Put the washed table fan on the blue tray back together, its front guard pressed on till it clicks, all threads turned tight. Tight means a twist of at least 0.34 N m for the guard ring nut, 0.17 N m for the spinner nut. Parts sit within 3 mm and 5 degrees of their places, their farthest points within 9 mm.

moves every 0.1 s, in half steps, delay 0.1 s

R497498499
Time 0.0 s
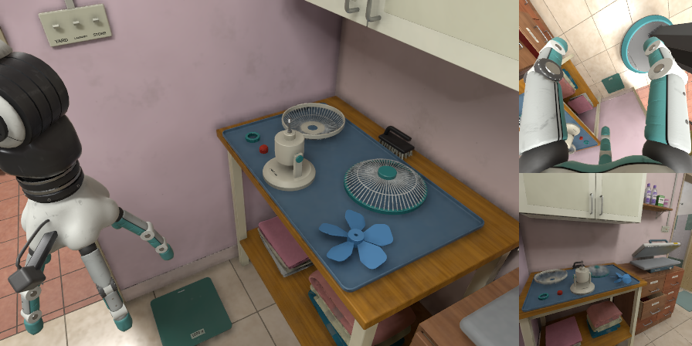C539 R444602325500600500440500580158t500410647i585472647m553573647r447573647l415472647e365477341

B503497500
B510490499
B519480498
B528471498
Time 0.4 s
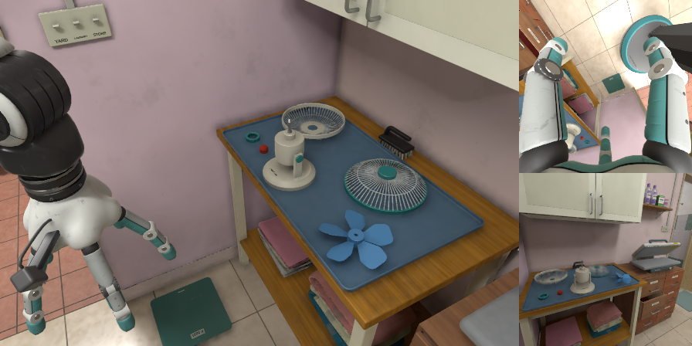C539 R449601324500600500440500580158t500410647i585472647m553573647r447573647l415472647e371477340

R511504499 B535463497
B540458496
B542456496
B543456497
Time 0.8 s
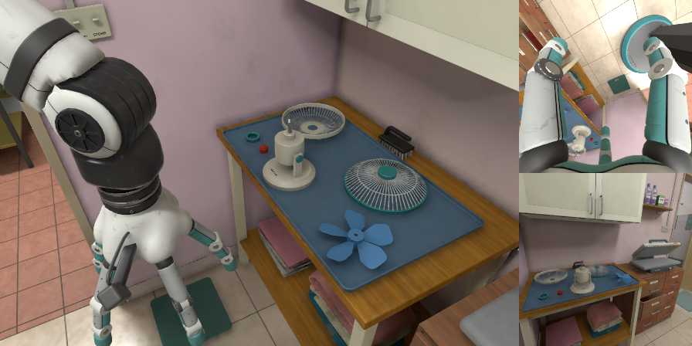C539 R470602319500600500441500580158t500410647i585472647m553573647r447573647l415472647e388478337

B541457497
R497498499 B537461497
B530468497
B522477498
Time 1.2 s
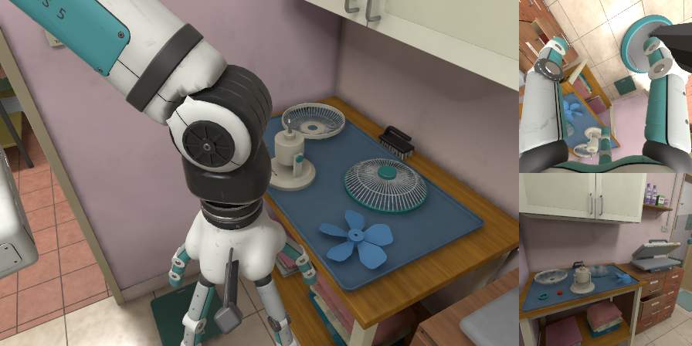C539 R497602313499600500441500581158t500410647i585472647m553573647r447573647l415472647e418477331

B513486499
B506495499
B505500499
B510501500
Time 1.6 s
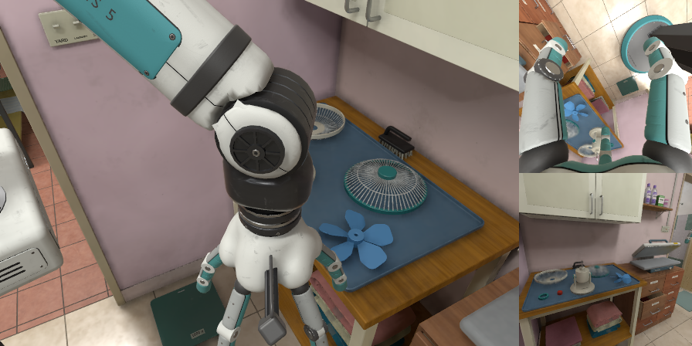C539 R502602312500600500442500581158t500410647i585472647m553573647r447573647l415472647e422477330

B518500500
B526499499
B533498498
B539498497
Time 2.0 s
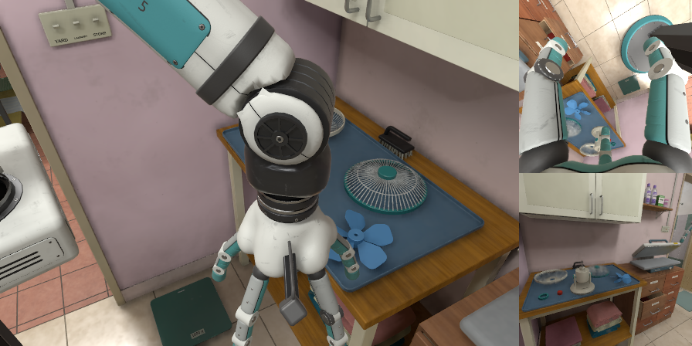C539 R508602316500600500442500581158t500410647i585472647m553573647r447573647l415472647e428477334

B543498497
B546498497
B549498498
B552498497
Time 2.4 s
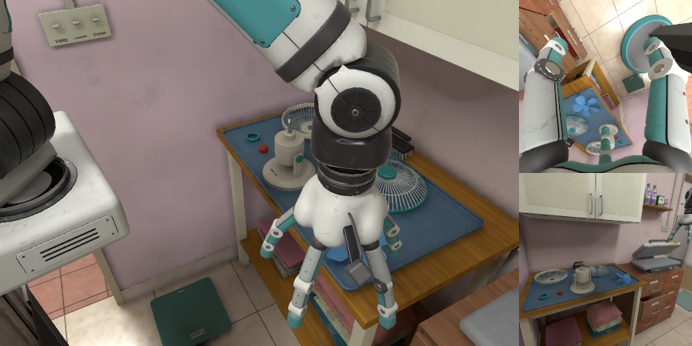C539 R524602326500600500443500582158t500410647i585472647m553573647r447573647l415472647e444477344

B554498497
B555498497
B554498497
B552498497
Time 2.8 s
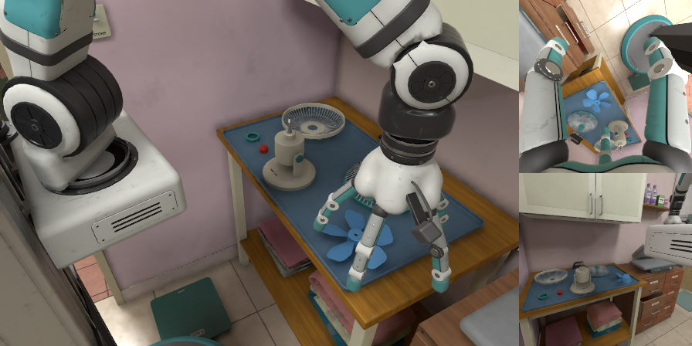C539 R547602339500600500443500582158t500410647i585472647m553573647r447573647l415472647e468477359

B549498497
B546498497
B542498498
B538499498
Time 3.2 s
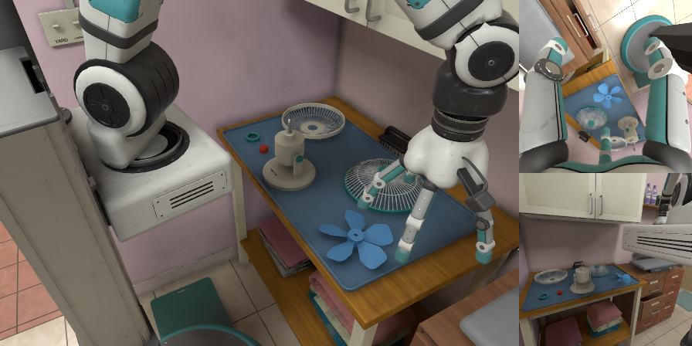C539 R564602349500600500444500583158t500410647i585472647m553573647r447573647l415472647e485477369

B532499498
B525499498
B518499499
B512500500
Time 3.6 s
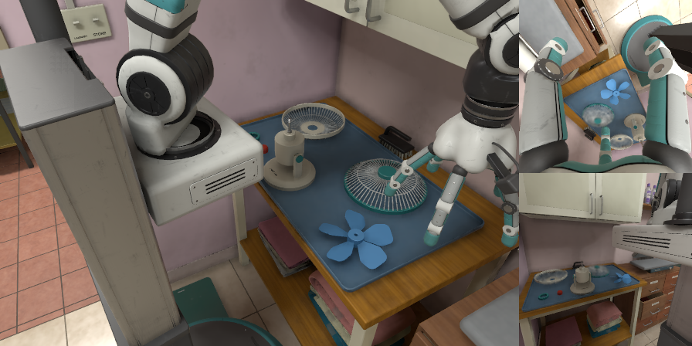C539 R574602354500600500444500583158t500410647i585472647m553573647r447573647l415472647e495477375

hold
hold
hold
hold
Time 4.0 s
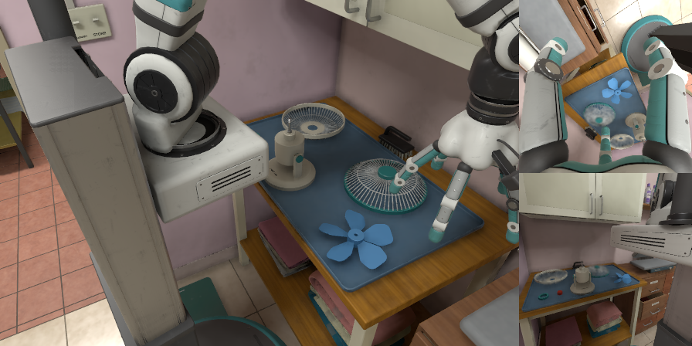C539 R574602355500600500444500583158t500410647i585472647m553573647r447573647l415472647e496477376

hold
hold
R497506499e500508500
R497520499e500522500
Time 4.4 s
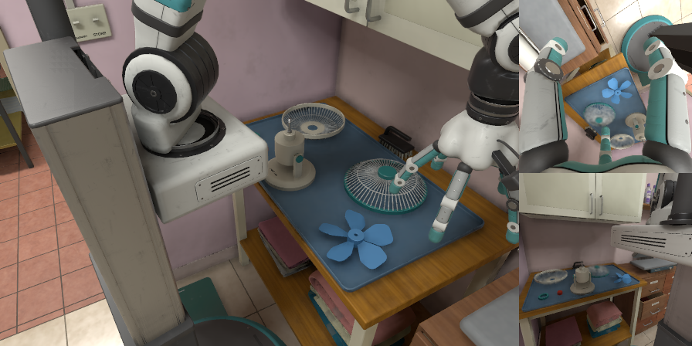C539 R574602355500600500444500583158t500410647i585472647m553573647r447573647l415472647e496477376

R497534499e500536500
R497546499e502542499
R497552499e506544499
R498546501e504542500
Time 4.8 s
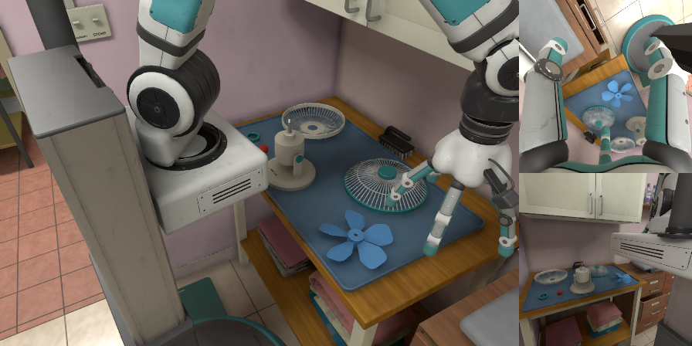C539 R574612355500600500444500583158t500410647i585472647m553573647r447573647l415472647e497487376

R500540500e500540500
R500536500e498540501
R497538499e500542500
R497540499e498540501
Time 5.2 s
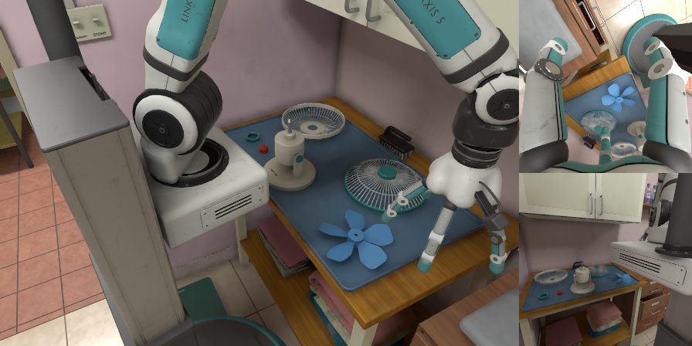C539 R574620355500600500444500583158t500410647i585472647m553573647r447573647l415472647e497493376

R497540499e500540500
R498536501e498540501
R498530501e494540501
R498520501e492532502
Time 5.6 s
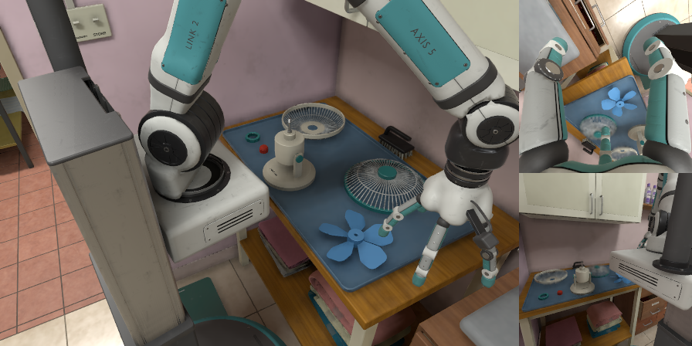C539 R574630355500600500444500583158t500410647i585472647m553573647r447573647l415472647e497504376

hold
R499498498
hold
hold
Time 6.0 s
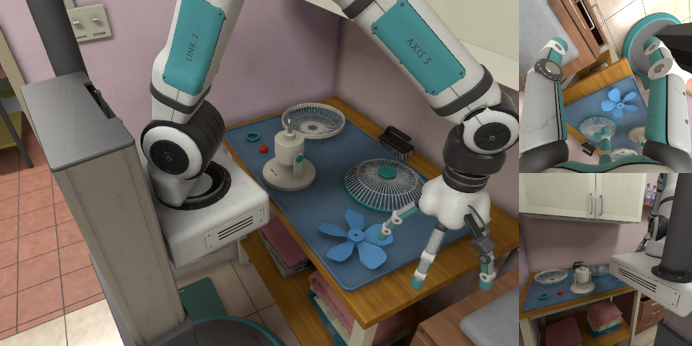C539 R574630355500600500444500583158t500410647i585472647m553573647r447573647l415472647e496506376

hold
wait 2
Re494508501
Re488514504
R498496501e486520503
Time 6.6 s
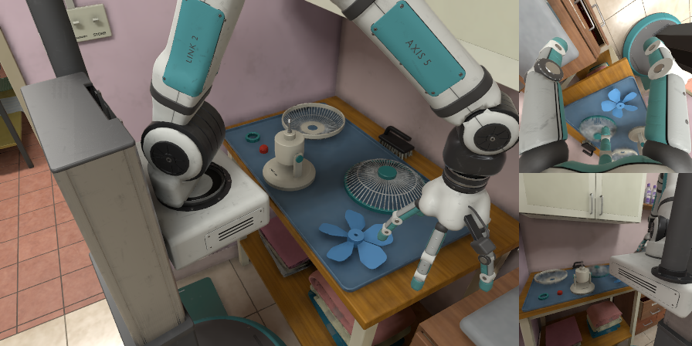C539 R574631355500600500444500583158t500410647i585472647m553573647r447573647l415472647e495508376

Re484522504
Re482526505
Re482530505
Re482532505
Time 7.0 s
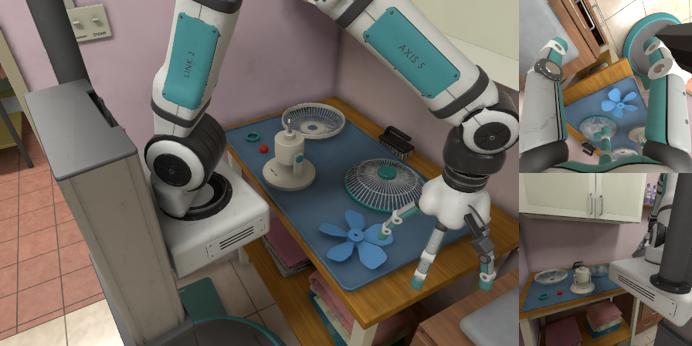C539 R574630355500600500444500583158t500410647i585472647m553573647r447573647l415472647e492511377

Re482534505
Re482536505
Re482536505
Re482536505
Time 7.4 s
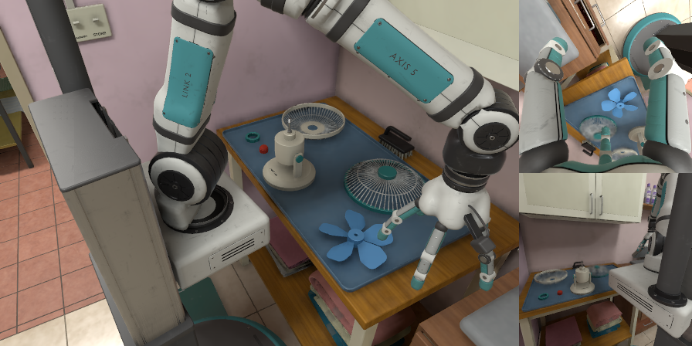C539 R574630355500600500444500583158t500410647i585472647m553573647r447573647l415472647e488519378

Re484536504
Re484536504
R499500498e486538503
Re488536504
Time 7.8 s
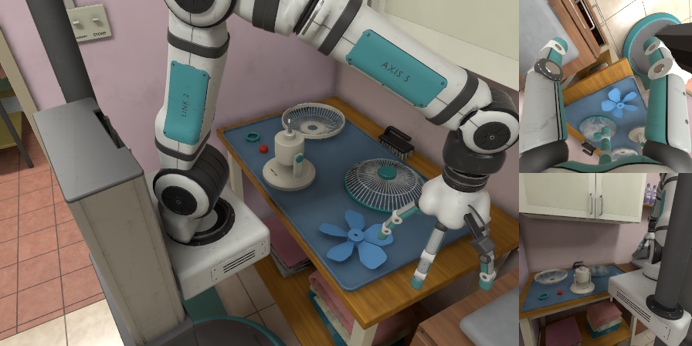C539 R574630355500600500444500583158t500410647i585472647m553573647r447573647l415472647e483528379

Re490528503
Re494520501
Re496516502
R500502500
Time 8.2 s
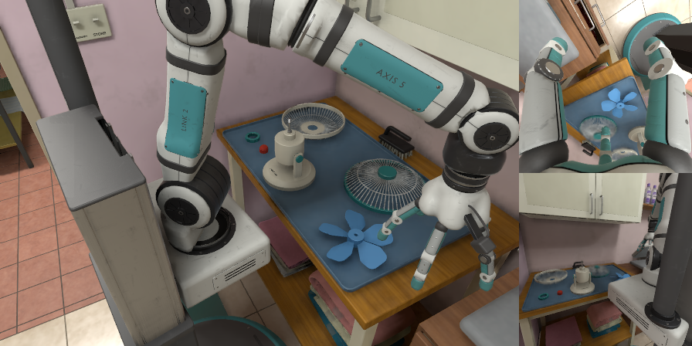C539 R574630355500600500444500583158t500410647i585472647m553573647r447573647l415472647e482533380

hold
hold
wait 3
Rt500497498i503499498m502503498r498503498l497499498
Rt500488493i512496494m507510494r493510494l488496494
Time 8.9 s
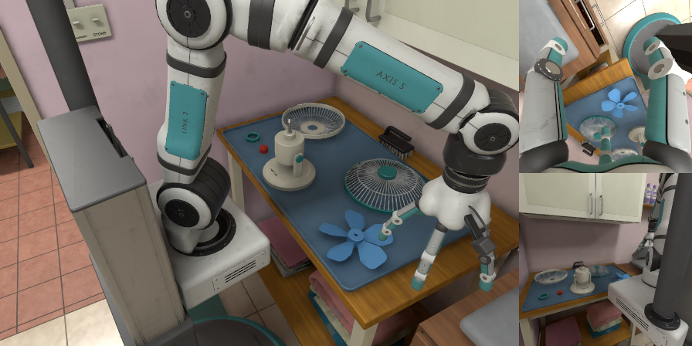C539 R574630355500600500444500583158t500410647i585472647m553573647r447573647l415472647e482534380

Rt500479486i521493487m513517487r487517487l479493487
Rt500477483i523493484m514520484r486520484l477493484
Rt500484487i517495487m511515487r489515487l483495487
Ri510497492l490497492
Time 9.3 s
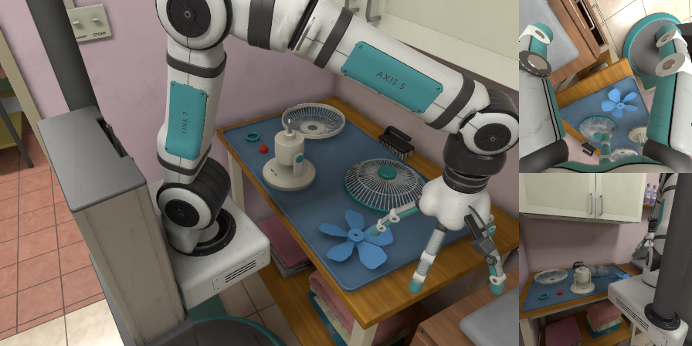C539 R574631355500600500444500583158t500388632i606466634m565590634r435590634l394466634e482534380

hold
Rt500499499
R498498501t500501500i499500500m500499500r500499500l501500500
R492498518t500504504i495502504m497496503r503496503l505502504
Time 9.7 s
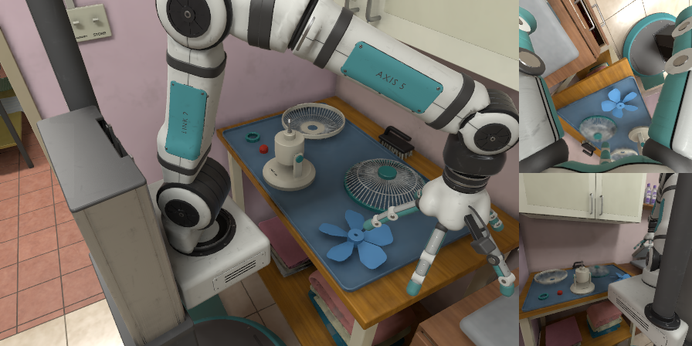C539 R574630355500600500444500583158t500384627i613464629m569595629r431595629l387464629e482534380

R482500539t500508506i491503505m495493505r505493505l509503505
R471500565t500510509i489503507m493491507r507491507l511503507
R464498585t500511509i489503508m493491508r507491508l511503508
R460498594t500511509i489503508m493491508r507491508l511503508
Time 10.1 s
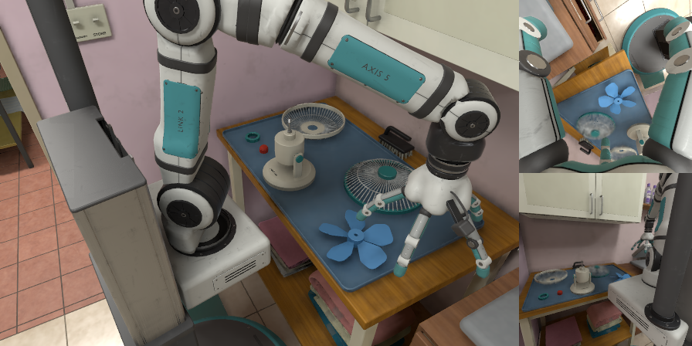C539 R569630368500600500444500583158t500394636i602467636m563587636r437587636l398467636e474533383

R457498598t500505504i494502505m496494505r504494505l506502505
R458500600t500505503i493502504m496494504r504494504l507502504
R460500599t500505502i491503504m494492504r506492504l509503504
R460500599t500501500i498501501m499499501r501499501l502501501
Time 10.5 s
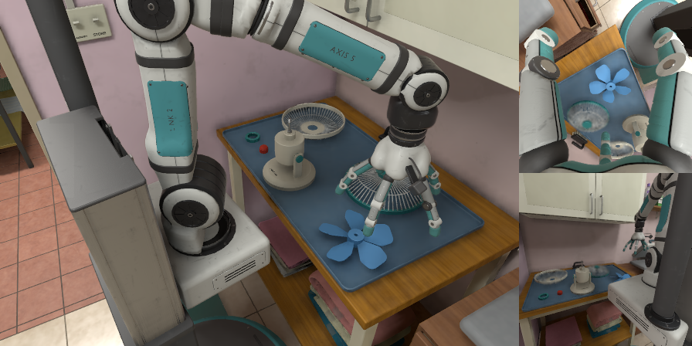C539 R561631387500600499444501583158t500401641i594469641m558580641r442580641l406469641e467532384

R458498600m500501500r500501500
R458498600t500506502i490504504m494491504r506491504l510504504
R460500599t500499500i501500500m501500500r499500500l499500500
R460500599t500501501i499500501m499498501r501498501l501500501
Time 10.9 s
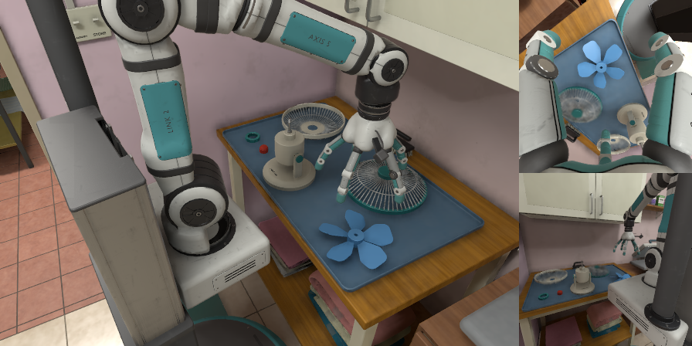C539 R551630411500600499444501583158t500405643i587472645m554574645r446574645l413472645e460532382

R460500599t500498500i505498498m503505498r497505498l495498498
R460498599
R460498599
R460500599m501501499r499501499
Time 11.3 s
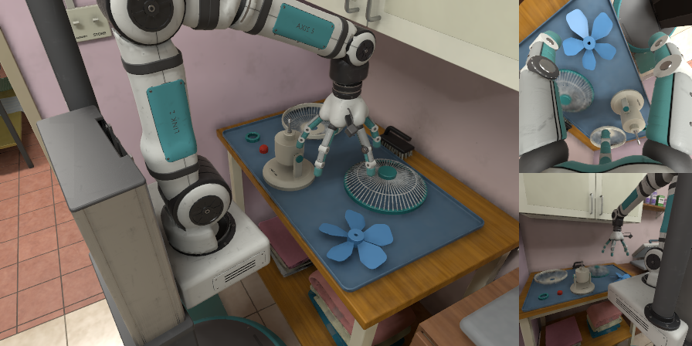C539 R543630430500600499444501583158t500403643i591470643m556578643r444578643l409470643e461532381

R461500600
R461498600
R461498600
R460500599
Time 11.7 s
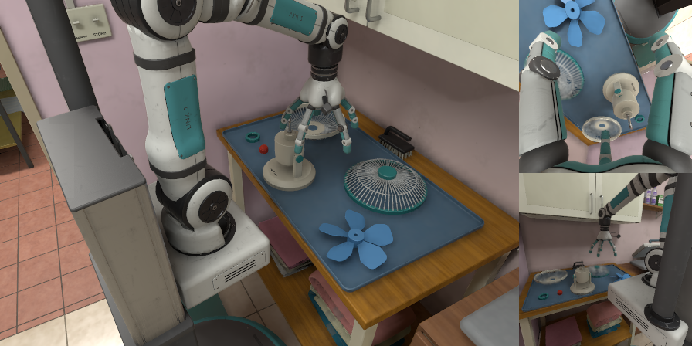C539 R533630455500600499444501583158t500403643i592470643m557578643r443578643l408470643e467532386

R460500599
R461498600
R461498600
R460498599
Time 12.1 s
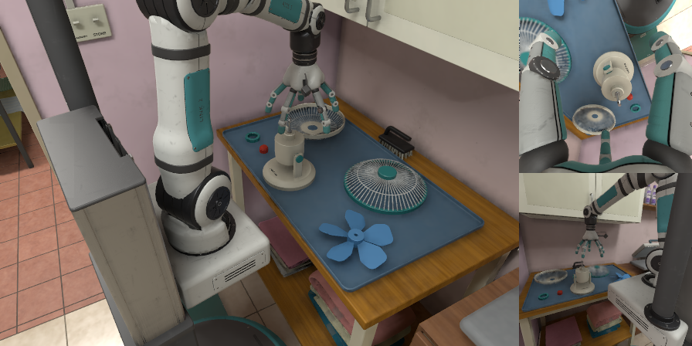C539 R524630477500600499444501583158t500403643i592470643m557578642r443578642l408470643e473533396

R460498599
R462498598
R461500596
R459500597
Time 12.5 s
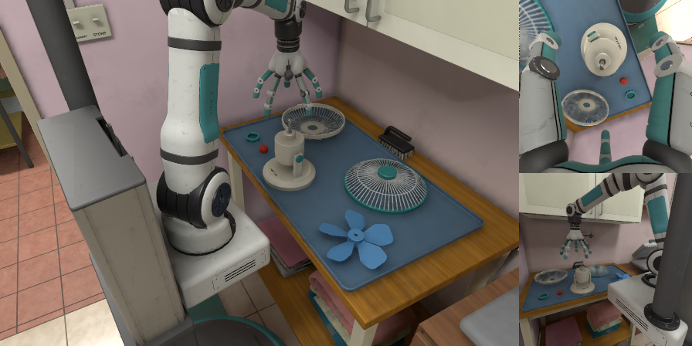C539 R516630496500600499444501583158t500403643i592470643m557578642r443578642l408470643e476535406

R459500597
R460506594
R460518591
R466544580
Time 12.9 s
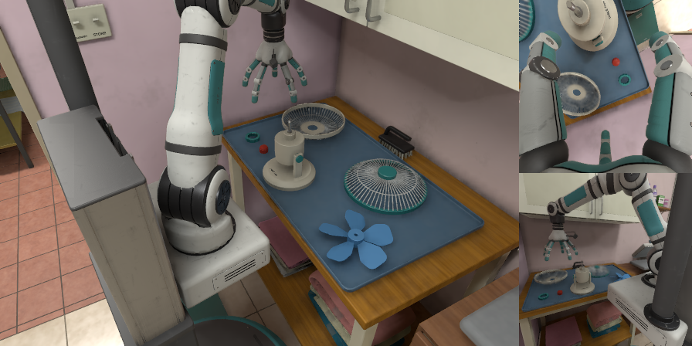C539 R506633520500600499444501583158t500403643i592470643m557578642r443578642l408470643e478543426

R474570562
R484590538
R491600521
R508602514
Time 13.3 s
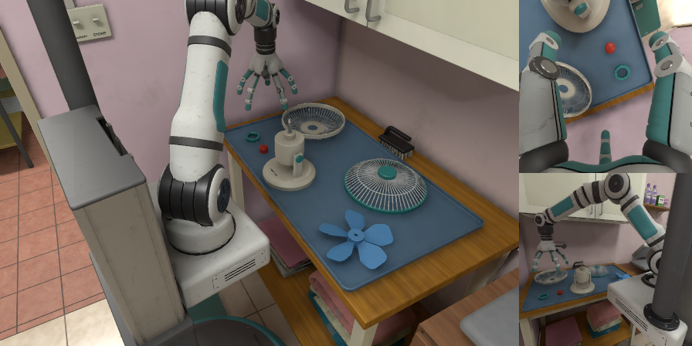C539 R502651530500600499444501583158t500403643i592470643m557578642r443578642l408470643e479552438

R526596518
R551580527
R572558536
R585536541
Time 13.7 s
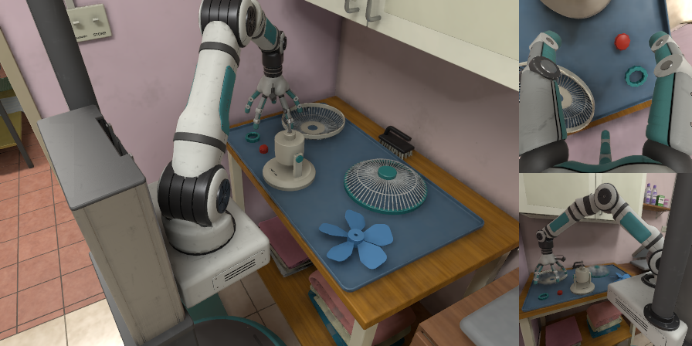C539 R510668535500600499444500583158t500403643i592470643m557578642r443578642l408470643e483559446

R592520541
R596512539
R594510540
R583510537
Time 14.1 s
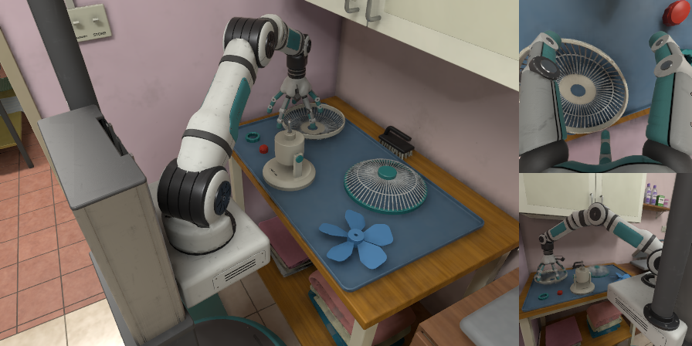C539 R532673546499600499444500583158t500403643i592470643m557578642r443578642l408470643e496579456

R571508530
R552504522
R534502513
R517500507
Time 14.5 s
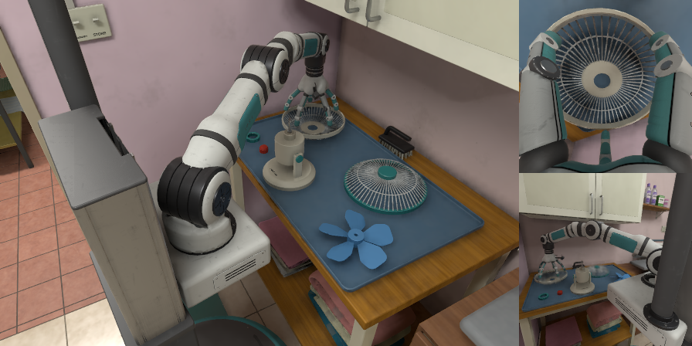C539 R544675552500600499444500583158t500403643i592470643m557578642r443578642l408470643e502595461

hold
hold
hold
hold
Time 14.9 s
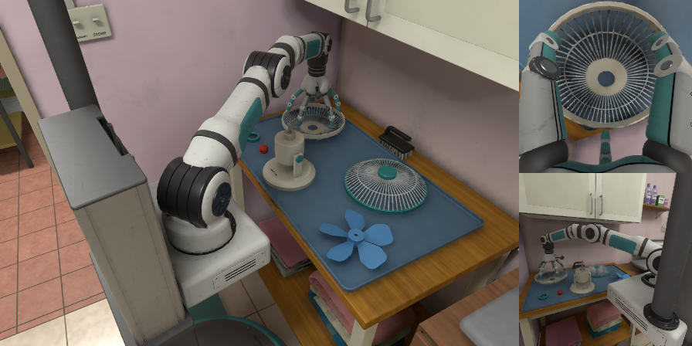C539 R545675552500600500444500583158t500403643i592470643m557578642r443578642l408470643e502596461

hold
R499496494
R499494494
hold
hold
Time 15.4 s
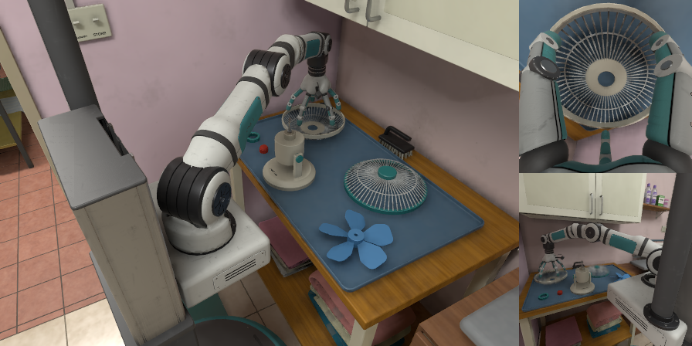C539 R545675552500600500444500583158t500403643i592470643m557578642r443578642l408470643e502595461

R498498496
hold
R498504496
R498512496
R497522499
R497528499
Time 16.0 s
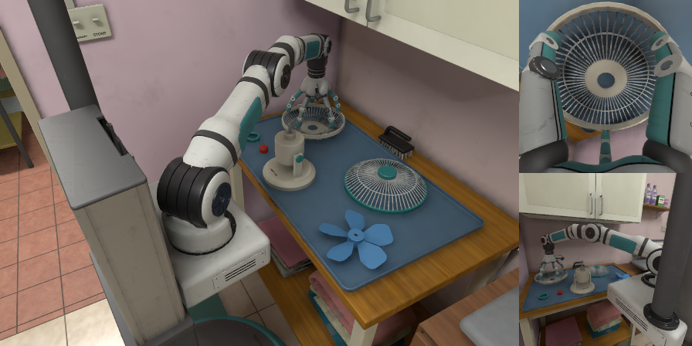C539 R545677552500600500444500583158t500403643i592470643m557578642r443578642l408470643e502596461

R498524496
R498514496i501500500l499500500
R498508496t500496497i504499497m502503497r498503497l496499497
R499506498t500492495i508498495m504506495r496506495l492498495
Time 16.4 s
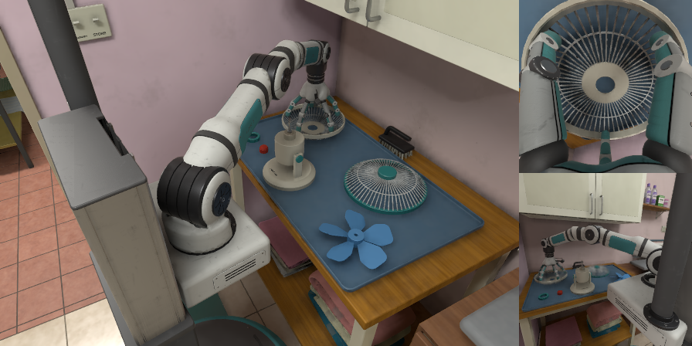C539 R545682552500600500444500583158t500403643i592470643m557578642r443578642l408470643e502598462

R501506497t500491494i509497494m505507494r495507494l491497494
R500506496t500494495
R500506496i503499497l497499497
R498504496i502499497m502502498r498502498
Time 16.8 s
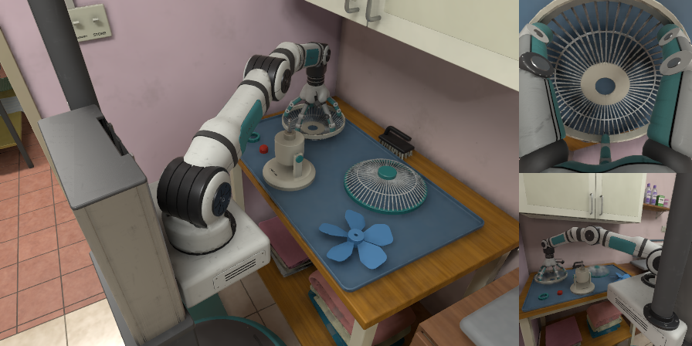C539 R545684552500600500444500583158t500395637i599468638m561584637r439584637l401468638e502599462

R498506496t500498499i503499497m502503498r498503498l497499497
R498506496
Rm502503498r498503498
Rt500497498i504499497m503504497r498504497l496499497
Rr497504497l496498497
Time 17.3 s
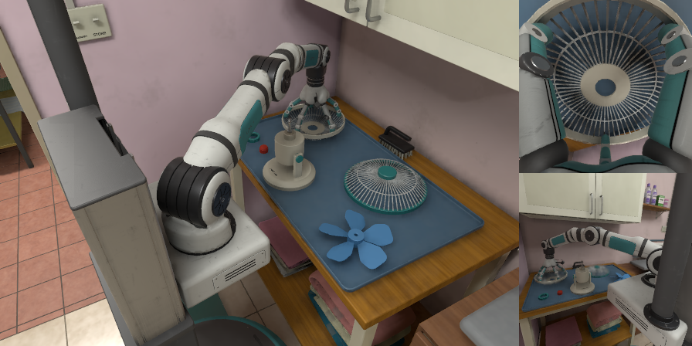C539 R545685552500600500444500583158t500395637i599468636m561584637r439584637l400468637e502599462

Rt500496498i504498497
Ri505498497m503505496l495498497
R496490493t500496497m504505496r497505496
R489476492t500495497
R466460484i506498497m504506496r496506496l494498497
R440454469t500495497m504506495l494498496
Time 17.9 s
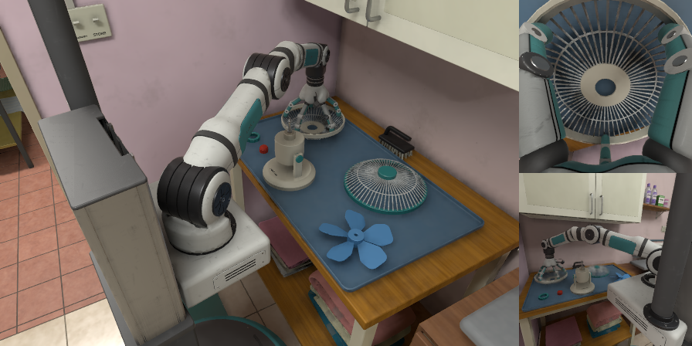C539 R544683552500600500444500583158t500395637i599468637m561584637r439584637l401468637e502597461

R418458458i507498496m504507495r496507495
R407466452t500494496m505507494l493498495
R402472453m505508494r495507494
R402472453i508498495r495508494
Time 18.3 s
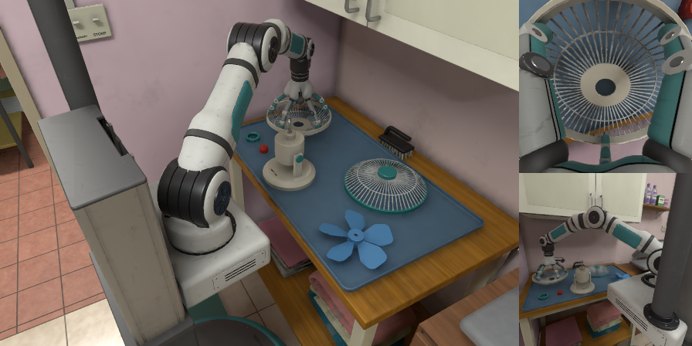C539 R525674543500600500444500583158t500395637i599468637m562584637r439584637l401468637e491571453

R407462452t500493496l492497495
R413446456i508497494r494508494
R432426466t500493495i509497493m506509493r494508493l491497494
R454406477t500492495r494509493
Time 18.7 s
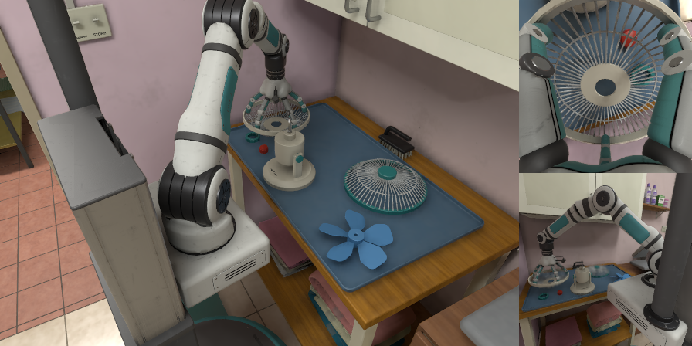C539 R506665534500600500444500583158t500395637i599468637m561584637r439584637l401468637e481556443

R476394485t500492494
R492388493i510497493m506510492r494510492l490496493
R501390486t500491494m507510492r493510492
R509394470i511496492l490496492
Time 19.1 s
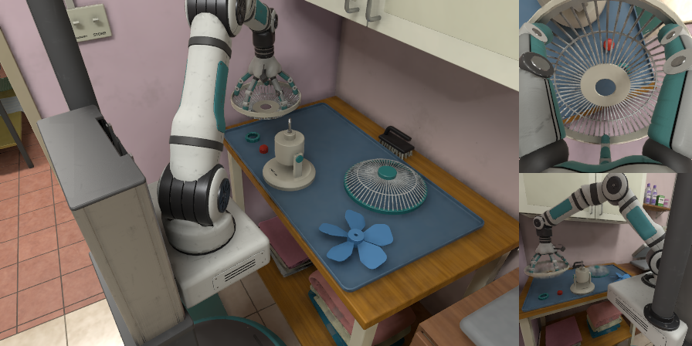C539 R501646531500600500444500583158t500395637i599468637m561584637r439584637l401468637e479551437

R519412447m507511491r493510491
R528436421t500490494r493511491l489496492
R535462404t500490493m508511490r493511490
R537480396i512496491m508512490r492512490l489496492
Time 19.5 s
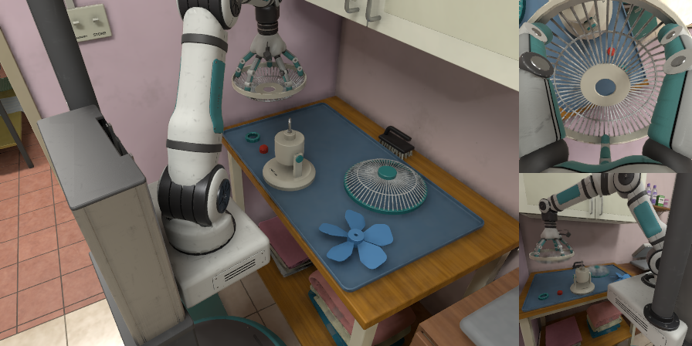C539 R506627518500600500444500583158t500395637i599468637m561584637r438584637l400467637e477541420

R536492394l488496491
R536496394i513496491
R535514400t500489492m509513489r492513489
R532536411i513495490l487496490
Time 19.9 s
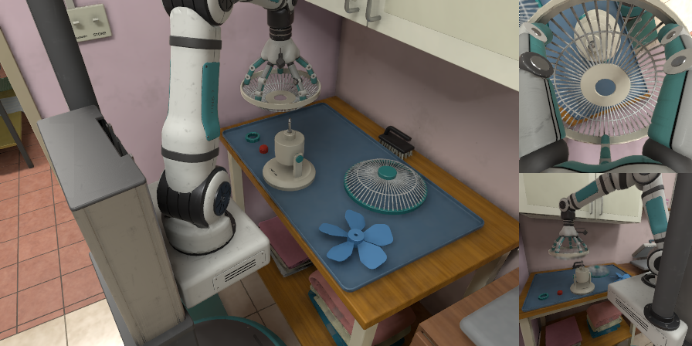C539 R514626496500600501444499583158t500395637i599468637m561584637r438584637l400468637e475535404

R522554436l487495490
R511562465t500488492i514495489m509514488r491513488
R504554486l486495490
R502536495r490514488
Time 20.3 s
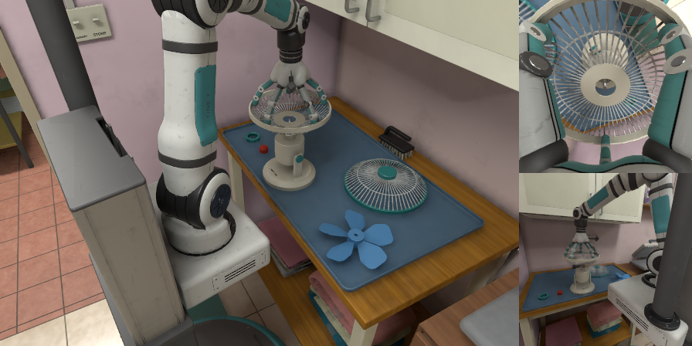C539 R518636485500600500444500583158t500395636i600468637m562584637r439584637l401468637e475534401

R500518496t500488492i515495489m509515487r490514488l486495489
Rt500487492l485495489
Rt500487491i515495488m510516486r490515486l485495488
Ri516495488
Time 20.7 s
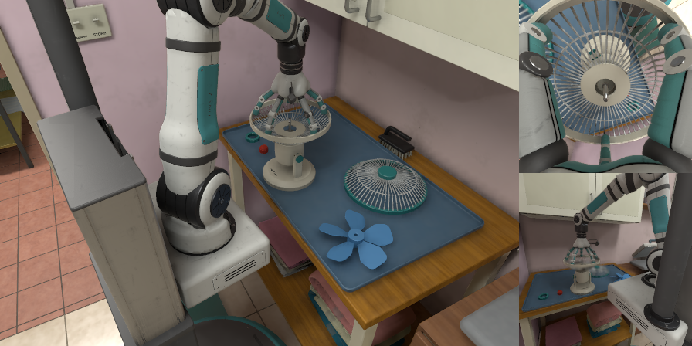C539 R519642484500600500444500583158t500395637i599468637m561584637r439584637l401467637e476535403

R499498498i516495487m510516485r490516486l484495488
R500504500
R500514500i517495487m511517485r489516486l484494488
R498522501i517494487m511517485l483494487
R500524500i517494486r489516485l483494486
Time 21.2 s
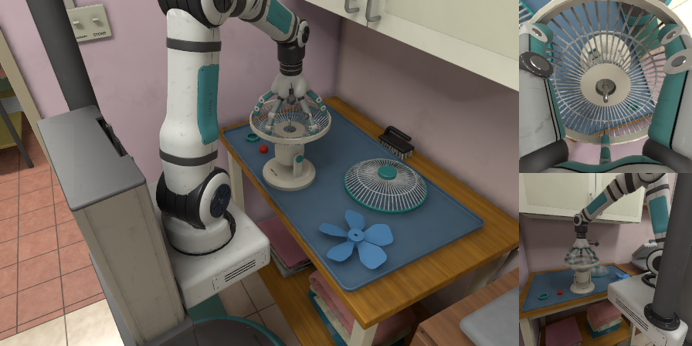C539 R519644485500600500444500583158t500395637i599468637m561585637r438585637l401468637e477535405

R499522498i518494486m511517484
R499518498i518494485m512517483r489517484
R499510498l482494485
Ri519493485m512518483r488517484
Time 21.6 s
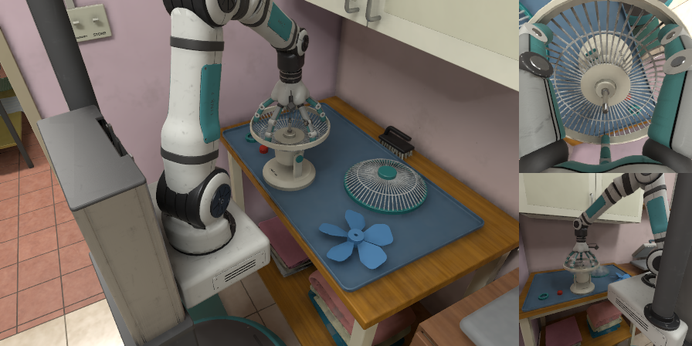C539 R518649485500600500444500583158t500395637i599468637m561585637r438585637l401468637e478536406

Ri519493485m512518483r488518483
Rt500496498i507497495m504507495r496506496l494497496
Rt500503503i498500501m499499502r502498502l502500502
Rt500508506i496501503m496494505r502497503l507502505
Rt500505504i493502505m494492507r503495504l509503507
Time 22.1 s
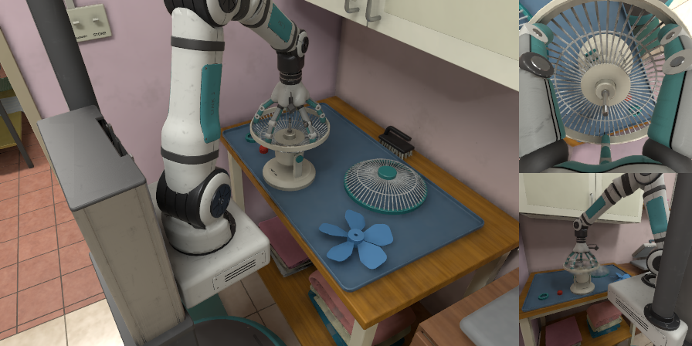C539 R518649485500600500444500583158t500396638i599468637m562584638r439584638l401468638e478536407

Rt500501501i495502505m496495504r503495504l504502504
Ri496501503m497496503r503495504l498499499
Rt500503501i497501502r503496503l501500500
Rt500508503i492503503m495493503r506492504l511503504
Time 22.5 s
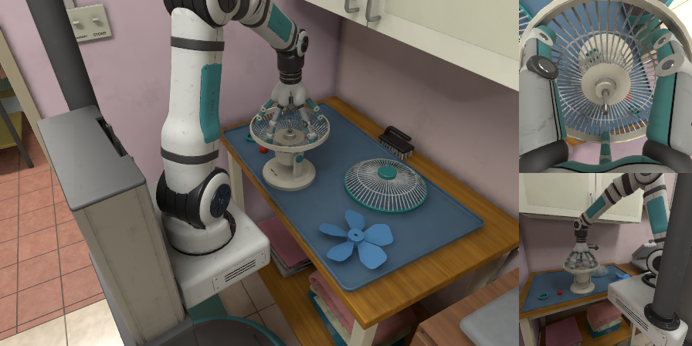C539 R518649485500600500444500583158t500397640i594469642m557578643r441582641l406470642e478536406

Rt500509504i491503504m494492504r506492504l513504506
R500496496t500507503i491503503m494492504r505493503l512504505
R500492496t500497500i502499500m503504499r499502500l496499499
R501490497t500499501
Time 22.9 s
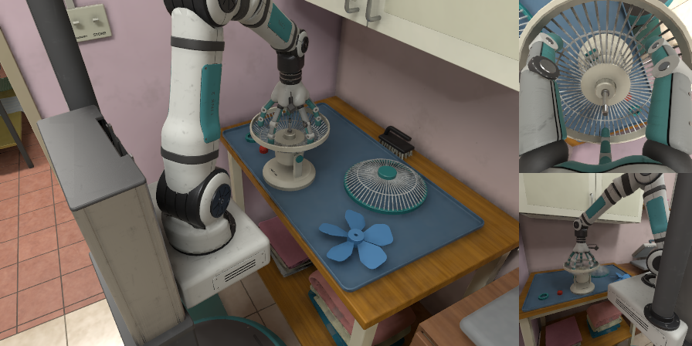C539 R518649485500600500444500583158t500407644i585473646m551570647r447572645l418473647e477536406

R499492498m504506497l493498497
hold
hold
R501488497500492500500t500504502i498501501m500499501r501498501
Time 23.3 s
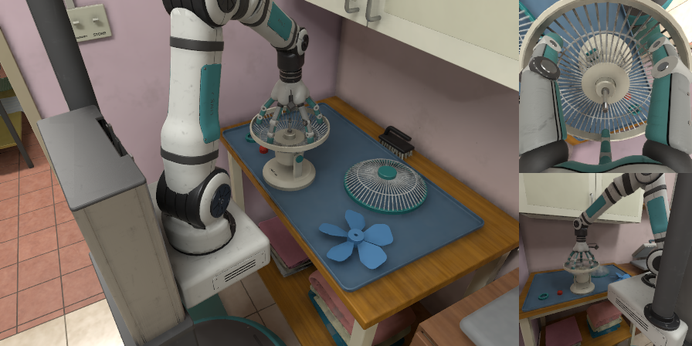C539 R518648485500600500444500583158t500405644i590471644m555576644r445577644l410471644e477536406

R499474498500484500500t500508502i495502502m498496502r503495502l503501502
R498456501500474500500t500511502i491503502m495494503r505493502l506502503
R494442506500466500500t500510501i489503502m494492502r506491502l509503503
R485438524500464500500t500505500i490503501m494492501r506492501l509503502
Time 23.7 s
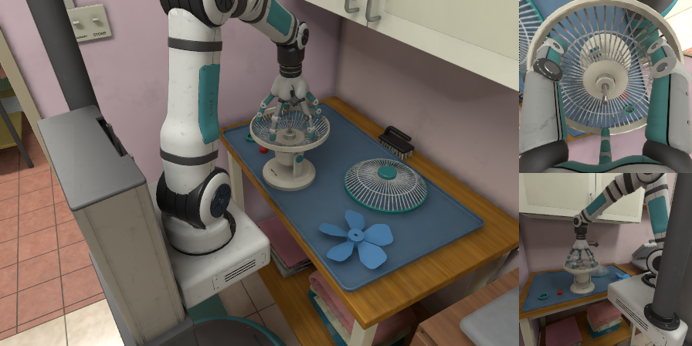C539 R518643485500600500435500576158t500413646i586472646m554574646r447573646l412472645e476535404

R473444544500462500500t500501500i491503500m494491500r506492500l510503500
R464462560500462500500t500501500i491503500m494492500r506492500l510503500
R459482567500464500500t500504500i490503500m494491500r506491500l510503500
R458496570501464502500t500508500i490504500m493491500r507491500l510503500
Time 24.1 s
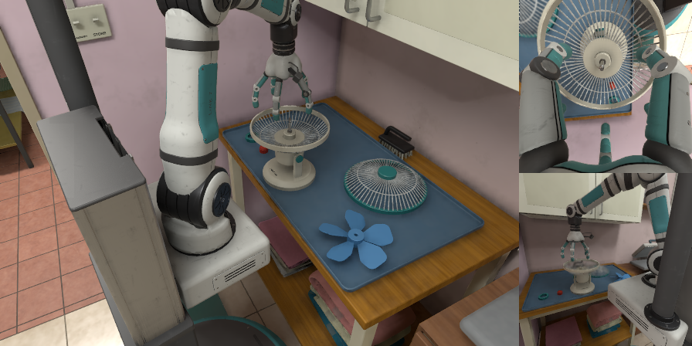C539 R513632494500600499417501555142t500418647i573476647m546563647r455562647l425476647e475535406

R458502570501464502500t500510500i489504500m493491500r507491500l511504500
R458504570503464501500t500509500i489504500m493491500r507491500l511504500
R456506571502462499500t500509500i489503500m493491500r507491500l511504500
R456510571502462499500t500508500i489503500m493490500r507490500l511503500
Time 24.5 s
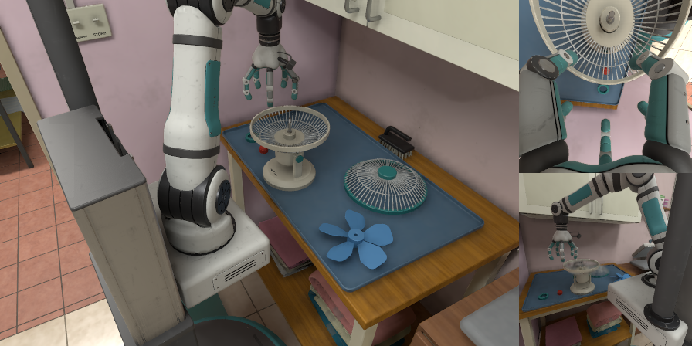C539 R503632512500600500404500527115t500429647i559481647m537551647r464551647l439480647e476540420

R458516570501464502500t500509500i489504500m493490500r507490500l511503500
R461528564501464502500t500509500i489504500m493490500r506491500l511504500
R467544556503464501500t500510500i495502500m497496500r503496500l510503500
R473558544502464499500t500509500i496501500m497496500r502496500l505502500
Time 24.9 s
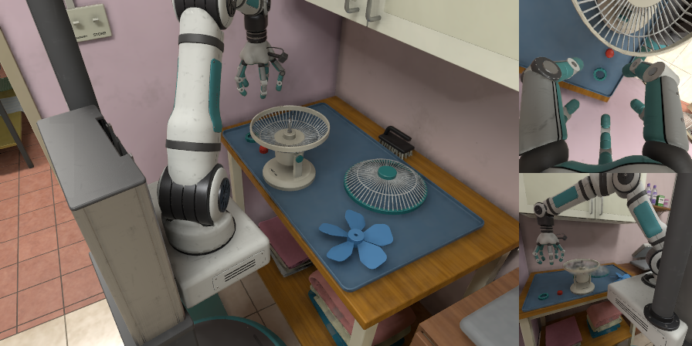C539 R494637527500600499400500499089t500440647i547485647m529540647r471540647l451484647e475547433

R479570532502464499500t500510500l504501500
R484578522503462501500t500501500m499499500r501499500
R489580513501462502500t500508499i486504497m492488497r509489497l514505497
R493580508500464500500t500502500i499500500m500499500r501500500l501500500
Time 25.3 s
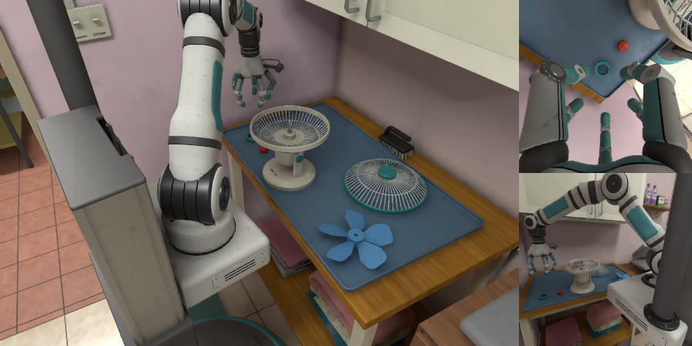C539 R490653535500600500404500471080t500448647i544486647m527538647r472538647l456486647e475554442

R494580506502464499500t500505500r499501500
R496576505502464499500m503505501l494498501
R496568502500464500500
R498556501501464502500
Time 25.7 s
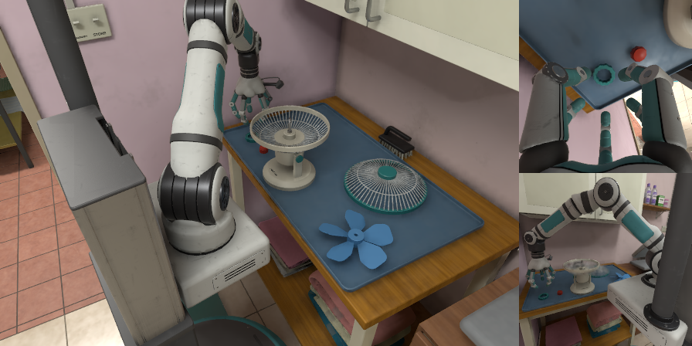C539 R489671536500600499416500446075t500453647i543486647m527536647r473537646l457486647e475560448

R499544498503464501500
R501530497502470499500
R499518498500480500500
R499506498500490500500
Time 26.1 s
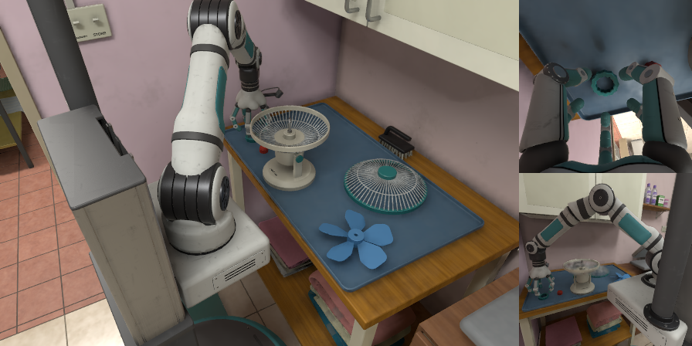C539 R489680537500600500431500427076t500454647i543486647m527537647r473537646l457486647e476564451

hold
hold
R499498498
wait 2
R499506498
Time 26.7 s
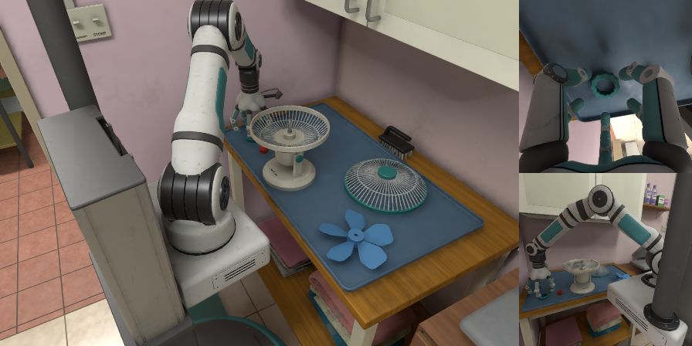C539 R488681537500600499433500426076t500454647i543486647m527537647r473537646l456486647e476564451

R499518498t500502500i498501500m499499500r501499500l502501500
R499528498t500505500i495502500m497496500r503496500l505502500
R501530497t500505500
R501524497t500504499i494502499m497495499r503495499l506502499
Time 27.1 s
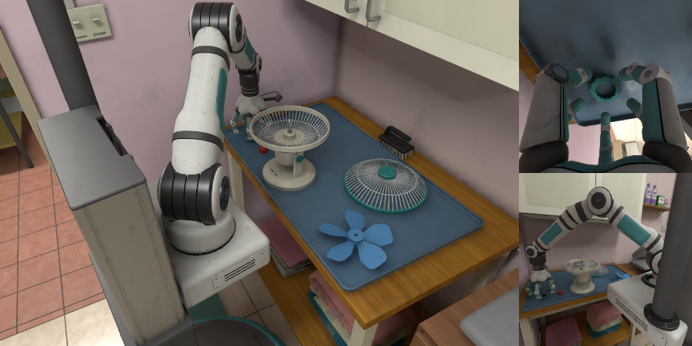C539 R488686537500600499433499426071t500457647i541487647m525535647r474535646l459487647e476566453

R498516496t500512496i483506494m490486495r510486495l516505495
R498508496t500502499i497501499m498498499r502498499l503501499
Rt500498501i504499501m502502501r498503501l497499501
Ri508497503m505506503r495507503l493498503
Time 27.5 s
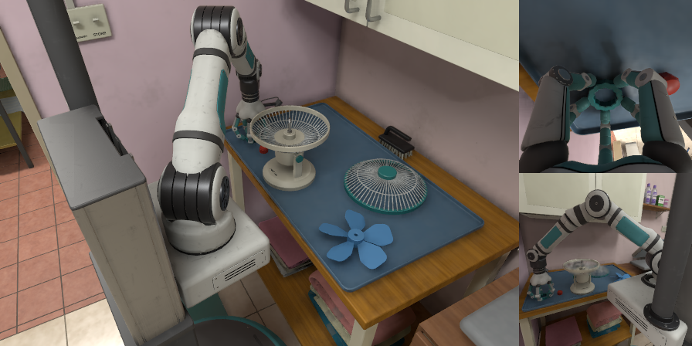C539 R488689537500600499433500426054t500464645i533489645m520528645r480528644l467489645e476568454

Rt500501502i503499502m502503502r498503502l497499502
Rt500504501r499501501
Rt500505500
Rt500506500
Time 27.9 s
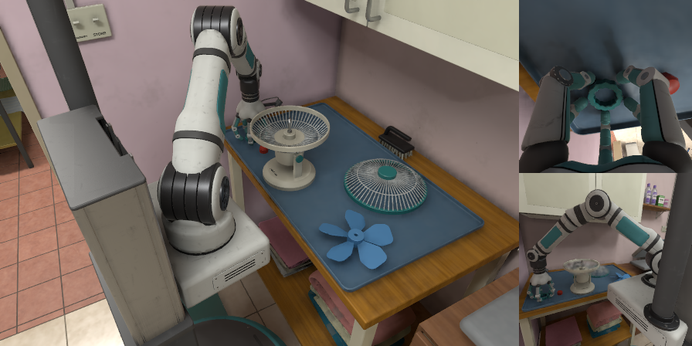C539 R488689537500600500433500426062t500463647i538488647m524532647r476533647l463488647e476567454

Rt500506500
Rt500505500
Rt500506500
Rt500506500
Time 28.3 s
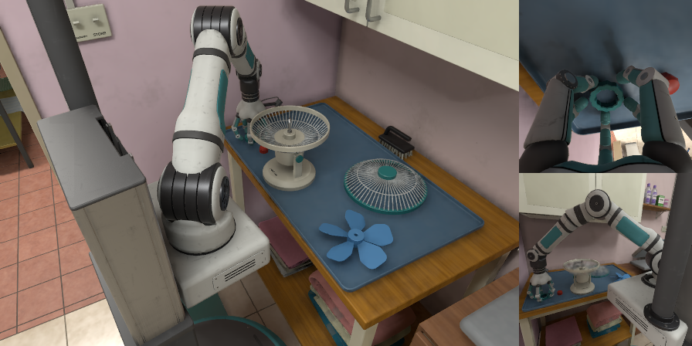C539 R488689537500600500433500426058t500469647i538488647m524533647r476533647l463488647e476567454

Rt500506500
Rt500506500
Rt500511495i482506494m489484494r511485494l517505494
Rt500522487i467511483m479470483r521471483l533511483
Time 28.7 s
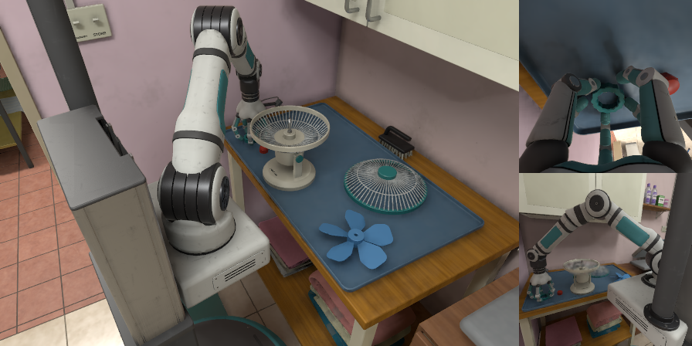C539 R489689537500600500433500426055t500475647i537488647m524533647r476533647l463488647e476567454

Rt500530479i458513473m473462472r528462472l542513473
Rt500530479i468511478m473465472r527464473l533512478
Ri469510480
Rm472466473
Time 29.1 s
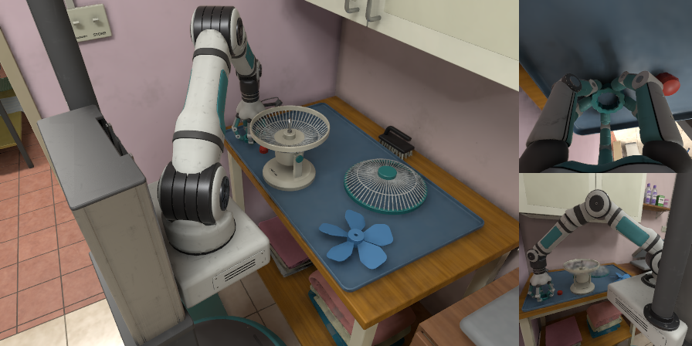C539 R488689537500600499433500426050t500477645i526491643m522529646r477531646l472491644e476568454

Rt500528481l532511479
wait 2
R499482498
R499462498
R500434496
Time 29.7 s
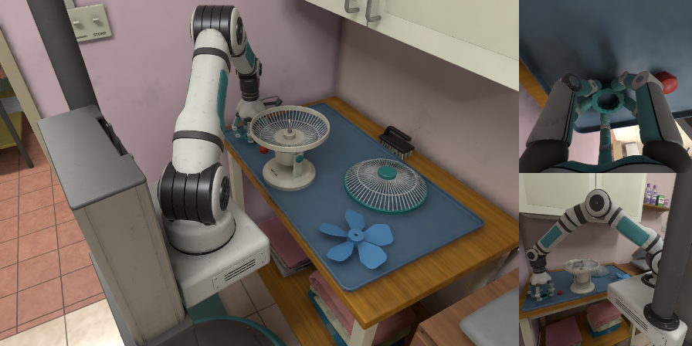C539 R488685537500600500433500426050t500476645i526491643m522529646r477531646l472491644e476566453

R502414495
R503398494i472511481m470469474l530518479
R504394491
R504392486t500526483i474510483m469470474l529520479
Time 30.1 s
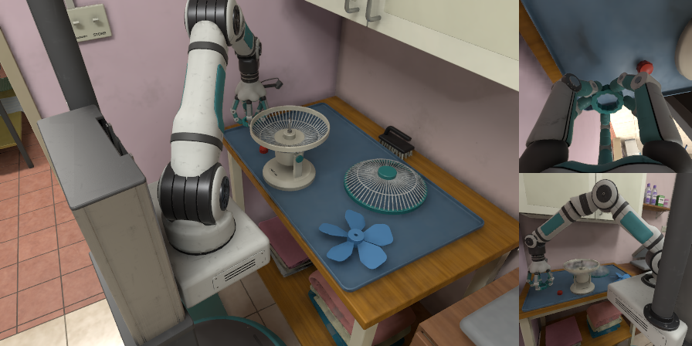C539 R489665536500600500433500426049t500478644i524492643m523527645r475533647l474488644e475557445

R507392483
R511394478
R518400470
R526412452t500525484m468470473l530519478
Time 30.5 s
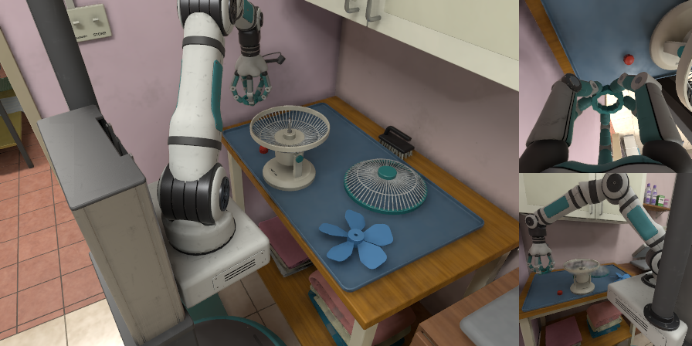C539 R492643532500600500433500426049t500478644i524493643m523527645r475533647l473489644e475549435

R538428435
R548450420t500524485i475508484m467471473r529463472l530520478
R553470413500500500500
R554484410
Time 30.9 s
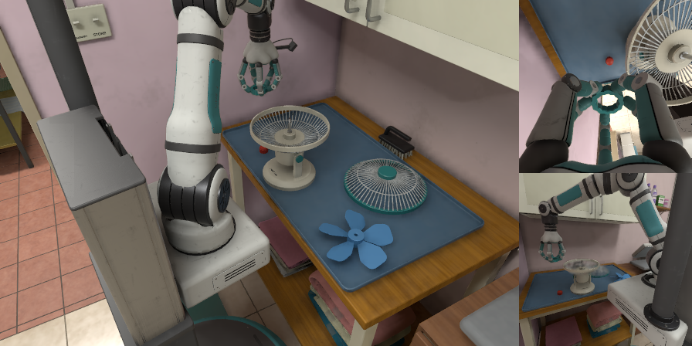C539 R502632516500600500433500426049t500478644i524493643m523527645r475533647l473490644e476541421

R556490409i475507484m467472473r530463471
R556494409
R556500409i476507485m466473473l531519477
R550522416
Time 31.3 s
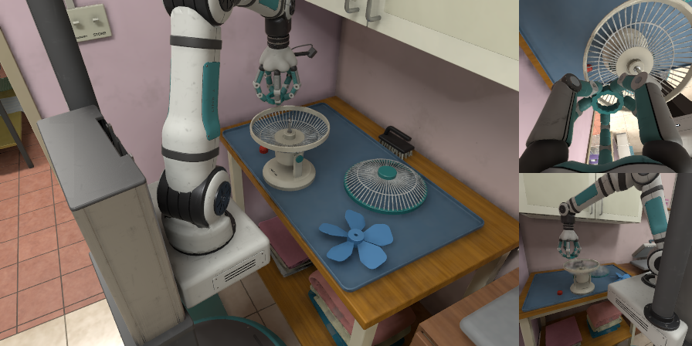C539 R514631497500600500433500426050t500479644i524492643m523527645r475533647l472490644e476536407

R542544430t500523486i476508486m465473473
R526556455
R511558478
R502548492
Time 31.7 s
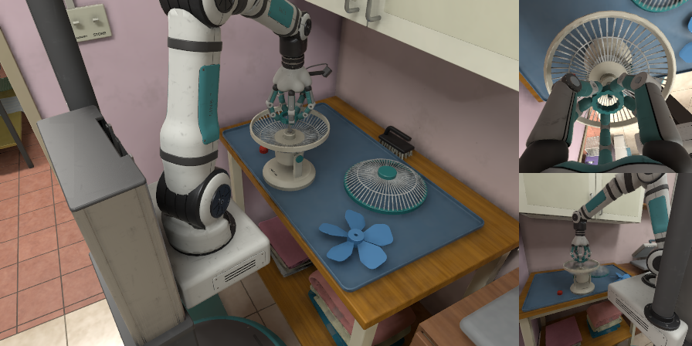C539 R520641487500600500433500426050t500479644i524492643m523528645r475533647l472491644e477535404

R501530497t500522487i477508486m464474473
R500512496
hold
Rm463474472r531463470
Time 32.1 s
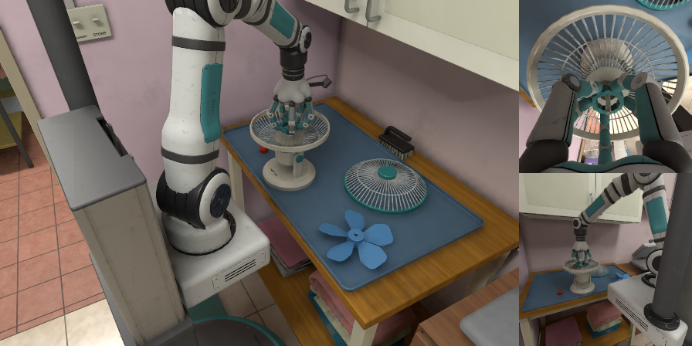C539 R520647486500600500433500426050t500479644i524492643m523528645r475532647l472491644e478536407

hold
R500500500t500521488i478507487r532464470
R502506499
R502514499m463474472
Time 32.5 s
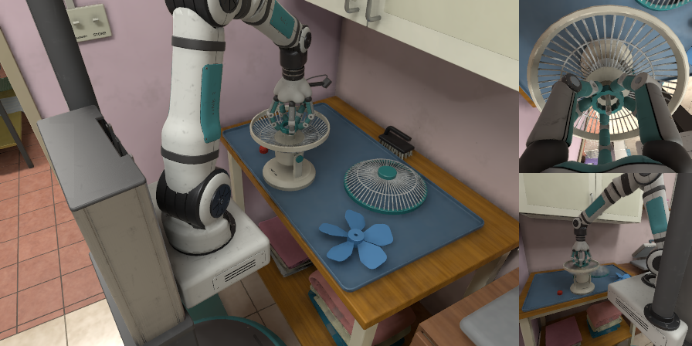C539 R520647486500600500433500426050t500478644i524493643m522528645r474532647l472491644e478536407

R502518499
R501516497t500520488m462475472
R501512497
R499508498t500520489i478505488r534465470
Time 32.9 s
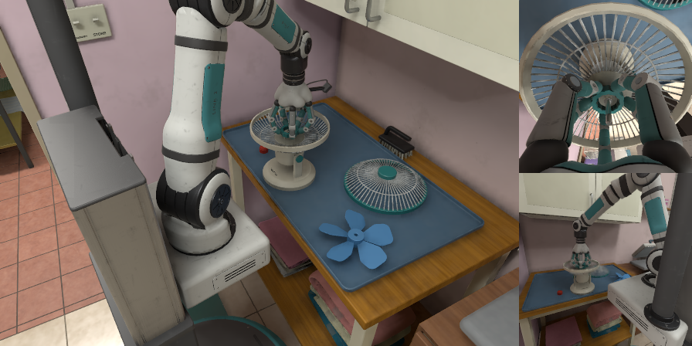C539 R521651486500600500433500426050t500479644i525493643m522529646r474532647l472491644e479537409

R499504498l532519476
hold
hold
Rr535466470
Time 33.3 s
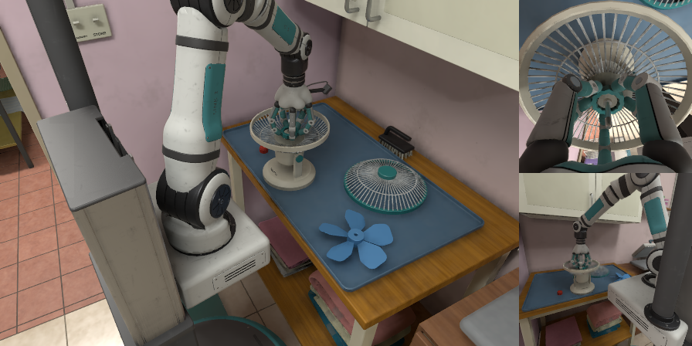C539 R521652486499600499433499426050t500478645i525494644m522529645r474531646l472491644e480537409

R499500498502508499500
R502500495502544499500
R502500492501584497500
R502500490501606497500
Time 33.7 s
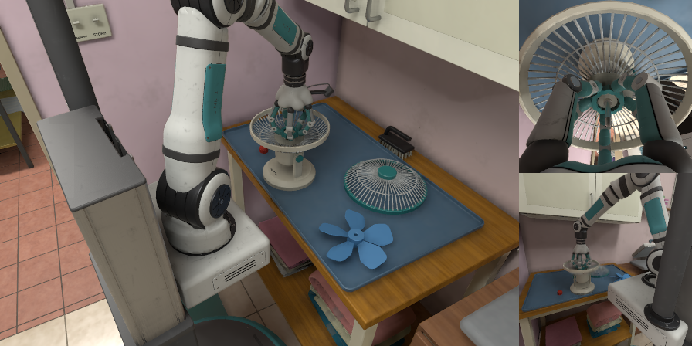C539 R521652486499600499413499450050t500478645i525493644m522529645r474532646l472491644e480537409

R499500489501610497500t499520488i477504487r536467469l531520475
R497500490501608497500
R495500491501606497500
R494500489499606498500
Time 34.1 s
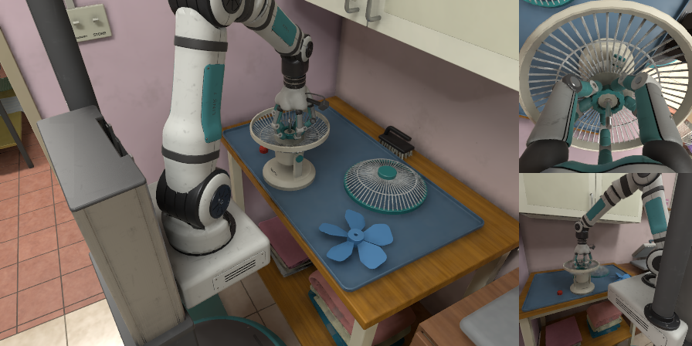C539 R521652484500600500404500527050t500478645i525492644m524528645r476533646l472492644e479536407

R494500492500606500500
R492500493499604498500
R490500494499604498500t499520489r534466470l532518476
R489500497499604498500
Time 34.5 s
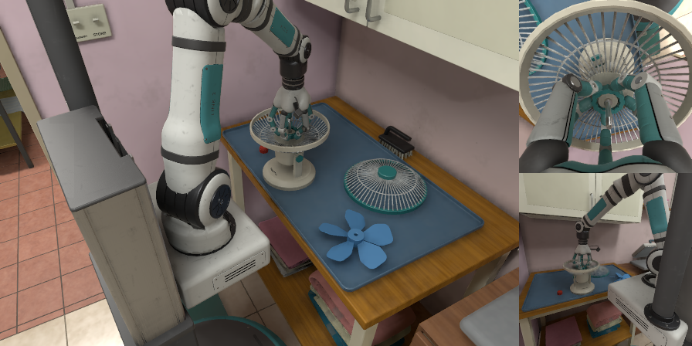C539 R519652483500600500450500587050t500478645i525492644m524527645r476533646l472492644e478536406

R490500498499604498500
R491500500500604500500
R490500503500604500500
R491500505498604501500i478507487
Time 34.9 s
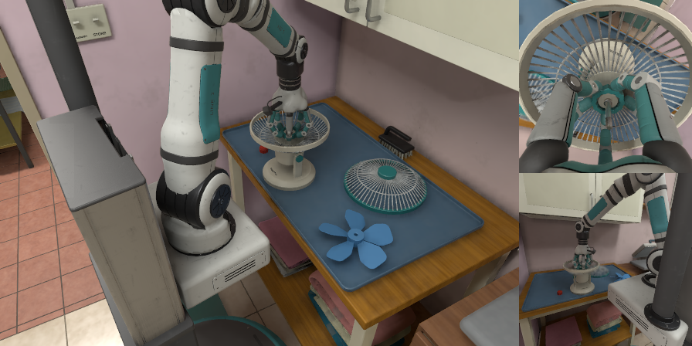C539 R518652483500600501516499599050t500478645i525492644m524527645r476533646l472492644e477536406

R493500504498604501500
R494500506498606501500
R497500506500606500500
R499500507500604500500
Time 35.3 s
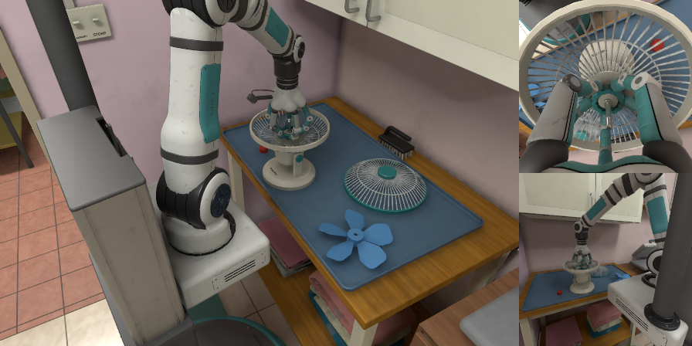C539 R516652485500600500586499551050t500478645i525492644m524527645r476533646l472492644e477536407

R499500507498602501500
R502500508499602503500
R504500507501604502500
R506500506501604502500
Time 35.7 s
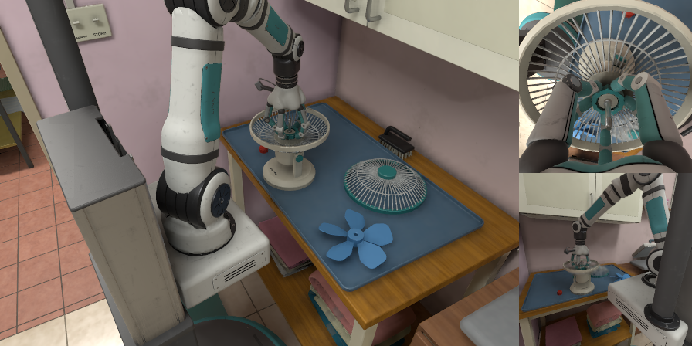C539 R516652486500600500597500476050t500478645i525492644m524528645r476533646l472492644e478536408

R507502505500606500500
R508502502500608500500
R510500502501608502500t499519489
R511502499501608502500t499516491i481506490m466474475r531469475l529515481
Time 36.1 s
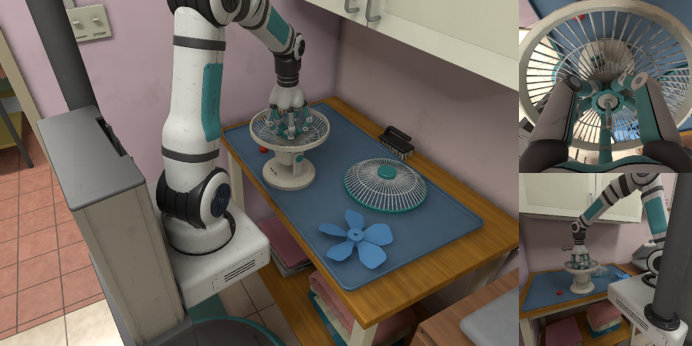C539 R518652488500600499551499414050t500478645i525492644m524528645r476533646l472492644e479537410

R512502496501608502500t500507497i492503496m485487493r514485493l513507494
R511502494502608499500t500499500i500500501m500500501r500500501l501500500
R509502495502580499500i501500500m499501500l500501500
R504502495500536500500m499502500r500501500l500501500
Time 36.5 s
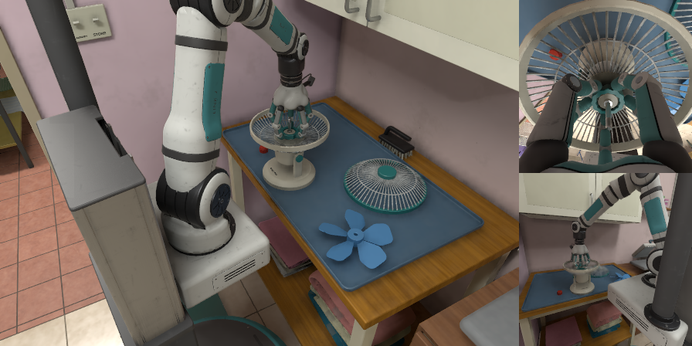C539 R520652488500600500480500402054t500476646i526492645m526528646r474534647l470491645e479537410

Rt500500499i501500499l500501499
Rt500498500i502500500m500502500r500501500l499500500
Rt500492500i507498501m502506500r498504500l494498500
R500500496502480499500t500483501i511496502m504511500r495508500l488495501
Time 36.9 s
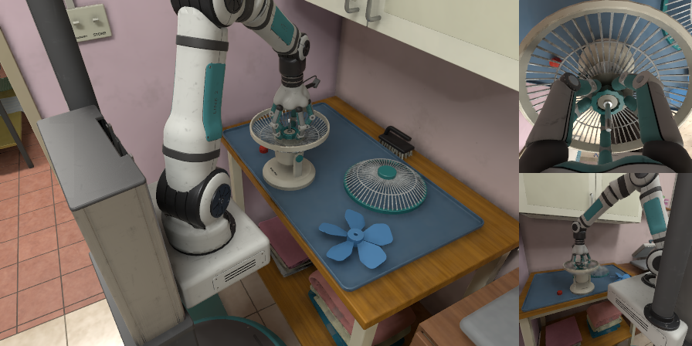C539 R520652487500600499476499403058t500474646i529491644m526530646r474536647l468491645e480537410

R499498494503440501500t500482501i514495502m506512500r493510499l484493501
R495494491500408500500t500483501i515495502m506511501r493510500l486494502
R495494491500398500500t500487500i514495501m506510500r493509500l488496501
R495496491500396500500m504506500r496505500l494498500
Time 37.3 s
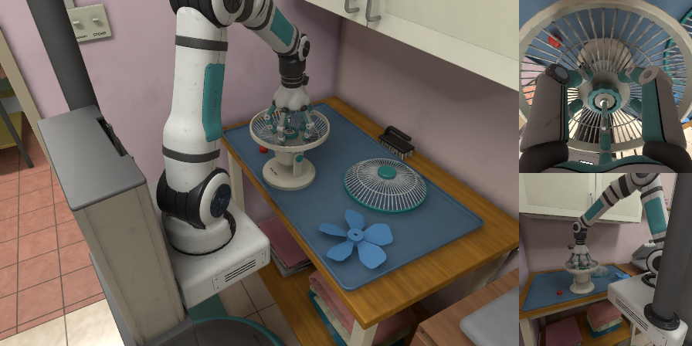C539 R519652487500600500525500403087t500455647i543486646m532542646r467546646l453485646e479537409

R495496491500396500500i505498500m501503500l498499500
R495496491500396500500m499500500r500499500
R497496495500396500500m499499500r501498500l501501500
R500498496500396500500m499498500r502498500l501501500
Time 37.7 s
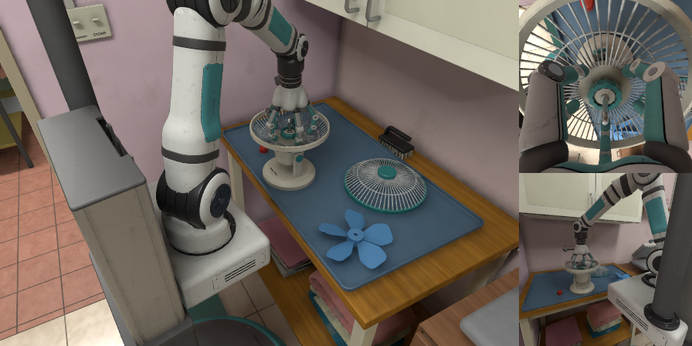C539 R519652485500600500590500457096t500448646i549484647m533546646r464549646l449483646e478536408

R501498497500396500500m498497500r502498500
R501498497500396500500r502498500
R499498498500396500500m498497500r502497500
R498498496500396500500r502497500
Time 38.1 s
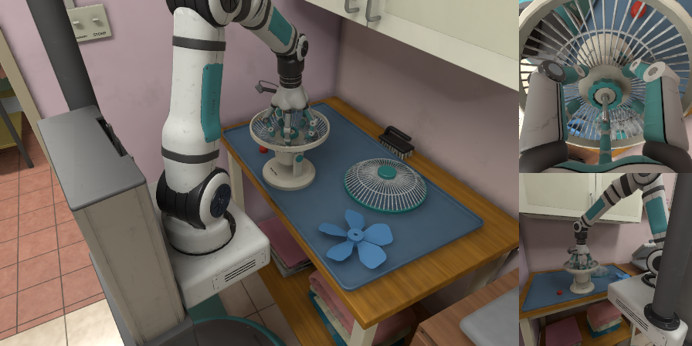C539 R519652485500600500597500524093t500448646i549484646m532544646r466547646l450484646e478536408

R498498496500396500500r502497500
R501498497500396500500r502497500
R501500497500396500500
R499500498500396500500
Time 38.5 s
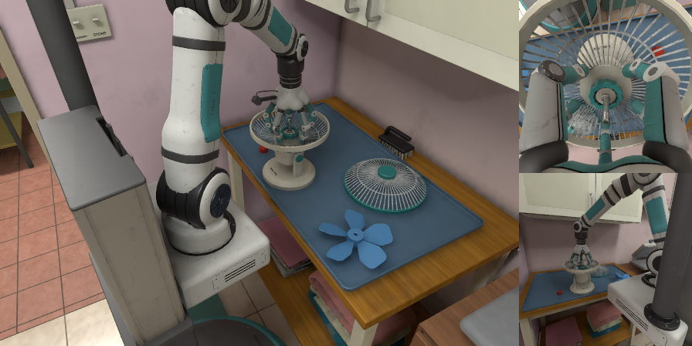C539 R519652485500600500544500590089t500448646i549484646m531542646r468543646l450484646e478536408

R499498498500396500500r501499500
R499498498500396500500
R500498496500398500500
R500498496500398500500t500503500i496501500m498497500r502497500l504501500
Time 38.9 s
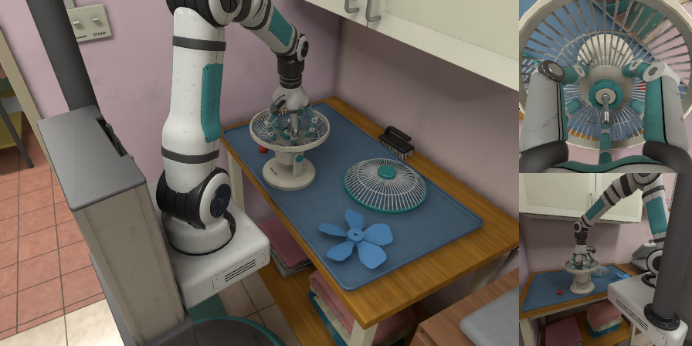C539 R519652485500600500468500595088t500448646i549484646m531542646r469542647l450484646e478536408

R499498498500396500500t500505500i495502500m497496500r503496500l505501500
R499498498500396500500r503496500
R499498498500396500500t500505500i495502500m497496500r503496500l505501500
R501498497500408500500t500505500i495501500m497496500r503496500l505501500
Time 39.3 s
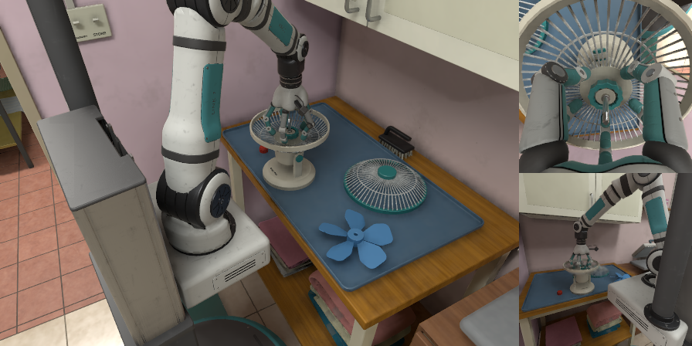C539 R519652485500600500416500554080t500453646i545485647m529539646r472539647l454485646e478536408

R501498497500448500500i495501500m497496500r503496500l505502500
R498498496500484500500t500504500i495501500m497496500r503496500l504502500
R498498496t500504500i495502500m497496500r503496500l504502500
Rt500504500i495502500m497496500r503496500l504501500
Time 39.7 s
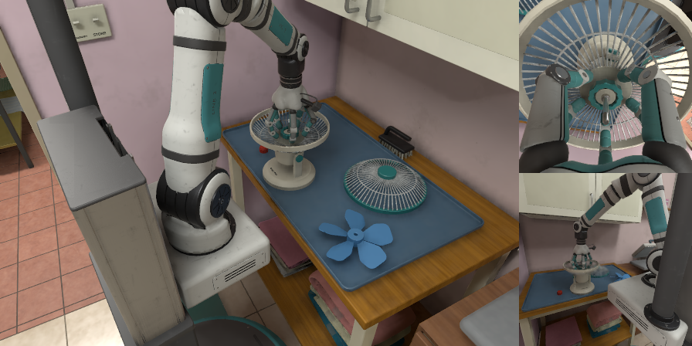C539 R518652485500600500403500523067t500459646i539487647m525534646r475534647l460487646e478536408

R501498497502508499500t500504500i495502500m497496500r503496500l505501500
R501498497502544499500t500504500i495502500m497496500r503496500l504501500
R499498498500582500500t500504500i495502500m497496500r503496500l504501500
R499498498500600500500t500504500i495502500m497496500r503496500l504502500
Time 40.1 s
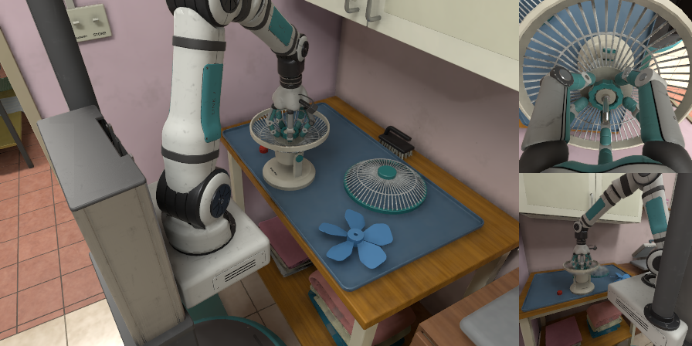C539 R519652485500600500415500552057t500464646i533489647m522529646r479529647l465488646e478536408

R499498498500604500500t500504500i495501500m497496500r503496500l504502500
R499498498500604500500t500504500i500500499m500501500r503496500l504502500
R501500497500604500500t500502500i500501499m500501500r500500499l500499500
R501500497500604500500t500512495i481507491m488485492r511485492l518505492
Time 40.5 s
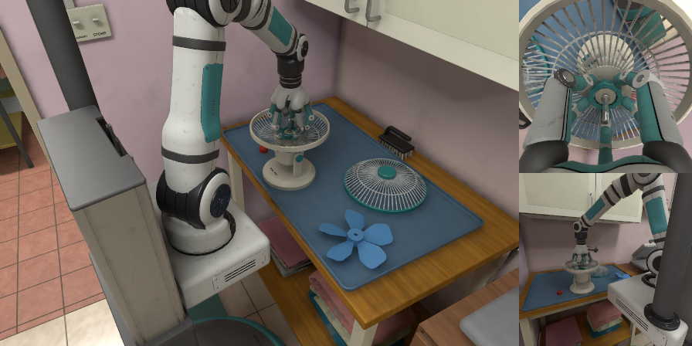C539 R519652485500600500476500597052t500467647i533488647m521529647r481528647l467489647e478536408

R499500498500604500500t500523488i465513480m479471481r520472481l532510482
R499498498500604500500t500531482i457515470m474464471r525464471l541513472
R501496497502604499500m476465473l539514473
R501496497502604499500t500529483i459515471r524465472
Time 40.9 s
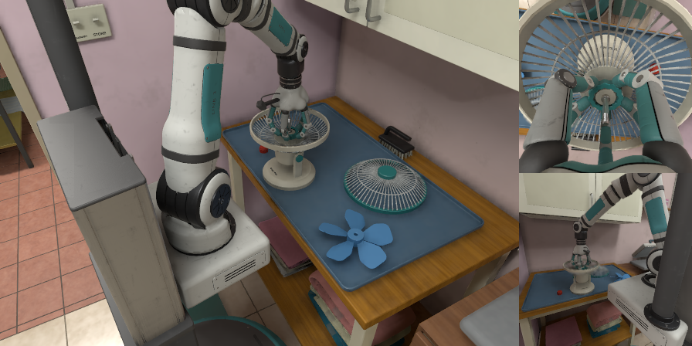C539 R518652485500600500551500586047t500469645i530489646m518526646r482526646l470489645e478536408

R501496497500604500500
R501496497500604500500
R501496497500604500500
R501496497500604500500
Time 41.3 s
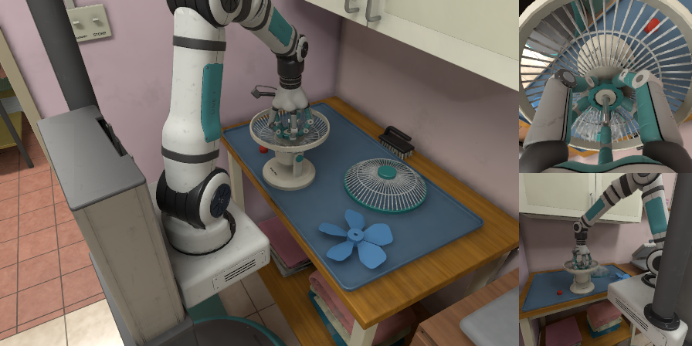C539 R518652485500600500594500535047t500469645i530489646m519526646r482526646l470490645e478536408

R501496497500604500500
R501496497502604499500
R501496497502604499500
R501496497500604500500
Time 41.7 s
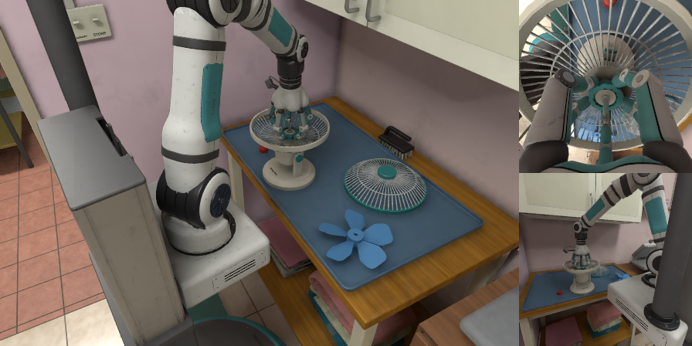C539 R518652485500600500591500459047t500469645i530489646m519526646r482526646l470490645e478536408

R501496497500604500500i460516472m477465473r523464472l538514474
R501496497500604500500
R501496497500604500500t500523488i468513481m482472482r518471481l531512482
R501496497500604500500t500508497i488505496m493489496r507489496l511504496
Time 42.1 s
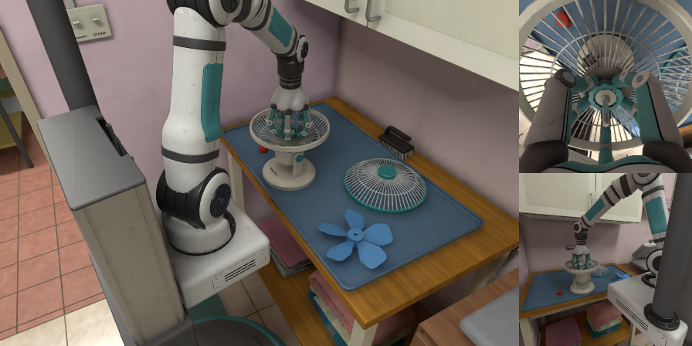C539 R518652485500600500536500407047t500469645i530489646m519526646r482526646l470490645e478536408

R500496496500602500500t500499500i500500501m500500501r501500500l500500501
R500498496500570500500i500499500m500501500r500501500l499500500
R501498497500528500500t500500499i500500499m500500499
Rt500500499i500500499m500500499r500500499l500500499
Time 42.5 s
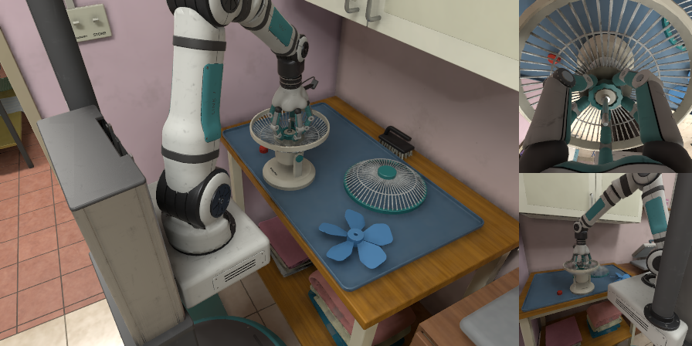C539 R519652485500600500477500403052t500466646i531487647m520528647r481528647l467489647e478536408

Rt500498499i502500499m501502499r499501499l499499499
Rt500493501i508499500m505506500r496505500l494498500
R498498496500470500500t500488501i512498500m507509500r492509500l489497500
R498498496500428500500t500487501i513497500m508510500r492510500l487496500
R499498498500402500500i509498500m505507500r494507500l491498500
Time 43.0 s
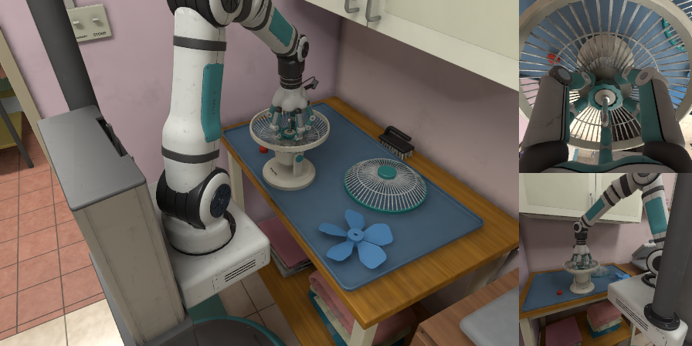C539 R519652485500600500492500400068t500458646i540486646m525534646r476534646l460487646e478536408

R501498497500396500500
R501498497500396500500
R498498496500396500500
R498498496500396500500
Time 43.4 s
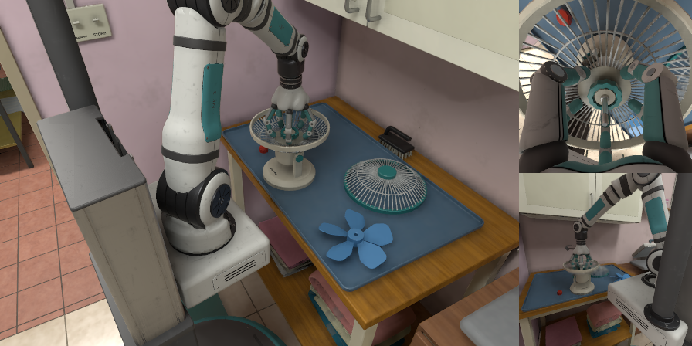C539 R519652485500600499556500417081t500451646i546485646m528539646r472539646l454485646e479536408

R499498498501396502500
R501498497501396502500
R501498497500396500500
R499498498502396499500
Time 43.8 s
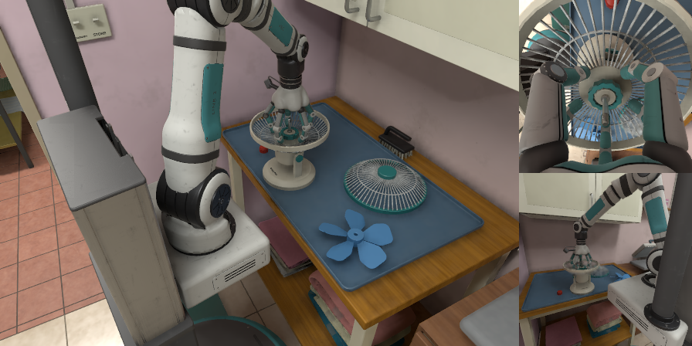C539 R519652485500600500598500481081t500451646i546485646m528539646r471539646l454485646e478536408

R499498498500396500500
R500498496500396500500
R501498497500396500500
R499498498500396500500
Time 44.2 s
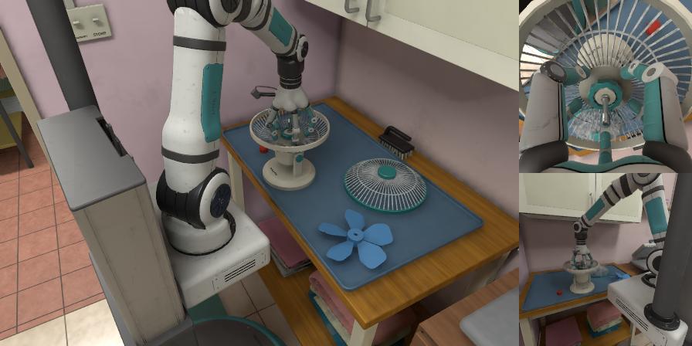C539 R519652485500600500583500556081t500451646i546485646m528539646r471539646l454485646e478536408

R499498498500396500500
R498498496500396500500
R500498496500396500500
R501498497500396500500
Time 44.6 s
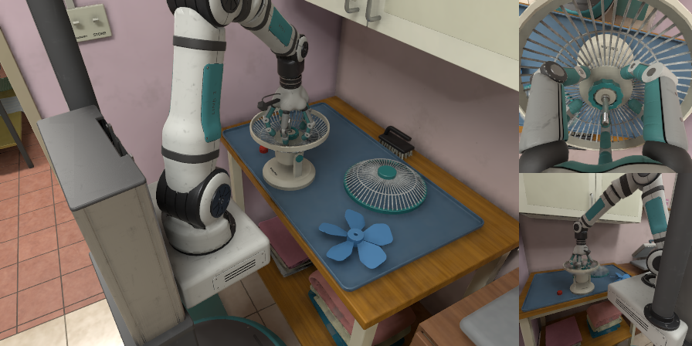C539 R518652485500600500510500599081t500451646i546485646m528539646r471539646l454485646e478536408

R499498498500398500500t500501500i499500500m500499500r501499500l501500500
R499498498500398500500t500504500i496502500m498496500r503497500l504501500
R499498498500396500500
R501498497500396500500t500504500i496502500r503496500l504501500
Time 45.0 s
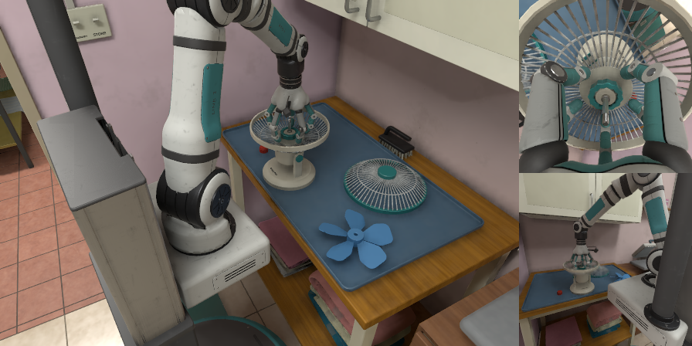C539 R519652485500600500438500578077t500453646i544485646m527538646r473538646l455486646e478536408

R500498496500396500500t500504500i496501500m497497500r502496500l504501500
R498498496500418500500t500504500i496501500m497497500r502496500l504501500
R499498498500460500500t500504500i496501500m498497500r502496500l504501500
Rt500504500i496501500m498497500r502497500l504501500
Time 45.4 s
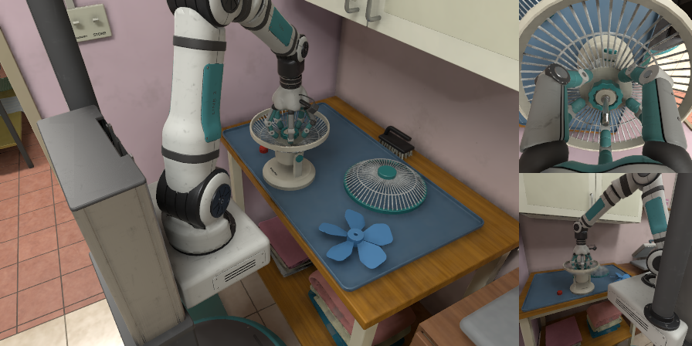C539 R518652485500600500403500524067t500458646i540487646m524534646r475533646l460487646e478536408

Rt500504500i496501500m498497500r503497500l504501500
Rt500504500i496501500m498497500r503497500
R498498496502520499500t500504500i496501500m498497500r502497500l504501500
R499500498502560499500t500504500m498497500r502497500
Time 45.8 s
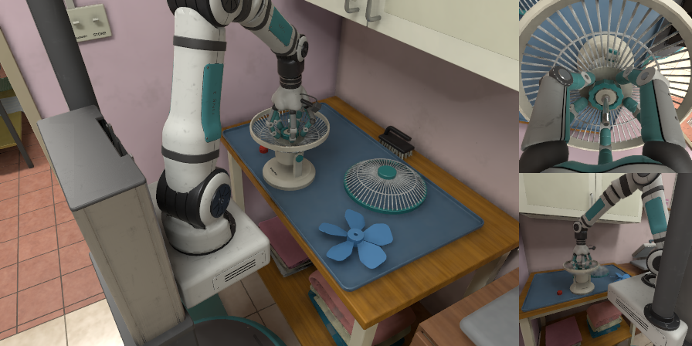C539 R519652485500600500403500525059t500463646i536488646m522531646r478530646l464488646e478536408

R500500500500592500500t500504500i496501500m498497500r502497500l503501500
R500498500501604502500t500504500r502497500l503501500
R499498498500604500500t500499500i500501500m498497500r502497500l503501500
R499498498500604500500i501501500m498497500r502497500l503501500
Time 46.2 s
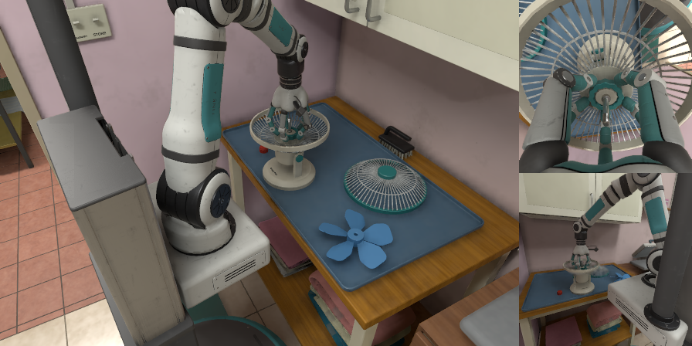C539 R519652486500600500440500580052t500466647i533488647m521528646r480527646l467489646e478536408

R499498498500604500500t500501500i500501500m500501500r500500501l499500500
R500498496500604500500t500513496i485505495m492490495r508489495l513504495
R500498496500604500500t500524489i469511484m482476484r518475483l529510484
R499498498500604500500t500533481i458514471m475466472r526465469l542513471
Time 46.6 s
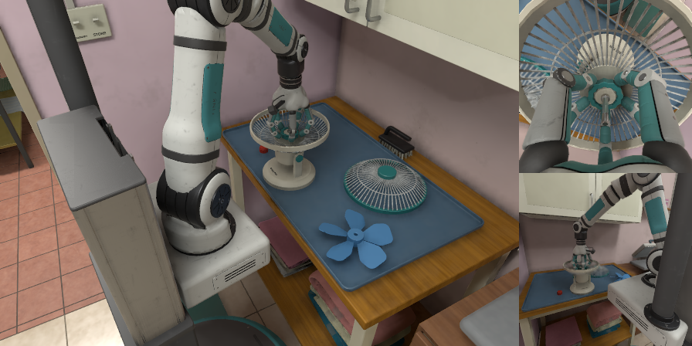C539 R519653485500600500513500599049t500467646i532489646m519527646r481526647l468490646e479537408

R499498498502604499500t500531482i460514472m476466473r525465470l540513472
R499496498502604499500m477467474r524465471l539513473
R499496498500604500500i461514474l539513474
R500496500500604500500
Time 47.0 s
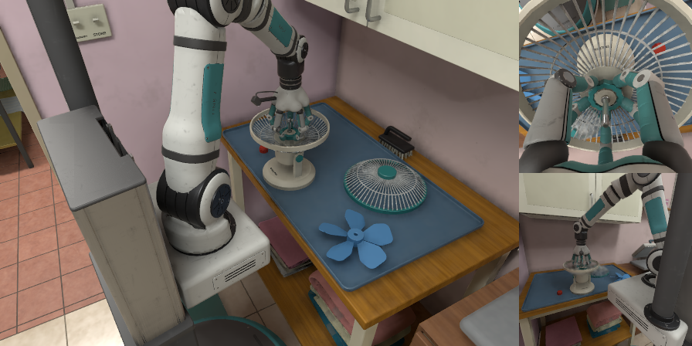C539 R519653485500600500579500562047t500468646i531489645m518526645r482526646l470490645e479537409

R500496500502604499500
R499496498502604499500
R499496498500604500500
R499496498500604500500
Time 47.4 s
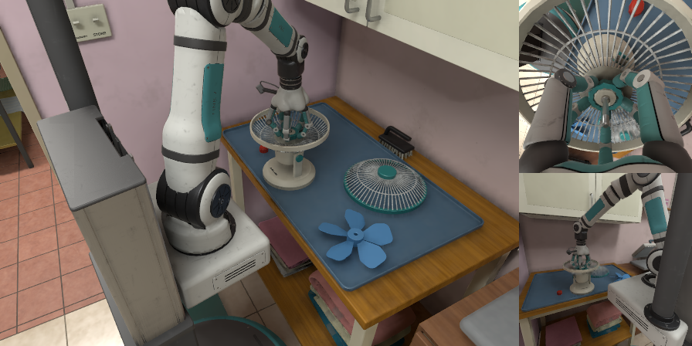C539 R519653485500600500599500489047t500468646i531489645m518526645r482526646l470490645e479537409

R499496498502604499500
R501496497502604499500l538514473
R501496497500604500500
R501496497500604500500
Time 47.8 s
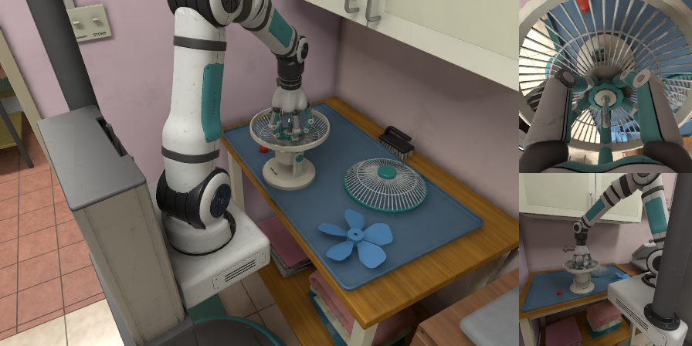C539 R518653485500600500570500429047t500468646i531489645m518526645r482526646l470490645e479536408

R501496497500604500500t500518492i476509488m486479488r514478487l524509488
R501496497500604500500t500502499i497501499m498498499r502497499l503501499
R501496497500592500500t500499500i501500500m500500501r500500501l500499500
R501498497500554500500m501500500r500500499
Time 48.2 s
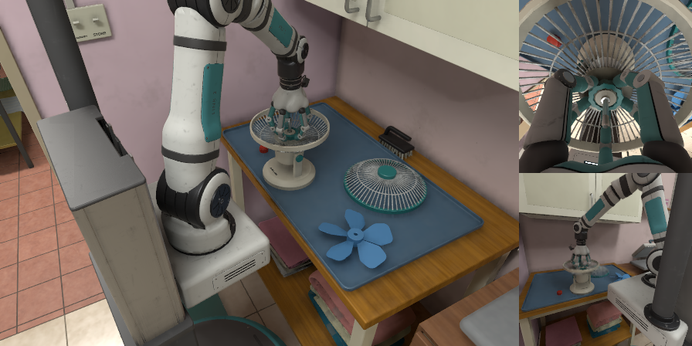C539 R518653486500600500500500400048t500468646i531489646m518527645r481526646l469490646e479536408

Rt500500499r500500499l500500499
Rt500500499i500500499m500500499r500500499
Rt500496500i504499500m502503500r498502500l497499500
R499498498500494500500t500490500i509497500m506507500r494508500l492497500
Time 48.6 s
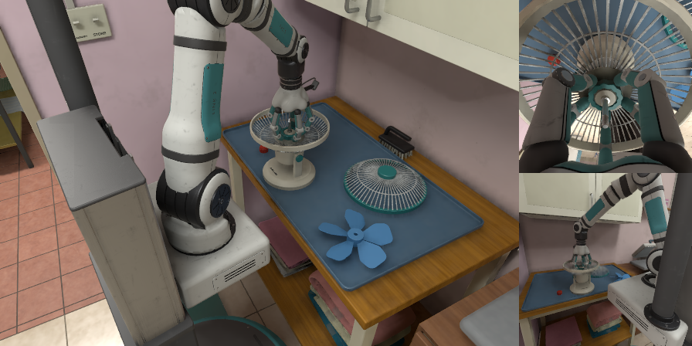C539 R519653486500600500476500403053t500466645i533489646m519528645r480528646l466489645e479537408

R499498498500460500500t500487501i512496501m509511501r491511500l487495501
R498498496500422500500t500489501i511497501l489496501
R498496496500402500500
R499496498500396500500
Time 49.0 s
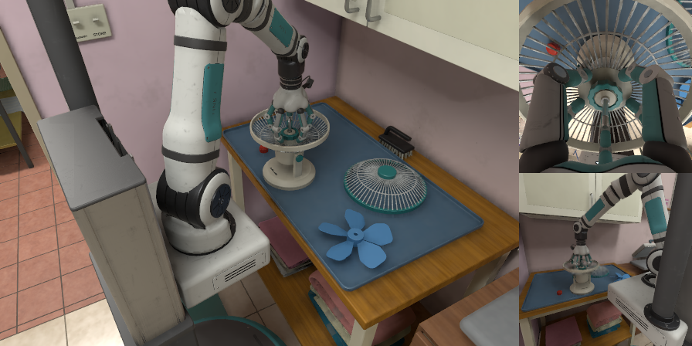C539 R519653486500600500515500401078t500453646i544485647m527538646r472538646l455485646e479537408

R501498497500396500500r500501500l499500500
R500498496500396500500
R498498496502396499500
R499498498502396499500
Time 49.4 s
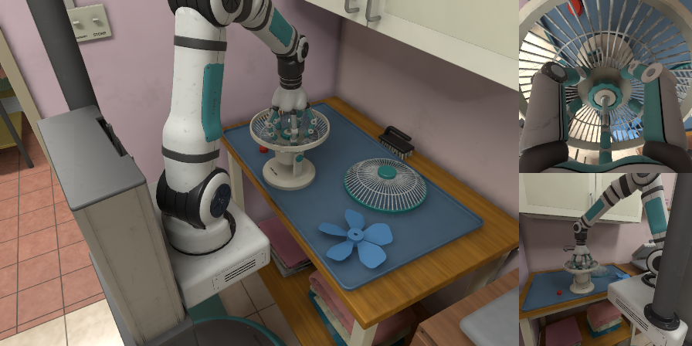C539 R519653485500600500580500440081t500451647i547485647m528540646r471540646l454485647e478536408

R501498497500396500500
R501498497500396500500
R499498498500398500500
R499498498500398500500
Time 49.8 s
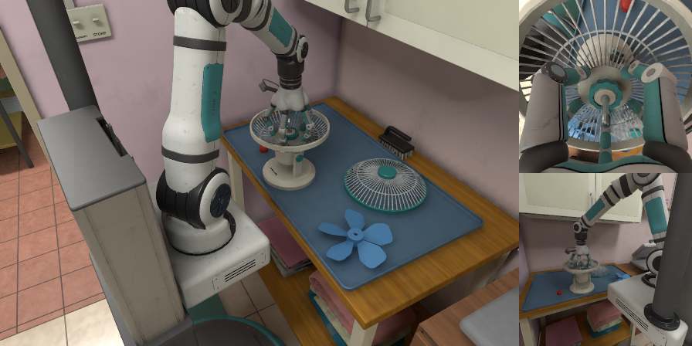C539 R519653486500600500600500504081t500451647i547485647m528540646r471540646l454485647e478536408

R499498498500396500500
R500498496500396500500
R500498496500396500500
R499498498500396500500
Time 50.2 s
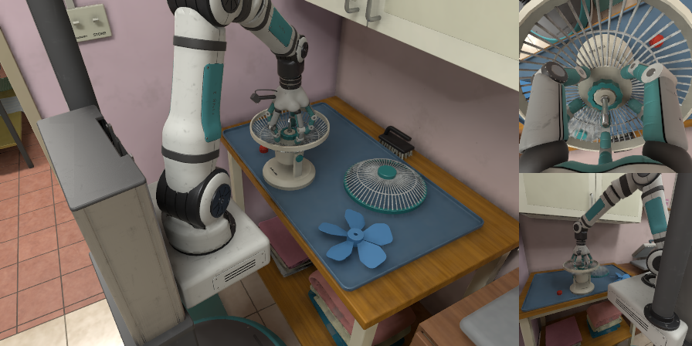C539 R519653486500600500569500573081t500451647i547485647m528540646r471540646l454485647e478536408

R499498498500396500500
R499498498500396500500
R501498497500398500500
R501498497500398500500
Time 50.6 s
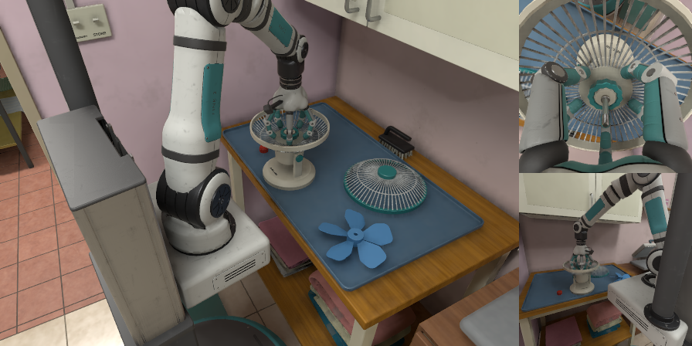C539 R518653486500600500497500600081t500451647i547485647m528540646r471540646l454485647e479536408

R498498496500396500500t500503500i497501500m499498500r501498500l502501500
R498498496500396500500t500505500i495502500m498496500r502496500l505501500
R499498498500396500500t500505500
R501498497502396499500t500505500i495502500m497496500r503496500l505501500
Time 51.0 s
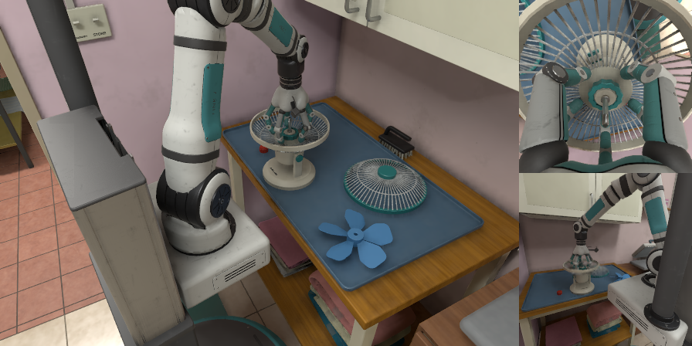C539 R518653485500600500428500570078t500454647i545486647m528538646r472538646l455485647e479537408

R501498497502396499500t500505500i495501500m497496500r503497500l505502500
R498498496500424500500t500505500i495501500m497496500r503497500l505502500
R499498498500466500500t500505500i495501500m497496500r503497500l505502500
Rt500505500i495502500m497496500r502497500l505502500
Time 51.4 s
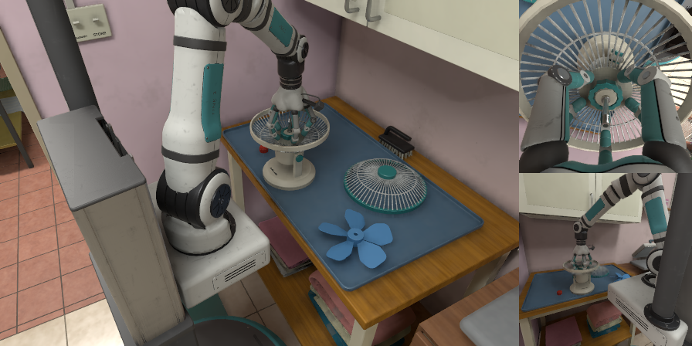C539 R518653486500600500400500504065t500461647i538487647m524533646r476534646l462487647e479537408

Rt500505500i495502500m497496500r502496500l505502500
Rt500505500i495502500m497496500r502496500l505502500
R498498496500524500500t500505500i495502500m497496500r502497500l505501500
R499498498500566500500t500500499i495502500m497496500r503497500l505501500
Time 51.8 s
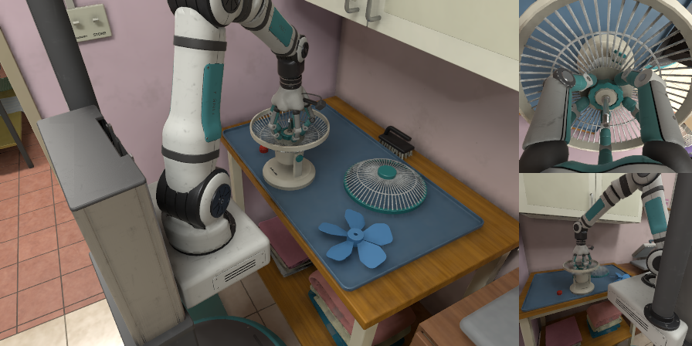C539 R519653486500600500400500506055t500466647i533489647m521529647r478530646l467489647e479536408

R497500499500596500500t500499500i499500500m500501500r503497501l501500500
R497500499500604500500m500501500r502497501
R499500498500606500500i500500499r503496500
R499500498500606500500r503495499
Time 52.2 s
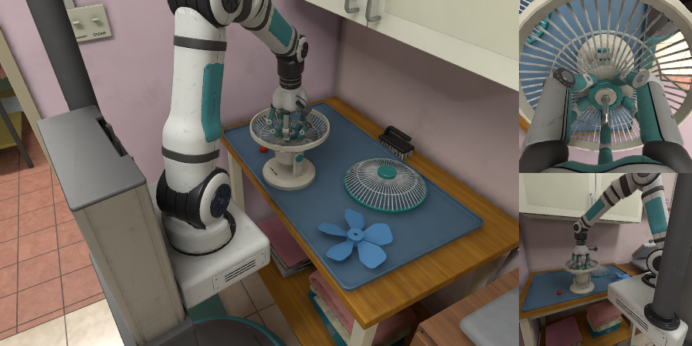C539 R518653486500600500427500568054t500464647i533488647m521529647r480527647l468489647e479537409

R499500498500606500500t500509497i488505495m493491496r506491496l511504496
R499500498500606500500t500521491i471510486m483477487r516478487l528509486
R498500496500606500500t500532483i459514473m476467475r524467474l540513473
R499500498500606500500t500533481i458515470m477466473r525465470l542513470
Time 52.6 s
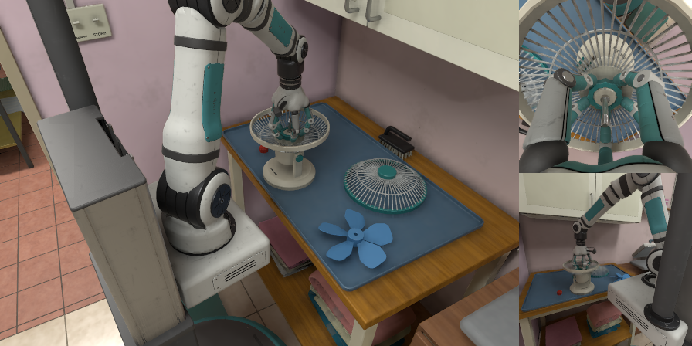C539 R519653486500600500497500600048t500467646i531489646m518526646r482525646l469490646e479537409

R499500498500606500500t500532482i459514471l542512471
R499500498502606499500t500531482l542511471
R499500498502606499500m478466474
R499500498501606502500
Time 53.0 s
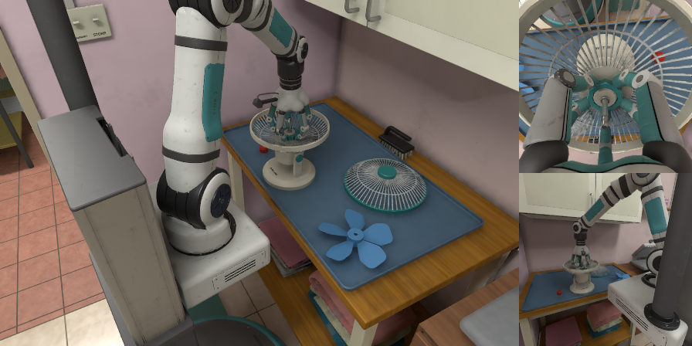C539 R519653486500600500569500572047t500467646i530489646m517526645r482525646l469491646e479537409

R499500498501606502500
R499500498500606500500
R497500499500606500500
R499500498500608500500i459515472r523465471l542509471
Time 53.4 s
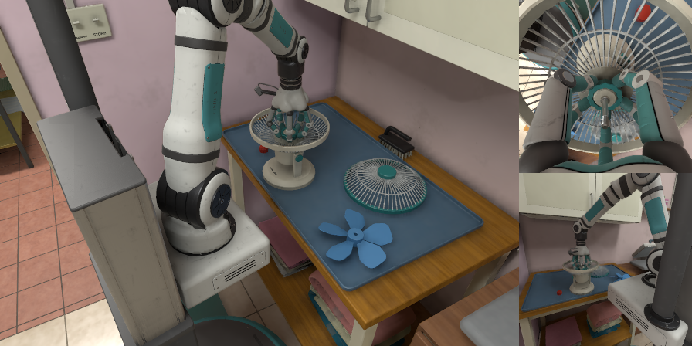C539 R519653486500600500599500511047t500467646i530489646m518526645r483525646l469491646e479537409

R499502498500608500500
R499502498500606500500
R499502498500606500500
R499502498500606500500
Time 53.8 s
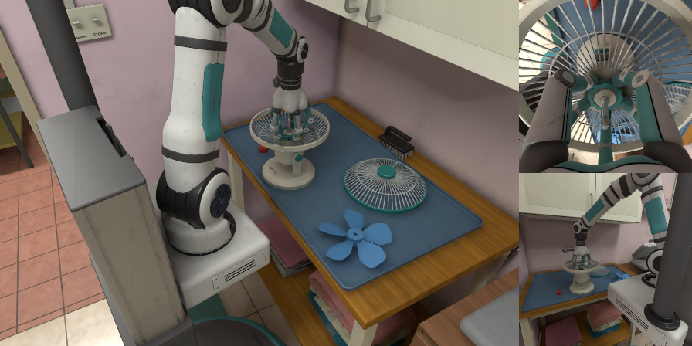C539 R518653486500600500571500430047t500467646i530488646m518526645r483525646l469491646e479537409

R499504498500584500500
R501504497500542500500i460516472r523464472l542508472
hold
hold
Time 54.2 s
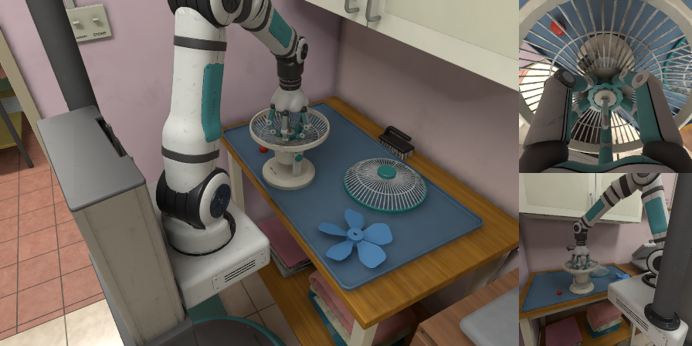C539 R518653486500600500531500405047t500467646i530488646m518526645r483525646l469492646e479537409

R502504499500528500500i460517472r522464472l543507472
R501504497500550500500
R501504497500538500500
R502504499500516500500
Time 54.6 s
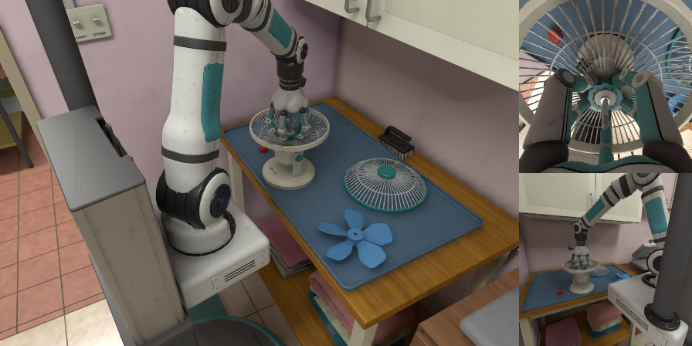C539 R518653486500600500514500401047t500467646i530488646m518526645r483525646l469491646e479537409

hold
hold
R501504497500540500500i460518472r521464472l543506472
R501504497500574500500
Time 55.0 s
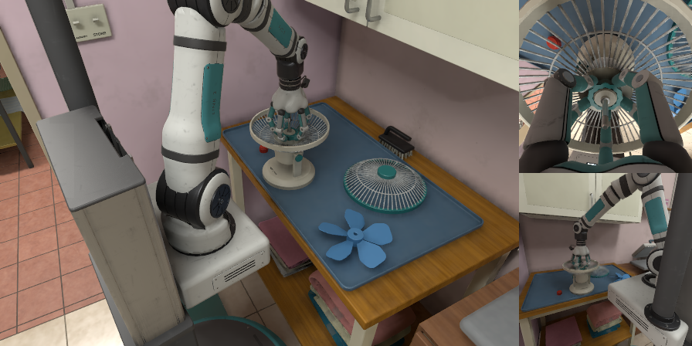C539 R518653486500600500504500400047t500467646i530488646m518526645r483525646l469491646e479537409

R502504499498556501500
hold
R501504497500504500500
R501504497500502500500
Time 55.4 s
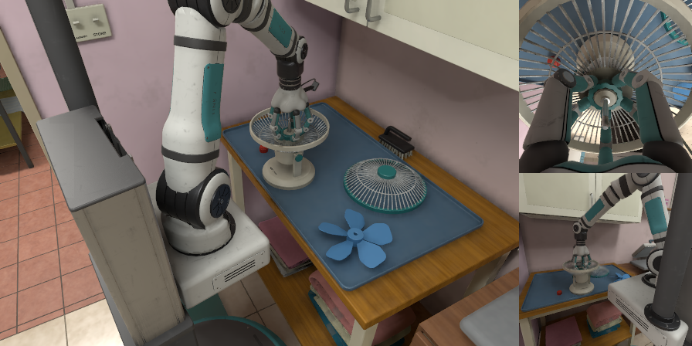C539 R518653486500600500473500404047t500467646i530488646m518526645r483525646l470491646e479537409

hold
Rt500524488i468514481m482473482r518471481l534507481
Rt500509497i488506496m493490496r506489496l513501496
Rt500499500i500500501m500500501r500500501l500500501
Rm500501500r499500500l499500500
Rt500499500i501500500r500500499
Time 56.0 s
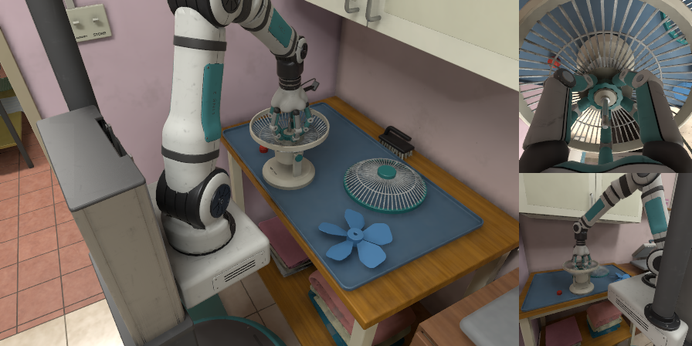C539 R518653486500600500472500404050t500466647i531488647m519527646r482526647l468491647e479537409

Rm500500499r500500499l500499499
R501504497t500498500i503499500m501501500r499501500l498498500
Rt500493500i508498500m505505500r495506500l493496500
Rt500488500i513497500m507509500r492510500l490494500
Rt500487500i514498500m508510500r491511500l489494500
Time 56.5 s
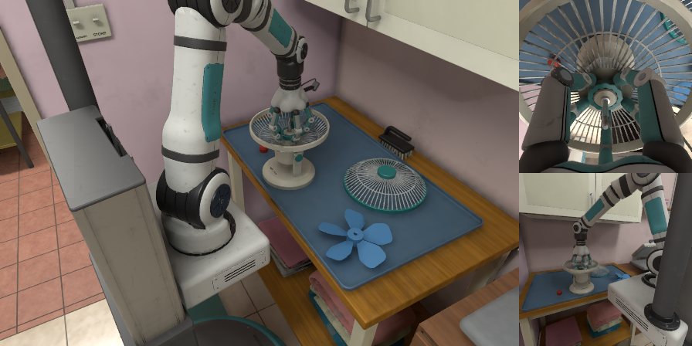C539 R518653486500600500471500404057t500462646i534487646m521530646r480529646l464489646e479537409

Rt500490500i512498500m507509500r492509500l490495500
Rt500493500m506506500r494506500
Rt500498500i502500500m501501500r499501500l499500500
Rt500510499i486504498m492488498r509488498l514505498
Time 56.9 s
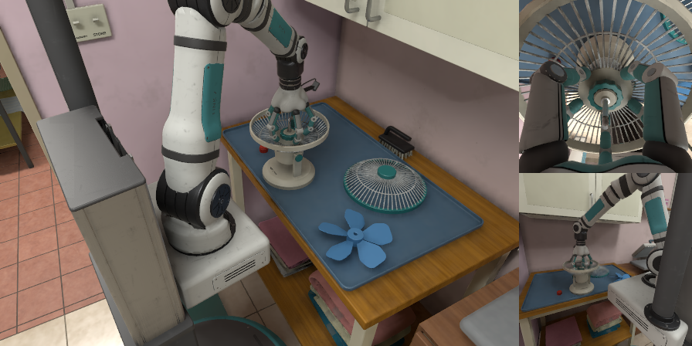C539 R518653486500600500471500404080t500451646i546485646m528539646r472539646l455484646e479537409

Rt500523494i470510490m481474490r519474490l530511490
Rt500533487i458514479m474464479r526464479l542514479
Rt500495502i508497503m505507503r495507503l491498503
Rt500488505i513496505m508512505r491512505l487497505
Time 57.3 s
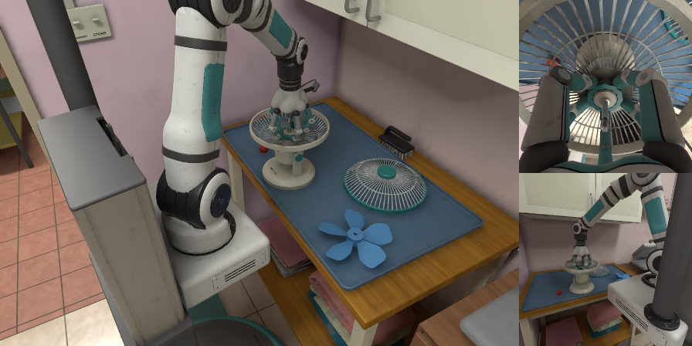C539 R518654486500600500471500404048t500467643i531489642m519526642r481525642l469489643e479537409

Rt500486505i516496505m510514505r490515505l485496505
Rt500490503m508511503l487496503
Rt500493501i507498501m506508501r495508501l490497501
R500506496500492500500
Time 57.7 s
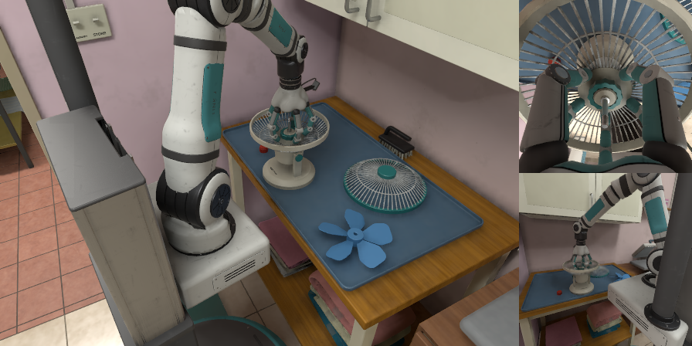C539 R518653486500600500471500404077t500454648i544486647m527538647r472538647l455486647e479537409

R500506496500456500500t500497500m503504501r498503501l496499501
R498504496500416500500t500499500i501499501m502502501
R499504498500396500500t500501499r501500500l499500500
R501502497500392500500t500504499i498500500m501498500l501501500
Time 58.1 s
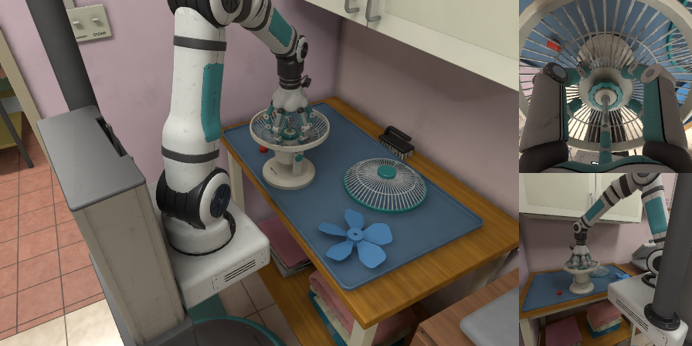C539 R518653486500600500522500402082t500451647i546485648m528541648r470540648l453484648e479537409

R500502496500392500500t500504499i497500499r502498499
R501500497500392500500i497500499m500497499r503497499l503502499
R501500497500392500500t500502500i497501499m499497499r502496499l504502499
R501498497500392500500m498497500r502497500
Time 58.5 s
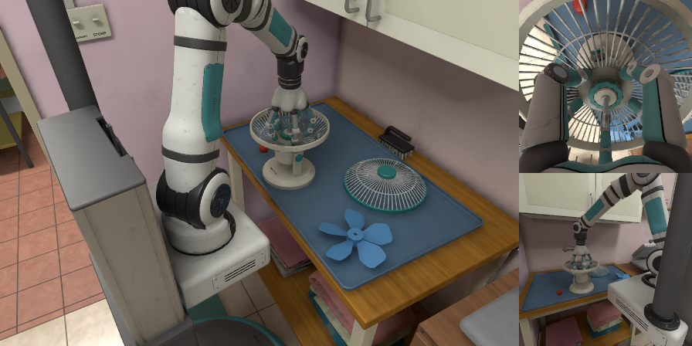C539 R518653486500600500579500439077t500455647i544485647m529538647r473538647l455485647e479537409

R498498496500394500500t500502500i498501500m498498500
R499498498501394502500t500505500i495502500m497496500r503497500l505501500
R501498497501394502500t500505500m496496500r503496500
R501498497500394500500t500505500i495502500m496496500r503496500l505501500
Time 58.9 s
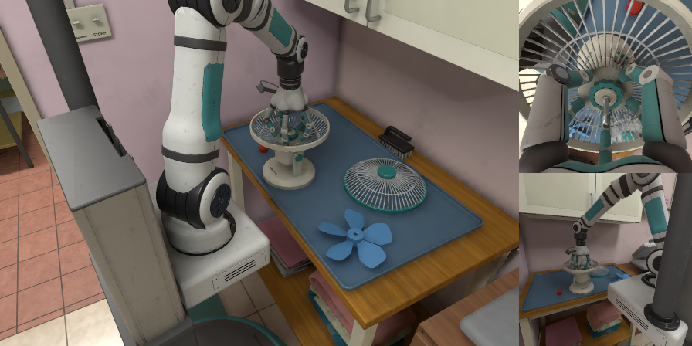C539 R518653486500600500597500524067t500460647i539487647m525534647r475534647l460487647e479537409

R499498498502396499500t500505500i495501500m497496500r503496500l505502500
R499498498500430500500t500505500i495501500m497495500r503496500l505502500
R500498496500472500500t500505500i495501500m497495500r503496500l505502500
Rt500505500i495502500m497496500r503496500l505502500
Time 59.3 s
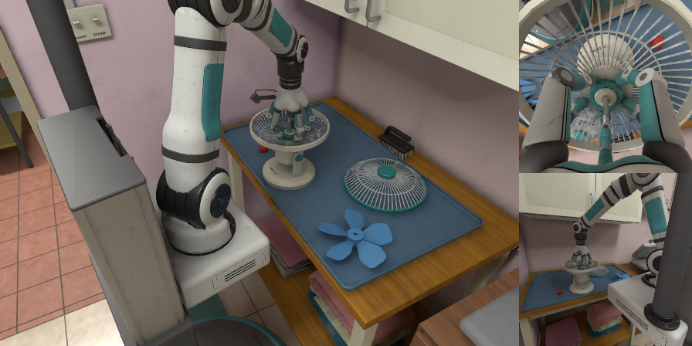C539 R518653486500600500573500568057t500465647i535488647m522530647r478530647l465489647e479537409

Rt500505500i495502500m497496500r503496500l505502500
R499498498500502500500t500500499i500501500m499500500r503496500l505501500
R499500498500522500500t500504498i495502498m496495498r503496498l504501498
R499504498500548500500t500517493i478507490m486480489r513482490l521507490
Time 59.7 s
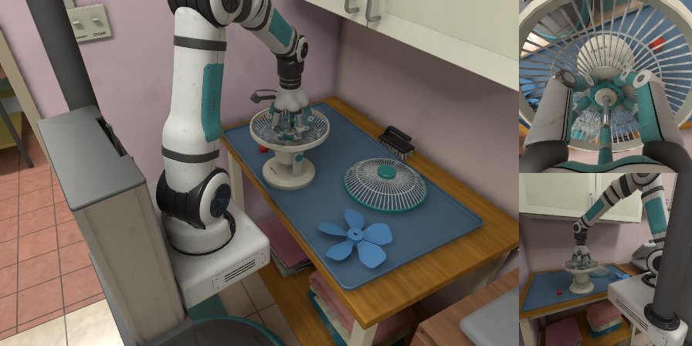C539 R518653486500600500577500564052t500467646i533489647m521529647r481527647l468490647e479537409

R499504498500562500500t500528486i463512478m477468478r521470478l535511478
R499504498500564500500t500533482i458515471m474464471r524465472l541512472
R501504497500544500500r522464472l541510472
R501504497500520500500t500531482i460518472m472467472l541507473
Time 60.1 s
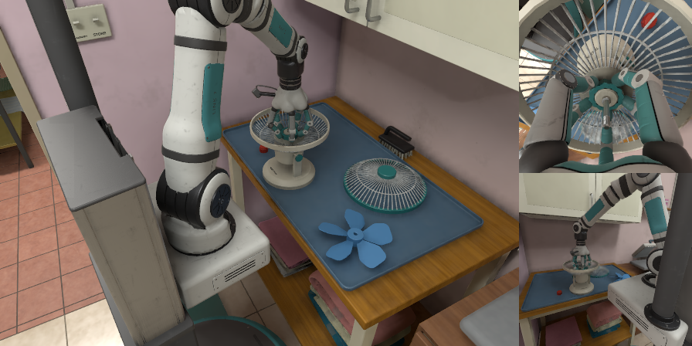C539 R518653486500600500596500529047t500469646i530486646m522525646r485528645l470494645e479537409

Rm470468472r518463473
Ri461521472l540505474
Rt500527486i465518477m473472478r516467478l535507479
R499500498t500512495i484508493m488487493r507485493l516503493
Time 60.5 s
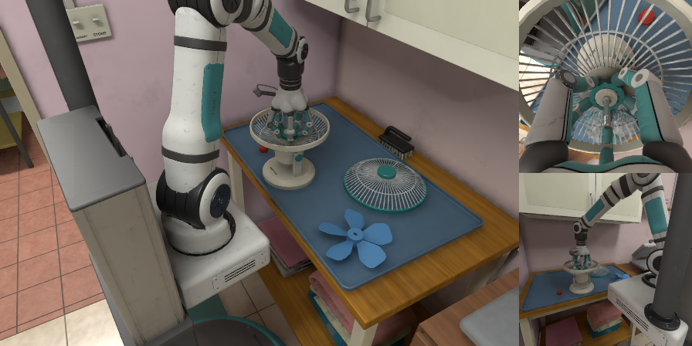C539 R518653486500600500596500528047t500469646i530486646m522525646r485528645l470492645e479537409

R499498498t500499500i500499500m500499500r501500500l500501500
Rm501500500r500501500
R500498500t500499500i500499500l500499500
Rm501500500l500499500
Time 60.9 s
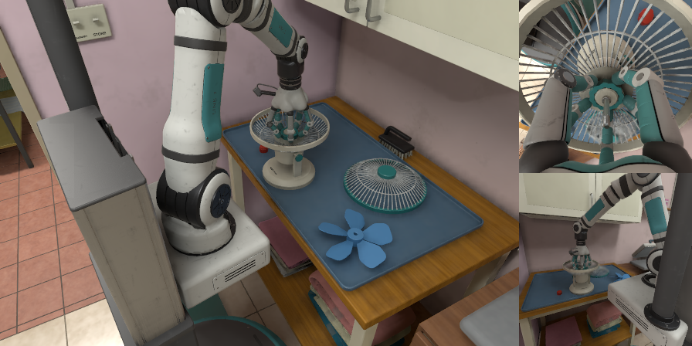C539 R518653486500600500596500527052t500467646i532485646m524526646r484530646l468493646e479537409

Rt500499500i502500500m501501500r499501500l499499500
Rt500494500i506500500m503505500r496504500l495497500
Rt500489500i511500500m504510500r491507500l491494500
Ri510501500m504512500r491506500l491494500
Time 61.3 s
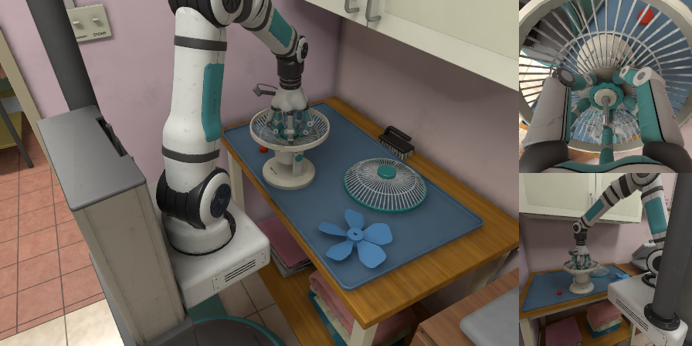C539 R518653486500600500596500527058t500463646i534485646m525528646r482532646l465491646e479537409

R500498496t500495500i508501500m503511500r494503500l495496500
Rt500501500i501502500m499504500r499498500l501500500
R499498498t500505500i496502500m497498500r501496500l504501500
Rm498496500
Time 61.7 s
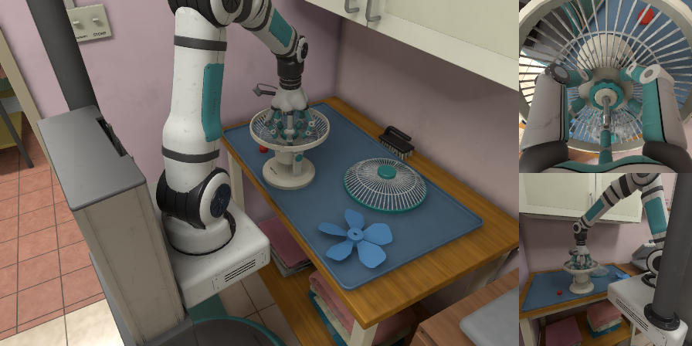C539 R518653486500600500596500527073t500457646i542486646m527539646r475535646l459487646e479537409

R500498500t500505500i496501500m498496500r502497500l504501500
Rt500505500i496501500m498496500r502497500l504501500
Rt500505500i496501500m498496500r502497500l504501500
Rt500505500i496501500m498496500r502497500l504501500
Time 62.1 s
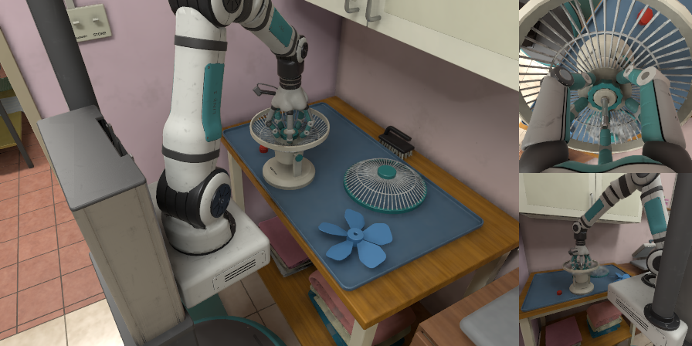C539 R518653486500600500596500527060t500464646i536488646m524533646r478531646l465488646e479537409

Rt500505500i496501500m498497500r502497500l504501500
Rt500500501i496501500m497497500r502497500l504502500
Rt500499500i496502500m497497500r502497500l504502500
Ri496502500m497497500r500501500l499500500
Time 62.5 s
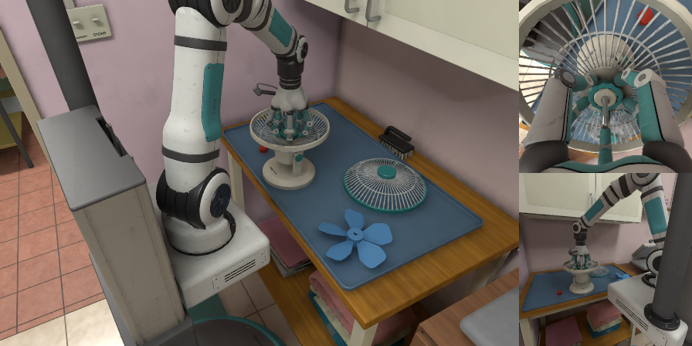C539 R518653486500600500596500527054t500466647i533489647m521530646r479528646l467489647e479537409

Ri501500500m498497500l499500500
Rm498496500
Ri501500500
R501500497t500504499i494502498m498497499r502496499l505502498
Rt500517493i477508490m487483490r513482491l523507490
Rt500528485i463512478m479471478r522470479l537512478
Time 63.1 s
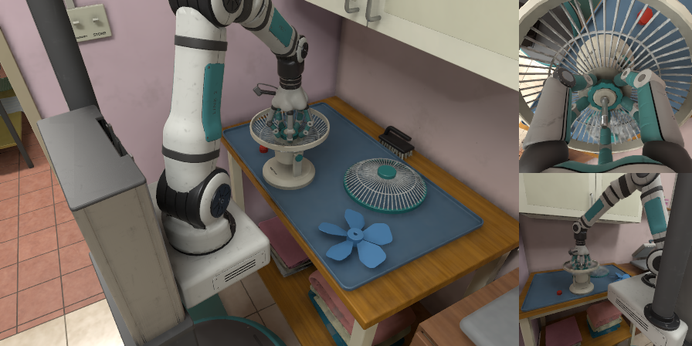C539 R518653486500600500596500527050t500467646i532490646m519526646r481527646l468489646e479537409

Rt500532482i459513472m475466472r524466474l541514472
Rr523467474
R501498497502516499500t500530483
R501502497500554500500m476467473
R501504497500572500500r521466475l540512473
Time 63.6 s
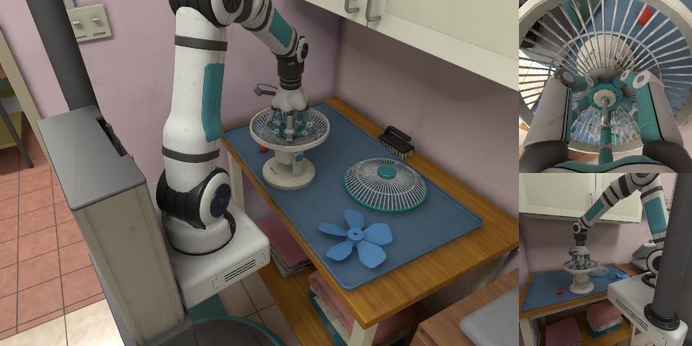C539 R518653486500600500598500518047t500468646i530489646m520524645r484528645l469492645e479537409

R499504498500548500500m473469474r518465476l539509474
Ri461517473m470471474r515464476l540505475
R502504499499506498500i461519473m468472474r513463476l540503475
hold
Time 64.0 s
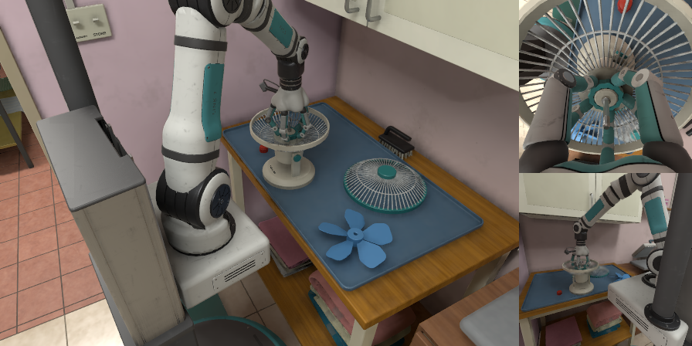C539 R518654486499600501600501491048t500468646i530486646m524522645r488529644l470495645e479537409

Ri461520472m468473473r512462475l540503474
R501502497t500521490i472513485m479478485r511473485l528505486
R501500497t500505498i493504498m494495498r503493498l507501498
R501498497t500499500i500499500m501500500r501500500l500501500
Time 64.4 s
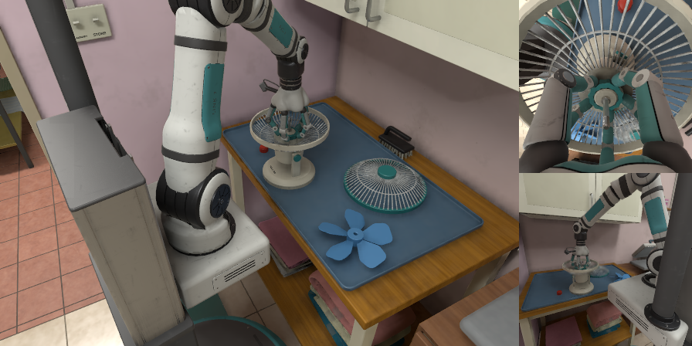C539 R518653486500600501600500491048t500468646i531487646m523523645r487529645l470494645e479537409

Rr500501500l499500500
Rt500500499i500501500m500501500r499500500
Ri500501500r499500500l500499500
Rt500498500i503500500m501503500r498502500l498498500
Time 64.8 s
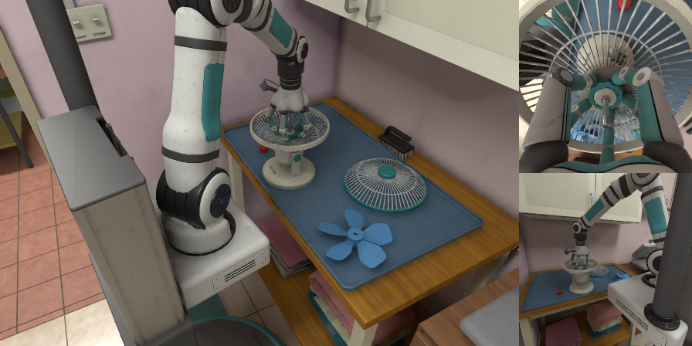C539 R519653486500600500599500490053t500465646i532485646m525524646r487531645l467494646e479537409

Rt500492500i509500500m502509500r492505500l492495500
Rt500489500i512500500m503513500r489506500l488492500
Rt500492500i513501500m502510500r490504501l488492500
Rt500497501i510501500m501508501l490493500
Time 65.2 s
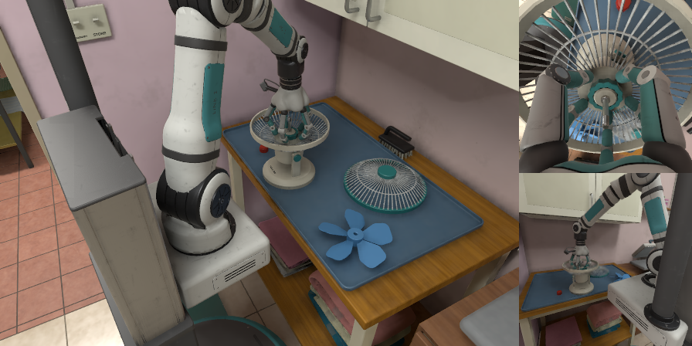C539 R519653486500600500599500489071t500455646i542486646m527534646r477536646l458487646e479537409

R499494498500498500500t500502501i500502501m497500501r499497501l501499501
R499480498500492500500t500504501i495501501m497498501r501496501l506502501
R501460497500482500500t500505500i490502500m497496500l510504500
R501434493500472500500t500506500i495500500m497495500r503496500l504502500
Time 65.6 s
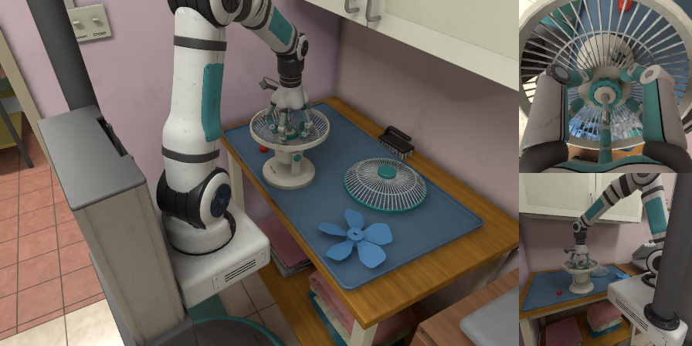C539 R519649486500600500600500496067t500458647i541487647m525534647r476533647l460487647e478536407

R507418483500464500500i495501500m497496500l505502500
R519418460500462500500t500509497i488504496m492489496r508489496l512504496
R532434437500462500500t500501500i499500500m500499500r500499500l500500501
R541462419500462500500i500500501m500501500l500500501
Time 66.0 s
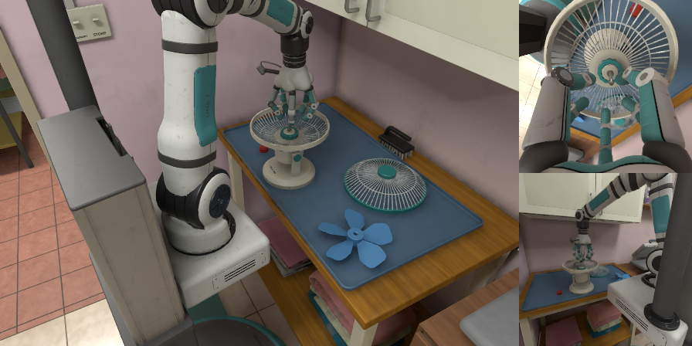C539 R523633479500600500597500523050t500466645i532490645m519526645r481526645l469490645e474533397

R547484409498462501500i504499502r497504502l496499502
R549498406498462501500
R548504404500462500500
R548506404499462498500
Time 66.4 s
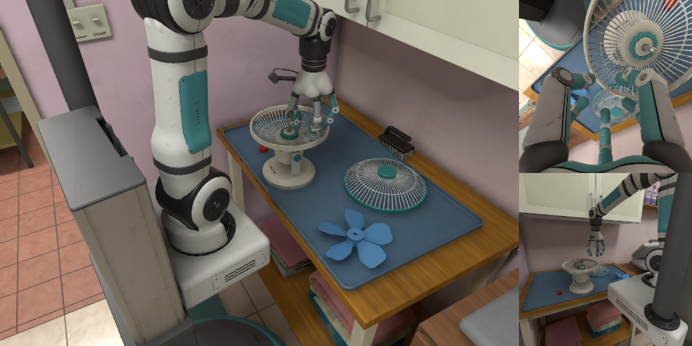C539 R533632459499600501587500550058t500463647i535489647m521530646r478530647l465489647e470532388

R548508404499462498500
R549512406499462498500
R548520407497462499500
R545534410497462499500
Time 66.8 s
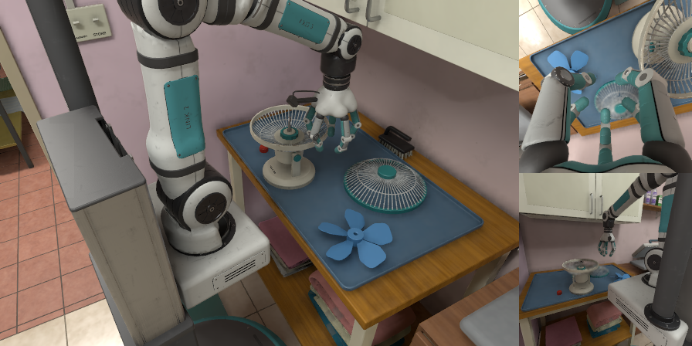C539 R543635439500600500569500572058t500463647i535489647m521530646r478530647l465489647e467532385

R542548418499462498500
R537562426499462498500
R535574434499462498500
R531584443499462498500
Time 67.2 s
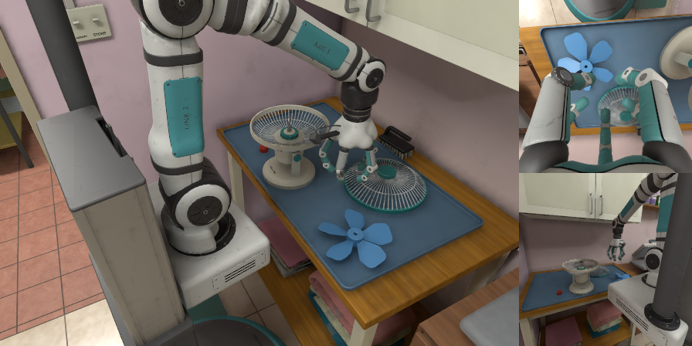C539 R552647423500600501546499589058t500463647i535489647m521530646r478530647l465489647e472532387

R527588449497462499500
R522590456497462499500
R517588464500462500500
R510578476502462499500
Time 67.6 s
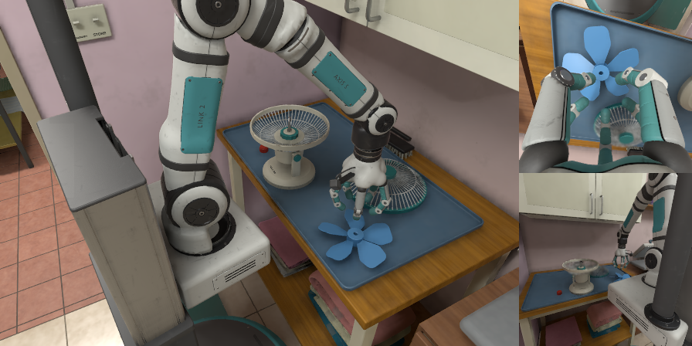C539 R557667414499600500519500598058t500463647i535489647m521530646r478530647l465489647e486535391

R505562488499464498500
R502544495499472498500
R499526498499482498500
R499510498499492498500
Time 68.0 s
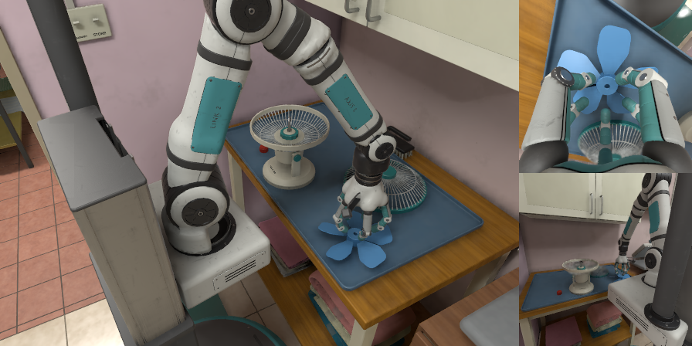C539 R558677412500600500498500600058t500463647i535489647m521530646r478530647l465489647e494537393

hold
hold
R497508499
R496520500t500502500i498500500m500499501r501498500l502501500
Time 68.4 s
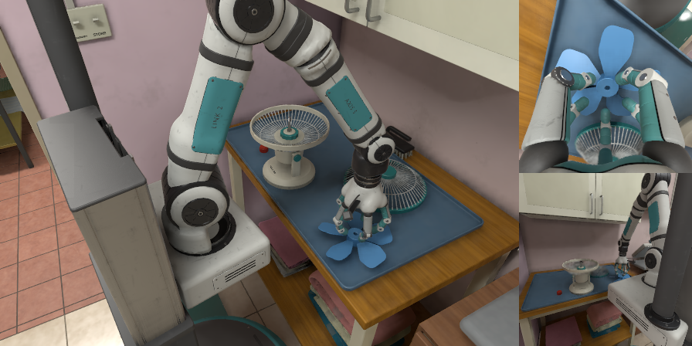C539 R558678412500600499497501600058t500463647i535489647m521530646r478530647l465489647e495538393

R496528502t500502499i497501499m500498500r502497499l503501499
R498530501t500508497i488504496m494491497r507490496l512504496
R498526501t500501500i499500500m499498500r501499500l501500500
R497518499t500505499i494502498m496494498r504494498l507502498
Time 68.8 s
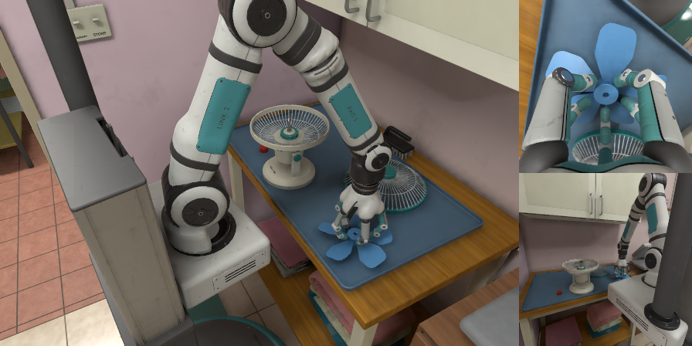C539 R557684413500600499497501600047t500468645i529491645m519526645r482525645l471491645e499539394

R497508499t500497502i504498502m502503502r497504502l495498502
Rt500498501i503499501
Rm502503501
Rt500503501i498501501m499498501r502498501l503501501
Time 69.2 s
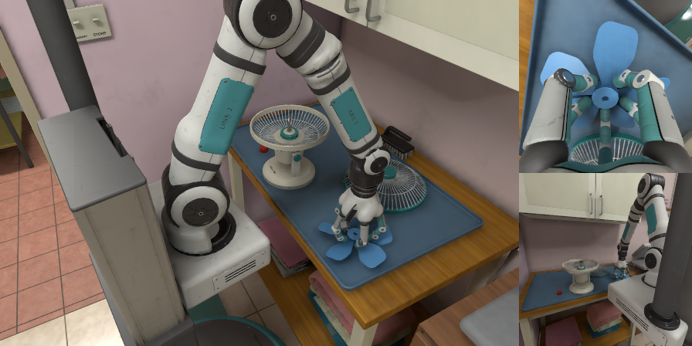C539 R557686413500600499497501600050t500466646i531490646m519527646r481527646l468490646e501540395

Rt500505500m497496500r503496500
Rt500505500i496501500l505502500
Rt500506500i495502500m497495500r504495500l506502500
Rt500505500i495502500m497496500r503496500l506502500
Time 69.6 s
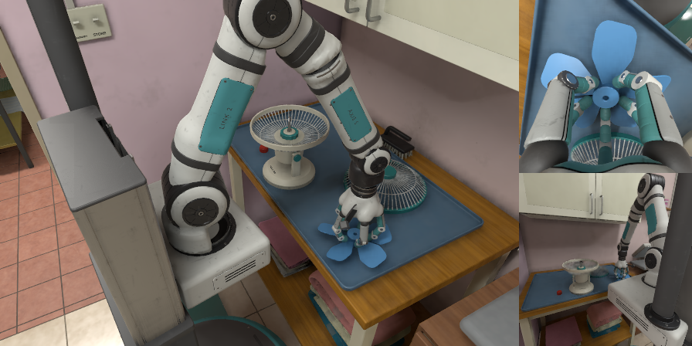C539 R557686413500600499497501600041t500471647i528491647m517523647r483523647l472491647e501540395

Rt500505500i495502500m497496500r503496500l506502500
Rt500500499i499500499m500500499r500499499l506502499
Rt500508496i490503495m493491495r507491495l510503495
Rt500520489i474508484m483477484r516477484l526509484
Rt500530482i461512472m475467472r524467472l537513471
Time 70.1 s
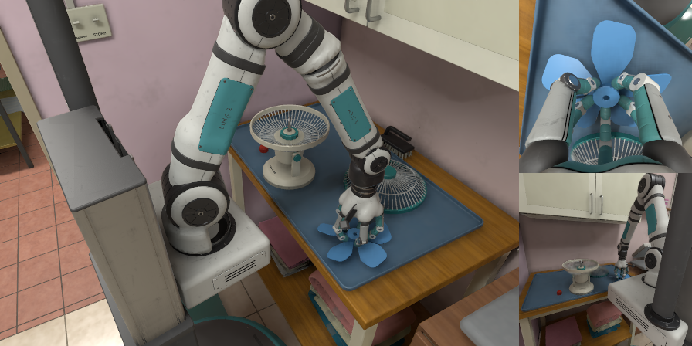C539 R557686413500600499497501600038t500473647i526492647m517522647r484522647l476492647e501540395

Rt500532480i459513468m474465467r525466468l539513468
Rt500531480m474465468
Ri460512469l538513469
hold
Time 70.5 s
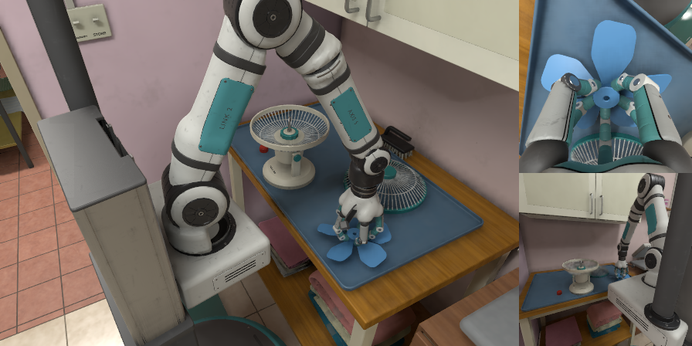C539 R557686413500600499497501600034t500475646i525493646m516521646r485520646l478493646e501540395

hold
R499482498
R499460498
R496430502
R493408508
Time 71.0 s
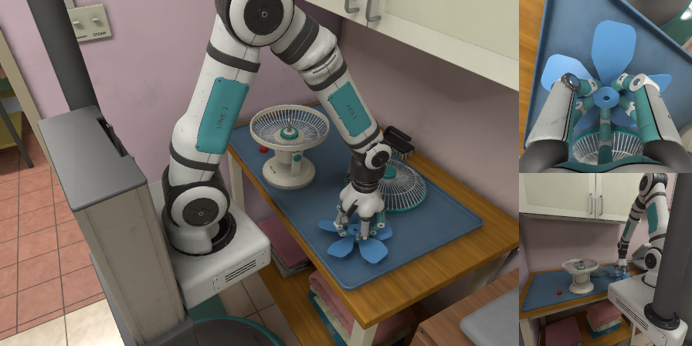C539 R557680413500600499497501600034t500476646i525493646m516521646r485520646l478493646e498539394

R491394516
R485392524m475465468r526468468
R481394533
R479398541501498502500
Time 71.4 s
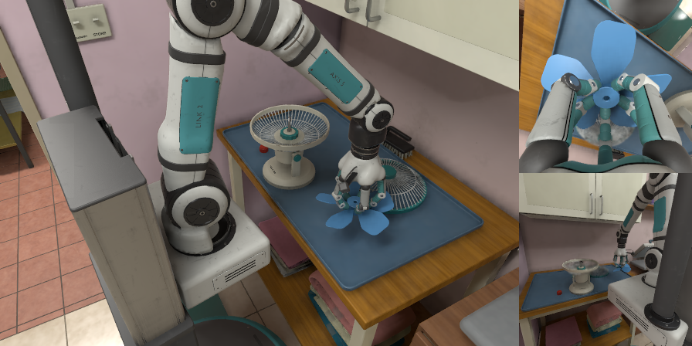C539 R555658417501600499497501600034t500476646i525493646m516521646r485520646l478493646e481534389

R474402548
R471408556
R465420566
R459434576
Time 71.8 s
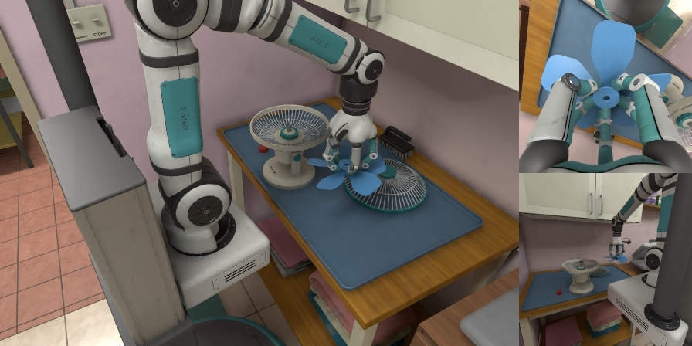C539 R549637429500600499496501600034t500476646i525493646m516521646r486520646l478493646e468532385

R456452587
R452470593
R450484597
R448490598
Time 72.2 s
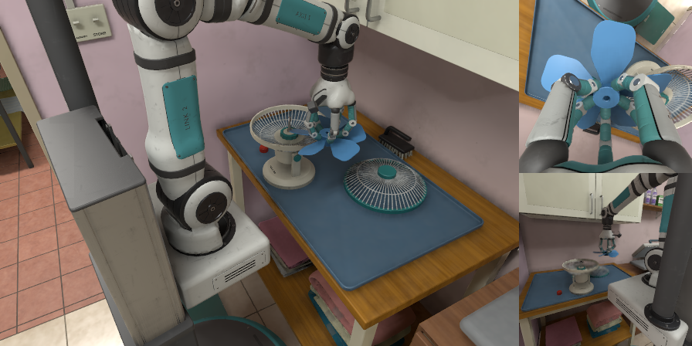C539 R537628450500600499496501600034t500476646i525493646m516521646r486520646l478493646e467532385

R448492598
R448494598
R448496598
R451500594
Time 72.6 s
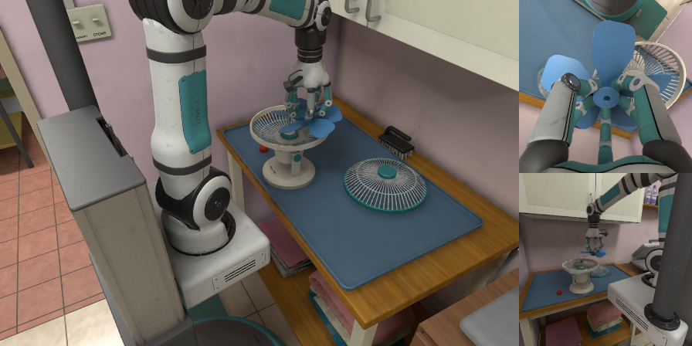C539 R527627469500600499496501600034t500476646i525493646m516521646r486520646l478493646e470532390

R459510581i459511469r527468469l537513470
R468520563
R480524535
R492522511
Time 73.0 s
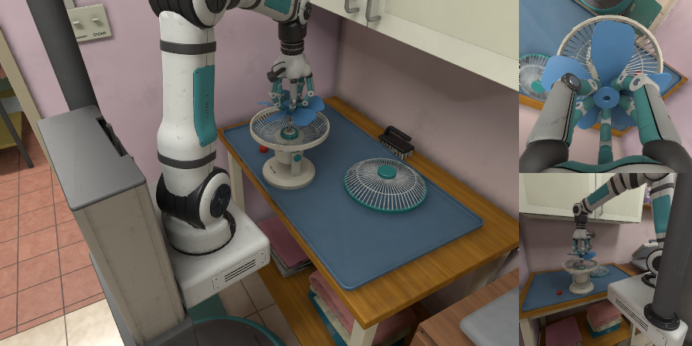C539 R519630486500600499496501600034t500476646i525492646m516521646r486520646l478493646e474534399

R499514498
hold
hold
hold
R501508497
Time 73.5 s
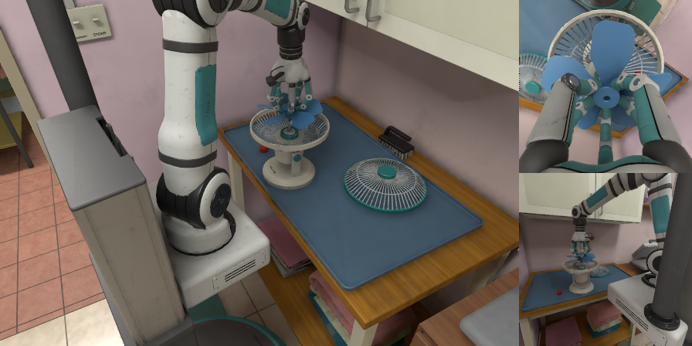C539 R518632486500600500496500600034t500476646i525492646m516521646r486520646l478493646e475534401

R504520498
R504528498
R501530497
R498528496t501530481m473466468l537512471
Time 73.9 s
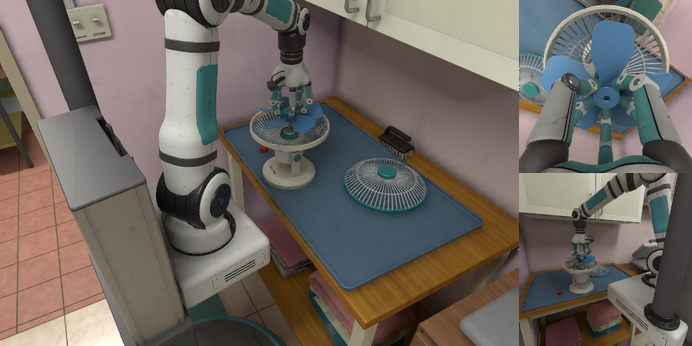C539 R519637486500600500496500600034t500476646i525492646m516521646r486520646l478493646e476535403

R499526498
R501522497
R500518496
R498512496
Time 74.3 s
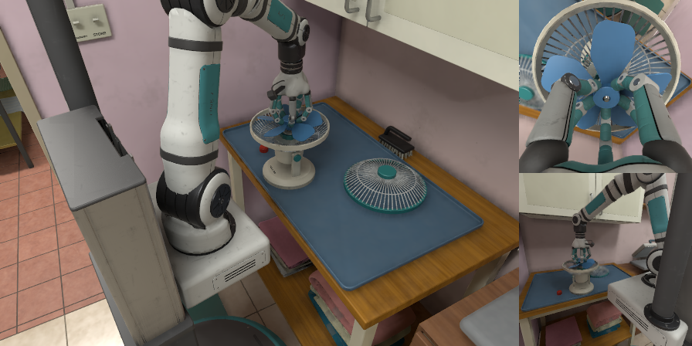C539 R519643486500600500496500600034t500476646i525492646m516521646r486520646l478493646e477535405

R499506498
R501502497
hold
hold
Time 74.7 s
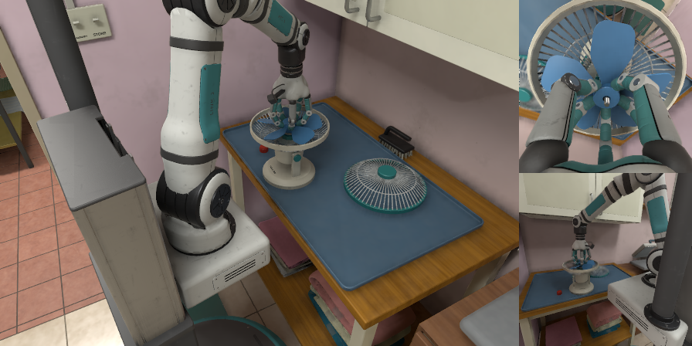C539 R519645486500600500496500600034t500475646i525492646m516521646r486520646l478493646e477536406

hold
R498498496t501516492i476507487m484480487r515482487l521507488
R498496496t500501500i499500500m500499500r500499500l501500500
Rt500499500i501500500m501500500r500501500l499500500
hold
Rt500500499i500500499m500500499r500500499l500500499
Rt500500499r500500499l500500499
hold
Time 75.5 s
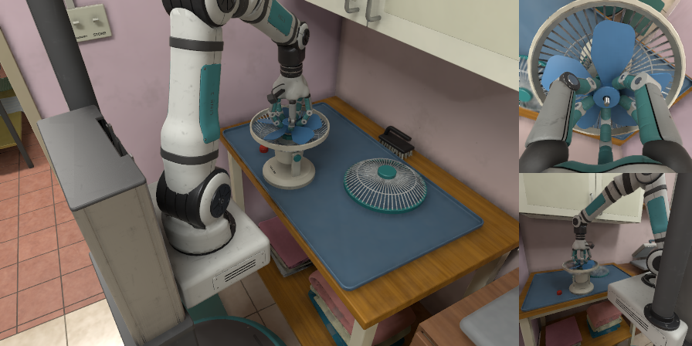C539 R519645486500600500496500600039t500473646i528492646m518523647r484522646l475492646e477536406

R499486498502492499500t500497500i502499500m501502500r499502500l497499500
R499470498502478499500t500491500i507497500m503506500r495507500l491497500
R491452509500460500500t500488500i510496500m505509500r493509500l488496500
R481438524500444500500t500492500i507497500m504506500r495507500l491497500
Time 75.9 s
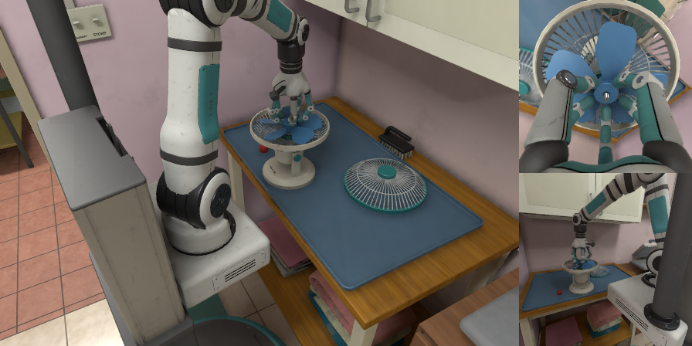C539 R518639487500600500480500598052t500465646i533490646m520528647r481527646l469490646e476535404

R466446547500438500500m502503500
R453464568500436500500
R444486582500436500500
R443500585500436500500
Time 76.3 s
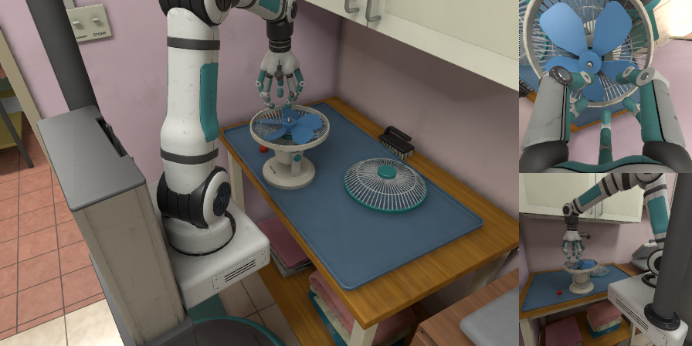C539 R509631501500600500437500578060t500462646i537488646m522531647r478531646l464489646e475537410

R445506584500436500500
R445508584501436502500
R447522578501436502500
R451540574503436501500
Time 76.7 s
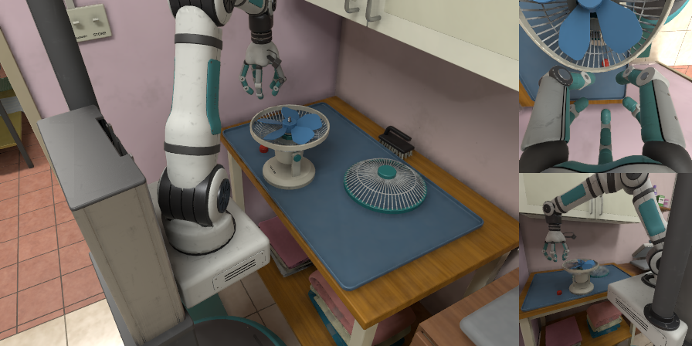C539 R497634520500600499408501539060t500462646i537488646m522531647r478531646l464489646e475543425

R460562557503436501500
R474582537503436501500
R486594516503438501500
R495600503502438499500
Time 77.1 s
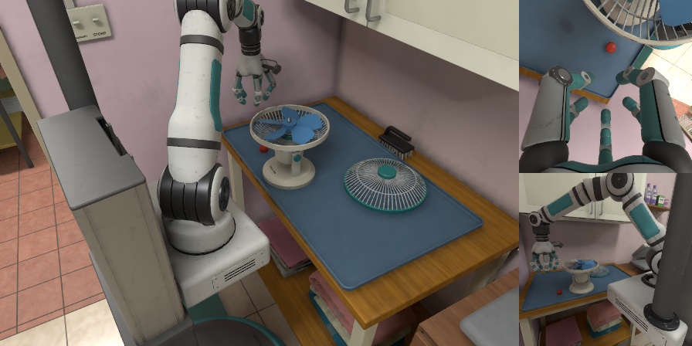C539 R491648529500600500400500498060t500462646i537488646m522531647r478531646l464489646e475548434

R501600493500436500500
R505596488500436500500
R511582483503436501500
R513564477503436501500
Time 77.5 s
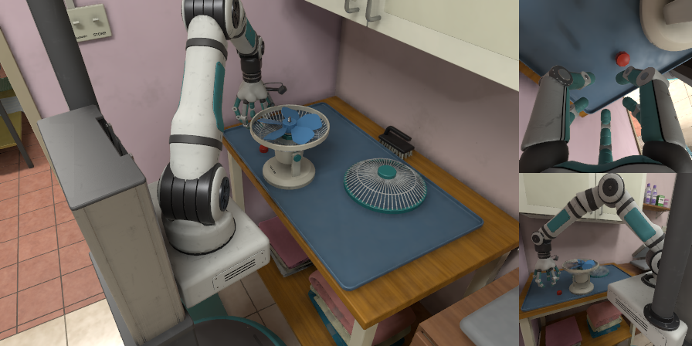C539 R492672528500600499415500447060t500462646i537488646m522531647r478531646l464489646e476555443

R513542477502446499500
R510524481502458499500
R506512486500476500500
R502502492500490500500
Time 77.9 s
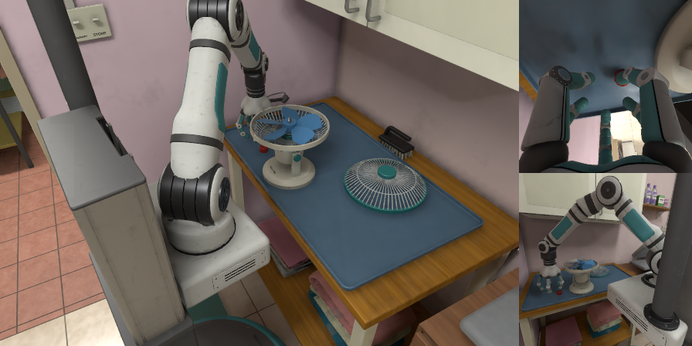C539 R494679524500600500436500423060t500462646i537488646m522531647r478531646l464489646e478556443

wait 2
R499498498
hold
R500500496
R506510490
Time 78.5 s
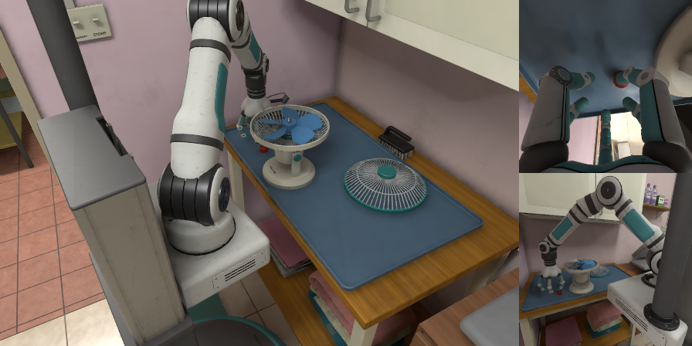C539 R494679524500600500437500422060t500462646i537488646m522531647r478531646l464489646e478556443

R511524483t500501500i498500500m499498500r500498500l501500500
R515534476t500504500i496501500m497496500r502496500l503501500
R516534475
R514528479t500504500i496502500m497497500r502497500l503501500
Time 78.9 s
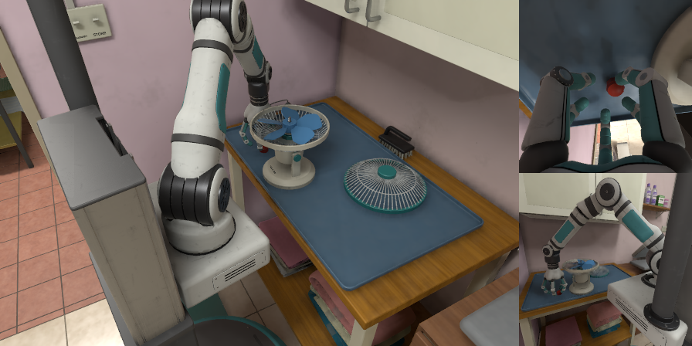C539 R496685521500600500437500422055t500464646i534489646m521528647r479529646l465489646e479557444

R508518485t500503500i497501500r502498500l503501500
R502506492t500501500m498498499l501500500
Rt500508497i488504495m492489495r507490495l511503496
Rt500501500i499500500m500499500r500499500l500500501
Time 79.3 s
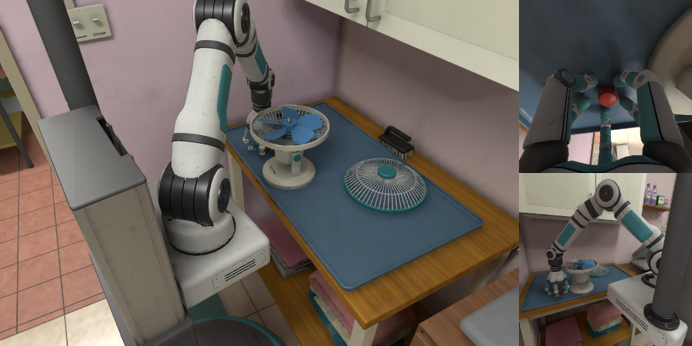C539 R498689518500600500437500422045t500468646i529490646m517524645r482525646l469490645e480558444

Rt500503501i498501501m499498501r501498501l502501501
R499498498i501500502m500500502r500501502l500500502
Rt500503501i498501501r501499501l503501501
Rt500504500i496501500m498497500r502497500l504501500
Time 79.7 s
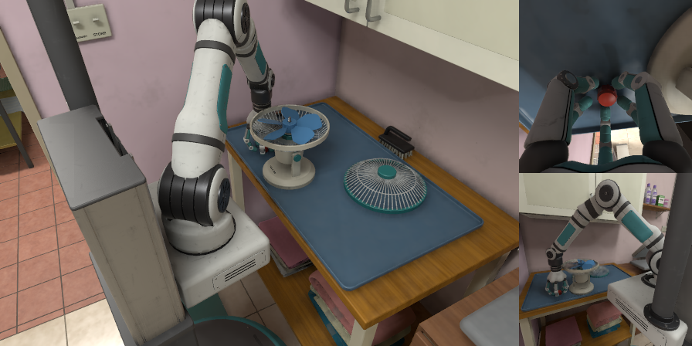C539 R498689518500600500437500422041t500471646i527491646m516522646r483523646l471491646e480558444

Rt500505500i496501500m498497500r502497500l504501500
Rt500505500i496501500m498497500r502497500l505501500
Rt500505500i496501500m498497500r502497500l504501500
Rt500505500i496501500m498497500r502497500l505502500
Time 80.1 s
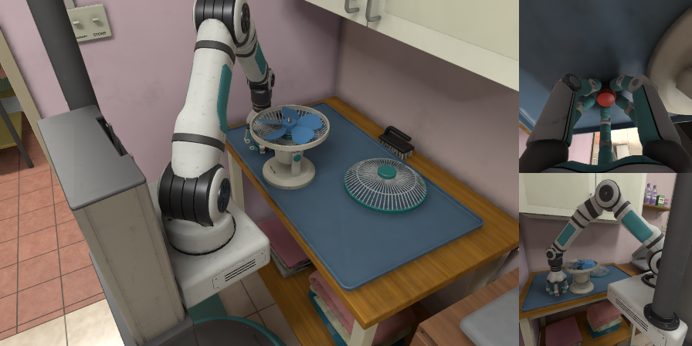C539 R498689518500600500437500422031t500477647i523492646m514519646r485520646l477492647e480558444

Rt500499500i496502500m501500500r502497500l505502500
Rt500499500i496502500r503497500l505502500
Ri501500500m501500500r501499501l500500499
Rt500513494i485505491m490486492r508488492l515505491
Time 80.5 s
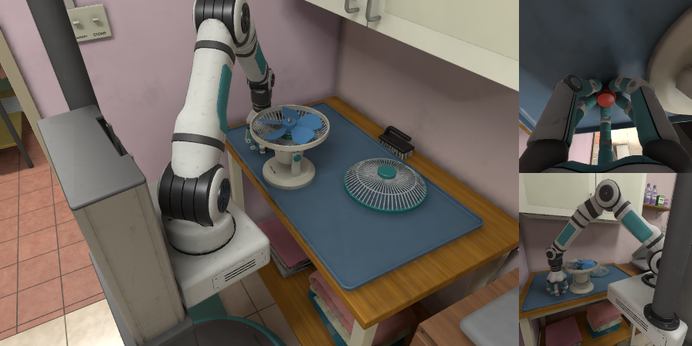C539 R498689519500600500437500422030t500477647i521493647m514519647r487518647l479493647e480558444

Rt500524487i470510479m481474480r517476480l530510479
Rt500531478i460513465m475466466r524467466l540513466
Rt500530479i461513467m476467467r523469468l539512467
Rm477467468r522469469l538511468
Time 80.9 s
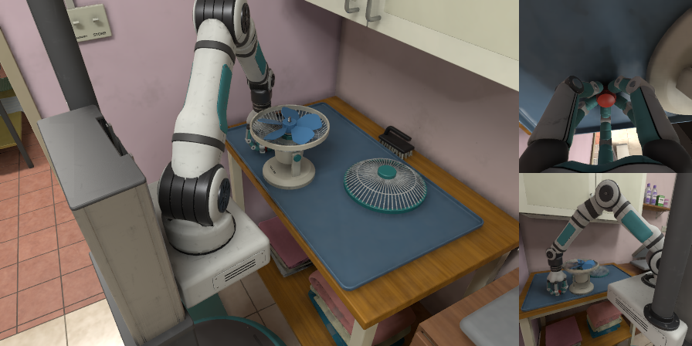C539 R498689518500600500437500422024t500480645i519493645m512517645r489516645l481495645e480558444

Rt500529480l538510468
Rl538509468
hold
R496488505
R490476512500502500500
R482454526
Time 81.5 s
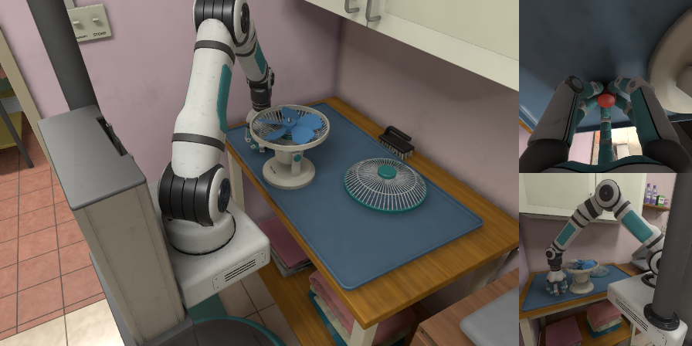C539 R498687519500600500437500422024t500480645i519493645m512517645r489516645l481495645e480557444

R476432536i462514468r522469470
R474414537
R479402532
R484394522500502500500
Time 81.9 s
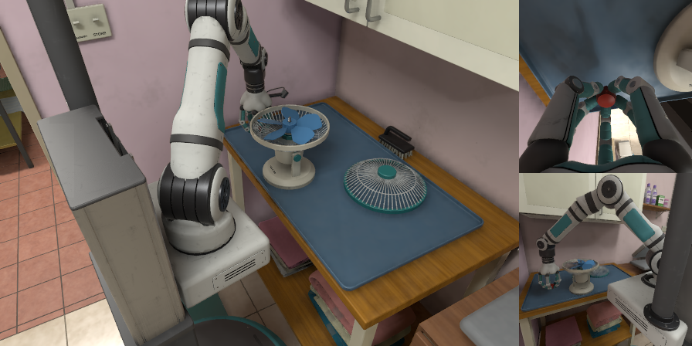C539 R493672527500600500437500423024t500480645i520493645m512517645r489516645l481495645e477555443

R492392511
R498392501
R503392494500502500500
R515400474
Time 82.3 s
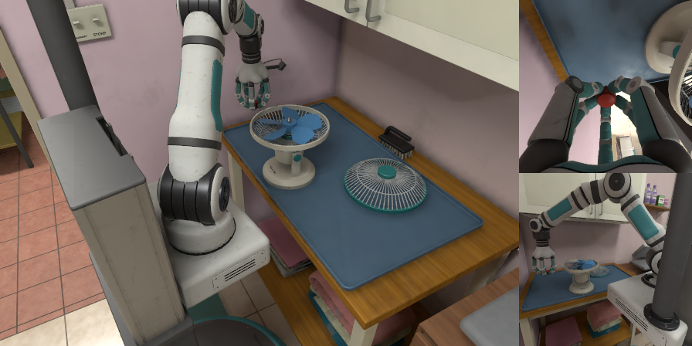C539 R491646529500600500436500424024t500480645i520493645m512517645r489516645l481495645e475548434

R528414451
R541438428
R550462415500502500500
R556480409i463515468m478466468l539508468
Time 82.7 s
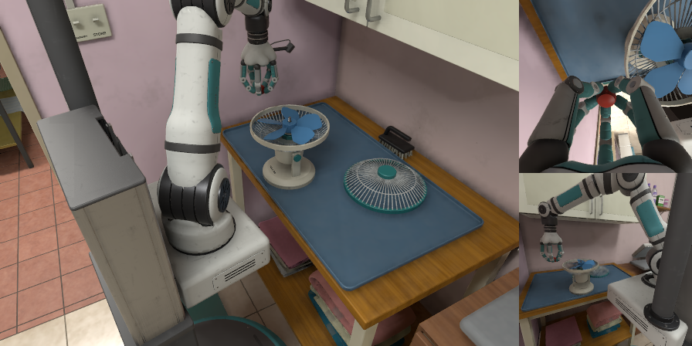C539 R498633518500600500435500424024t500480645i519493645m512517645r489516645l481495645e475542424

R555488407
R555492407
R554494410498502501500
R548502420
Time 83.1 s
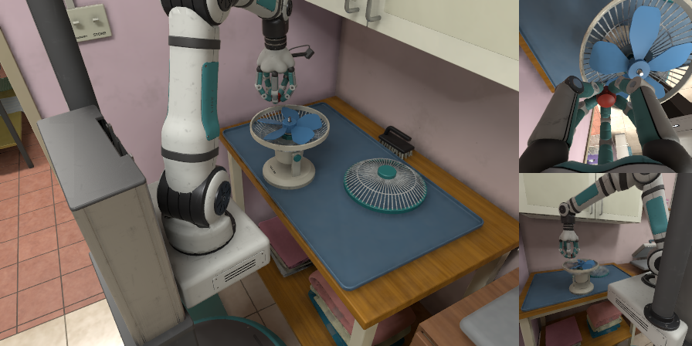C539 R511631498500600501434500425024t500480645i520494645m512517645r488516645l481495645e475536409

R539510434
R525516457
R509520479499502498500
R503516494
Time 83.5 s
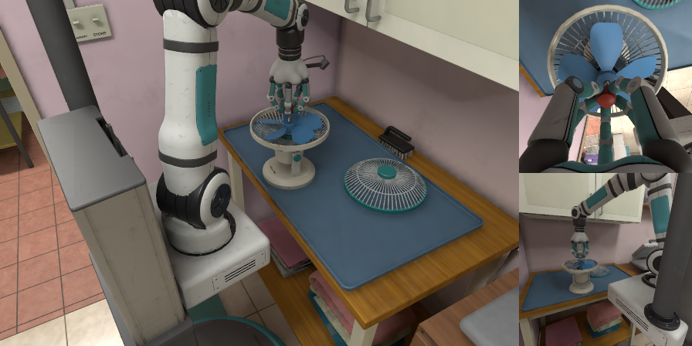C539 R518635487500600500433500425024t500480645i520494645m512517645r488516645l481495645e475534402

hold
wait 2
Rt500529479r522469471
R498498496
R498504496
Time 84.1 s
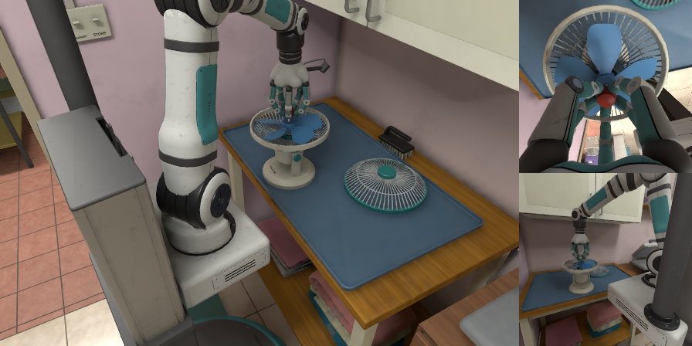C539 R518636487500600500433500426024t500480645i520494645m512517645r488516645l481495645e475535402

R501510497
R504514498
R502514499
R499512498
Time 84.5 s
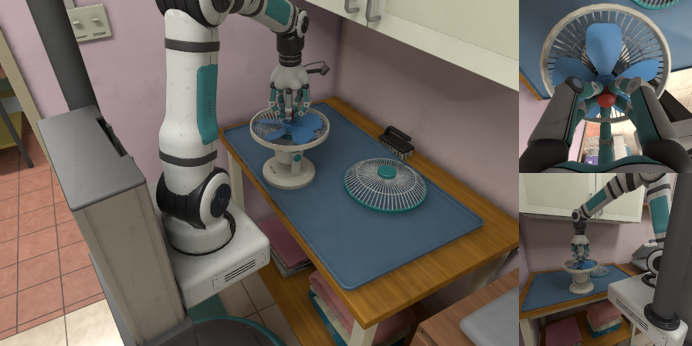C539 R518638486500600500433500426024t500480645i520494645m512517645r488516645l481495645e476535403

R498508496m479465468
R500504496
hold
hold
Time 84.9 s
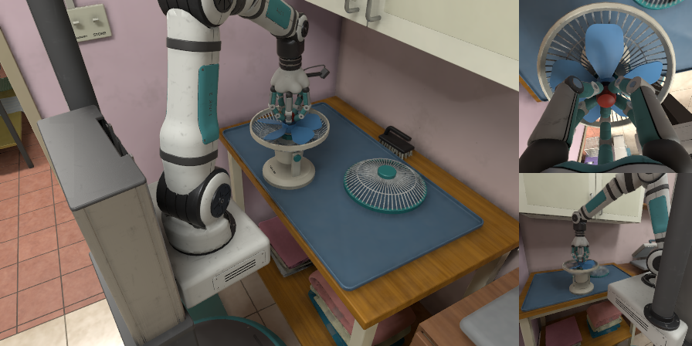C539 R518640487500600500433500426024t500480645i520494645m512517645r488516645l481494645e476535404

R500500496500542500500
R500500496500586500500
R500500496500602500500
R500500496500604500500
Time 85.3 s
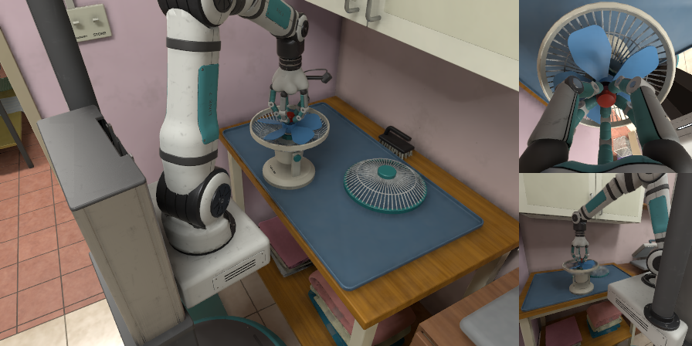C539 R518640487500600500409500458024t500480645i520494645m512517645r488516645l481494645e476535404

R500500496500604500500
R500500496500604500500i463515469r522470472
R500500496500604500500
R500500496500604500500
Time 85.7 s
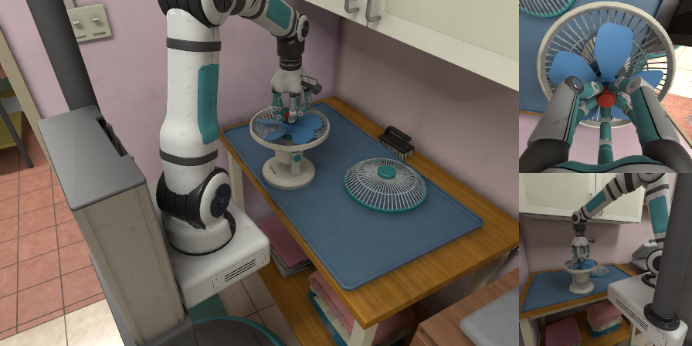C539 R519640487500600500406500533024t500480645i520494645m512517645r488516645l481495645e476535404

R498500496500604500500
R498500496500604500500
R498500496500604500500
R498500496502604499500
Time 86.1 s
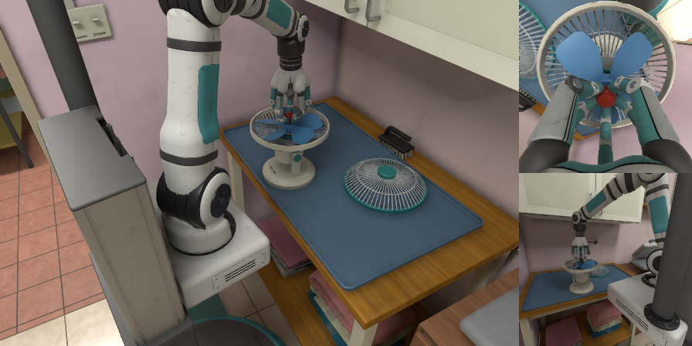C539 R519640486500600499456501590024t500480645i520494645m512517645r488516645l481495645e476535404

R498500496502604499500
R498500496500602500500
R498500496501602502500
R498500496500604500500
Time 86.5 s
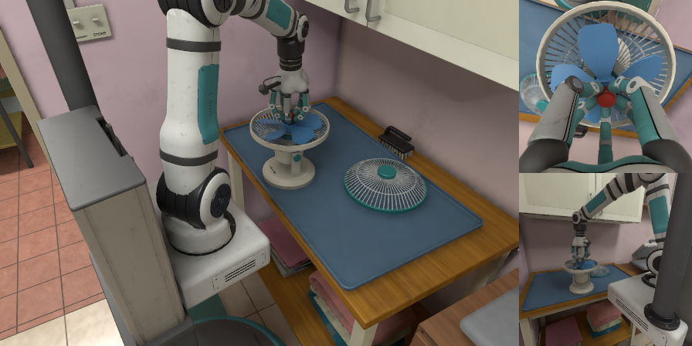C539 R519640486500600500531500595024t500480645i520494645m512517645r488516645l481495645e476535404

R498500496500604500500
R498500496500604500500
R498500496500604500500
R498500496500602500500t499530479m479464467l539508467
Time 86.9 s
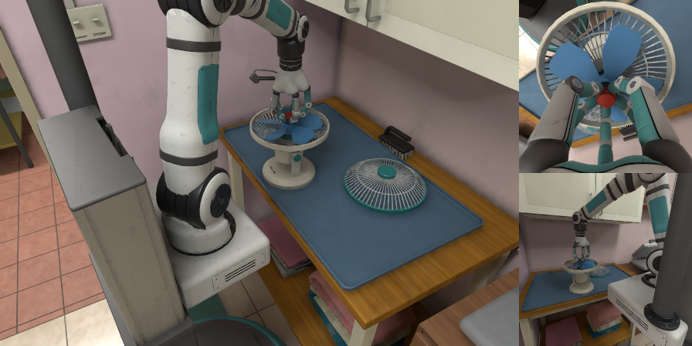C539 R518640486500600500589500546024t500481645i520494645m512517645r489516645l481495645e476535404

R498500496500602500500
R498500496500604500500
R499500498500604500500
R499500498500604500500
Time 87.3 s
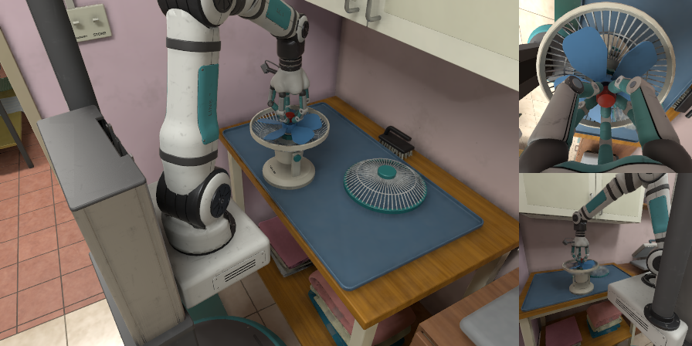C539 R518640486500600500596500471024t500481645i520494645m512517645r489516645l482495645e476535404

R499500498500604500500
R499500498500604500500
R499500498500602500500
R501500497500602500500t500518490i477510486m487478485r513482488l525505485
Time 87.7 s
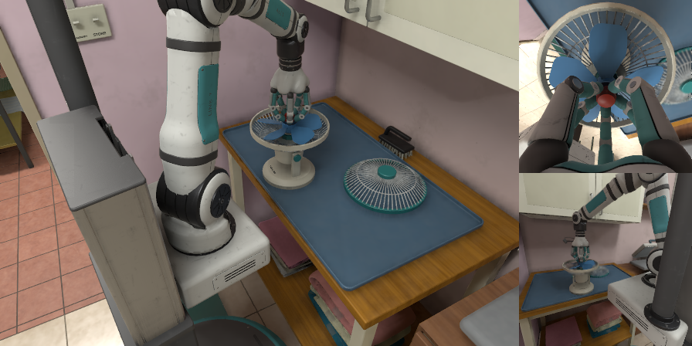C539 R518640486500600500540500408024t500481645i520494645m512517645r489516645l482495645e476535404

R501500497500604500500t500502499i497501499m498497499r501498499l503501499
R500500496500594500500t500499500i501500500m501500500r500501500l499500500
R500502496500556500500
R501502497500520500500t500500499m500500499r500500499l500500499
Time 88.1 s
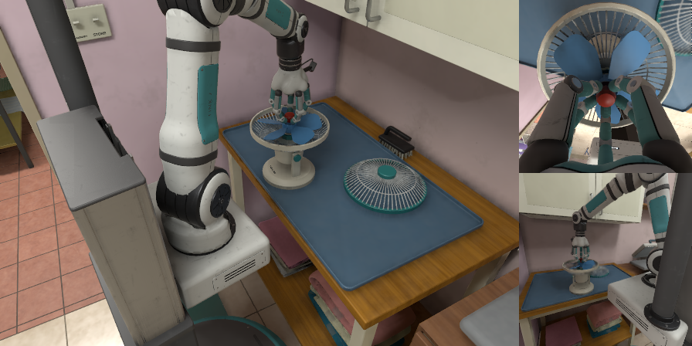C539 R518640486500600500481500402028t500478646i522492646m513518646r488518646l479494646e476535404

Rt500500499i500501499m500501499r500500499
Rt500496500i504500500m502504500r497503500l497498500
R498500496500494500500t500491500i509498500m505508500r494508500l491496500
R498498496500460500500t500489500i511497500m506508501r493509501l488495500
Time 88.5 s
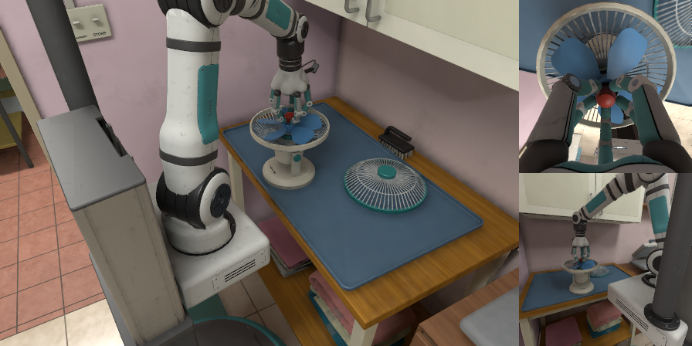C539 R518640486500600500477500403032t500476646i523492646m514520645r486519645l478493646e476535404

R501496497500420500500t500493501i507498501m504505501r495506501l492497501
R501494497500400500500i503499501
R501496497500396500500
R501496497500396500500
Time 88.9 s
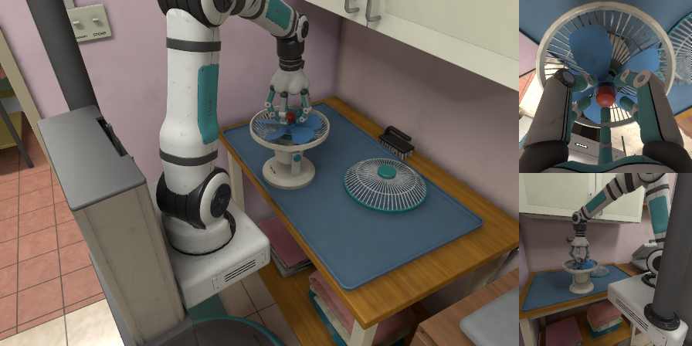C539 R518640486500600500544500410049t500467647i532490647m519527646r481526646l468490647e476535404

R501496497500396500500
R499496498500396500500
R499496498501396502500
R500498496501396502500
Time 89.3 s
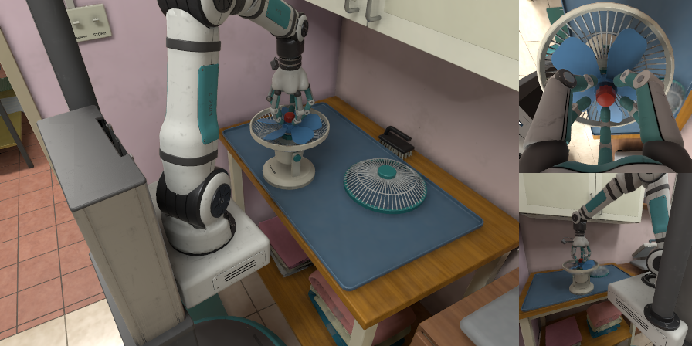C539 R518640486500600500591500458049t500467647i532490647m519527646r481526646l468490647e476535404

R500498496500396500500
R499498498502396499500
R499498498500396500500
R501498497500396500500
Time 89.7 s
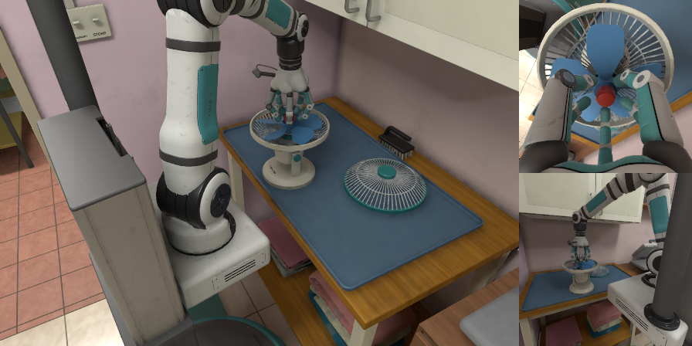C539 R518639486500600500590500543049t500467647i532490647m519527646r481526646l468490647e476535403

R501498497500396500500
R500498496500396500500
R498498496500396500500
R499498498500396500500
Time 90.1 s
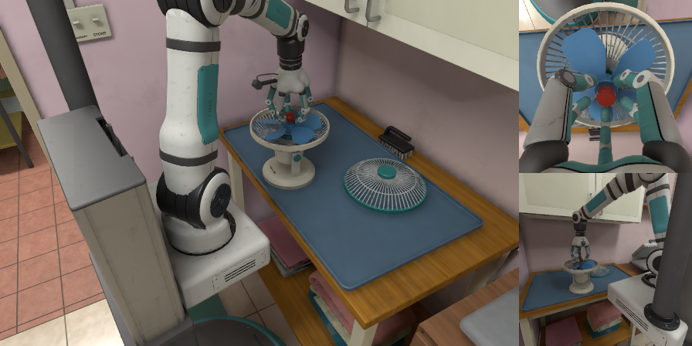C539 R518639486500600500534500594049t500467647i532490647m519527646r481526646l468490647e476535403

R499498498500396500500
R499498498500396500500
R501498497500396500500
R501498497500396500500
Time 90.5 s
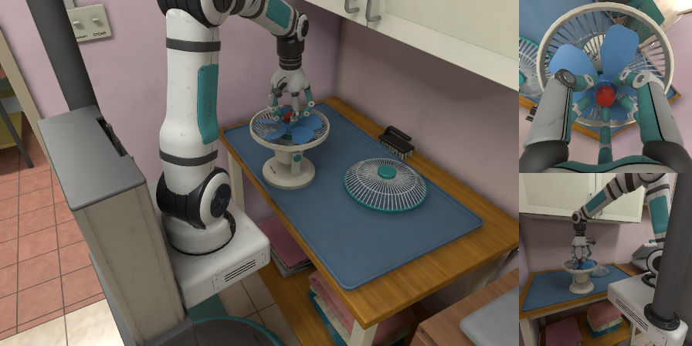C539 R518639486500600500467500595049t500467647i532490647m519527646r481526646l468490647e476535404

R500500496500396500500t500502500i498500500m499499500l501500500
R498498496500396500500t500505500i495501500m497496500r502497500l505501500
R499498498500396500500t500505500
R499498498500396500500t500505500i495502500m497496500r502497500l505502500
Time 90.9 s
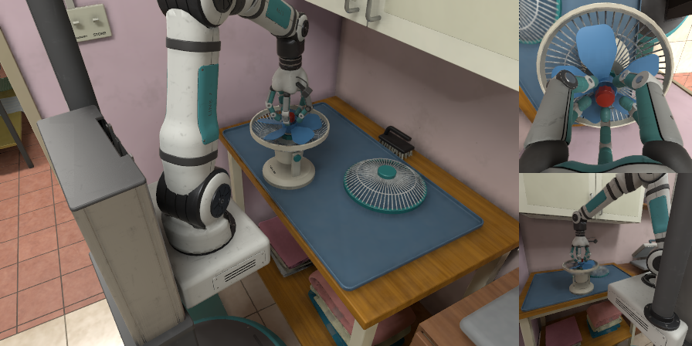C539 R518639486500600500406500535043t500471647i528491647m517524647r482525646l471490647e476535404

R501498497500396500500t500505500i495502500m497496500r503497500l505502500
R501498497503420501500t500505500i495502500m497496500r503497500l505502500
R500498496503462501500t500505500i495502500m497496500r503497500l505502500
R498498496500490500500t500505500i494502500m497496500r502496500l505502500
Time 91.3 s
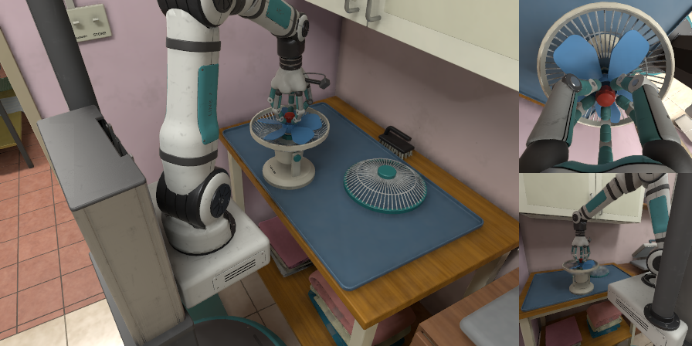C539 R518640486500600500402500481033t500477647i523493647m514520647r485522646l477492647e476535403

Rt500505500i494502500m497496500r502496500l505502500
Rt500500499i497501499m497496500r502496500l501500499
R498500496500524500500i499500499m500499500r503496500l500500499
R499500498500564500500t500504498i496501498m499498498r501499499l504501498
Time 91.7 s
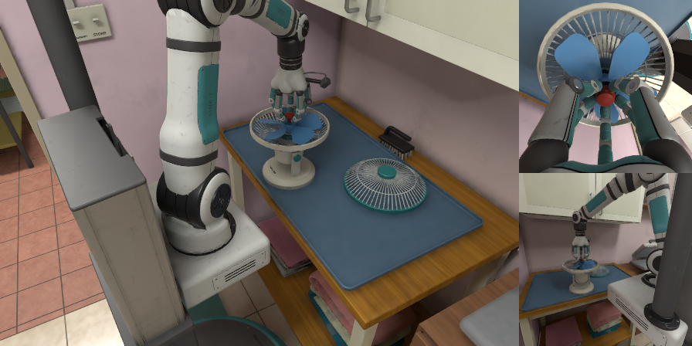C539 R518639486500600500402500482029t500477647i521493648m513518647r486519647l478493647e476535403

R499498498500594500500t500510497i488504495m494492495r505494496l512504495
R501498497500604500500t500516494i481507490m489486491r509488492l519506491
R499498498500604500500t500518491i476508486m486482487r511483488l523507487
R499498498500604500500
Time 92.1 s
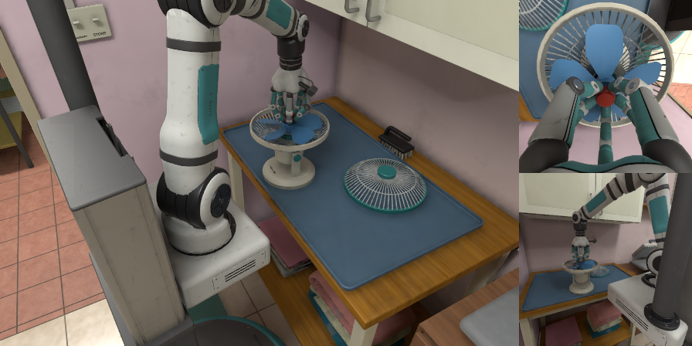C539 R518640486500600500412500548026t500480647i520494647m512517647r488518646l479494647e476535404

R499498498500604500500l522506488
R499498498502604499500
R499498498502604499500
R499498498500604500500
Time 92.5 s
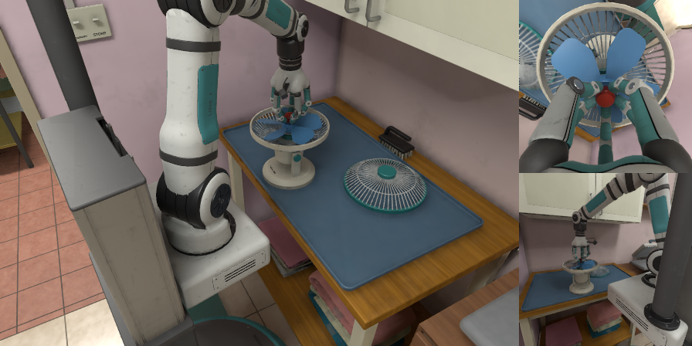C539 R518640486500600500481500598025t500480647i519494647m512517646r488518646l480494647e476535403

R501498497500604500500
R501498497500604500500
R501498497500604500500
R501498497502604499500
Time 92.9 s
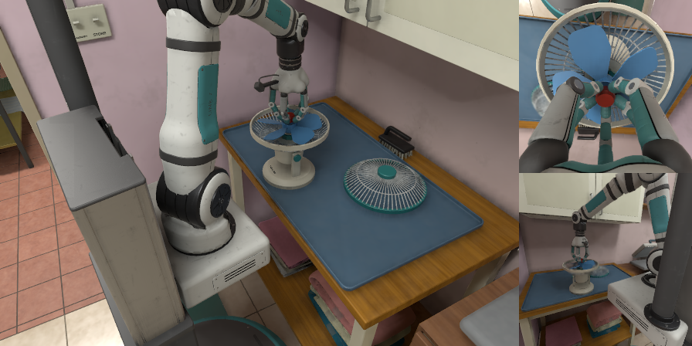C539 R518640486500600499555501584025t500480647i519494647m512517646r488518646l480494647e476535404

R500498496502604499500
R500498496500604500500m488481488r510483489
R500498496500606500500
R500498496500604500500
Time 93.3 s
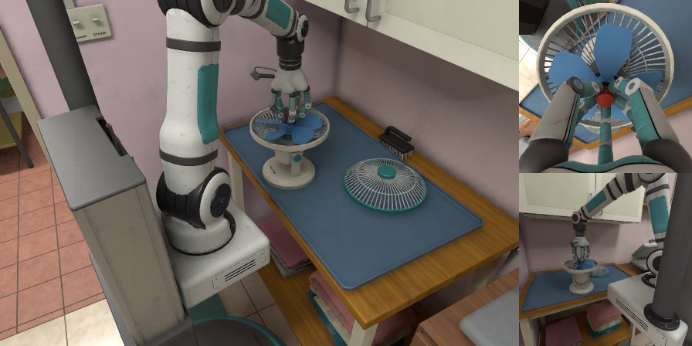C539 R518640487500600500598500520025t500480647i519494647m512517646r488518646l480494647e476535404

R500498496500604500500
R500498496500604500500
R500498496500604500500
R500498496500604500500
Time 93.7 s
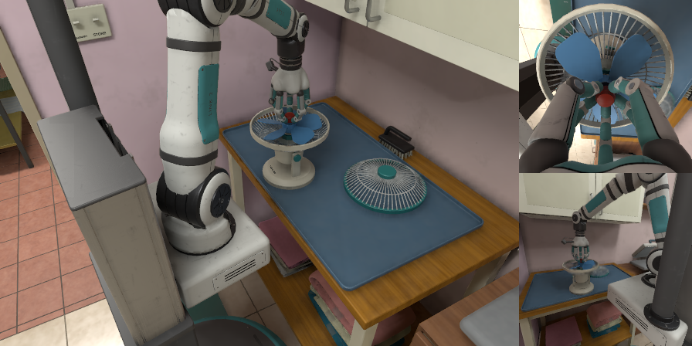C539 R518640487500600500589500454025t500480647i519494647m512517646r488518646l480494647e476535404

R499498494500604500500
R499498494500604500500
R497498495500604500500t500510495i486504493m492488493r506489494l513504493
R498498496500604500500t500502499i497501499m499498499r501498499l502501499
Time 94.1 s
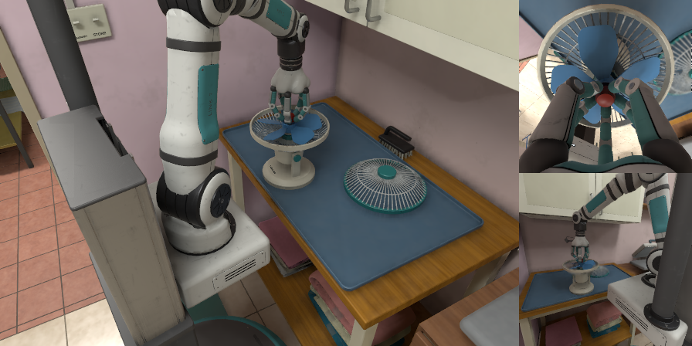C539 R518640487500600500531501405025t500480647i519494647m512517646r488518646l480494647e476535403

R498498496498594501500t500499500i501500500m500501500r500501500l499500500
R498498496498558501500m500501500r500501500
Rt500500499m500501500r499500500
Rt500499499i500500499r499500499l499500499
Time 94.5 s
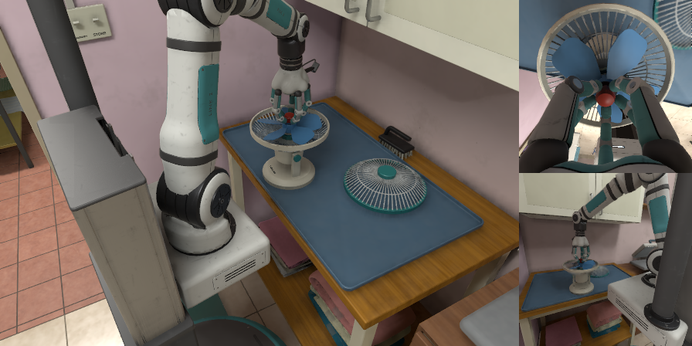C539 R518640486500600500477500403029t500478647i522494648m513518647r487520646l478493647e476535404

Rt500496499i503499499m502503499r497503499l496499499
Rt500492500i508497499m505506499r495506500l492497500
Rt500490500i512496499m506508500r493509501l491497500
R499498498502484499500i508497500
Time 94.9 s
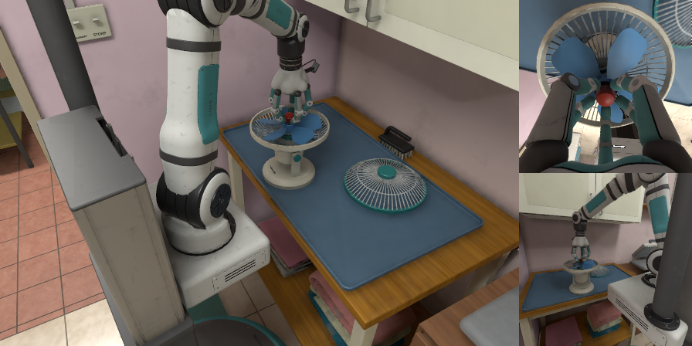C539 R518640486499600500477500403042t500471647i528491646m517523646r483524646l472491647e476535404

R501498497502444499500r497503501
R500498496500410500500t500499500m501501500
R501498497500398500500r501499500
R499498498500396500500i499500500r501499500
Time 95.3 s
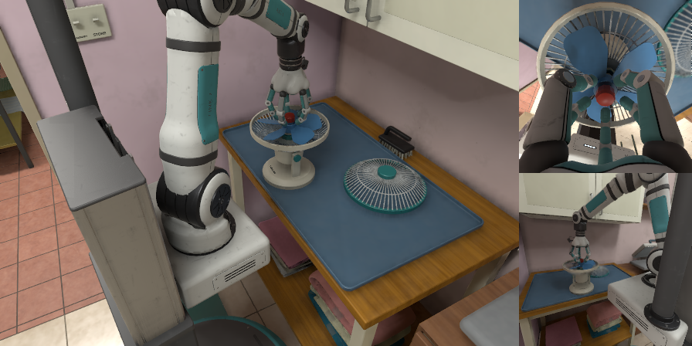C539 R518640486500600500533500406051t500467647i532490647m519527647r480527647l468490646e476535404

R499498498500396500500
R499498498500396500500
R501498497500396500500
R500498496500396500500
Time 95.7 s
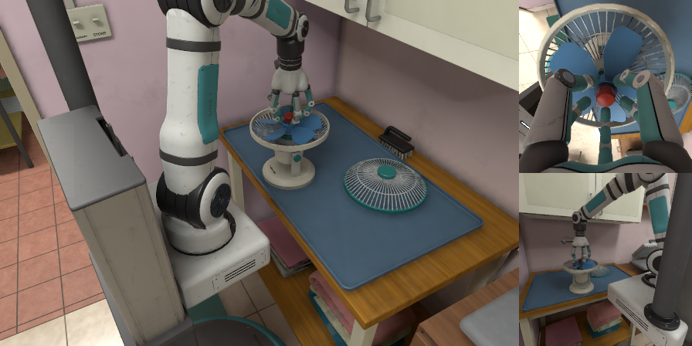C539 R518640486500600500585500448050t500467647i531490647m519526647r481527647l468490646e476535404

R500498496500396500500
R499498498500396500500
R499498498501396502500
R499498498501396502500
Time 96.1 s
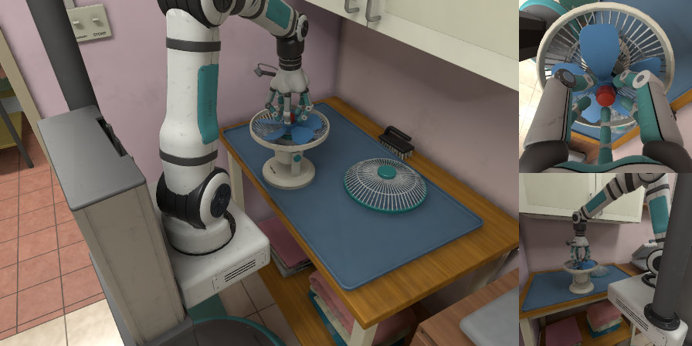C539 R518640486500600500597500523050t500467647i531490647m519526647r481527647l468490646e476535404

R501498497500396500500
R501498497500396500500
R498500496500396500500
R498498496502396499500
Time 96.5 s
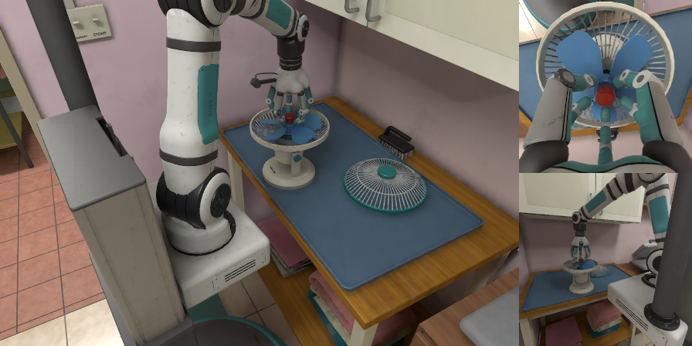C539 R518640486500600500545500589050t500467647i531490647m519526647r481527647l468490646e476535404

R501498497502396499500
R501498497500396500500
R499498498500396500500
R499498498500396500500
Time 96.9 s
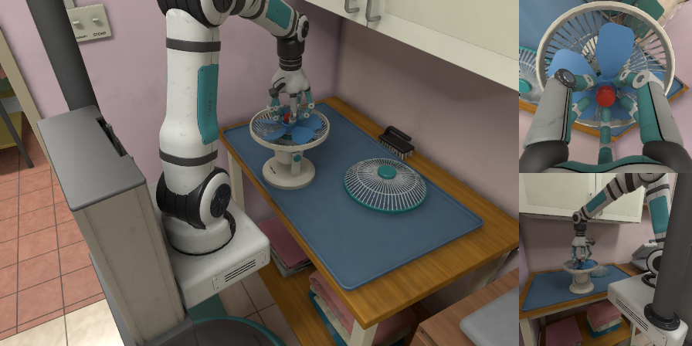C539 R518640486500600500469500595050t500467647i531490647m519526647r481527647l468490646e476535404

R500498496500396500500
R500498496500396500500t500503500i498501500m498498500r502498500l502501500
R499498498500398500500t500505500i495502500m497496500r503496500l505501500
R499498498500396500500t500505500m497496500r503496500
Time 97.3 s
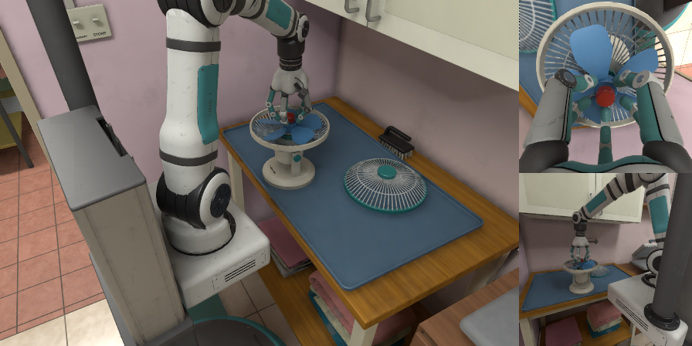C539 R518640486500600500416500554048t500468647i530490647m519526647r481526647l469490646e476535404

R499498498500396500500t500505500i495501500m497496500r503496500l505501500
R501498497502402499500t500505500i495501500m497496500r503496500l505502500
R500498496502436499500t500505500i495501500m497496500r503495500l505502500
R500498496500474500500t500505500i495502500m497496500r503495500l505502500
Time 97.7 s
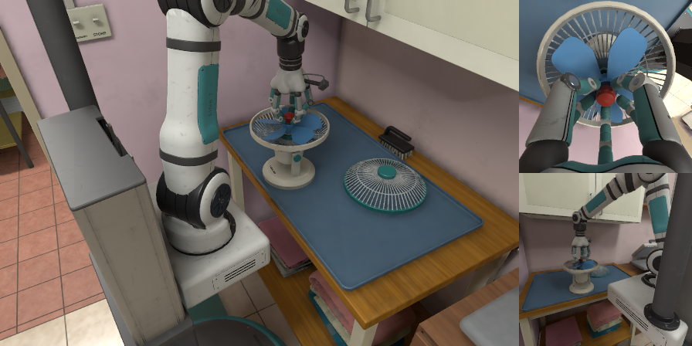C539 R518640486500600500401500485036t500475647i524492647m515521647r485521647l475492647e476535404

Rt500505500i495502500m497495500r503495500l505502500
Rt500501500i495502500m497495500r503495500l505501500
R499498498500506500500i499500500m498497500r500499500l501500500
R499500498500540500500t500506497i492503496m495493496r505492495l508502496
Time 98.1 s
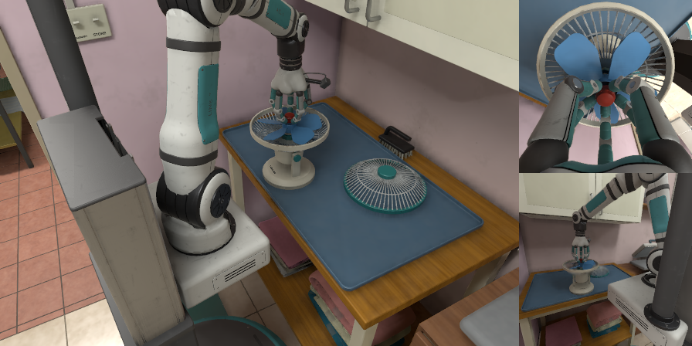C539 R518640486500600500402500480029t500477647i521493648m513518648r487518648l479493647e476535404

R499500498500580500500t500513494i485505491m490488491r510486491l515505492
R501500497500600500500t500513494i484506491m490487491r510486491l516505492
R501498497500604500500t500514493i483506490m489486490r511485490l517506490
R499498498500604500500t500515492i481506488m488484488r512483488l519506488
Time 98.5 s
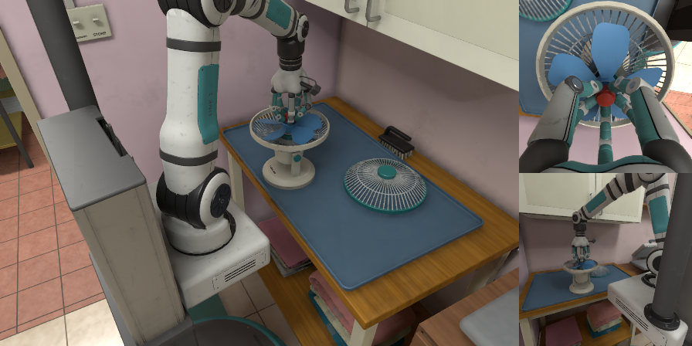C539 R518640486500600500411500546026t500479647i520494646m512516647r488517647l480493646e476535404

R499498498500604500500i480506488m487483488r513482488
R500498496500604500500
R500498496500604500500r512482488l519507489
R501498497500604500500
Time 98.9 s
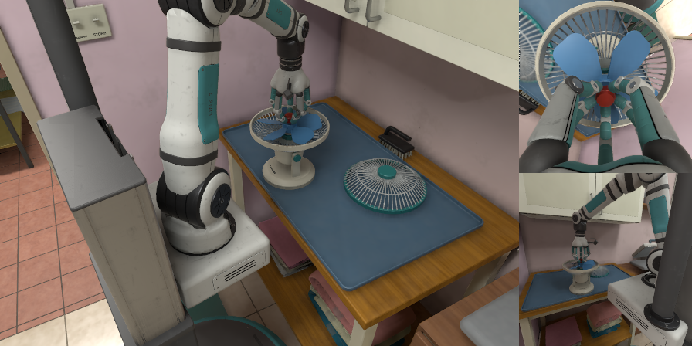C539 R518640486500600500460500592025t500479646i520494646m512516646r488517647l480493646e476535404

R501498497500604500500
R498498496500604500500
R498498496500604500500
R500498496500604500500
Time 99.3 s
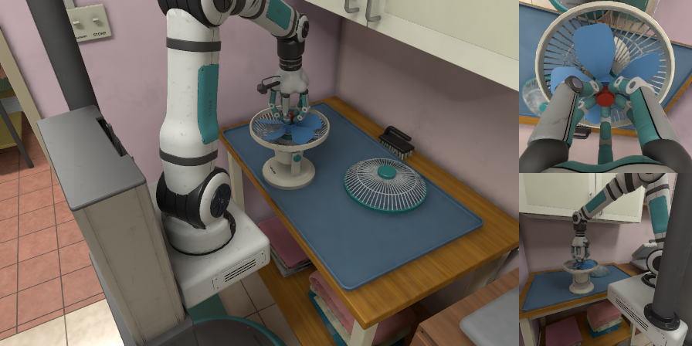C539 R518640486500600500545500589025t500479646i520494646m512516646r488517647l480494646e476535404

R500498496500604500500
R498498496500604500500
R498498496500604500500
R498498496500604500500
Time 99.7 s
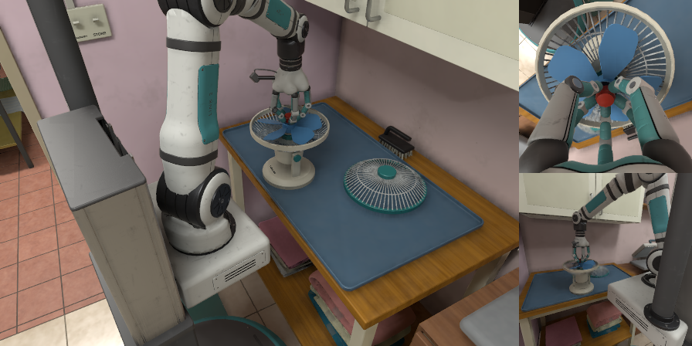C539 R518640486500600500591500541025t500479646i520494646m512516646r488517647l480494646e476535404

R498498496500604500500
R498498496500604500500i480505488
R498498496500604500500
R498498496500604500500
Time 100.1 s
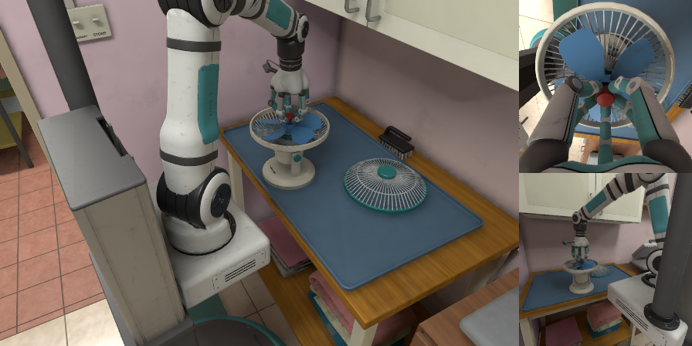C539 R518640486500600500590500456025t500479646i520494646m512516646r488517647l480494646e476535404

R498498496500604500500
R498498496500604500500
R498498496500606500500t500514493i481504490m488485489r511484489l517506490
R499498498500606500500t500506497i491502496m494493496r505492496l508503496
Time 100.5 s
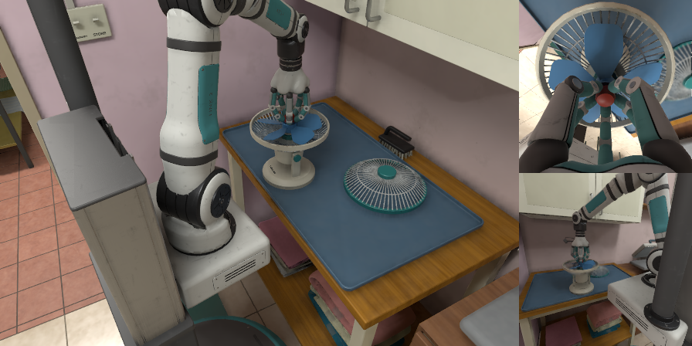C539 R518640486500600500533500406025t500479646i520494646m512516646r488517647l480494646e476535404

R499498498500604500500t500499500i500501500m500500501r500500501l500500501
R498498496500580500500i501500500m500501500r500501500l499500500
R499498498500540500500t500499500
Ri500500499m500500499r499500499l499500499
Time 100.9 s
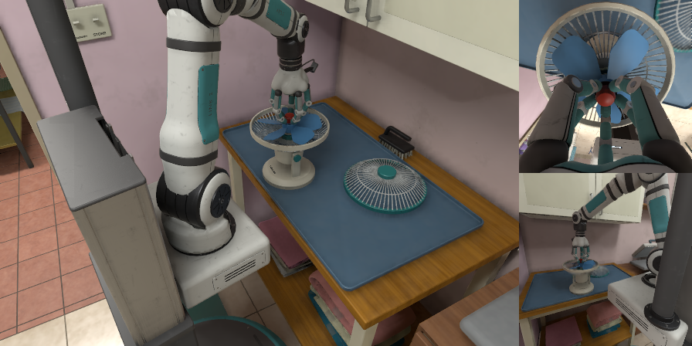C539 R518640486500600500477499403029t500477647i522493647m513518647r487519647l478493647e476535404

Rt500499499i501500499m501501499r499501499l498499499
Rt500494499i505498499m504505499r496504499l495498499
R498498496502482499500t500490499i510497499m506509499r494508499l492497500
R500498496502444499500t500492500i509497500r494507500l492497501
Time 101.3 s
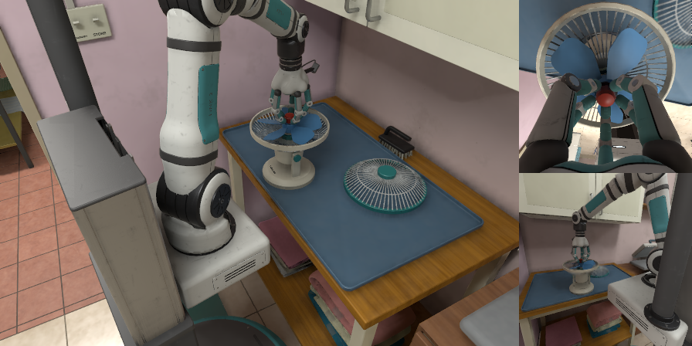C539 R518640486500600500478500402035t500474646i524492646m515520646r485521646l476492646e476535404

R501498497500410500500t500495501i506498501r496505501
R501498497500398500500m501502501
R499498498500396500500
R498498496500396500500
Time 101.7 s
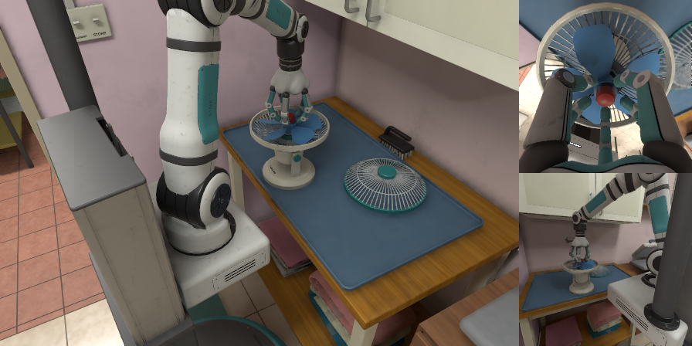C539 R518640486500600500542500409050t500467647i532490646m520527646r480527647l469490647e476535404

R501498497500396500500
R501498497500396500500
R501498497500396500500
R498498496500396500500
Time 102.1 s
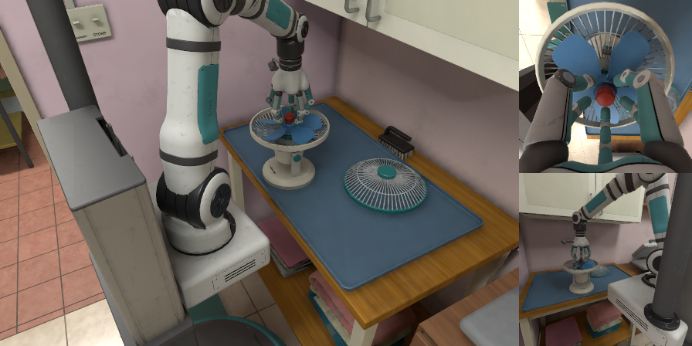C539 R518640486500600500597500474050t500467647i532490647m520527647r480527647l469490647e476535404

R498498496501396502500
R499498498501396502500
R501498497500396500500
R501498497500396500500
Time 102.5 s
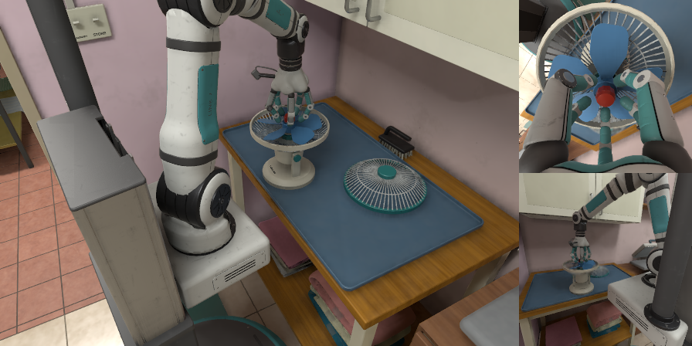C539 R518640486500600500591500541050t500467647i532490647m520527647r480527647l469490647e476535404

R499498498500396500500
R499500498500396500500
R499500498500396500500
R500498496500396500500
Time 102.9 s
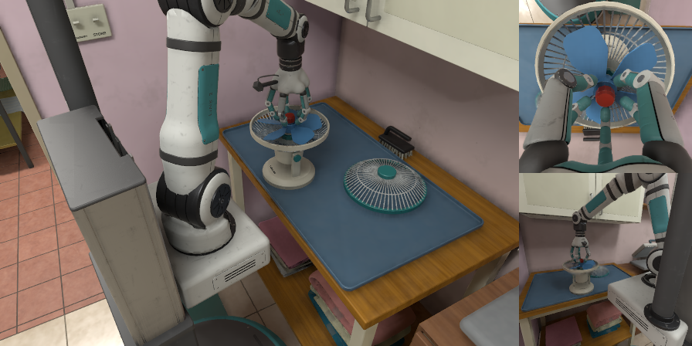C539 R518640486500600500536500593050t500467647i532490647m519527647r480527647l469490647e476535404

R500496496502396499500
R501498497502396499500
R499498498500396500500
R499498498500396500500
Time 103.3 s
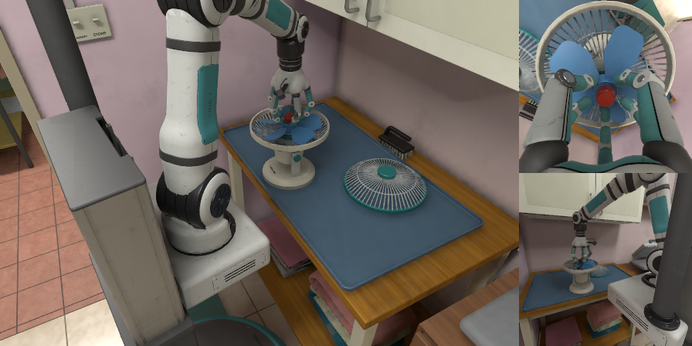C539 R518640486500600500451500587050t500467647i532490647m519527647r480527647l469490647e476535404

R499498498500396500500t500503500i497501500m498497500r502497500l503501500
R500498496500396500500t500505500i495501500m497496500r503495500l505502500
R500498496500396500500t500505500m497495500r504495500
R501498497500396500500t500505500i495501500m497495500r504495500l505502500
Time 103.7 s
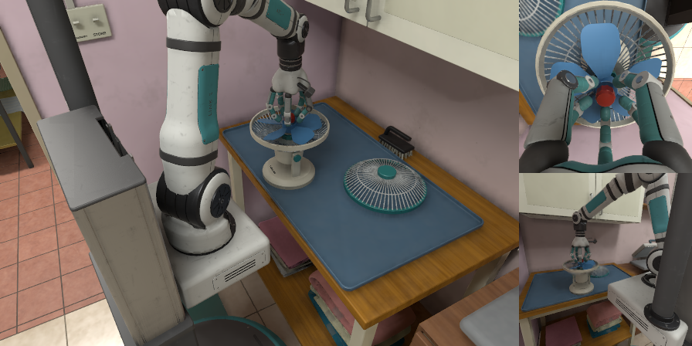C539 R518640486500600500404500528042t500471647i528491647m517523647r483523647l473491647e476535404

R499498498500402500500t500505500i495502500m496495500r504495500l505502500
R499498498502436499500t500505500i495502500m496495500r504495500l505502500
R498498496502476499500t500505500i495502500m496495500r504495500l505502500
R500498496500496500500t500505500i495502500m496495500r504495500l505502500
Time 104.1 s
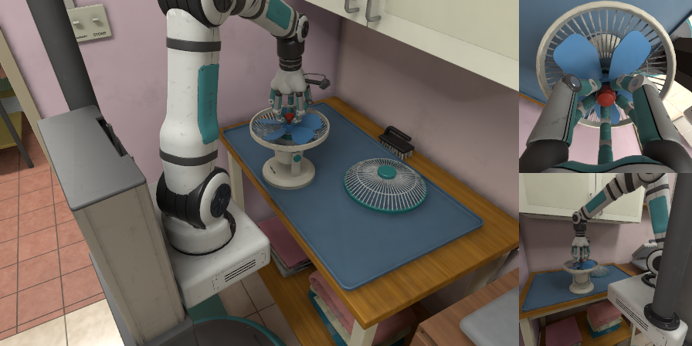C539 R518640486500600500402500480030t500476647i523493647m513518647r487518647l478493647e476535404

Rt500501500i495502500m499499499r501499499l505501500
R501500497500506500500t500502499i499500499m498497498r502497498l502500499
R499500498500540500500t500507496i492502495m493491494r507491494l509503495
R499500498500578500500t500513493i485505491m489484490r512484490l516505490
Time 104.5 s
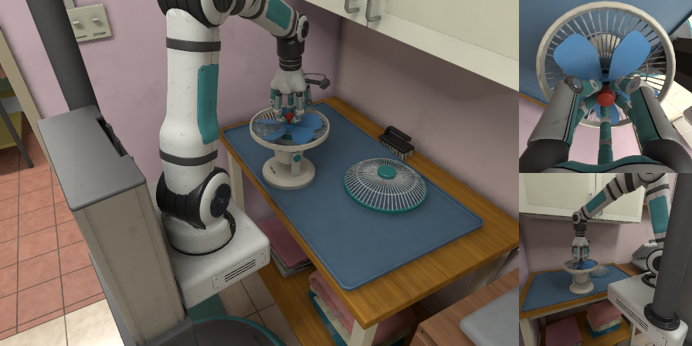C539 R518640486500600500400500492028t500477647i521493647m513517647r487517647l479494647e476535404

R501498497500598500500t500517492i479507488m485480487r514480487l522507487
R500498496500604500500t500516492m485481487l521506488
R500498496500606500500m485482487
R501498497500604500500i481507489l521505488
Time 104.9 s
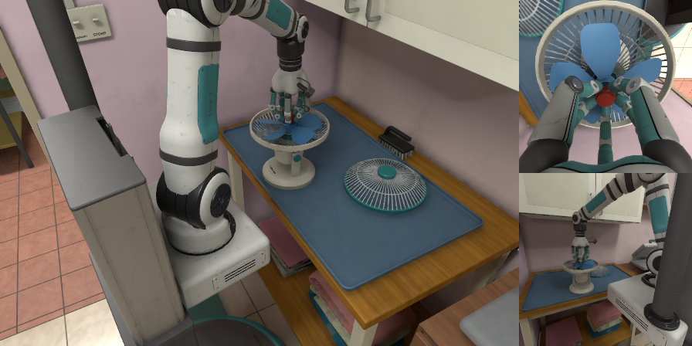C539 R518640486500600500416500555025t500479647i519493646m513516647r488517647l480495646e476535404

R501498497500604500500r514481487
R500498496500604500500
R500498496500604500500
R498498496500604500500
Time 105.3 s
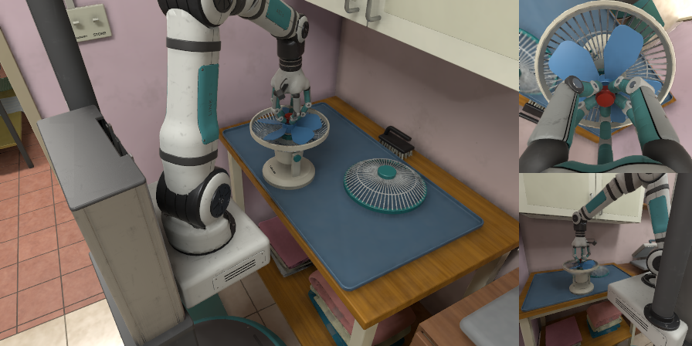C539 R518640486500600500488500599025t500479647i520494646m513516647r488517647l480494646e476535404

R498498496500604500500
R500498496500604500500
R498498496500604500500
R498498496500604500500m484483487l521504488
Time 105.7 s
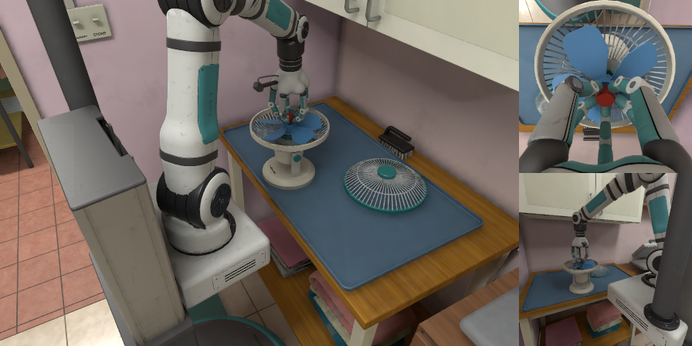C539 R518640486500600500561500579025t500479647i520494646m513516647r488517647l480494646e476535404

R498498496500604500500
R498498496500604500500
R498498496500604500500
R498498496501604502500
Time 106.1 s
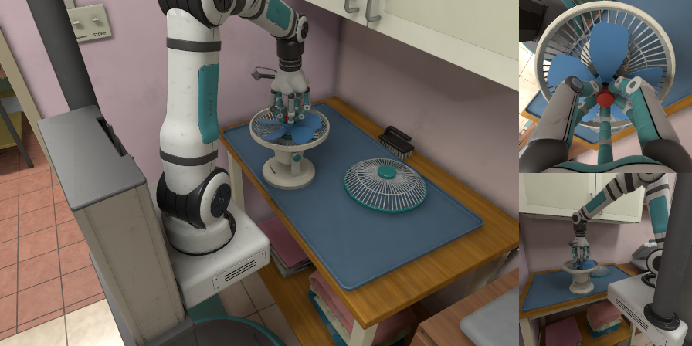C539 R518640486500600500597500523025t500479647i520494646m512517647r488516647l480494646e476535404

R498498496501604502500
R498498496500604500500
R498498496500604500500
R498498496500604500500
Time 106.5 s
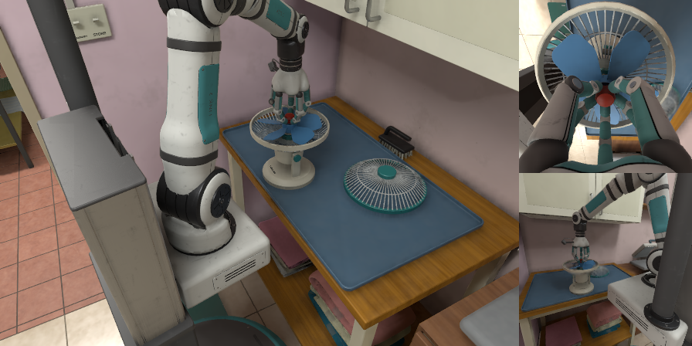C539 R518640486500600500580500440025t500479647i520494646m512517647r488516647l480494646e476535404

R499498498500606500500
R499498498500604500500t500514492i483506490m486484488r513483488l519505489
R499498498500604500500t500506497i492503496m493493496r506492496l509502496
R499498498502604499500t500499500i500500501m500500501r501500500l501500500
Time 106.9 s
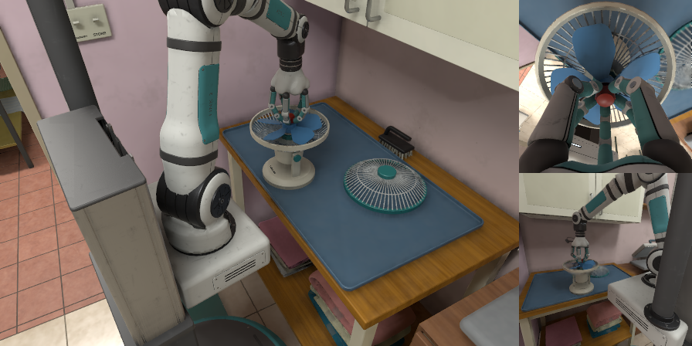C539 R518640486500600500524500403025t500479646i520494646m512517647r488516647l480494646e476535404

R499498498502582499500i501500500m500501500r500501500l499500500
R499498498500540500500t500499500
Ri500500499m500500499r499500499l499499499
Rt500498499i501500499m501501499r499501499l499499499
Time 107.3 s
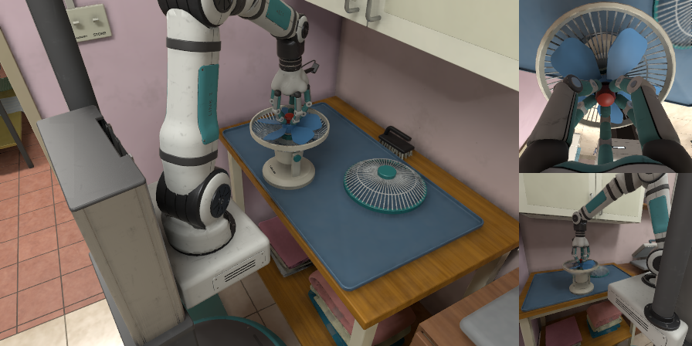C539 R518640486500600500477500403030t500477647i522493647m514518648r487518648l478494647e476535404

Rt500495499i505498499m503505499r496505499l495498499
R498498496500486500500t500492500i510496500m506509499r493509499l492497500
R500498496500448500500t500493501r495508500l492497501
R501498497502414499500i505498501m503505500r497505500
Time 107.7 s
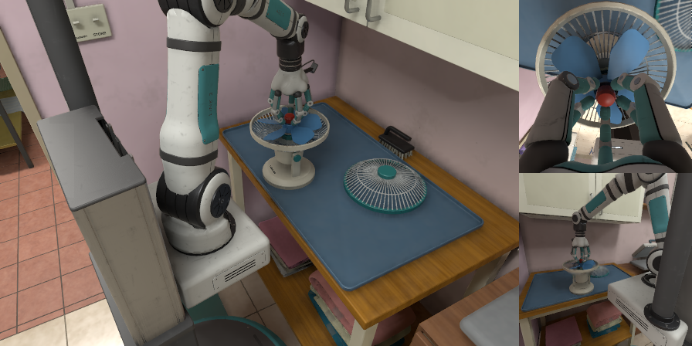C539 R518640486500600499494499400045t500470647i529490646m518525646r482525646l472491646e476535404

R501498497502400499500t500498500
R498496496500396500500
R498496496500396500500
R501498497500396500500
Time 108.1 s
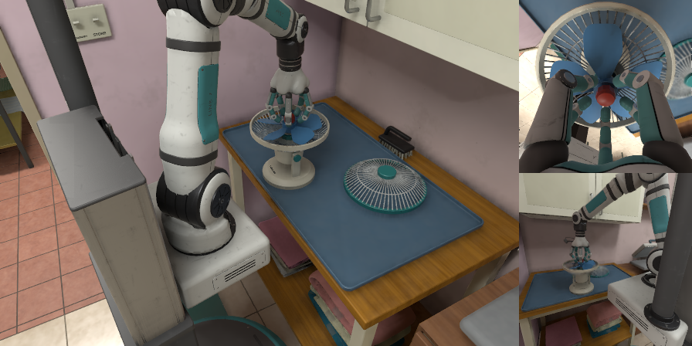C539 R518640486500600500565500424049t500468647i531490647m519527646r481527646l469490647e476535404

R501498497500396500500
R501498497500396500500
R499498498500396500500
R499498498500396500500
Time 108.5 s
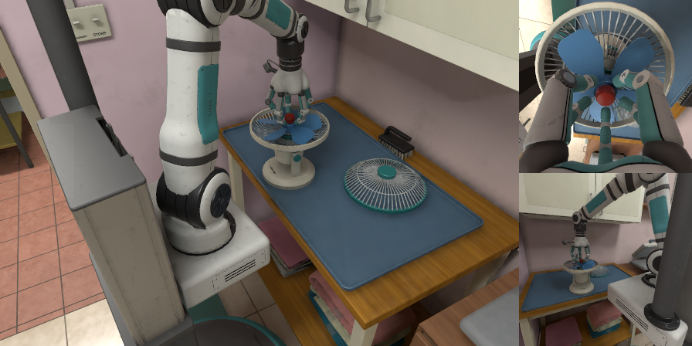C539 R518640486500600500600500491049t500468647i531490647m519527646r481527646l469490647e476535404

R499498498500396500500
R501498497500396500500
R500498496500396500500
R500498496500398500500
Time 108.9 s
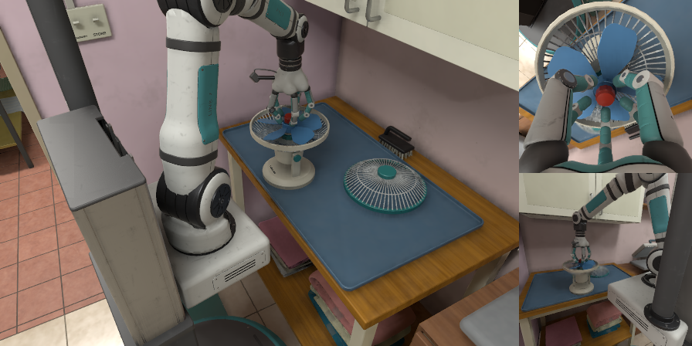C539 R518640486500600500577500564049t500468647i531490647m519527646r481527646l469490647e476535404

R499498498500398500500
R499498498500396500500
R499498498500396500500
R501498497500396500500
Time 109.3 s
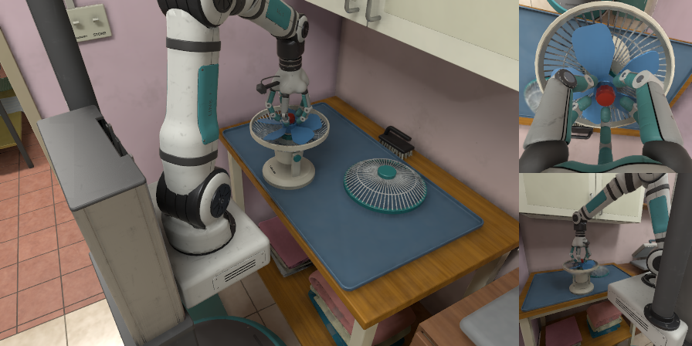C539 R518640486500600500520500598049t500468647i531490647m519527646r481527646l469490647e476535404

R501498497500396500500
R498498496500396500500
R498498496500396500500
R499498498500396500500
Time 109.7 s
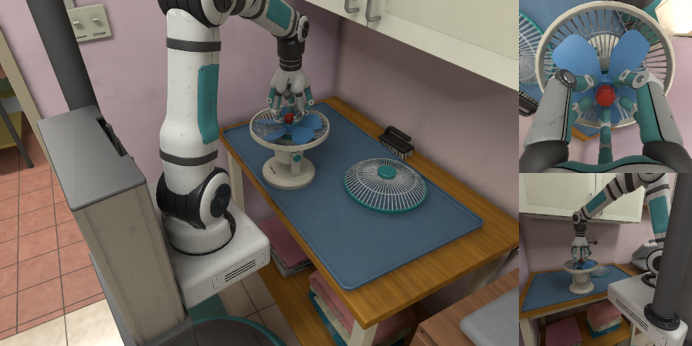C539 R518640486500600500438500578049t500468647i531490647m519527646r481527646l469490647e476535404

R501498497500396500500t500502500i498501500m499498500r501498500l503501500
R501498497502396499500t500505500i495502500m498496500r502496500l505502500
R501498497502398499500l505502500
R498498496500398500500t500505500i495502500m497496500r503496500l505502500
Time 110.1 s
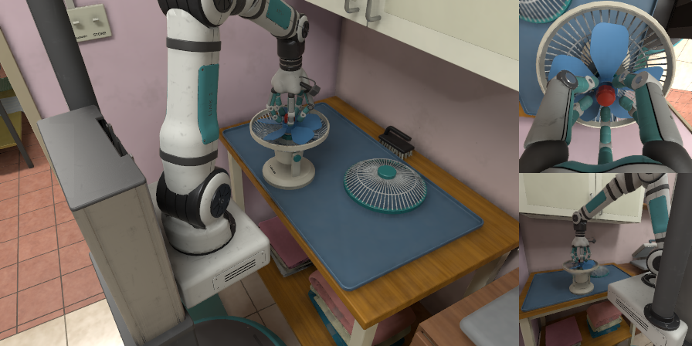C539 R518640486500600500401500512043t500472647i527491647m518524646r482524646l473491647e476535404

R498500496500396500500t500505500i495502500m497496500r503496500l506502500
R499498498500422500500t500505500i495501500l506502500
R501498497500464500500t500505500i495501500m497496500r503496500l506502500
Rt500505500i495501500m497496500r503496500l506502500
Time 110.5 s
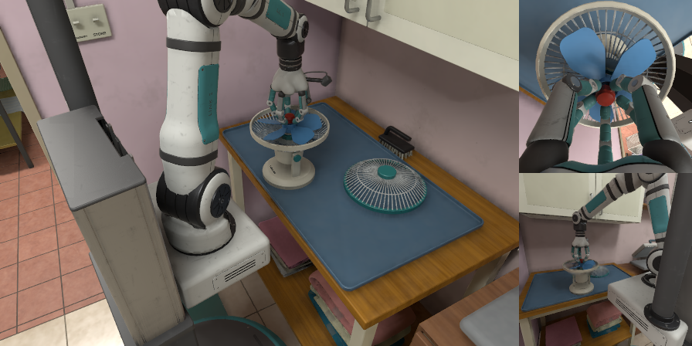C539 R518640486500600500409500459033t500477647i522493647m515520647r485520647l479493647e476535404

Rt500501500i495502500m497496500r503496500l501500499
Rt500499500i500500499m497496500r503496500l501500499
R498500496500528500500t500505498i493502497m497496497r504495497l509502496
R498500496500570500500t500511495i486504492m493490493r508490493l517505492
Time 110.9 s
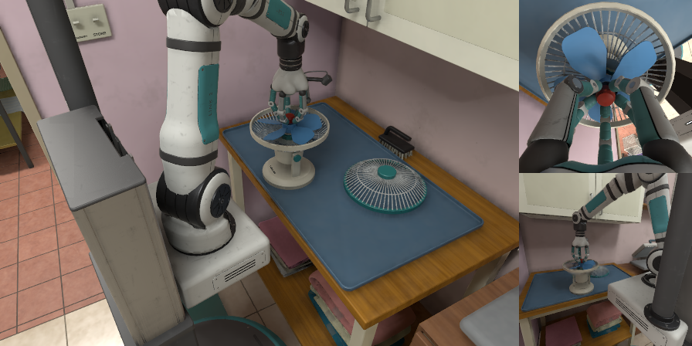C539 R518640486500600500406500466028t500477647i521493647m513517647r487518647l479493647e476535404

R499500498500598500500t500514493i483506491m491488491r509488491l520506490
R501498497500606500500t500514493i481506490m489487491r510486491l520507489
R498498496500606500500t500516492i479507488m488485489r511484489l522507487
R498498496500606500500i478506487m487484489
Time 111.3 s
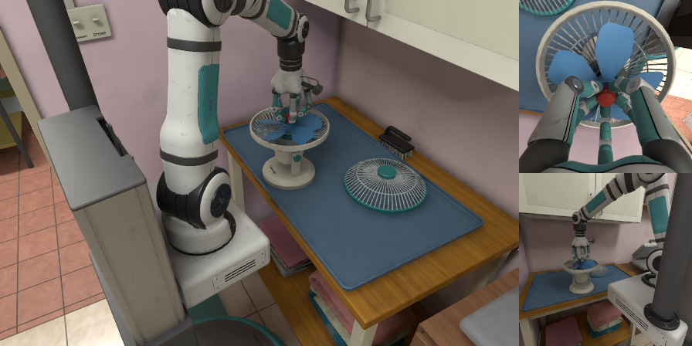C539 R518640486500600500408500540026t500479646i520494647m513517646r487517646l481494647e476535404

R498498496500606500500
R498498496500606500500r512484489
R498498496500606500500
R499498498500606500500
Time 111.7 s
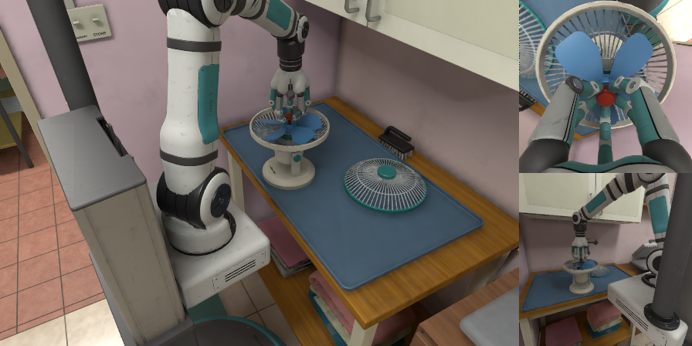C539 R518640486500600500455500589026t500480646i520494646m513517646r487517646l481494647e476535404

R499498498500606500500
R499498498500606500500
R499498498502606499500
R499498498502606499500l523506487
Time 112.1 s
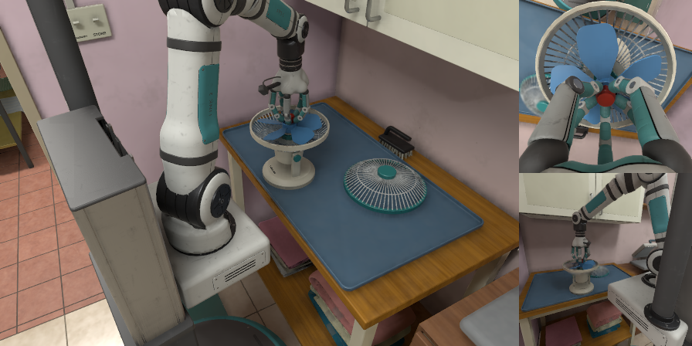C539 R518640486500600500541500591026t500480646i520494646m513517646r487517646l481494647e476535404

R499498498500606500500
R499498498501606502500
R499498498502606499500
R499498498502606499500
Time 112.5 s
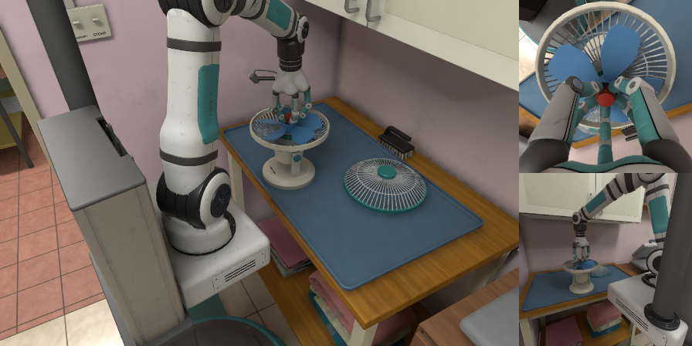C539 R518640486500600500590500544026t500480646i520494646m513517646r487517646l481494647e476535404

R499498498500606500500
R501500497500606500500
R501500497500606500500
R501498497500606500500
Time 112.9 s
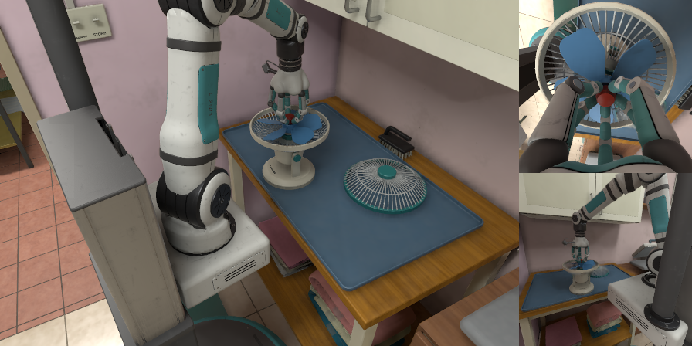C539 R518640486500600500591500458026t500480646i520493646m514517646r488517646l481495647e476535404

R501500497500606500500t500513493i482505490m488488491r509486491l520503490
R501500497502606499500t500511494i484506491m488490492r506487492l518500491
R501498497502588499500t500513493i483511490m482491491r505482491l523496489
R501498497500546500500t500515492i484516489m478492490r502478490l525490488
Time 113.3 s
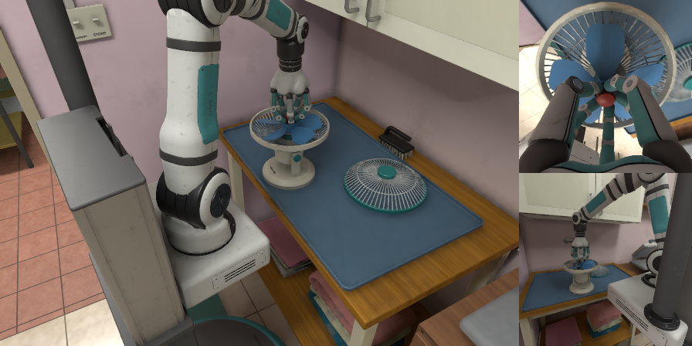C539 R518641486500600500545500411026t500479646i516487645m518512645r494520645l480502646e476535404

R501498497500514500500i487520490m478493490r499478491l526485488
Rt500516491i489522490m477495490r497477490l527483487
Ri489524490r496476490
Rt500509496i492511495m490494495r502488495l517494493
R498496496t500501500i499501500m499499500r500499500l502500500
Rt500499500i500499500m501500500r500501500l500501500
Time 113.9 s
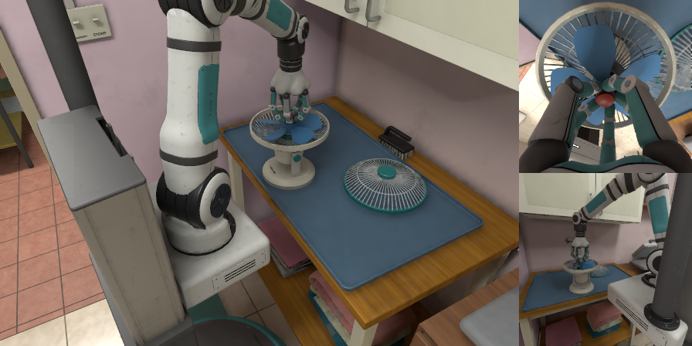C539 R518641486500600500535500406026t500479647i515485645m517512645r495520645l479503646e476535404

Ri501500500m500501500r499500500l499500500
Rt500499499r498500499
Ri501501499m500501499l499498499
R501496497500502500500t500496499i505500499m501504499r496503499l496497499
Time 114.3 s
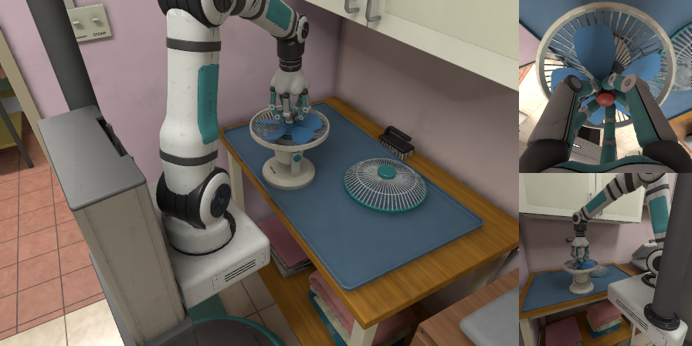C539 R518640486500600500534500406030t500477647i516483646m519513646r495522645l477504647e476535404

Rt500492500i511501500m503510500r491506501l490492500
Rt500491500i516504501m502513501r488506502l491489500
Ri511505502m500510502r490503502l494490501
Ri506504501r494500501
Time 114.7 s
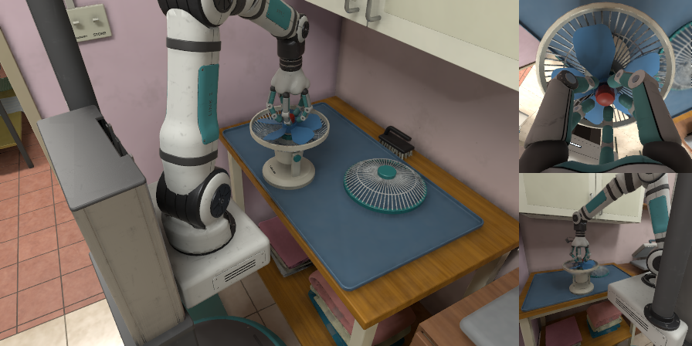C539 R518640486500600500533500406047t500468646i529487646m521524646r484527646l469493646e476535404

R498492496t500498501i503502501m500503501r497501501l498496501
R498476496t500495500i505500500m502505500r496504500l495497500
R507460487t500492500i508498500m504507500r494507500l492496500
R520448465t500490500i510497500m505509500r493508500l491496500
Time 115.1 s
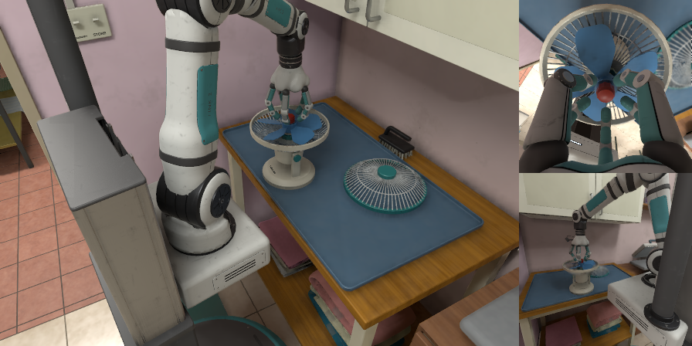C539 R518637486500600500533500406054t500465647i533489647m521528647r480529646l466490647e476535403

R532450442r495506500
R543468420
R551488409
R554500405
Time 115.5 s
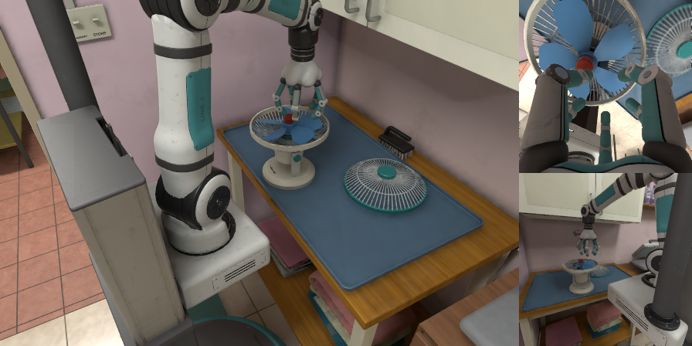C539 R526629473500600501533501406071t500456647i541486647m525535647r474535646l459486647e472533394

R554504405
R552504406
R552504406
R554506405
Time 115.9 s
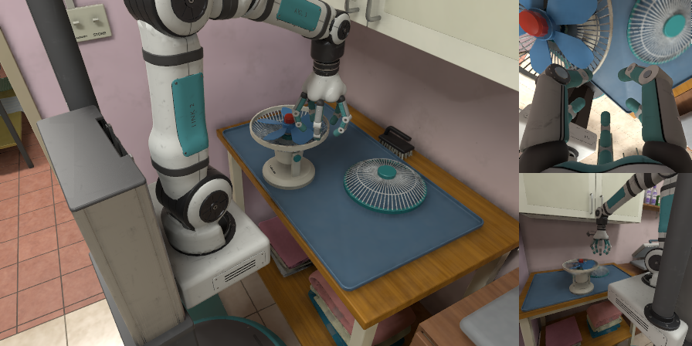C539 R539630450499600501533501406072t500456647i542486647m526536647r474536646l458486647e468532386

R555512407
R552524411
R544544422
R534570441
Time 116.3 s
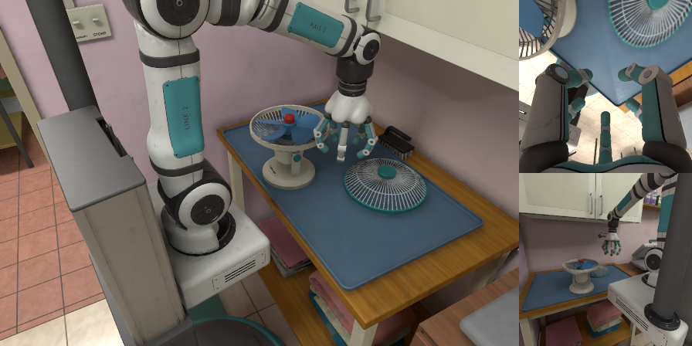C539 R549634434499600501533501406072t500456647i542486647m526536647r474536646l458486647e468532385

R522592465
R514600488
R516598509
R530588531
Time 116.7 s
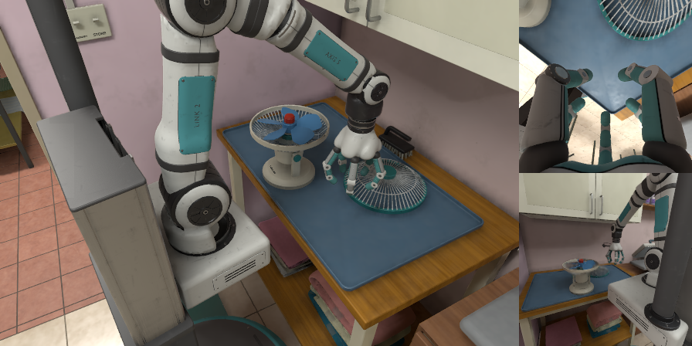C539 R554654428499600500533500406072t500456647i542486647m526536647r474536646l458486647e477533390

R548568551
R562544565
R570526571
R571516573
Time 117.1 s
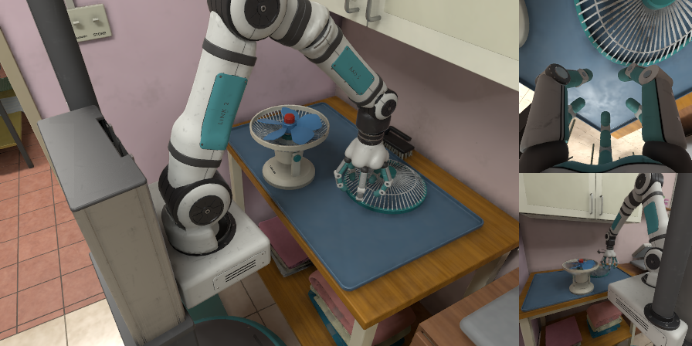C539 R567668442499600500533500406072t500456647i542486647m526536647r474536646l458486647e499541403

R571510573
R571508573
R565508567
R556508558
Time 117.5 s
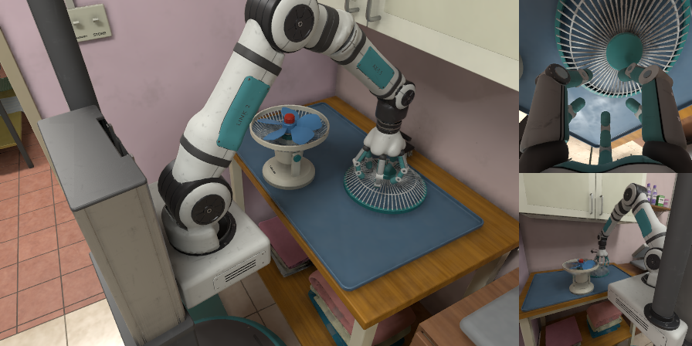C539 R581670456499600500533500406072t500456647i542486647m526536647r474536646l458486647e509548411

R544506544
R532502530
R518500517
R507498505
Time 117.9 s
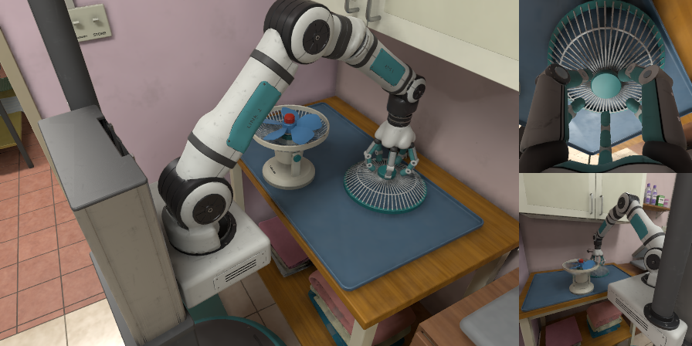C539 R590672466499600500533500406072t500456647i542486647m526536647r474536646l458486647e517557418

hold
R499498498
hold
R499504498t500504500i497501500m498497500r502498500l503501500
R497514499t500504499i496502499m498496499r502497499l504502499
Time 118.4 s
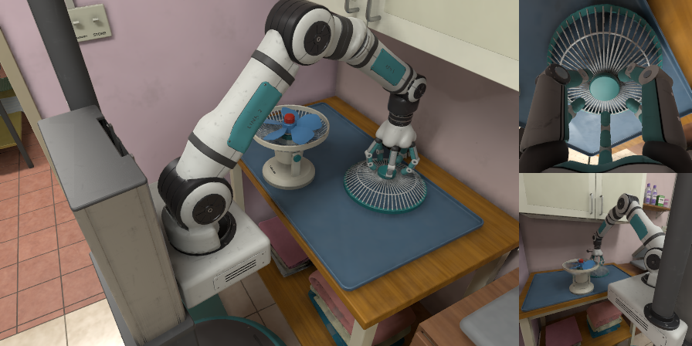C539 R590672466500600500533500406072t500456647i542486647m526536647r474536646l458486647e517557418

R498522501t500512496i485505495m491486495r509487495l516505495
R498520501t500501500i498501500m499499500r501499500l502501500
R498514501t500503499i495502499m497496499r503496499l505502499
R497506499t500495502i506498502m504505502r497504503l494498502
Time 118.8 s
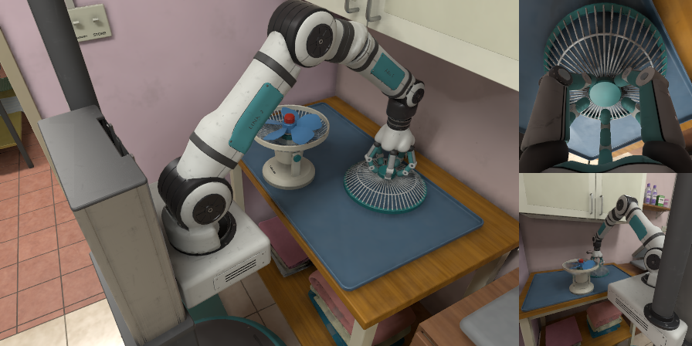C539 R590676466500600500533500406053t500464645i532489644m520527644r480528644l468490644e518558419

hold
Rt500499501i501500501m501501501r499502501l499500501
Rt500504501i497501501m498498501r502497501l503501501
Rt500505500r503496500
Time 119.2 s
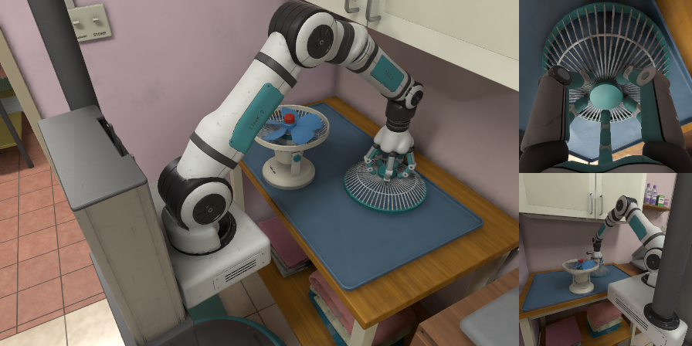C539 R590677467500600500533500406062t500461646i537488646m523531646r477532646l464488646e519559419

Rt500505500i496501500m497497500l504501500
Rt500506500i495501500m497496500r503495500l505502500
Rt500505500i495502500m497496500r503496500l505502500
Rt500503500i495502500m499498500r501498500l505502500
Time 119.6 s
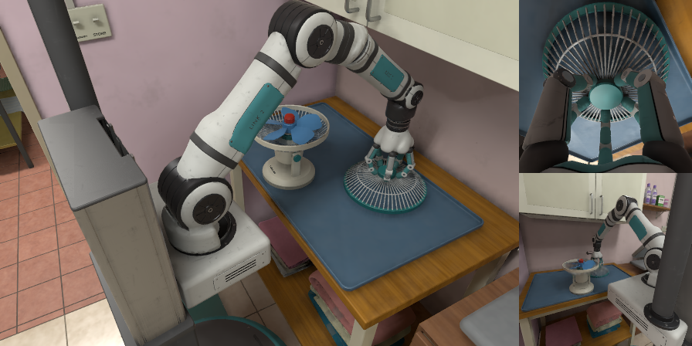C539 R590677467500600500533500406052t500466647i533489647m520528647r480528647l468490647e519559419

Rt500511495i486505493m491487493r509487493l515505493
Rt500523488i470510482m481474482r519473482l530509482
Rt500532480i459513470m474464470r526464469l542513469
Rt500531482i460513472r525465471l540513471
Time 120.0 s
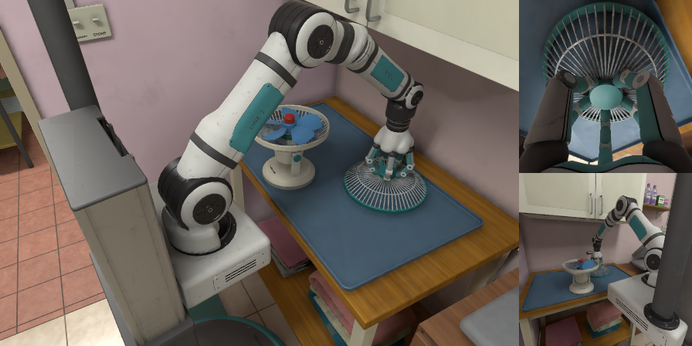C539 R590677467500600500533500406047t500470646i530491646m519526646r481526646l471491646e519559419

Rt500530482m475466472
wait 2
R494484492
R484472483
R466468462
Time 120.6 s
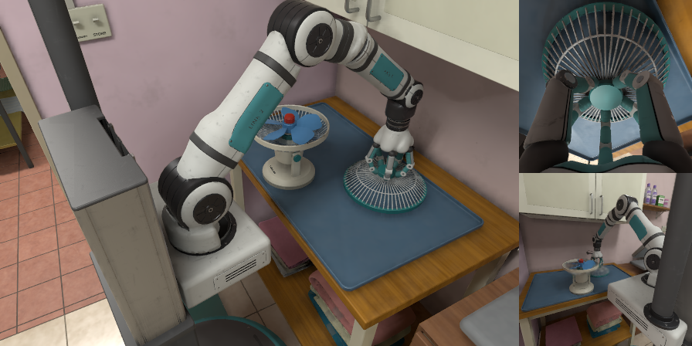C539 R588674465500600500533500406047t500470646i530491646m519526646r481526646l471491646e517556418

R446470441
R433474425
R427480419
R425486420
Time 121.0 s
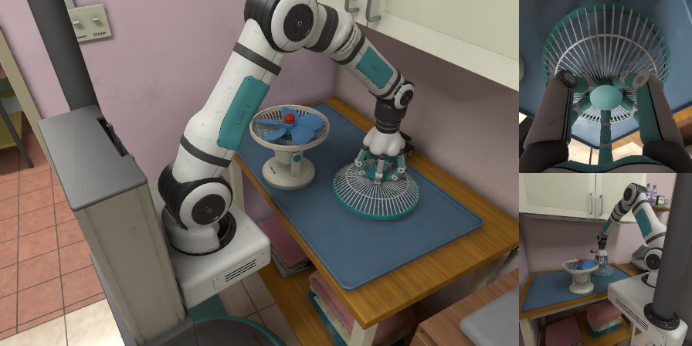C539 R575669451500600500533500406047t500470646i530491646m519526646r481526646l471491646e505545408

R425484420
R428476421
R430466424
R441442436
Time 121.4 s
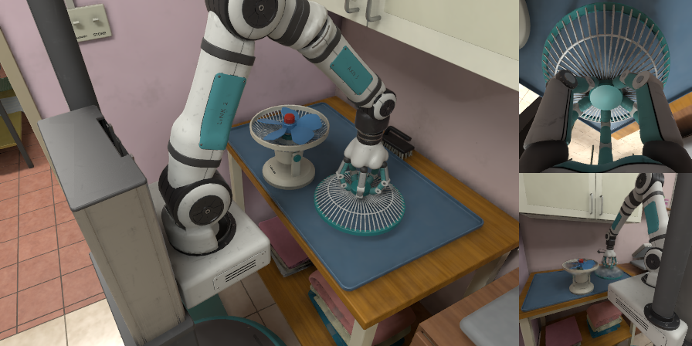C539 R561665436500600501533500406047t500470646i530491646m519526646r481526646l471491646e494538400

R456418451
R475402470
R491392487
R499388498
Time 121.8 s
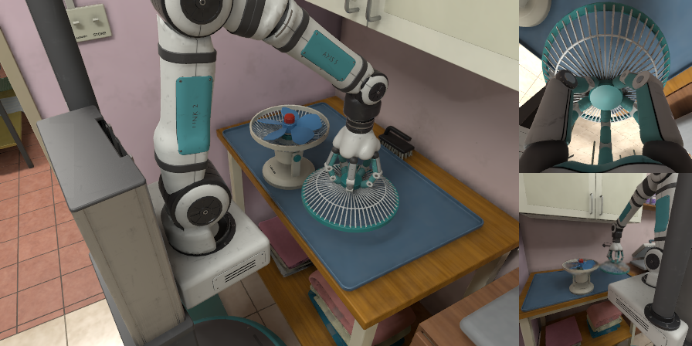C539 R553648427500600501533500406047t500470646i530491646m519526646r481526646l471491646e476533389

R497390506
R488396524
R476408545
R461436566
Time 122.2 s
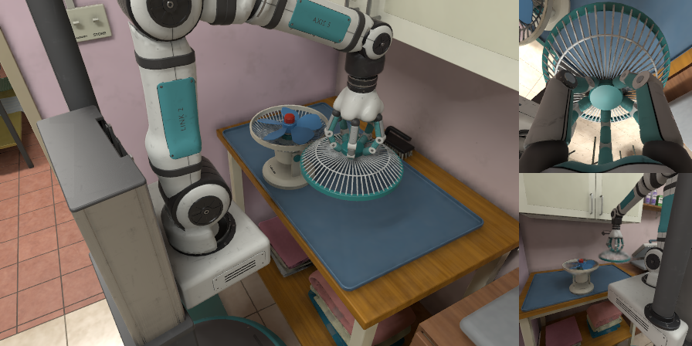C539 R550623432500600500533500406047t500470646i530491646m519526646r481526646l471491646e465532384

R451464583
R446482590
R447492592
R445496593
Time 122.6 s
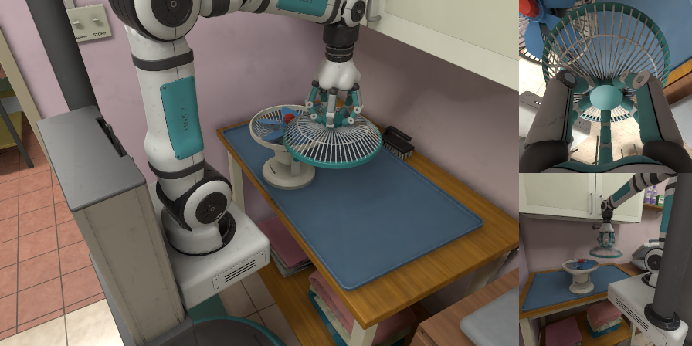C539 R539618451500600499533499406047t500470646i530491646m519526646r481526646l471491646e466532384

R445496593
R445494593
R447496592
R448506589
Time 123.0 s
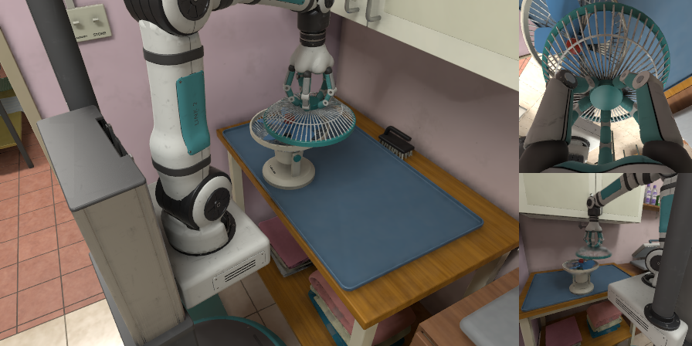C539 R527617472500600499533499406047t500470646i530491646m519526646r481526646l471491646e470532390

R451518583t500529483m474466472l539514472
R462534561
R477544537
R490542515
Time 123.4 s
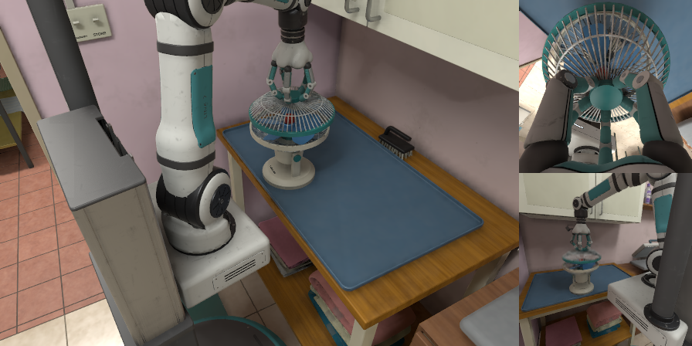C539 R519623485500600499533499406047t500470646i530491645m519526646r481526646l471491646e473533397

R498530501
hold
R501500497
hold
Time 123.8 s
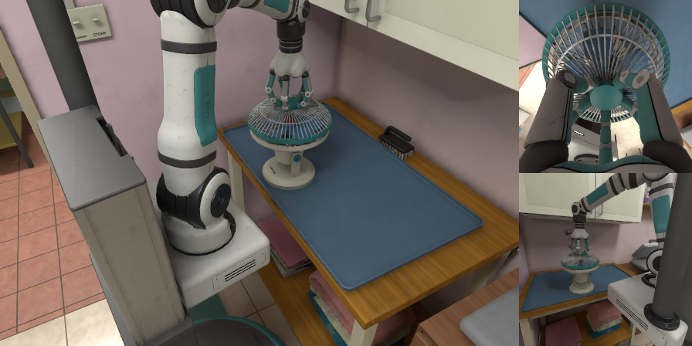C539 R518628487500600500533500406047t500470646i530491645m519526646r481526646l471491646e474534400

hold
R498504496
R498512496
R500516496
R500516496
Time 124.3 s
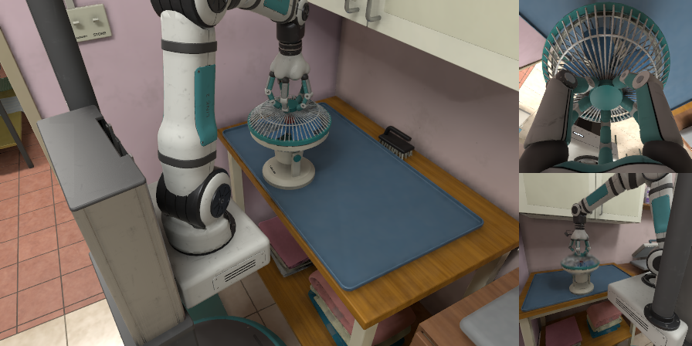C539 R518631487500600500533500406047t500470646i530491645m519526646r481526646l471491646e474534401

R500514496
R499512498
R499510498
R499512498
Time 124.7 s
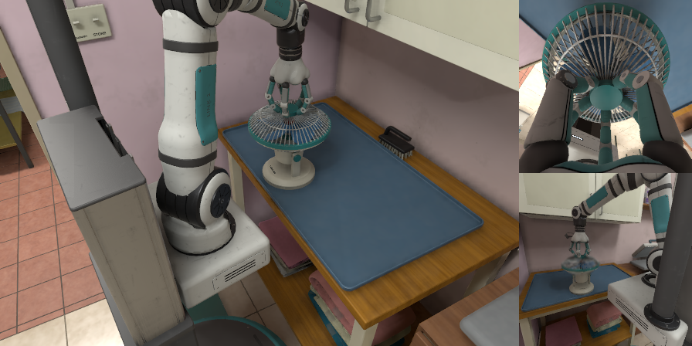C539 R518633486500600500533500406047t500470646i530491646m519526646r481526646l471491646e475534401

R499516498
R499520498
R499524498t500529482m475466472l539512472
R501528497
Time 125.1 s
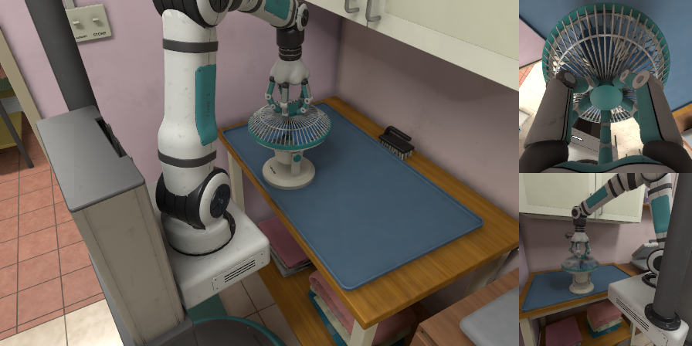C539 R518633486500600500533500406047t500470646i530491645m519526646r482526646l471491645e475534402

R501528497
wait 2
R499518498
R499510498
R499502498
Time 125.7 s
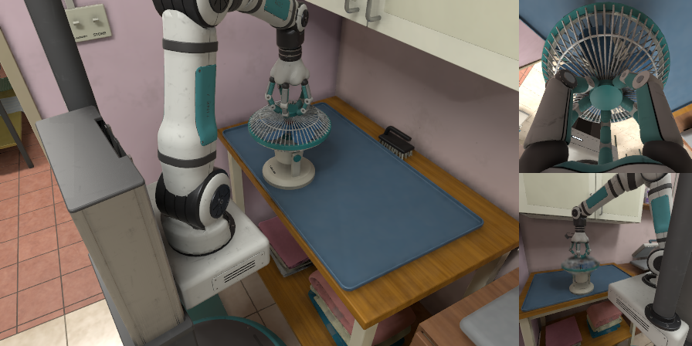C539 R518634486500600500533500406047t500470645i530491645m519526645r482526646l471491645e475535402

R499496498
R499494498
hold
hold
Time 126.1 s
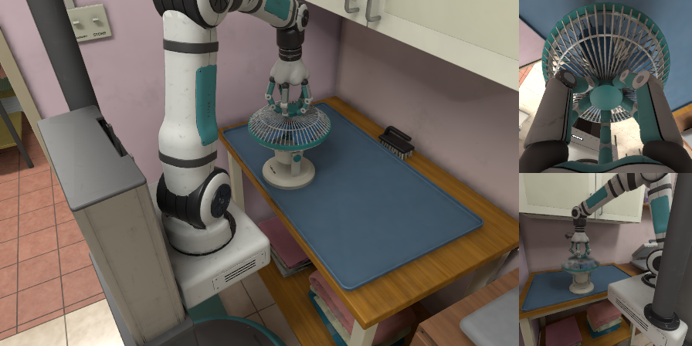C539 R518633486500600500533500406047t500470645i530491645m519526646r482526646l471491645e475535402

Rt500516493i478507489m486481489r514480489l522507489
Rt500501500i499500500m500499500r500499500l501500500
Rt500499500i501500500m500501500r500501500l499500500
hold
Rt500500499m500500499r500500499
Rt500499499i500500499l500500499
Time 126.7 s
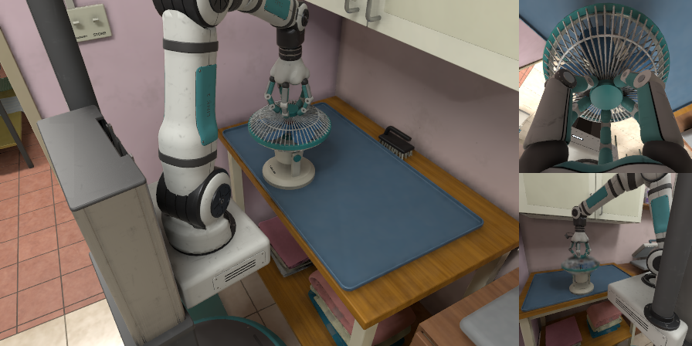C539 R518633487500600500533500406052t500468646i532490646m521529646r480529646l469490646e475534401

Rt500495500i504498500m502502500r498502500l496498500
Rt500490501i509496500m505506500r495506500l490496500
Rt500488501i512495500m508510500r492510500l487495500
Rt500489500i510496500l489496500
Rt500493500m504505500r496505500
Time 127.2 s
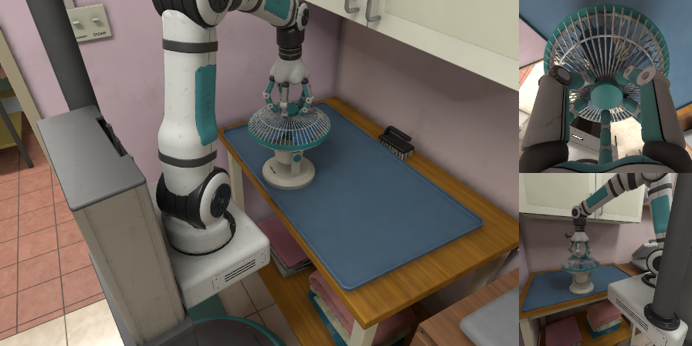C539 R518633487500600500533500406071t500457646i541487646m526535646r475536646l459487646e475534401

hold
Ri501500501l499500501
hold
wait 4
R500492496
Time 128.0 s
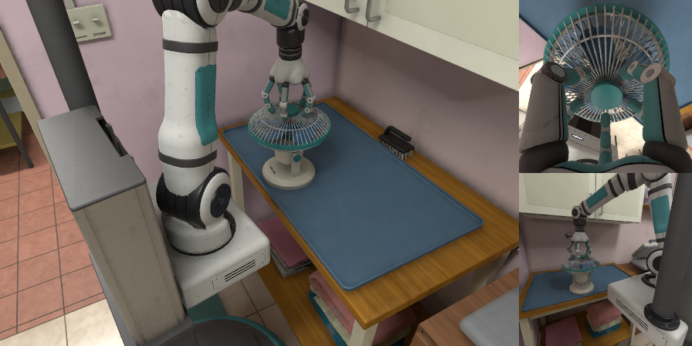C539 R518633487500600500533500406079t500452646i545485647m528538646r472539646l454485647e475534401

R500478496
R494462489
R487448475
R482448462
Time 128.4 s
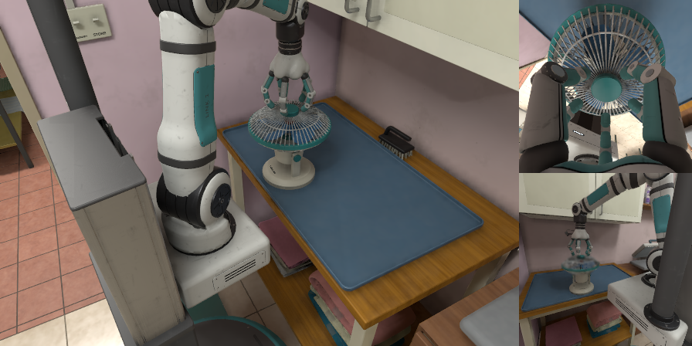C539 R517626484500600500533500406079t500452646i545485647m528538646r472539646l454485647e473533397

R477464453
R479480457
R486490469
R492496481
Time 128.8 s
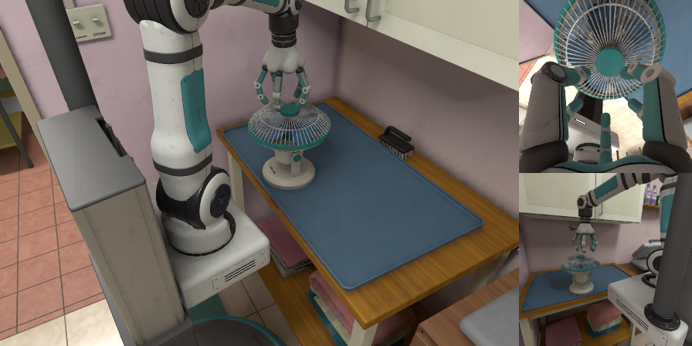C539 R513621477500600500533500406079t500452646i545485647m528538646r472539646l454485647e469532389

hold
R498498496
hold
hold
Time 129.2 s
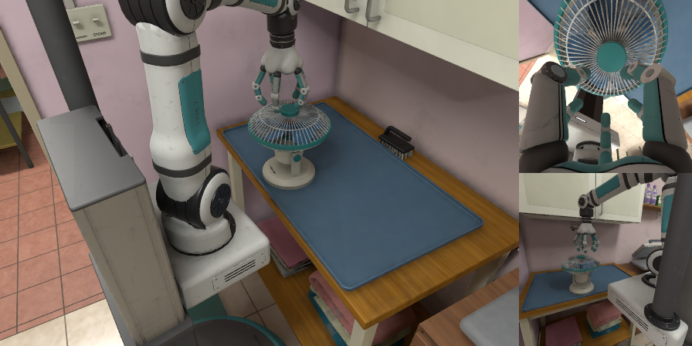C539 R512621475500600500533500406079t500452646i545485647m528538646r472539646l454485647e468532387

hold
hold
hold
hold
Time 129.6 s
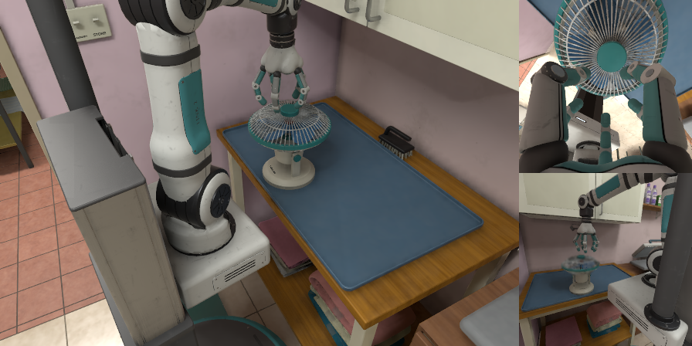C539 R512621475500600500533500406079t500452646i545485647m528538646r472539646l454485647e468532387

hold
hold
hold
hold
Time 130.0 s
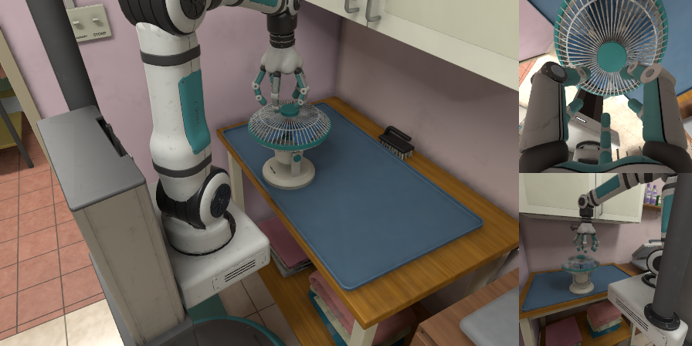C539 R512621475500600500533500406079t500452646i545485647m528538646r472539646l454485647e468532387

done
